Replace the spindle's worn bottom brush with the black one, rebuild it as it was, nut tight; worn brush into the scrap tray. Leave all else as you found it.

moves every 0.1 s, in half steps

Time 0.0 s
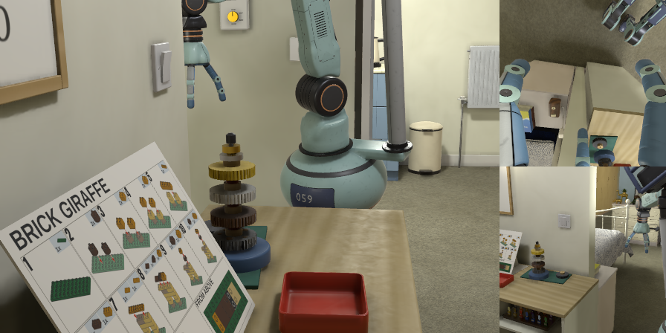C513 R458553672500600500585500447142t500418647i571541647m429541647e535467708

Rt500501500i499500500m501500500
R508500492500496500500t500512500i490494500m510494500
R518502478500490500500
R535504460500482500500t500510499i491495499m509495499
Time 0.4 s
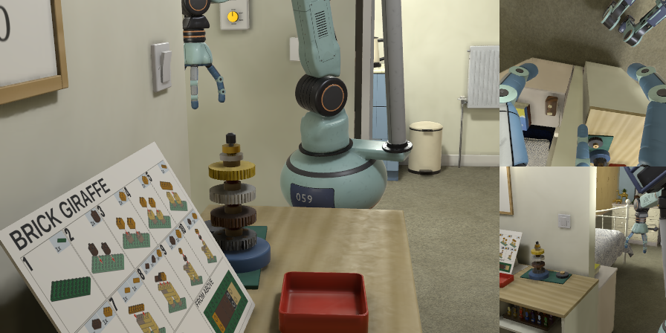C513 R461553669500600500588500452125t500429647i561535647m439535647e535466708

R551504441500474500500t500507499i491495499m509495499
R560504429500468500500t500506500i490495500m510495500
R563504425498466499500t500505500i490494500m510494500
R563504425499468498500t500506500i489494500m511494500
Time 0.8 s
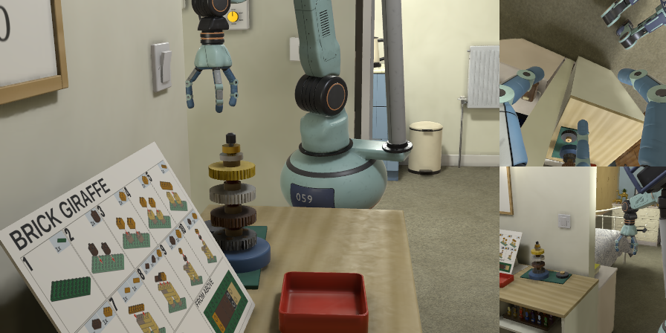C513 R474554653499600500596501474103t500437647i550529647m450529647e537466708

R563504425499468498500t500507500i490494500m510494500
R563506425498466499500t500508500i490494500m510494500
R560506429498468499500t500509500i490494500m510494500
R551504441499474498500t500509500i490494500m510494500
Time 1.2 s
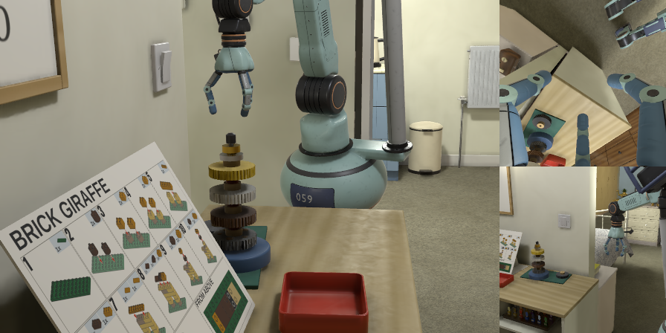C513 R488555637500600500600500498077t500448646i537522647m463522647e536467706

R536502458499482498500t500509500i490494500m510494500
R519500476498490499500t500511500i490494500m510494500
R506500491t500512500i489494500m511494500
Rt500512500i489494500m511494500
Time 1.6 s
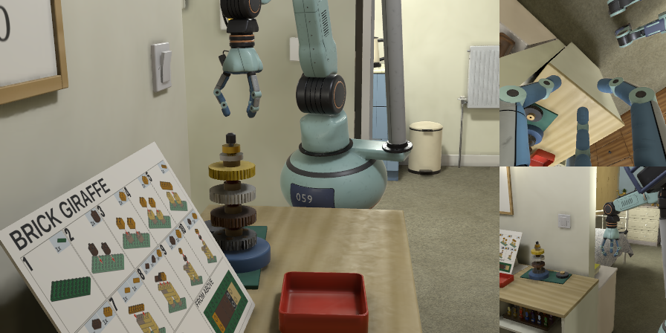C513 R491555632500600500600500505049t500461647i525515647m475515647e535467704

Rt500512500i495497500m505497500
Rt500512500i496497500m504497500
Rt500506500i499499499m501499499
Rt500502499i493496498m507496498
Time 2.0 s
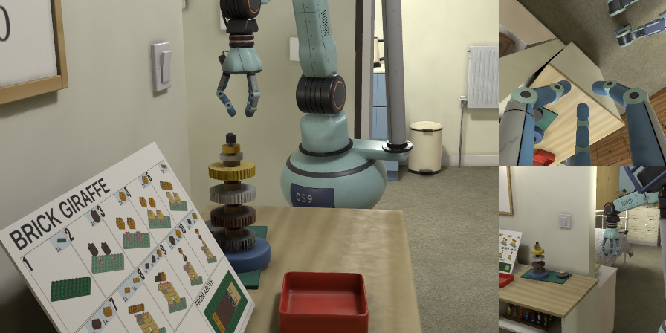C513 R491555633500600500600500504033t500473647i520512647m480512647e535467704

R500496500t500501500i498499500m502499500
R500484500t500505499i495497498m505497498e500484500
R500468500t500504501i502501501m498501501e500466500
R500454500t500501500i499500500m501500500e500458500
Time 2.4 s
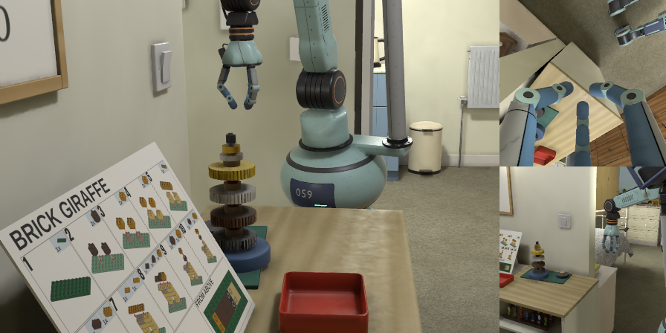C513 R491550633500600500600500504025t500477646i517510646m483510646e535464704

R501448498t500503498i495498498m505498498e501460502
R501452498t500501500i502501501m498501501e500462500
R500458500e500462500
R498464499e500462500
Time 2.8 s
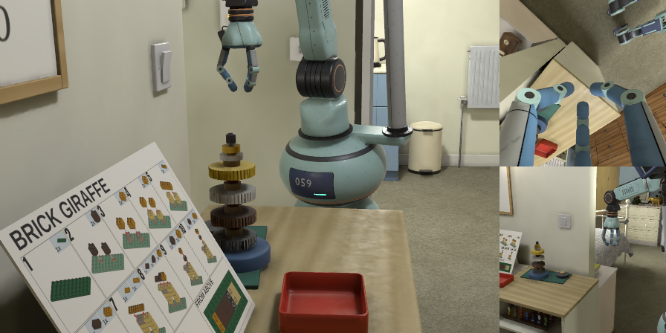C513 R491539632500600500600500504026t500478646i518510646m482510646e536455704

R498462499e499460498
R500460500e500458500
R500462500e500458500
R500472500e499460498
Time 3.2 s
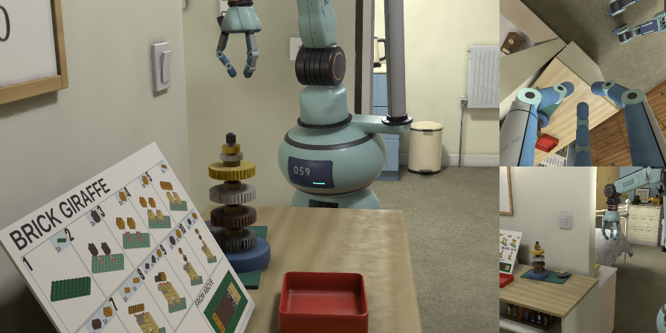C513 R491531632500600500600500504028t500478646i519511647m481511647e535446704

Re497474495
hold
hold
R501496502500498500500
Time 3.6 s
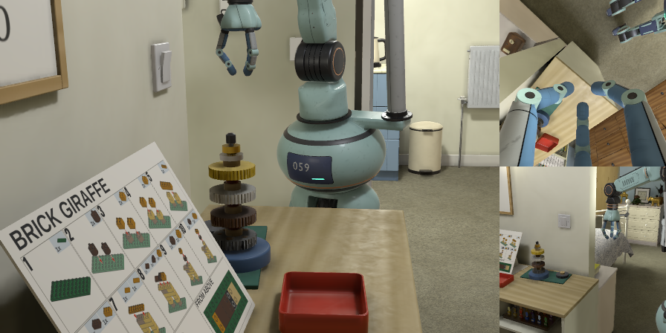C513 R491531632500600500600500504028t500478646i519511647m481511647e535443704

hold
hold
B500501499
B499503498
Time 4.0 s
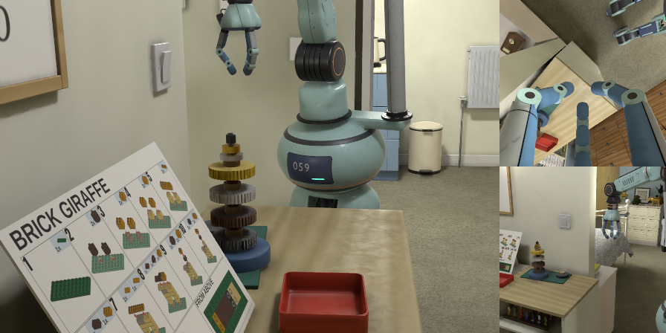C513 R491530633500600500600500505028t500478646i519511647m481511647e535443704

B499506497
B498508496
B498511495
B498514493
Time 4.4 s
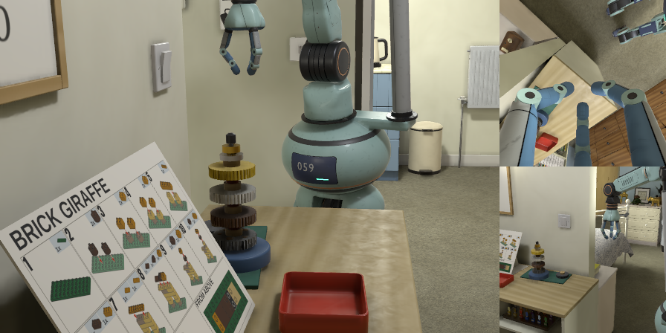C513 R494530632500600500600500504028t500478646i519511647m481511647e538443703

B497516492
B496518491
B496520490
B496522488
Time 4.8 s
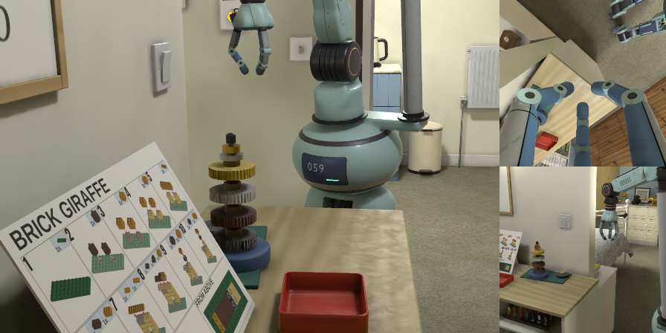C513 R499530630500600500600500501028t500478646i519511647m481511647e545443700

B495525487
B495527486
B495528486
B494530485
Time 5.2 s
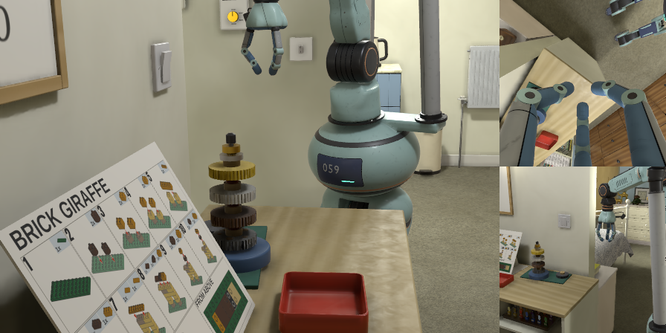C513 R507530628500600500600500496028t500478646i519511647m481511647e556443695

B494531484
B494533483
B493535482
B493536481
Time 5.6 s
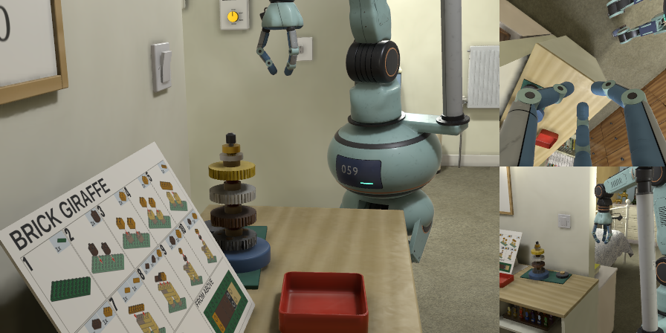C513 R516530624500600500600500491028t500478646i519511647m481511647e568443690

B493537481
B493538481
B493538480
B493539480
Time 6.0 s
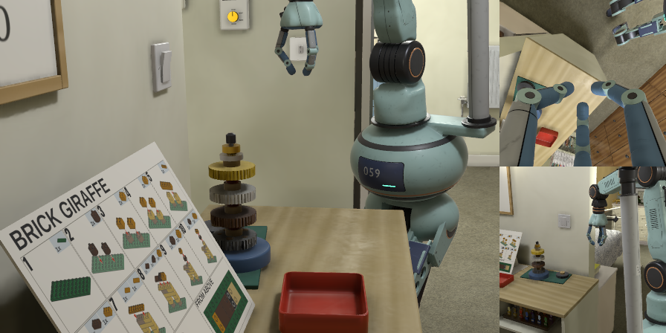C513 R527530620500600500599500485028t500478646i519511647m481511647e582443682

B493540479
B493540479
B492539480
B492539480
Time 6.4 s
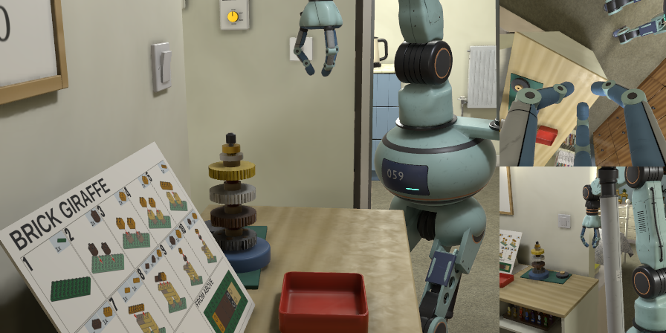C513 R536530615500600500598500480028t500478646i519511647m481511647e597443673

B493539480
B493539480
B493538481
B493537481
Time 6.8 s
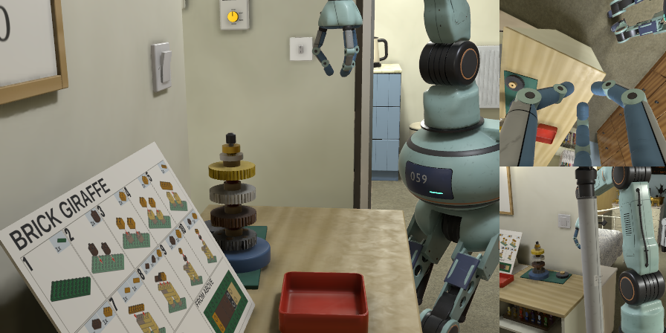C513 R547530609500600500596500473028t500478646i519511647m481511647e610443663

B493536481
B493535482
B494534482
B494533483
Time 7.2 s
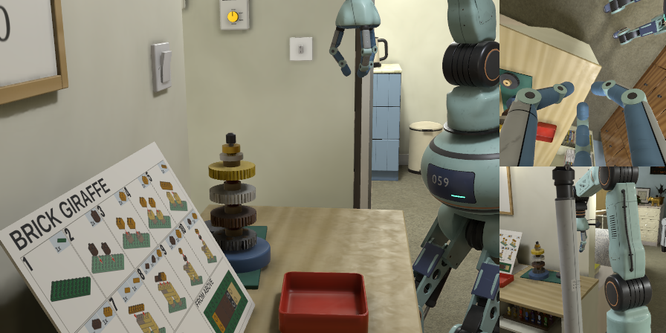C513 R556530603500600500595500467028t500478646i519511647m481511647e622443654

B494531484
B494529485
B495528486
B495526487
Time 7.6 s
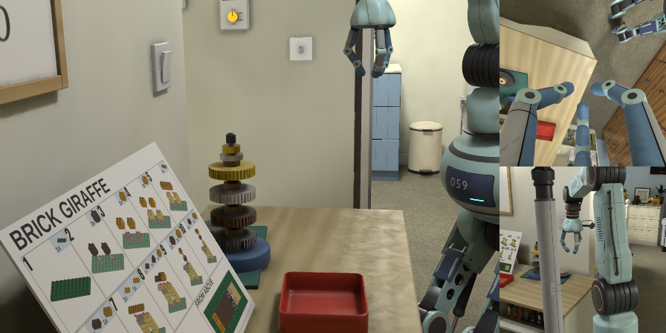C513 R562530598500600500593500464028t500478646i519511647m481511647e631443645

B496524488
B496521489
B496519490
B496517491
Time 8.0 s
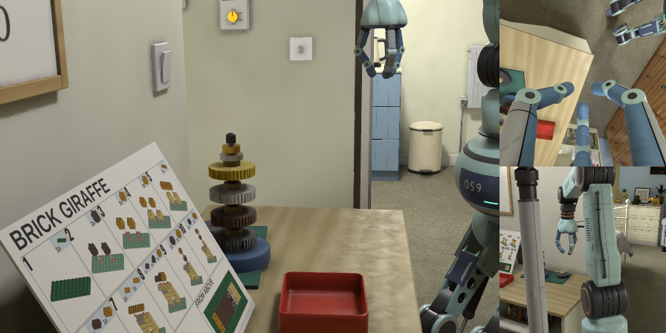C513 R567530594500600500592500460028t500478646i519511647m481511647e638443639

B497515492
B498512494
B498510495
B499507496
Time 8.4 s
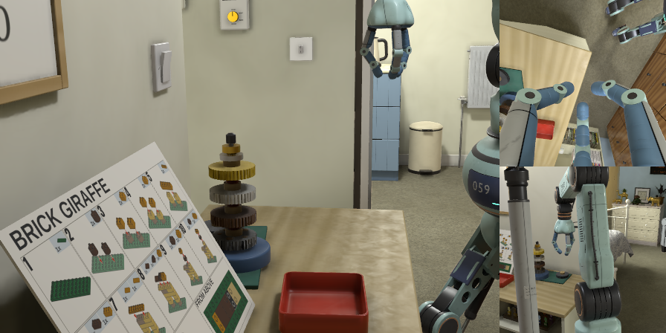C513 R570530592500600500591500459028t500478646i519511647m481511647e641443635

B499504498
hold
B500501499
B501503497
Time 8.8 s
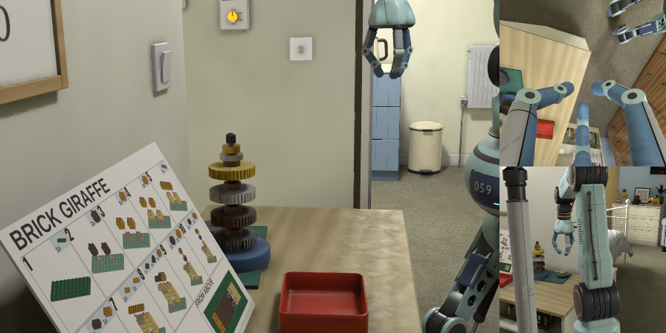C513 R570530591500600500591500458028t500478646i519511647m481511647e642443634

B502506496
B503509494
B504511492
B505513490
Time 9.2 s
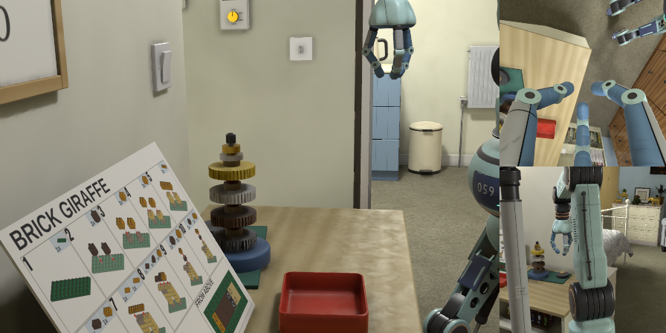C513 R570530589500600500590500456028t500478646i519511647m481511647e643443631

B506515488
B506518487
B507520485
B508522483
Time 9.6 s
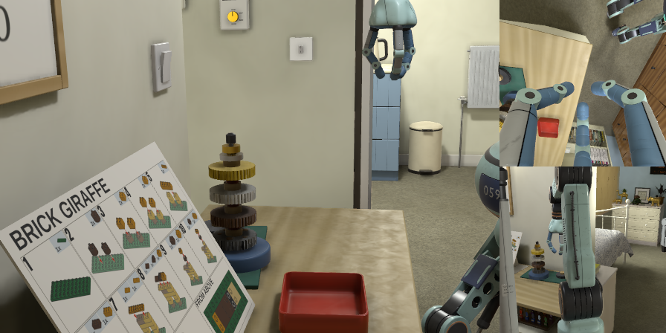C513 R569530584500600500588500452028t500478646i519511647m481511647e644443623

B509524482
B510526480
B511527479
B511530477
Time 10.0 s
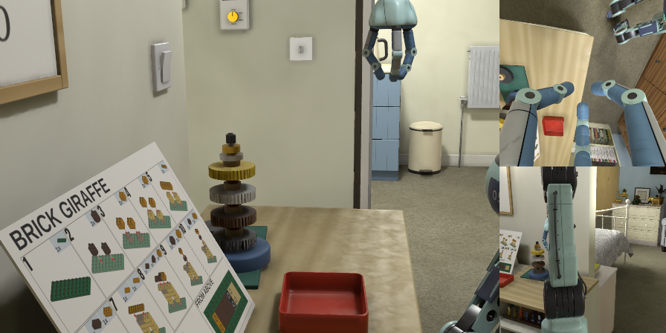C513 R568530577500600500585500447028t500478646i519511647m481511647e644443612

B511531477
B512532476
B513534474
B514535473
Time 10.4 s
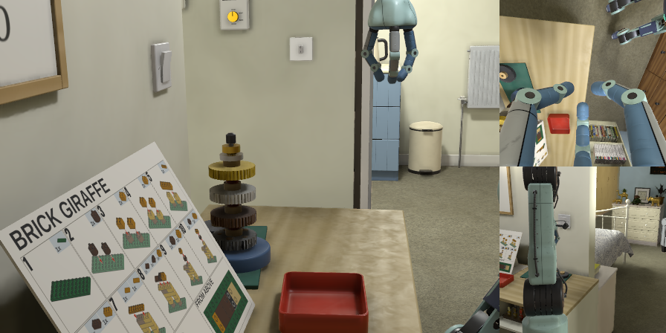C513 R566530569500600500580500441028t500478646i519511647m481511647e645443598

B514536472
B514537472
B515538471
B515538471
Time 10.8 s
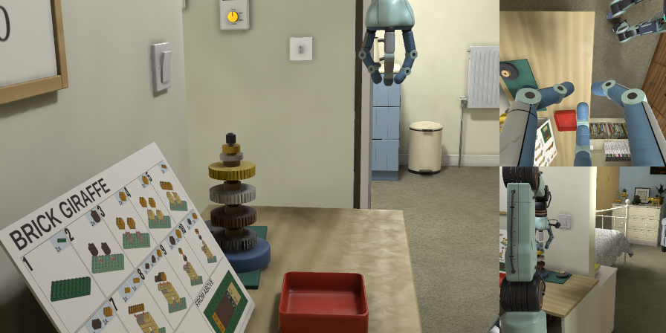C513 R562530559500600500575500434028t500478646i519511647m481511647e643443582

B515538471
B515539470
B515539470
B515539470
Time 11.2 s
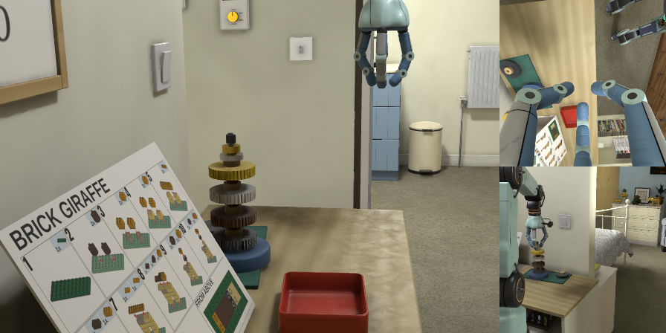C513 R558530550500600500569500427028t500478646i519511647m481511647e641443565

B515539470
B515539470
B515538471
B514537472
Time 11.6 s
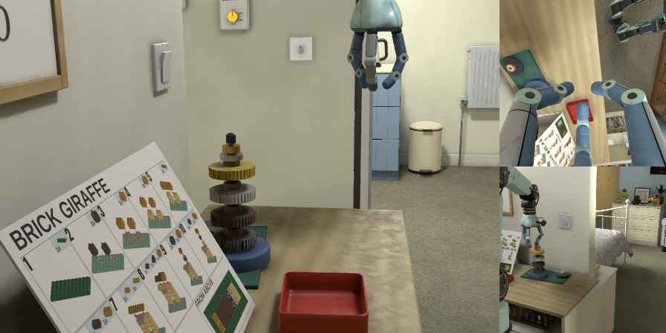C513 R552530541500600500562500421028t500478646i519511647m481511647e636443549

B514537472
B513536473
B513534474
B513533474
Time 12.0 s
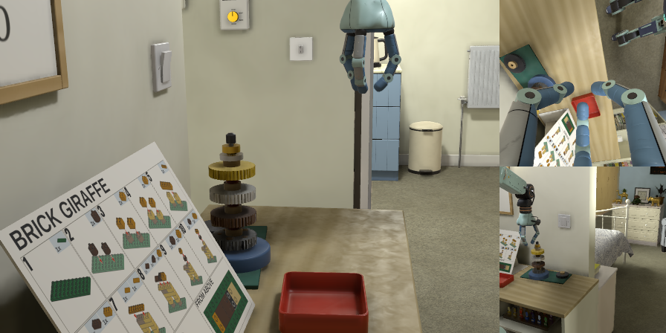C513 R548530535500600500556500417028t500478646i519511647m481511647e631443534

B512532476
B511530477
B511528478
B510527479
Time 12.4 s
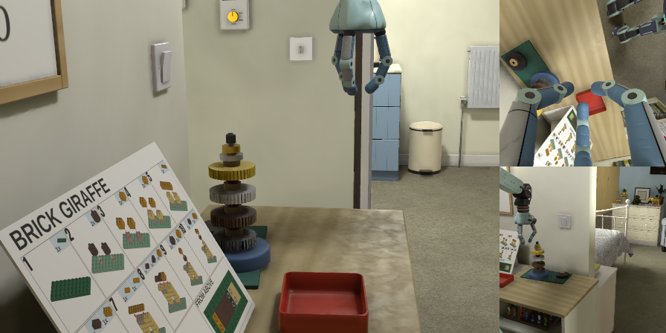C513 R542530528500600500549500413028t500478646i519511647m481511647e626443522

B510526481
B509524482
B508521484
B507519486
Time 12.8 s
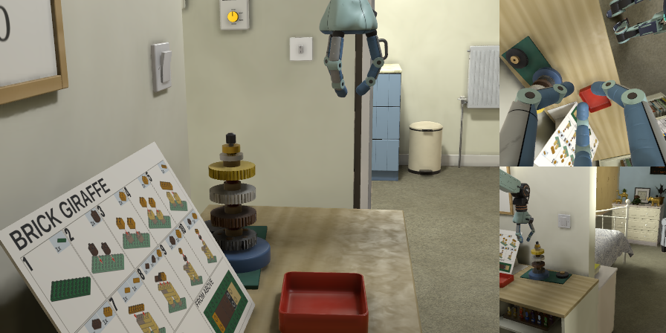C513 R538530524500600500544500410028t500478646i519511647m481511647e621443512

B506517487
B505514489
B504512491
B503510493
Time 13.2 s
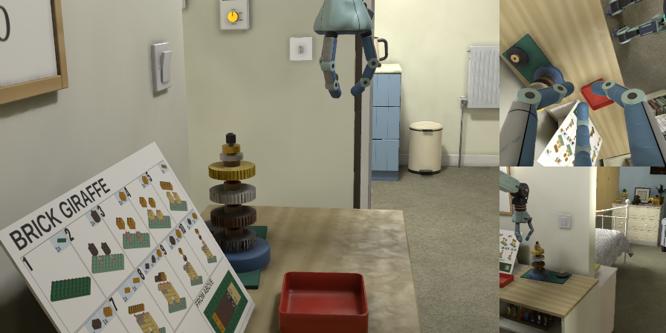C513 R535530521500600500541500409028t500478646i519511647m481511647e618443507

B503507494
B502504496
B501502498
hold
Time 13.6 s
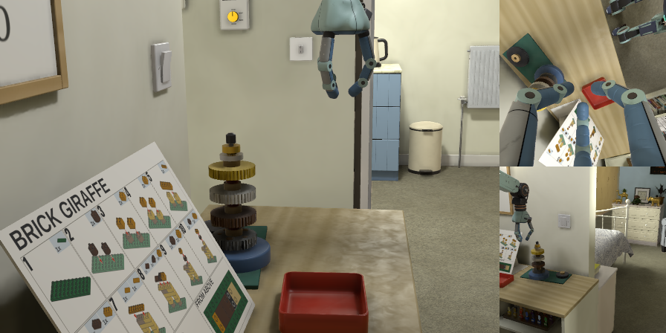C513 R534530521500600500540500408028t500478646i519511647m481511647e616443505

hold
hold
R480504499500506500500
R457508499500514500500
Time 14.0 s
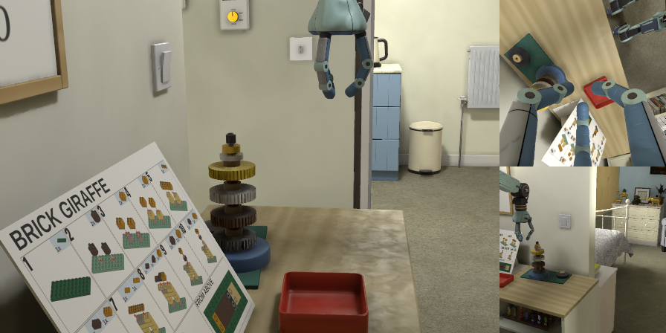C513 R531531521500600500537500407028t500478646i519511647m481511647e615443505

R428514498500522500500
R407516499500530500500
R399518499500534500500
R395518498500534500500
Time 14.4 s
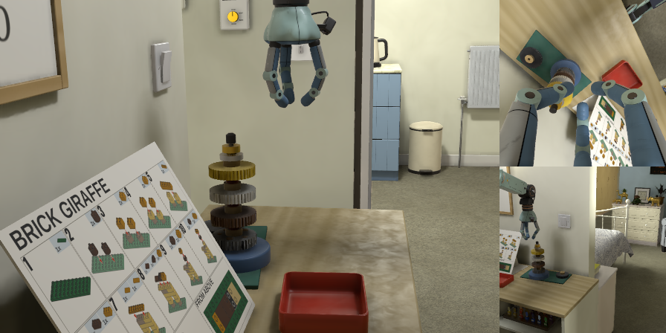C513 R511534520501600500515500401028t500478646i519511647m481511647e598450507

R393518497499534502500
R397520498499534502500
R416518497501528502500
R435516497501522502500
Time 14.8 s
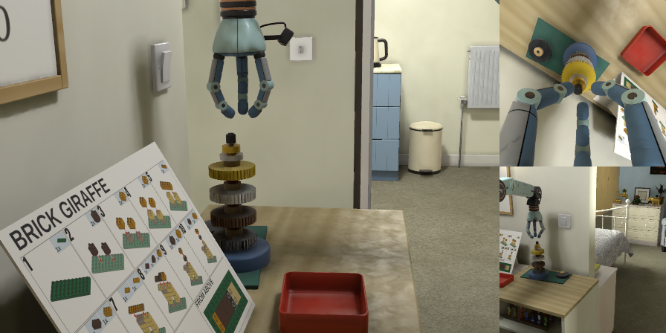C513 R491538520501600500492500400028t500478646i519511647m481511647e578463509

R459520500499514502500
R481526501499506502500
R494518500
hold
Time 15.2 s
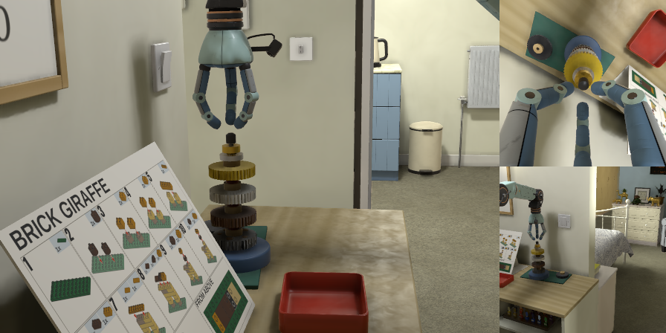C513 R487542520500600500487500401028t500478646i519511647m481511647e573469509

R500500500500500500500
hold
hold
R504518501
R504534499
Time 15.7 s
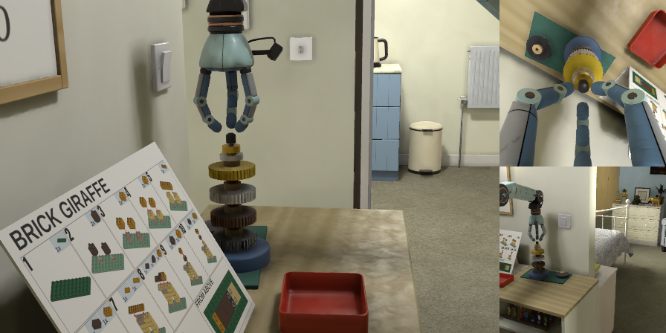C513 R487545520500600500487500401028t500478646i519511647m481511647e573469509

R502532501
R502522501
R502512501
hold
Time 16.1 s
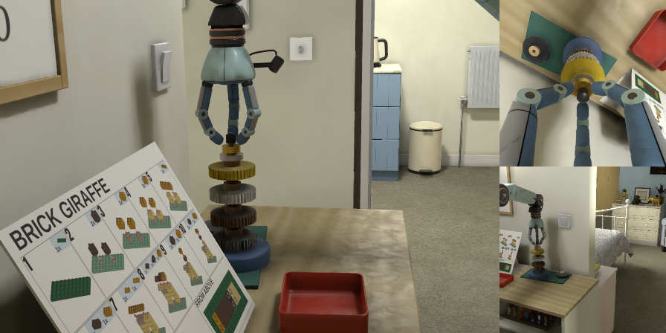C513 R488549520500600500487500401028t500478646i519511647m481511647e572469509

hold
Rt500510500i495497500m505497500
hold
Rt500505500i495497500m505497500
Ri495497500m505497500
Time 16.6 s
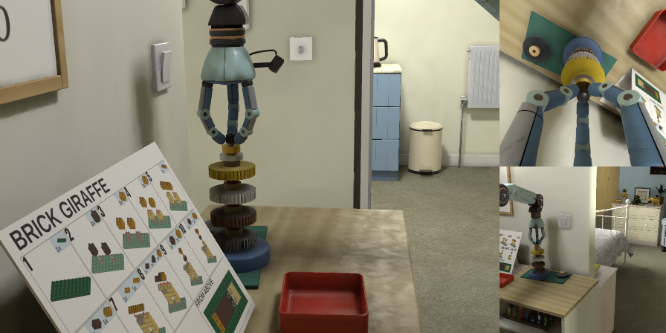C513 R488549520500600500487500401016t500485647i514508647m486508647e572469509

Rt500503498i497498498m503498498
Rt500507497i493496496m507496496
Rt500509496i492495495m508496495
hold
Rm508495496
Ri491495495
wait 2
R500496500t500516492i482489488m518489488
R500494500t500527483i470482475m530482475
R500490500t500535473i461477460m538478460
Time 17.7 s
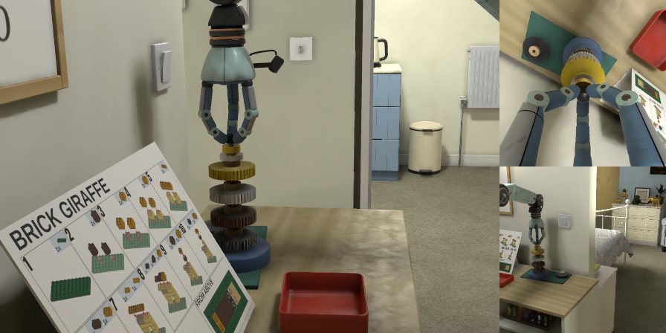C513 R488549520500600500487500401011t500488646i512507646m488507646e572469509

R501486498t500537470i459476455m540476455
hold
R500500500m538475458
hold
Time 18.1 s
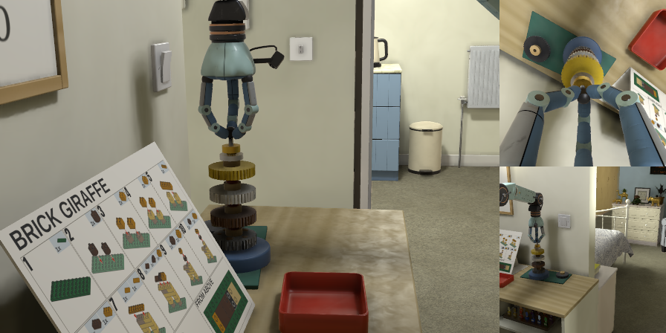C513 R488547520500600500487500401009t500489645i512507645m490508644e573469509

hold
R500482500t500528480i466480469m531479471
R501464502t500510495i486492493m512491493
R511464513500498500500t500501500i499500500m501500500
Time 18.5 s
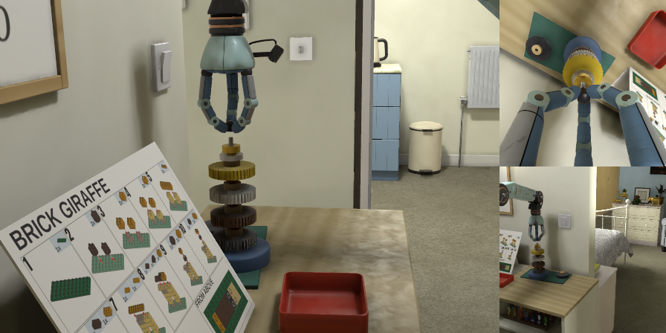C513 R488543520500600500487500401010t500488645i512507646m490508645e573468509

R522476526500496500500t500501500
R538488545500492500500i498499499
R552500563500488500500
R558514571500486500500
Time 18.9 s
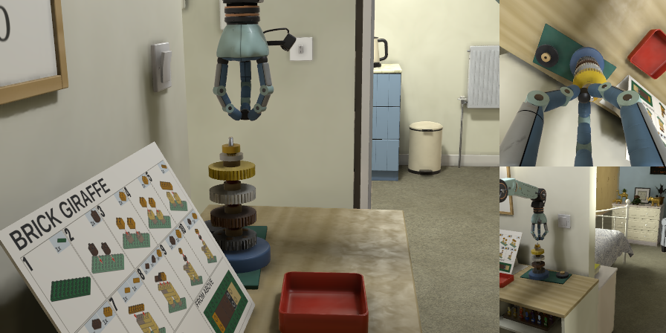C513 R495540529500600500493500400014t500487646i514509647m488510646e580463512

R558532571500486500500t500503498i496498498m504498498
R548558560500488500500i496497498m504497498
R539578547501488498500i495497498m505497498
R531592539502488499500t500503498i495497497
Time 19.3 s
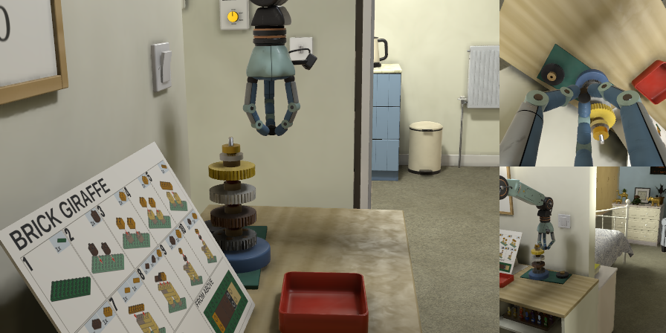C513 R507552543500600499503499400014t500487646i514508647m488509646e584460517

R526598534502490501500t500504498i494497497m505496497
R527600532500490500500m506496497
R527600532500490500500t500505498i493497497
R525600531502490501500m507496496
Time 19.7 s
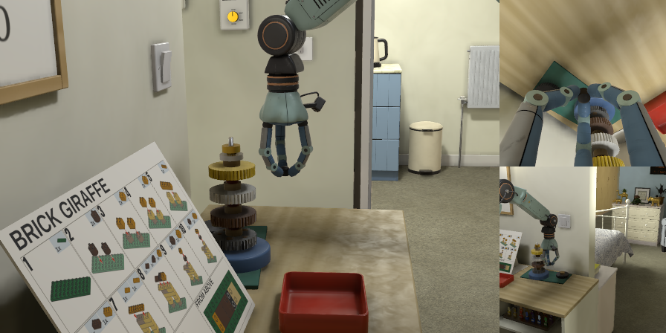C513 R513574550500600499511499401013t500487645i513508646m489509646e580464522

R523598529502490501500i493496496
R517586521t500506498i492496496
R511572513500496500500m508495496
R504558507i491496496
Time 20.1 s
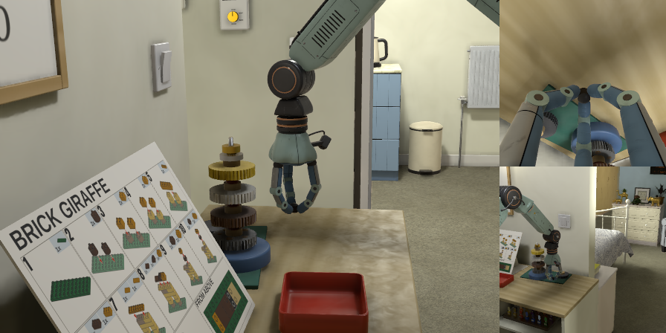C513 R517593555500600500517500401012t500487646i513508646m489509645e574472527

R501546502i491495496
R500526500t500507497m509495495
hold
Ri490495495m510494495
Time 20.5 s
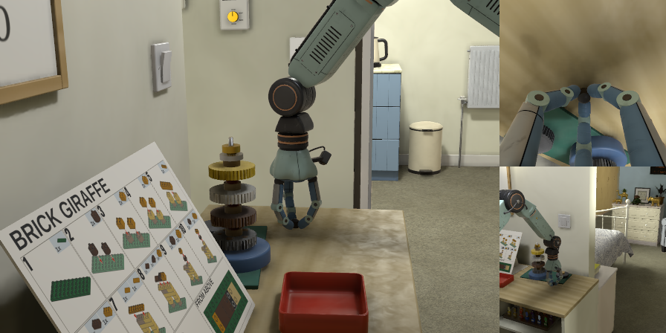C513 R517600555500600500517500401012t500488646i513508646m489509645e572475528

Rt500507497i490494495
R500502500t500507496i489494494m510493494
R500510500t500508496
R500520500i488494494m510493494
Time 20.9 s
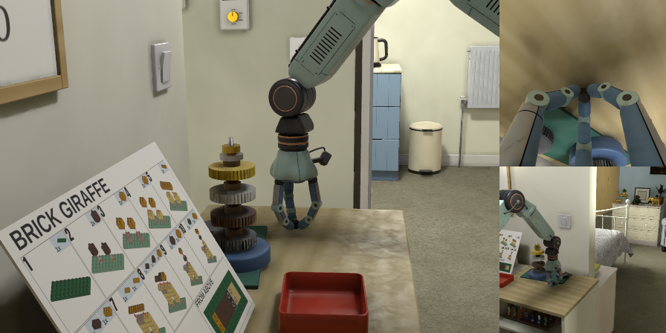C513 R517601555500600500517500401012t500488646i513508646m489509645e572476528

R499518502t500508496m511493494
R499514502t500502496i493497495m506496495
Rt500495497i498499496m500498496
Rt500493498i500500496m497499497
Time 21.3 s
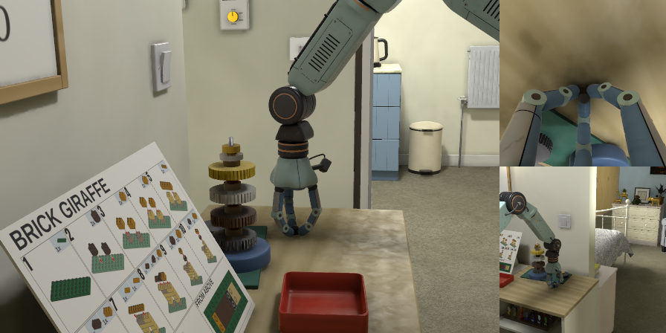C513 R517604555500600500517500401013t500485644i513508645m489508644e570478529

Rt500493500i502501498m495500499
Rt500494501i504502500m494502501
Rt500496502i506504503m494503503
Rt500497503i506503504m495504504
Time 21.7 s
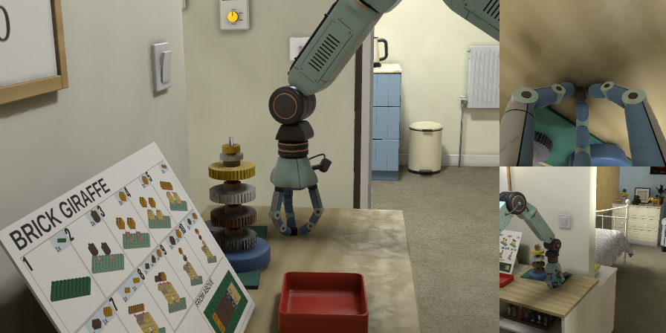C513 R517604555500600500517500401025t500477645i516510644m483509644e570477529

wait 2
Ri501501500
hold
R500498500
R500480500
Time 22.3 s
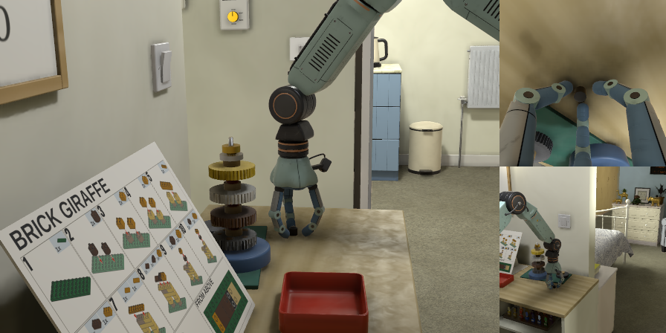C513 R517604555500600500517500401032t500476647i520512646m480512647e570477529

R500458500500502500500t500495500i505503500m495503500
R499438498500512500500
R497430495500528500500m496502500
R492434490500558500500
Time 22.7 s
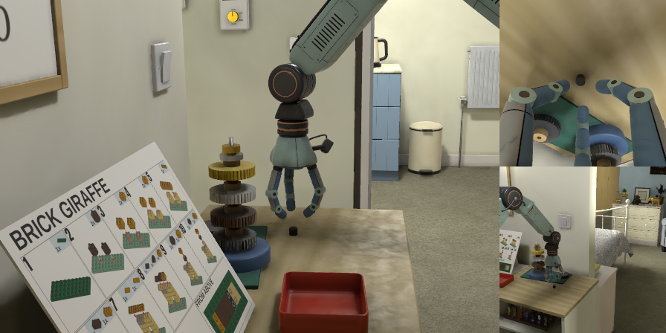C513 R517592555500600500507500400042t500471647i525515646m475514647e575471526

R487442486500584500500
R486446484500598500500
R486446482500604500500
R486444482498606499500
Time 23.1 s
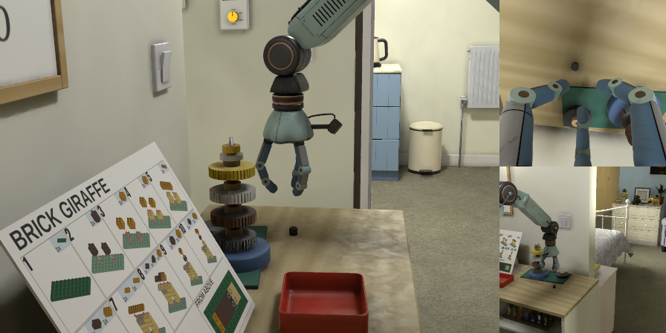C513 R514579551499600501440500420043t500471647i525515646m475515647e579466523

R486446482498606499500
R484446483498606499500
R486446484501606498500
R486444484501606498500
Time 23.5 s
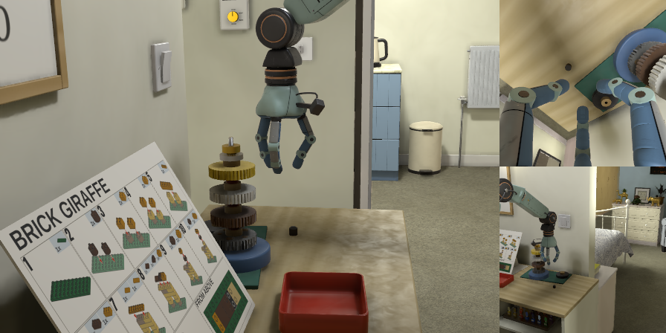C513 R510567548500600500401500488043t500471647i525515646m475515647e582462520

R486446482500606500500
R486446482500606500500
R486444482498608499500
R486446482498608499500
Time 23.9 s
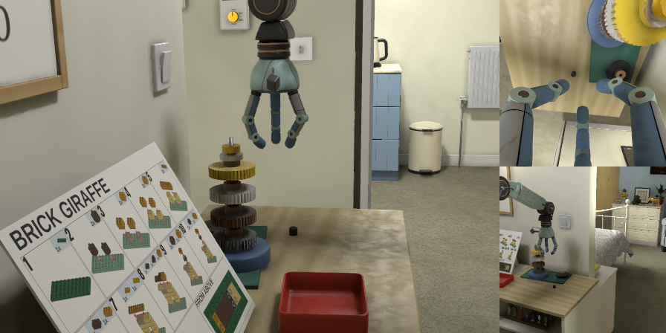C513 R508556544500600500417500555043t500471647i525515646m475515647e584460517

R486448482500606500500
R484450481500604500500
R483452479500606500500
R476464473500606500500
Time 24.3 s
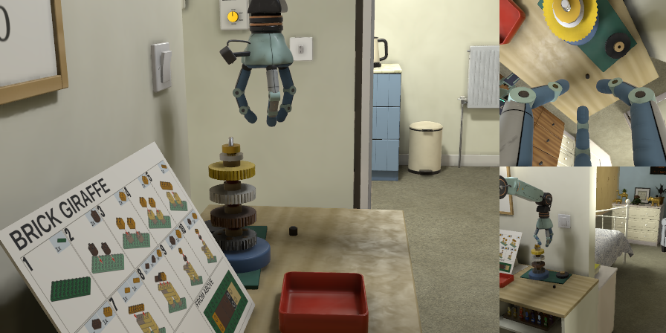C513 R504543539500600500493500600043t500471647i525515646m475515647e585459515

R470478465500606500500
R465490458500606500500
R463496453500606500500
R461500451500608500500
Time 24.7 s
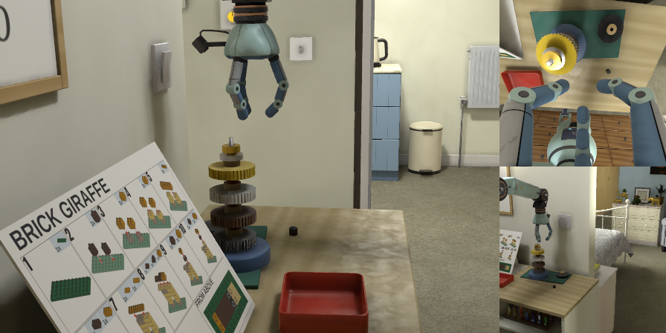C513 R496540531500600500567500575043t500471647i525515646m475515647e580462513

R461502453500604500500
R464502457500596500500
R470506465500580500500
R481518477499552502500
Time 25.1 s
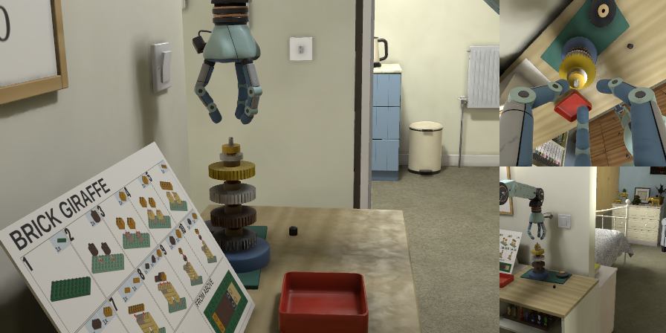C513 R489540521500600500599499513043t500471647i525515646m475515647e574467510

R492528490499524502500
R499520498
hold
R500502500500500500500
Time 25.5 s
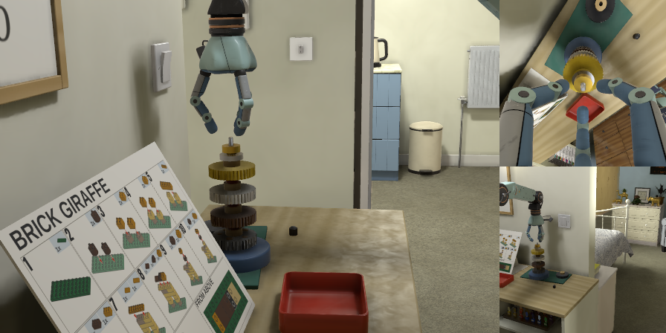C513 R487545520500600500600500502043t500471647i525515646m475515647e573468509

R500500500
R500502500
R500512500
R502524501
R502532501
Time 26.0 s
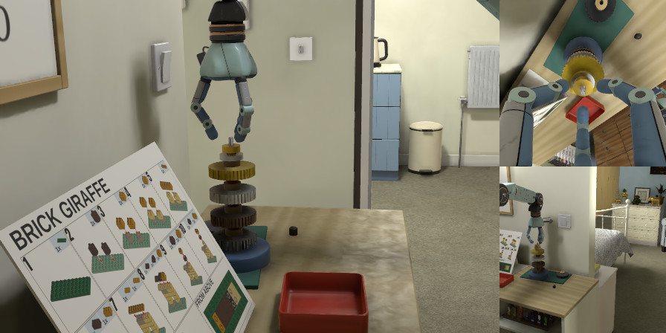C513 R488548520500600500600500502043t500471647i525515646m475515647e573469509

R500532500
R500524500
R500516500
hold
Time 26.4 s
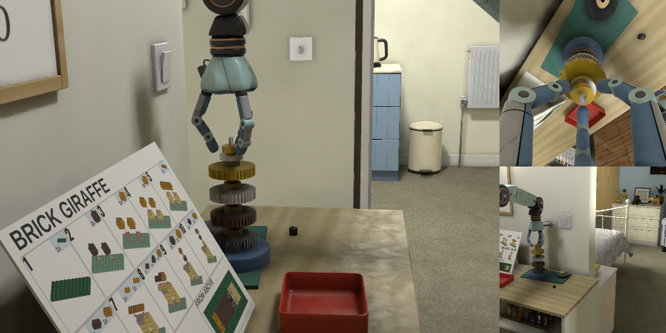C513 R488553520500600500600500502043t500471647i525515646m475515647e572470509

hold
Rt500506500i496497500m505497500
Ri491494500
Rt500506500m505497500
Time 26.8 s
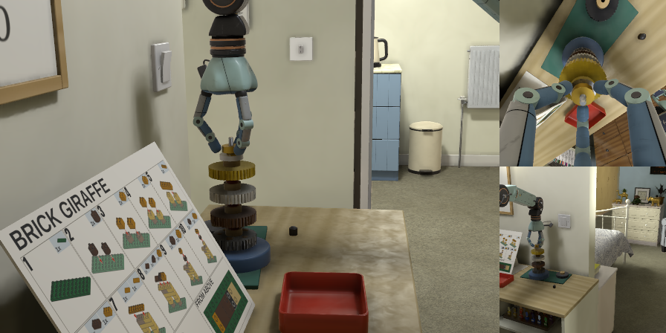C513 R488553520500600500600500502034t500475647i522512646m478513647e572470509

Rt500506500i496498500m505497500
Rt500501499m502499499
Rt500504498i494497497m505497497
Rt500506497i490494495m508495496
hold
Ri491495496m507496497
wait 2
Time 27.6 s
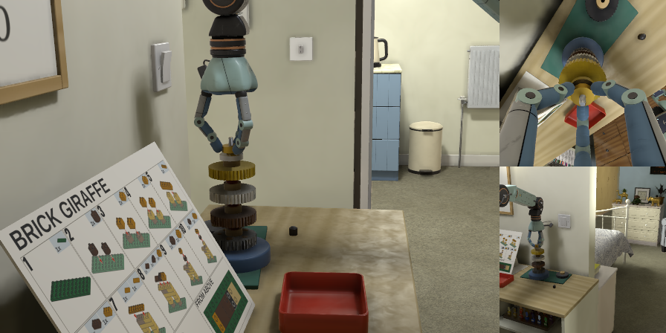C513 R488553520500600500600500502027t500479646i519510646m482511646e572470509

R500500500500484500500t500510496i487493493m512493494
R500500500500466500500t500514494i482490490m517491491
R501498498500462500500i482489490m517491491
R501498498500464500500
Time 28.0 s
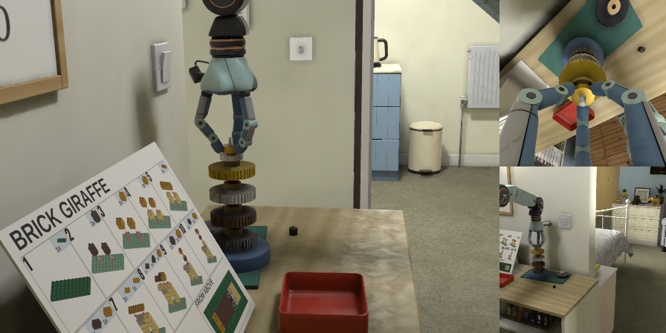C513 R488553520500600500598500522025t500480646i518510646m482510646e572470509

R501498498500478500500
R501498498500492500500t500515493i480489489m520489489
Rt500517491i477487486m522488487
Rt500519490i475486484m524486485
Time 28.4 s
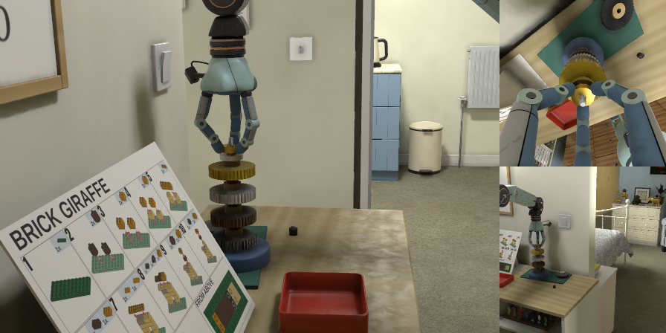C513 R487553520500600500595500531025t500480646i518510646m482511646e572470509

R501498498500492500500t500517491i477487486m522487487
R501498498500452500500t500514493i480489489m519489489
R501498498500408500500t500512494i482491491m516490491
R500498500500388500500t500511495i484492492m515491492
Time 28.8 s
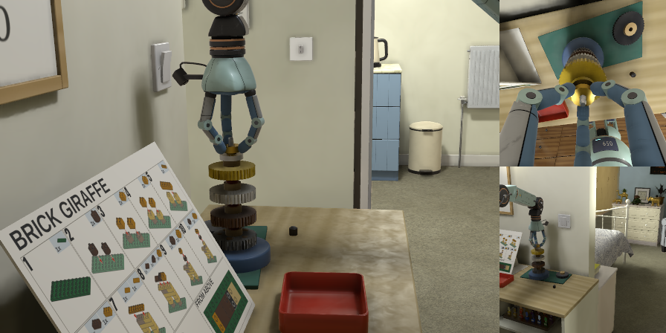C513 R487553520500600500570500571025t500480646i518510646m482511646e572470509

R500498500500386500500t500510496i485493493m513492493
R500498500500386500500t500509496i486493494m513493494
R500498500500386500500i487493494m512493494
R502498501500386500500t500509496
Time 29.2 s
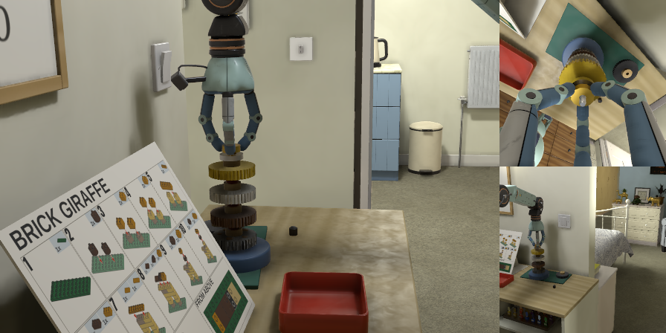C513 R487553520500600500491500600026t500480646i518510646m482510646e572470509

R502498501500384500500t500508496i488493494m512494494
R500498500500384500500
R500498500500384500500
R500498500500384500500m511494495
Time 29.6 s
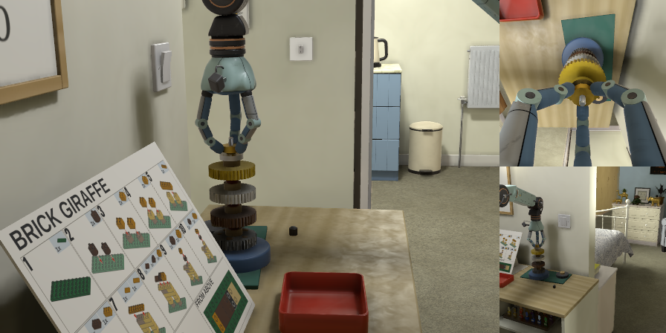C513 R487553520500600500424500565026t500479646i518510646m482510646e572470509

R500498500500386500500i488494495m511495495
R500498500500384500500
R500498500500384500500
R499498502500386500500
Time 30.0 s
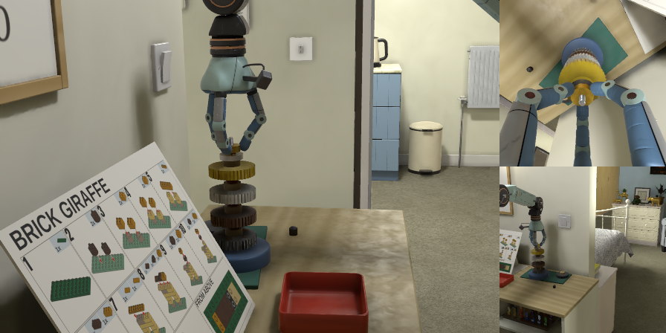C513 R488553520500600500404500472026t500479646i518510646m482510646e572470509

R499500502500386500500
R500500500500384500500
R500498500500386500500
R498498499500384500500
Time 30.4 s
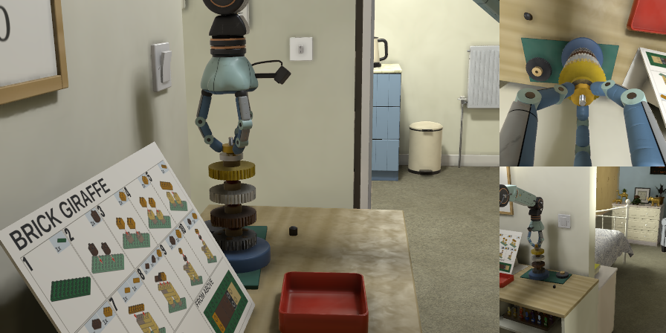C513 R488553520500600500459500409026t500479646i518510646m482510646e572470509

R498498499500384500500
R498498499500384500500
R498500499499384502500
R498500499499384502500
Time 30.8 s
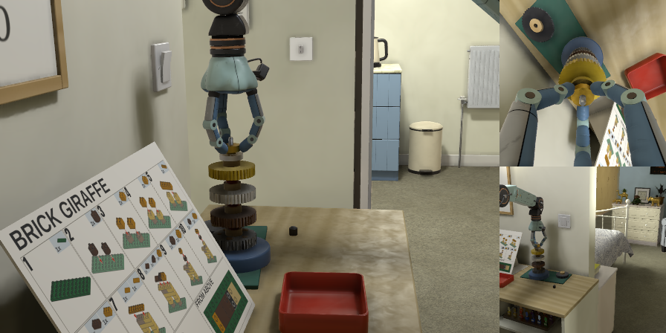C513 R488553520500600500535500406026t500479646i518510646m482511646e572470509

R498498499500386500500
R499498498502384501500
R501500498499392502500t500506498i491496496m508496497
R501498498499432502500t500502500i497498499m503498499
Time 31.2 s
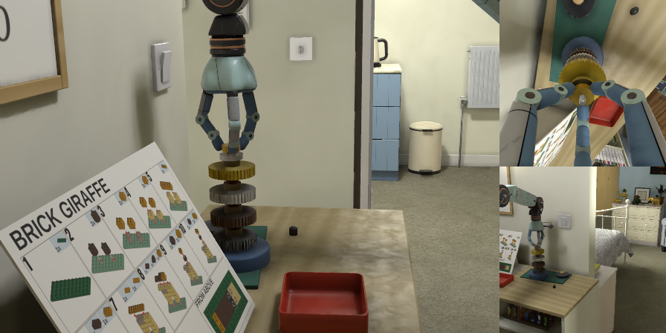C513 R488553520500600500593500464026t500479646i518510646m482511646e572470509

Rt500499500i501501500m499501500
Rt500497500i503502500m497502500
Rt500496500i503502500m496502500
Rt500497500
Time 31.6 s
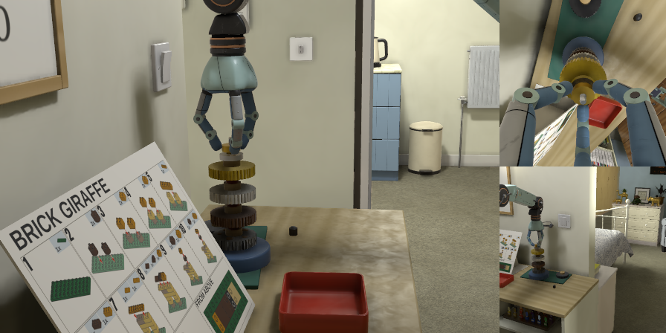C513 R488552520500600500597500474033t500476646i521512647m479512646e572470509

hold
Rt500499500i502501500
Rt500499500i502501500m499501500
Rt500498500i501501500
hold
Ri500501500m499500500
hold
R500500500500508500500
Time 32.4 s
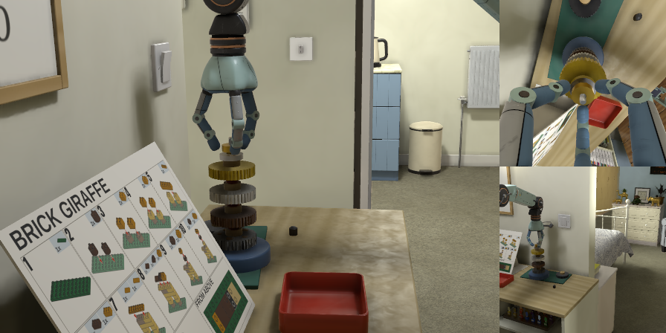C513 R488552520500600500596500474039t500472646i524514647m476514646e572469509

R500500500500546500500
R500500500500588500500
R500500500501610498500
R500500500501612498500
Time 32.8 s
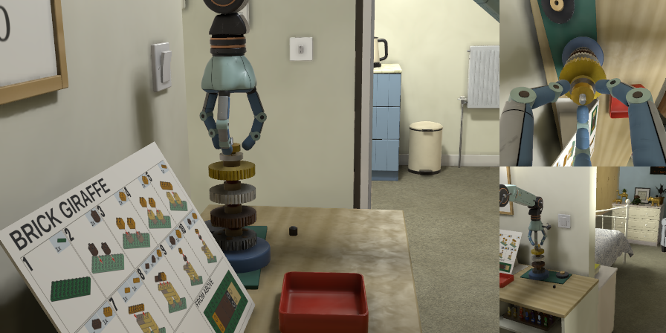C513 R488552520500600500567500426039t500472646i524514647m476514646e572470509

R498502499500612500500
R500500500500612500500
R500500500500612500500
R499500502500612500500
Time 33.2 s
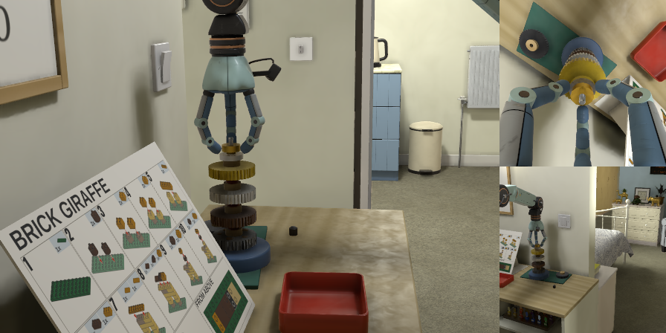C513 R488553520500600500489500401039t500472646i524514647m476514646e572470509

R500500500500614500500
R500500500500614500500
R500500500500614500500
R500500500500614500500
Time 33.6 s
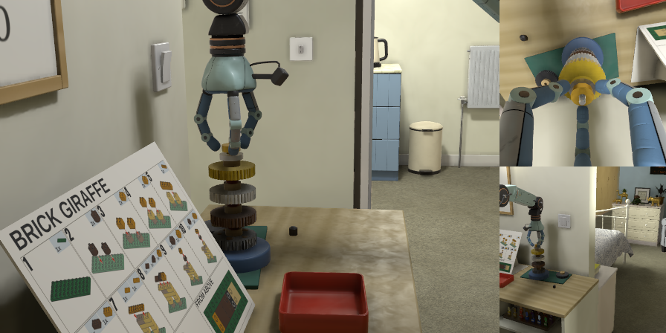C513 R488553520500600500418500443039t500472646i524514647m476514646e572470509

R500500500500614500500
R500500500500612500500
R500500500498612499500
R500500500498612499500
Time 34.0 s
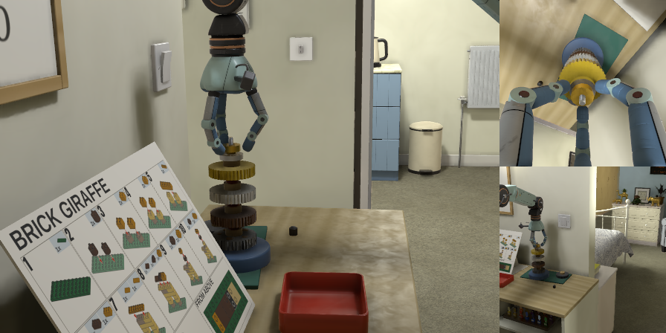C513 R488553520500600500403500526039t500472646i524514647m476514646e572470509

R500500500500612500500
R500500500500614500500
R500500500500614500500
R500500500500612500500
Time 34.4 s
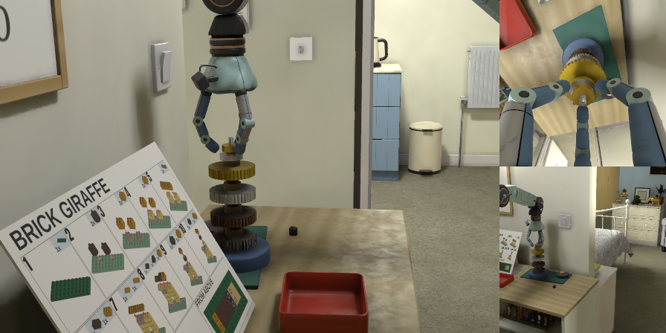C513 R488553520500600500456500590039t500472646i524514647m476514646e572470509

R500500500500612500500
R500500500500610500500
R500500500500612500500
R500500500500614500500
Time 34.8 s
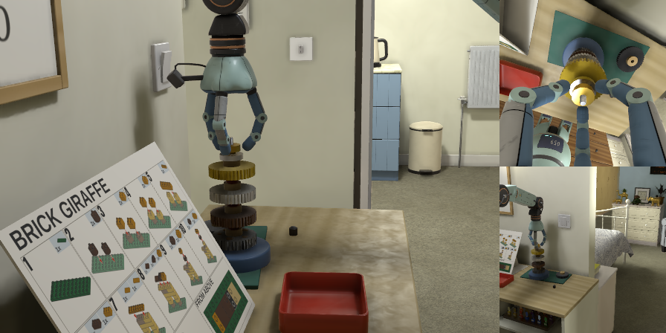C513 R488553520500600500539500592039t500472646i524514647m476514646e572470509

R500500500500614500500
R500500500500612500500
R500500500501612498500
R500500500501606498500t500504500i495497499m504498500
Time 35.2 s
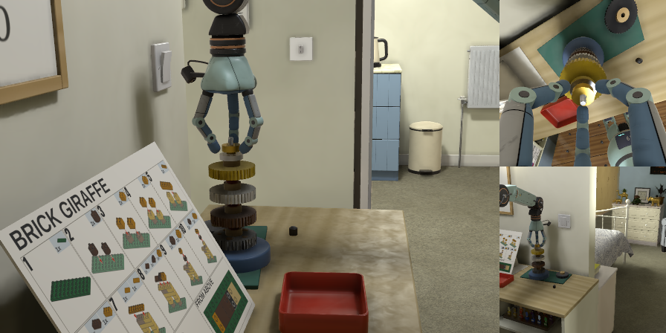C513 R488553520500600500595500530039t500472646i524514647m476514646e572470509

R500500500500564500500
R500500500500522500500t500504500i495497500m504498500
Rt500504500i496498500m504498500
Rt500504500i497498500m504498500
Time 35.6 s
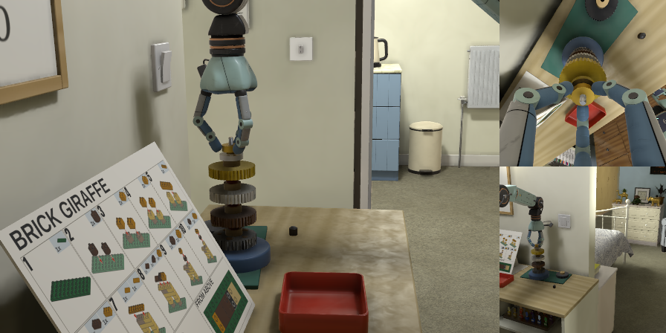C513 R488553520500600500600500502029t500478646i519511647m481511647e572470509

Rt500499500i499499500m501500500
Rt500503498i494496497m505497497
R500500500t500506497i490494495m508495496
hold
Ri491495496
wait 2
R500498500500452500500
R500498500499404502500
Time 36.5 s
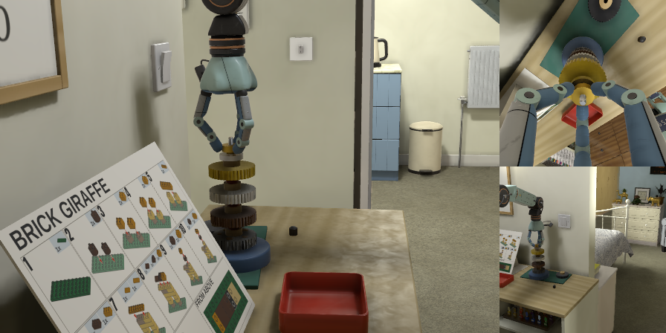C513 R488553520500600500599500517027t500478646i518511646m481510646e572470509

R500498500499390502500
R500498500500388500500t500507498i490493495m510496496
R500498500500388500500t500508497i489493494m511496495
R500498500500388500500i488492494m512495495
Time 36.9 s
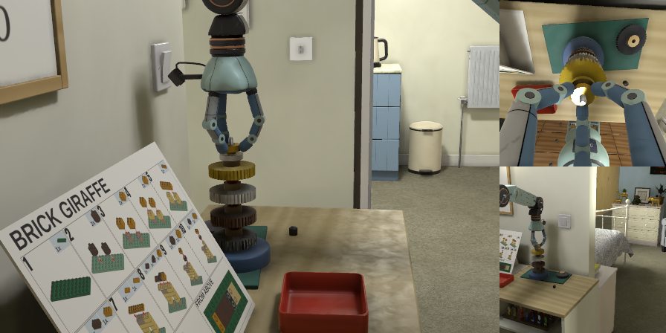C513 R488553520500600500553500585026t500479646i518511646m481510646e572470509

R500498500500386500500
R500498500500388500500
R500498500500386500500
R500498500500388500500
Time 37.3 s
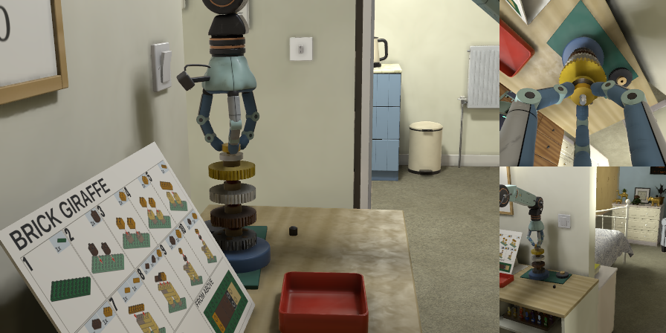C513 R488553520500600500470500595026t500479646i518510646m482510646e572470509

R500498500500388500500
R500498500500386500500
R500500500500386500500
R500500500498388499500
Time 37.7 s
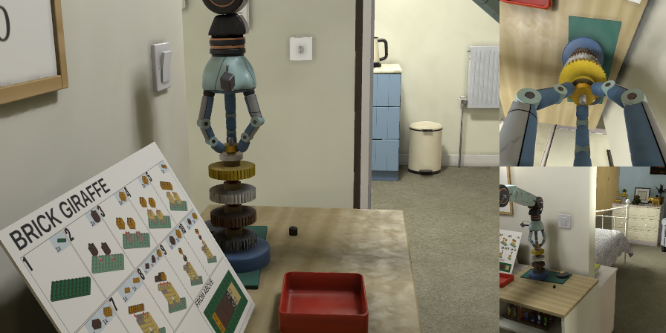C513 R488553520500600500408500540026t500479646i518510646m482510646e572470509

R500498500498388499500
R500498500500386500500
R501498498499388502500
R501498498500388500500
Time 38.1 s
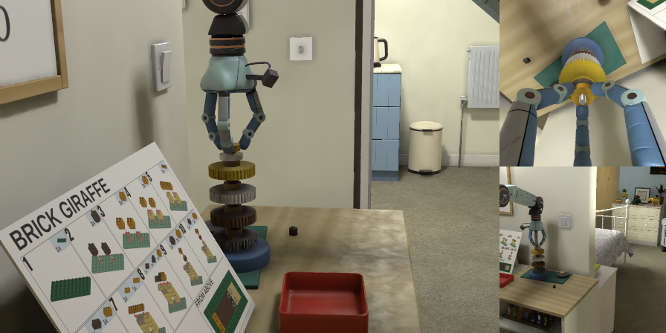C513 R488553520500600500410500457026t500479646i518510646m482510646e572470509

R500498500500388500500i489492495m512496495
R500500500500388500500
R500498500500388500500
R501498498500388500500
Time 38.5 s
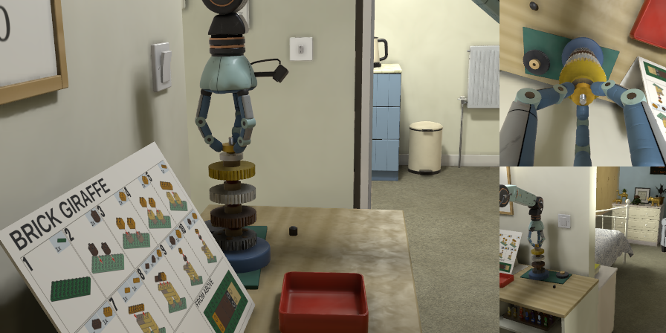C513 R488552520500600500463500407026t500479646i518510646m482510646e572470509

R501500498499388502500
R500500500499386502500
R500498500500386500500
R500498500500386500500
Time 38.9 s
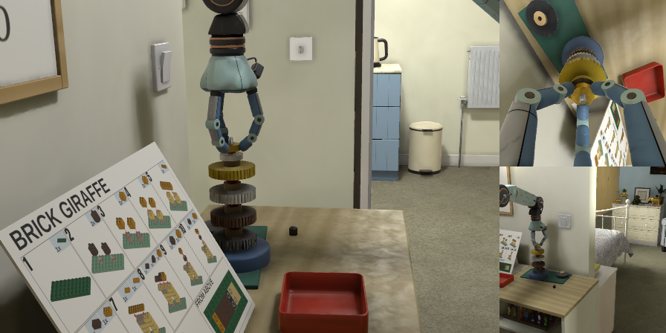C513 R488552520500600500546500411026t500479646i518510647m482510646e572470509

R500500500500388500500
R500500500499396502500t500506497i490495495m508497496
R500500500499434502500t500502499i497498499m503499499
R500498500500478500500t500499500i501500500m499500500
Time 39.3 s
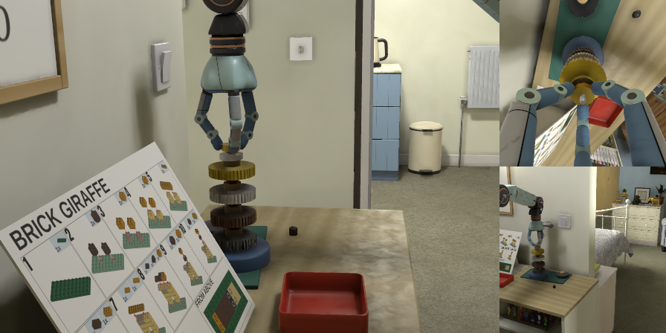C513 R488552520500600500596500472027t500478646i518510647m482510646e572470509

Rt500497500i503501500m498501500
R500500500t500495500i504502500m496502500
Rt500496500m497502500
Rt500498500i503502500m497502500
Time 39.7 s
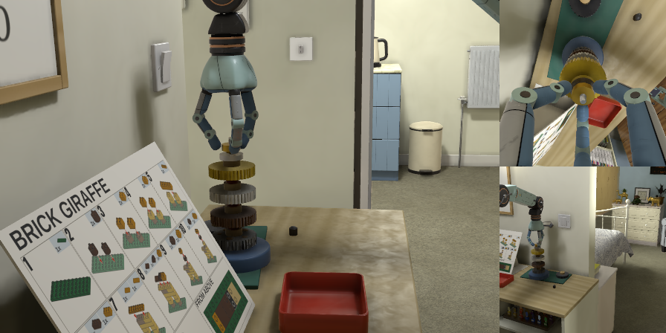C513 R488552520500600500597500474035t500474646i522512647m478512646e572470509

hold
Rt500499501
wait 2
R500500500500548500500m499501500
R500500500500594500500
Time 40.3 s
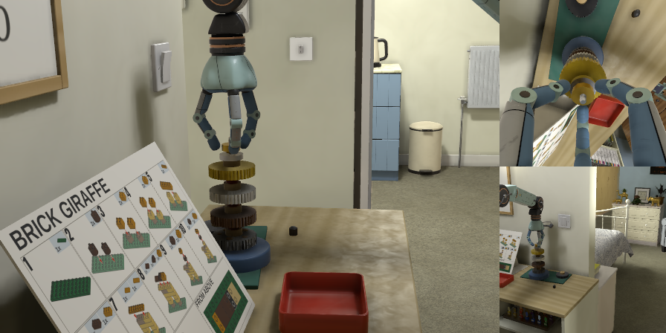C513 R488552520500600500592500460039t500472647i524513647m477513646e572470509

R500500500500610500500
R500500500500612500500
R500500500500614500500
R500500500501614498500
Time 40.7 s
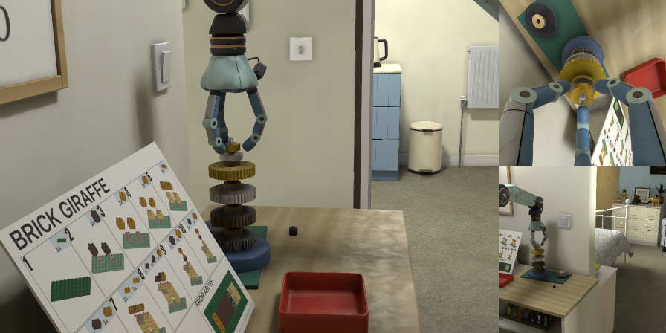C513 R488552520500600500531500405040t500472647i524513647m476514646e572469509

R500500500501614498500
R500500500500614500500
R500500500500612500500
R500500500500612500500
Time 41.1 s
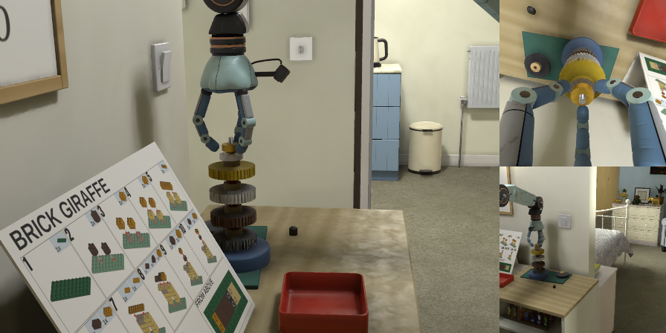C513 R488552520500600500448500415040t500472647i524513647m476514646e572470509

R500500500500612500500
R500500500500612500500
R499500502500612500500
R499500502500612500500
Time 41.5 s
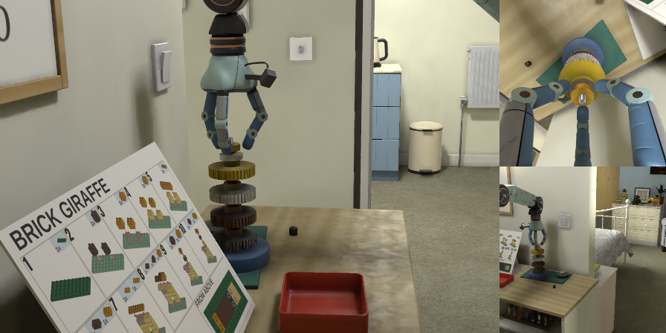C513 R488552520500600500401500483040t500472647i524513647m476514646e572470509

R500500500498612499500
R500500500498610499500
R500500500500614500500
R500500500500614500500
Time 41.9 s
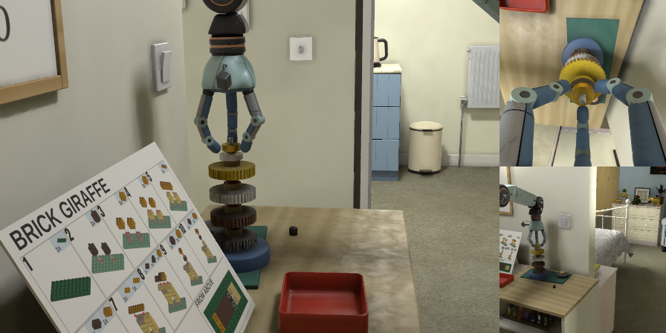C513 R488552520500600500416500555040t500472647i524513647m476514646e572470509

R500500500500612500500
R500500500500612500500
R500500500500612500500
R500500500500614500500
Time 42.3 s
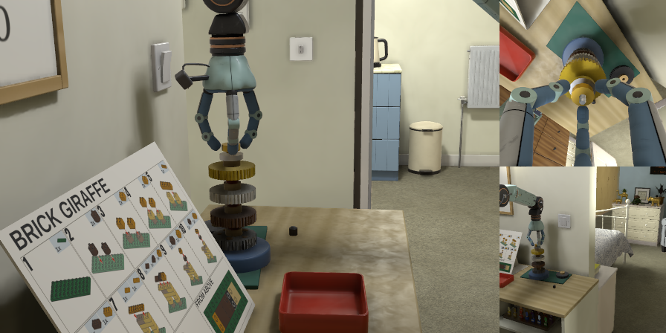C513 R488552520500600500498500600040t500472647i524513647m476514646e572470509

R500500500500612500500
R500500500500612500500
R500500500500612500500
R500500500500612500500
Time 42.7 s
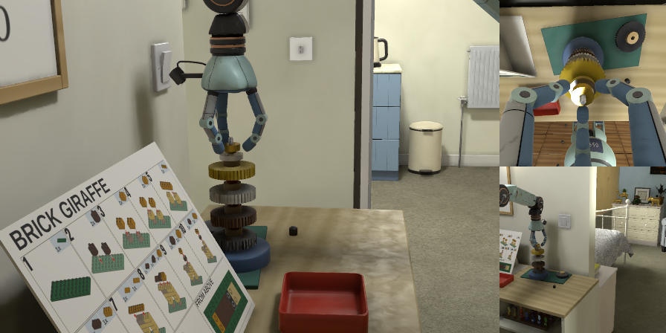C513 R488552520500600500574500567040t500472647i524513647m476514646e572470509

R500500500500612500500
R500500500500606500500t500506500i495497500m504498501
R500500500500564500500
Rt500506500i495497500m504497500
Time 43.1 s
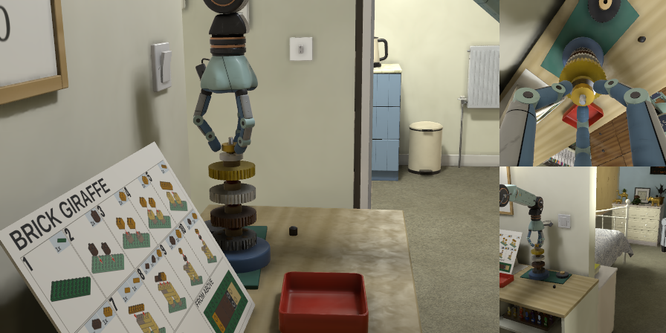C513 R488552520500600500600500504033t500477647i521512647m478513647e572469509

R500500500500504500500t500505500i495498500m505497500
Rt500503499i495498498m505497498
Rt500505497i492496496m507496496
Rt500506497i491495496m508495496
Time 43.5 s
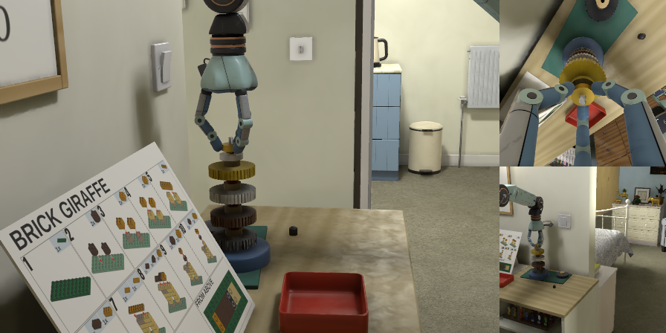C513 R488552520500600500600500502027t500479647i519511647m481511647e572469509

Rt500507497i492495496m508495496
hold
hold
R501498498500452500500
R501498498500404500500
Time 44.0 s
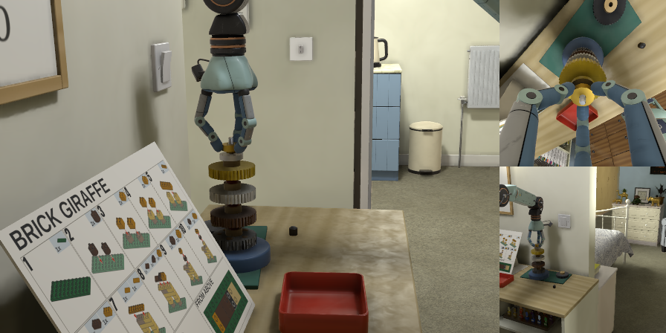C513 R488552520500600500597500526027t500479646i518511647m481511646e572469509

R500498500500388500500i491494496
R500498500500386500500t500508497i490493495m509494496
R500498500500386500500t500509496i489493494m511494495
R500498500500388500500i489492494
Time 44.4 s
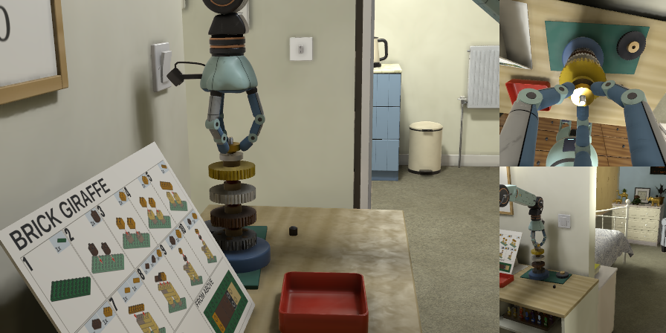C513 R488552520500600500543500590026t500480646i518510646m481511646e572470509

R500498500500386500500
R500498500500388500500m511493495
R500498500500388500500
R500498500500388500500
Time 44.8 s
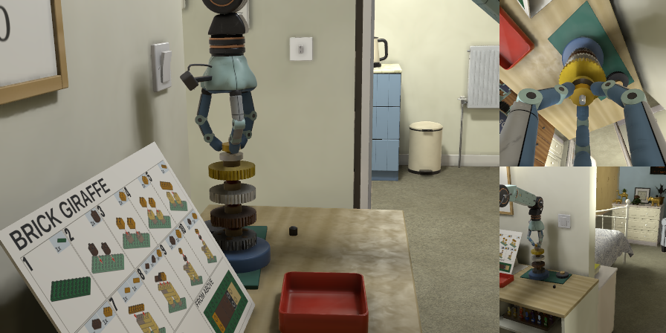C513 R487552520500600500470500595026t500480646i518510646m481511646e572470509

R500498500500388500500
R500498500500388500500
R500498500500386500500
R500498500500386500500
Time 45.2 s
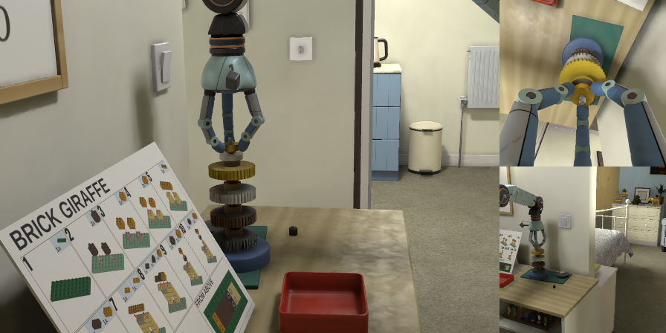C513 R487552520500600500405500530026t500479646i518510646m482510646e572470509

R500498500500386500500
R500498500500388500500
R500498500500386500500
R500498500500388500500
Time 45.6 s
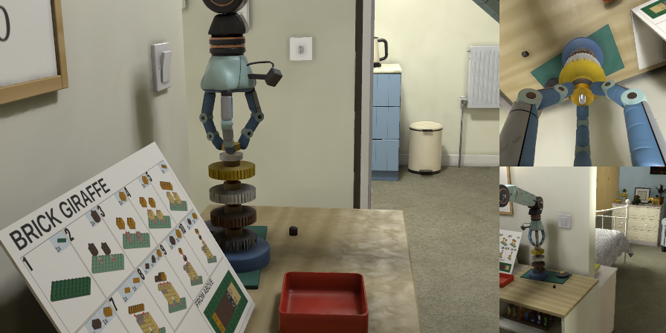C513 R488552520500600500415500447026t500479646i518510646m482510646e572470509

R500498500500388500500
R500498500500388500500
R500498500500388500500
R500498500500388500500
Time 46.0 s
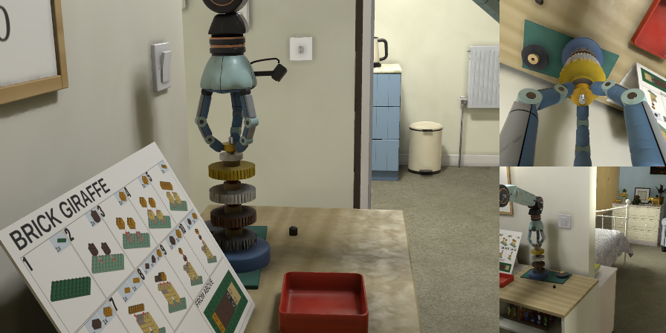C513 R488552520500600500484500401026t500479646i518510646m482510646e572470509

R500498500500388500500
R500498500500386500500
R500498500500386500500
R500498500499388502500
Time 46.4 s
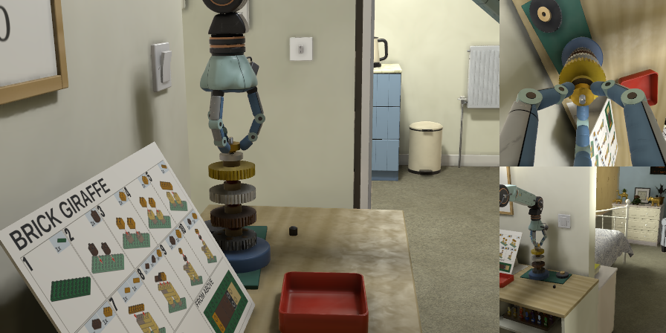C513 R488552520500600500564500423026t500479646i518510646m482511646e572470509

R500498500499388502500
R498498499500394500500t500507497i492494496m508495496
R498498499500434500500t500502499i497498499m503498499
R500498500500478500500t500499500i501500500m499500500
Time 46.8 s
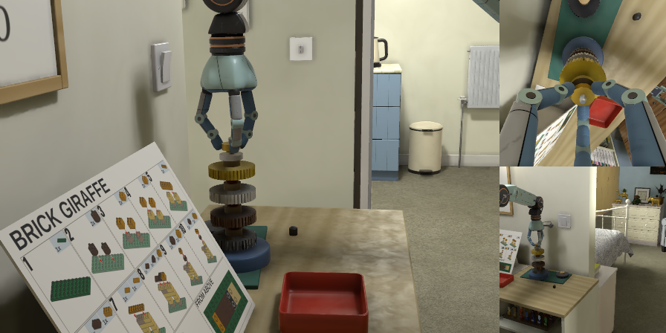C513 R488552520500600500597500474028t500479646i519511647m481511647e572470509

Rt500497500i502501500m497501500
Rt500495500i504502500m496502500
Rt500495500i504503500m495502500
Rm497502500
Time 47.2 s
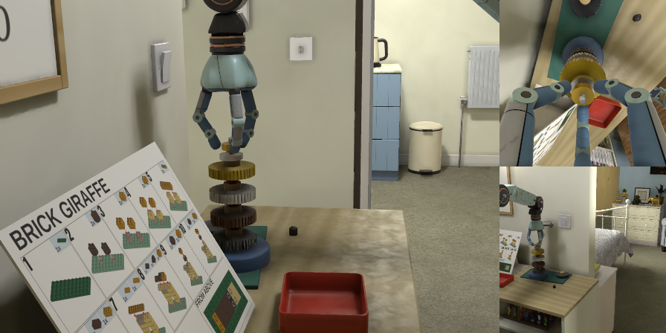C513 R488552520500600500597500474038t500473646i523513647m477513647e572470509

hold
hold
hold
R500500500500548500500
R500500500500596500500
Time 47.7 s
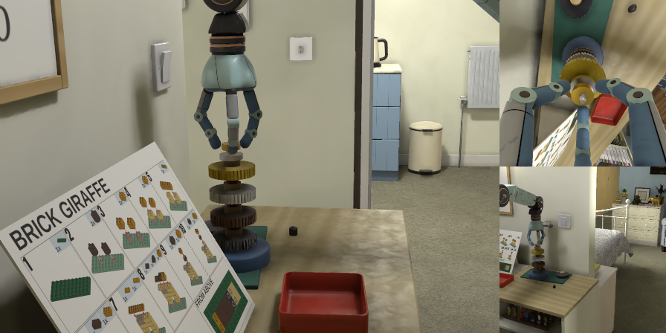C513 R488552520500600500587500451040t500473646i524514647m476514647e572470509

R500500500500612500500
R500500500500612500500
R500500500500612500500
R498500499500614500500
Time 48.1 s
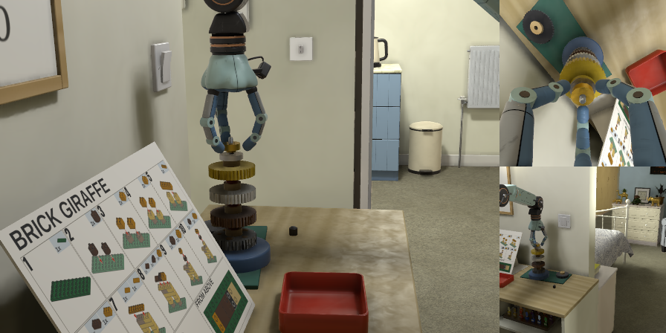C513 R488552520500600500520500402040t500473646i524514647m476514647e572469509

R498500499500614500500
R500500500500612500500
R500500500498612499500
R500500500498612499500
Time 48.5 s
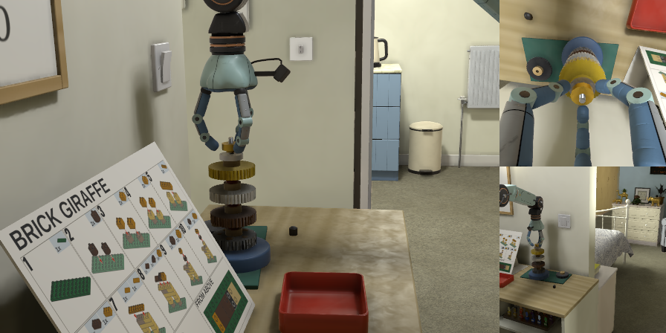C513 R487552520500600500440500420040t500473646i524514647m476514647e572470509

R500500500501614498500
R500500500501612498500
R500500500500612500500
R502500501500612500500
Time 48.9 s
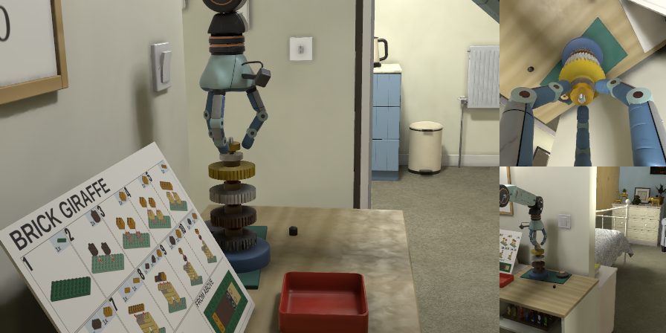C513 R487552520500600500400500494040t500473646i524514647m476514647e572470509

R502500501500612500500
R500500500500612500500
R500500500500614500500
R500500500500612500500
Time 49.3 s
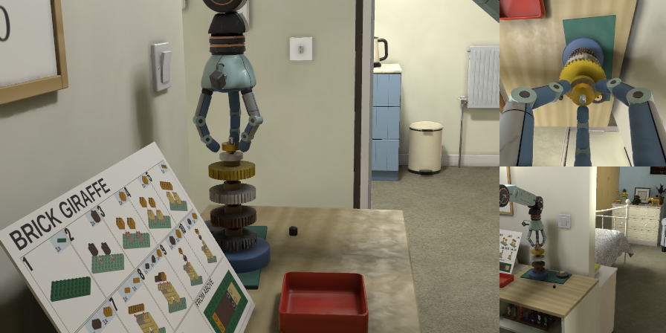C513 R488552520500600500430500572040t500473646i524514647m476514647e572470509

R500500500500614500500
R500500500500612500500
R500500500500612500500
R500500500500614500500
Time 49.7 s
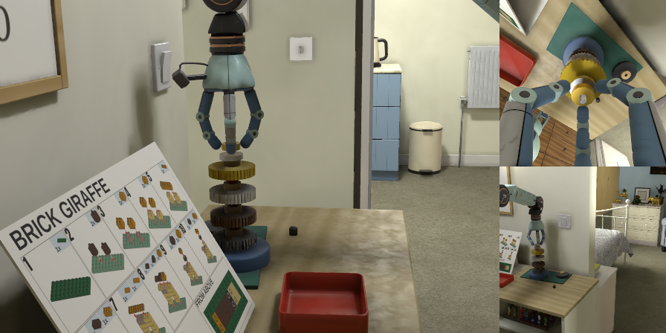C513 R488552520500600500497500600040t500473646i524514647m476514647e572470509

R500500500500614500500
R500500500500612500500
R500500500500612500500
R500500500500612500500
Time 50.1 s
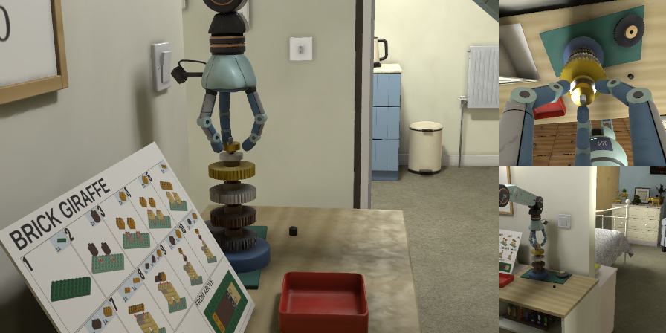C513 R488552520500600500581500559040t500473646i524514647m476514647e572470509

R500500500500612500500
R500500500500606500500t500505500i495497500m504497500
R500500500500566500500
R500500500500522500500t500505500i495497500m504497500
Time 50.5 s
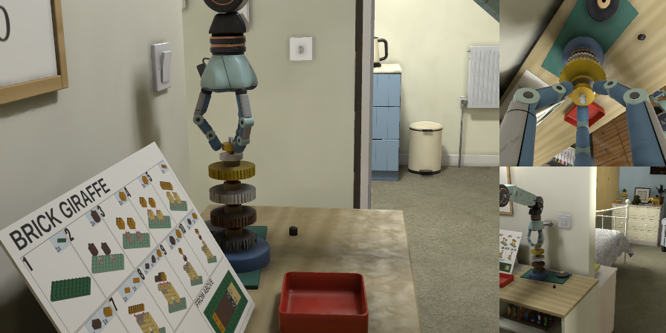C513 R488552520500600500600500502031t500477647i520512647m479512647e572469509

Rt500505500i495497500m504498500
Rt500501500i498499499m501500500
Rt500503498i494497497m505498498
Rt500506497i491494495m508495496
Ri491495496
Rm507496497
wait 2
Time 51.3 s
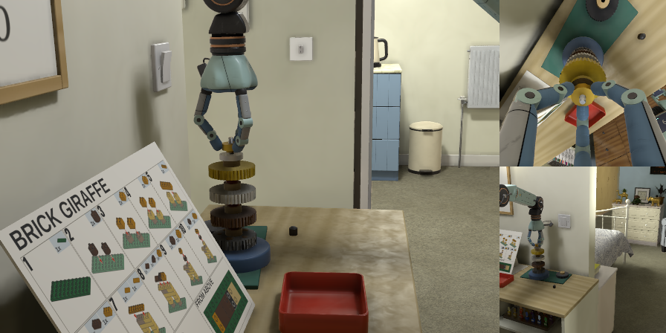C513 R488552520500600500600500502027t500478646i518510646m482510646e572470509

R500498500500454500500
R500498500500406500500
R501498498500388500500
R501498498500388500500t500507497i490494495m509495496
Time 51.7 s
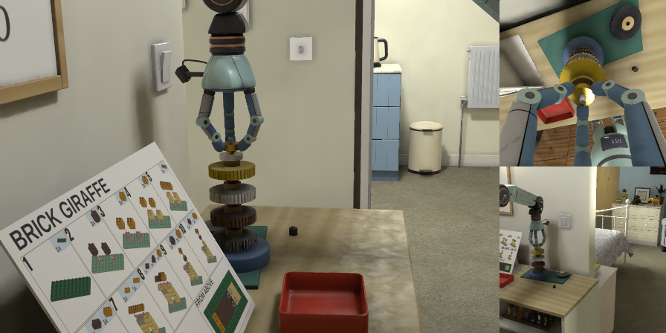C513 R488552520500600500577500564027t500479646i518511646m482510646e572470509

R500498500500388500500t500508496i489493494m510495495
R500498500500388500500t500509496m510494495
R500498500499388502500
R500498500499388502500t500508497
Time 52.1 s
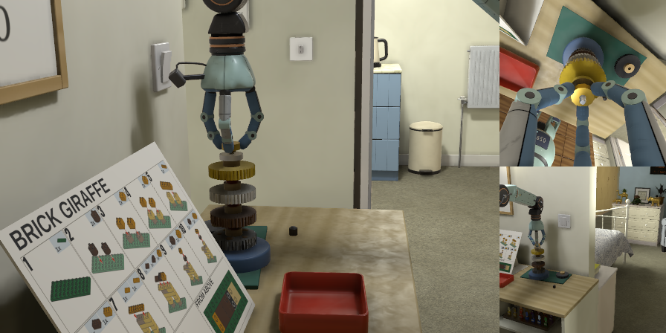C513 R487552520500600500502500600026t500479646i518510646m482510646e572470509

R500498500500386500500
R500498500500386500500
R500498500500388500500
R500498500500390500500
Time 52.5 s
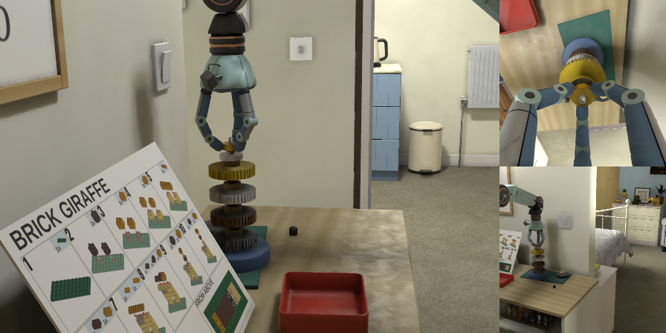C513 R487552520500600500426500567026t500479646i518510646m482510646e572470509

R500498500500388500500
R500498500500386500500
R500498500500386500500
R500498500500388500500
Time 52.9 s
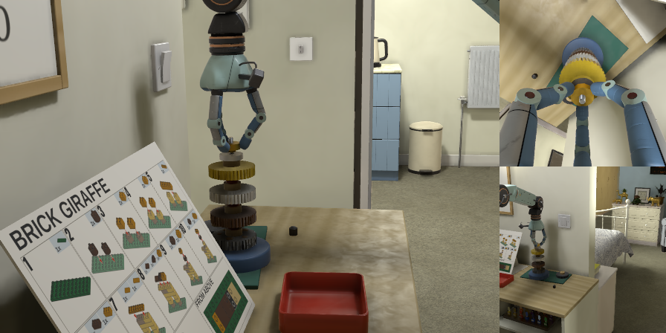C513 R488552520500600500401500487026t500479646i518510646m482510646e572470509

R500498500500388500500
R500498500499388502500
R500498500499388502500
R500498500500386500500
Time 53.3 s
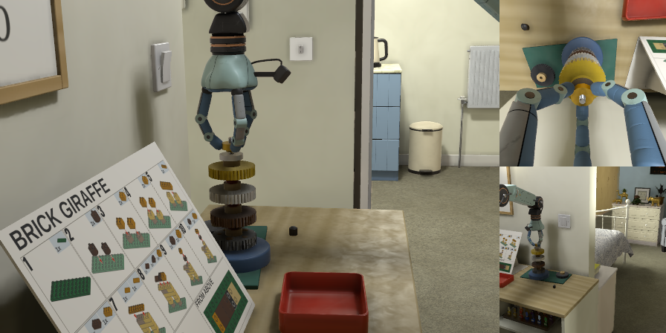C513 R488552520500600500444500417026t500479646i518510646m482510646e572469509

R500498500500388500500
R498498499500388500500
R498498499500388500500
R500498500500386500500
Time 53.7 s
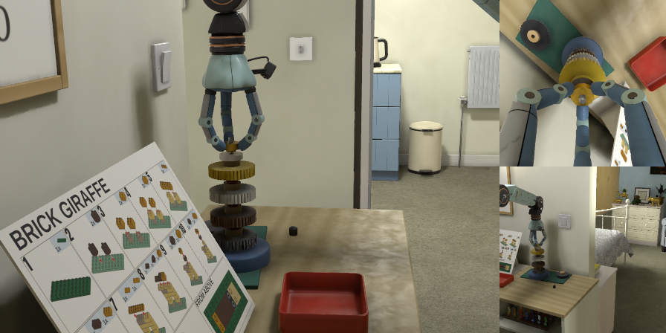C513 R488552520500600500526500403026t500479646i518510646m482510646e572470509

R500498500500388500500
R500498500500386500500
R500498500500386500500
R500498500499394502500t500507497i492495496m508496496
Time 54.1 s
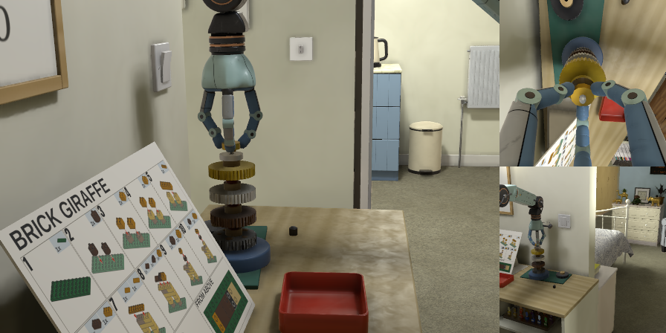C513 R488552520500600500590500456026t500479646i518510646m482510646e572470509

R501498498499436502500t500502499i497498499m503499499
R500498500500478500500t500499500i501500500m499500500
Rt500497500i503502500m497501500
Rt500496500i503502500m496502500
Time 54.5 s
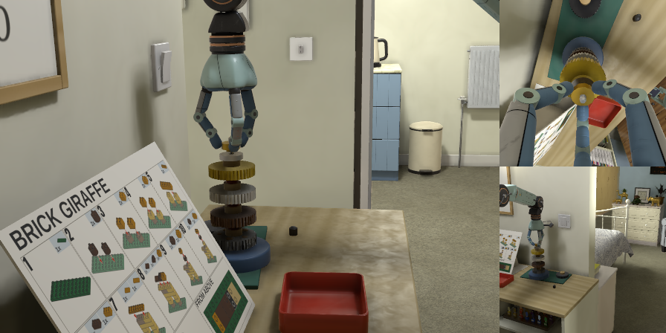C513 R487552520500600500597500474031t500476646i521511646m480511646e572470509

hold
Rt500498500i502502500
Rt500499500i502501500m498501500
Rt500499500i502501500
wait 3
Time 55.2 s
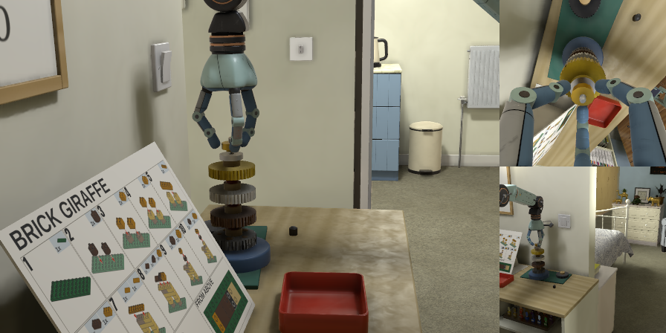C513 R488552520500600500597500474039t500473646i524514646m476513646e572470509

R500500500500548500500m500501500
R500500500500594500500
R500500500500610500500
R500500500500612500500
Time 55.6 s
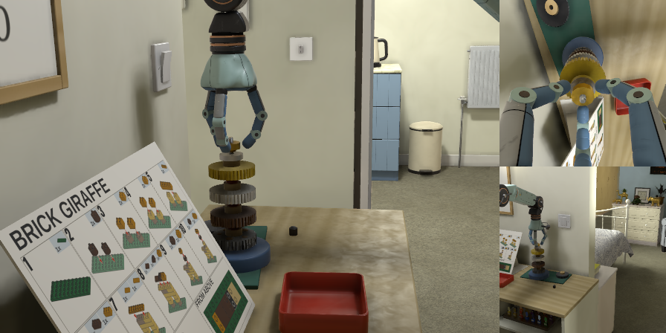C513 R488552520500600500559500419039t500473646i524514646m476514646e572469509

R500500500500612500500
R498500499500614500500
R498500499500612500500
R500500500499612498500
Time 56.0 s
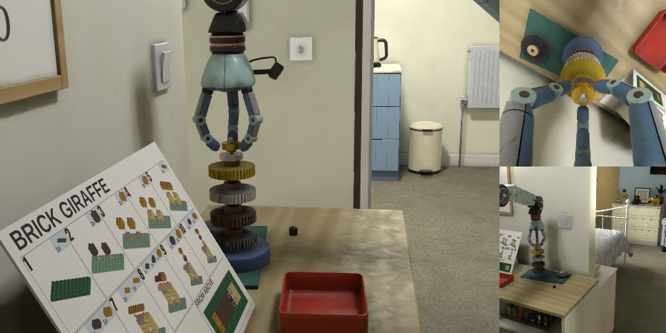C513 R487552520500600500489500401039t500473646i524514646m476514646e572469509

R500500500498612499500
R500500500500614500500
R502500499501612498500
R500500500500614500500
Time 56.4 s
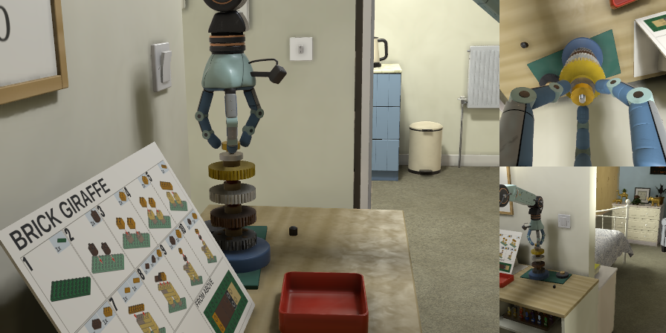C513 R488552520500600500412500453039t500473646i524514646m476514646e572470509

R500500500500614500500
R500500500500612500500
R500500500500612500500
R500500500500614500500
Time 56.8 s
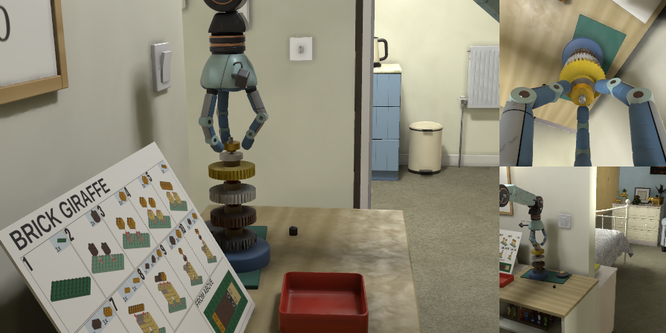C513 R488552520500600500407500536039t500473646i524514646m476514646e572470509

R500500500500614500500
R500500500500612500500
R500500500500612500500
R500500500500612500500
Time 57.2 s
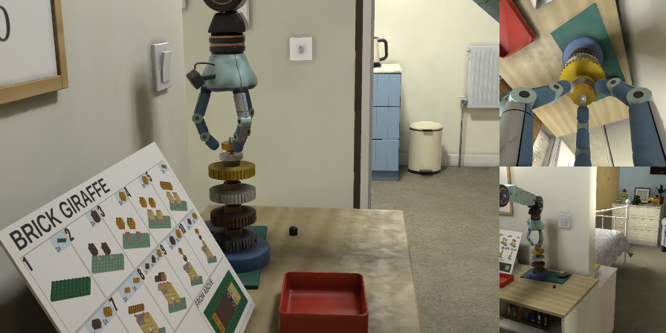C513 R487552520500600500466500594039t500473646i524514646m476514646e572470509

R500500500500614500500
R500500500500612500500
R500500500500612500500
R500500500500614500500
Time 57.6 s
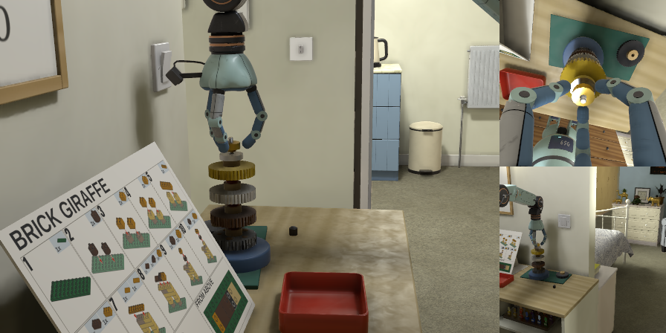C513 R487552520500600500539500592039t500473646i524514646m476514646e572470509

R500500500500612500500
R500500500500612500500
R500500500500612500500
R500500500500604500500t500504500i496498500m503498500
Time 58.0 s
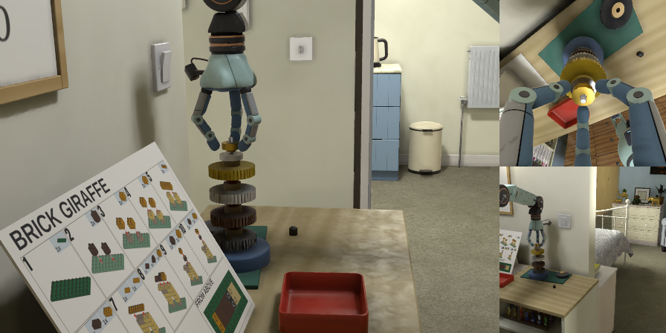C513 R487552520500600500598500521039t500473646i524513646m476514646e572470509

R500500500500564500500
R500500500500522500500t500504500i496498500
Rt500504500i496498500m503498500
Rt500504500i496498500m503498500
Rt500501501i499500500m503498501
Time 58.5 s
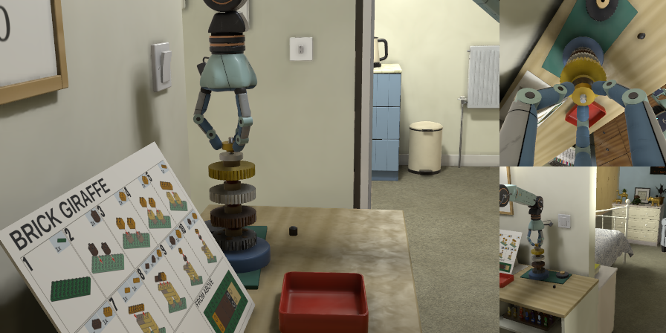C513 R487552520500600500600500502029t500479647i519511647m480511647e572470509

Rt500501500i498499499m501500500
Rt500504498i493496497m505497498
Rt500508496i489493495m509495495
Rt500510496i487492494m511493494
Rt500509496
Rm511495495
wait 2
R500498500500452500500
R500498500500406500500
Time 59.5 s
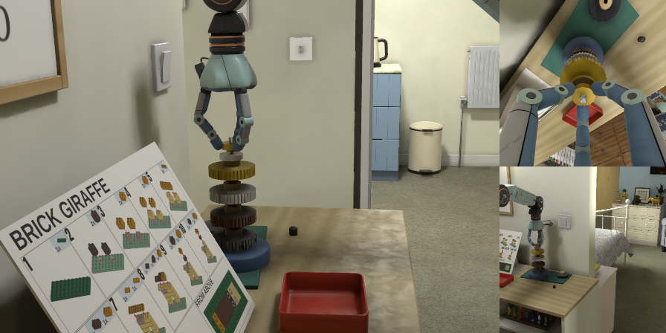C513 R487552520500600500600500507026t500480646i518511646m482510646e572470509

R500498500500388500500
R500498500500388500500
R500498500500388500500
R500498500499388502500
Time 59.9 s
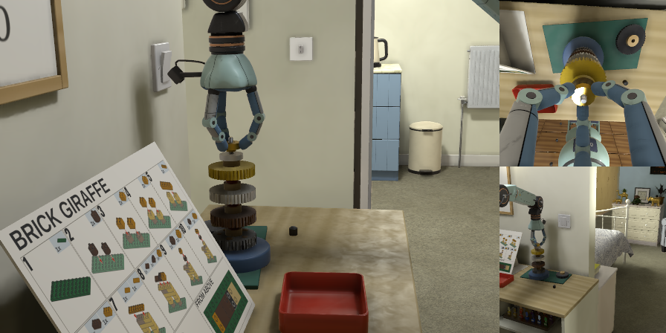C513 R488552520500600500553500585026t500480646i518511646m482510646e572470509

R500498500499386502500
R499498502500388500500
R499496502500386500500
R500496500500386500500
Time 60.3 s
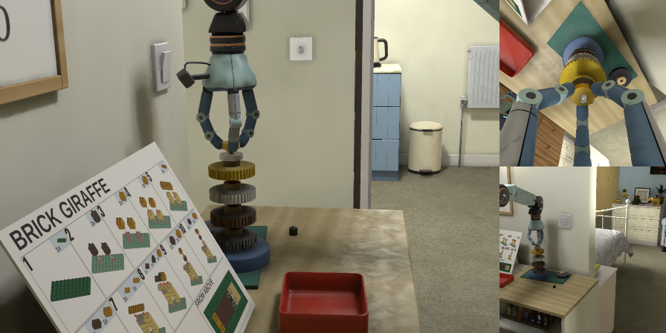C513 R488552520500600500470500596026t500480646i518511646m481510646e572469509

R500496500500388500500
R498496499500386500500
R498496499500388500500
R500496500500388500500
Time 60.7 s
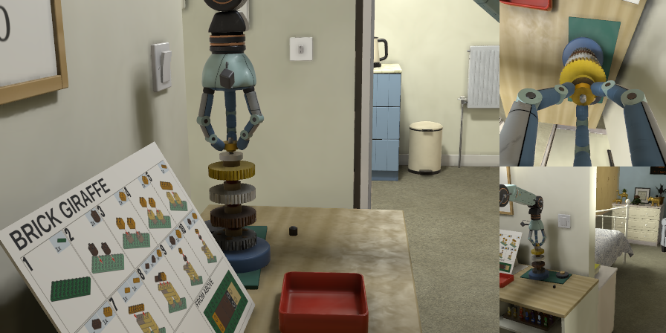C513 R488552520500600500413500550026t500479646i518510646m481510646e572469509

R500498500500386500500i489492494m512496495
R500500500500388500500
R500500500500386500500
R500500500500386500500
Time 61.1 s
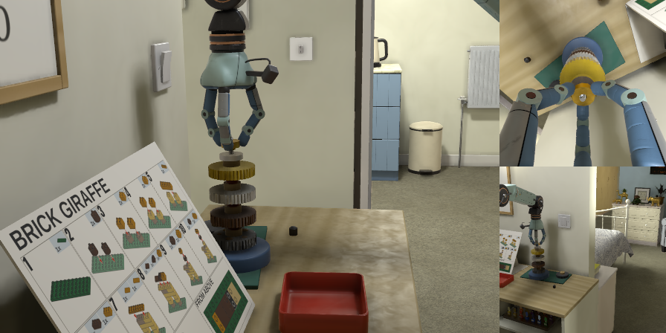C513 R487551520500600500410500457026t500480646i519510646m482511646e572469509

R500500500500388500500
R501498498500388500500
R501498498500388500500
R500498500500388500500
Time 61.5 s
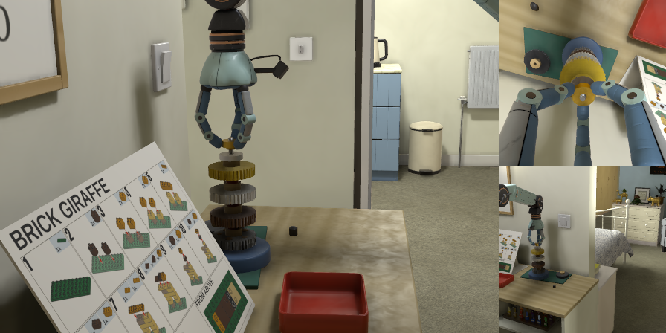C513 R487551520500600500473500404026t500480646i519510646m482511646e572469509

R500500500500386500500
R500500500500388500500
R500500500500388500500
R500498500499386502500
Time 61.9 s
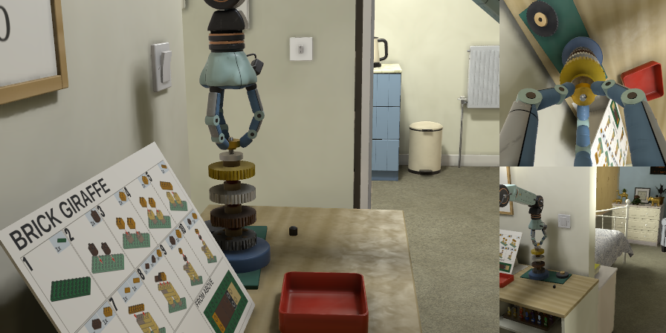C513 R487551520501600500555500416026t500480646i519510646m482511646e572470509

R500498500499386502500
R500498500500396500500m510494495
R500500500500434500500
R500500500500476500500
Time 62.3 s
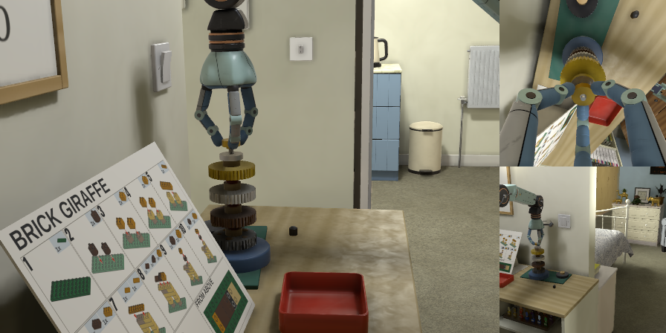C513 R487551520500600500596500472026t500480646i519510646m482510646e572470509

hold
hold
R500480500t500511495i485491492m513493494
R502458501t500518491i477487486m521489488
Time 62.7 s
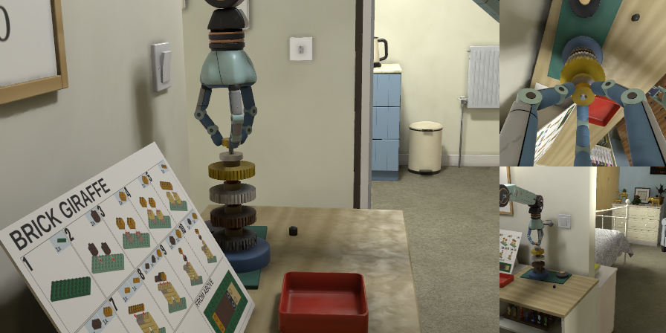C513 R487549520501600500597499474026t500480646i519510646m482510646e572469509

R503448503499502502500t500520490i474485484m523487486
R506454508500506500500i474485483m523487485
R512470524500518500500
R520486542500532500500
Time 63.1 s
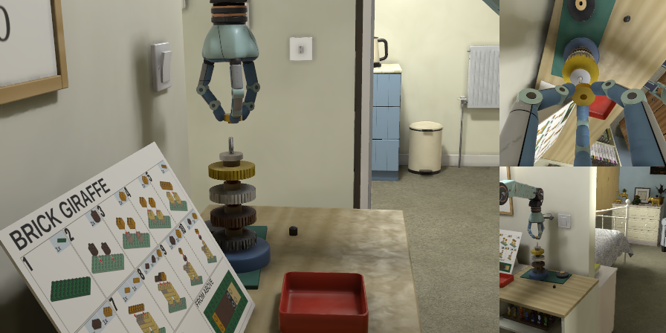C513 R488540521500600500596500470024t500481646i518510646m483510645e575467510

R531496562500546500500m523488486
R538504576501556498500
R540518583501560498500
R540534583500560500500
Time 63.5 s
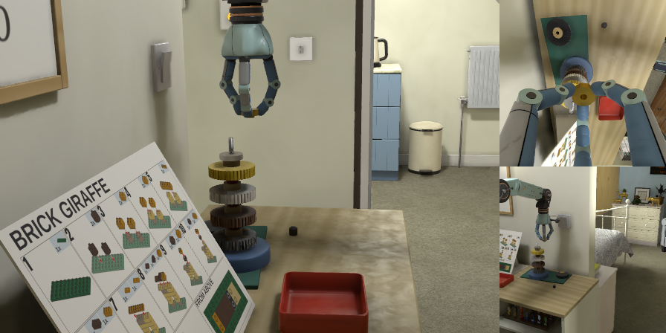C513 R497541538500600500575500433024t500481646i518510646m483510645e580463516

R537552574500554500500
R533566564502546499500
R530576559502542499500
R528580559500542500500
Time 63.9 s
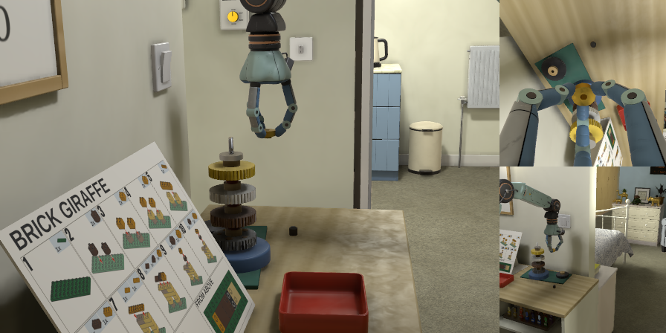C513 R505555553500600500545500411024t500481646i518510646m483510645e581464522

R529580557500540500500
R529580557502540501500
R529578557502540501500
R527578555500538500500
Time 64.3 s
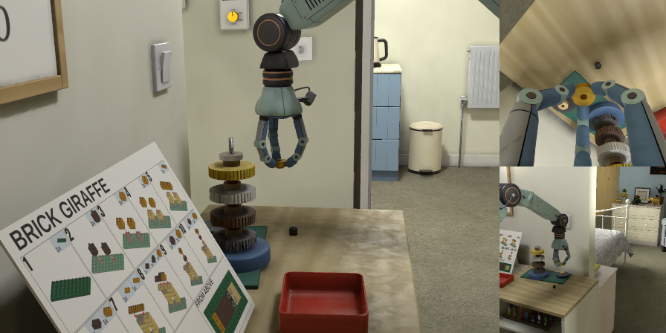C513 R511573566500600500515500401024t500481646i518510646m483510645e578469529

R526578552500538500500
R524576550502534501500
R518572536502524501500
R511566521500514500500
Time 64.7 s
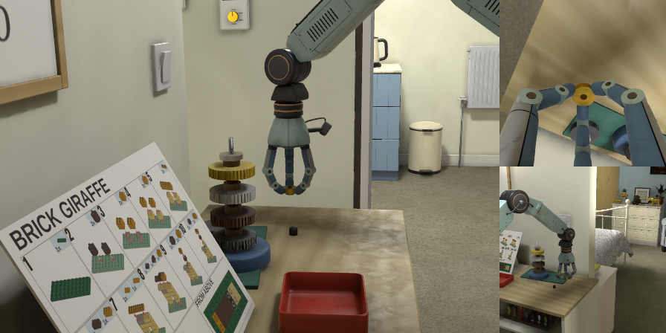C513 R516590576500600500491500400024t500481646i518510646m483510645e575476536

R506554510500508500500
R501542502
R500522500
hold
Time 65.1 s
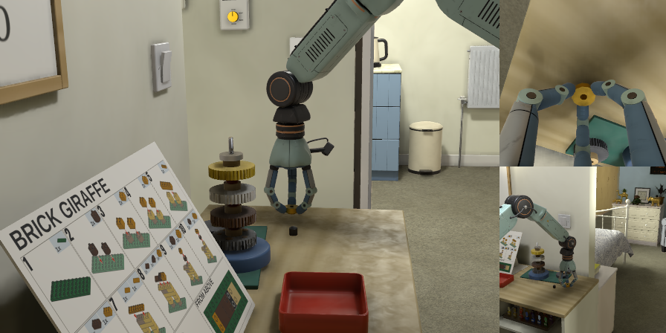C513 R517599577500600500487500401024t500481646i518510646m483510645e572481539

R500500500
hold
R500502500
R500510500
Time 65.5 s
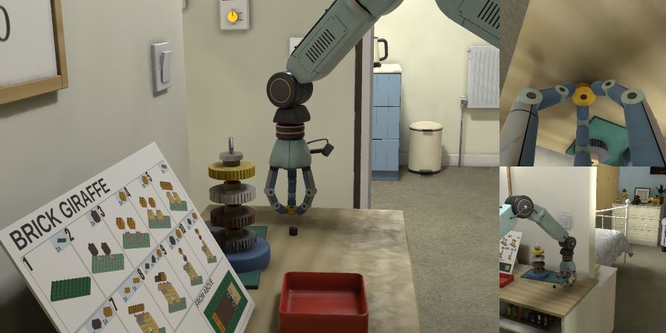C513 R517599577500600500487500401024t500481646i518510646m483510645e572481539

R499520502
R499522502
R499518502t501515493i479488488m518491491
Rt500505498i493496497m506497498
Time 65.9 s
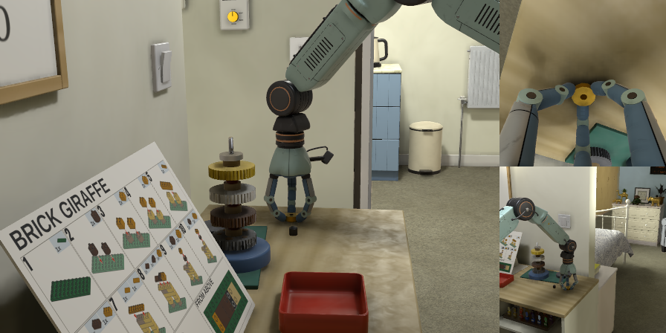C513 R517603577500600500487500401024t500481646i519510646m483510645e571484540

Rt500499500i501500500m499500500
Rt500497500i503501500m498501500
Rt500495500i504502500m496502500
Rt500490500i508505500m492505500
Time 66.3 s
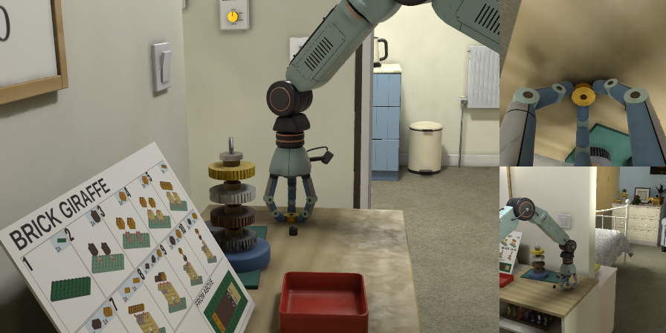C513 R517604577500600500487500401033t500476646i522512647m479512646e571484540

Ri506504500
hold
Rt500499501i501501500m498501501
hold
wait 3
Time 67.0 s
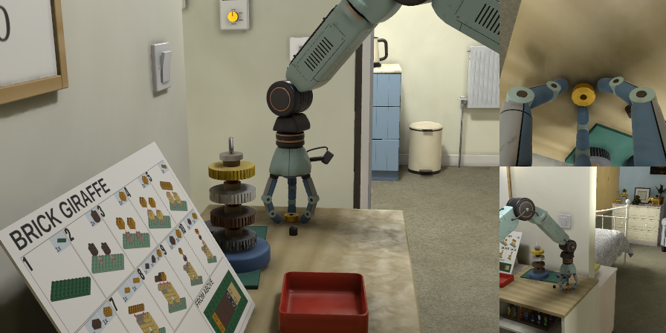C513 R517604577500600500487500401047t500469647i527515647m473516647e571484540

R500478500
R499454498t500494500i504503500m495503500
R493432486t500483500i515509500m485509500
R489420472t500473500i523514500m477513500
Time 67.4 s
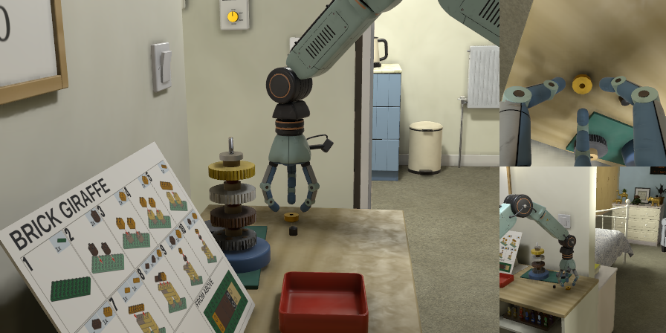C513 R517597577500600500487500401053t500465647i529517647m470517647e574479537

R480416458
R472414447
R471414443
R471416443
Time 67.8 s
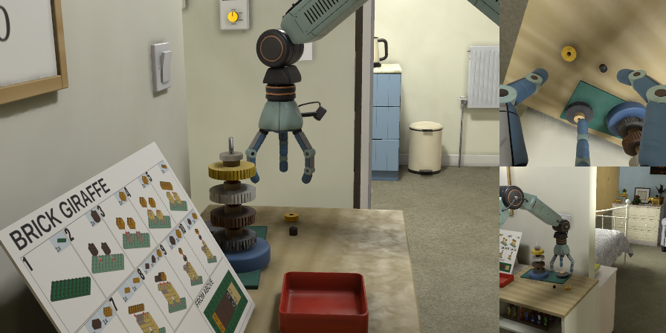C513 R512578567500600500487500401100t500441647i550529647m450529647e578470529

R471414443i501500500
R471414443
R471414443
R471416443
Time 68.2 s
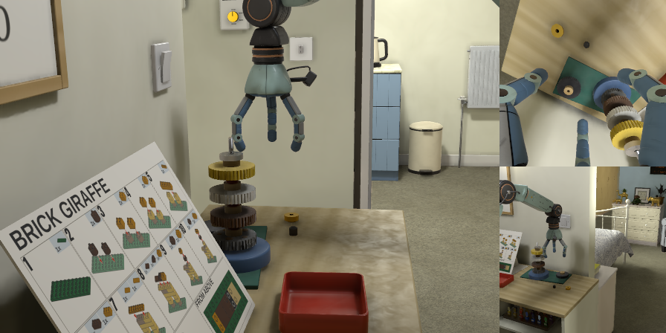C513 R504556553500600500487500401102t500441647i551529647m449529647e581464522

R470422441
R469430438
R459452434
R455472428
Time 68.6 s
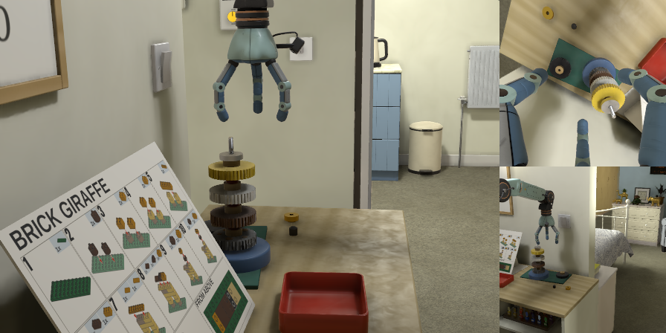C513 R497541539500600500487500401102t500441647i551529647m449529647e579464516

R457490433
R465504445
R476518467
R488528482
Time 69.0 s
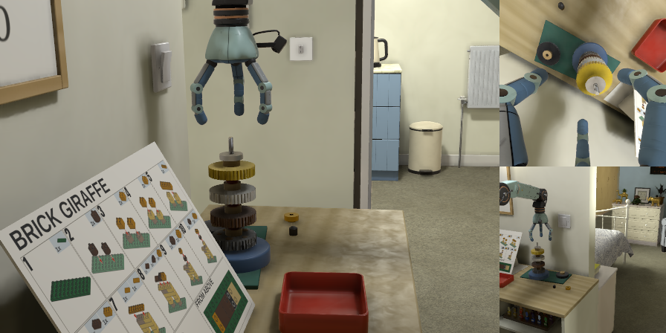C513 R489542527500600500487500401102t500441647i551529647m449529647e574468512

R496520493
hold
hold
hold
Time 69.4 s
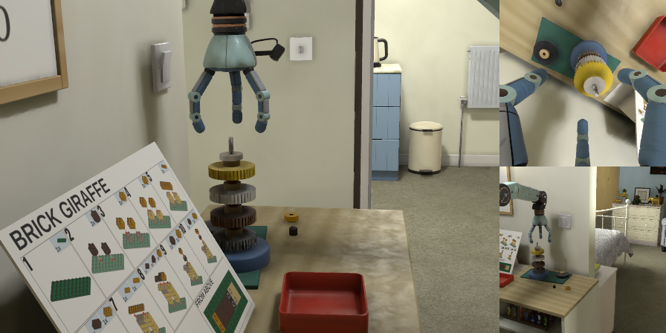C513 R488544526500600500487500401102t500441647i551529647m449529647e573468512

R499516502
R499532502
R502548501
R502560501
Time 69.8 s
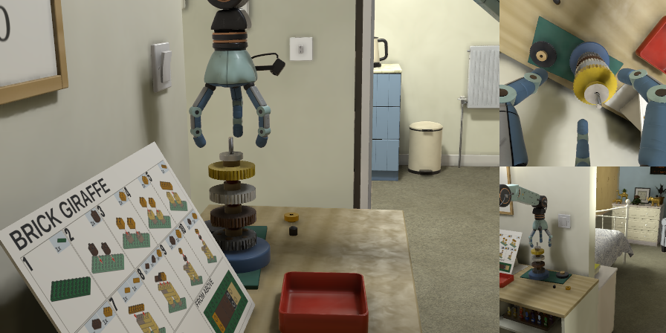C513 R489552526500600500487500401102t500441647i551529647m449529647e572469512

R500556500
R499544502
R500530500
R500516500
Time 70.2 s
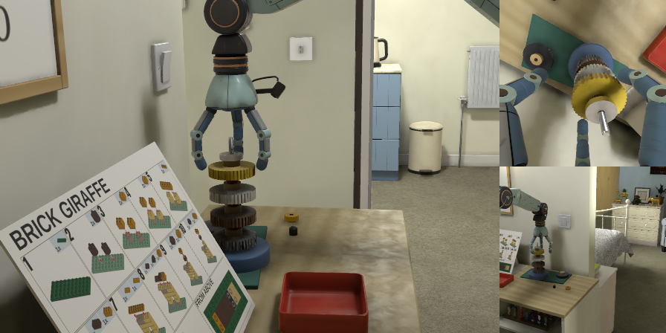C513 R488561526500600500487500401102t500441647i551529647m449529647e570472512

R500508500
hold
hold
Rt500505500i496498500m504498500
hold
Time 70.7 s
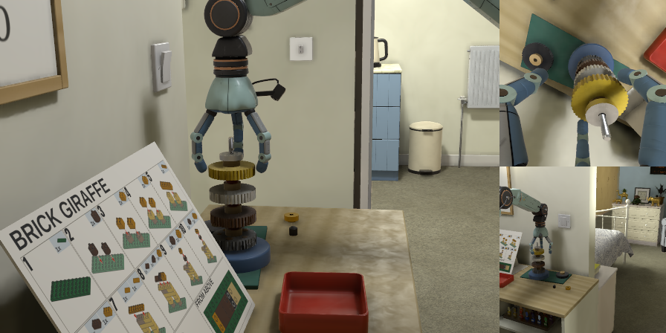C513 R488562527500600500487500401102t500441647i551529647m450529647e570472512

Ri496498500
Rt500502500i496498500m504498500
Ri496497500m504498500
Rt500502500i500499500m500500499
Rt500502500i494497500m506497500
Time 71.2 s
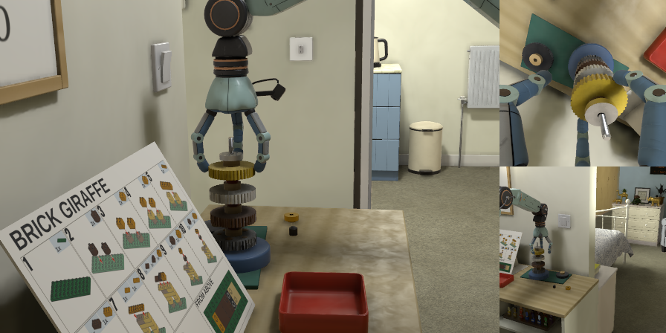C513 R488562526500600500487500401091t500447647i547526647m454527647e570472512

Rt500517498i475486496m524486496
Rt500533492i456476484m543475484
Rt500538487i448472474m551472474
Rt500486502i499504500m501504500
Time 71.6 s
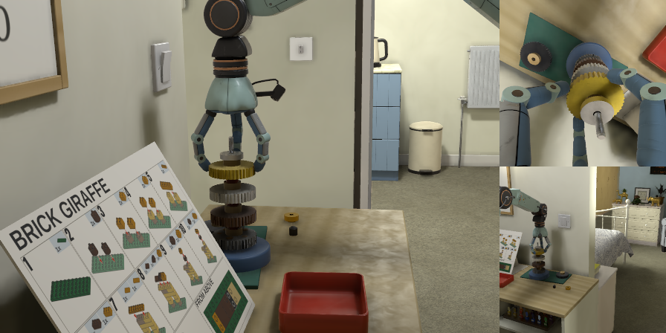C513 R488562526500600500487500401066t500472642i544518646m456517646e570472512

Rt500472506i499510501m499507501
Rt500472505i499512501m500508501
Rt500491501i498507500m502506500
R501500498t500500499i497505500m504506500
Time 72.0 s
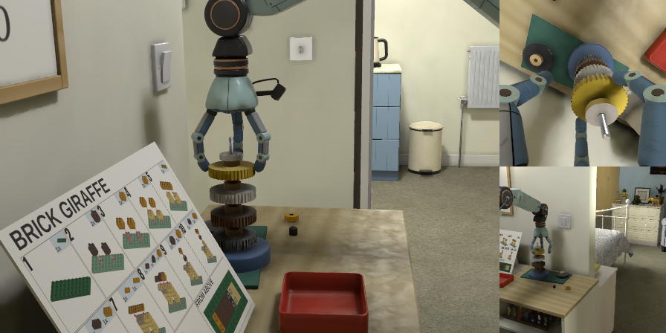C513 R489562527500600500487500401088t500448647i546525647m454523647e570472512

Rt500503500i496503500m505505500
hold
Ri495500499
Rm506501500
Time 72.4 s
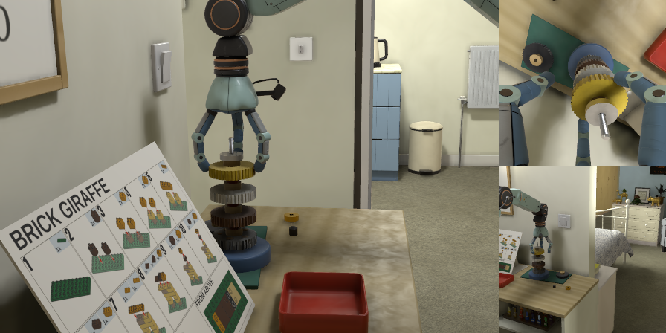C513 R489562527500600500487500401089t500450647i546528647m454528647e570472512

R501496498i494499500m506500500
R501480498i494499500
R499460498i493498500m507499499
R499444496m507498499
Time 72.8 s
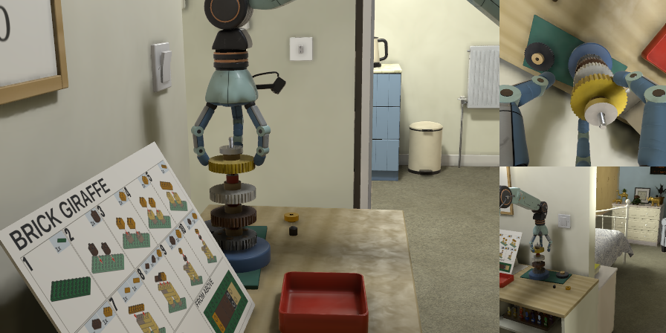C513 R488557526500600500487500401088t500451647i545527647m455528647e571471512

R499438496m508498500
R501448498i492499500m508498500
R501466498i491499500
R499482498
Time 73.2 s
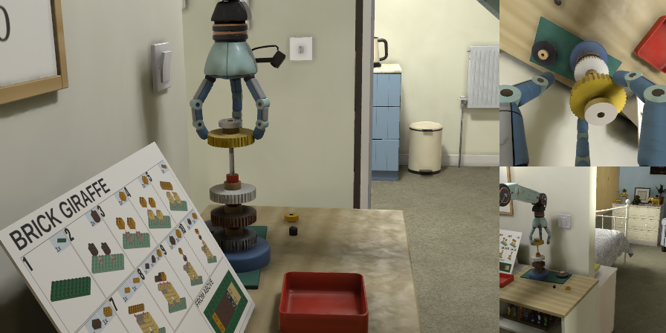C513 R488547526500600500487500401087t500450647i545526647m455526647e573469512

R500488500i491498499m509498499
R500488500i490498499
R500482500m510498499
R507472498
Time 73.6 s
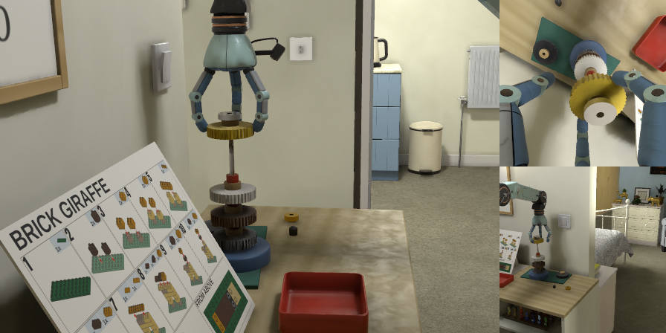C513 R488543526500600500487500401086t500450647i545525647m455526647e574468511

R516466496i489498499
R532476488m511498499
R550492482
R566500478m512498499
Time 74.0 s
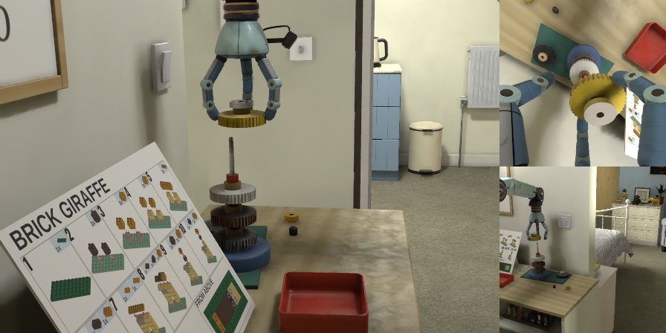C513 R495539523500600500487500401086t500450647i545525647m455525647e580462510

R573504475i488498499
R570518477
R563534479m513497499
R550552482i487498499
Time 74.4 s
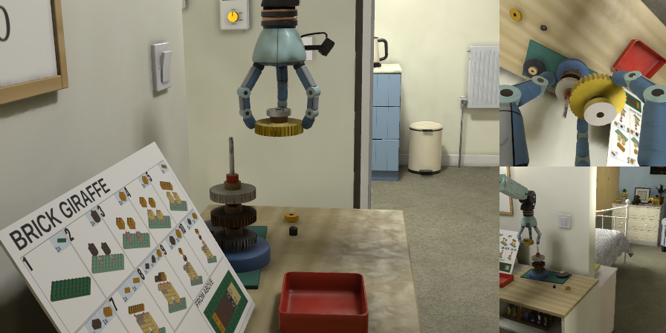C513 R509542519499600500487500401086t500450647i545525647m455525647e593453507

R537566487
R525574490m514497499
R520576493i486497499
R518578494
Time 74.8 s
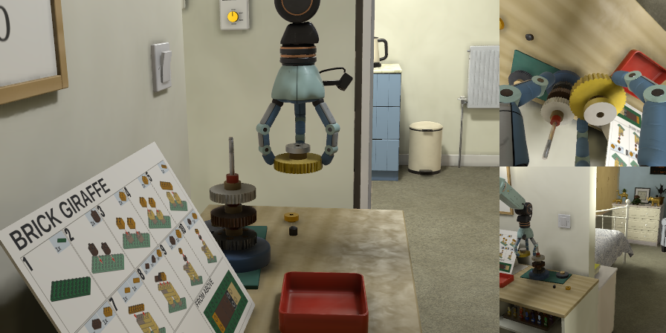C513 R516557516500600500487500401086t500450647i545525647m455525647e592453507

R518578494m515497498
R518576494i485497498
R518578494
R518578494
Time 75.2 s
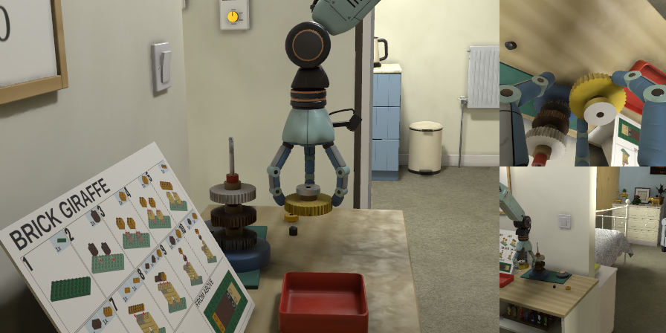C513 R521576514500600500487500401085t500450647i545525646m455525646e587457507

R516576494i484497498m516498498
R514570495
R509564496
R504554499i483498498
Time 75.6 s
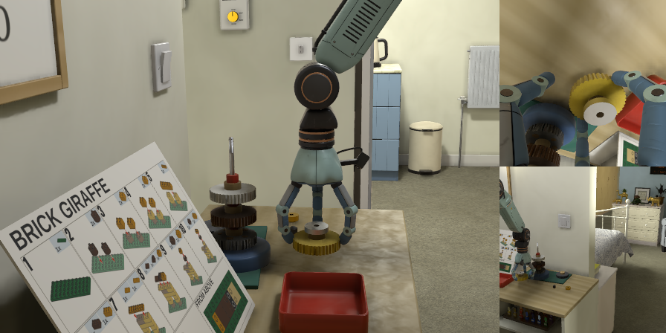C513 R524592513500600500487500401085t500450647i545525646m455525646e579462508

R500542500m517498498
R500522500
R500506500
Ri482497498m518498498
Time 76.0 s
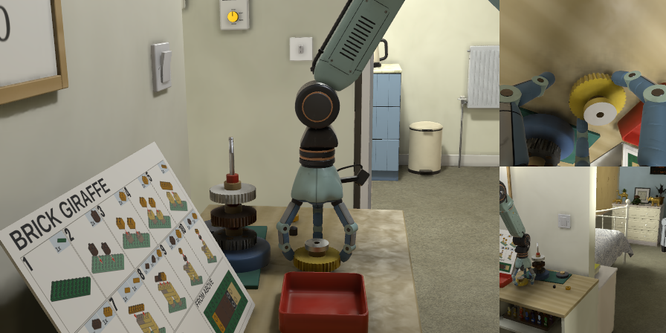C513 R524598513500600500487500401085t500450647i545525646m455525646e576465508

hold
R500502500
R500510500496500499500i481497498
R500520500494500500500m519498498
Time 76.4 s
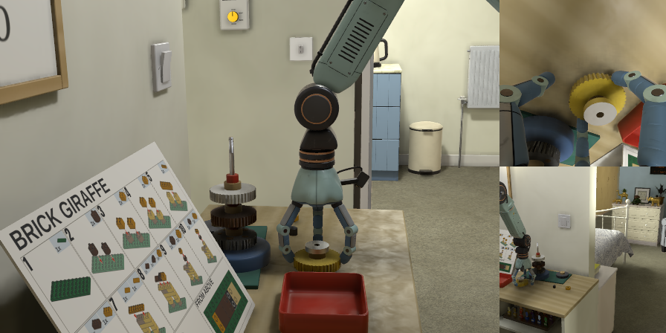C513 R524600513500600498487498401085t500450647i545525646m455525646e575466509

R500520500
R500514500498500499500t500493500i486501499m513501499
R501506498498500499500t500490500i490503500m510504500
Ri491504500m508504500
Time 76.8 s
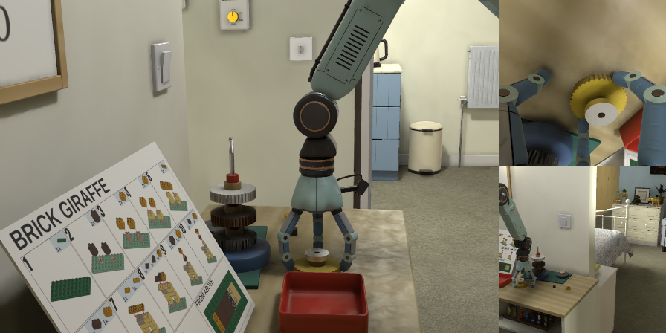C513 R524603513500600496487496401093t500443647i545528647m455528647e573468509

R500500500i492503500m508503500
Ri494502500m506502500
Ri495501500m505501500
Ri496500500m504500500
Ri497500500m503500500
Ri498500500m502500500
Ri499500500m501500500
Ri500499500m500499500
Ri501499500m499499500
Ri502499500
Rm498500500
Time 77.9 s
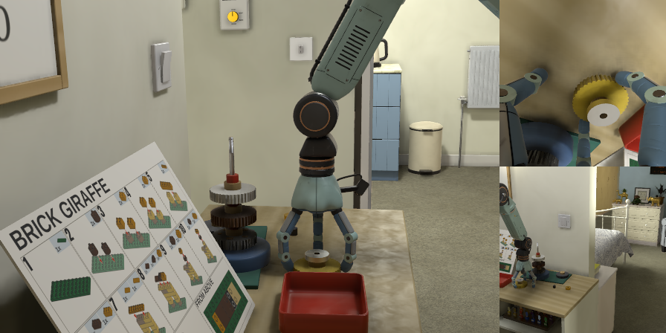C513 R524603513500600496487496401099t500441647i548529647m452530647e573468509

Ri503500500m497500500
Ri504500500m496500500
hold
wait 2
R500480500
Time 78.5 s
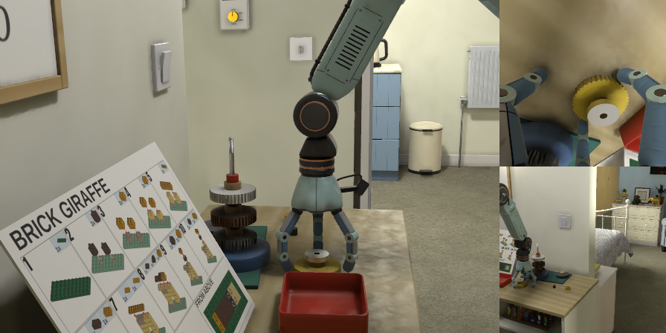C513 R524603513500600496487496401102t500441647i551529647m449530647e573468509

R500458500
R498432501
R495414503
R488404505
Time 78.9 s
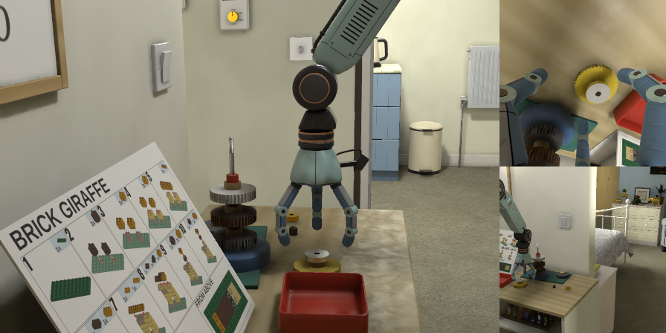C513 R523589513500600496487496401102t500441647i551529647m449530647e581461509

R481402508502500501500
R477404509502500499500
R475404508502500499500
R475402508
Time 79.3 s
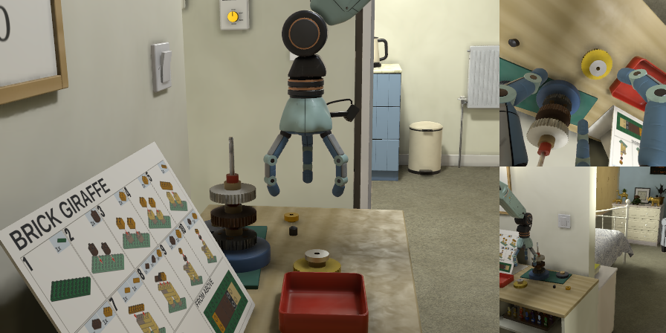C513 R519570515500600498487498401102t500441647i551529647m449530647e590454507

R475406508502500499500
R473412509
R466416512502500501500
R452432518
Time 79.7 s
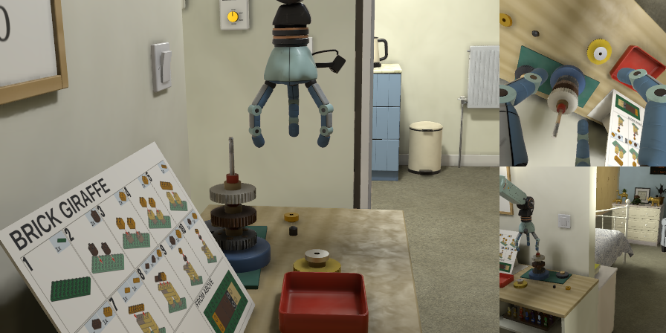C513 R512547517500600499487499401102t500441647i551529647m449530647e593452507

R436450523
R423474527
R418492530
R429504527
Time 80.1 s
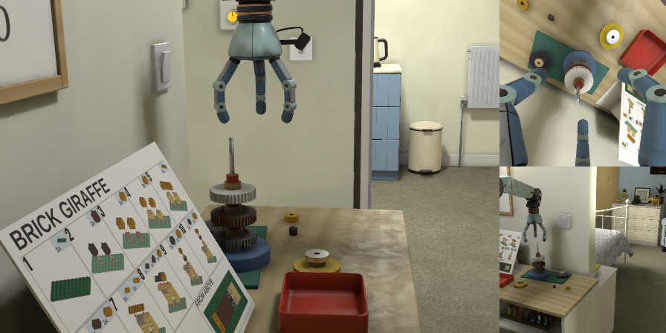C513 R497540523500600500487500401102t500441647i551529647m449530647e581461510

R445510521
R468520512
R484526504
R494518500
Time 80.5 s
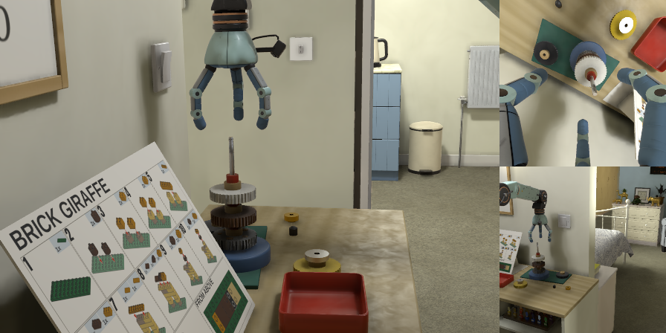C513 R489543526500600500487500401102t500441647i551529647m449530647e574468512

hold
hold
hold
R501518502494500500500
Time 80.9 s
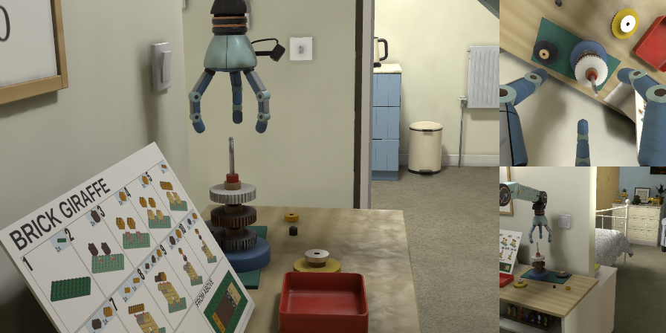C513 R488545526500600499487499401102t500441647i551529647m449530647e573468512

R501540504487500501500
R500562506479500503500
R501576504472500503500
R501580504472500505500
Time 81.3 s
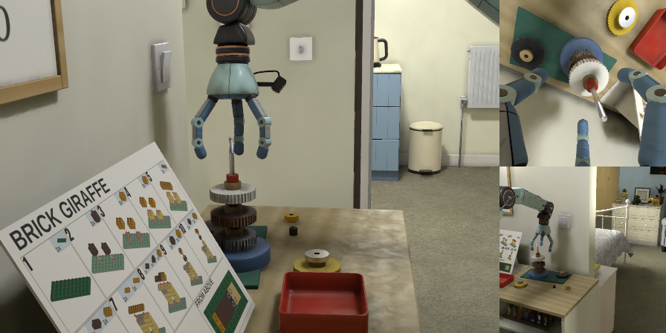C513 R489559527498598482487482402102t500441647i551529647m449530647e571472516

R499576504474500506500
R499564504481500503500
R499552502487500501500
R500534500
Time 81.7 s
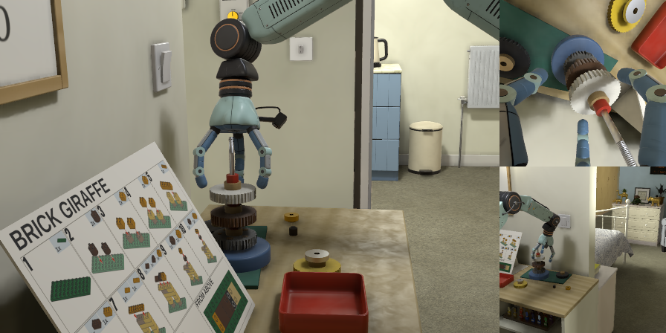C513 R488571527496595470488470405102t500441647i551529647m449530647e568478521

R500522500
R502510501
hold
hold
Rt500507500i496498500m504498500
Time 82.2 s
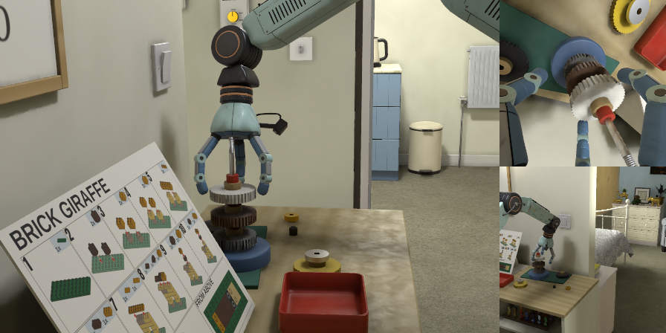C513 R489574527496595470488469406102t500441647i551529647m449530647e567479522

Ri492496500m508495500
Rt500505500i497499500m503498500
Ri497498500m504498500
Ri501501500m499501500
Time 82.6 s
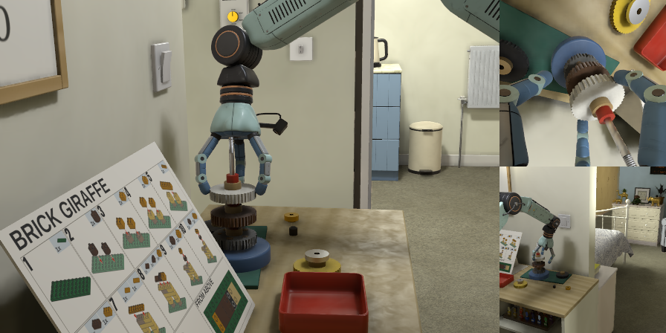C513 R489574527496595470488469406092t500447647i547527647m453527647e567479522

Rt500501500
Rt500503500
Rt500504499i493496499m507496499
Rt500518497i474485495m526485495
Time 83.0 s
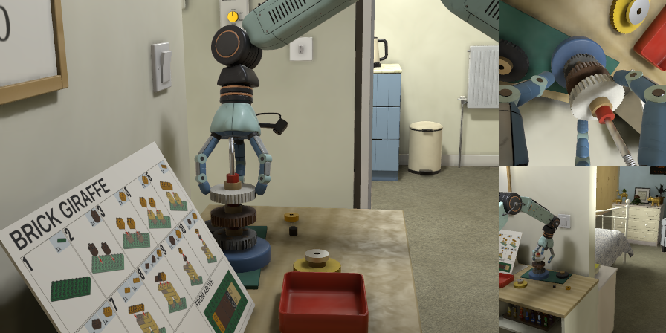C513 R489574527496595470488469406087t500451646i546526647m455526647e567479522

Rt500534491i456475484m544475484
Rt500496501i498501500m502501500
Rt500483503i499504500
Rt500479503m501505500
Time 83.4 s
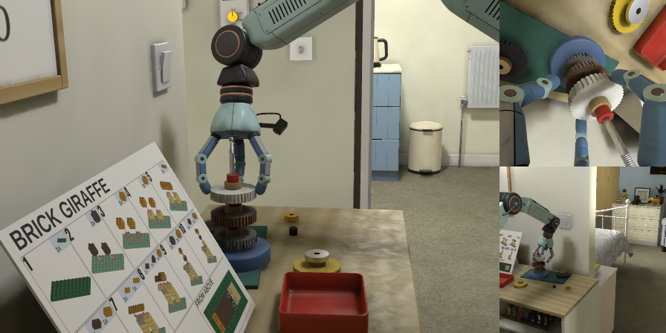C513 R489574527496595470488469406084t500454646i546524646m454524647e567479522

R499502502i496504500m503504500
Rt500498500m504502500
Ri495501500
Ri495500500m505500500
R500498500i494500500
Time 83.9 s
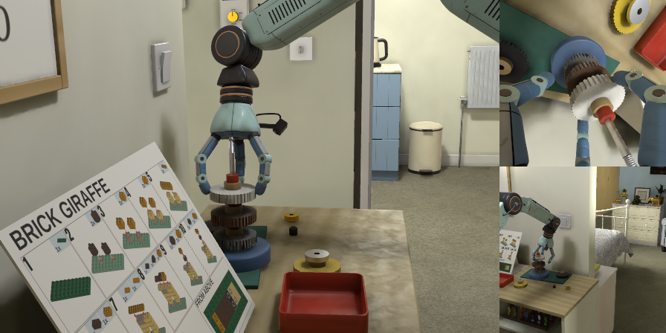C513 R489574527496595470488469406088t500450646i546526647m454527647e567479522

R499488498502500501500i494499500m506499500
R497476495506500500500i493499500
R500468494517500498500m507499500
R500464494528500497500i492499500
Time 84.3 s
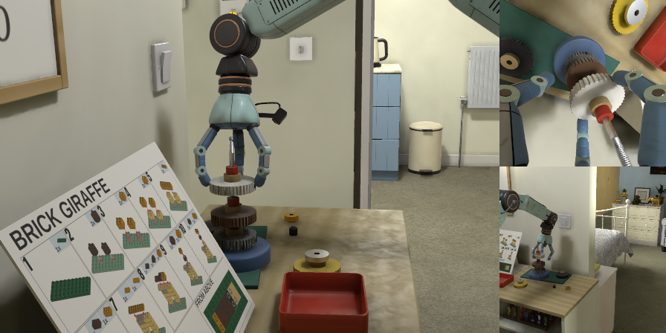C513 R489569527497598479488478403087t500450646i546526647m455526647e568476519

R500462494532500496500i491499500m507499500
R500464494534500495500
R500464494536500495500m508499499
R498464493534500496500i491499499
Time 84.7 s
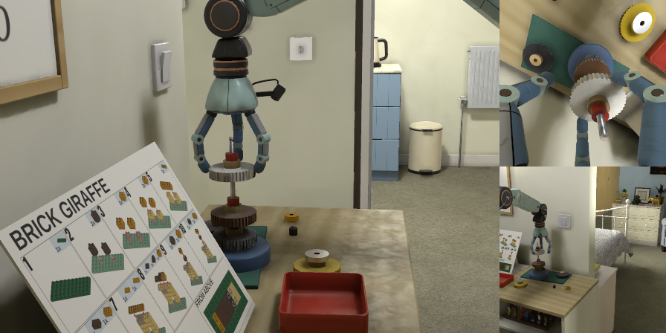C513 R489562526500600501488501401087t500450646i545525647m455525647e570472512

R499468496523500498500i490499499m509499499
R500474500m509499500
R499476502492500500500m510499500
R499472504479500501500i489499499
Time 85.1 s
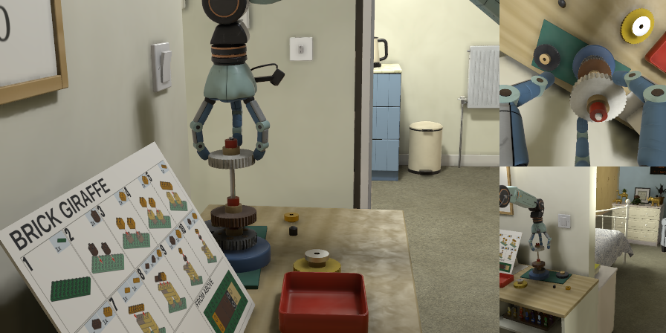C513 R488555526501600506488506401086t500450646i545525647m455525647e571470510

R499464504483500502500
R502462501491500502500i488498499m511499499
R501466498i488498499
R500472500m512499499
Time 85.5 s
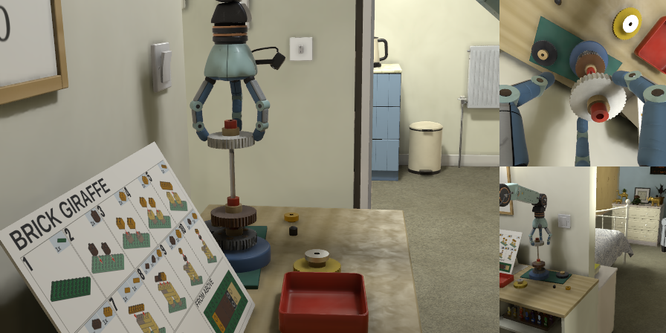C513 R488547526500600500488500401086t500450646i545525647m455525647e573469512

R500482500i487498499
R500488500
R500486500m513498499
R502480501i486498499
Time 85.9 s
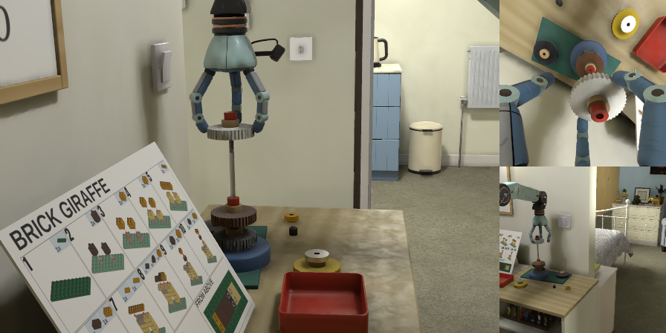C513 R488544526500600500488500401086t500450646i545525647m455525647e573468512

R508470502
R517468505
R537478510i485497498m514498498
R556492517
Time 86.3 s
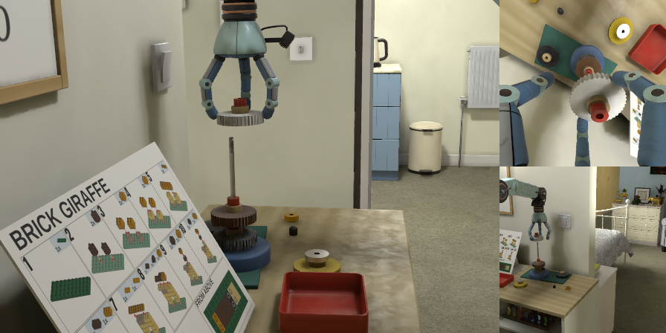C513 R494539528500600500488500401086t500450646i545525647m455525647e578464512

R569500522
R575508522m515498498
R573522521i485497498
R567538520m516497498
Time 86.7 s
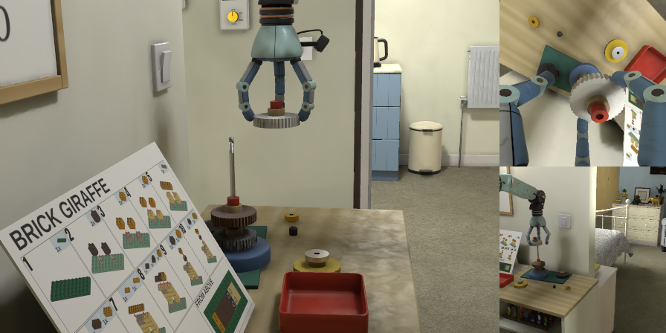C513 R508541532499600500488500401086t500450646i544525646m455525646e590455512

R556554517i484497498
R542564513
R533572509m517497498
R529574508i483498498
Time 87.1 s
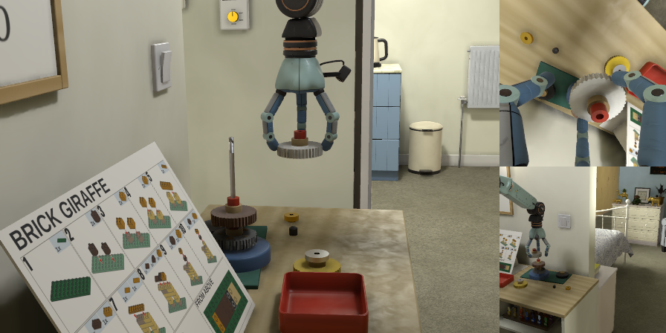C513 R519555535500600500488500401086t500450646i544525646m455525646e594453513

R529576509
R529576509m518497498
R529574508
R529576508i482498498
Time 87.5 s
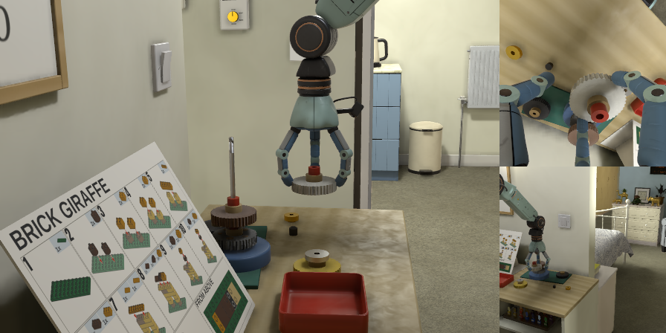C513 R526574537500600500488500401086t500450646i544525646m455525646e590455515

R529576508m519497498
R525574507
R519570505
R513566505i481498498m520496498
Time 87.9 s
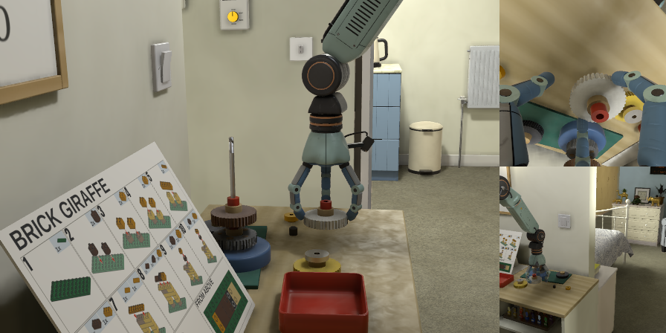C513 R531590538500600500488500401086t500450646i544525646m455525646e584460518

R507556504
R502544501
R501524498m520496498
Ri480497498m521496498
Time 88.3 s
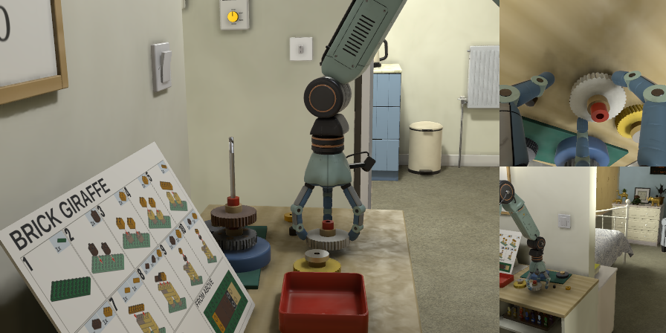C513 R532598538500600500488500401086t500450646i545525647m456525647e579465520

R500500500
Ri479497498
hold
hold
R499508502i478497497
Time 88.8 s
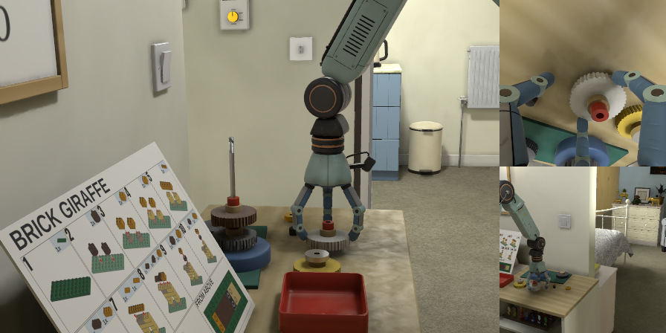C513 R532599538500600500488500401086t500450646i545525647m456525647e579465520

R499516502m521497497
R499518502
R500512500t500493500i483500499m516500499
R500506500t500491500i487503499m512502500
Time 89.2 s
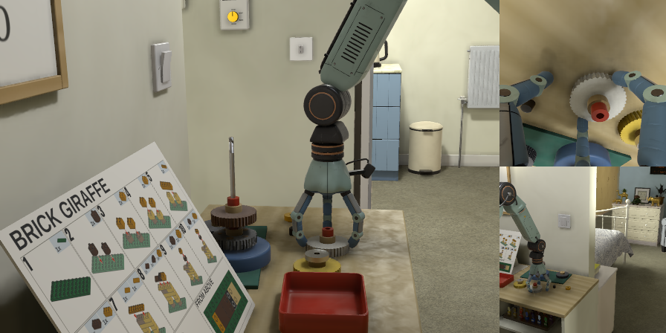C513 R532602539500600500488500401089t500446647i545526647m456526647e577467521

Rt500492500i488503500m511503500
Ri489502500m510503500
Ri491501500m509502500
Ri491500499m508502499
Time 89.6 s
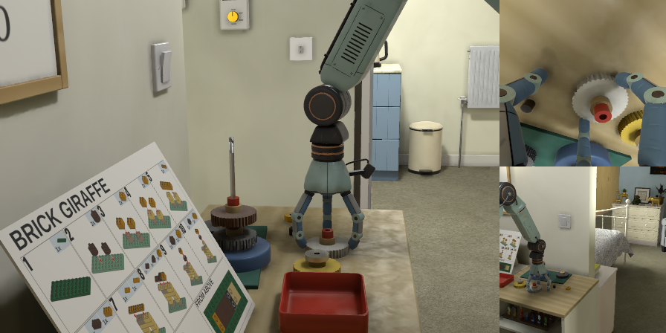C513 R531602539500600500488500401096t500441647i545530647m455529648e577467521

Ri492500499m506501499
Ri494499499m505501499
Ri495499500m505500500
Ri496499500m504500500
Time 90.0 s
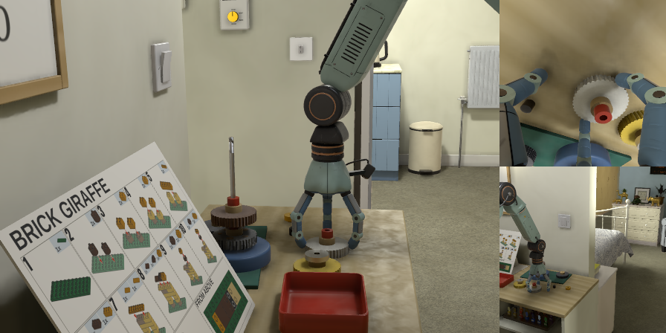C513 R532602539500600500488500401097t500441647i545531647m454531647e577467521

Ri497499500m503499500
Ri498499500m502499500
Ri499499500m501499500
Ri500499500m500499500
Ri502499500m499499500
Ri502499500
Ri503499500m498500500
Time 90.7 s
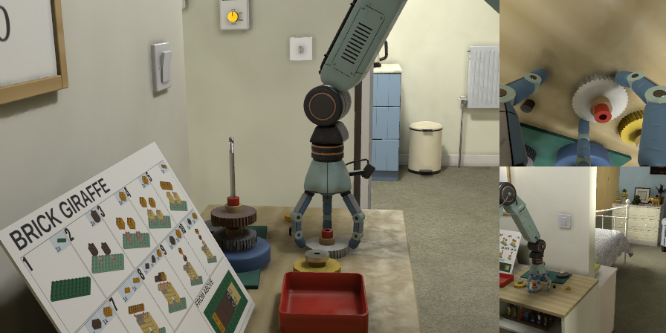C513 R531602539500600500488500401098t500441647i547529647m452529647e577467521

Ri504500500m497500500
Rm497500500
Ri502501500
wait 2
R500480500
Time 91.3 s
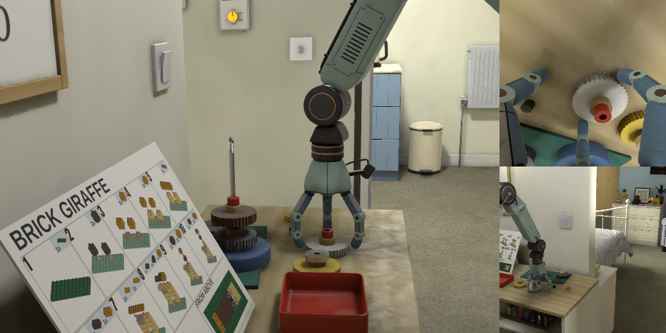C513 R532602539500600500488500401102t500441647i551529647m450529647e577467521

R501458498
R497432497
R490412497
R481404495
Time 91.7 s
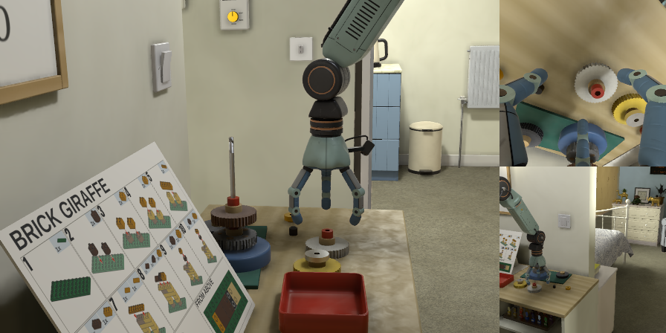C513 R530588538500600500488500401102t500441647i551529647m450529647e585460518

R473406493
R465408491
R464408488
R464408488
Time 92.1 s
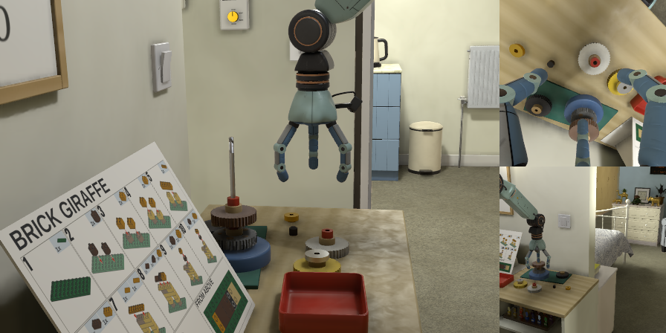C513 R523567536500600500488500401102t500441647i551529647m450529647e592454514

R463408490
R459412489
R456416486
R444434483
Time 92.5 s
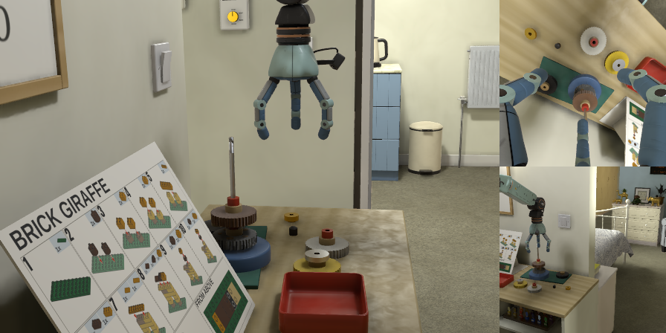C513 R515547534500600500488500401102t500441647i551529647m450529647e593453512

R428450481
R415472478
R413492475
R425504478
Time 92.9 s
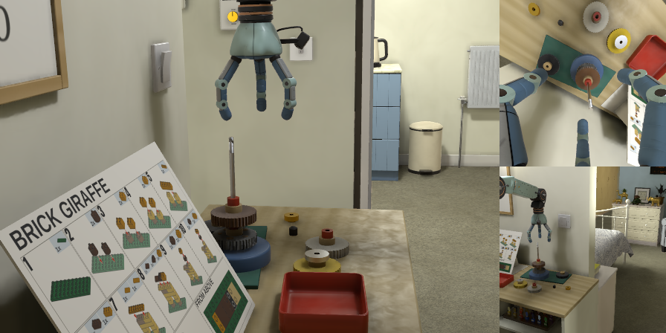C513 R497540529500600500488500401102t500441647i551529647m450529647e581461512

R444510483
R467518491
R483526495
R492518498
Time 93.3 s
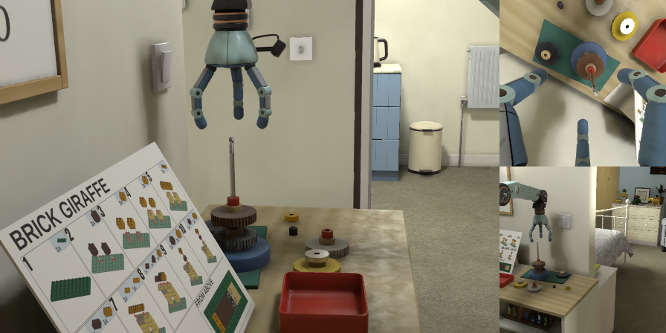C513 R489543527500600500488500401102t500441647i551529647m450529647e574468512

R498508499
hold
hold
R499520502494500500500
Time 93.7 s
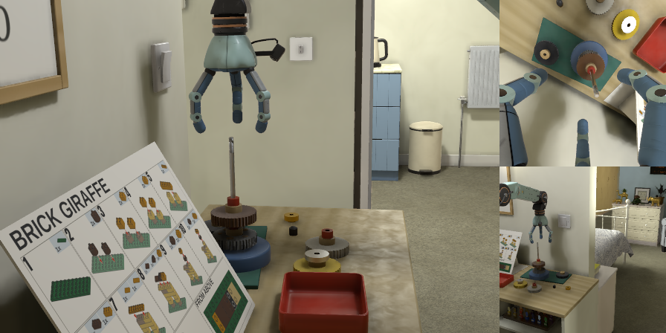C513 R488544527500600500488500401102t500441647i551529647m450529647e573468512

R501544502485500502500
R501566504477500502500
R501578504470500503500
R501582504470500505500
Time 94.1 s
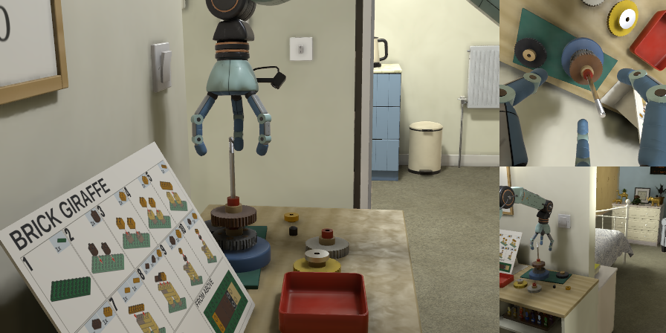C513 R489558527499599484488484402102t500441647i551529647m450529647e571472517

R499578504472500505500
R499570502483500504500
R499564502491502502500
R501564498
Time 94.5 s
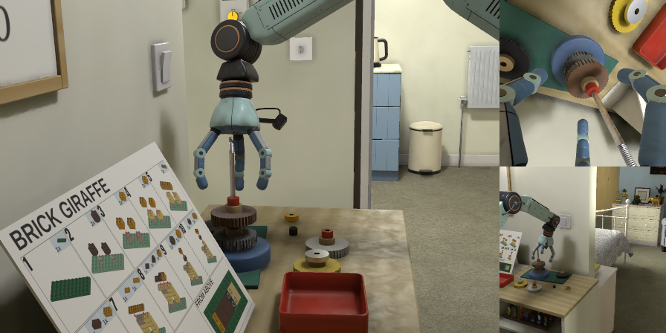C513 R489574527496595470488469406102t500441647i551529647m450529647e567479522

R500564500500500500500
R500550500
R500528500
R500512500
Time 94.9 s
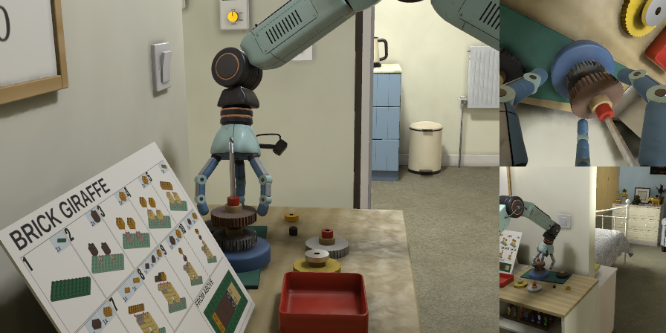C513 R489584527496595470488469406102t500441647i551529647m450529647e564483523

hold
hold
Rt500506500i496498500m503498500
hold
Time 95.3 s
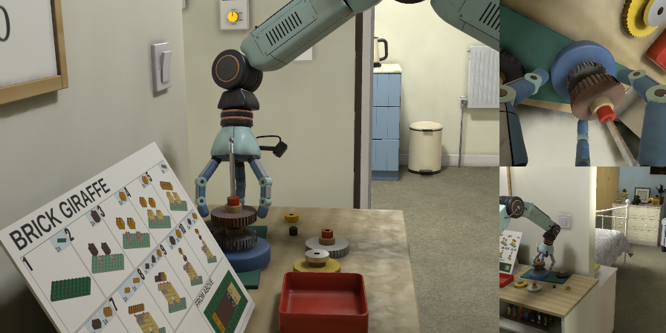C513 R489585527496595470488469406097t500444647i549528647m451528647e564483523

Rt500505500m503498500
Ri496498500m504498500
Ri496498500m504498500
Rt500501500i501500500m504498500
Rt500502500i494497499m506497499
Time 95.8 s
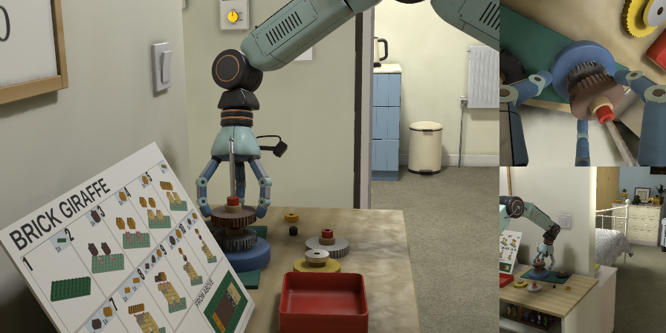C513 R489585527496595470488469406091t500447647i548527647m454526647e564483523

Rt500517498i475486495m524486495
Rt500533492i456475484m542476484
Rt500536489i449472477m549473477
R501500504t500485503i498503501m500504501
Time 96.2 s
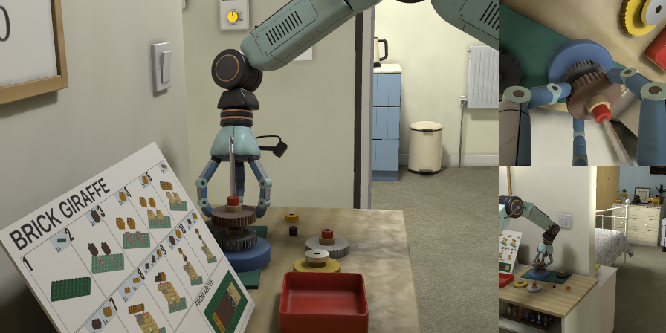C513 R489584526496595470488469406064t500475641i544516646m456517646e564483522

Rt500473506i498508501m500509501
Rt500471505i498510501m500510501
Rt500491500i497506500m502506500
Rt500501500i496505500m503504500
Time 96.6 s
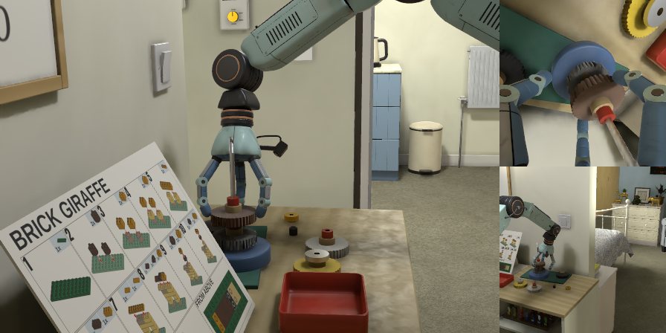C513 R489585527496595470488469406090t500447647i546526647m454527647e564483523

Rt500504499i495503499m504502499
hold
Ri494501500m505500500
Ri494500500
R500496500i493499500m505499500
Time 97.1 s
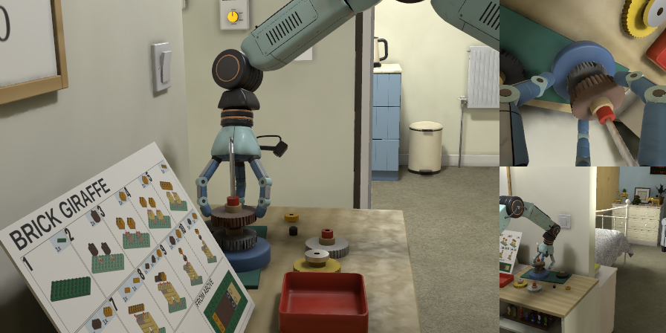C513 R489585527496595470488469406088t500450646i546528647m455527647e564483523

R500480500m506499500
R501460498i492498500m506498500
R501446498
R499444498502500501500i491498499m507498499
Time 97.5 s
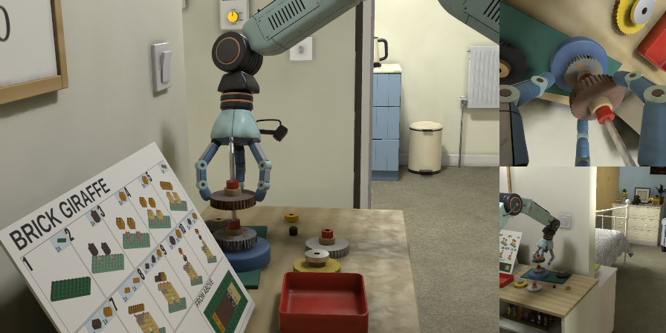C513 R489575527496595470488470406087t500450646i545526647m455526647e566480522

R499452498509500498500i491498499
R499460498517500496500m508498499
R499464496526500496500i491498499
R499464496532500496500i490498499m509499500
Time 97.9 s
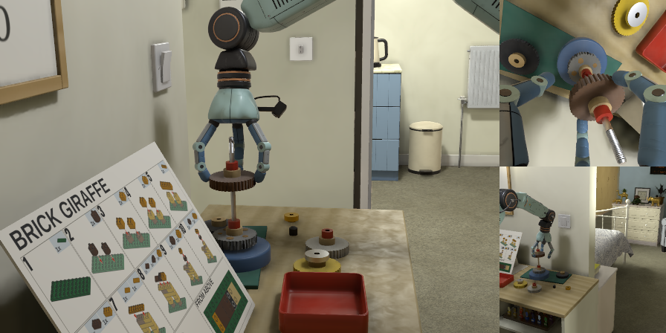C513 R488568527497598482487481403086t500450646i545525646m455525646e569475518

R500462494536500495500m509499500
R500462494536500495500
R500464494534500496500i489499500m510499500
R499468496526500496500
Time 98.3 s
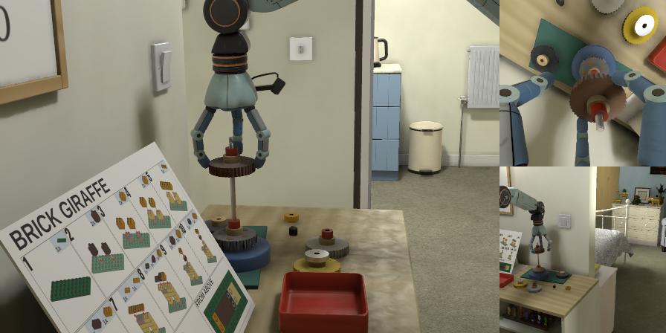C513 R489558526501599510487510401086t500450646i545525647m455525647e571471510

R500472500504500499500m511498499
R499474504485500502500i488498499
R501470504481500501500m512498499
R501468502485500500500
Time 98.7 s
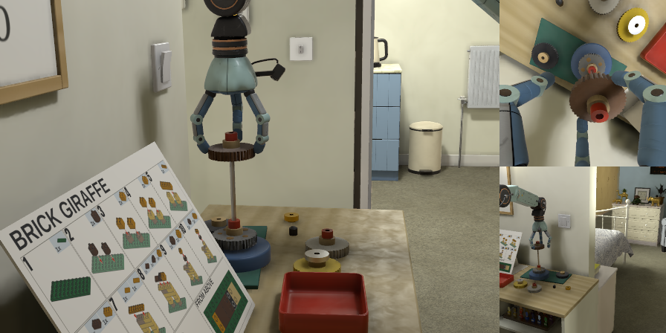C513 R489552527501600502487502401086t500450646i545525647m455525647e572470511

R500464500492500500500
R500462500i487498498m513498499
R500472500
R500486500i486498498
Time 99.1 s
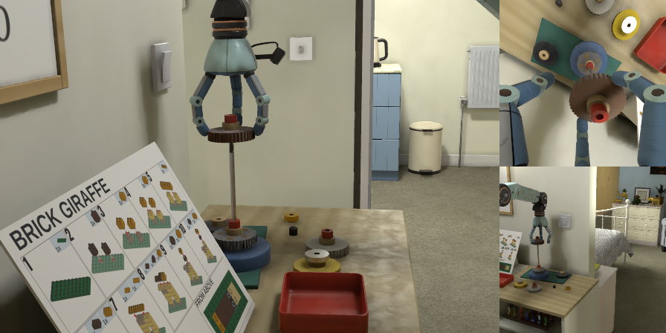C513 R489546527500600500487500401086t500450646i545525646m455525647e573469512

R500490500i486498499m514498499
R500484500
R505472503
R513464507i485498499m515498499
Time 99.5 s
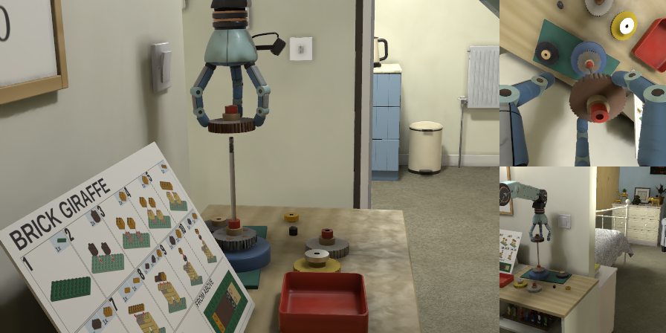C513 R489541527500600500487500401086t500450646i545525646m455525647e574468512

R528474518
R546490531
R560500540m516498499
R569504545i484498498
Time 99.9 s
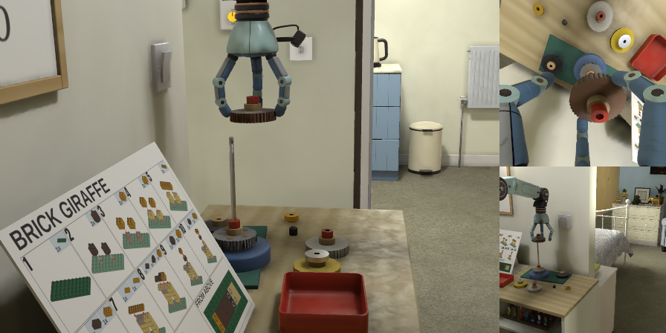C513 R500539534500600500487500401086t500450646i545525647m455525647e582461513

R569514545m517498498
R567528544500500500500
R560542540
R554552537i483498498m517498498
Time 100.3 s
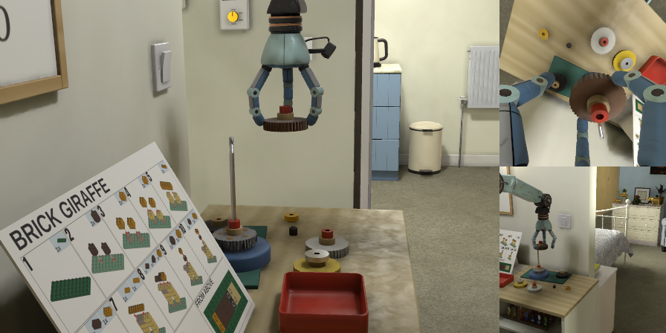C513 R514546543500600500487500401086t500450646i545525646m455525647e591455515

R549560533m518498498
R546562531
R546566531i482498498
R544566530
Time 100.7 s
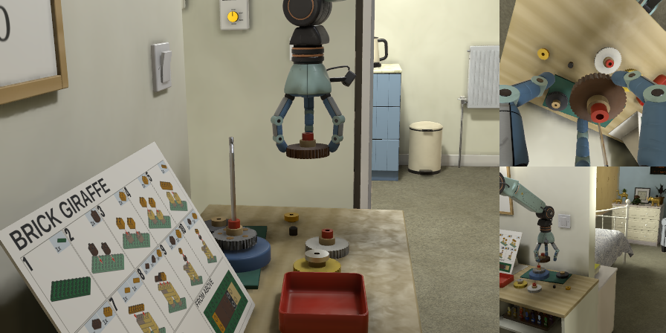C513 R523559549500600500487500401086t500450646i545525646m455525647e593454518

R546564531m519497497
R546564531
R546566531i481498498
R546566531
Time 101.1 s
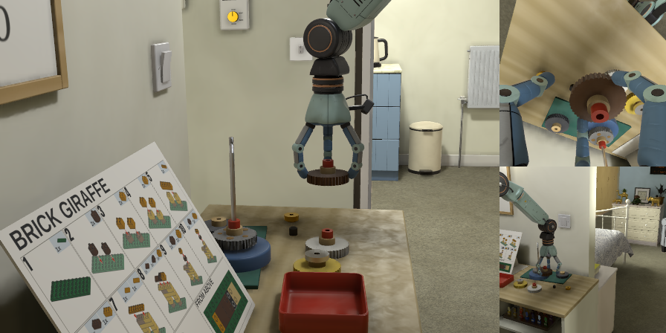C513 R535575557500600500487500401086t500450646i545525647m456525646e592456522

R544564530m519497497
R542566528i480498498
R534568521m520497497
R521566514
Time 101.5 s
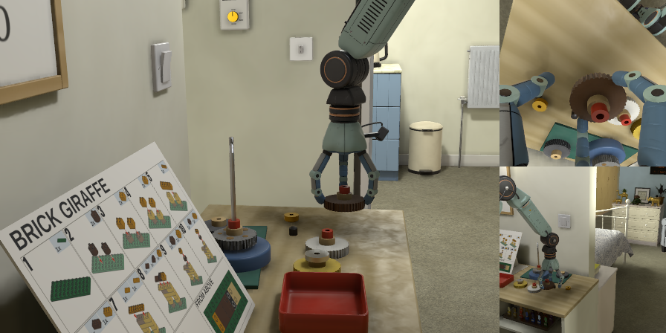C513 R543590562500600499487500401086t500450646i545525647m456525646e589460528

R511558507i479497497
R503546503
R502526501m520497497
Ri478497497m521497497
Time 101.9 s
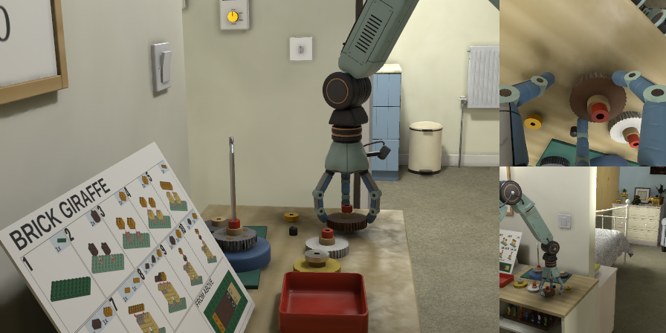C513 R544599563500600500487500401086t500450646i545525647m456525646e584465532

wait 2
Ri477497497
R500500500
R498508499504500501500
R499516498506500502500m522497497
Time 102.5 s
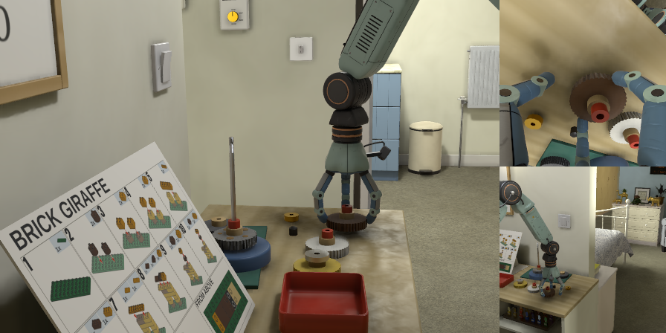C513 R544599563500600501487501401086t500450646i545526647m456525646e584465531

R501516498i476496496
R500512500t500493500i482499498m517500499
R500508500t500490500i485502499m513502500
Ri487502499m512503500
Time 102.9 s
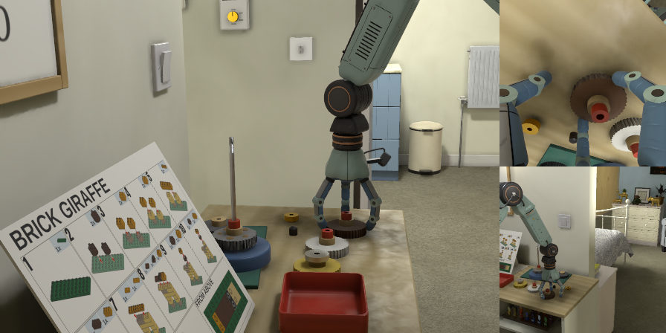C513 R544602563500600502488502401091t500444646i544527647m455527647e582466532

Ri488502500m511502500
Ri490501500m510501500
Ri491501500m509500499
Ri492500499m508500499
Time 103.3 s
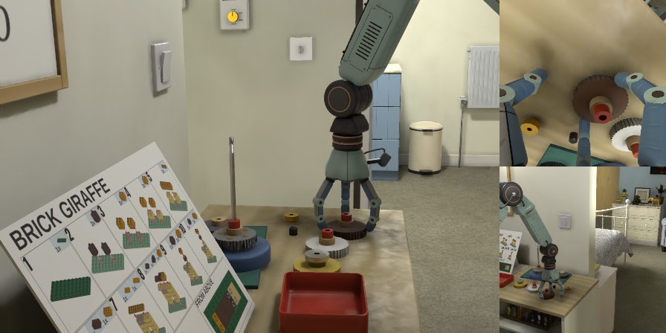C513 R544602563499600502487502401096t500441646i545530647m455530647e582466532

Ri493500499m507500499
Ri494500500m506500500
Ri495499500m504499500
Ri496499500m503499500
Ri497499500m502499500
Ri499499500m502499500
Ri500499500m501499500
Ri501499500m500499500
Ri502499500m499500500
Ri502499500m498500500
Ri503500500m497500500
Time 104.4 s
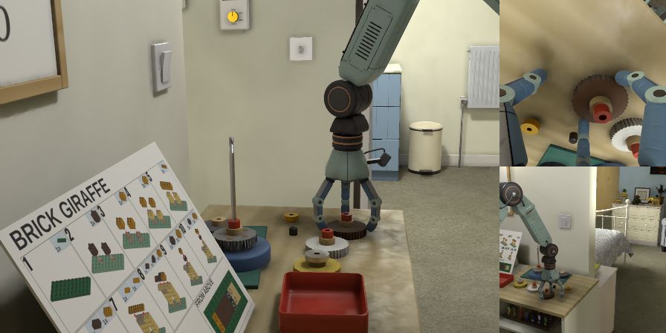C513 R544602563500600502487502401098t500441646i548529647m452529647e582466532

Ri504501500m497500500
Rm497501500
hold
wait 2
R500476500
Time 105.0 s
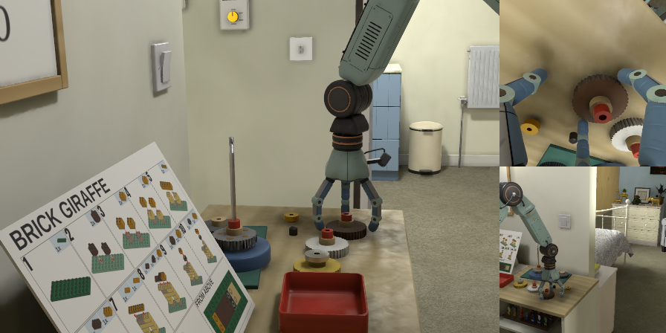C513 R544602563500600502487502401103t500441646i551530647m449530647e582466532

R498450499
R491424494
R481408487
R463406476
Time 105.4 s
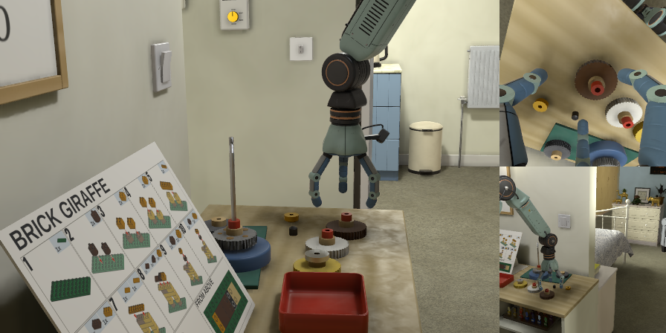C513 R542586561499600503487503401103t500441646i551530647m449530647e590459526

R449412466
R442416462498500499500
R440416462
R440416460498500499500
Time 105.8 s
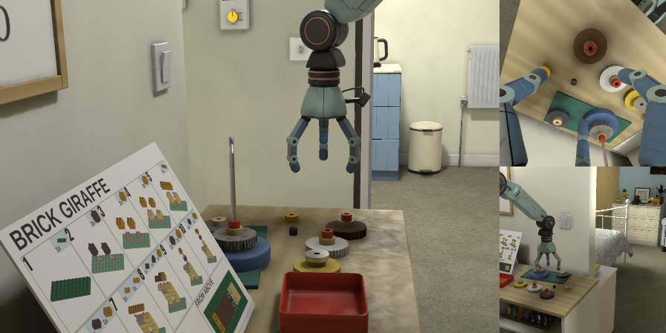C513 R530567553500600502487502401103t500441646i551530647m449530647e593454519

R438416459496500499500
R440420462
R438420461
R433430456
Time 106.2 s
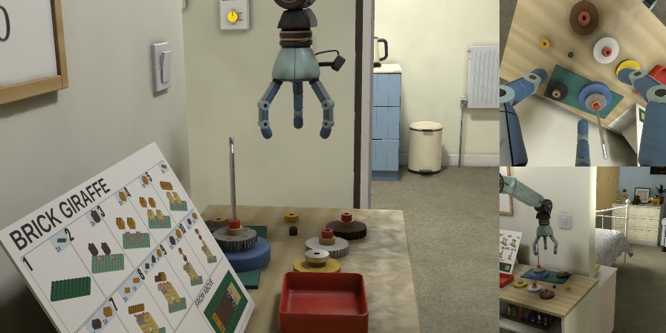C513 R518551546500600501487501401103t500441646i551530647m449530647e592454516

R424442451
R415464447498500499500
R411482444
R422498449
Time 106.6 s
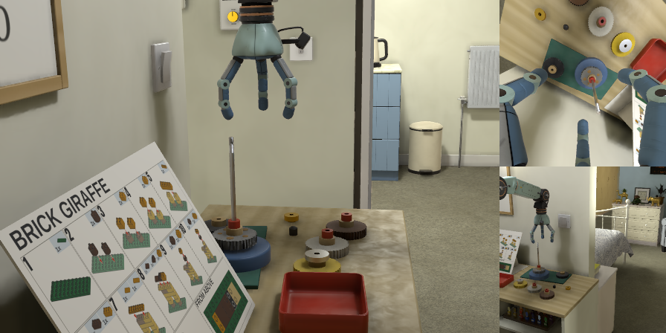C513 R498540533501600500487501401103t500441646i551530647m449530647e581462513

R442508460
R463518476
R480528489
R493520496
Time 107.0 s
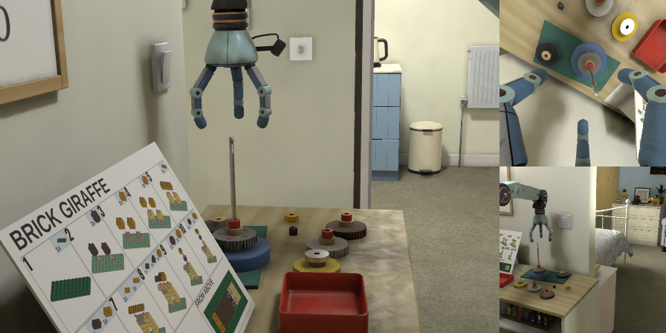C513 R489542527501600500487500401103t500441646i551530647m449530647e573468512

R498508499
R500500500499500502500
hold
hold
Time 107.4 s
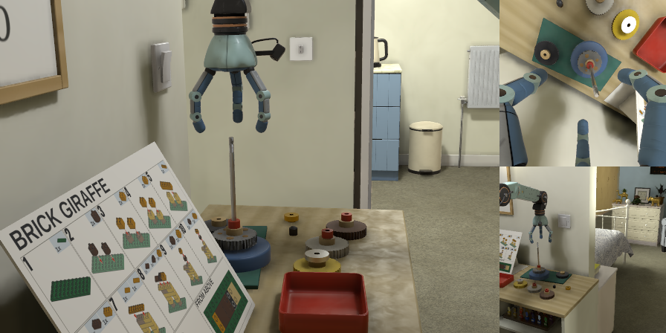C513 R489544527500600500487500401103t500441646i551530647m449530647e573468512

R499522502492500500500
R499546502483500502500
R501568504476500504500
R501580504472500505500
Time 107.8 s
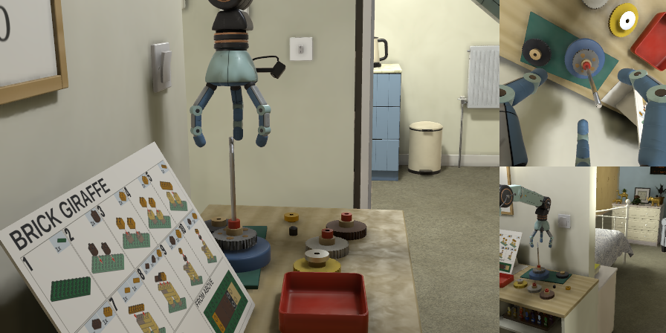C513 R489553527499599489487489401103t500441646i551530647m449530647e572470515

R501582504470500503500
R499578504472500503500
R499572502483500504500
R502564501493500502500
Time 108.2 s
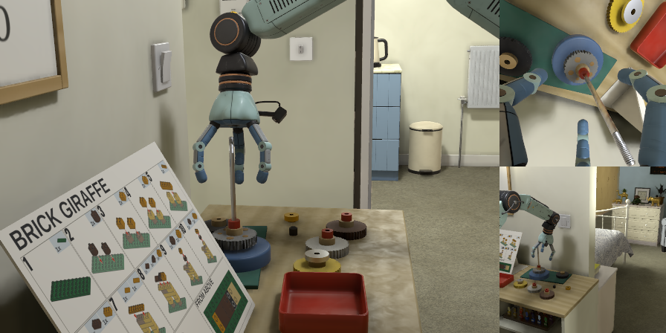C513 R488571527496596471488470405103t500441646i551530647m449530647e568477521

R501570498
R500580500500500500500
R499582502
R499572502
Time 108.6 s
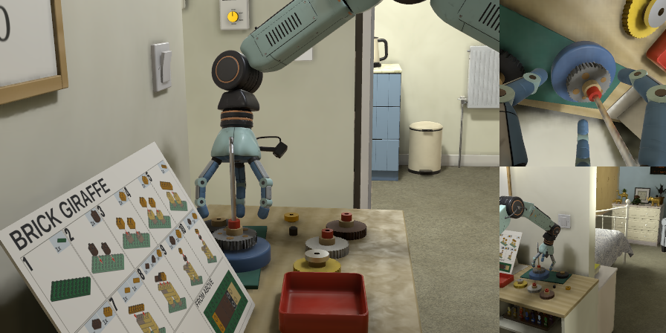C513 R489587527496595470488469406103t500441646i551530647m449530647e563485523

R500552500
R500528500
R500512500
hold
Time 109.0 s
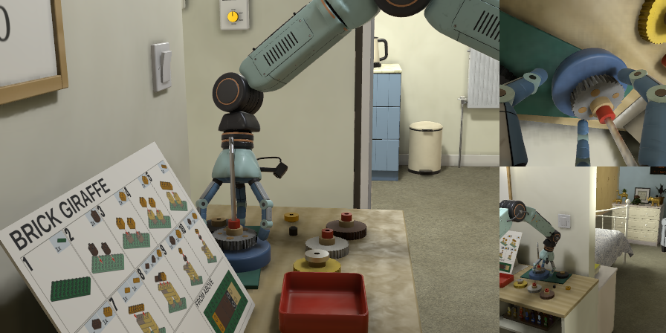C513 R489595527496595470488469406103t500441646i551530647m449530647e561488524

hold
Rt500507501i496497500m504497500
Ri492495500m508495500
Rt500505500i496498500m503498500
Ri496498500m504498500
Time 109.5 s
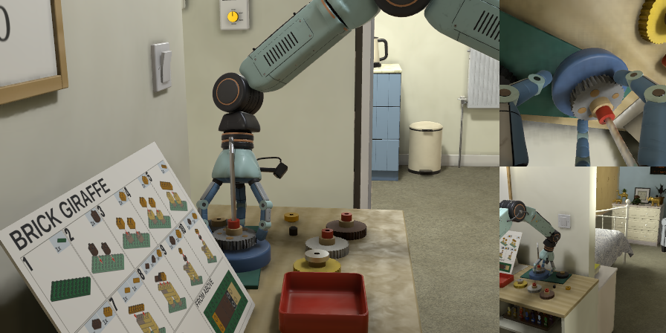C513 R489595527496595470488470406091t500447647i547527647m453527647e561488524

Ri501501500m499500500
Rt500501500
Rt500498500i500500499m500500499
Rt500510499i485491498m515492498
Rt500527495i464480491m535480491
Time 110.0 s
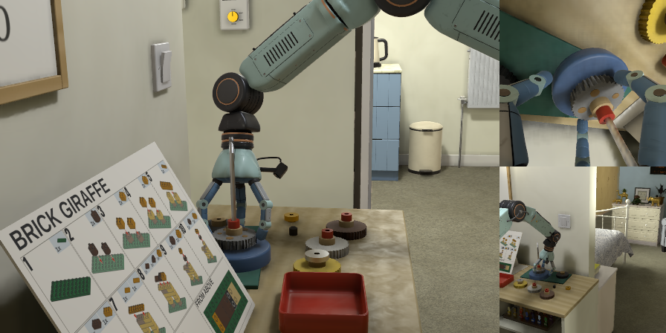C513 R489595527496595470488470406088t500449647i546526646m455525646e561488524

Rt500541487i449471477m550472477
Rt500495501i498503501m501503501
Rt500488502i499504500m500505500
Rt500485502i498508500m500506500
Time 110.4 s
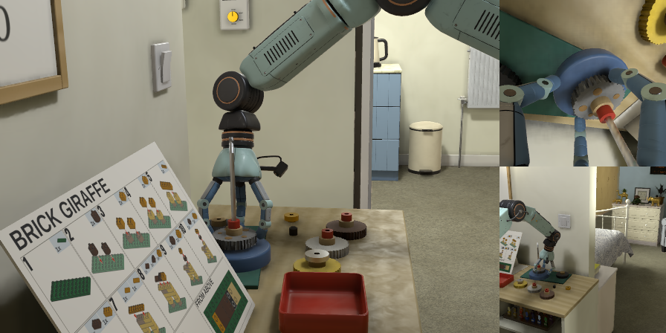C513 R489595528496595471488470405082t500455646i546521647m455522647e561488523

Rt500491501i497505500m502505500
Rt500499500i495505500m503504500
R501496498t500503500m504503500
R501480498i494502500
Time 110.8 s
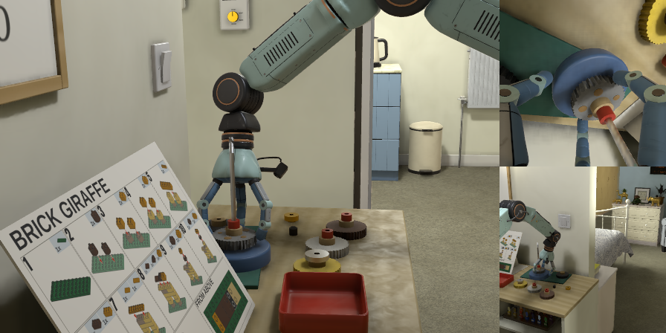C513 R489595527496595470488470405089t500448647i546526647m454526647e561488523

R499460498m505501500
R501446498i494501500
R501438498i493500500m506500500
R501436498
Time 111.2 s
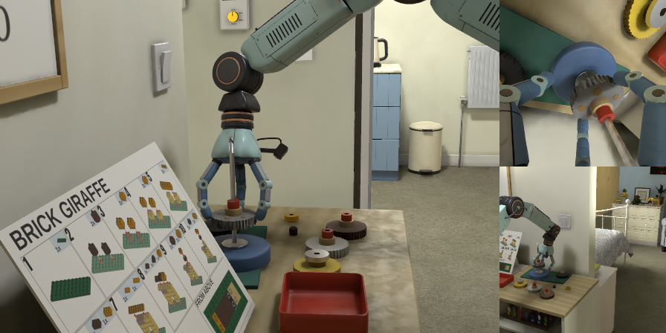C513 R489584527496595470488470405088t500450647i545527647m455526647e564483522

R499438498i492500500
R499446498i492499499m507500499
R501456498504500499500i491499499m507500499
R499460498517500496500m508500499
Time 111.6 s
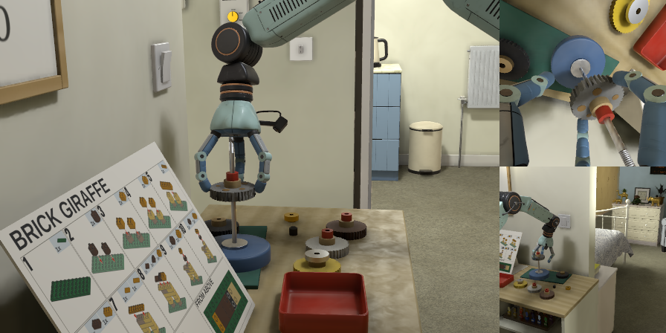C513 R489572527496596471488471405087t500450647i545526647m455526646e568477521

R499462496528500495500m508499500
R499462496534500496500i491499500m509499500
R500462494536500495500
R500462494538500496500i490499499
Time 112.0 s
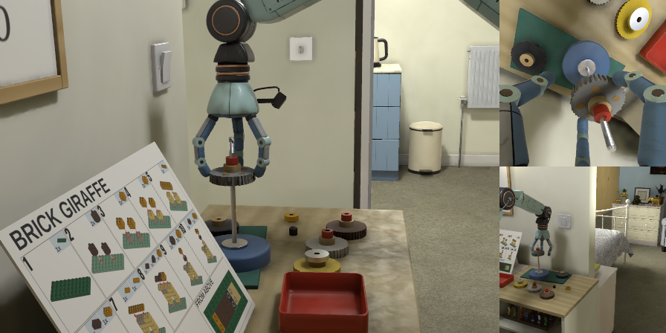C513 R489563527499600494487494401087t500450647i545526647m455526647e570473514

R500464494536500497500i490498499m510498500
R499468496521500497500i489498499
R500474500m511498499
R499476504489500501500
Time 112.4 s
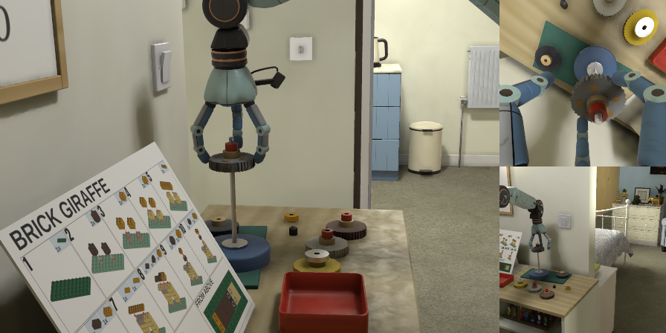C513 R489557526501599511488511401087t500450647i545525647m455526647e571470509

R499472504479500503500i489498499m512498499
R501460502483500502500i488498499
R502448501m512498499
R501440496498502499500m513498499
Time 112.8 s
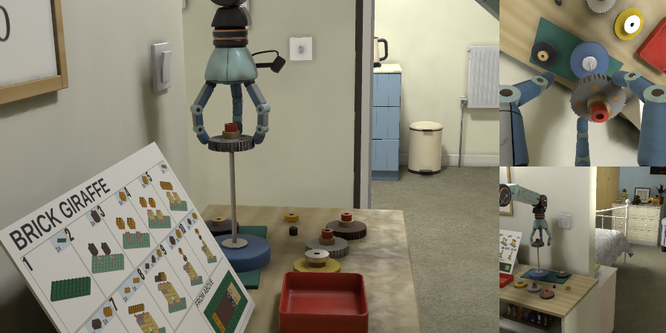C513 R489548527500600500487500401087t500450647i545525647m455526647e573469512

R506442493500504500500i487498499
R518460480500512500500m514497499
R530478464500522500500
R540492450500530500500i486498499
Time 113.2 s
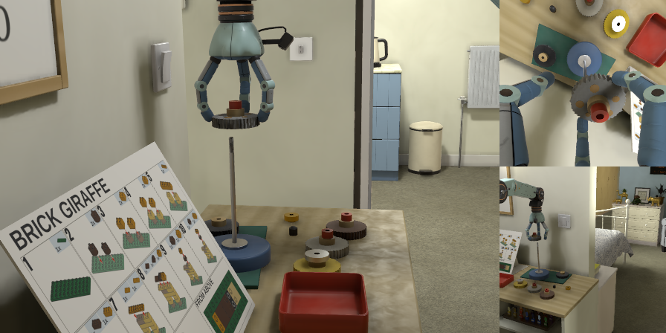C513 R492539522500600500478500402086t500450647i545525647m455525647e578464510

R546498442500534500500
R549506440498536499500m515497498
R549514440499536498500i485497499
R547524440501536498500
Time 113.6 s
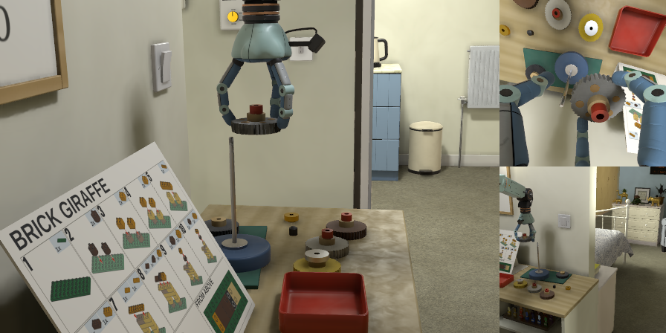C513 R501540511499600500456500410086t500450647i545525647m455525647e587456505

R547536438500536500500m515497498
R547552438498536499500i484497498m516497498
R545564437498536499500
R543572439498536499500i483497498
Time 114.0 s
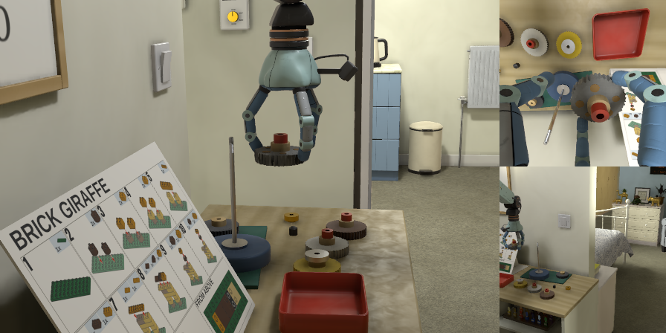C513 R513551495500600500430500428086t500450647i545525647m456525646e592453501

R545576439500536500500
R545574439500536500500m517497498
R543574439498536499500
R540574442498534499500i482497498
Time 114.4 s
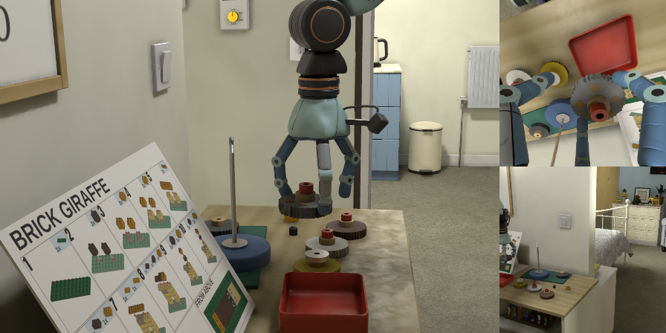C513 R521566483500600501415500447086t500450647i545525647m456525646e591453496

R537574446498530499500
R528570458498522499500
R519566474500514500500i481496498m518497498
R509556488500508500500
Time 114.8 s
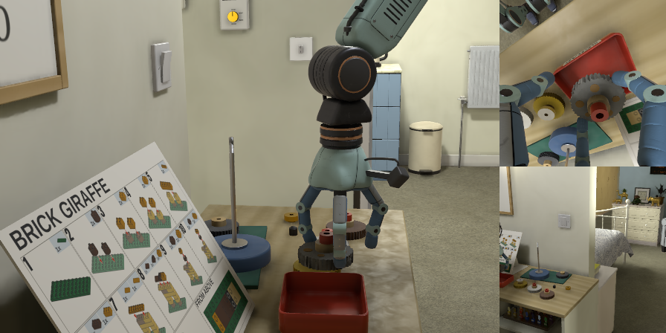C513 R529584472500600500406500466086t500450647i545525647m456525646e586458491

R503546497
R500526500i480496497
Rm519497498
hold
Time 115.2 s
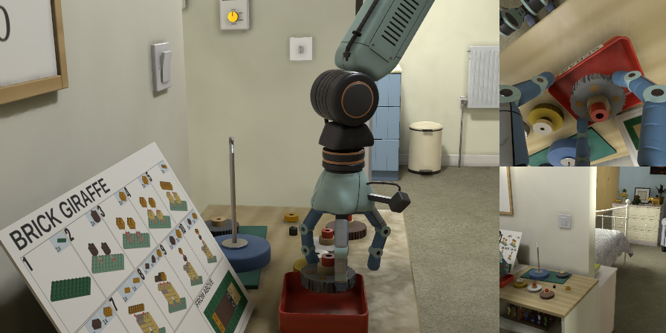C513 R529590472500600500406500467086t500450647i545525646m455525646e582461490

Ri480496497
Rm520497498
R500502500i479496497
R503514497
R506528493m521497497
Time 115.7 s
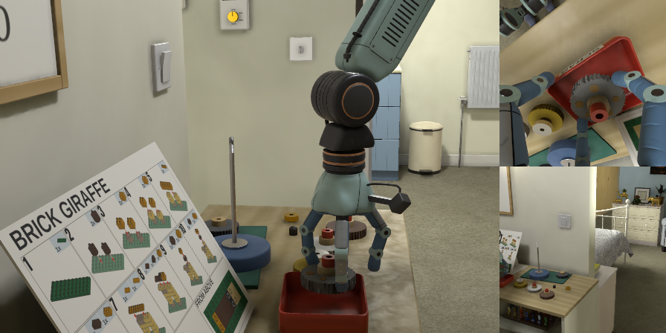C513 R529591471500600500406500467086t500450647i544525646m455525647e581461490

R506538493
R503542497
R500534500i478497497m522497497
R499522502t500493500i484500499m516500499
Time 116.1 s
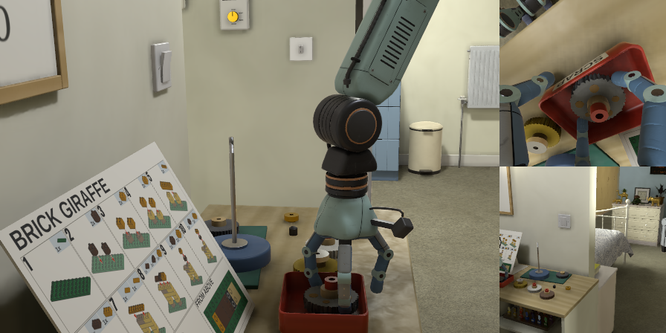C513 R530600471500600500406500467086t500450647i544525646m455525647e577465488

R500510500t500491500i488502500m513503500
Ri489503500m511503500
Ri490502500m510502500
Ri491501500m509501500
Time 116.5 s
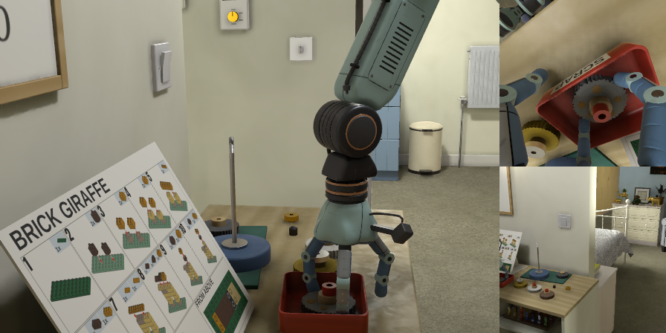C513 R530601471500600500406500467095t500441647i545529647m455529647e576466488

Ri492501499m508500499
Ri493500499m506500499
Ri494500499m505500499
Ri496500500m504500500
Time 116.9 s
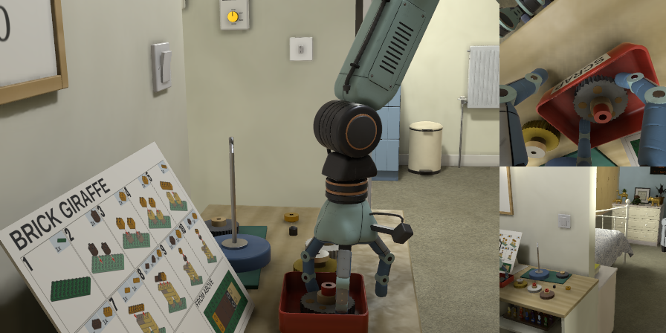C513 R530601471500600500406500467097t500441647i545530647m454531647e576466488

Ri497500500m504499500
Ri498500500m503499500
Ri499499500m502499500
Ri500499500m501499500
Ri501499500m500499500
Ri502500500m499499500
Ri502500500m498499500
Ri503500500m497500500
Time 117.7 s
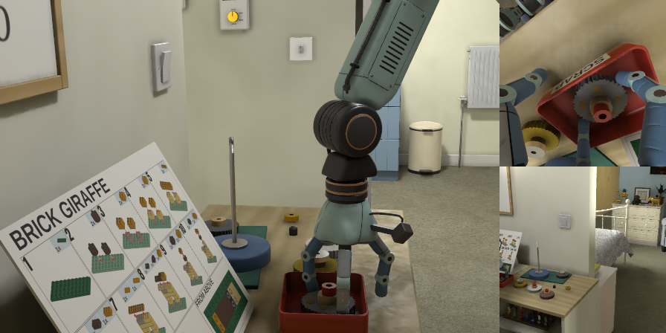C513 R530601471500600500406500467099t500441647i548529647m452529647e576466488

Ri503500500m496501500
hold
hold
hold
Ri501500500
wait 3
R500480500
R500460500t500506500i495498500m504497500
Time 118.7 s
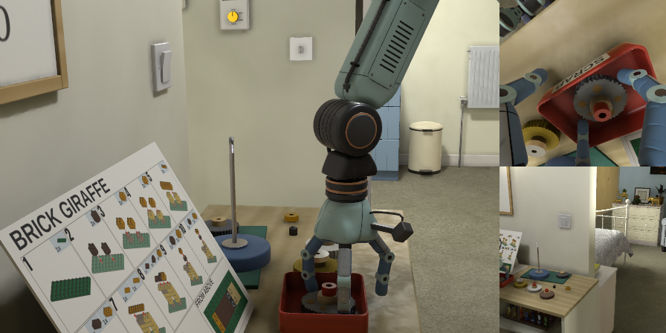C513 R530599471500600500406500467102t500441647i551529647m449530647e577465488

R496458499t500512500i490495500m510494500
R488468497i490494500m510494500
R481478493t500507500i490494500m510494500
R478488490t500504500i490494500m510494500
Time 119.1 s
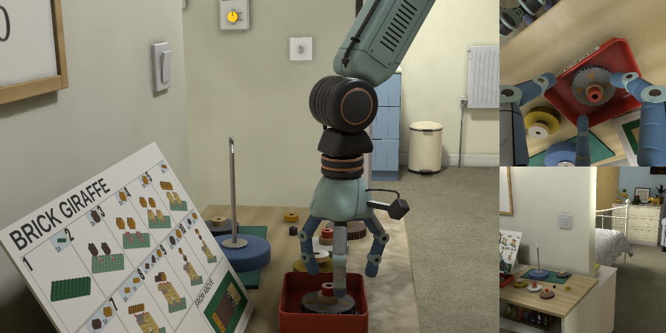C513 R528592470500600500406500467081t500452647i542524647m458524647e580462489

R478494490t500511500i490494500m510494500
R479494493t500512500i489494500m511494500
R486496496t500513500i489494500m511494500
Rt500513500i490494500m510494500
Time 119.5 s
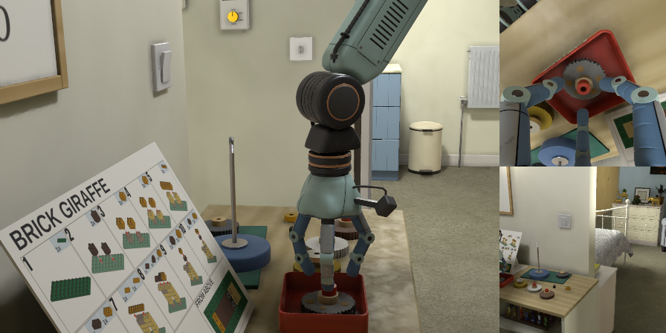C513 R523591468500600500406500467050t500466647i528516647m472516647e579463488

R500500500t500506498i493496498m507496498
Rt500519492i477486488m523486488
Rt500509497i490494496m510494496
Rt500519492i478487487m521487487
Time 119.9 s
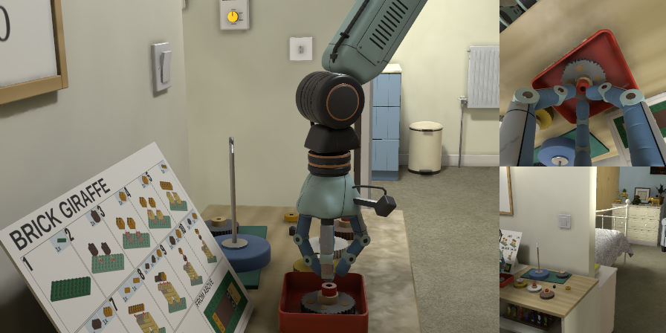C513 R523591468500600500406500467011t500483642i510506640m490506640e579463488

Rt500493504i511507506m489506506
Rt500490505
R500502500i514509507
R501514498
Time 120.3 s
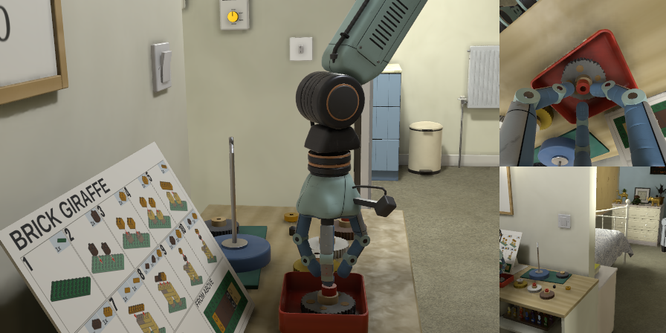C513 R523591468500600500406500467028t500477646i519511646m481510646e579463488

R501524498
R500524500
R500516500
R500508500
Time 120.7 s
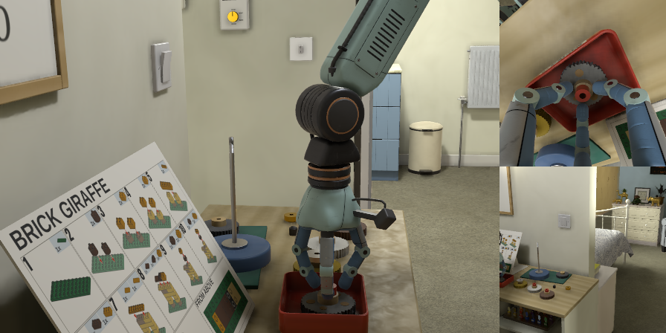C513 R523595468500600500406500467032t500476646i521512646m479511646e576466487

hold
hold
R500500500t500510500i491495500m509495500
Rt500503499i496498499m504498499
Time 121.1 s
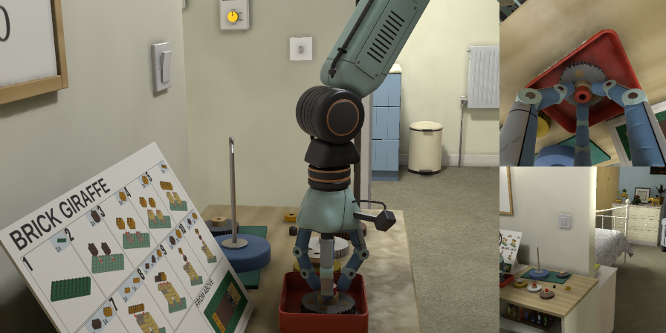C513 R523596468500600500406500467028t500478647i519511647m481511647e576466487

Rt500503500i497498500m503499500
Rt500504500i496498500m504498500
Rt500504501i497498501m503499501
Rt500504500i496498500m504498500
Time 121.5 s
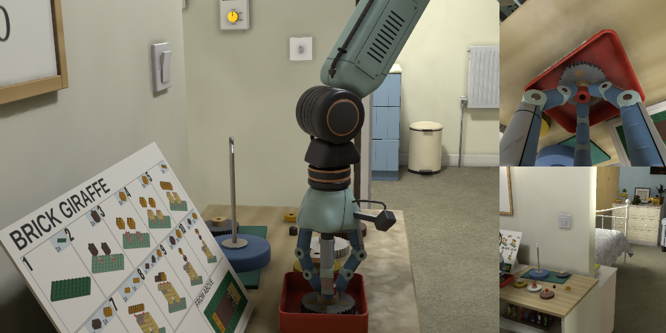C513 R523595468500600500406500467018t500483647i515509647m485509647e576466487

Rt500502498i496497497m504498497
Rt500506496i491495494m509495494
Rt500509495i488493493m512493493
Rm511494494
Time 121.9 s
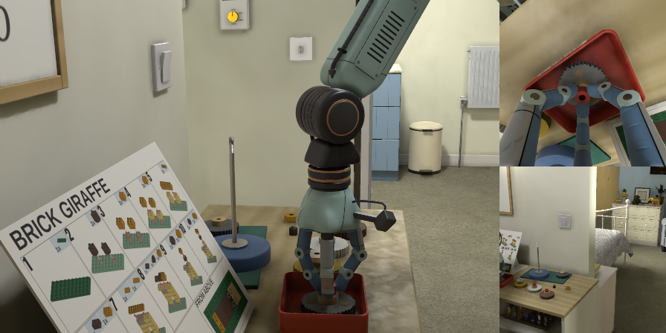C513 R523596468500600500406500467016t500484646i513508646m486508646e576466487

Ri489494494
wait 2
R500480500t500509496i488494494m511493494
R499458502
R500452515
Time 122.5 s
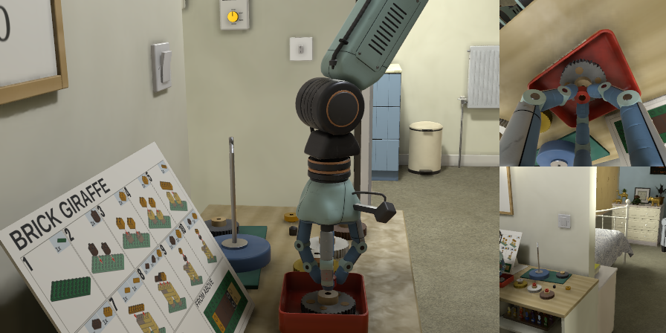C513 R523591468500600500406500467016t500484646i513508646m486508646e579464488

R498458531
R497474553
R495488575
R492494593
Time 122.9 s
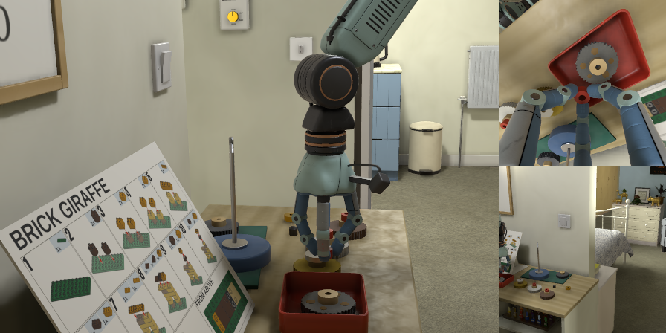C513 R523585479500600500406500467016t500484646i513508646m486508646e582460494

R492494603
R492494610
R493494608
R493494608
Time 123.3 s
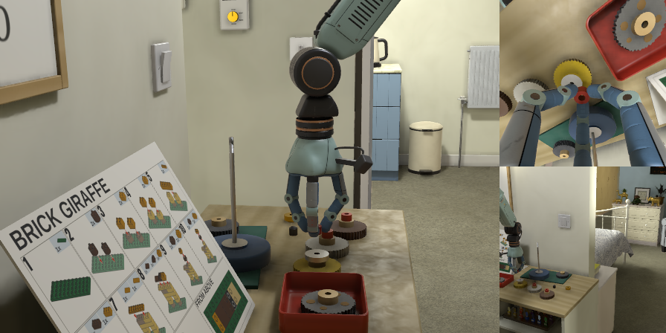C513 R521584503500600500406500467015t500484646i512508646m487508646e583459503

R493494608i490492494m511492493
R490494609
R487494606
R474496599t500510495i491493494m510491494
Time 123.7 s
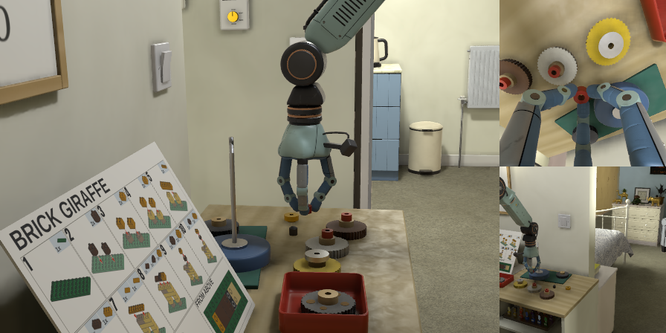C513 R519582527500600499406500467015t500483646i512507645m487508645e582461513

R465498588
R470498560
R476498537
R474500528t500512495i492495496m509491495
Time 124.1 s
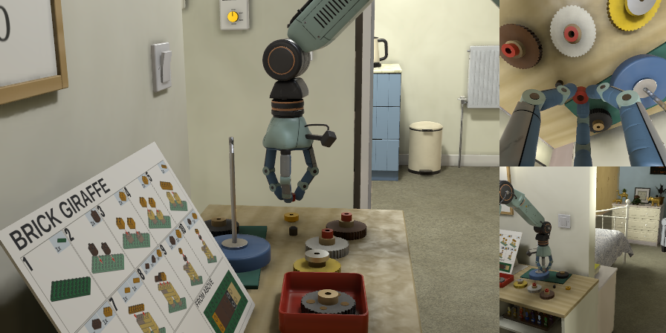C513 R513582541500600500406500467015t500483646i512507645m487508645e578465519

R462502534
R439506542
R416508546t500511494i493494496m509489494
R403510541
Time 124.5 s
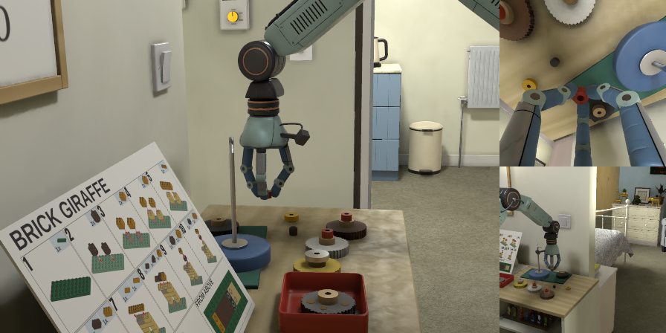C513 R500583550501600500406501467015t500483646i511507645m486508646e570476524

R401512530
R416514522
R434518516
R458524510
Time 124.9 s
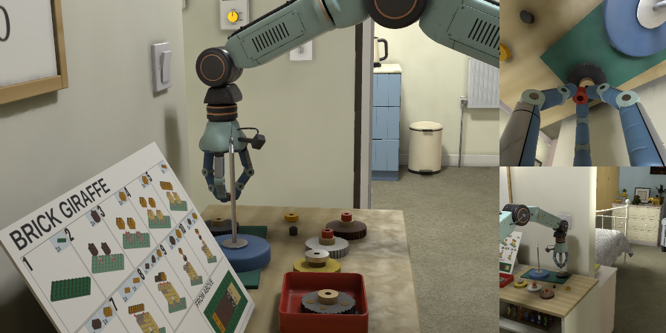C513 R482586556501600500405501467015t500483646i511507645m486508646e559495528

R478530505i495494497
R491520502
hold
R500500500
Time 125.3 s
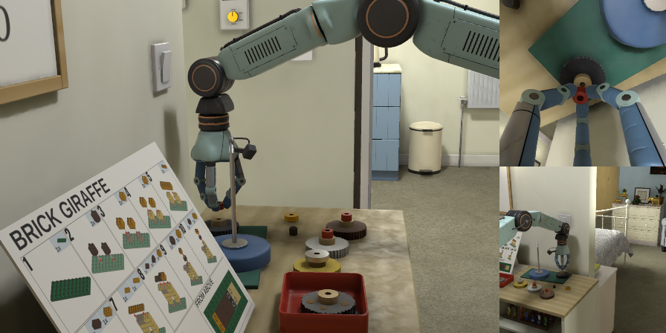C513 R479590556500600500405500467015t500483646i511507645m486507646e557500528

hold
R500502500
R499512498
R499520496t500512494i495495497m510489493
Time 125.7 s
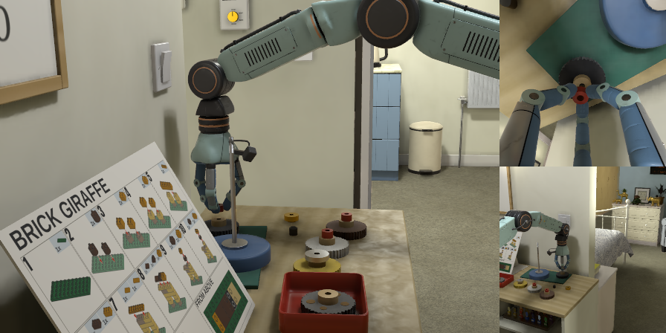C513 R479592556500600500405500467015t500483646i511507645m486507646e557501528

R499520496
R501516498t500509496i497496498m508492495
R500510500t500503499i499498500m503497499
Rt500499500i501500500m499501500
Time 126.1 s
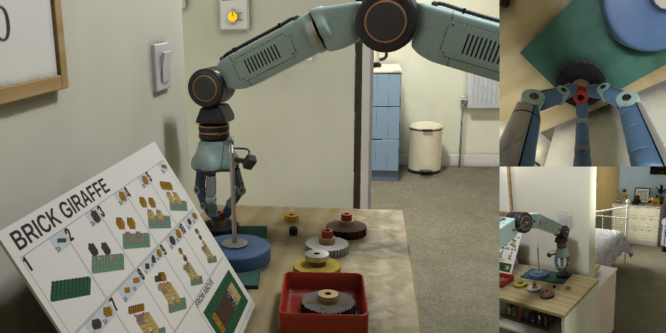C513 R479595556500600500405500467017t500482646i512507646m486508646e556502528

Rt500497500i502501500m497502500
Rt500495500i504502500m496503500
Rt500492500i509505500m492505500
Rt500495500m494504500
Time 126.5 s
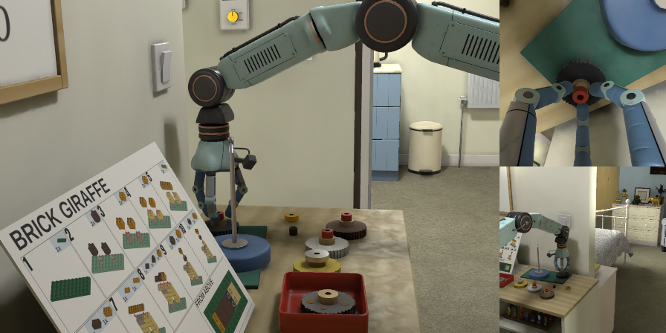C513 R479595556500600500405500467031t500475647i518510646m480511646e556503528

Ri506504501
Ri503502501
hold
hold
R506500502t500488500i511506500m489506500
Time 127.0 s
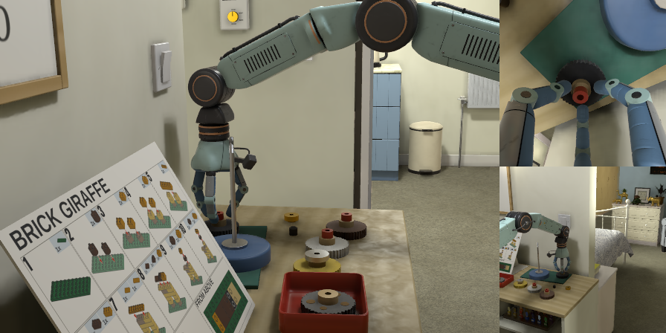C513 R479595556500600500405500467036t500474646i522513647m477513646e556502528

R512498503t500476500i521512500m479512500
R513496505t500470500i527515500m473515500
R513498505
R511498505
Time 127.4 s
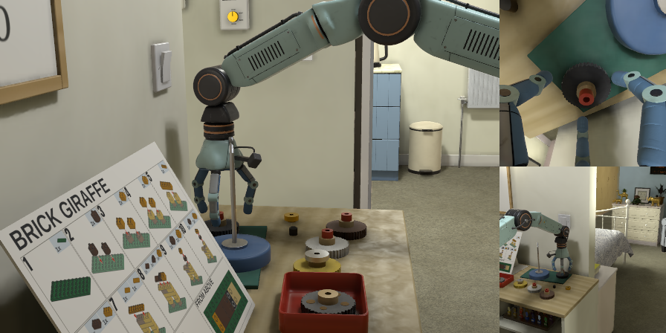C513 R481594557500600500405500467094t500444647i547527647m452527647e557499528

R511498505
R511498507m499501500
R513498505
R511498505
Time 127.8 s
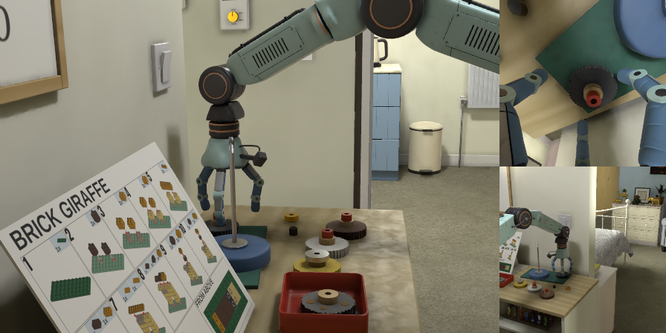C513 R484594558500600500406500467102t500441647i551529647m449529646e559497529

R511498505
hold
hold
hold
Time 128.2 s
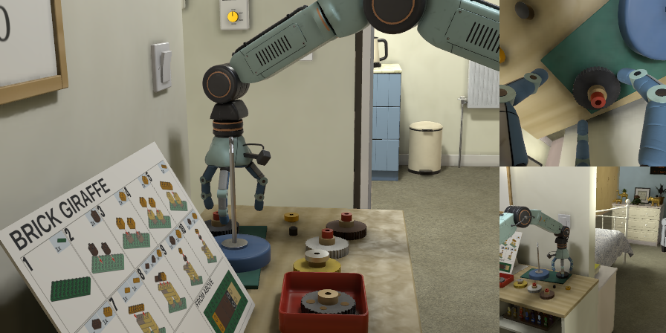C513 R485593559500600500405500467102t500441647i551529647m449529646e559495529

R500512500
R502524499
R501528498
R500526500
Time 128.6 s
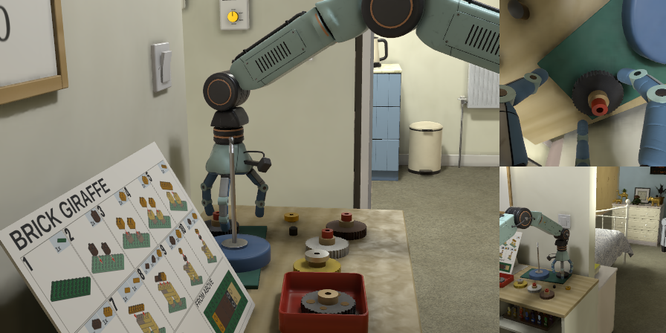C513 R486598558500600500405500467102t500441647i551529647m449529646e559497530

R500520500
R500514500
R500508500
R500502500
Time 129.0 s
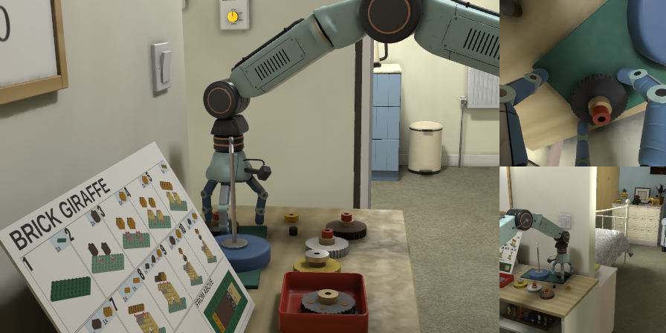C513 R486601558500600500405500467102t500441647i551529647m449529646e558499530

hold
Rt500506500i496498500m505497500
hold
Ri496498500m505497500
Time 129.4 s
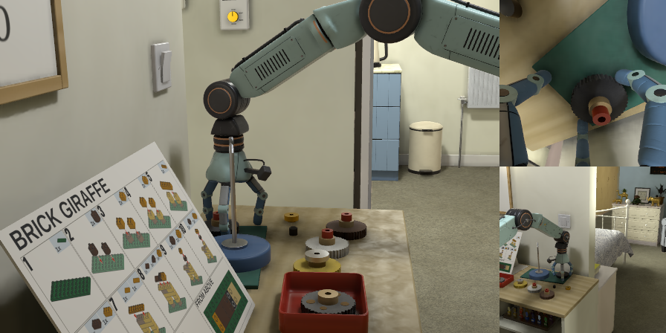C513 R486601558500600500405500467093t500446647i548527647m453527646e558499530

Ri496498500m505497500
Ri496498500
Rt500501500i500501500m500501500
Rt500503500i500501500m500501500
Rt500502500i495498500m505498500
Rt500505500i490494500m511494500
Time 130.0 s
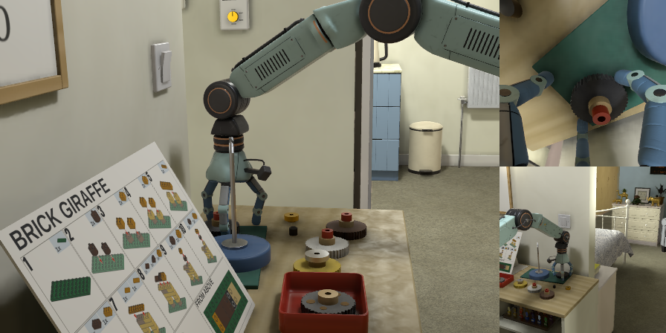C513 R486601558500600500405500467090t500449647i547527647m454526646e558499530

Rt500508500i485492499m515492499
Rt500507499m515493498
Rt500497500i496501500m502502500
hold
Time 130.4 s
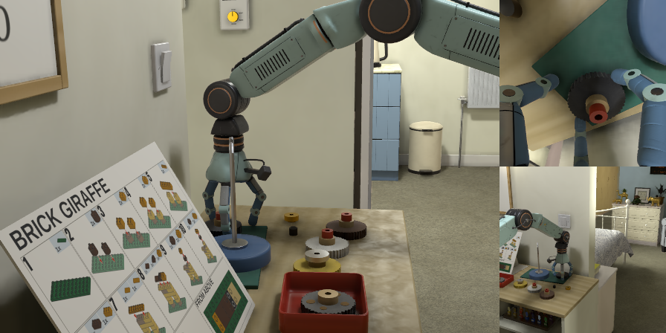C513 R486601558500600500405500467082t500455646i546523647m455521646e558499530

Ri495503499m502504500
Rm504504500
Ri494501500
R500498500i494499500m505502500
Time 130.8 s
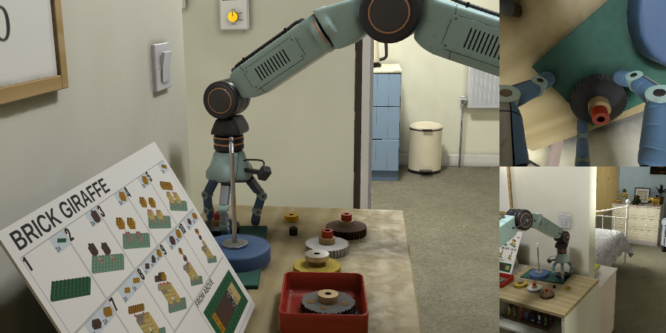C513 R486601558500600500405500467088t500450647i546527646m454527647e558499530

Ri493499500m506500500
R500498500i493498500
Ri492498500m507499500
R500498500m508498500
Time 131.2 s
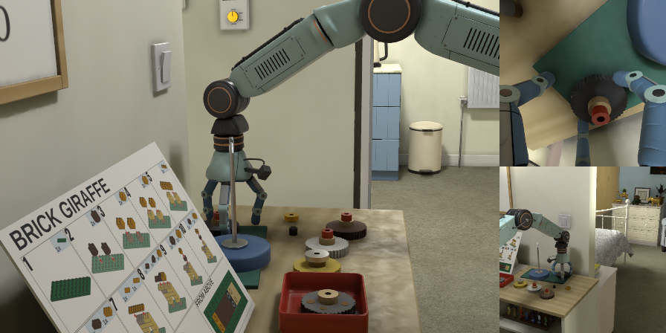C513 R486600558500600500405500467088t500450647i545526647m454527647e558499530

R500498500i491497500
R500498500m509497499
R500498500
Ri490498499m510497499
Ri490498499m510498499
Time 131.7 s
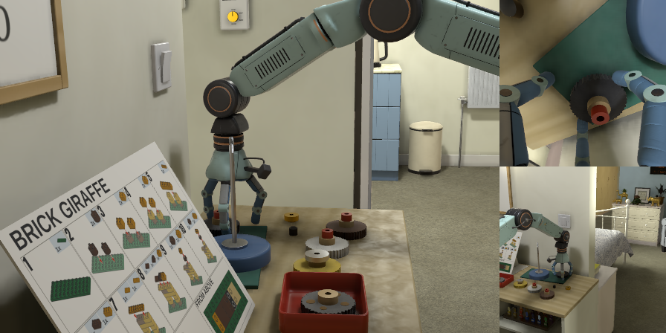C513 R486600558500600500405500467087t500450647i545525647m454526646e558498530

Ri489498499m511498499
R500496500
R500478500m512498499
R500458500i488497499
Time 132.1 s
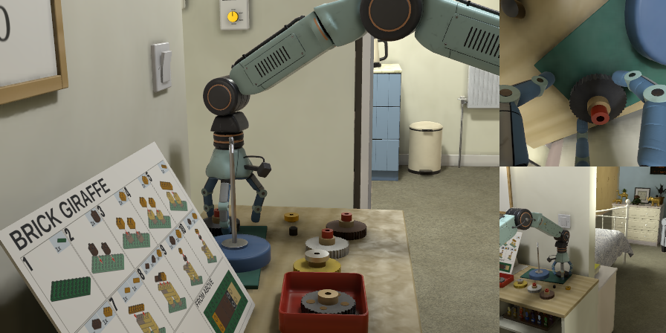C513 R486598558500600500406500467087t500450647i545525647m454525646e559497530

R501440498500496500500m513498499
R501428496500492500500
R502426494500486500500i487498499
R503426490500480500500m514497499
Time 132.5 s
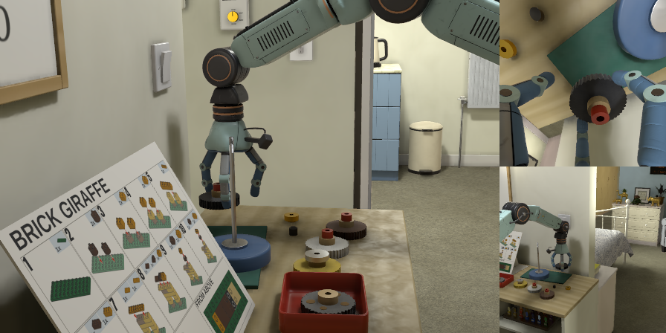C513 R486584558500600500408500462087t500450647i545525647m455525646e562490528

R501426488500476500500i486498498
R501428488500474500500m515497499
R501430488498474499500i485498498
R501430488498476499500m516497499
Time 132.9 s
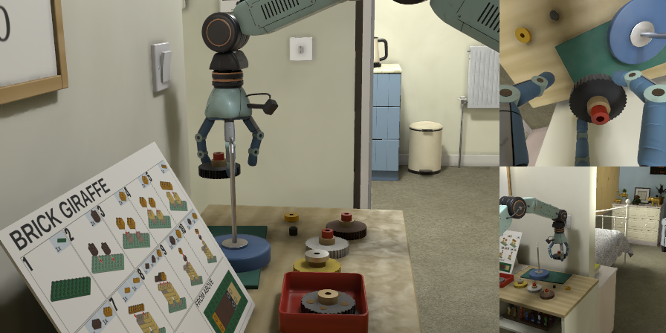C513 R486570555500600500415500447086t500450647i545525646m455525646e565483526

R501428490500476500500
R501428488500474500500i484498499
R500430485500472500500m517498499
R499434481500472500500
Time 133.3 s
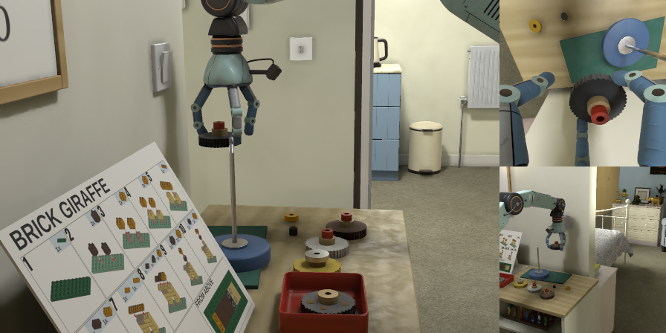C513 R486554553500600500427500431086t500450647i545525646m455525647e568478524

R497440472500470500500i483497498
R496450462500468500500i482497498m517498498
R492466452500466500500m518498498
R489480446500466500500i481497498
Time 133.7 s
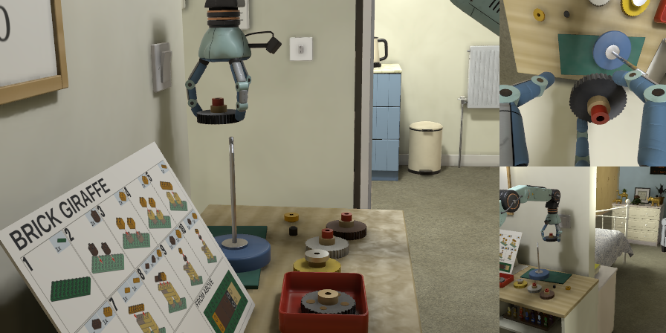C513 R485542546500600500446500416086t500450647i545525646m455525647e569476520

R489492439500468500500
R490500435500468500500i480497498
R489504433500466500500m519498498
R489504433500468500500
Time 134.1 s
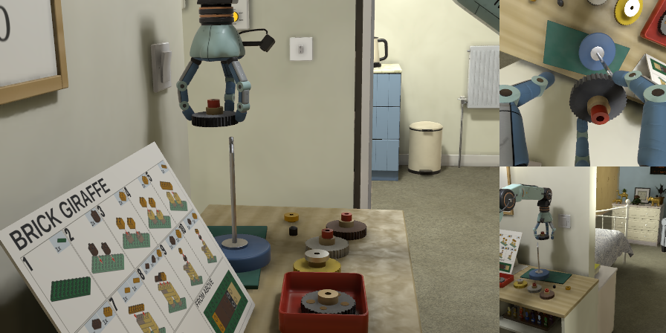C513 R483540532500600500469500405086t500450647i545525646m455525647e568475514

R490504444498474499500i479496498
R492504461498480499500m520498497
R495502480
R500500494500498500500i478496497
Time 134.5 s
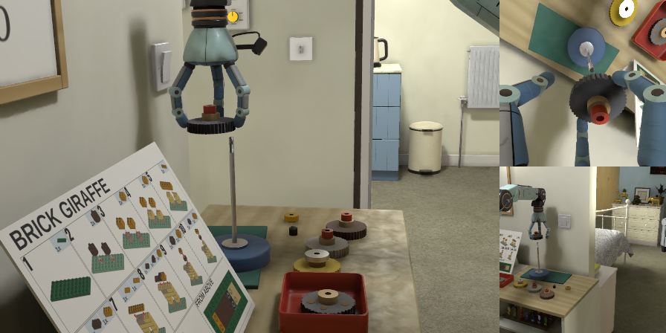C513 R480541521500600500487500401086t500450647i545525647m455525647e567476510

Rm521498497
hold
Ri477496497
R501500502
R514500510m522498497
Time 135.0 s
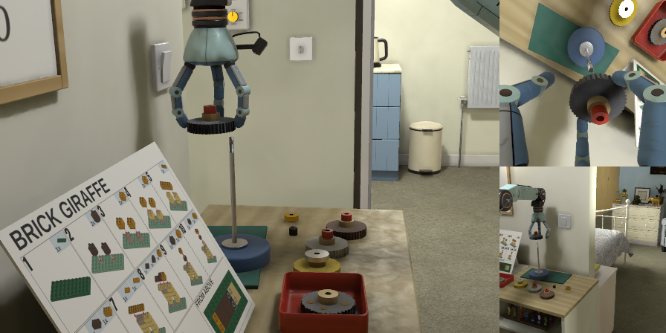C513 R481541521500600500487500401086t500450647i545525647m455525647e567475510

R526502519i476496496m522498496
R533502523
R533502523m523498496
R523508516i476496496
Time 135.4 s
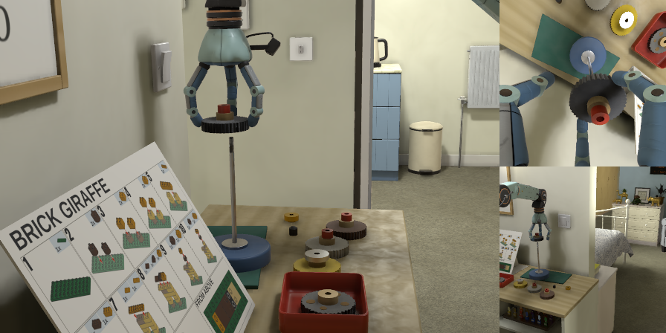C513 R487542526500600500487500401086t500450647i545525647m455525646e573469511

R511514507i475496496
R503516503
R500512500m524497496
R500512500
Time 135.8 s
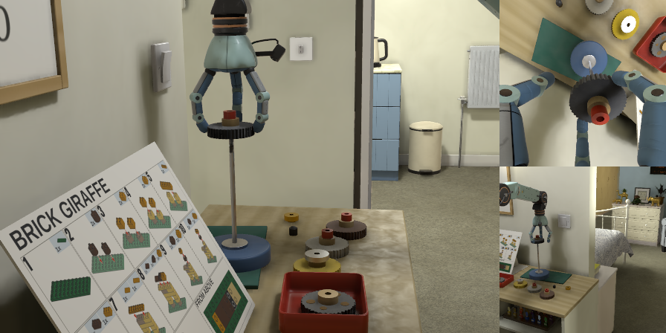C513 R489545527500600500487500401086t500450647i545525647m455525646e573468512

R500512500i474496496m525497496
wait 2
Ri473496495m526497496
hold
R500502500
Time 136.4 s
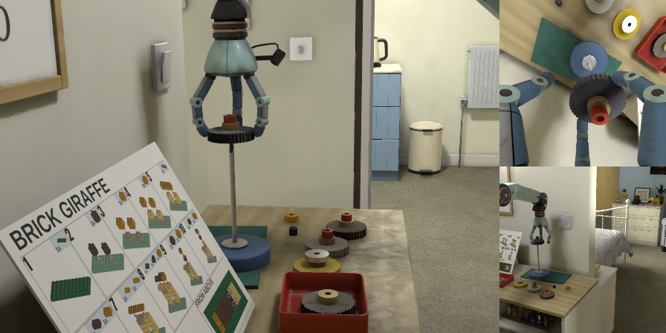C513 R489546527500600500487500401086t500450647i545525647m455525646e573469512

R500510500
R500520500i472496495m527497495
R500524500
R500522500
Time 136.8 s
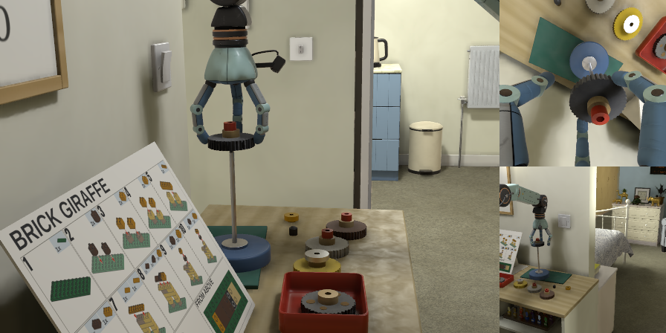C513 R489549527500600500487500401086t500450647i545525647m455525646e573469512

R500518500m528497495
R501512498
R500506500i471495495
Rm529497495
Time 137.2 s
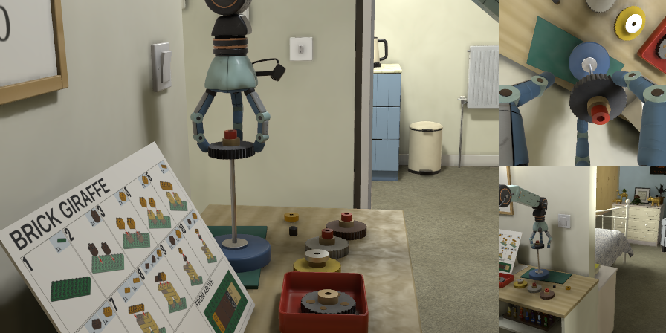C513 R489553527500600500487500401086t500450647i545525647m455525646e572470512

hold
Ri471495494
R500502500i470495494
R500518500491500502500m530496495
R499538502481500503500
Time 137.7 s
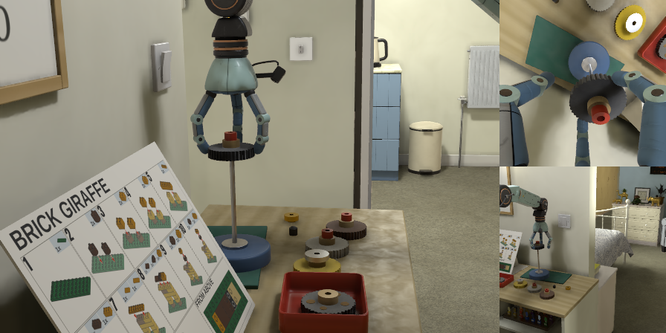C513 R489555526499600497487497401086t500450647i545525646m455525646e572470513

R499554504472500503500
R499562504468500504500i469495494
R499556504470500505500m531496494
R499554504474500504500
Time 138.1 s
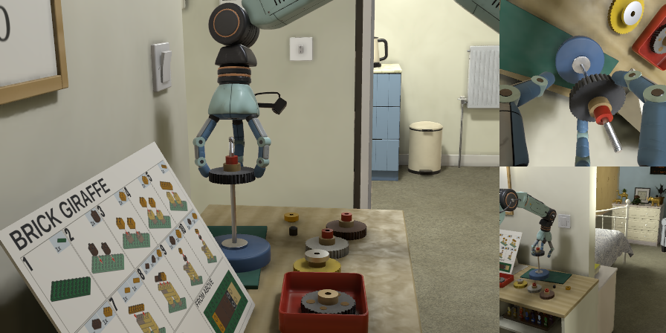C513 R488567527497597476487476404086t500450647i545525646m456525646e569475519

R499558502485500502500
R500564500i468495493
R500566500
R498568499500500500500m531495494
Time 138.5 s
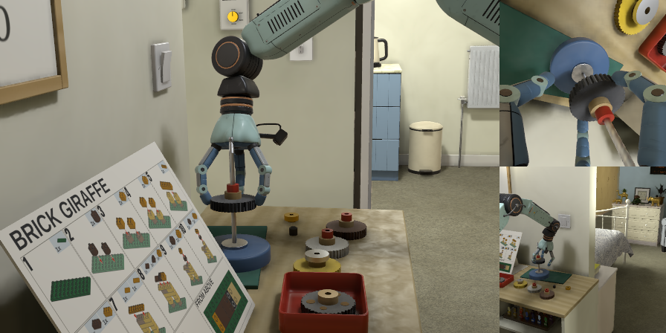C513 R489581527496595470488469406086t500450647i545525646m456525646e565481522

R498566501i467495493
R500560500m532495494
R500544500
R498524499t500493500i472498495m527499496
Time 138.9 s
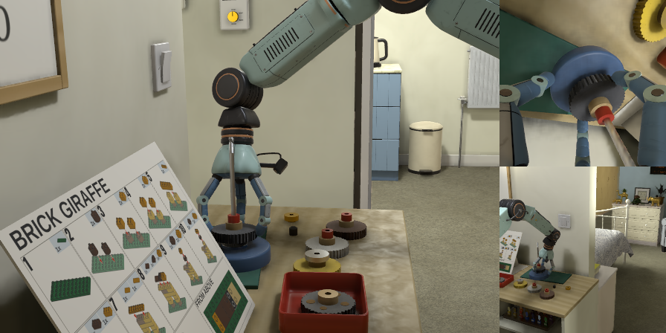C513 R489594527496595470488469406086t500450647i545525646m456525646e561488523

R499510502i473499496m525500497
Rt500494500i474500496m524500497
R499500502i475501497m523500497
R499500502i476501497m522500497
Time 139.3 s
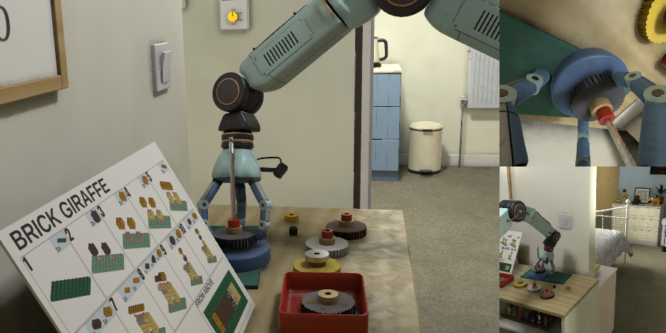C513 R489595527496595470488469406092t500443647i545527647m456527647e561488523

R499500502i477500497m521500497
R499500502t500498500i479501498m519502498
Ri480501498m517502499
Ri481501498m516502499
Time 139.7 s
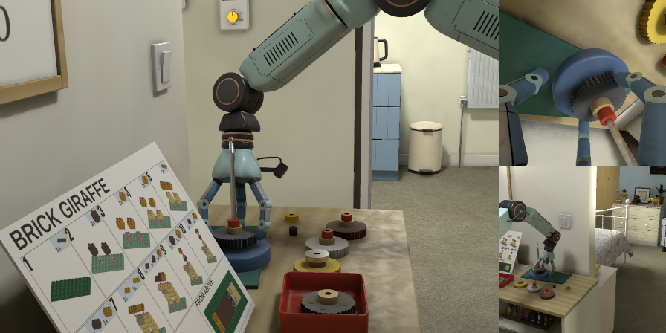C513 R489595528496595470488469406094t500441647i545529647m456529647e561488524

Ri482500498m515501499
Ri484500498m514501499
Ri485500499m512501499
Ri486500499m511501499
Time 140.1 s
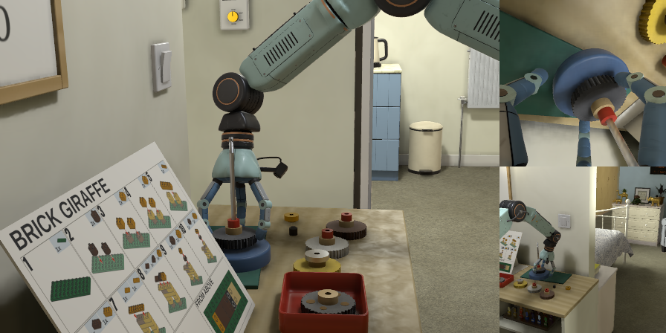C513 R489595528496595470488469406095t500441647i545529647m455529647e561488524

Ri487500499m510501499
Ri488500499m509501499
Ri489500499m507501499
Ri491500500m506501500
Ri492500500m505501500
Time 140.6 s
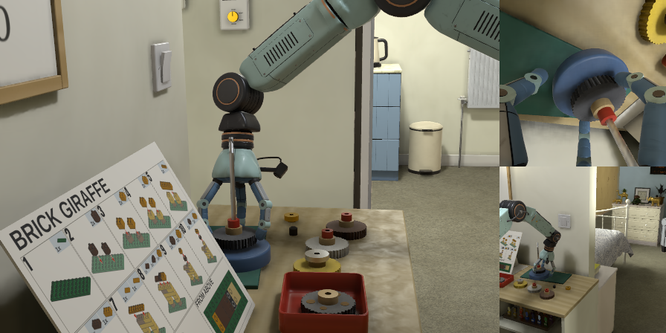C513 R489595527496595470488469406096t500441647i546529647m454530647e561488524

Ri493501500m504501500
Ri494500500m503500500
Ri495500500m502500500
Ri496500500m501500500
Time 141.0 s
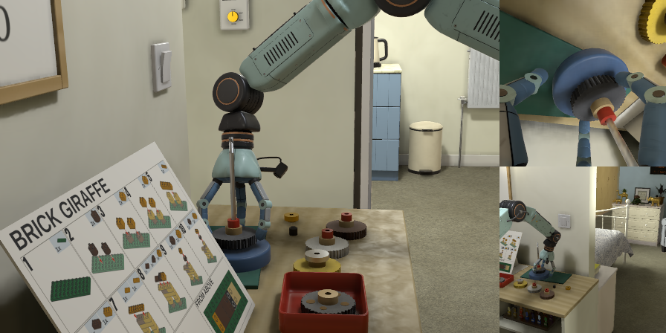C513 R489595527496595470488469406096t500441647i546530647m454530647e561488524

Ri497500500m500501500
Ri498500500m499501500
Ri499500500m498500500
Ri500500499m498500500
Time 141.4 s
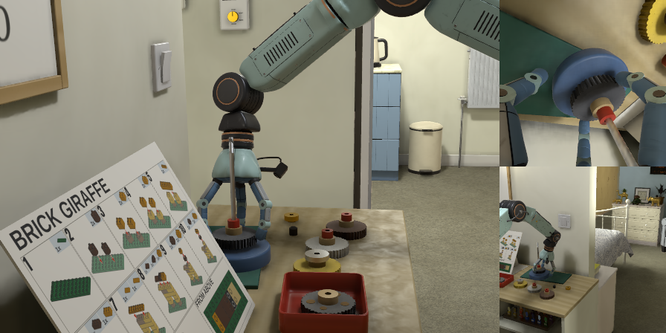C513 R489595527496595470488469406098t500441647i546530647m453530647e561488524

Ri501500499m496500500
hold
Ri502500500
Ri503500500
hold
Ri502500500
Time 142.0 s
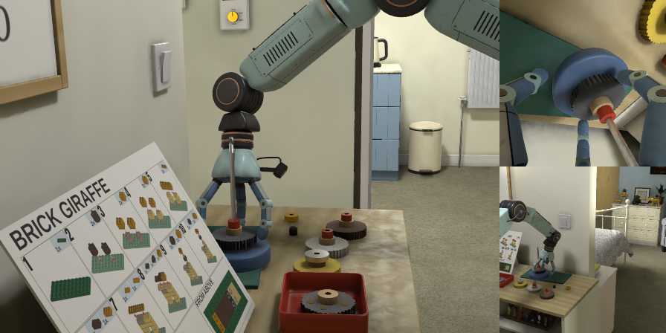C513 R489595527496595470488469406102t500441647i550530646m449530647e561488524

Ri502500500
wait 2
R500478500
R500452500
R502424501
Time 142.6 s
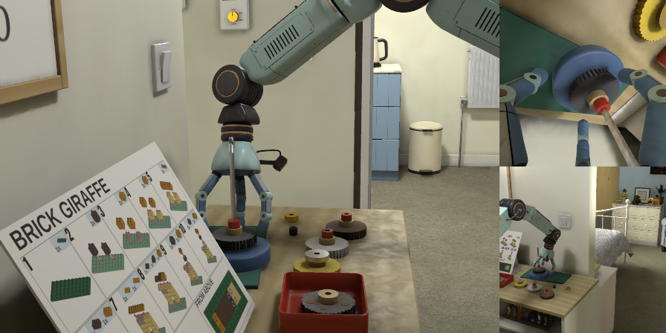C513 R489590527496595470488469406102t500441647i551530646m449530647e563486523

R500406500
R501408498
R501418498502500499500
R501424498511500499500
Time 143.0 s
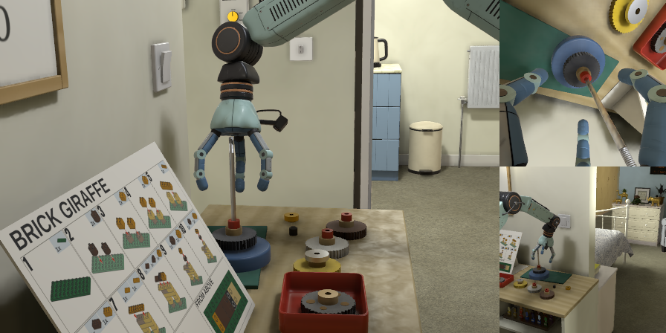C513 R489573527496595470488470406102t500441647i551530646m449530647e568477521

R499424498519500497500
R499412496526500494500
R501404496530500495500
R504416499528500497500
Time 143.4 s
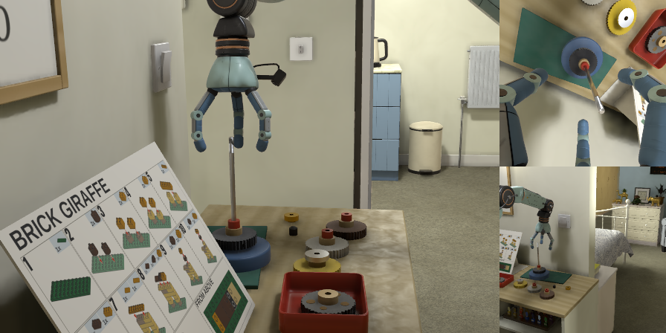C513 R489551527498599489487489402103t500441647i551530646m449530647e573470515

R510436503521500497500
R523460514513500497500
R541482525
R562496541502500499500
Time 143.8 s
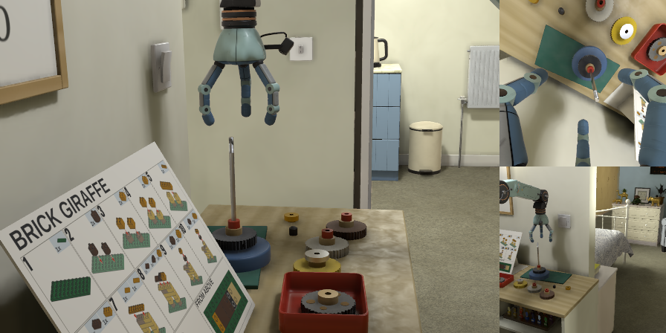C513 R492542529500600499487499401103t500441647i551530646m449530647e578464513

R578504551
R585520553
R583536553
R574554548
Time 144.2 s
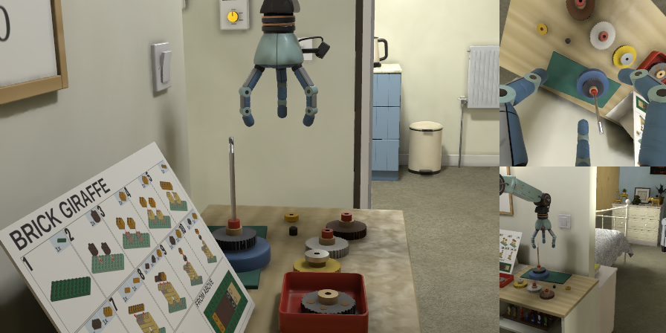C513 R510544540500600500487500401103t500441647i551530646m449530647e590455515

R569566545
R563572543
R564574541
R564576541
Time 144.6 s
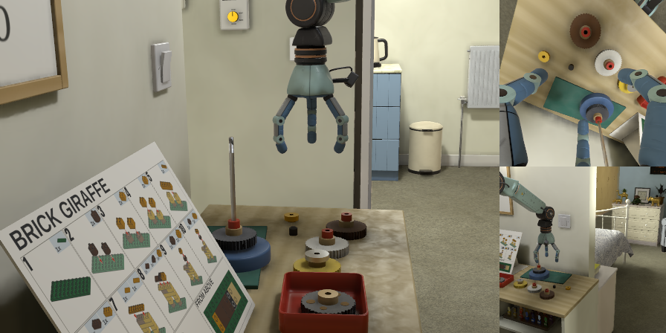C513 R527561551500600500487500401103t500441647i551530646m449530647e594454518

R564574541
R562576539
R554574537
R542572528
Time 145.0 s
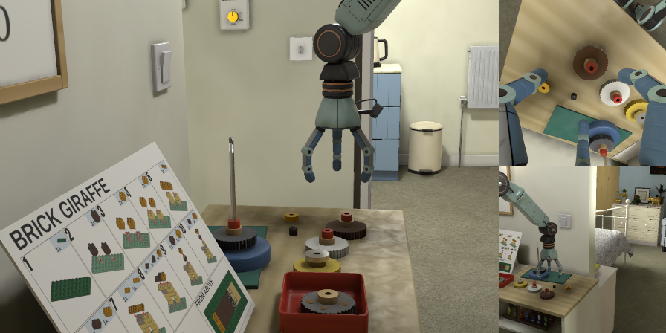C513 R540578560500600500487500401103t500441647i551530646m449530647e593456524

R527564517
R513556507
R503544503
R500524500
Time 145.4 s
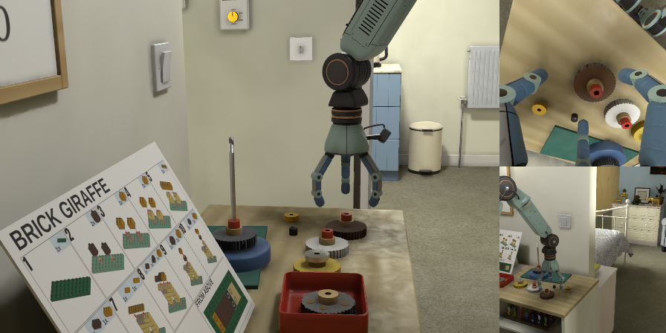C513 R544590562500600500487500401103t500441647i551530646m449530647e588461529

R501508498
hold
R500500500
R500502500
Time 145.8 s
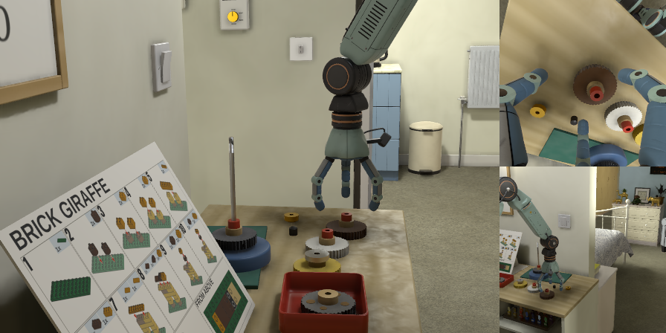C513 R544592562500600500487500401103t500441647i551530646m449530647e588461529

R500516500
R500532500
R498542499
R498544501
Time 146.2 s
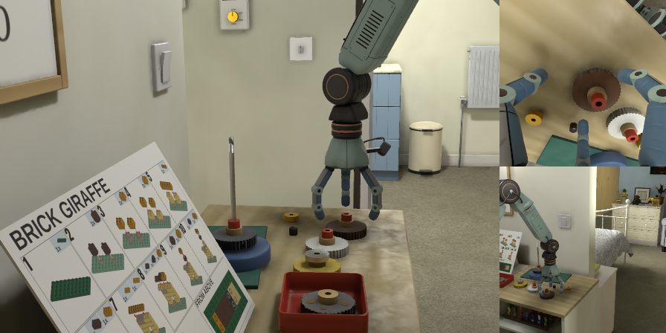C513 R544597562500600500487500401103t500441647i551530646m449530647e585464531

R500534500
R500520500
hold
R500502500
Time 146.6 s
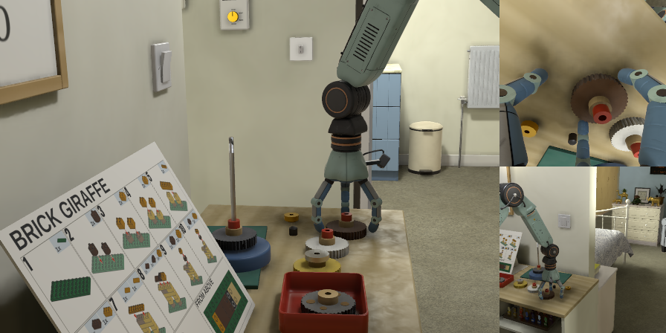C513 R544603562500600500487500401103t500441647i551530646m449530647e582467533

Rt500505500i495497500m504497500
hold
Ri495497500
Rt500502500i495497500m504497500
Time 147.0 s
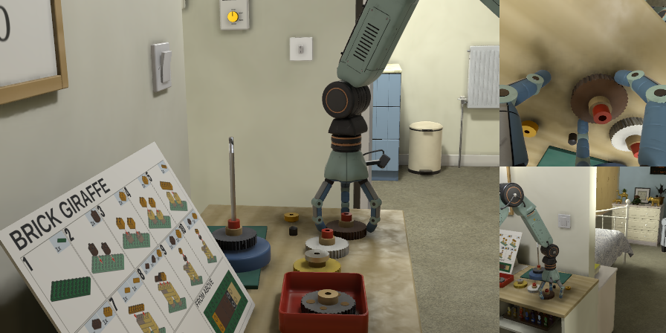C513 R544603562500600500487500401093t500445647i547527646m453528647e582467533

Rm504497500
Rt500502500i499500500m500500499
Rt500503500m499501500
Rt500499500i498500500m501500500
Rt500502500i494497500m507497500
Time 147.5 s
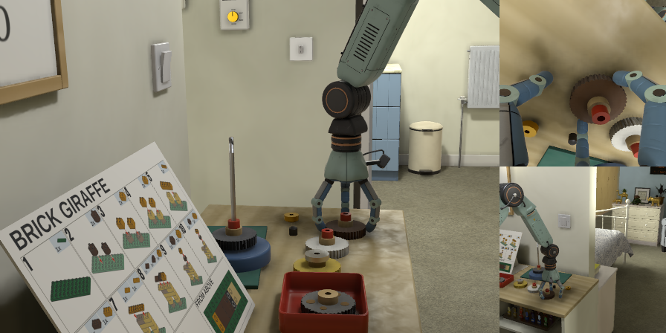C513 R544603562500600500487500401091t500447647i545526646m453527647e582467533

Rt500506499i489494499m512494499
Rt500510499i485492498m515492498
hold
Rt500497501i498503501m503502501
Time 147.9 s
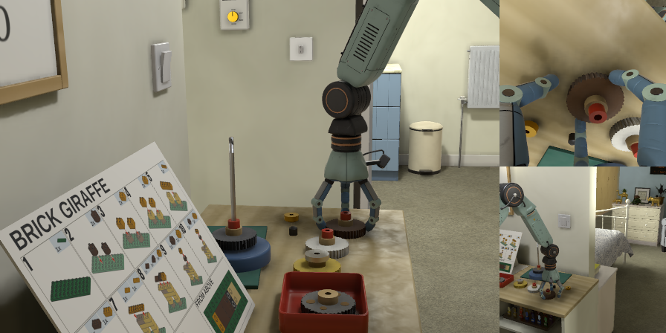C513 R544603562500600500487500401080t500456646i544521646m454522646e582467533

Rt500494501i499504501m503503501
Ri498505501m504503501
R500498500i497503500m505502500
Ri496502500m506501500
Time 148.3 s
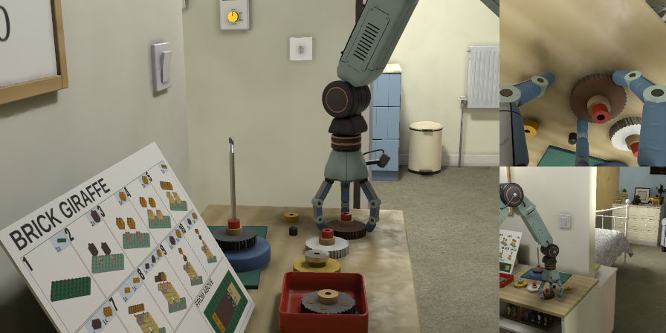C513 R544602562500600500487500401087t500451647i546526647m454526647e582467532

hold
Ri495500500m506500500
R500498500i494499499m506499499
Rm507499499
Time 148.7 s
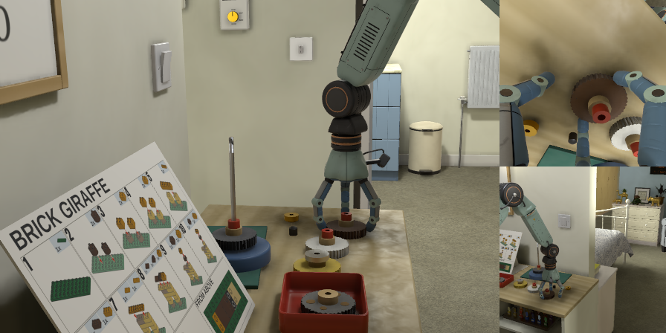C513 R544602562500600500487500401088t500450647i546527647m455527647e582467532

R500498500i493498499m507498499
R500498500
Ri492497500m507498500
Rm508498500
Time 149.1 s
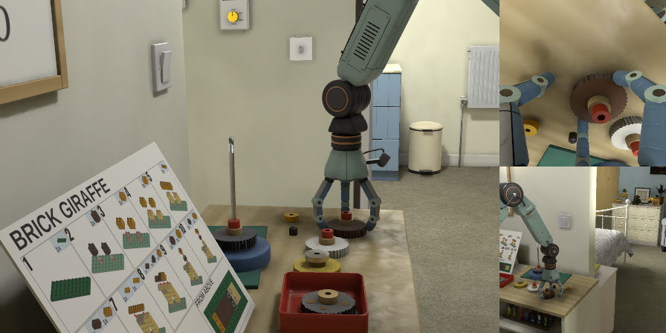C513 R544602562500600500487500401087t500450647i546526646m455526647e582467532

Ri491497500
Rm509498499
R500496500i490498499
R500478500i490498499
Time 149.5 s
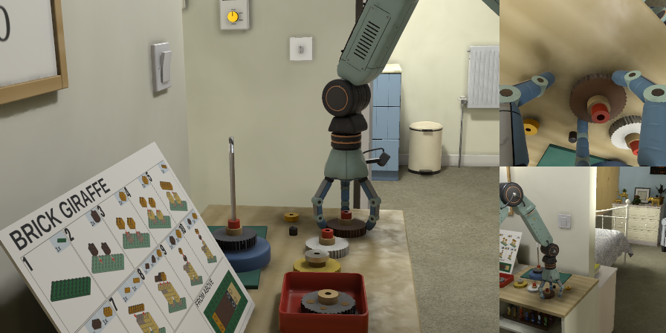C513 R544601562500600500487500401086t500450647i545525647m455526646e582467532

R500456500m510498499
R495438495i489498499
R486428490m511497499
R473426483
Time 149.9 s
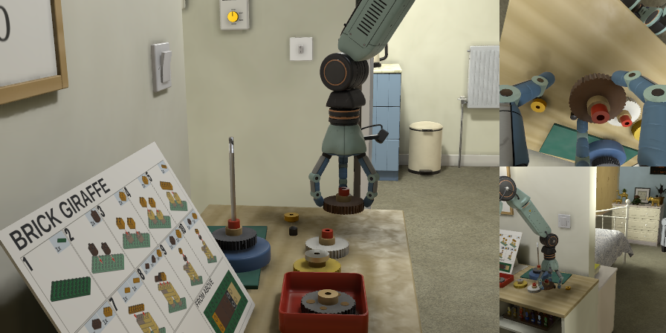C513 R542589561500600500487500401086t500450647i545525646m455525646e588460528

R464430478i488498499
R459436475m512498499
R458436472
R458438472
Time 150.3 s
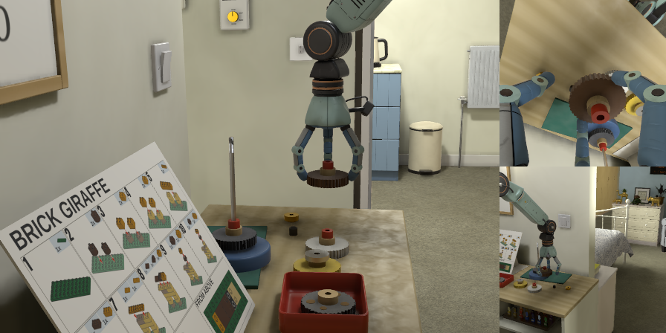C513 R533573555500600500487500401086t500450647i545525646m455525646e592456522

R458438472i487498499m513498499
R458436472
R458438472
R456436472i486498499m514498499
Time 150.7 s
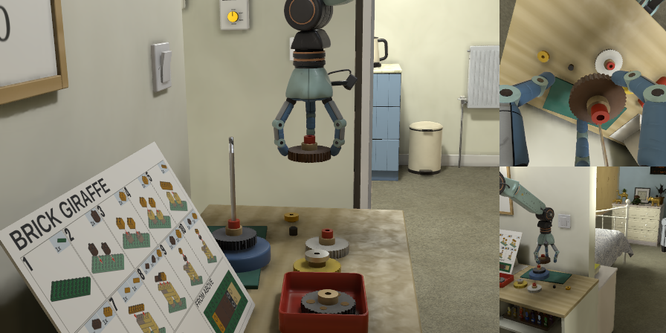C513 R524561550500600500487500401086t500450647i545525646m455525646e593454518

R456436472
R456438472m515498499
R454442469i485498499
R449450466
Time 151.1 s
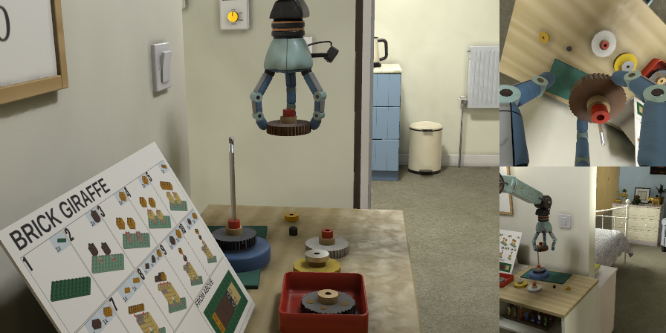C513 R513545542500600500487500401086t500450647i545525647m455525646e591455515

R444460463m515498499
R438472459i484498499m516498499
R435482456
R433494456
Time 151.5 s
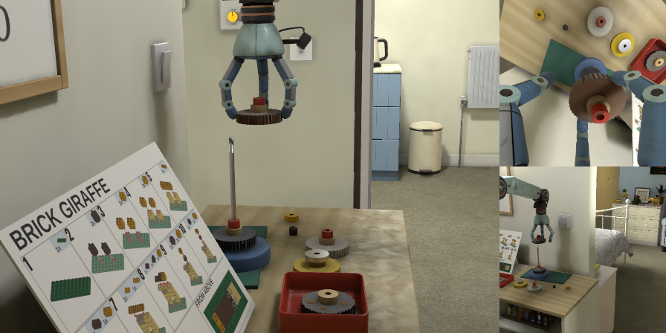C513 R499540533501600500487500401086t500450647i545525647m455525647e583460513

R433502456m517498499
R432504453i483498498
R435504456m517497498
R446504463
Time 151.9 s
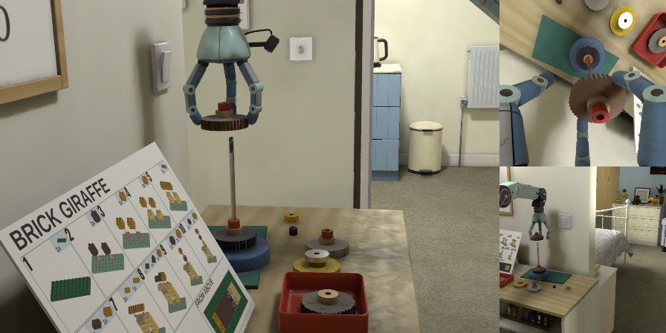C513 R484541524501600500487500401086t500450647i545525647m455525647e571470511

R460504473i482498498m518497498
R479502486
R495500497
hold
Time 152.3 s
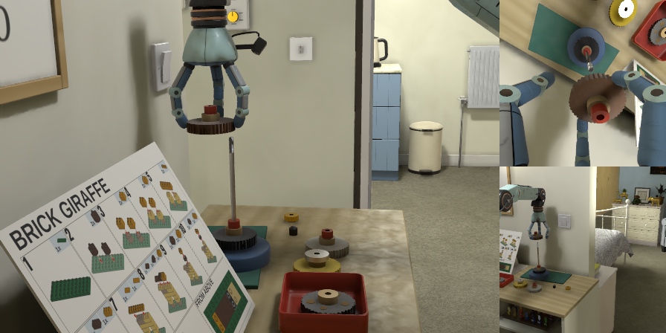C513 R480541521500600500487500401086t500450647i545525647m455525647e567476510

Ri481498497m519497497
hold
R501500502
R514500510m519497497
R526500519i480498497
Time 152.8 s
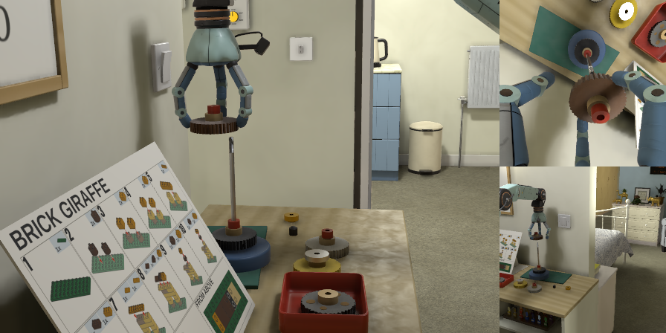C513 R482541522500600500487500401086t500450647i545525647m456525647e568474510

R533500523m520497497
R533504523
R523508516i479497497
R511512507
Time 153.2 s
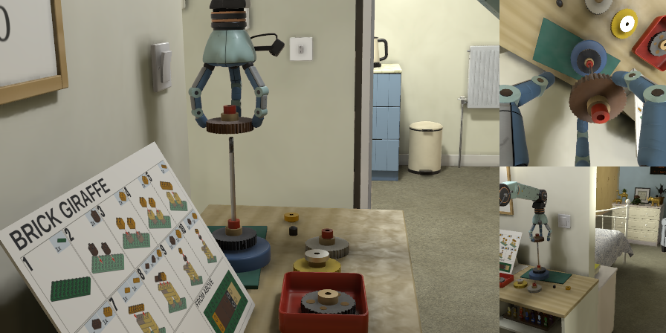C513 R488543527500600500487500401086t500450647i545525646m456525647e573469512

R502516501
R500514500m521497497
R500512500i478497497
R500510500
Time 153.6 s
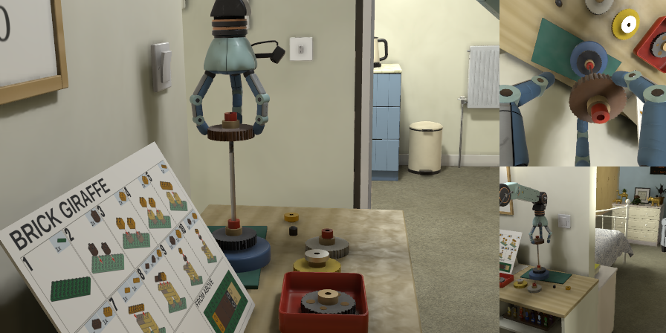C513 R488545527500600500487500401085t500450647i545525646m456525647e573469512

R500506500
hold
Ri477497497m522497497
hold
R500502500i477496496m522497496
R500510500
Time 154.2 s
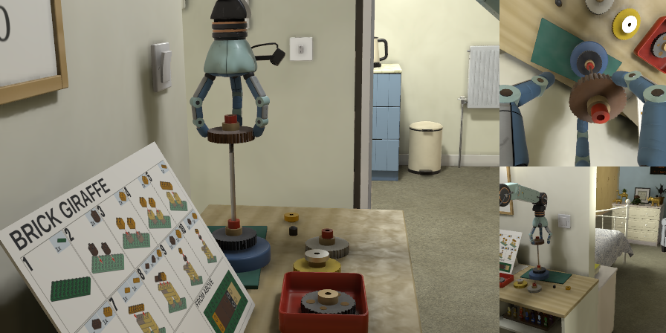C513 R488547527500600500487500401085t500450647i544525646m456525646e573469512

R501520498i476496496m523497496
R501524498
R500522500
R500518500
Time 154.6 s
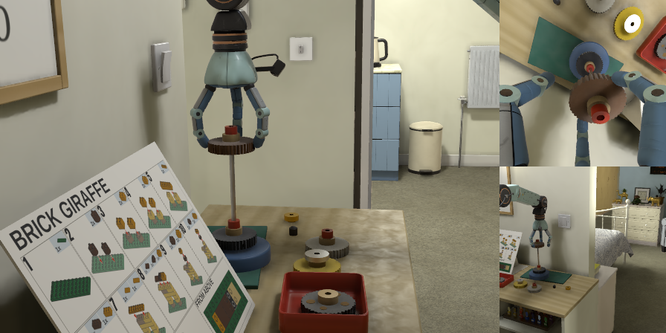C513 R489552527500600500487500401085t500450647i544525646m456525646e572470512

R500514500i475496496
Rm524496496
hold
hold
hold
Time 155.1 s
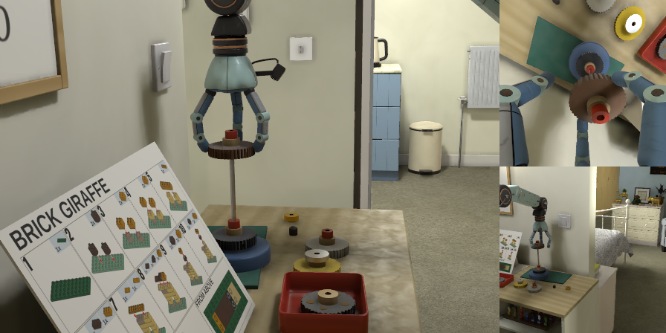C513 R489553526500600500487500401085t500450647i544525646m456525646e572470512

R499518502491500502500i474496496m525496496
R499536502483500504500
R501550504474500504500
R501558504468498504500
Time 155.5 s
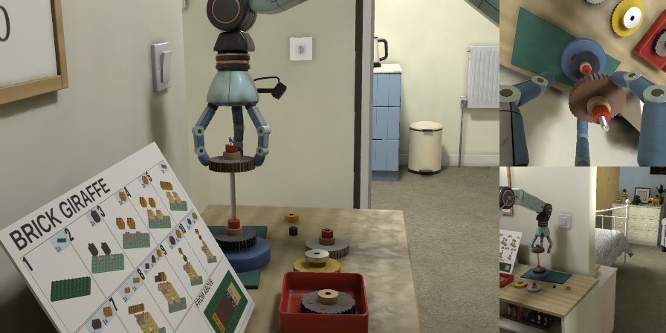C513 R489562527498599485487485402085t500450647i544525646m456525646e571472515

R499556504470500505500m526496496
R499554504474500504500i473496496
R499554502483500502500
R499554502
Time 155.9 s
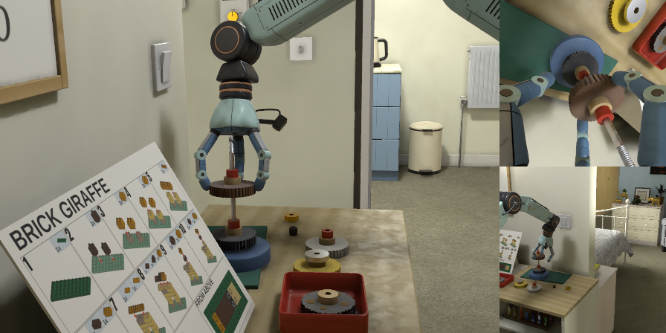C513 R488574527496595470488469406085t500450647i545525647m456525646e567478521

R500556500
R500552500m526496496
R500540500i472495496
R499522502t500493500i477499497m521500497
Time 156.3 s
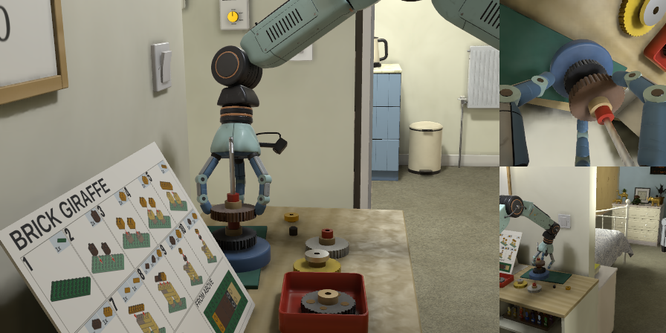C513 R489584527496595470488470406086t500450647i545525647m456525646e564482522

R499510502t500492500i479500498m519501498
Ri480500498m518502498
Ri481500498m517501499
Ri481500498m516501499
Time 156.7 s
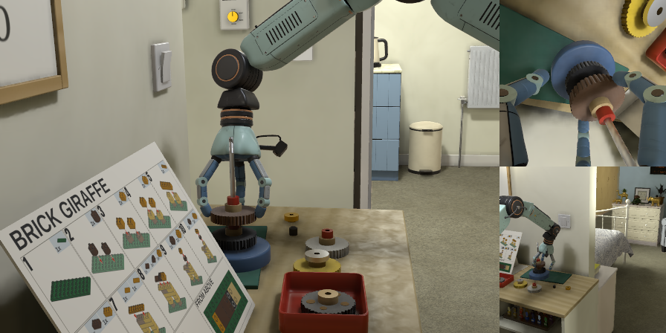C513 R489584527496595470488470406092t500443647i545526647m456527647e564483522

Ri482501499m515501499
Ri483501499m514501499
Ri484501499
Ri485501499m512501499
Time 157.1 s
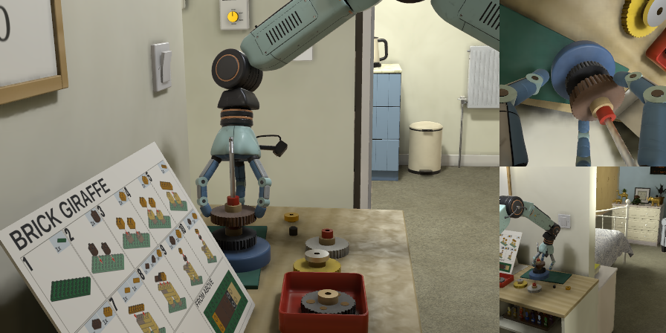C513 R489584527496595470488470406093t500443647i545528647m456528647e564483522

Ri486501499m511502499
Ri487501499
Ri488501499m510502499
Rm509502500
Ri489501499m508502500
Ri490502499m507502500
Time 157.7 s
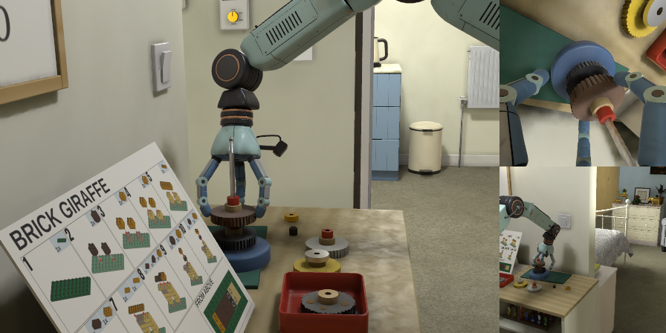C513 R489584527496595470488470406093t500443647i545528647m455529647e564483522

Ri491502499m506501499
Ri492502499m505501499
Ri493502499m504501499
Ri494501499
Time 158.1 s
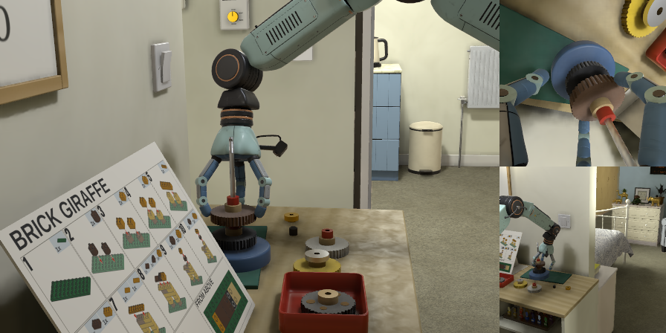C513 R489584527496595470488470406094t500443647i545529647m455529646e564483522

Rm503501500
Ri495501500m502501500
Ri496501500m501501500
Ri497501500m501501500
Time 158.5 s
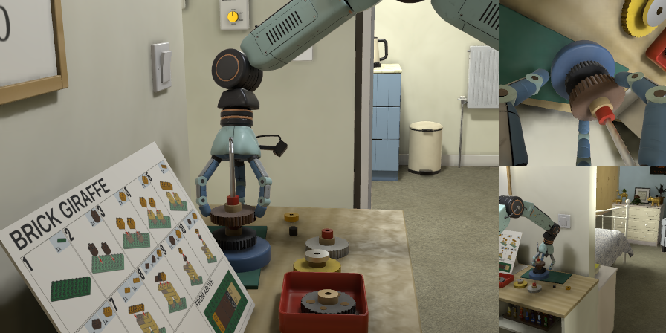C513 R489584527496595470488470406095t500443647i546529646m454529646e564483522

R500500500m500501500
Ri498500501
Rm499500501
Ri499500501
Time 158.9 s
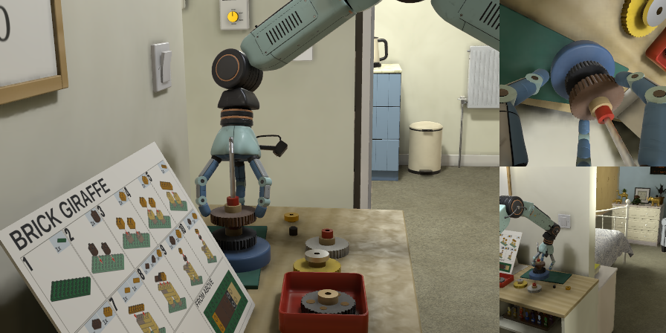C513 R489584527496595470488470406096t500443647i546530647m453530647e564483522

Ri500499500m499499501
R499500502m498499500
Ri501499499
R501500504t500498500i503501499m497501499
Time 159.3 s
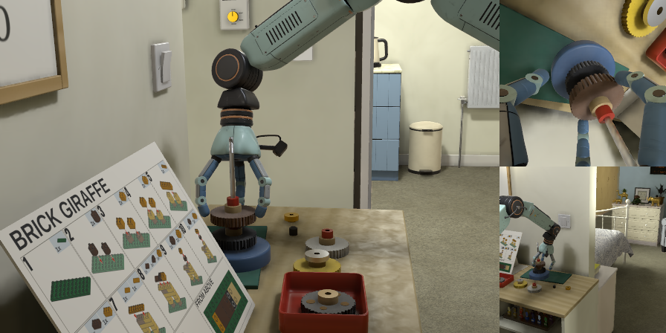C513 R488584527496595470488470406097t500443647i547529647m451529647e564483523

Ri504501500
hold
Rm499500500
Ri501500500
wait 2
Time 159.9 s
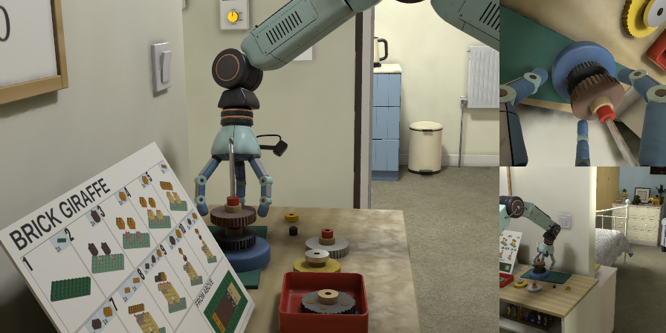C513 R489584528496595470488470406103t500441647i551530647m448530647e564483523

R500478500
R501454498
R501434498
R500424500502500501500
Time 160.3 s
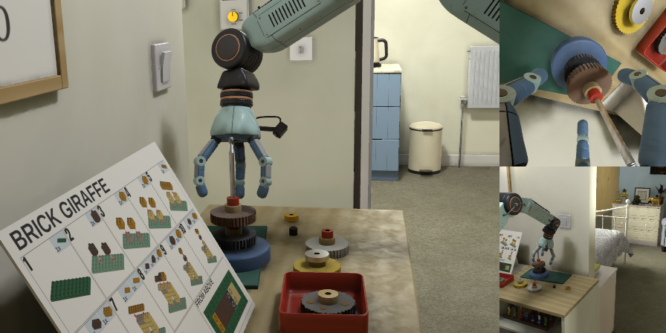C513 R489573527496595470488470406103t500441647i551530647m448530647e567479522

R500424500509500498500
R499424498517500496500
R499414496526500496500
R501404496530500495500
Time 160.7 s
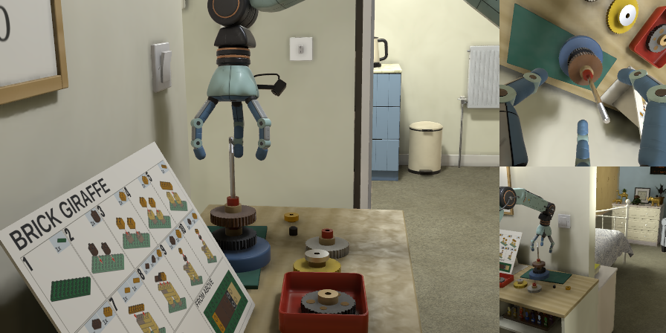C513 R488558527497598482487482403103t500441647i551530647m448530647e571472517

R503412497528500495500
R506432500521500497500
R524458504515500498500
R545480510
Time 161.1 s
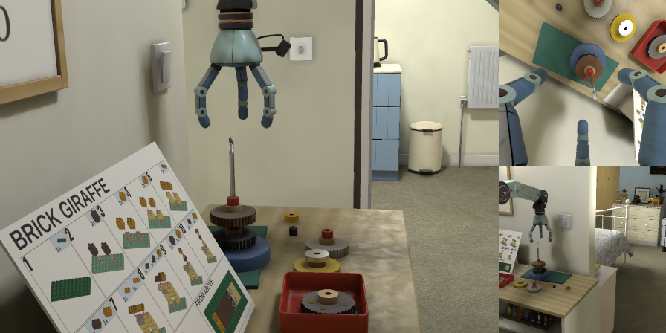C513 R492542528500600499487499401103t500441647i551530647m448530647e576466512

R570492518
R587504525
R589524523
R583544522
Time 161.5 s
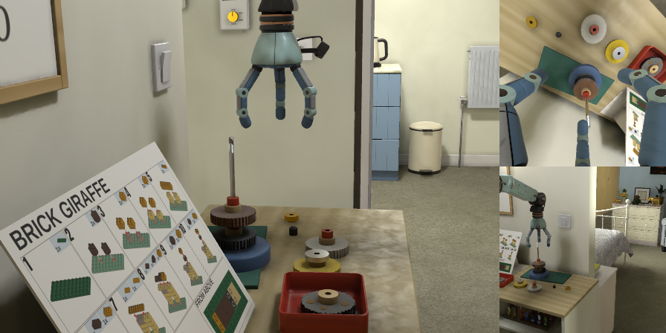C513 R511545533499600499487499401103t500441647i551530647m448530647e589455512

R570566518502500499500
R556584515
R546592514
R544596514
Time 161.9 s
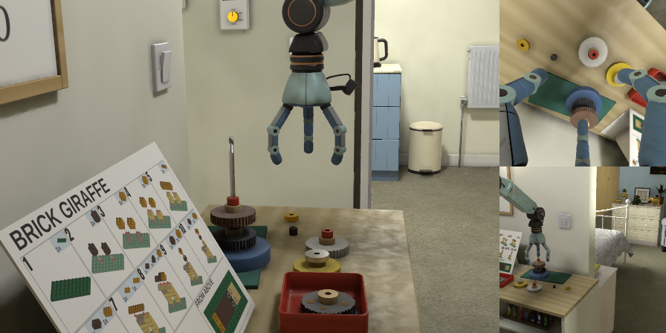C513 R523564536500600500487500401103t500441647i551530647m448530647e593453513

R543596511
R539594510
R529584508
R517574505
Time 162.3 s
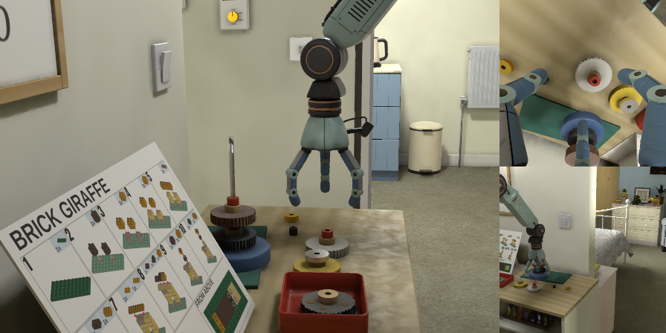C513 R531583538500600500487500401103t500441647i551530647m448530647e588457516

R508560502
R502546501
R500524500
hold
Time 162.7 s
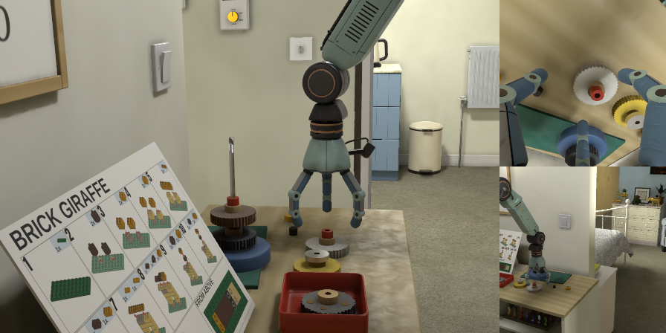C513 R531592538500600500487500401103t500441647i551530647m448530647e583461518

R500500500
R500500500
R500502500
R500516500
R500532500
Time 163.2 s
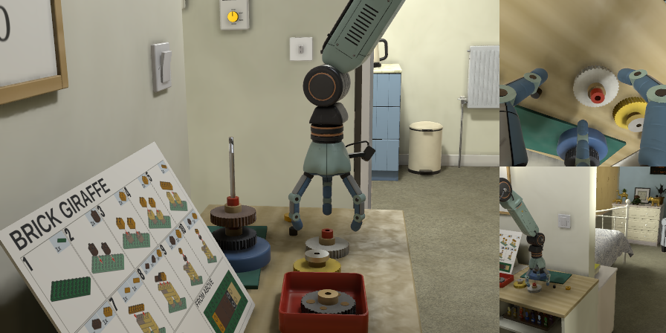C513 R531593538500600500487500401103t500441647i551530647m448530647e582462519

R500542500
R500544500
R501534498
R500520500
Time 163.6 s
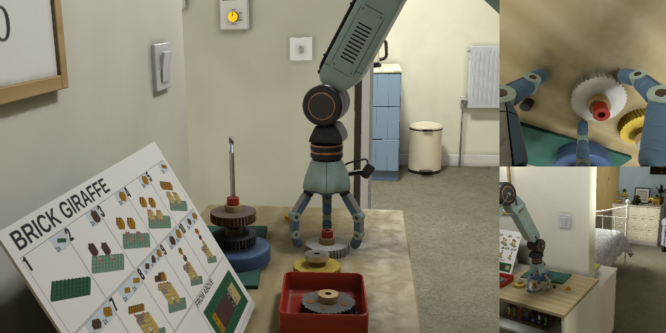C513 R531602538500600500487500401103t500441647i551530647m448530647e577467520

R500510500
hold
hold
Rt500505500i496498500m504498500
hold
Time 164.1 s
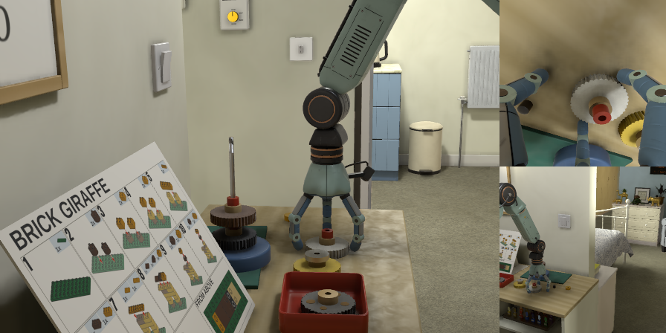C513 R531603538500600500487500401098t500443647i549529647m450529647e576468520

Ri496498500m504497500
Rt500502500i496497500m504497500
Ri496497500m504497500
Rt500502500i496498500m504498500
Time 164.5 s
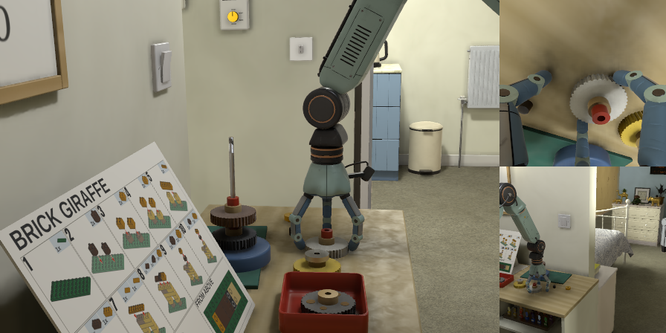C513 R531603538500600500487500401091t500446647i546526647m454526647e576468520

Rt500502500i501501500m500501500
Rt500503500i501501500m500501500
Rt500501500i497499500m503499500
Rt500503500i491496500m509496500
Rt500507499i487493499m513493499
Rt500508499i485492498m515492498
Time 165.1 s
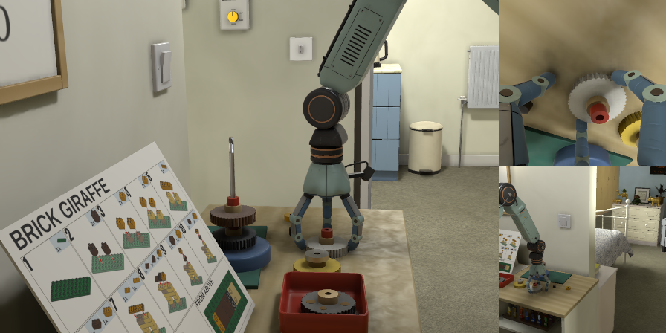C513 R531603538500600500487500401083t500453646i545523647m455523647e576468520

Ri486494498
Rt500496501i498503500m502503500
R500498500t500494501
Ri497504500m502505500
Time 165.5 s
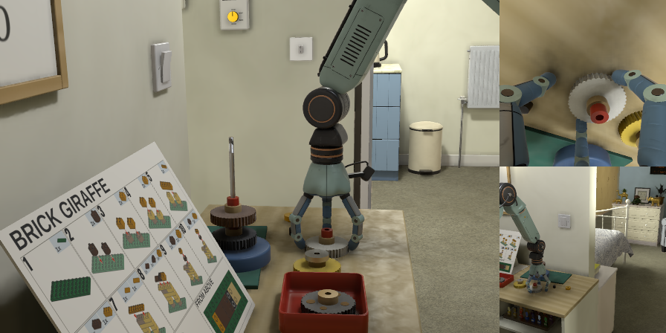C513 R531603538500600500487500401085t500452647i546524647m454524647e576468520

Ri495502500m504503500
R500498500
Ri495501500m505501500
R500498500i494500500m506500500
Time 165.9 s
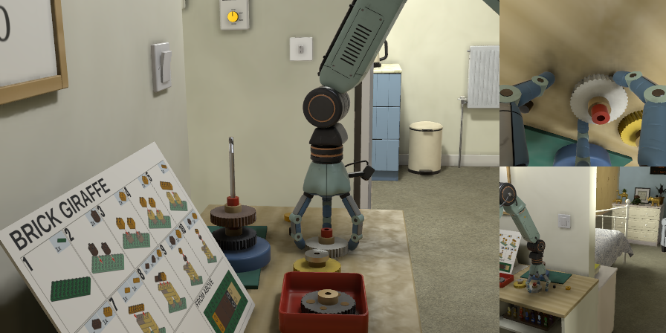C513 R531603538500600500487500401088t500450647i545527647m454527647e577467520

R500498500
Ri493498500m507499500
R500498500m507498500
Ri493498499
Ri492498499m508498500
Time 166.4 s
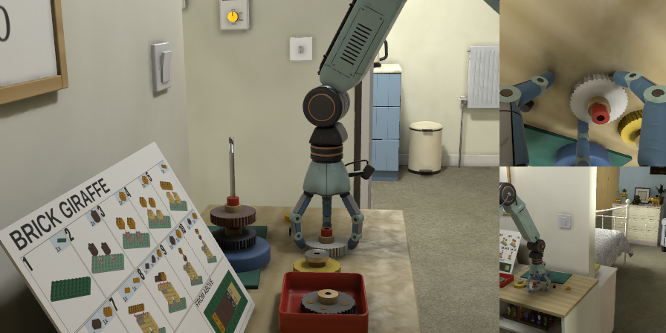C513 R531602538500600500487500401088t500450647i545526647m454527647e577467520

Ri492497499m508497500
Rm509497500
Ri492498499
Ri491498499m510498499
R500496500m510498499
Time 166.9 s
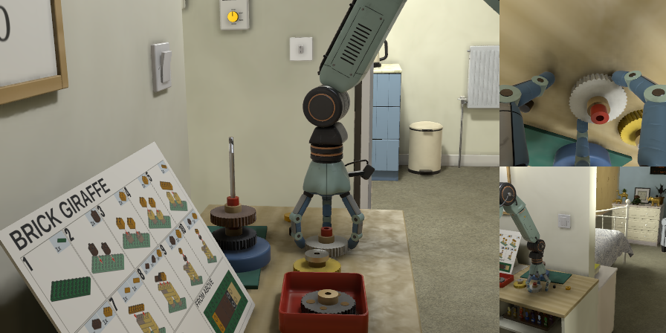C513 R531602538500600500487500401086t500450647i545525646m455525647e577467520

R500480500i490498500m511498499
R500458500
R499440498i489498500m511498499
R493428496
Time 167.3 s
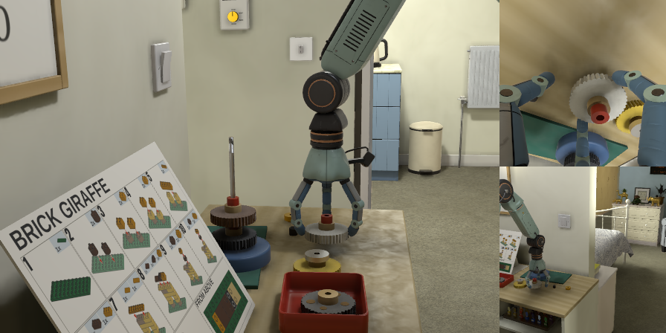C513 R531594538500600500487500401086t500450647i545525647m455525647e581463519

R485422496i488498499
R479424494m512498499
R475426493
R473426493i487498499
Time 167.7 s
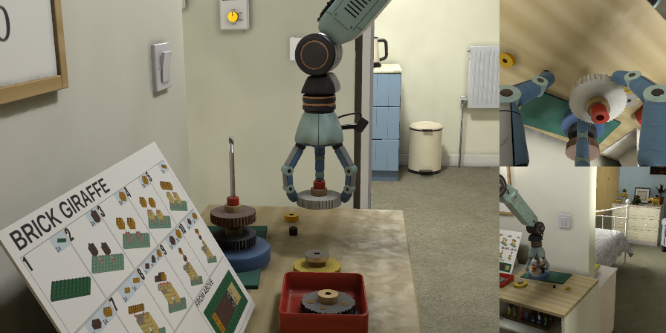C513 R527577537500600500487500401086t500450647i545525647m455525647e588457515

R473426493m513498499
R473426493i486498499
R473428493
R473426493m514497498
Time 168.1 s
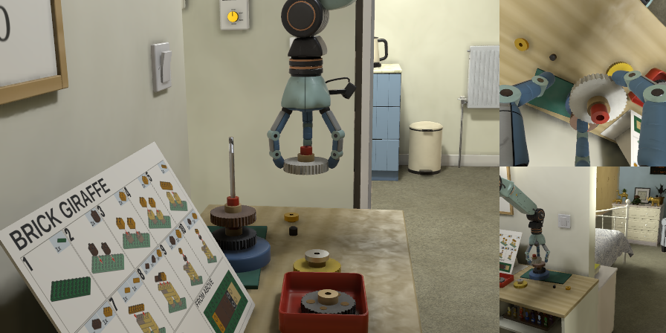C513 R521563535500600500487500401086t500450647i545525647m455525647e592454513

R471428492i485498498
R468430489
R458438487m514498498
R449448483i484498498m515498498
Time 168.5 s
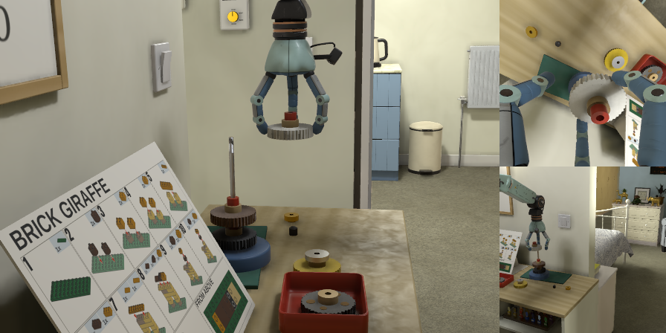C513 R513545533500600501487501401086t500450647i545525646m455525646e592453512

R438464478
R432478474
R428492473m516498499
R427502473i483498499
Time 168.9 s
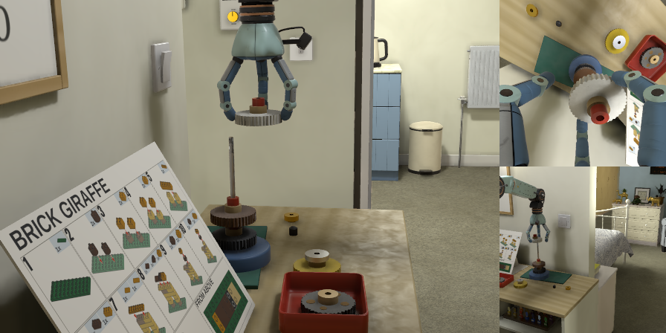C513 R498540528501600501487501401086t500450647i545525646m455525646e582460511

R427504473i483498498
R428504473m517498498
R442504477i483498498
R457504483m518498498
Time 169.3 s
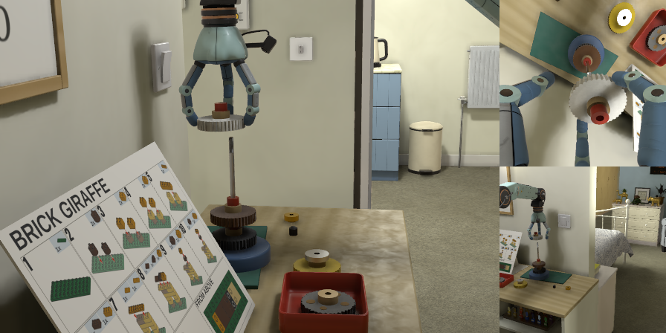C513 R483541522501600500487501401086t500450647i544525647m455525646e569473510

R478502490i482498498
R494500498m519498498
Ri482497498
hold
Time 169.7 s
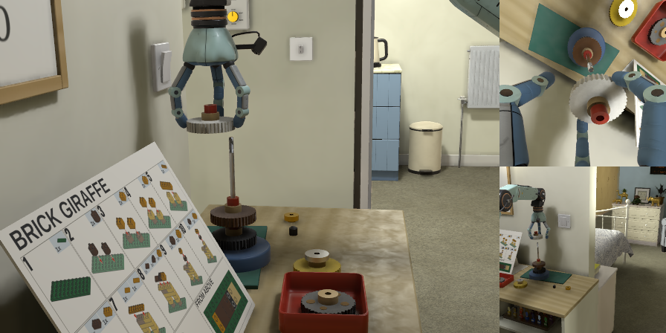C513 R480541521500600500487500401086t500450647i544525647m455525646e567476510

Rm520498498
R501500502i481497498
R514500510
R526502519
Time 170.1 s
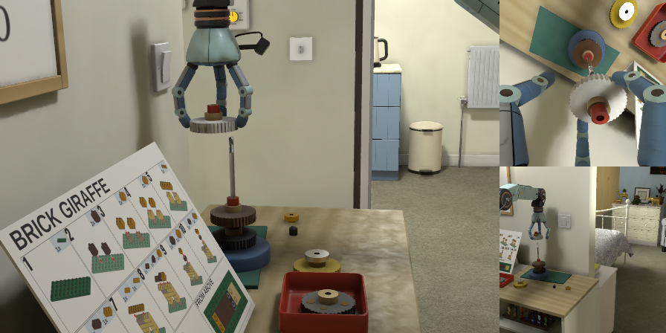C513 R482541522500600500487500401086t500450647i544525647m455526646e568474510

R533502523m521497498
R533504523i480497498
R523508516
R511514507m521497497
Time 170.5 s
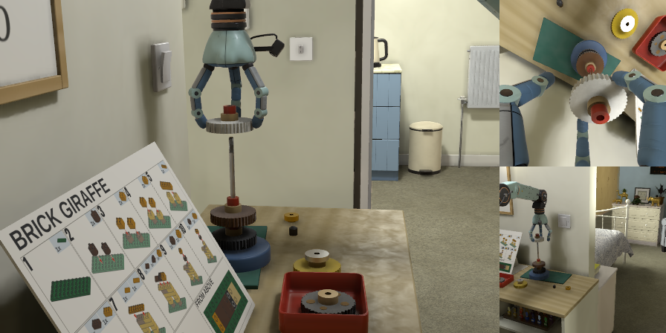C513 R488543527500600500487500401086t500450647i545526647m456525647e573469512

R504516501i479496497
R500514500m522497497
R500512500
R500510500i478496497
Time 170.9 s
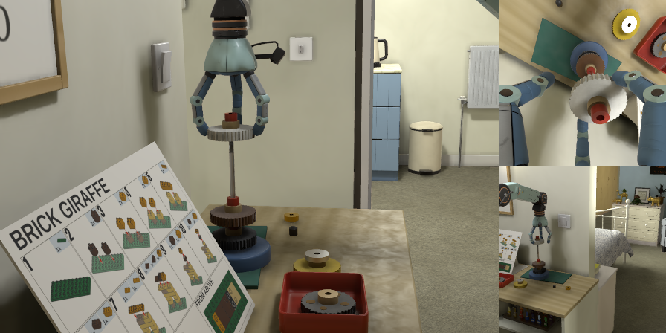C513 R489546527500600500487500401086t500450647i545525647m456525647e573469512

R500506500
hold
Rm523496497
Ri477496496m523496496
R500502500
R500510500i477495496
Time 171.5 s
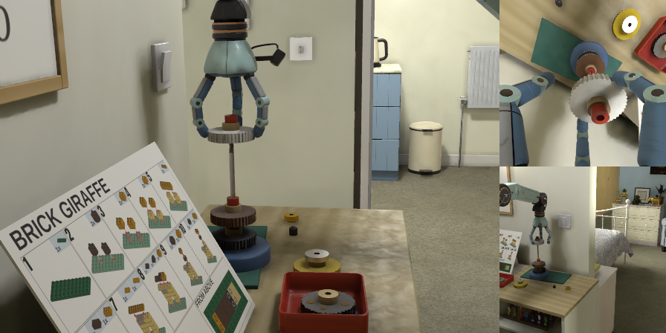C513 R489547527500600500487500401086t500450647i545525647m456525647e573469512

R500520500i476495496
R500522500
R500522500m524496496
R501518498
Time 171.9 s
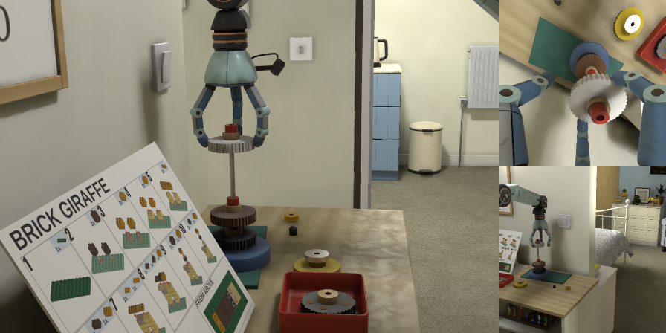C513 R488551527500600500487500401085t500450647i545525647m456525647e572470512

R501514498i475496496
R500506500
hold
Ri475495496m525496496
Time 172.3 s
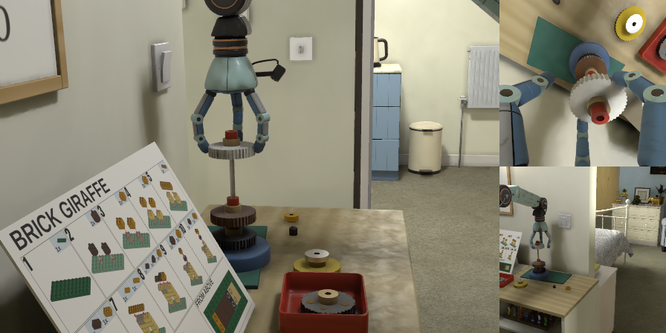C513 R489553527500600500487500401085t500450647i545525647m456525647e572470512

hold
R500502500498500501500i474495496
R499514502491500502500i474495495m525496495
R499530502485500500500
R501544504479498503500i473495495
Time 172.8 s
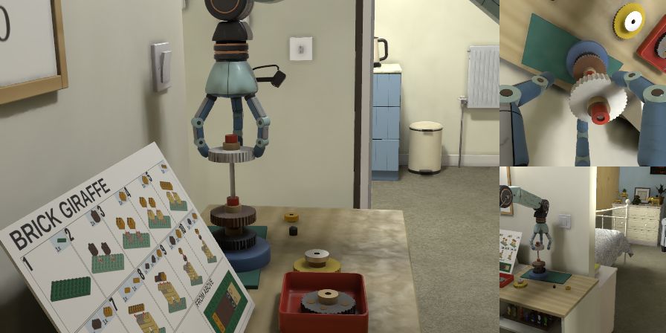C513 R489557527499600494487494401085t500450647i544525646m456525646e571471514

R501552504472498503500m526496495
R501552504470500503500
R499550504472500503500
R499542502481500503500
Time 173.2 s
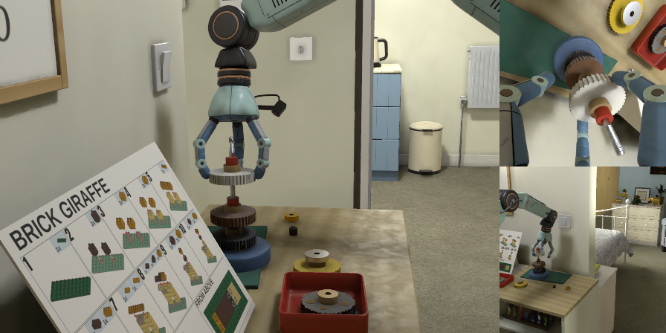C513 R489567527498597476488476404085t500450647i544525646m456525646e568476520

R501536502i472496495
R502526501496500501500
R500518500t500494500i477499497m522499497
R499508502t500492500i479500498m520500498
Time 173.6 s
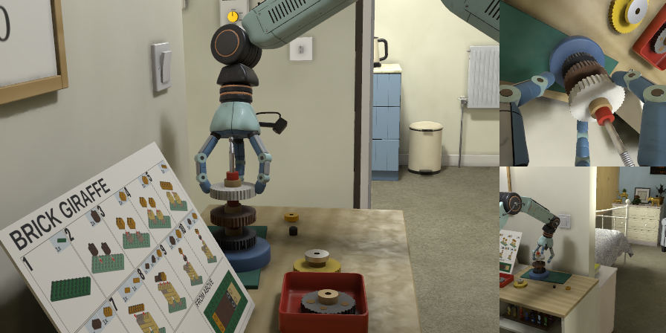C513 R489574527496595469488469406086t500449647i544525646m456525646e567479522

Ri480501498m519501498
R499500502i481500498m518501498
R499500502i482500498m517501499
Ri483500498m516501499
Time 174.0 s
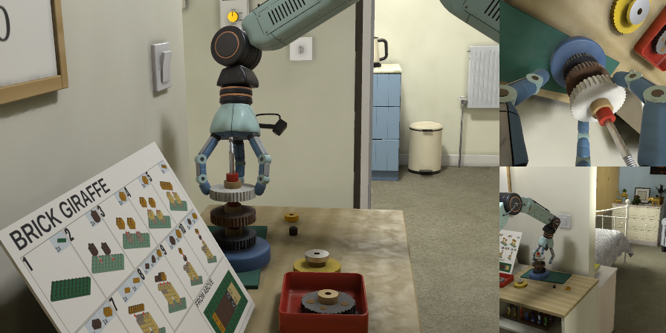C513 R489574527496595469488469406092t500443647i545527647m455527647e567479522

R501498502t500498500i485502499m514502499
Ri487502499m512501499
Ri488502499m511501499
Ri490501500m510501500
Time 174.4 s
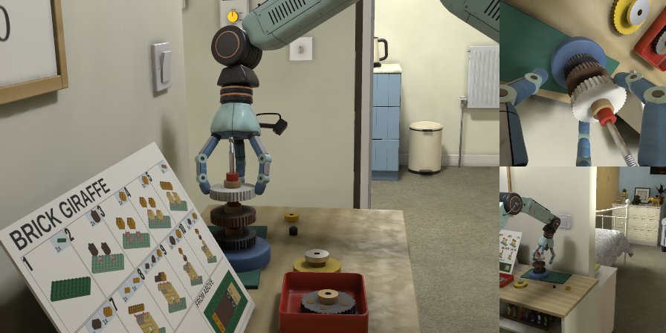C513 R489574528496595469488469406095t500441647i544529647m455529647e567479522

Ri491501500m509501500
Ri492501500m508501500
Ri493501500m507500500
Ri495501500m506500500
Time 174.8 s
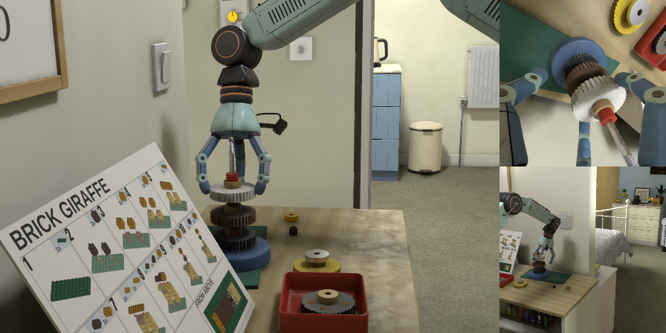C513 R489574528496595469488469406096t500441647i545530647m454530647e567479522

Ri496501500m505500500
Ri497500500m504500500
Ri498500499m503500500
Ri499500499m502500500
Ri500500499m501500500
Ri501500500m500501500
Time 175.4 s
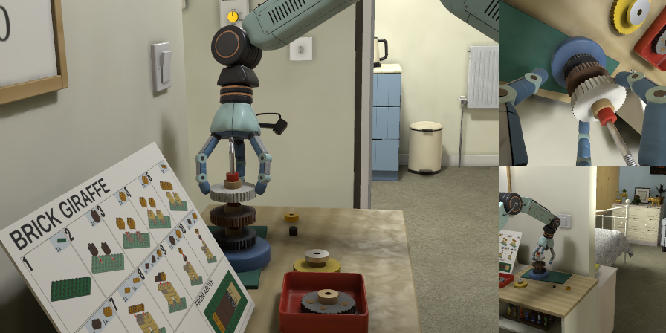C513 R489574527496595469488469406097t500441647i546530647m454530647e567479522

R500500500i501500500m499500500
Ri502500500m498500500
Ri503500500m497500500
Ri504500500m496500500
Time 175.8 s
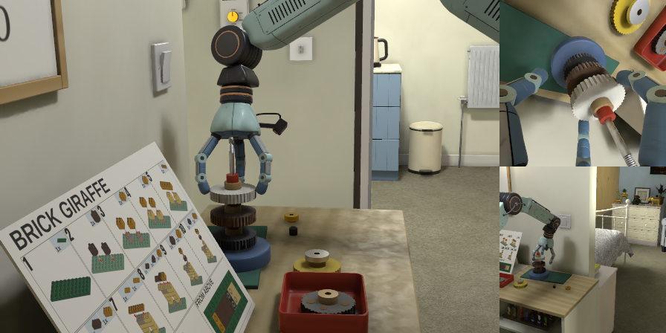C513 R489574527496595469488469406100t500441647i549530646m452530647e567479522

hold
hold
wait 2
R498482499
R499460498502500501500
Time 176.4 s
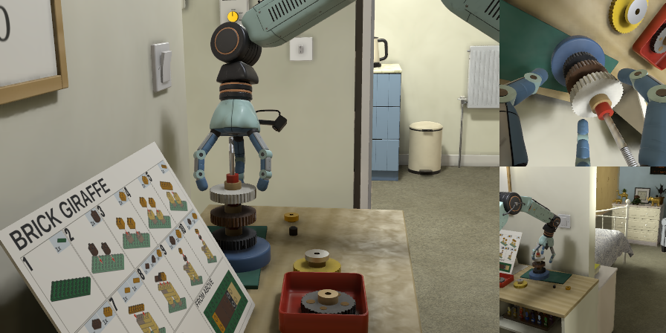C513 R488571527496595470488469406102t500441647i551529646m449530647e567478522

R499442498511500499500
R501430498519500497500
R499414496528500497500
R501404496532500496500
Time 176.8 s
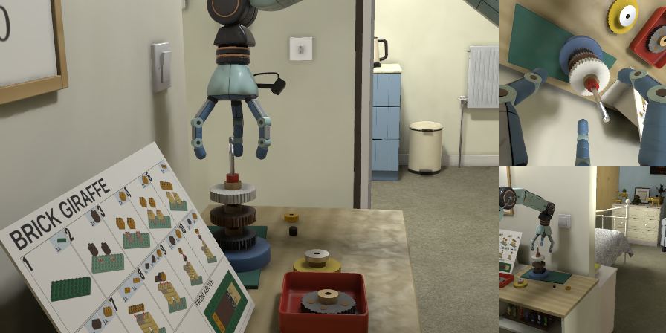C513 R488557527498598482488482402102t500441647i551529646m449530647e571472517

R503414495528500497500
R508434494521500497500
R524458488513500497500
R544480481507500498500
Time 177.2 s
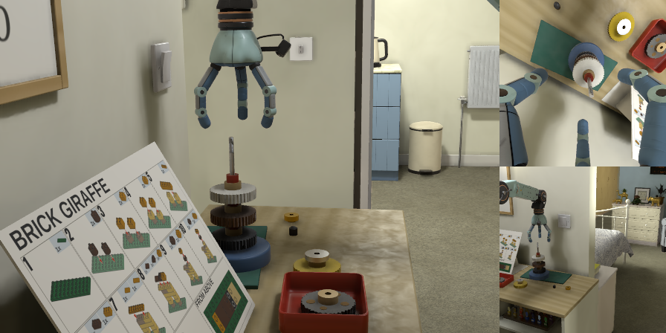C513 R492542525500600499487499401102t500441647i551529646m449530647e576466512

R567494474
R581504467
R583524466
R574546470
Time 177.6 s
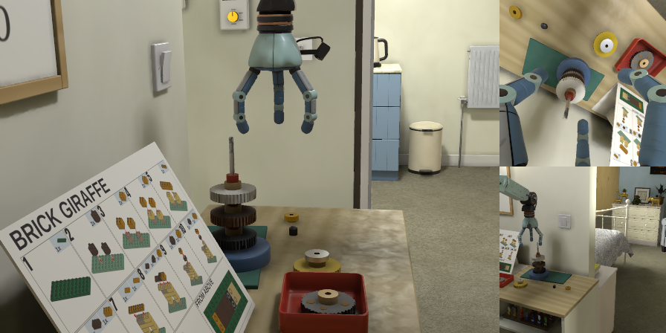C513 R507544519499600500487500401102t500441647i551529646m449530647e590455508

R558570476
R542586482
R533596486
R530600487
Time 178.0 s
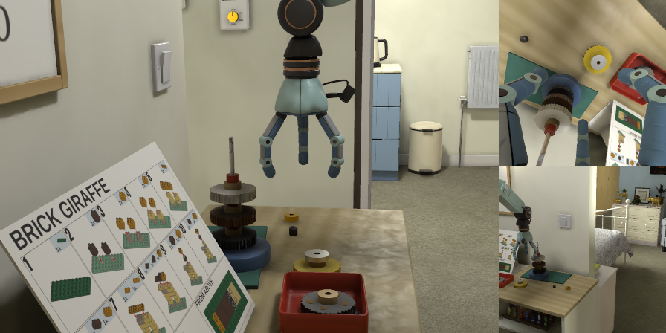C513 R518565514500600500487500401102t500441647i551530646m449530647e592453507

R528600489
R525596490
R520586493
R512572495
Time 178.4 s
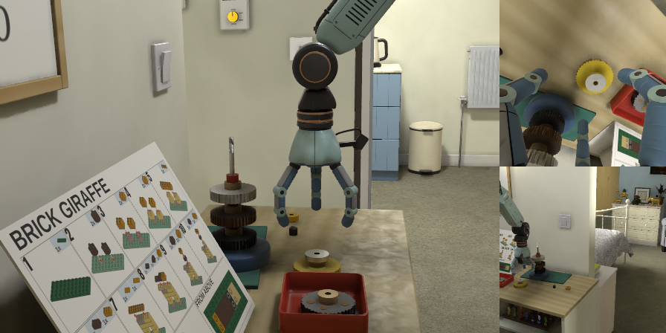C513 R524585513500600500487500401102t500441647i551530646m449530647e585458507

R507560498
R502544501
R500524500
hold
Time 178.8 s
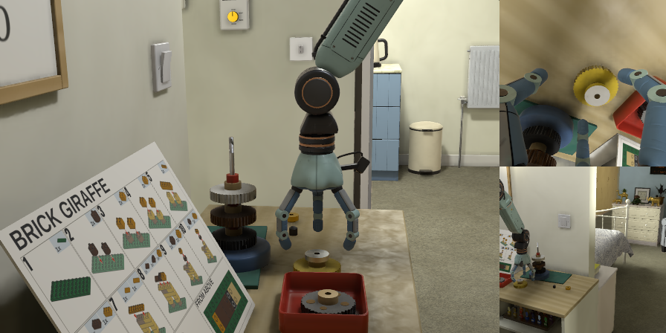C513 R524593512500600500487500401102t500441647i551530646m449530647e579462507

R500500500
hold
R500504500
R500516500
R500530500
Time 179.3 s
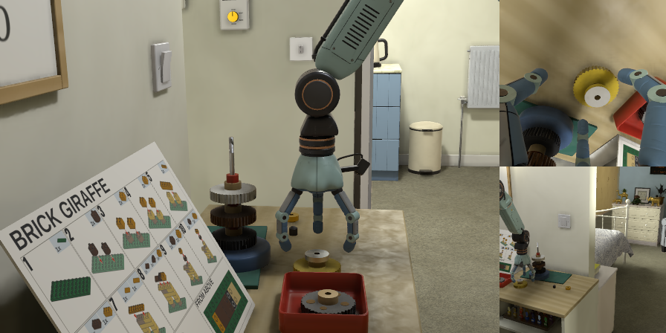C513 R524594512500600500488500401102t500441647i551530646m449530647e578463508

R500536500
R500538500
R498528499
R500518500
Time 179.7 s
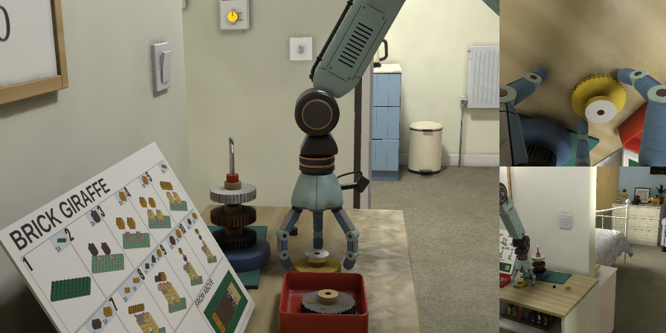C513 R524601512500600500488500401102t500441647i551530646m449530647e574468508

R500508500
hold
hold
Rt500507500i495497500m503498500
hold
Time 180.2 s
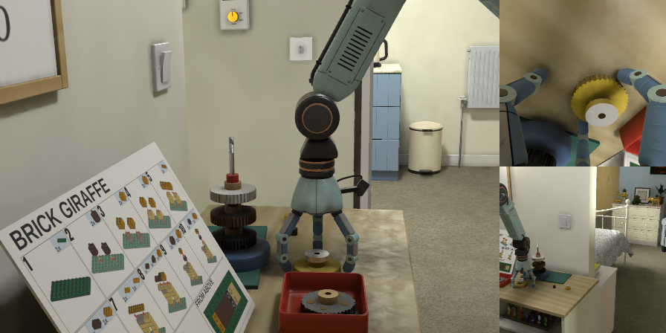C513 R524603512500600500488500401100t500442647i550529646m450529647e573468508

Rt500505500i495497500m503498500
Ri495497500m504498500
Rm504498500
Rt500496500i499500500m504498500
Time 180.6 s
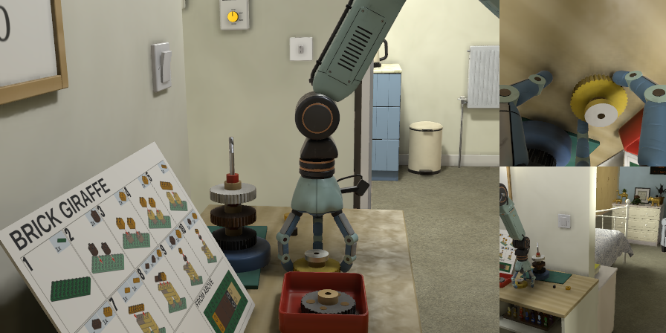C513 R524603512500600500488500401091t500447647i546526646m453527647e573468508

Rt500499500i496498500
Rt500504499i491495499m508495499
Rt500510499i486492498m513493498
Ri486493499m513493499
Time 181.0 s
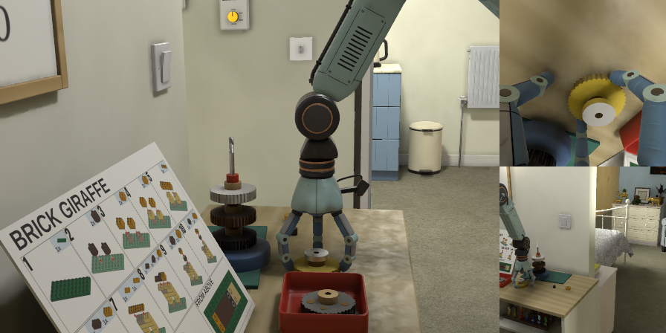C513 R524603512500600500488500401083t500452646i544522646m454523646e573468508

Rm513495499
Rt500497500i499504500m503503500
Ri500505500m504503500
Ri499505500m504503500
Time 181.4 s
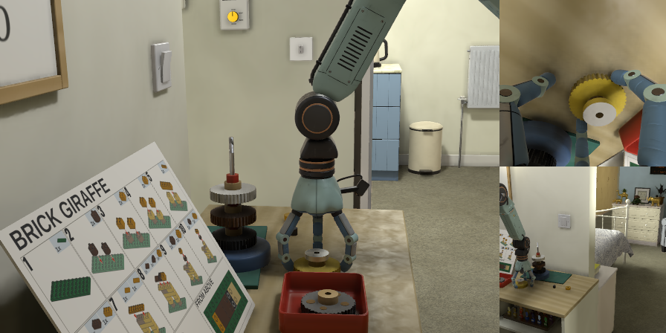C513 R524603512500600500488500401086t500451646i546524646m454525646e573468508

Ri497504500m505502500
R500498500i496503500m505501500
Ri495502500m505501500
Rm506500500
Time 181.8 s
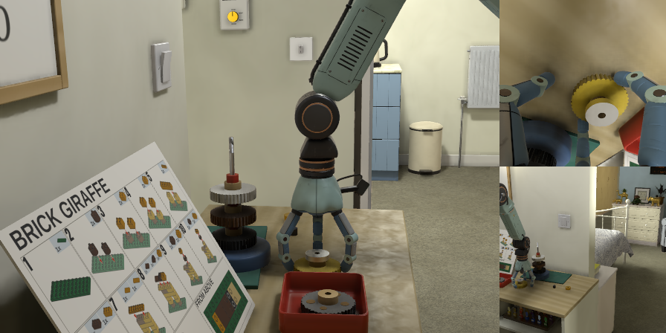C513 R524603512500600500488500401088t500451646i546528646m455527647e573468508

R500498500i494499500m506499500
Ri494498500
R501498498i493498501m507498500
R500496500i492497501
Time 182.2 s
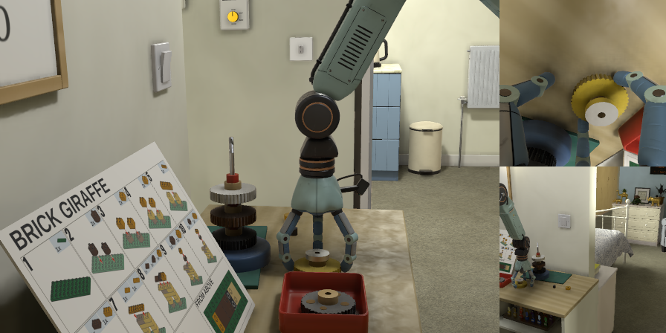C513 R524602512500600500488500401088t500451646i546527647m455527647e573468508

Ri492497500m507497500
Rm508497500
Ri491497499
Ri491497499
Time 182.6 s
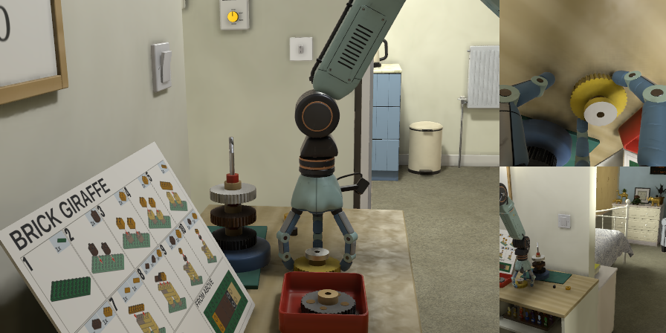C513 R524602512500600500487500401086t500451646i545526647m455525647e574468508

Rm509498499
Ri490497499
R501488498i490498499m510498499
R501468498
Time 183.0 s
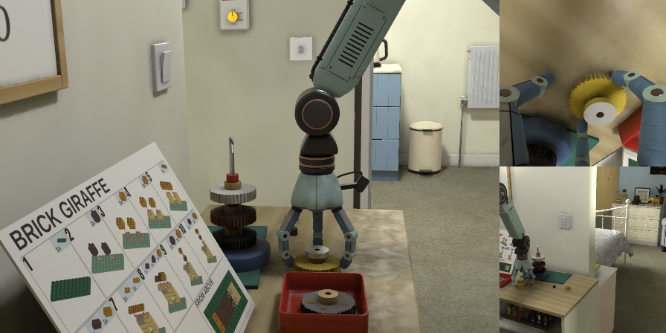C513 R524600512500600500488500401086t500451646i545525647m455525647e574467508

R500446500i489498499m511498499
R497430503
R491422504
R486420505i488499499m512499499
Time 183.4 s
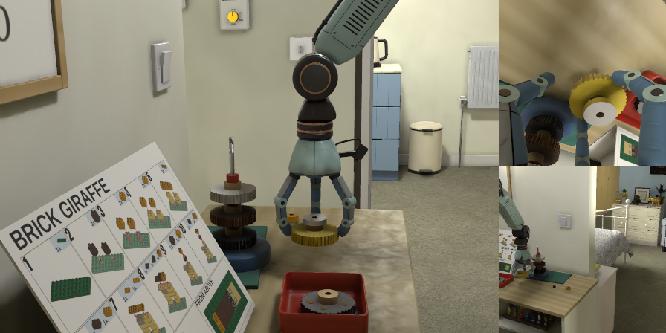C513 R522585513500600500487500401086t500451646i545525647m455525647e582460507

R484420506i488499498
R481420508
R481422510i487499498m513498498
R479422509
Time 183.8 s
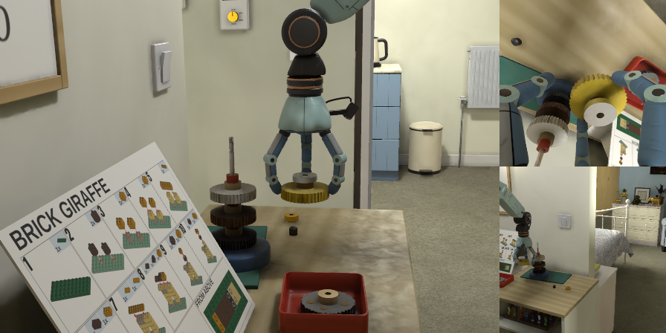C513 R519569514500600500488500401086t500451646i545525646m455525647e589455507

R481424508
R481420508i486498499
R477422509m514499499
R469426508
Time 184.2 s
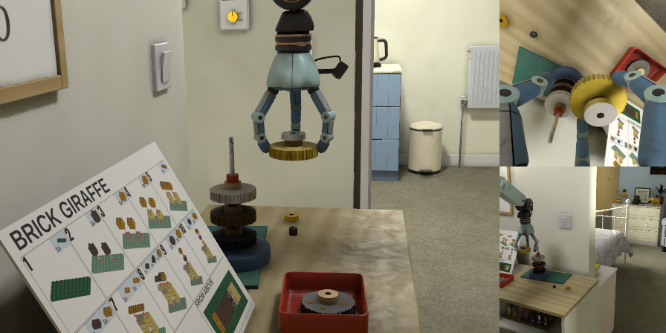C513 R514550516500600500487500401086t500451646i545525646m455525646e593452507

R456438509i485498499
R442450510m515498499
R431470511
R423486511i484498499
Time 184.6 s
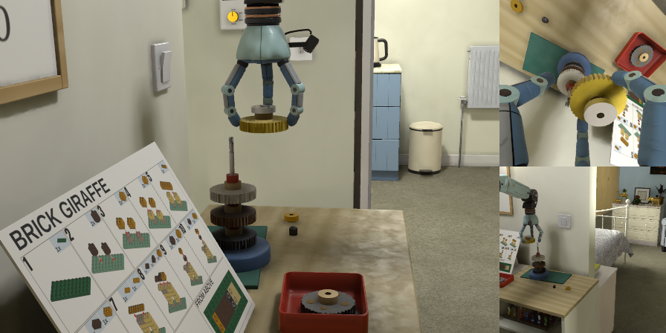C513 R500540519500600500487500401086t500451646i545525646m455525646e586457508

R419498510
R417504507m516498499
R426504508i484498499
R443502506m517498498
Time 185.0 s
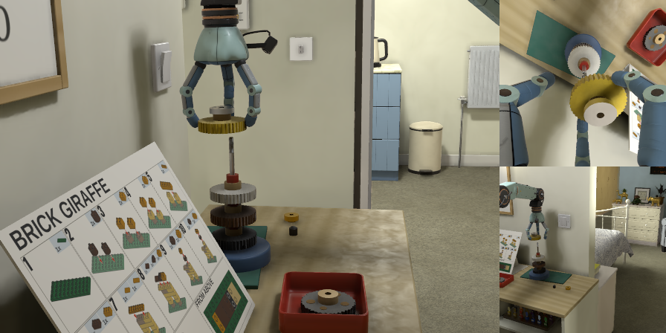C513 R484541521501600500487500401086t500451646i545525647m455525647e571471509

R464502505i483498498m517497498
R485500502
Rm518497498
R500498500i482498498
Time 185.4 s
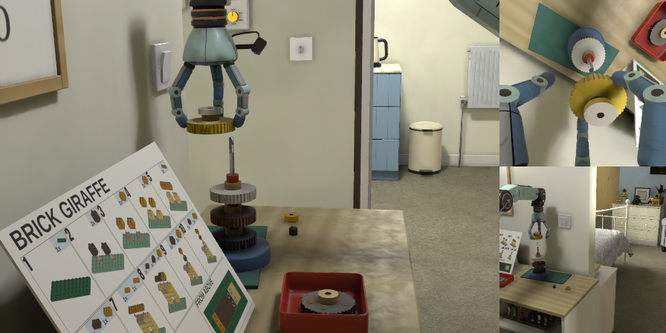C513 R480541521500600500487500401086t500451646i545525647m455525647e567476510

hold
hold
Rm519497498
R507500504i481498498
R521502514
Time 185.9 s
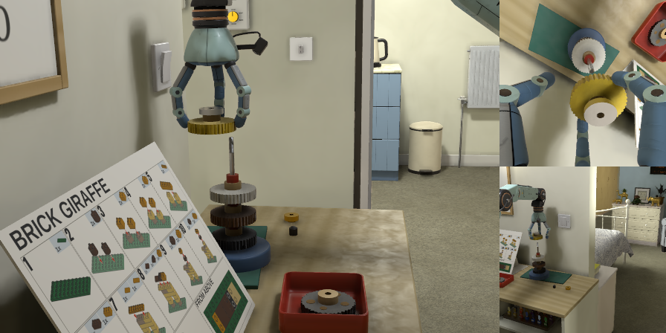C513 R481541522500600500487500401086t500451646i544525647m455526647e567475510

R531502523
R535500526m520496497
R528504520i480497497
R518512511
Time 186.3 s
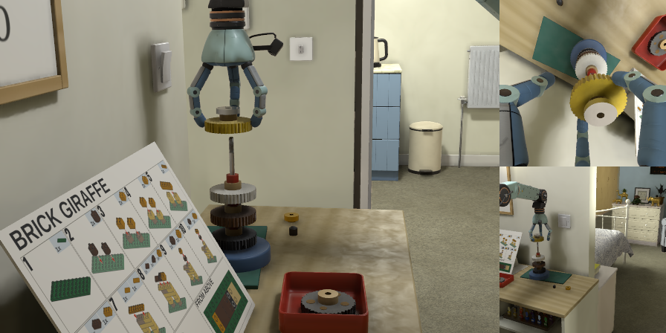C513 R488542526500600500487500401085t500451646i544525647m455525646e573469512

R507514504m521496497
R501514502
R500514500
R500512500i479497497
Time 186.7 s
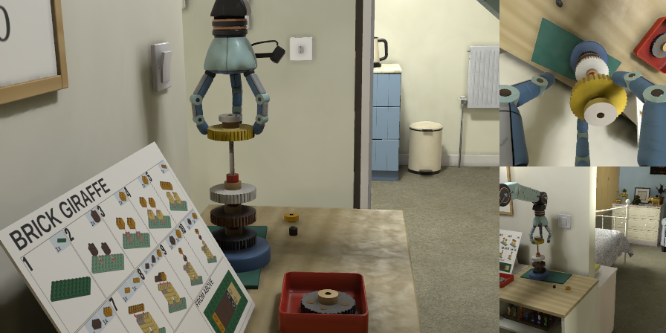C513 R489546527500600500487500401085t500451646i544525647m455525646e573469512

R500508500m522496497
R500504500i479496497
hold
Ri478496497
Rm523495497
R500504500
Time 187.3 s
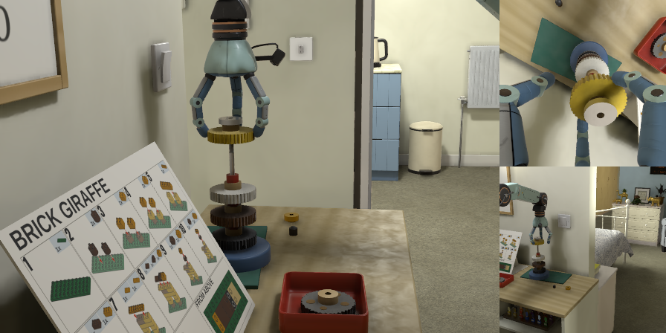C513 R489546527500600500487500401085t500451646i544525647m456525647e573469512

R500514500
R500522500i477496496m523496496
R500524500
R498520499m524496496
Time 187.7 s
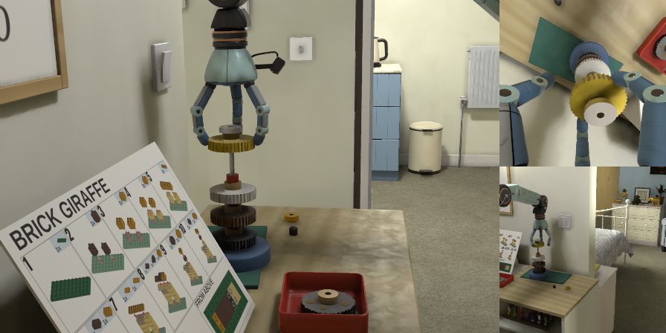C513 R489550527500600500487500401085t500451646i544525647m456525647e572470512

R500516500
R500510500
Ri476496496
Rm525496496
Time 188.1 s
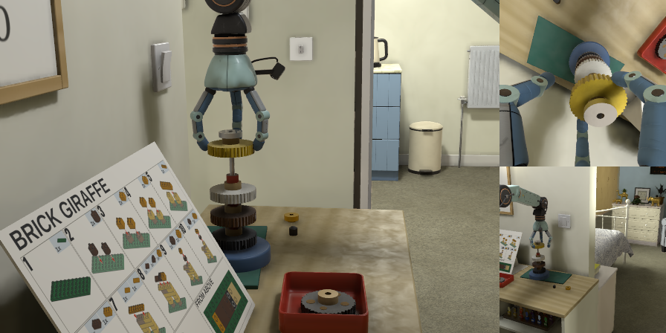C513 R488552527500600500487500401085t500451646i544525646m456525646e572470512

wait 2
R501502498
R499500498
R501500498m526496496
Ri475496497
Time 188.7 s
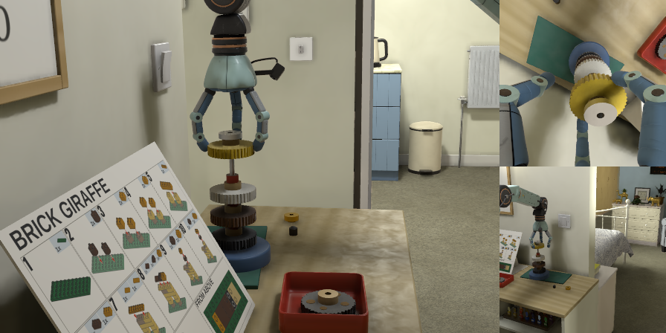C513 R488553526500600500487500401085t500451646i544525646m456525647e572470512

R502498501
R501500502i474496496
R501500502
R499498504m527496496
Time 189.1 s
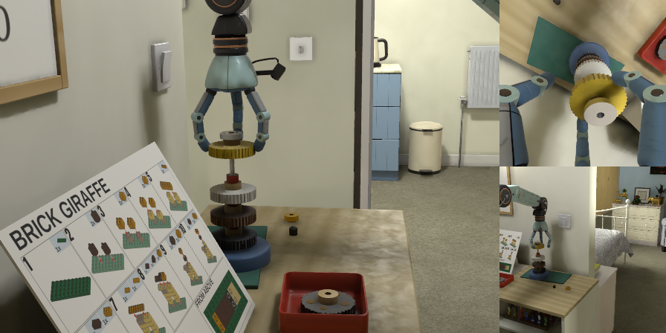C513 R489553527500600500487500401085t500451646i544525647m456525647e572470512

Ri474495496
R498500501m527496495
R496500499i473495495m527495495
hold
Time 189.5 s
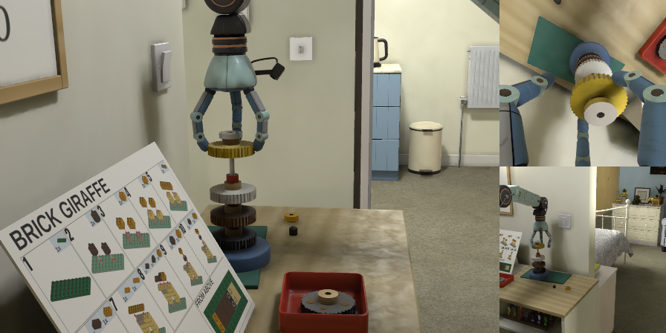C513 R488553527500600500487500401085t500451646i545525647m456526647e572470512

R499500498
R501500496i472495495
R501500498
R502500501m527495495
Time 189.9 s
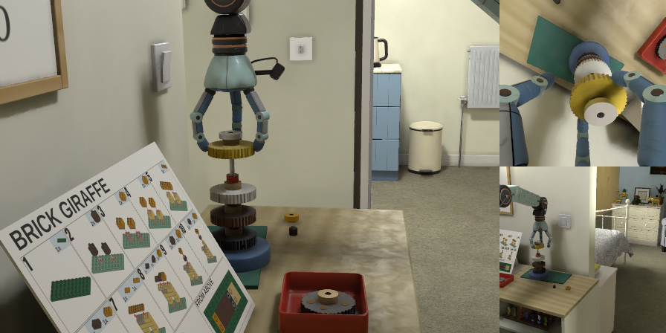C513 R488553527500600500487500401085t500451646i545525647m456525647e572470512

R501502502i471495495
Rm528494495
R500502500
hold
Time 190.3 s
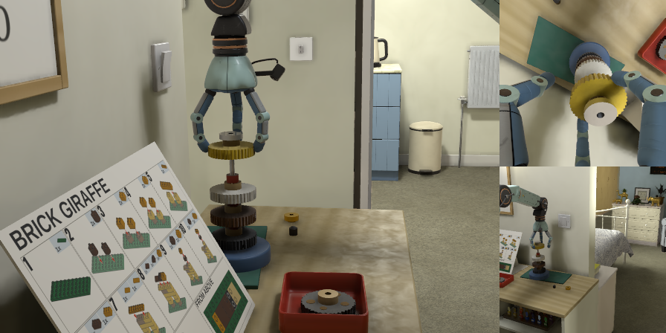C513 R488553527500600500487500401085t500451646i544525647m456525647e572470512

Ri471496494
hold
R500500500i470495494
R500512500m529495494
R500524500i470496494
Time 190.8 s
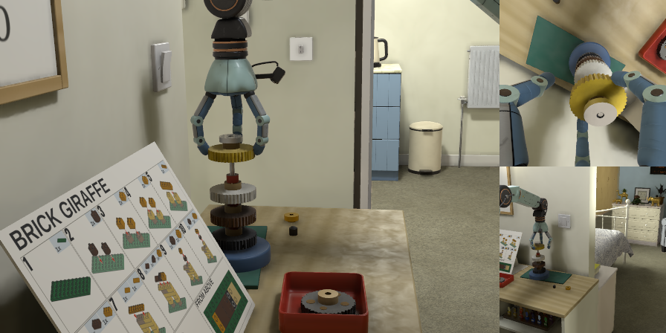C513 R488555527500600500487500401085t500451646i544525647m456525647e572470512

R500532500
R500532500
R500526500
R500514500t500493501i474499496m525498496
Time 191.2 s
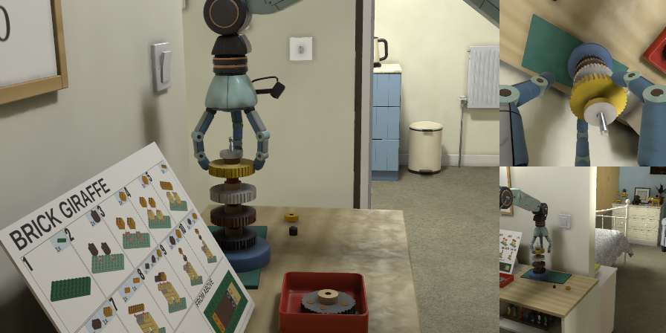C513 R488561527500600500487500401085t500451646i544525647m456525647e570472512

R500506500t500492501i476500497m523499497
R499502502t500494500i477501497m522500497
R501500502i478500497m521500497
R501500502i479500497m520500497
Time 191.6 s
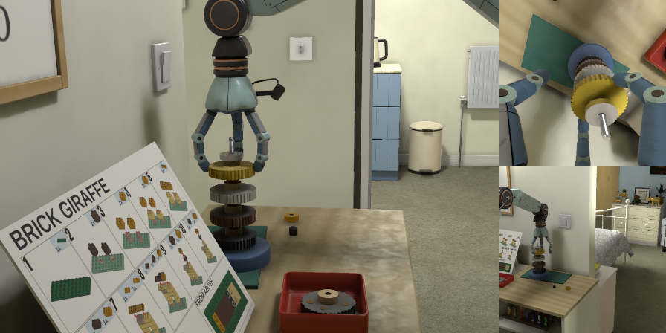C513 R488562527500600500487500401091t500443647i544528647m455526647e570472513

Ri480500497m519500498
R499498502t500498500i483500498m517501499
Ri485500498m515501499
Rt500498500i486500499m514501499
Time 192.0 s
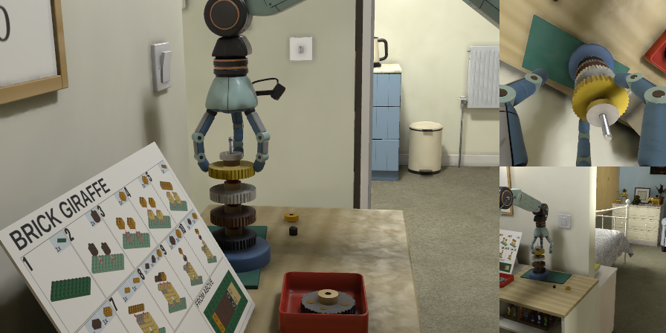C513 R489562527500600500487500401094t500442647i544529647m455529647e570472513

R500500500i487500499m513500499
Ri488500499m512500499
Ri489500499m510500499
Ri490500500m509500500
Ri492500500m508500500
Ri493500500m507500500
Ri494499500m506500500
Ri495499500m504500500
Ri496499500m503500500
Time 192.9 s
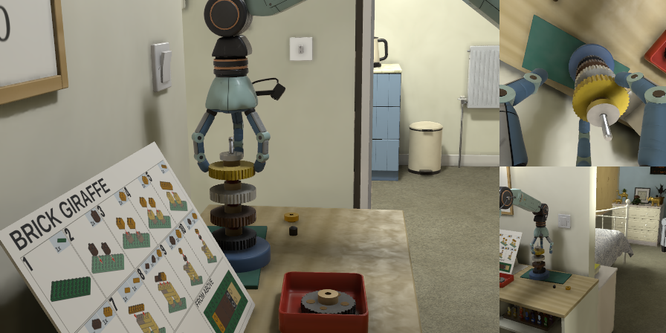C513 R489562528500600500487500401096t500441647i546529647m454529647e570472513

Ri497500500m502500500
Ri498500500m501501500
Ri499500500m500501500
Ri501500500m499501500
Rm499500500
Ri502500500m498500499
Ri502500500m497500500
Ri504501500m496500500
hold
hold
hold
Ri501500500
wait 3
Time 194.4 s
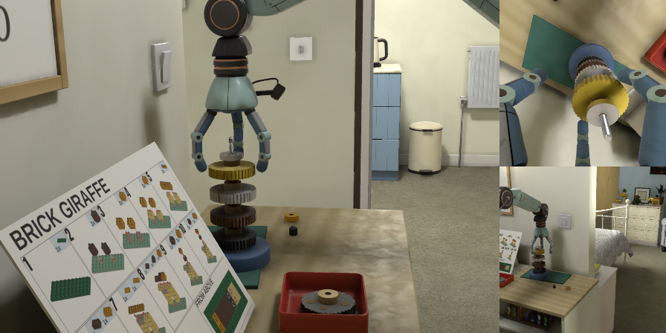C513 R489562527500600500487500401103t500441647i551530647m449530647e570472513

R500480500
R500456500
R501432498
R502422499t500506500i496497500m504497500
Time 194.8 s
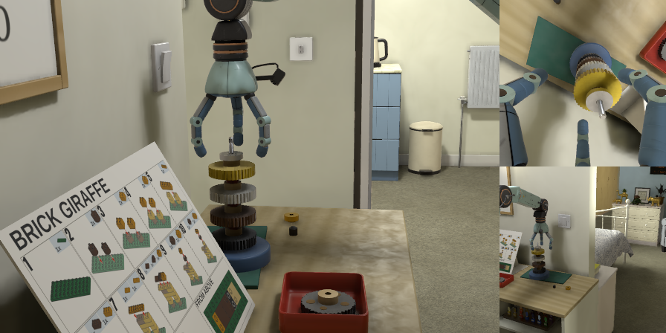C513 R489553527500600500487500401103t500441647i551530647m449530647e572470512

R504432507t500512500i490494500m510494500
R510452519t500511500m510494500
R518474536t500507500i490494500m510494500
R528490551t500504500i490494500m510494500
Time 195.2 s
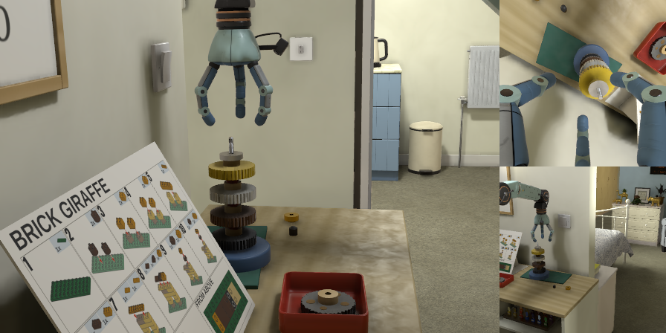C513 R491542531500600500487500401079t500453647i541524647m459524647e575467514

R540504570t500511500i490494500m510494500
R547514582t500511500i489494500m511494500
R547532582t500512500i490495500m509495500
R541550575t500505500i495497500m505497500
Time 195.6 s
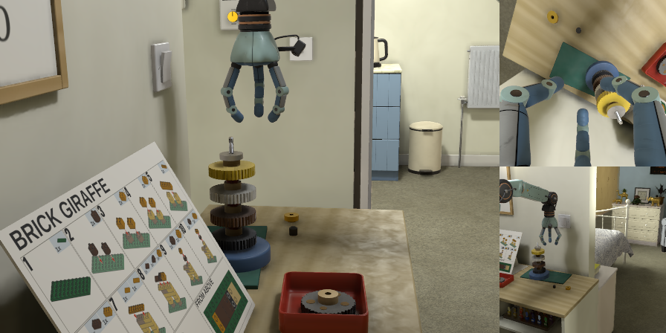C513 R500545548500600500487500401052t500465647i529517647m471516647e581463519

R535568565t500505500i497498500m503498500
R531580556t500504499i494496498m506497498
R530584553t500515495i480489491m519489491
R528584553t500505499i493496498m507496498
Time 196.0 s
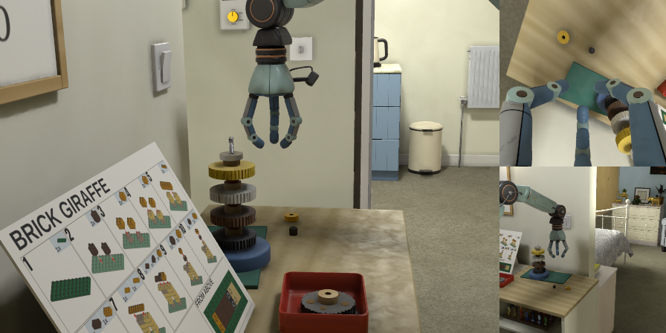C513 R508562561500600499487499401032t500473645i519511644m481511644e580466526

R528584551t500497501i506503502m494503502
R530586551t500493503
R528586551
R525584546i503502501m497502501
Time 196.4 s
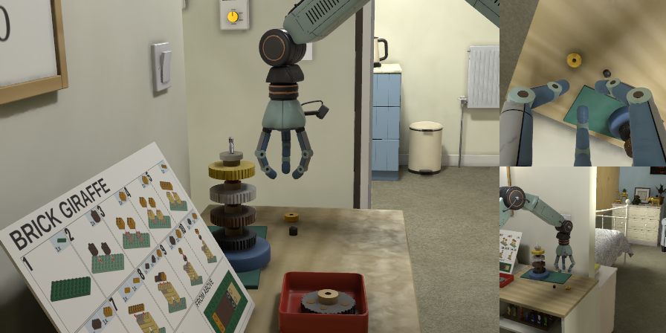C513 R514580572500600499487499401041t500471647i524514646m476514646e577472533

R516576533
R510566519
R506554508
R503542503
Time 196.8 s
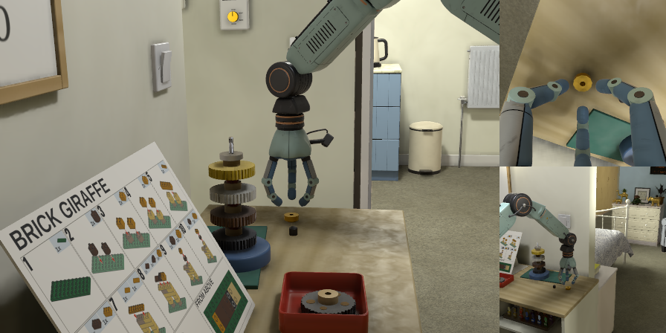C513 R517595577500600500487500401042t500470647i525514647m475514646e573479538

R500522500
hold
R500500500
R500500500
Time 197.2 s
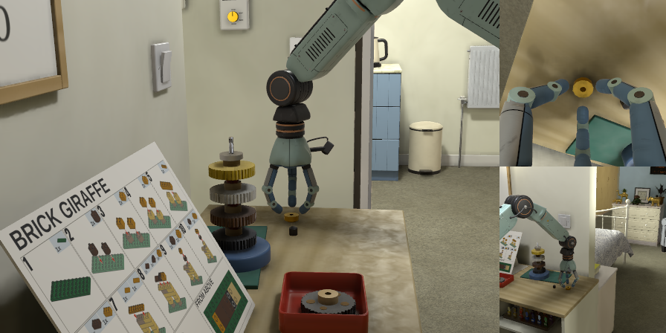C513 R517598577500600500487500401042t500470647i525514647m475514646e573481539

R500502500
R500514500
R501526498
R499526498
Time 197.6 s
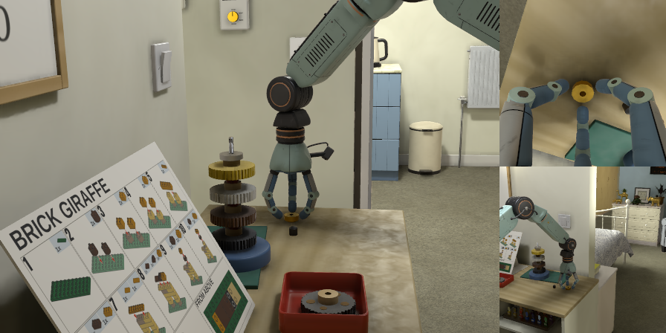C513 R517602577500600500487500401042t500470647i525514647m475514646e572482539

R500518500
R500508500
R500502500
hold
Rt500511500i491495500m509495500
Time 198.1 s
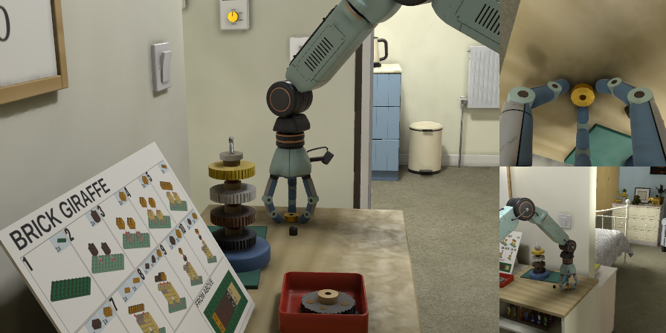C513 R517604577500600500487500401042t500470647i525514647m475514646e571484540

Rt500504499i496498499m504498499
Rt500504500i497498500m503498500
Rt500502500i498499500m502499500
Rt500505499i495497499m505497499
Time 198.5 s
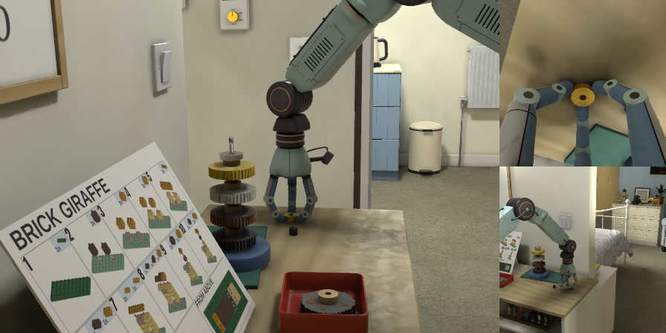C513 R517604577500600500487500401031t500477647i520512646m480512646e571484540

Rt500504500i496498500m503498500
Rt500503499i497498499m503498499
Rt500506497i492495496m507496496
Rt500510496i488493494m512493494
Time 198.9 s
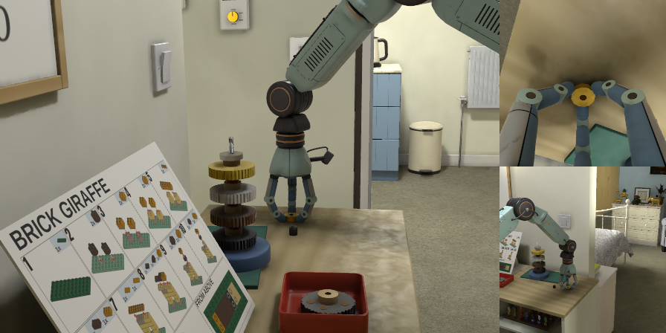C513 R517604577500600500487500401027t500479646i518511646m482510646e571484540

Rt500509496i488493494
Rm511494495
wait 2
R500478500t500514494i482489490m517491491
R501452498t500519490i475485484m524487485
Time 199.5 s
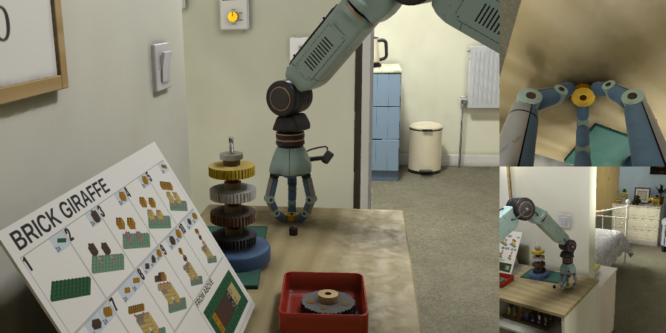C513 R517602577500600500487500401025t500480646i518511646m482510646e571483539

R496428491500494500500t500520490
R490414481500484500500
R483410469500472500500i475485483
R479414455500464500500
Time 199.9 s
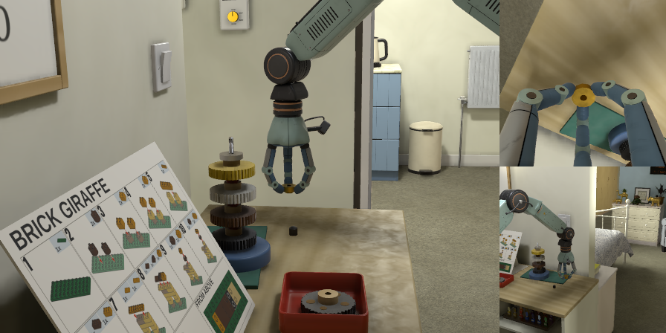C513 R515585573500600500499500400024t500480646i518510646m483510645e576473534

R474416448500460500500
R474414448500458500500
R474414448498456499500
R474416448498456499500
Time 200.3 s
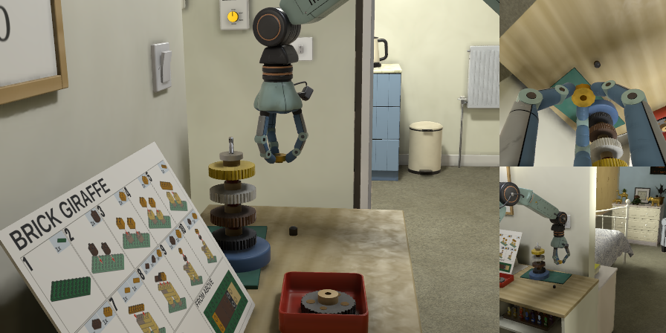C513 R510568563500600500527501404024t500480646i518510646m483510645e580466526

R474416450500458500500
R474414450500458500500
R472416447500458500500
R471418443498456499500
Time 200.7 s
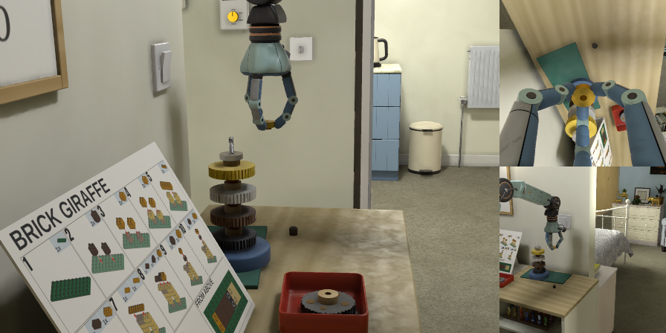C513 R504549552500600500557501418024t500480646i518510646m483510645e582462520

R467432436498452499500
R461446426500450500500
R458466417500448500500
R458486417500448500500
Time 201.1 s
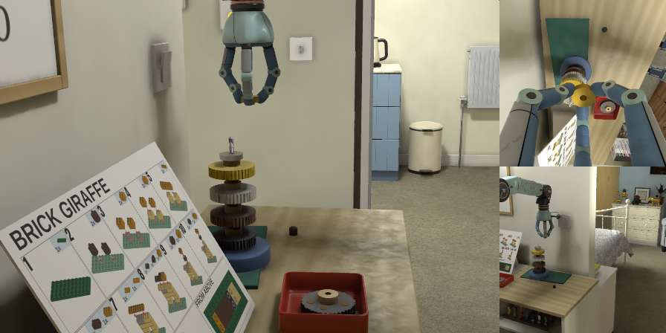C513 R495534534500600500585500448024t500480646i518510646m483510645e579463514

R461498426500456500500m524489486
R470506442498468499500
R482518464498480499500
R492528483500490500500
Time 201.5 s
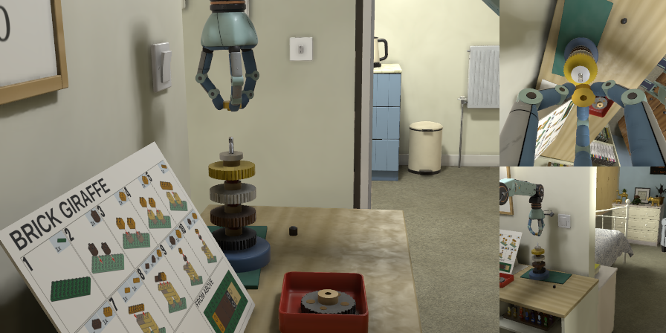C513 R488536521501600500596500472024t500480646i518510646m483510645e574467510

R498520493499496502500
hold
hold
hold
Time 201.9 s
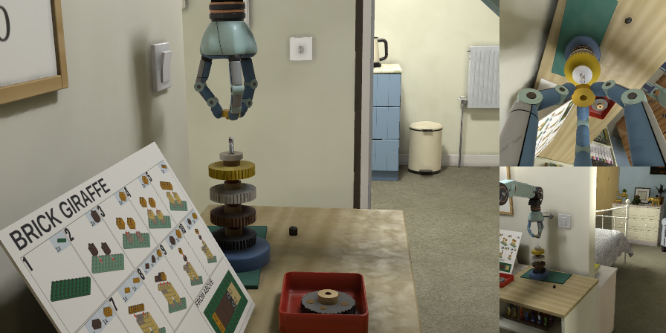C513 R488539520500600500597500474024t500480646i518510646m483510645e574467509

R500510500
R498522499
R498526499
R500524500
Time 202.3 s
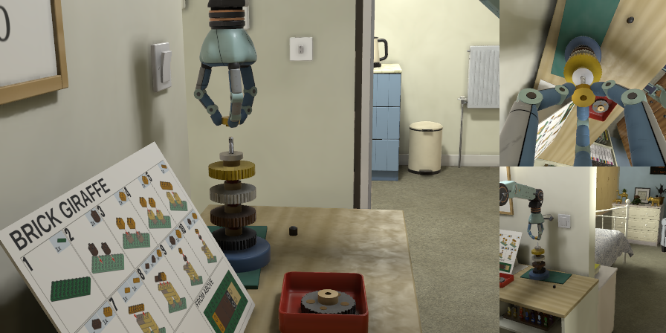C513 R488542520500600500597500474024t500480646i518510646m483510645e573468509

R500522500
R498520499
R498516499
R500512500
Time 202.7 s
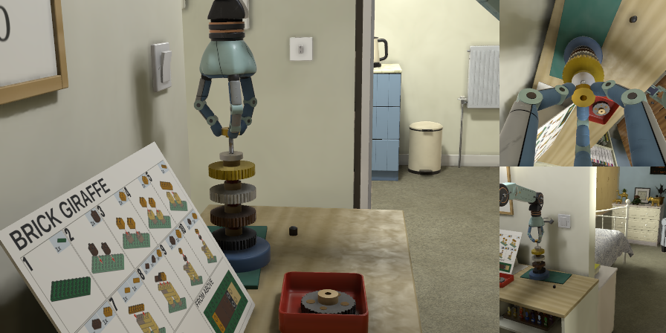C513 R487547520500600500597500474024t500480646i518510646m483510645e573469509

R502506501
hold
R500500500
hold
R500502500t500517491i477486485m522490488
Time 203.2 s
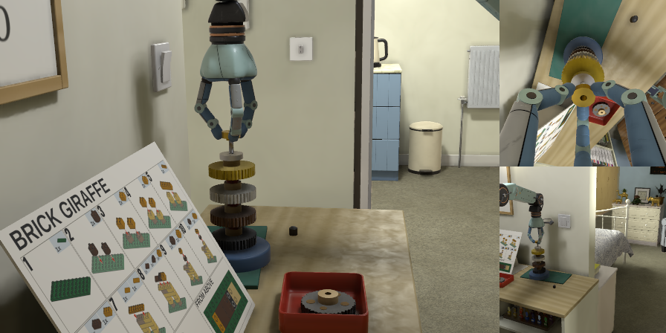C513 R487548520500600500597500474024t500480646i518510646m483510645e573469509

R500510500t500515493i480488488m519492491
R498520499t500513494i482489489m516493492
R498520499t500511495i483490491m514494493
R500516500t500510496i485491492m513494494
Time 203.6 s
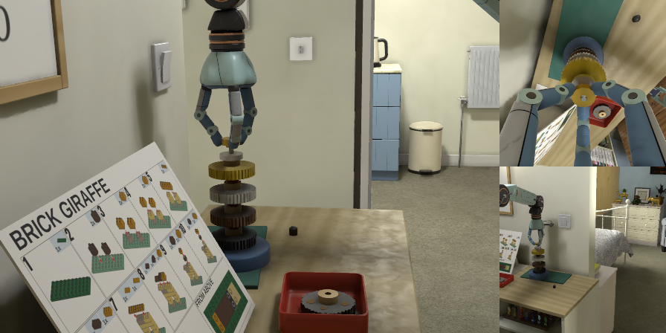C513 R487551520500600500597500474025t500480646i518511646m483511646e572470509

Rt500509496
R500502500i486492493m512495495
Rm511495495
Rt500508496i487492493
R500500500500508500500
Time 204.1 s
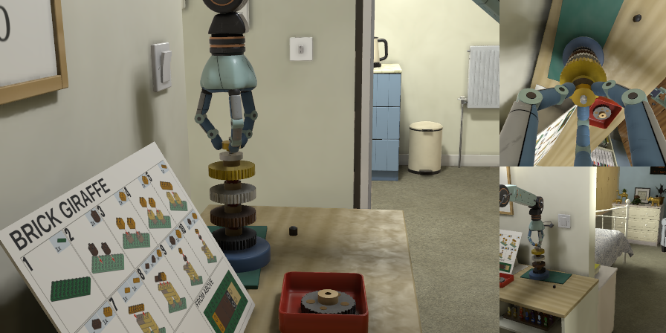C513 R487552520500600500597500474026t500480646i518511646m483511646e572470510

R499500502500548500500
R499500502500590500500t500508497i487493494m510496496
R499500502500608500500
R499500502500610500500
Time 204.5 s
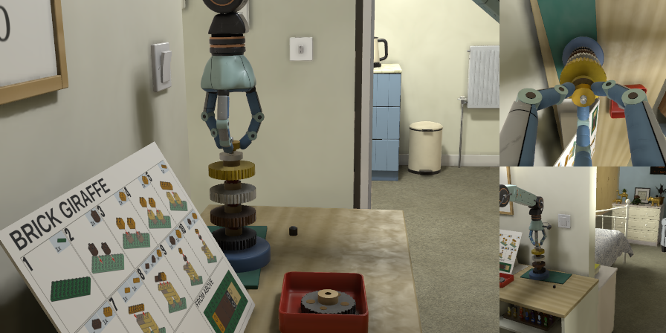C513 R487552520500600500567500426026t500480646i518511646m482511646e572470510

R499500502500612500500
R499500502500612500500
R501500502500614500500
R501500502498612499500
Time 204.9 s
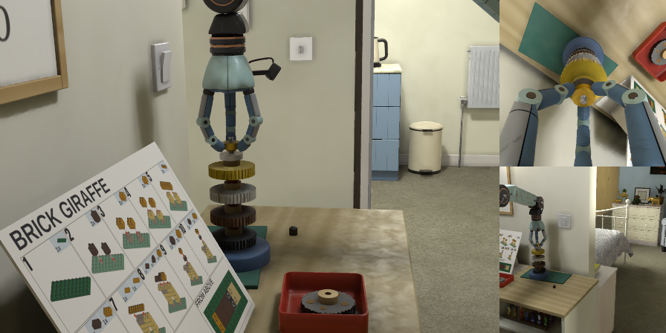C513 R487552521500600500489500401026t500480646i518511646m483511646e572470510

R502502501498614499500
R502502501501612498500
R502500501501614498500
R500500500500612500500
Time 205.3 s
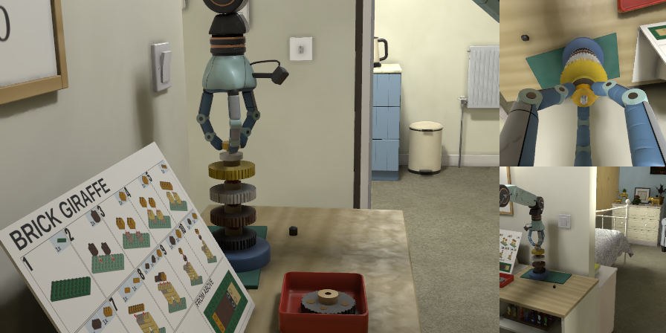C513 R488552521500600500417500444026t500480646i519511646m483511646e572470510

R502500501500612500500
R502500501500612500500
R500500500500614500500t501507497m510494495
R501500498500614500500
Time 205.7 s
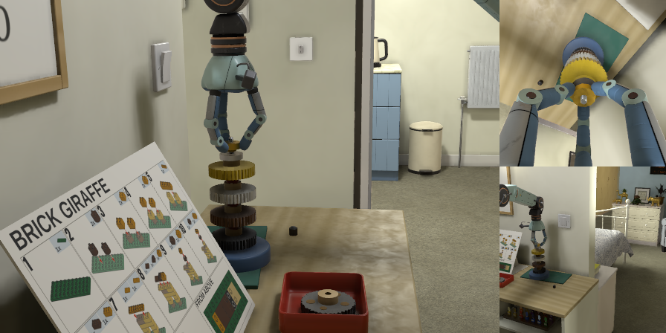C513 R488552521500600500403500526026t500480646i519511646m483511646e572469510

R501502498500612500500
R501500498500612500500
R501500498498612499500
R500500500498612499500
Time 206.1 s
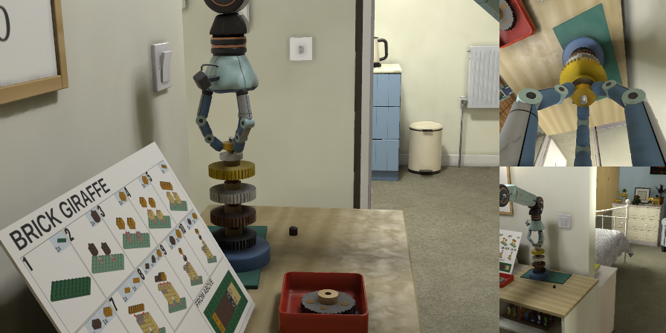C513 R488552520500600500456500590026t500480646i519511646m483511646e572469510

R500500500500614500500
R499500498500614500500t501508497i486494493m509495496
R499500498500614500500
R498500499500612500500
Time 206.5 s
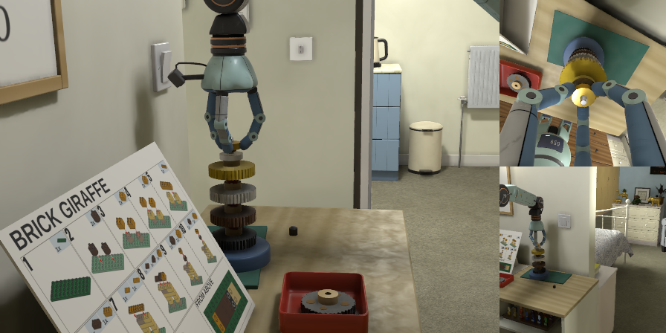C513 R488552520500600500529500596026t500480646i518511646m482511646e572469509

R498500499500614500500
R498500499500614500500
R498500499500612500500
R500502500500606500500t501505498i490494496m508496497
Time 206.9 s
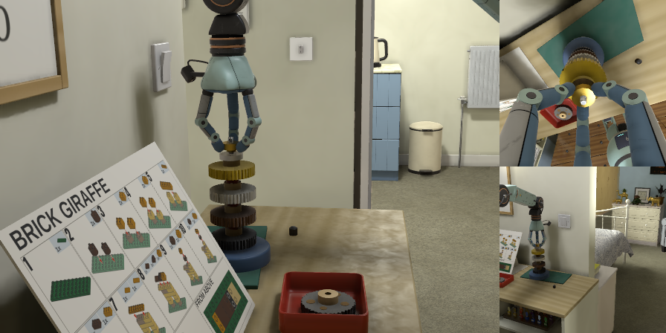C513 R487552520500600500595500531026t500480646i518511646m482511646e572470509

R500502500500566500500t500502499i497498499m503499499
R500500500500522500500t500499500i501501500m499501500
Rt500497500i502502500m497502500
Rt500495500i503503500m496502500
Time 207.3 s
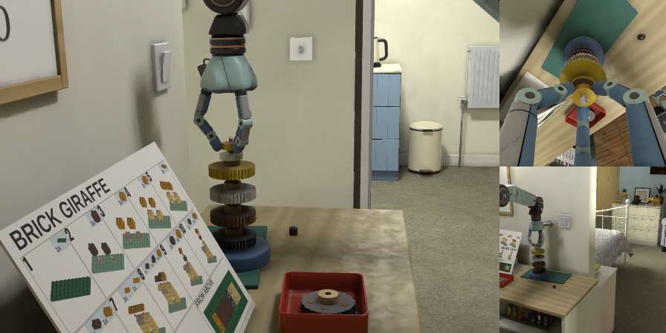C513 R487552520500600500600500502030t500478646i520512646m481512646e572470509

Ri503502500
Rt500497500i502501500
Rt500498500i502500500m498501500
hold
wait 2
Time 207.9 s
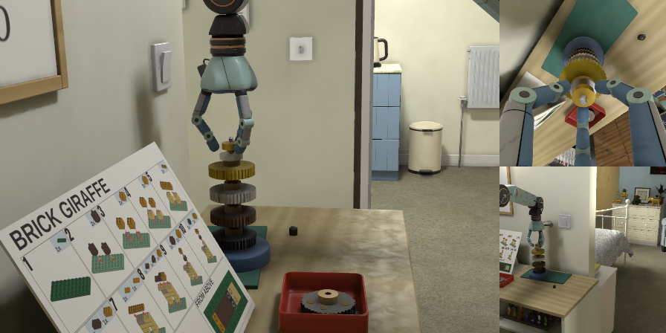C513 R487553520500600500600500502039t500473646i523514646m477514646e572470509

R500500500500452500500
R499500502500406500500
R501500502500390500500
R502500501500388500500
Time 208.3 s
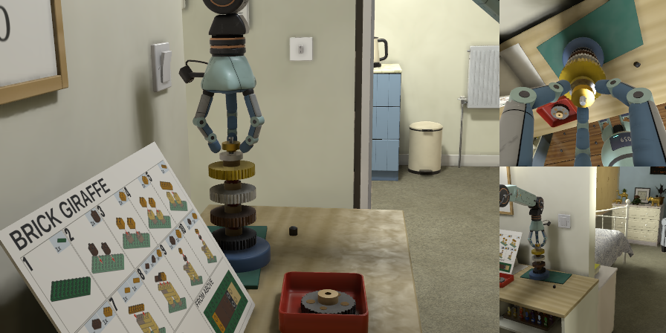C513 R488553521500600500583500555039t500473646i524514646m476514646e572470510

R500498500500388500500
R500500500500388500500
R500500500500388500500
R500500500500388500500
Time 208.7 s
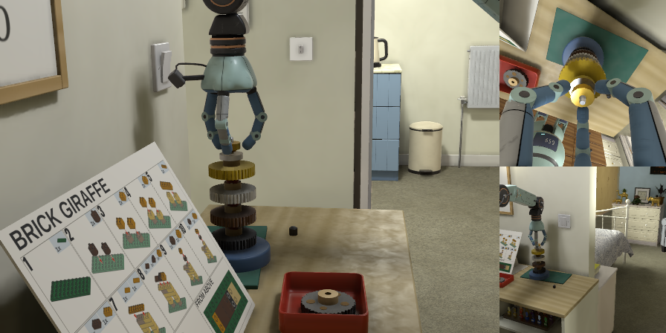C513 R488552521500600500513500599039t500473646i524514646m476514646e572470510

R500498500500388500500
R500500500500388500500
R500500500500388500500
R500500500500386500500
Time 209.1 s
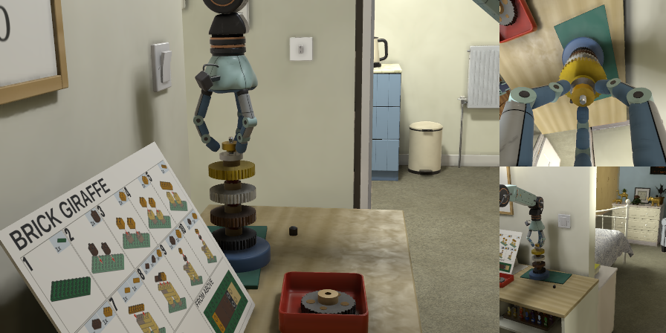C513 R488552520500600500433500574039t500473646i524514646m476514646e572470510

R500498500500388500500
R500498500500388500500
R500500500500386500500
R500500500500388500500
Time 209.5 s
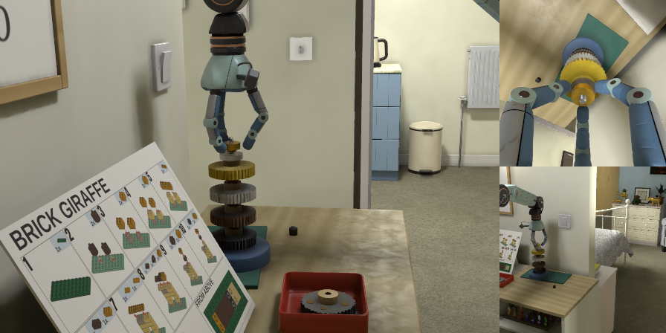C513 R488552520500600500400500498039t500473646i524514646m476514646e572470509

R500500500500388500500
R500500500500386500500
R500500500500388500500
R500500500500388500500
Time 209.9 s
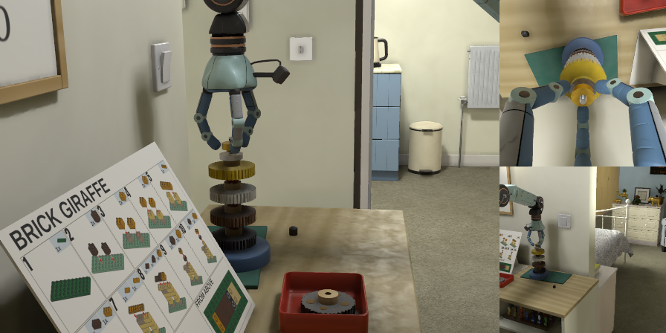C513 R488552520500600500428500430039t500473646i524514646m476514646e572470510

R500498500500388500500
R500498500500388500500
R500500500500386500500
R500500500500388500500
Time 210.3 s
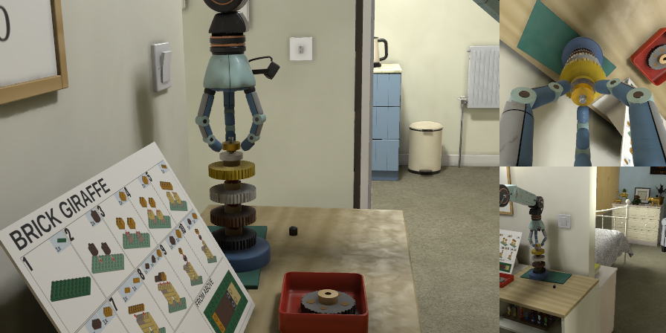C513 R488552521500600500516500401039t500473646i524514646m476514646e572470510

R500500500500388500500
R500500500500388500500
R500500500499386502500
R500500500499394502500t500504500i496498500m503498500
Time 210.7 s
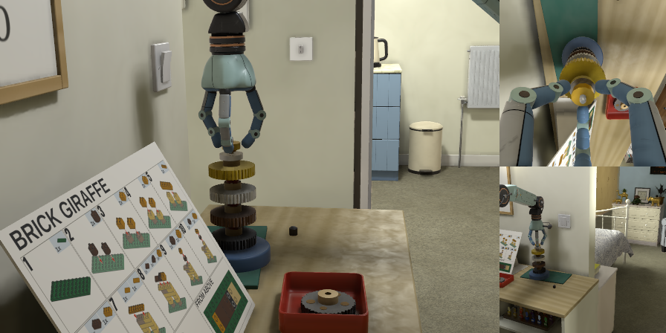C513 R488552520500600500585500447039t500473646i524514646m476514646e572470510

R500498500500434500500
R500498500500476500500t500504500i496498500m503498500
R500500500t500504500i496498500m503498500
Rt500504500i496498500m503498500
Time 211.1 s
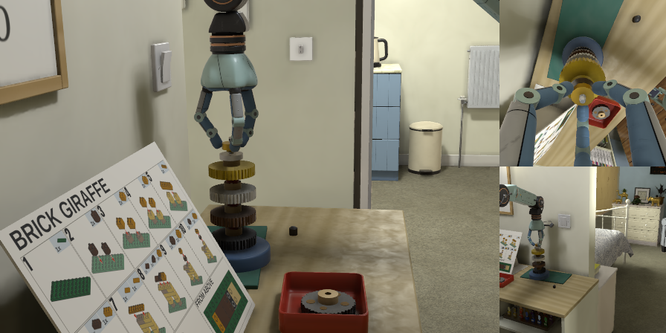C513 R488552521500600500597500475030t500477646i519512646m480512646e572470510

Rt500499500i501500500m503498500
Rt500501499i498498499m502499499
Rt500506498i493496497m506497497
Rt500508497i490495496m507496496
Rm507496497
hold
Rt500506498
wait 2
R500500500500548500500
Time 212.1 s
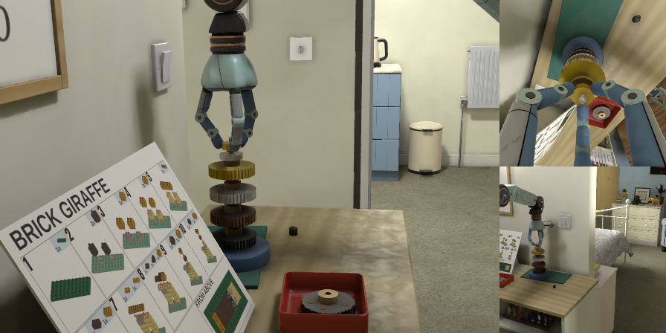C513 R488552521500600500597500474027t500479646i518511646m481511646e572470510

R500500500500596500500
R500500500500612500500
R500500500500612500500t500507497i490494495m509494496
R500500500501612498500t500508496i489493494m510493495
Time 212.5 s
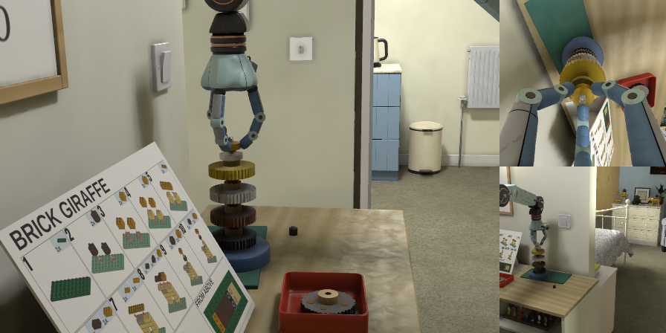C513 R488552521500600500559500419026t500479646i518511646m482511646e572469510

R500500500501612498500t500509496i488493494m511493495
R500500500500612500500
R500500500500612500500
R500500500500614500500
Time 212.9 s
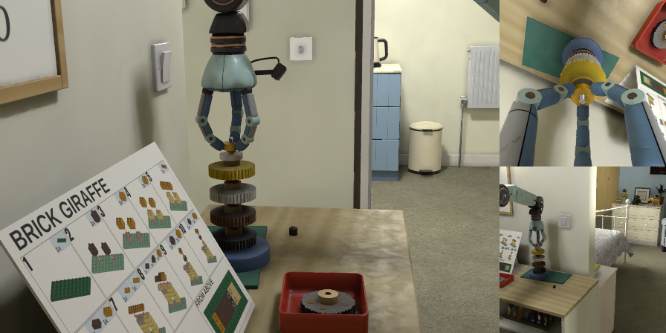C513 R488552520500600500468500405026t500480646i518510646m482511646e572470510

R498500499500614500500
R499500502500612500500
R499500502500614500500
R499500502500612500500
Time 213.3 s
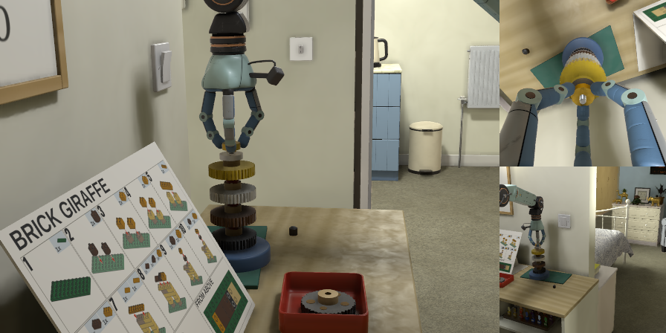C513 R488552520500600500407500463026t500479646i518510646m482511646e572470509

R499500502500612500500
R499500502500612500500
R499500502500614500500
R499500502500614500500i487495494m509493495
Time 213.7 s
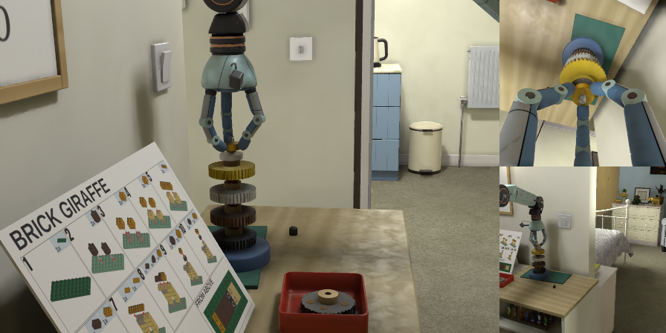C513 R488552520500600500411500546026t500479646i518510646m482511646e572470509

R499500502500612500500
R501500502500612500500
R501500502500612500500
R502500501500614500500
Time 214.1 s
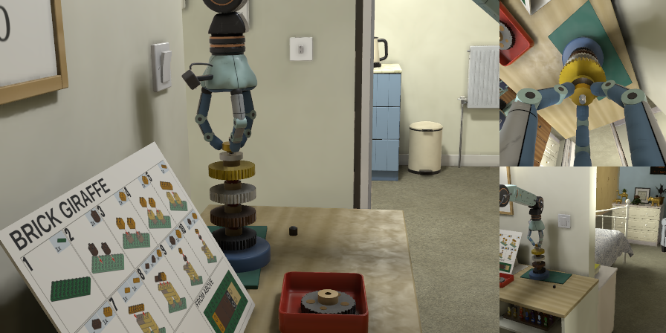C513 R488552520500600500466500594026t500479646i518510646m482510646e572470510

R502500501500612500500
R502500501500612500500
R502500501500612500500
R502500501500612500500
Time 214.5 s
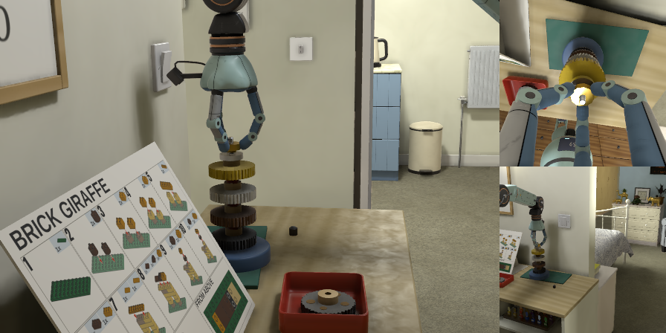C513 R488552521500600500558500581026t500479646i518510646m482510646e572470510

R502500501500612500500
R500500500500614500500
R500500500500606500500t500507497i491496496m508495496
R500500500500566500500t500502499i497498499m503498499
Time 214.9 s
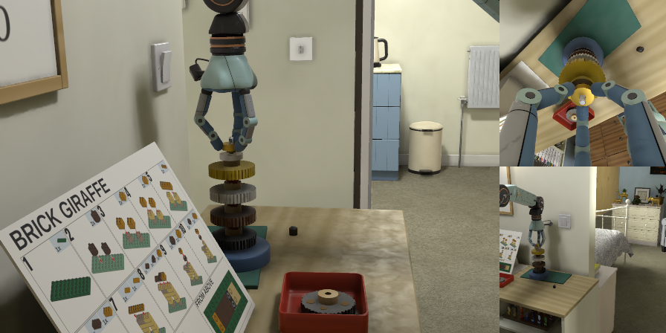C513 R488552521500600500599500512026t500479646i517511646m481510646e572470510

Rt500499500i501500500m499500500
Rt500497500i503501500m498501500
Rt500496500i504502500m497502500
hold
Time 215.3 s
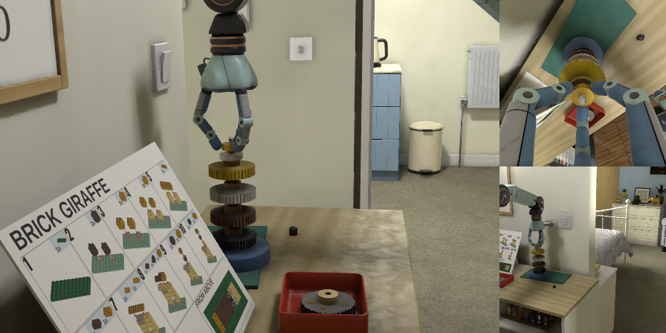C513 R488552521500600500600500502032t500476646i520512646m479512646e572470510

Rt500498500
Rt500498500i502501500m498501500
Ri502501500
hold
Rt500499501m499501501
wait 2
R501500498500454500500
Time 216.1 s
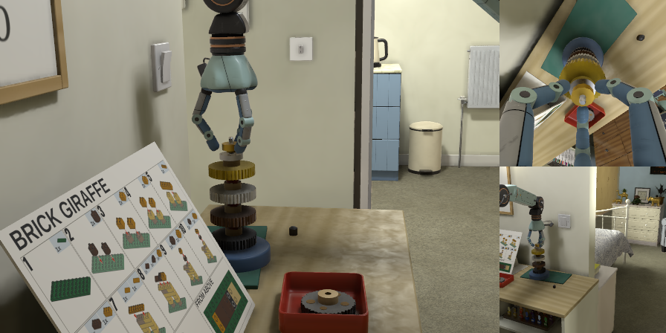C513 R488552521500600500600500502040t500472647i524514646m476514647e572470510

R501500498500406500500
R500500500500390500500
R500500500500386500500
R500500500500386500500
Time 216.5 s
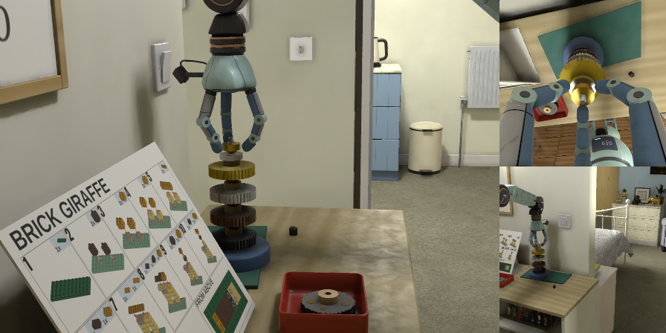C513 R488552520500600500577500563040t500472647i524514646m476514647e572470510

R500500500500386500500
R500500500500388500500
R502500501500388500500
R502500501500388500500
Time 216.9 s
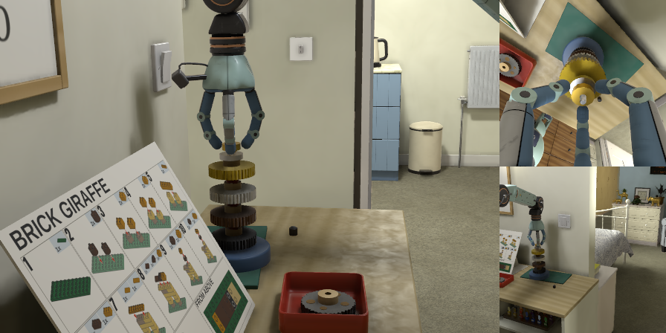C513 R488552520500600500491500600040t500472647i524514646m476514647e572470509

R500498500500388500500
R498500499500386500500
R500500500500388500500
R500500500500388500500
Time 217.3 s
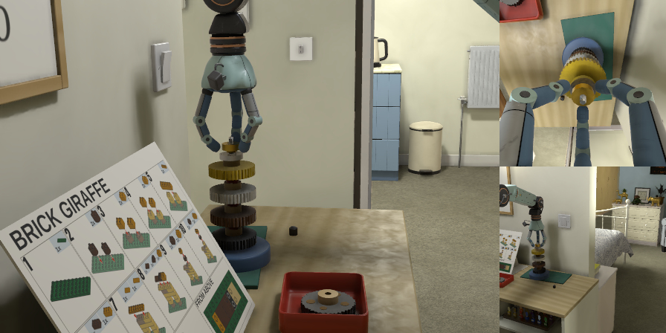C513 R488552520500600500419500558040t500472647i524514646m476514647e572469509

R499500502500388500500
R500500500500386500500
R500500500500388500500
R500500500500388500500
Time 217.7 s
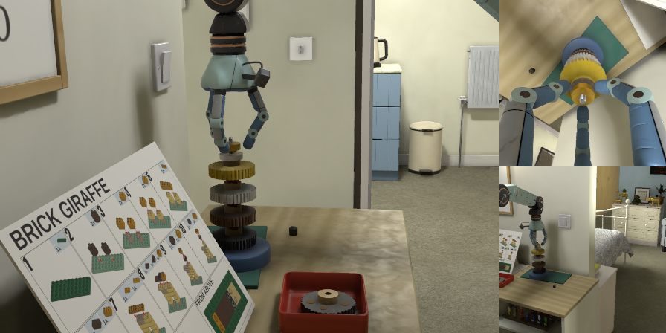C513 R488552520500600500403500477040t500472647i524514646m476514647e572469509

R500500500500388500500
R500500500500388500500
R500500500500388500500
R500500500500388500500
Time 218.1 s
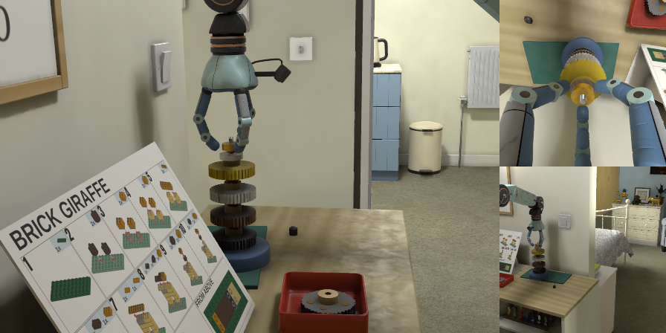C513 R488552521500600500454500411040t500472647i524514646m476514647e572470510

R500500500500388500500
R500500500500386500500
R500500500500388500500
R500500500500388500500
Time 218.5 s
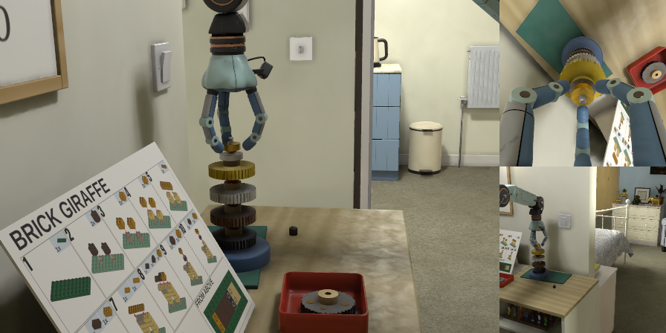C513 R488552521500600500526500403040t500472647i524514646m476514647e572470510

R500500500499388502500
R500500500499388502500
R500500500500394500500t500506500i496498501m505497500
R501500498500436500500
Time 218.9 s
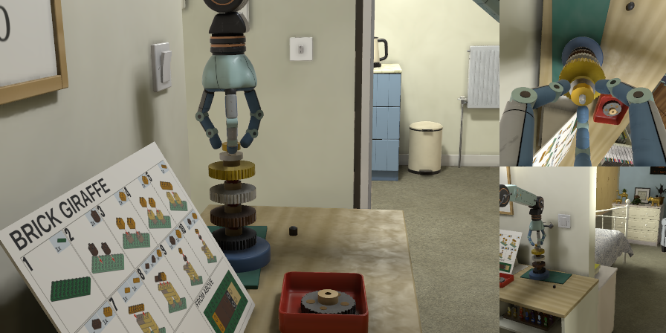C513 R488552521500600500590500456039t500472647i524513646m476514647e572470510

R501500498500478500500t500506500i496498500m505497500
Rt500505500i495497500m505497500
Rt500504498i495497498m504498498
Rt500507497i492495496m508495496
Rt500509495i490494494m511494494
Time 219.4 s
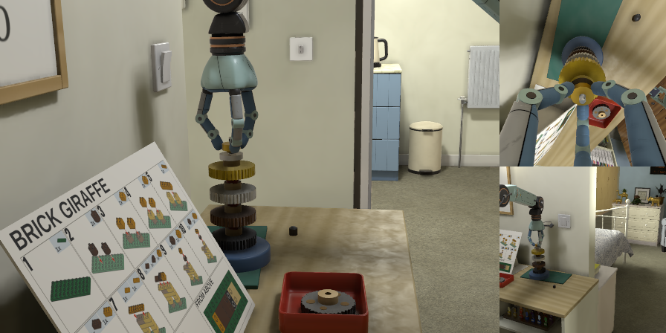C513 R488552520500600500596500474026t500479647i518510646m482511646e572470510

Rt500507497i492496496m508495496
hold
Ri493496497m507495497
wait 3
R500498500500546500500
R500498500500594500500
R500498500500610500500
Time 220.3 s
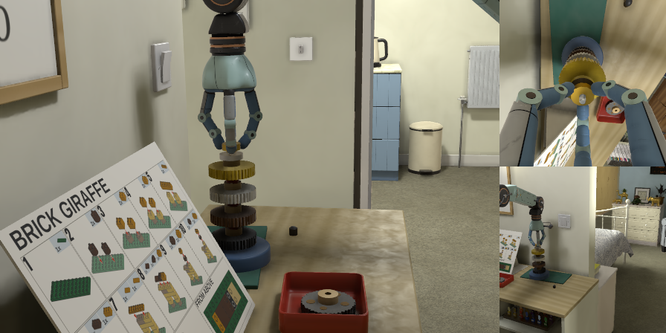C513 R488552520500600500587500451026t500479646i518511646m482511646e572470510

R500498500500612500500t500508497i491494496m509493496
R500498500500614500500t500509496i490493495m510493494
R500498500501612498500m511492494
R500498500501612498500
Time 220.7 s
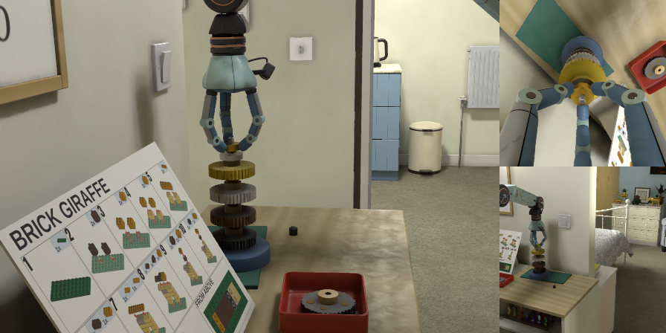C513 R488552520500600500510500400026t500479646i518510646m482510646e572470510

R502498501500612500500m510493495
R502498501500614500500
R502498501500614500500
R502498501500614500500
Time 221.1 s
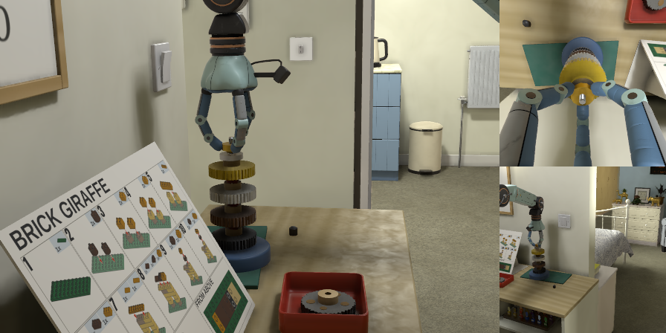C513 R488552520500600500432500427026t500479646i518510646m482510646e572469510

R502498501500614500500
R502498501501612498500
R500498500498612499500
R500498500500612500500m510491494
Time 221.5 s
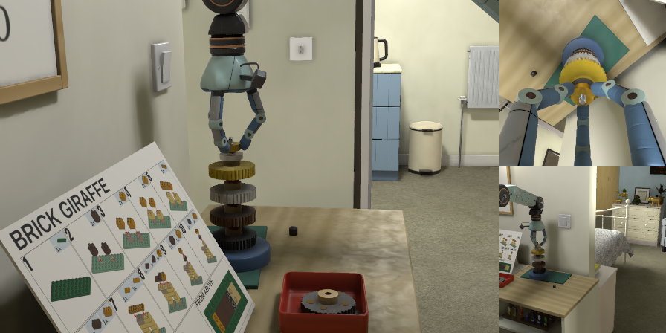C513 R488552521500600500400500504026t500479646i518510646m482511646e572470510

R502498501500614500500
R501498498500612500500
R501498498500612500500
R500498500500614500500
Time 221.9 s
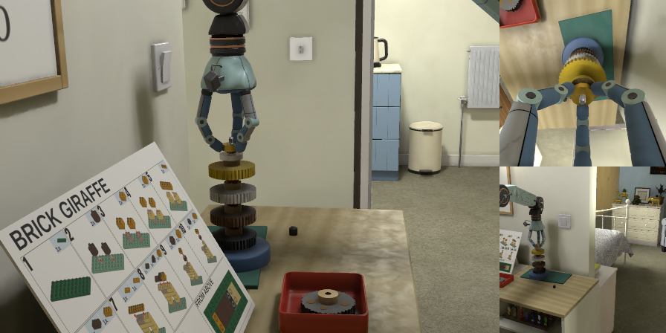C513 R488552521500600500438500578026t500479646i518511646m482510646e572470510

R500498500500614500500
R501498498500614500500
R501498498500612500500
R500498500500612500500
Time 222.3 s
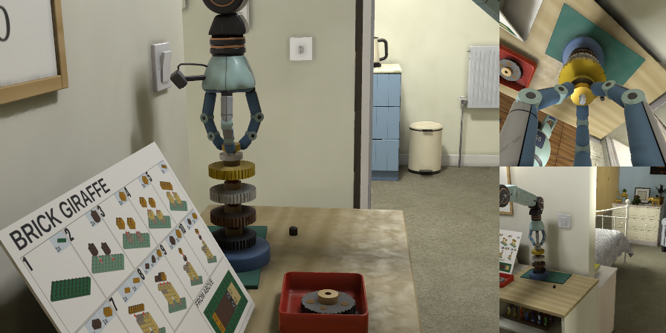C513 R488552521500600500509500600026t500479646i518511646m482510646e572470510

R500498500500612500500
R500498500500614500500
R500498500500612500500
R500498500500612500500
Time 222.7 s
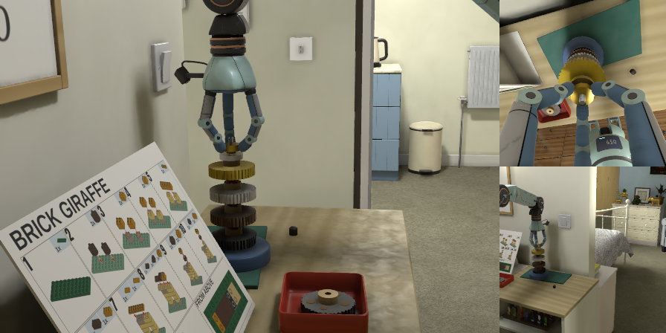C513 R488553521500600500581500559026t500479646i518510646m482510646e572470510

R500498500500606500500t500507497i493494496m508494496
R500498500500566500500t500502499i498498499m503498499
R500498500500524500500t500499500i501501500m499500500
Rt500497500i503502500m497501500
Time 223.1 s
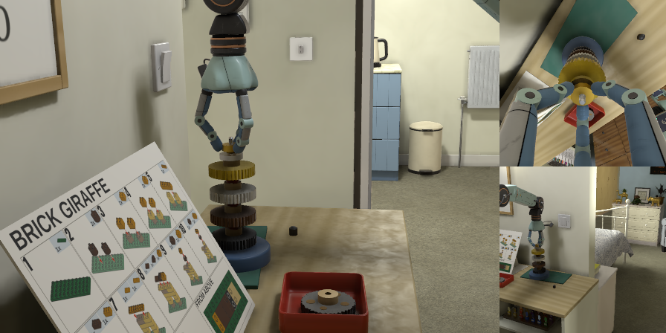C513 R488552520500600500600500502027t500478646i519511646m481511646e572470510

Rt500495500i504502500m496502500
Ri503502500
Ri502501500
Ri502501500m498501500
Rm499501500
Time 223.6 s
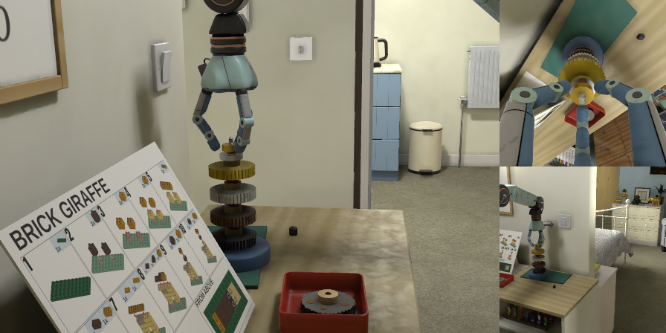C513 R488552520500600500600500502038t500473647i523513646m477513647e572470510

Rm499501500
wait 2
R500500500500452500500
R500500500500404500500
R500500500500388500500
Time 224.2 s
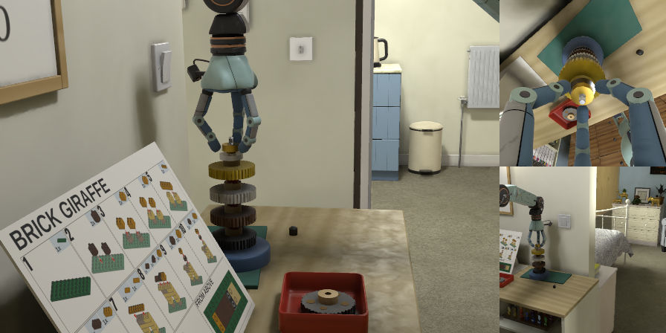C513 R488552520500600500593500537039t500473646i524514646m476514647e572470510

R500500500500390500500
R500500500499388502500
R500500500499388502500
R500500500500388500500
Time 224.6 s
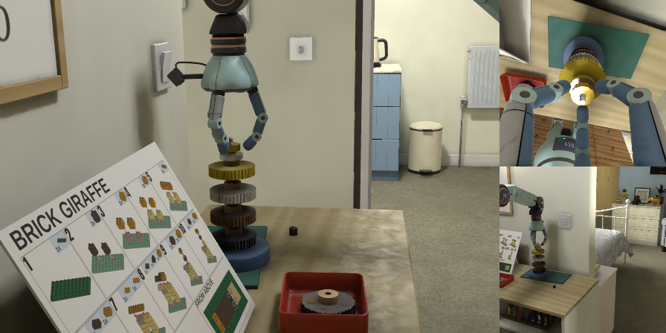C513 R488552520500600500534500594039t500473646i524514646m476514647e572469510

R500500500500386500500
R498500499500386500500
R499500502500386500500
R500500500500388500500
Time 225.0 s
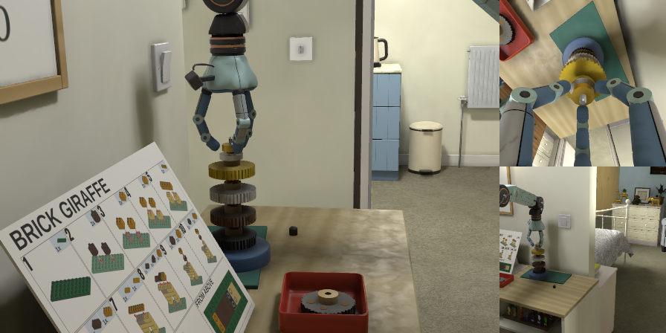C513 R488552520500600500451500587039t500473646i524514646m476514647e572470510

R500500500500388500500
R500500500500386500500
R500500500500386500500
R500500500500388500500
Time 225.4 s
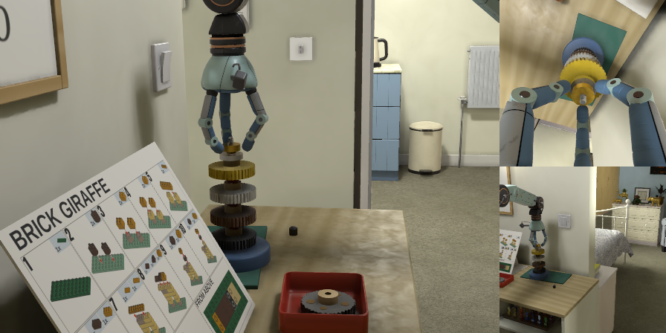C513 R488552521500600500402500520039t500473646i524514646m476514647e572470510

R500500500500388500500
R500500500500388500500
R500500500500386500500
R500500500500386500500
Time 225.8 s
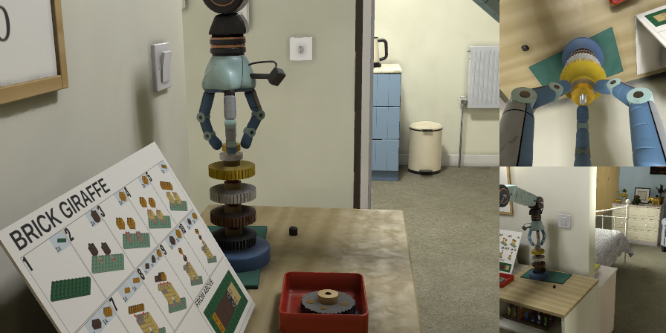C513 R488552520500600500421500439039t500473646i524514646m476514647e572470510

R500500500500386500500
R500500500500386500500
R500500500500386500500
R500500500500388500500
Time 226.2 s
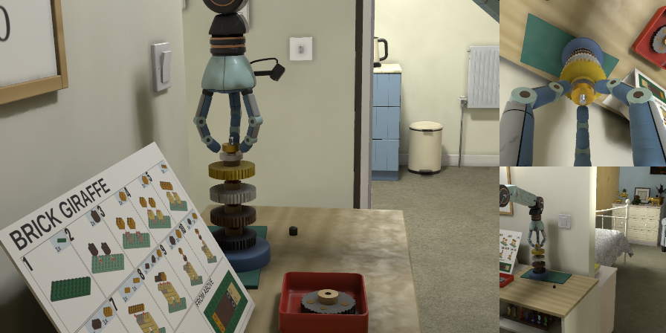C513 R488552521500600500484500401039t500473646i524514646m476514647e572470510

R500500500500388500500
R500500500500386500500
R500500500499388502500
R500500500499388502500
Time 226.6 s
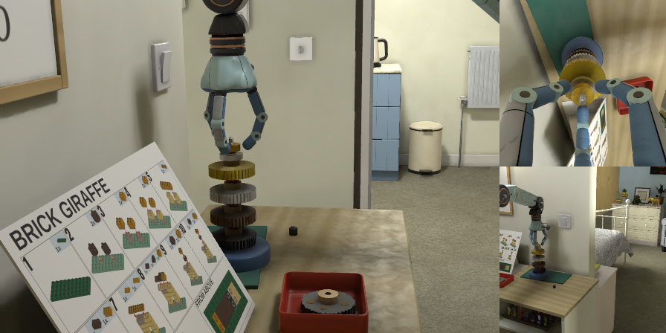C513 R488552520500600500572500430039t500473646i524514646m476514647e572470510

R500500500500394500500t500505500i496498500m504498500
R500500500500436500500
Rt500505500i496498500m504498500
R500500500500498500500t500505500i496498500m504498500
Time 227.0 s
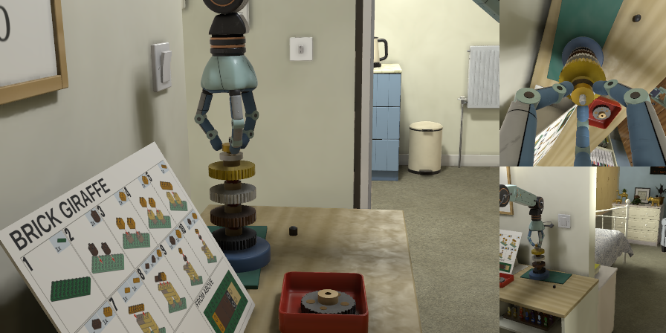C513 R488552521500600500597500474031t500477647i520512646m480512647e572470510

R500500500500500500500t500499500i496498500m504498500
Rt500502499i499499499m502499499
Rt500506497i495497497m506496497
Rt500510496i491495495m510494495
Rm511494495
Ri491495496
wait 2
R502498501500548500500
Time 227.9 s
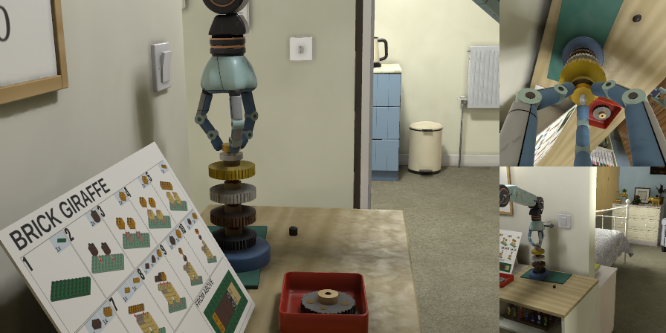C513 R488553520500600500597500474026t500479646i518510646m482510646e572470510

R502498501500596500500
R500498500500612500500t500509497i490494496m510494495
R500498500500610500500t500510496m511493494
R500500500501612498500i490494495
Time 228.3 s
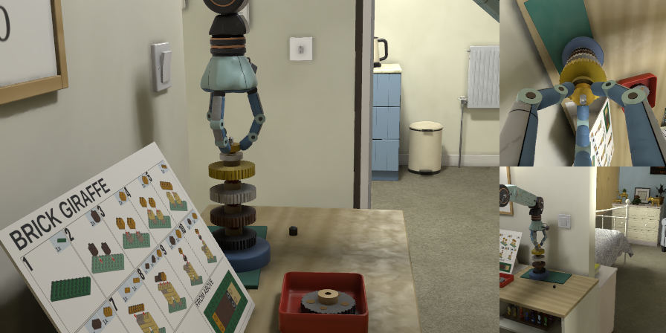C513 R488553521500600500550500414026t500479646i518510646m482511646e572470510

R500500500501612498500t500509496
R500498500500612500500
R502498501500612500500
R500500500500612500500
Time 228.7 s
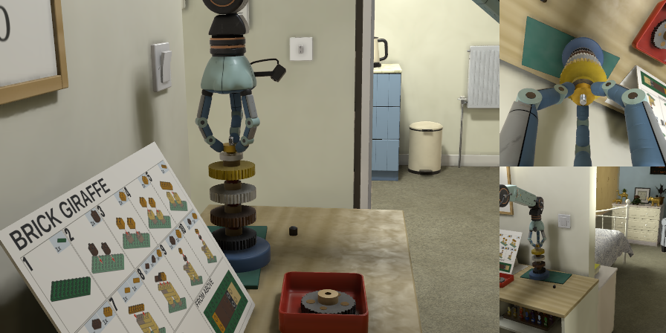C513 R488553521500600500468500405026t500479646i518510646m482510646e572470510

R500500500500614500500
R500498500500614500500
R500498500500614500500
R500498500500612500500
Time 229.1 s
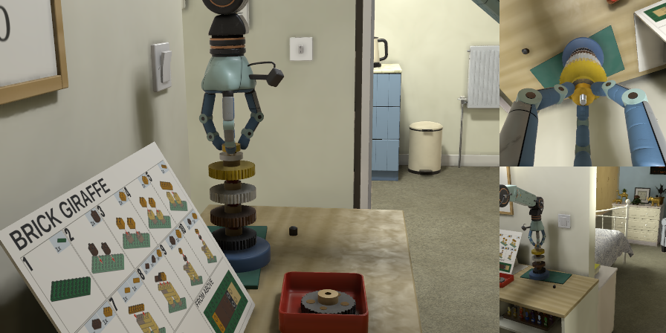C513 R488553521500600500407500462026t500479646i518510646m482510646e572470510

R500498500500614500500
R500498500500612500500
R500498500500612500500
R500498500500612500500
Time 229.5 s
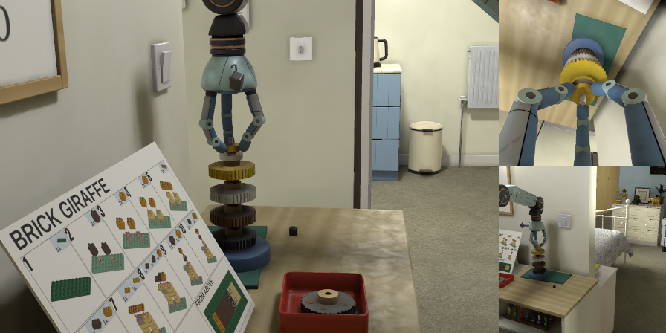C513 R488553520500600500411500545026t500479646i518510646m482510646e572470510

R500498500500614500500
R500498500500612500500
R500500500500614500500
R500500500500612500500
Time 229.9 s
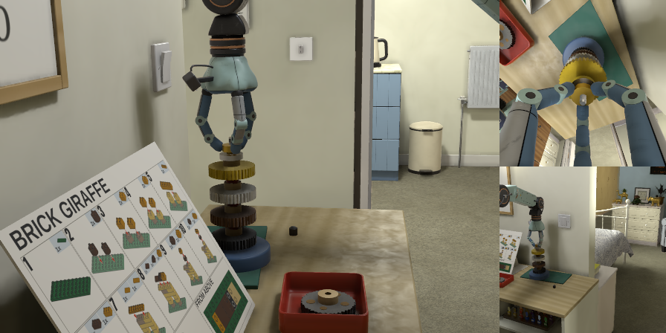C513 R488553520500600500476500597026t500479646i518510646m482510646e572470510

R500498500500612500500
R500498500500614500500
R500498500500614500500
R500498500500612500500
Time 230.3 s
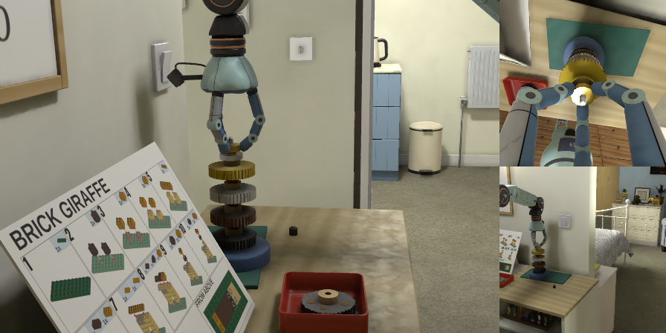C513 R488553520500600500558500582026t500479646i518510646m482510646e572470510

R500498500500614500500
R500498500501614498500
R500498500501606498500t500507497i492495496m508495496
R500498500500564500500t500502499i497498499m503498499
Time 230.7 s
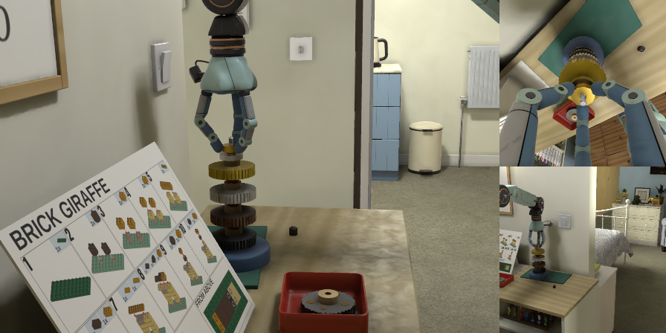C513 R488553520500600500599500512026t500479646i518510646m482510646e572470510

R502498501500522500500t500499500i501500500m499500500
Rt500497500i503502500m497501500
R500500500t500496500i504503500m496502500
Ri503502500
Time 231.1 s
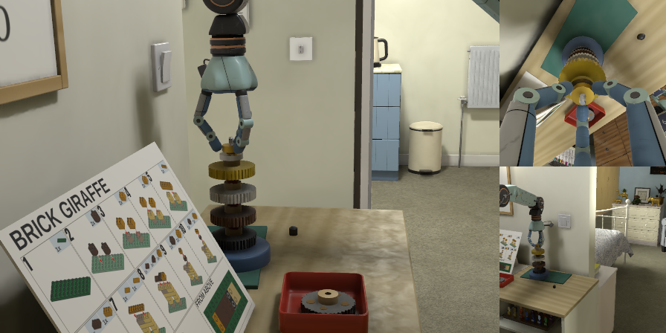C513 R488553520500600500600500502033t500475646i521512646m479511646e572470510

Rm498502500
Rt500499500i501501500m499501500
Rt500499500m499501500
Rt500499500i501501500
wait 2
R500500500500454500500
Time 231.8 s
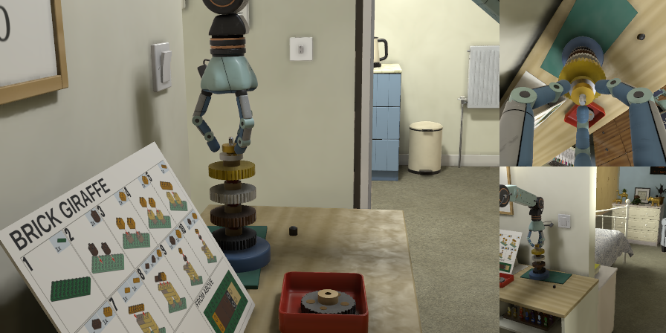C513 R488553520500600500600500507039t500473647i524514646m477513646e572470510

R500500500500406500500
R500500500500388500500
R500500500499388502500
R500500500499386502500
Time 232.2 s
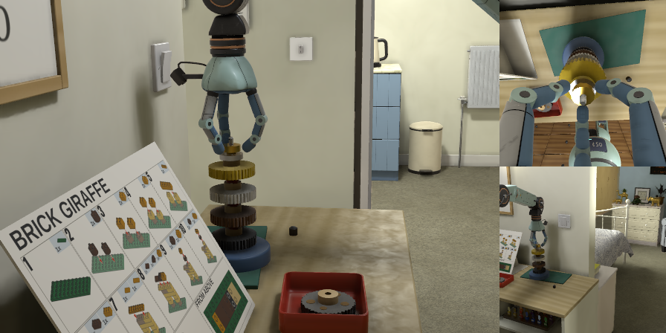C513 R488553520500600500562500578039t500473647i524514646m477513646e572470510

R500500500500386500500
R500500500500386500500
R500500500500388500500
R500500500500386500500
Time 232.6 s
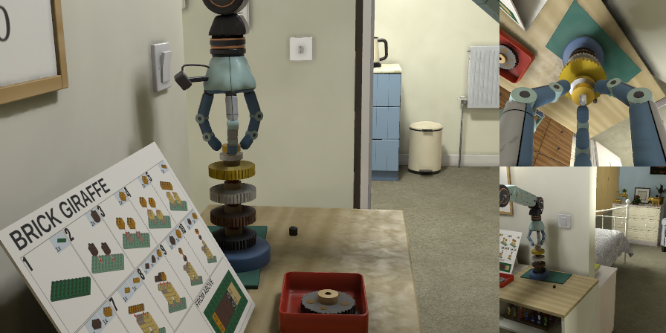C513 R488553520500600500491500600039t500473647i524514646m477513646e572470510

R500500500500388500500
R500500500499388502500
R500500500499388502500
R500500500500388500500
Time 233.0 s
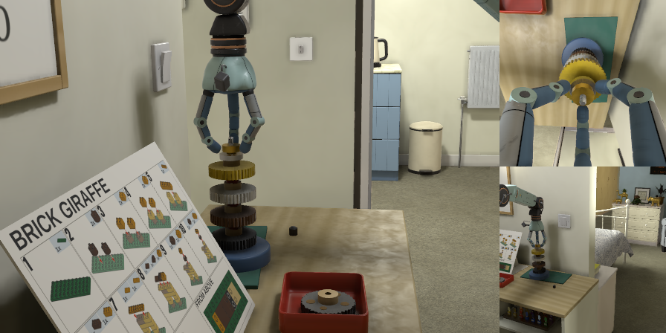C513 R488553520499600500413500549039t500473647i524514646m477513646e572469510

R500500500501388498500
R500500500500388500500
R500500500500388500500
R500500500500386500500
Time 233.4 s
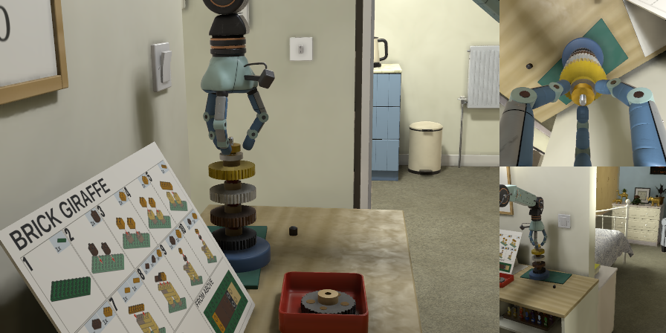C513 R488553520500600500403500477039t500473647i524514646m477513646e572470510

R500500500500388500500
R500500500500386500500
R500500500500386500500
R500500500500388500500
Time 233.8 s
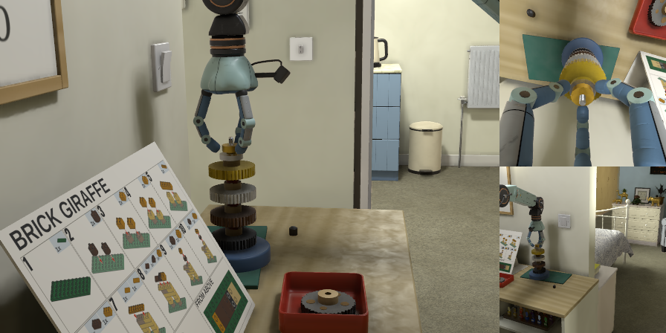C513 R488553520500600500463500407039t500473647i524514646m477513646e572470510

R500500500499388502500
R500500500499388502500
R500500500500388500500
R500500500500386500500
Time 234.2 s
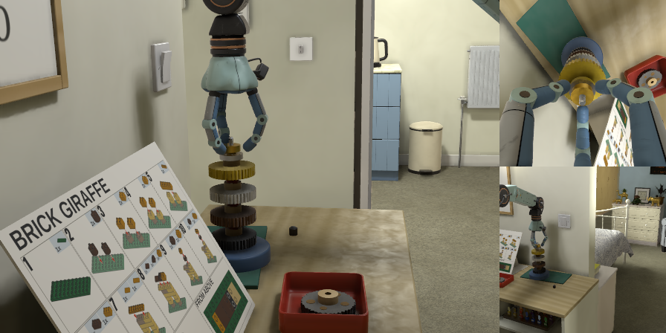C513 R488553520500600500546500411039t500473647i524514646m477513646e572470510

R500500500500388500500
R500498500500388500500
R500500500499396502500t500505500i497498500m504498500
R500500500499436502500
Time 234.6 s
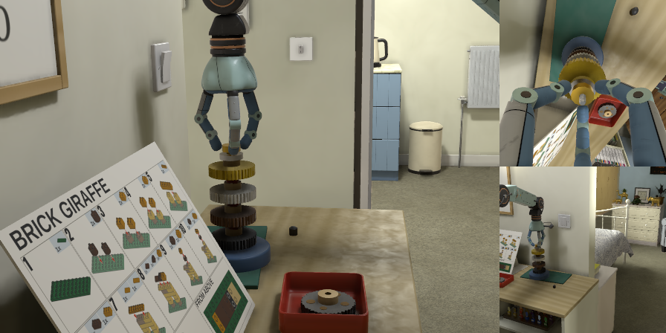C513 R488553520500600500595500470035t500475647i522513646m478513646e572470510

R500500500500476500500t500505500m504498500
Rt500505500i497498500m504498500
Rt500501500i497498501m504498500
Ri497498500
Rt500504499i497499499m503498499
Rt500509497i493496496m507495496
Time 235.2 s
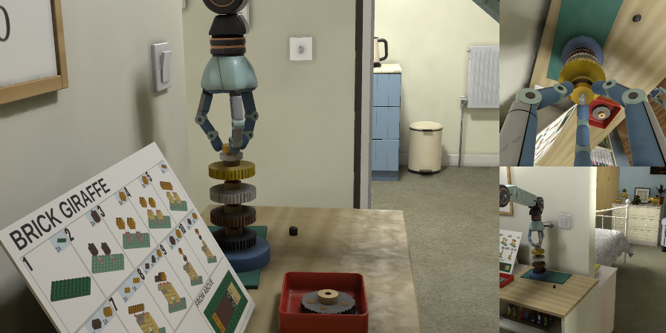C513 R488553520500600500597500474028t500478647i520511647m482511647e572470510

Rt500512495i489494494m512493494
hold
Rm511493494
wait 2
R500500500500550500500t500509496i491495496m510493495
R500500500500598500500t500508497m509494496
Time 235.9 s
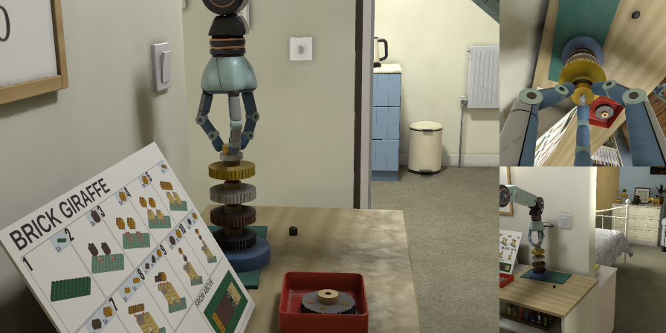C513 R488553520500600500595500469026t500480646i519511646m483511646e572470510

R502498501500614500500i492496496m508494496
R500500500500616500500t500507497i492496497
R500500500501616498500i493496497m508494496
R500500500501618498500m507494496
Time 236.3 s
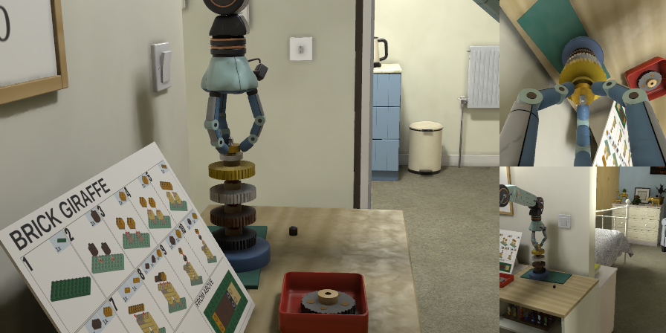C513 R488553520500600500539500408026t500479647i519511646m482511646e572470510

R500500500500616500500
R500500500500616500500
R500500500500618500500
R500500500500618500500
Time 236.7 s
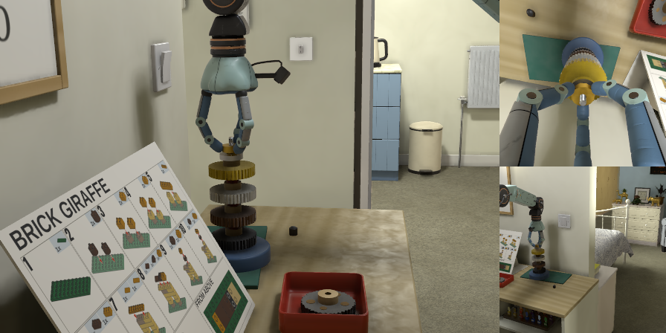C513 R488553520500600500444500417026t500479646i519511646m482511646e572470510

R500500500500616500500i493497497
R500500500498614499500
R500500500498616499500
R500500500500616500500
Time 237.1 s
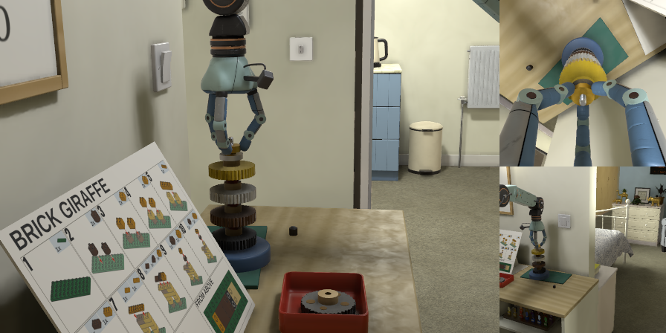C513 R488553521500600500400500491027t500479646i519511646m482511646e572470510

R500500500500616500500
R500500500500608500500
R500500500500570500500
hold
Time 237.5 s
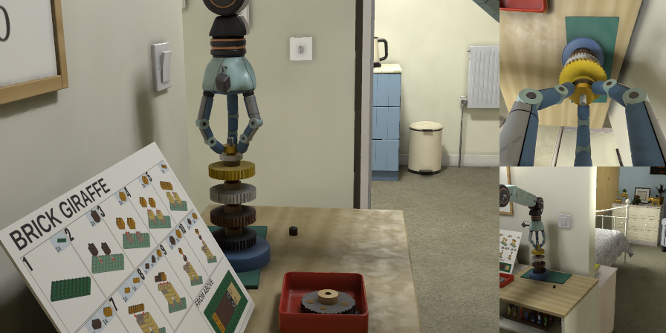C513 R488553521500600500420500559027t500479646i520510646m483511646e572470510

Rt500506498m505493497
hold
R500500500500506500500
R500500500500538500500
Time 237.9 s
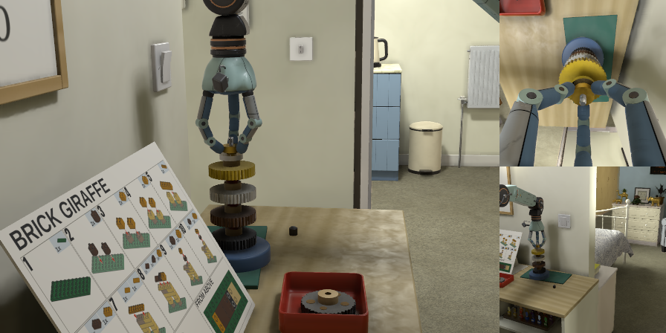C513 R488553521500600500421500561027t500479647i520510646m483512646e572470510

R500500500500564500500
R500500500500546500500i491499497m504492497
R501500498500518500500
hold
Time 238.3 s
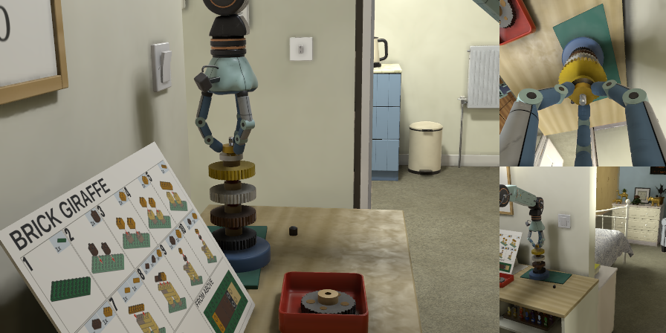C513 R488553521500600500444500583026t500479647i519511646m483512646e572470510

Rt500507497i493498497m504490497
R500498500500506500500
R500498500500536500500
R500500500500564500500
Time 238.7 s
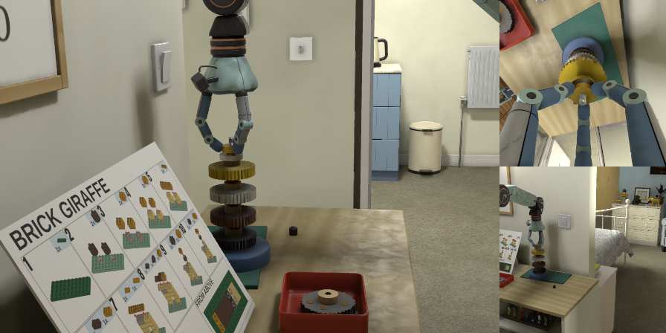C513 R488553521500600500455500589026t500479647i518511645m483512646e572470510

R501500498500548500500
R501500498500518500500
hold
hold
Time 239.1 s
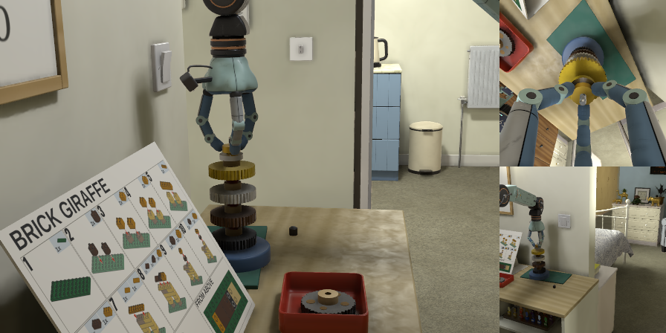C513 R488553521500600500474500597026t500479647i518511645m483512646e572470510

R498500499500538500500
R498500499500568500500
R498500499500548500500
R499500502500518500500
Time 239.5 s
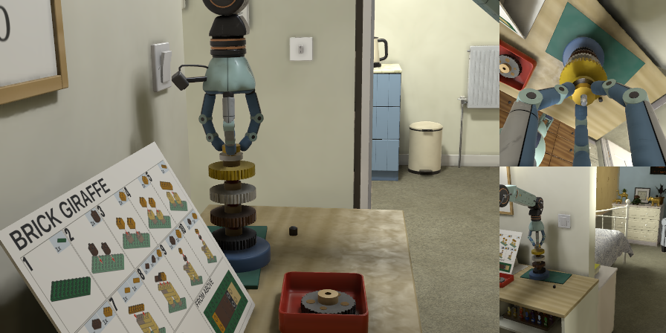C513 R488553520500600500503500600026t500479646i520510646m481508646e572470509

hold
Rm507495497
R499500502500502500500t500509497i490498497m509494496
R499500502500512500500t500514494i484495493m515491492
R499500502500520500500t500516492i480493490m518489489
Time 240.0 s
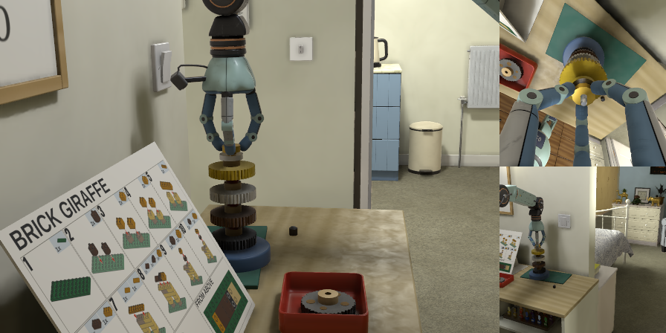C513 R488553520500600500510500599026t500480646i520509645m482509646e572470509

R499500502500524500500m518488489
R499498502500522500500
R499498502500514500500t500515493i479496491
hold
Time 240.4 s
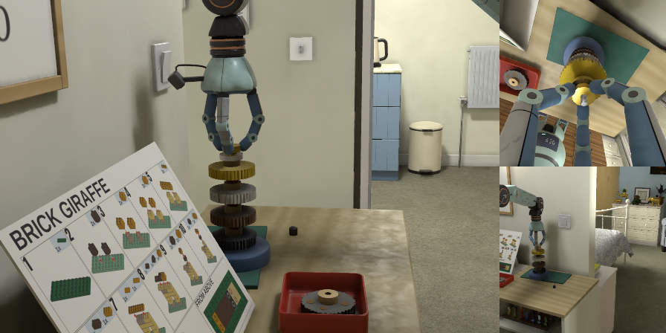C513 R488553520500600500523500597025t500481646i520507645m483510646e572470510

hold
Rt500511495i483498493m513489492
Rt500504499i494499498m505496498
Rt500499500i501501500m499500500
Rt500497500i503502500m498501500
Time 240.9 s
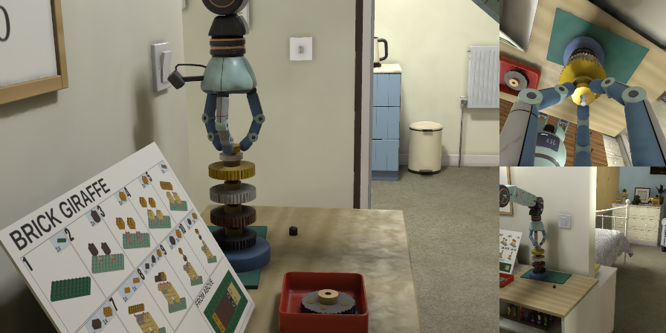C513 R488553520500600500524500597028t500479647i521507645m481511646e572470510

Rt500496500i504503500m496502500
hold
Rt500497500i501501500
Rt500497500i500502501m498501500
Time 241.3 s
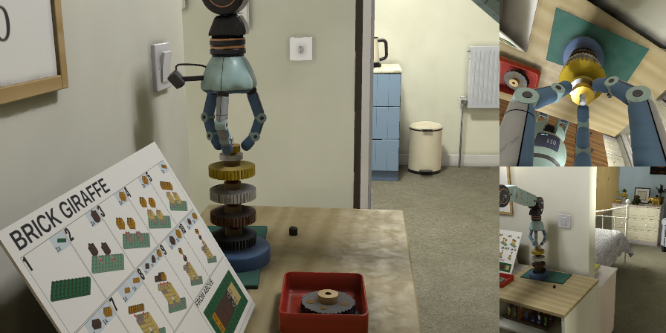C513 R488553520500600500525500597036t500475646i524510645m478513646e572470510

Ri499503501m498501500
Rt500498500i500503501
Ri500502500
hold
Ri500501500
R500498500
R500480500
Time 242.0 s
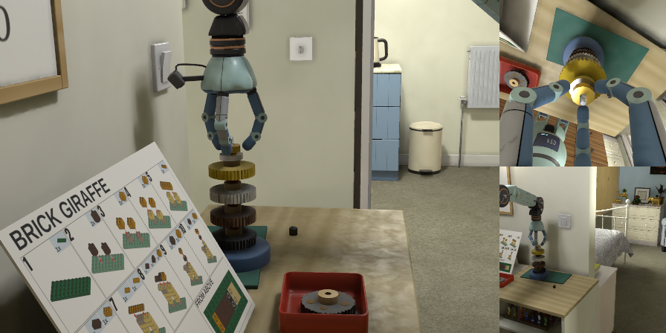C513 R488553520500600500525500597039t500472646i524513646m476514646e572470510

R500460500t500505500i496498500m504497500
R503450503500494500500
R506452508500484500500t500504500i496498500
R515470521500460500500t500504499i495498499m505497499
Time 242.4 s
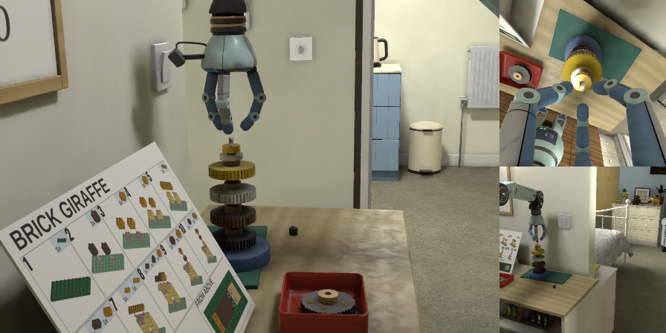C513 R488543521500600500519500598031t500477646i520511646m480512646e574468510

R527488532500432500500t500501500i499500500m501500500
R535498542500414500500t500506498i493496497m508496497
R537500547500402500500t500499501i501500501m499501501
R539502549500396500500t500498501m498501501
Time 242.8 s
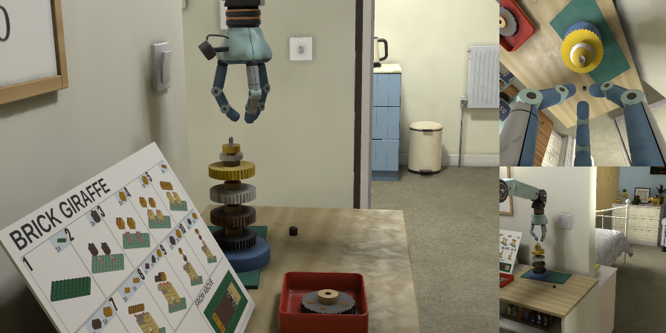C513 R495541530500600500459500591021t500481646i516509645m485509645e579463512

R539502549500394500500
R535512546500396500500
R533528542500394500500
R528548534502396501500
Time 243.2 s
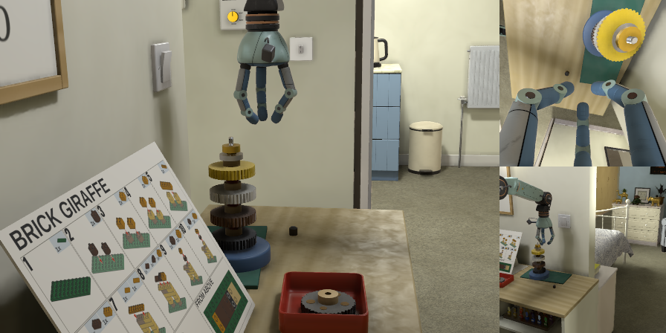C513 R503545540500600499406500534028t500478647i519511647m481511646e584460516

R525562531502396501500
R522572528500396500500
R520576528500396500500
R522578526502396501500
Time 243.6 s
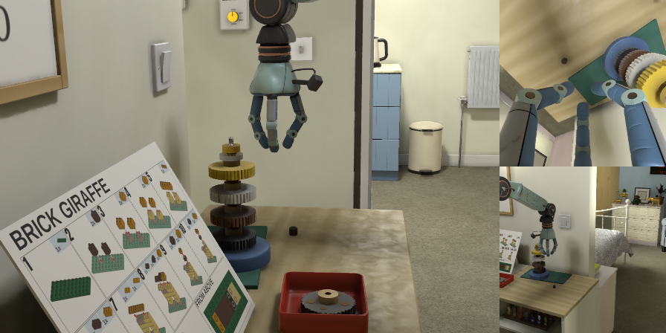C513 R508558545500600499406499467028t500478647i519511647m481511647e583461519

R522578526502396501500
R522576526502396501500
R522576528500396500500
R520574526500402500500
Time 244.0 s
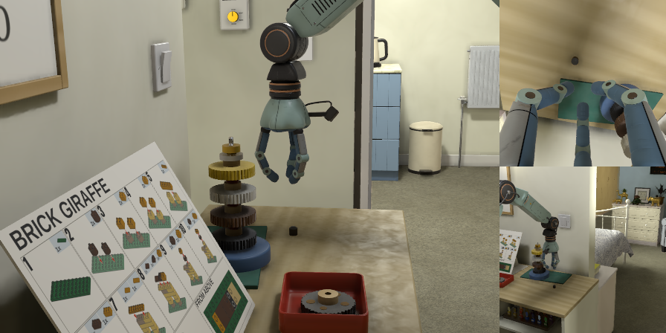C513 R513577552500600499466500406028t500478647i519511647m481511647e580465523

R517572523502414501500
R512566516502438501500
R508562508500464500500
R503554503500482500500
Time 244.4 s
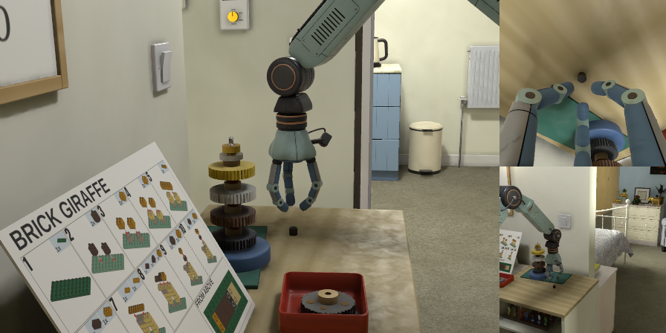C513 R516592556500600500515500401028t500478647i519511647m481511647e575472527

R499542502
R500524500
hold
hold
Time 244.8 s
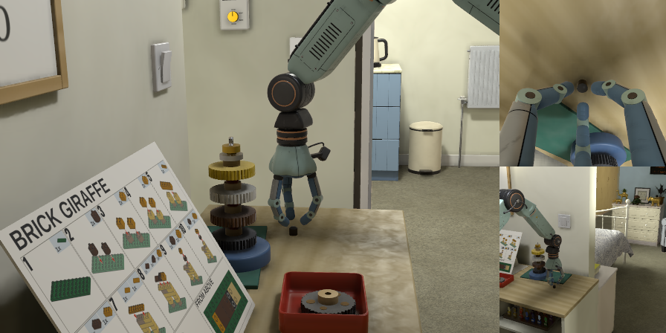C513 R517598556500600500517500401028t500478647i519511647m481511647e573475528

hold
R498516499
R498530501
R498530501
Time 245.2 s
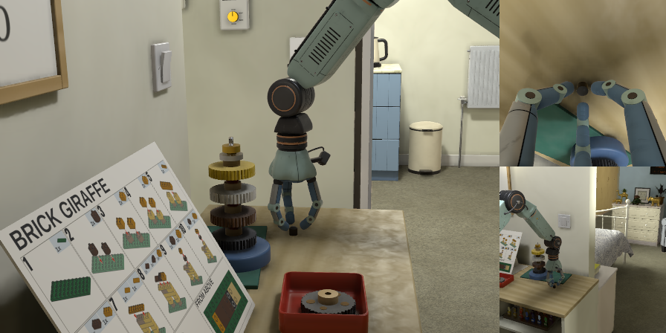C513 R516601556500600500517500401028t500478647i519511647m481511647e571477529

R500520500
hold
hold
R500502500
Rt500505500i495498500m504497500
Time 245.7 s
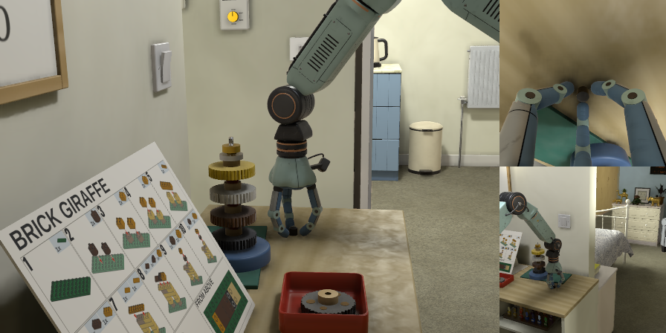C513 R516604556500600500517500401028t500478647i519511647m481511647e570478529

hold
Rt500505500i495497500m504497500
Rt500508496i490494495m510495495
Rt500523487i472484480m528484480
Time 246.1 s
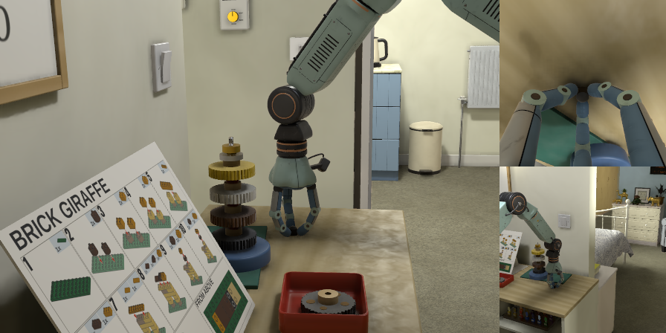C513 R516604556500600500517500401015t500484646i513507646m487507646e570478529

Rt500527484i468482474m532482475
Rt500526484m530482475
Rt500526483i469481474m530481474
Rt500525484i471481475m529482475
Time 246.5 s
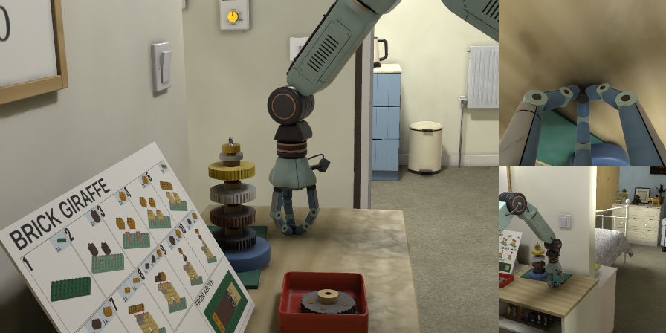C513 R516604556500600500517500401010t500487645i510507644m489507644e570478529

Rt500524485i472482477m528482477
hold
R500488500t500523486i473483478m527483478
R500468500
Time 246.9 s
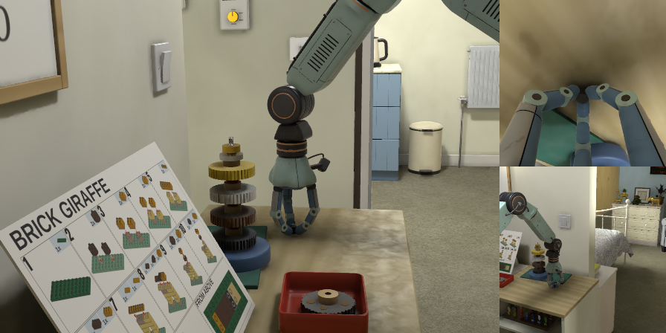C513 R516603556500600500517500401010t500487645i510507644m489507644e570477529

R499442498
R494416492500504500500i474483479m526483479
R488402484500508500500
R481402477500512500500
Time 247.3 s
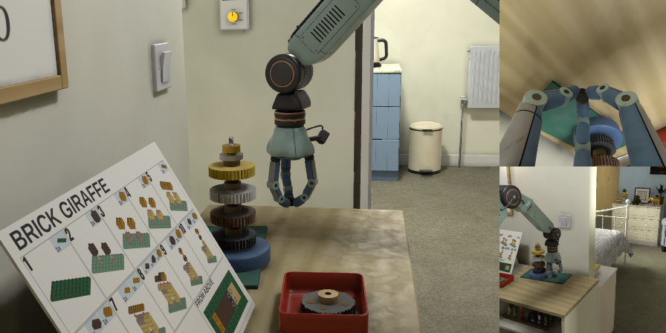C513 R515586554500600500514500401010t500487645i510507644m489507644e577469525

R478404472500514500500
R478402472500516500500t500522486
R478402472499516498500
R477402471498516499500i475483479
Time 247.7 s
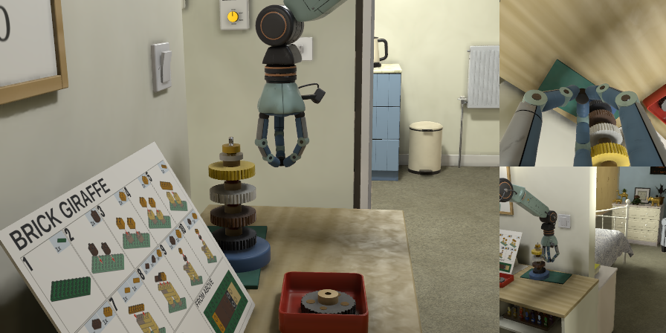C513 R510564548500600500502500400010t500487645i510507644m489507644e582462520

R475406469500514500500t500523486i474483479
R475406469500514500500
R472418464498514499500
R463432453498512499500
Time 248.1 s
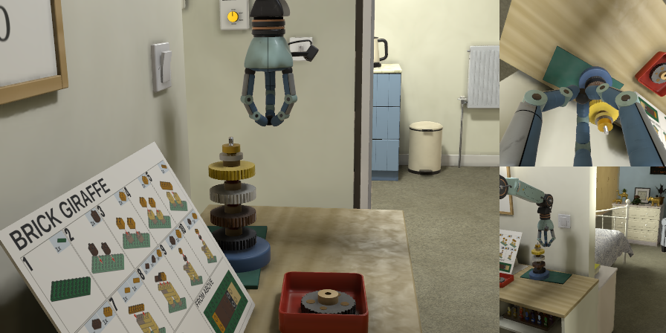C513 R504544541500600500491500400010t500487645i510507644m489507644e585459516

R452452440
R442476429500504500500
R443494432
R453502442
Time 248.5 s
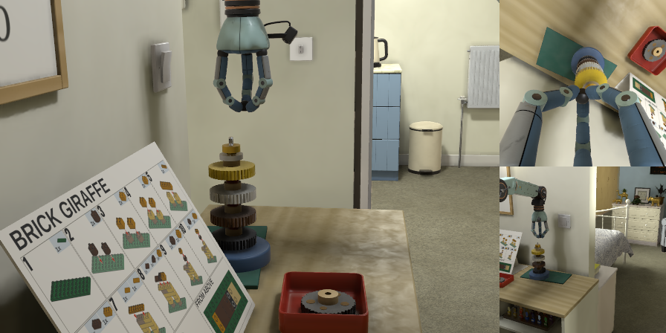C513 R493537527500600500487500401010t500487645i510507644m489507644e578464511

R467512458
R483524477i475482480
R492526490
hold
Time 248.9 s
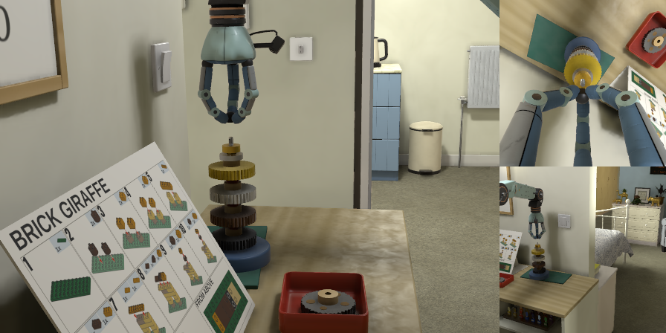C513 R488541520500600500487500401010t500487645i511506645m489507644e574468509

Rm525482480
hold
hold
R500508500
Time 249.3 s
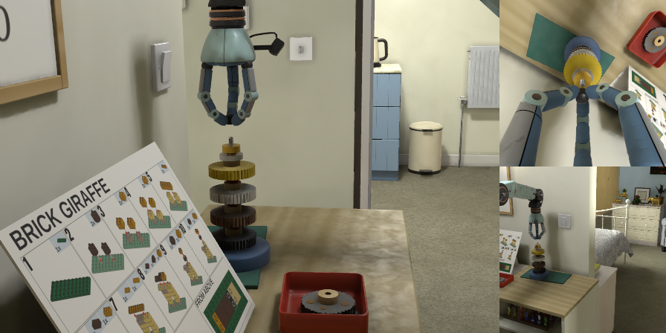C513 R488541520500600500487500401010t500487645i511506645m489506644e574468509

R502518501t500522487m524483481
R502520501i476483481
R500518500
R500516500
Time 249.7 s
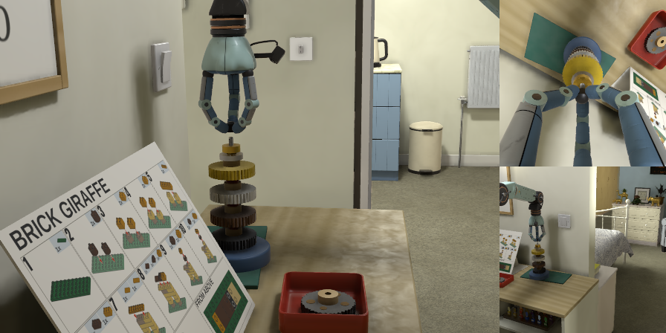C513 R488545520500600500487500401010t500486645i511506645m489506644e573468509

R500514500t500522487i477484482m523484482
R500512500
R500510500
hold
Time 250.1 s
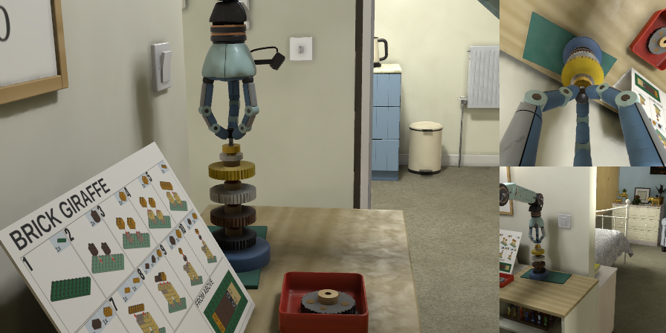C513 R488548520499600500487500401010t500486645i511506645m489506644e573468509

hold
Rt500521487m522484483
hold
hold
R500504500t500522487m523484483
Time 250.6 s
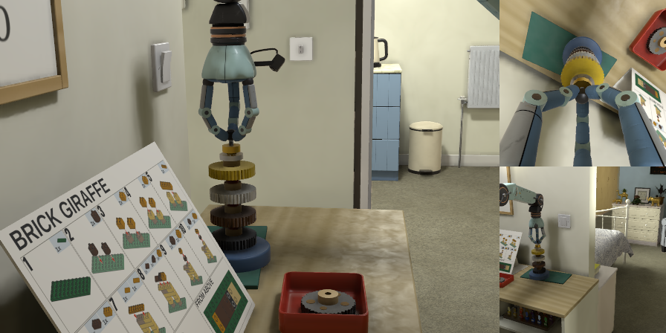C513 R488548520500600500487500401010t500486645i511506645m489506644e573469509

R500506500
R498508499
R498508499t500517491i482487488m518487488
Rt500506497i494495496m506495496
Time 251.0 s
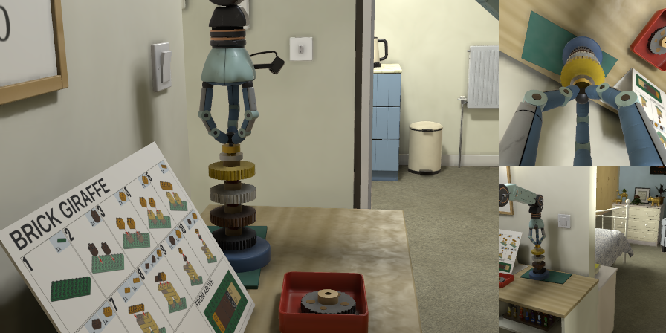C513 R488549520500600500487500401010t500486645i511506645m489506645e573469509

Rt500499500i501500500m499501500
Rt500497500i502502500m497502500
Rt500495500i504502500m496502500
Rt500482500i517509501m484509501
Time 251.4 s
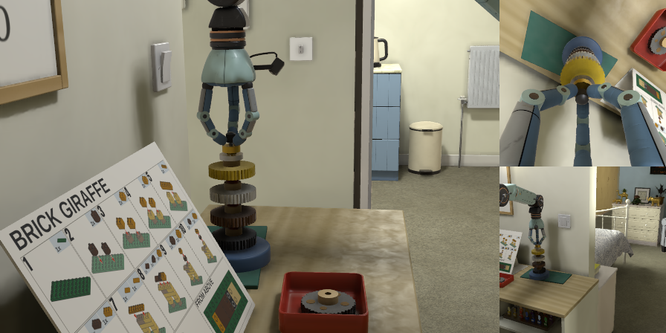C513 R488550520500600500487500401017t500483645i513508645m486508645e572469509

Rt500471501i527515501m475514502
Rt500467501i531518501m470517501
hold
Rm488507500
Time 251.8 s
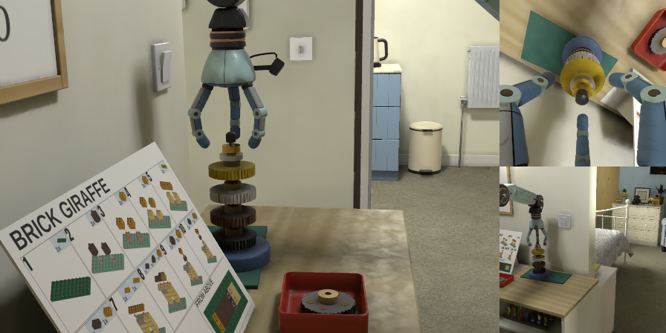C513 R488550520500600500487500401079t500451647i541523647m460523647e572469509

hold
hold
Rm499501500
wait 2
R500520500
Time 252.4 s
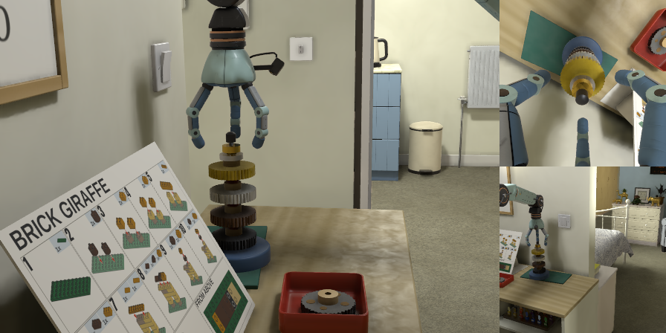C513 R488550520500600500487500401095t500445647i548528646m452528647e572469509

R500542500
R500556500
R500558500
R500558500
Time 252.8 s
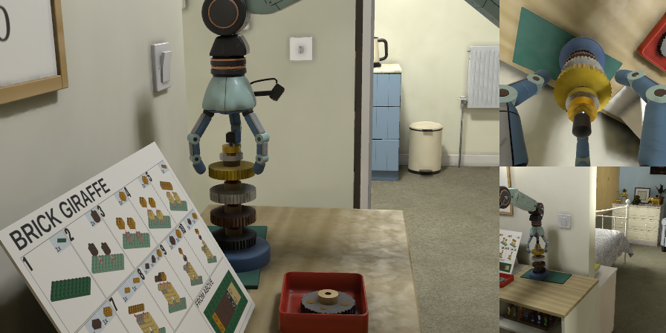C513 R488561520500600500487500401095t500445647i548528646m452528647e570472510

R502554501
R500540500
R500524500
R500516500
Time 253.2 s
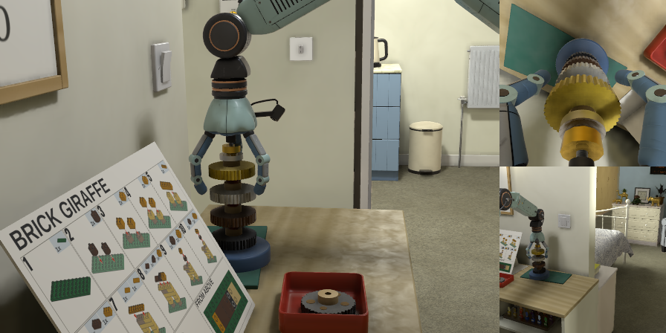C513 R488570520500600500487500401095t500445647i548528646m452528647e568474510

R500514500
R500518500
R500524500
R500528500
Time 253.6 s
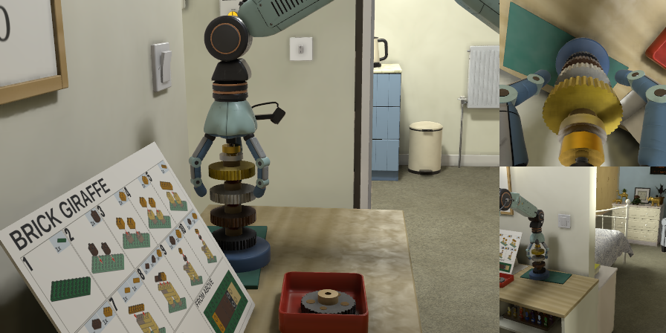C513 R488571520499600500487500401095t500445647i548528646m452528647e568475510

R500532500
hold
R502532501
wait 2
R500518500
R500500500
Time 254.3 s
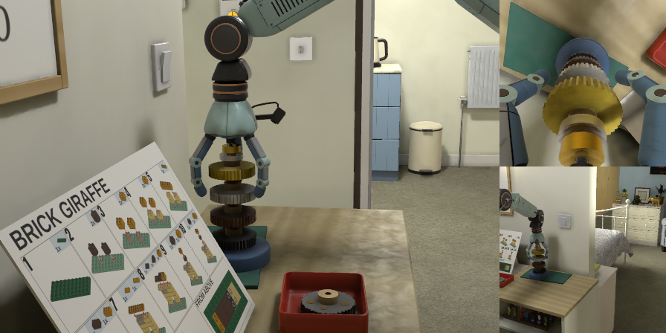C513 R488571520499600500487500401095t500445647i548528646m452528647e568475510

R500478500
R499454502
R500436500
R502428501
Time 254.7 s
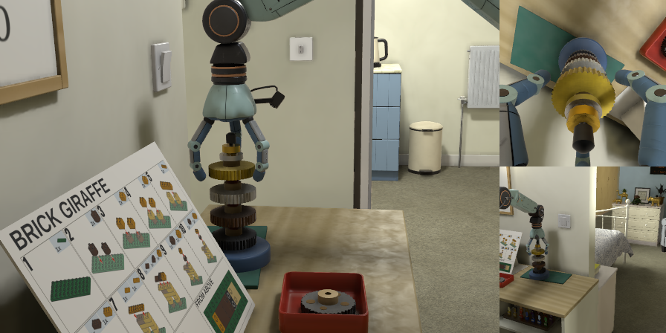C513 R488562520500600500487500401095t500445647i548528646m452528647e570472510

R500424500
R500426500
R502430499
R506436500
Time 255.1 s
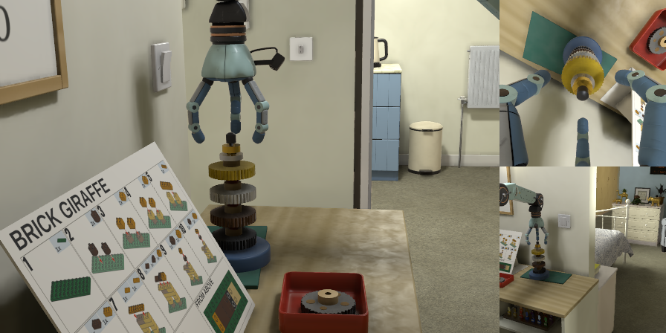C513 R488546520499600500487500401095t500445647i548528646m452528647e573468509

R519452499
R538464496
R562478493
R579486490
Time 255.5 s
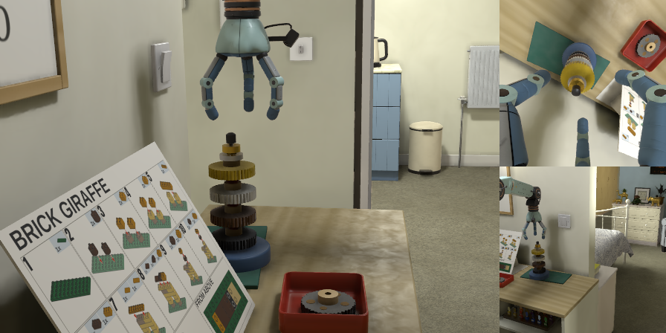C513 R494538520499600500487500401095t500445647i548528646m452528647e582460508

R590488488
R590490488
R572492492
R549494494
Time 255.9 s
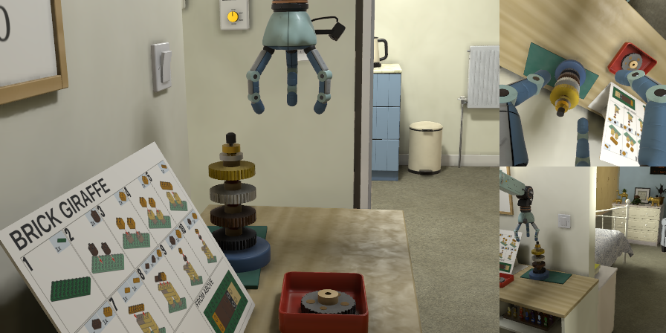C513 R514535517499600500487500401095t500445647i548528646m452528647e598450506

R523496498
R506500500
hold
hold
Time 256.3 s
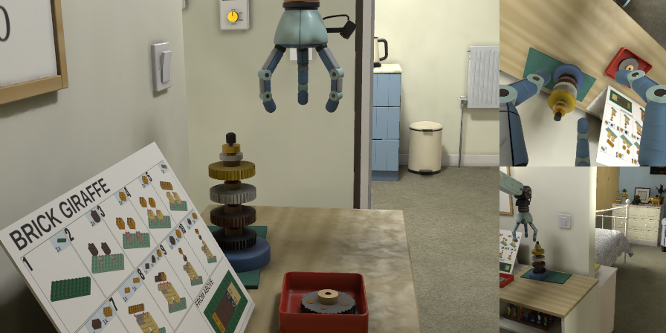C513 R518535517499600500487500401095t500445647i548528646m452528647e601448506

hold
hold
hold
hold
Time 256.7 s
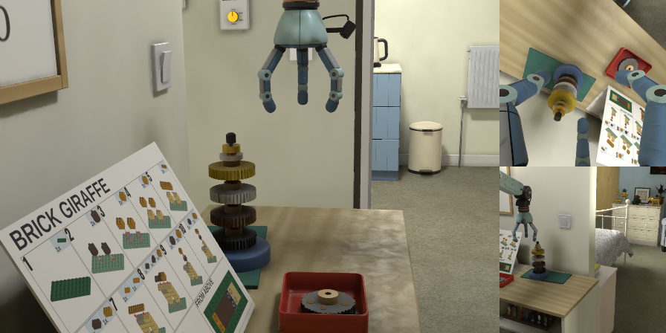C513 R518535517500600500487500401095t500445647i548528646m452528647e601448506

hold
hold
hold
hold
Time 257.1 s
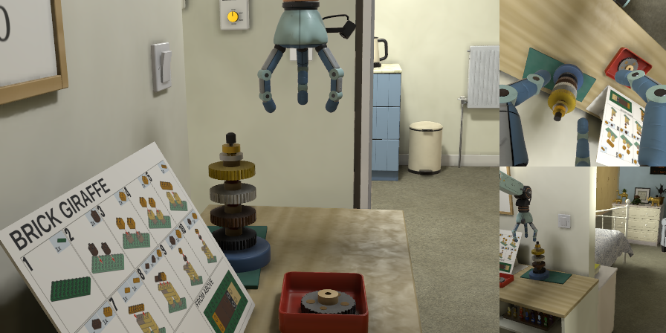C513 R517535517500600500487500401095t500445647i548528646m452528647e601448506

done
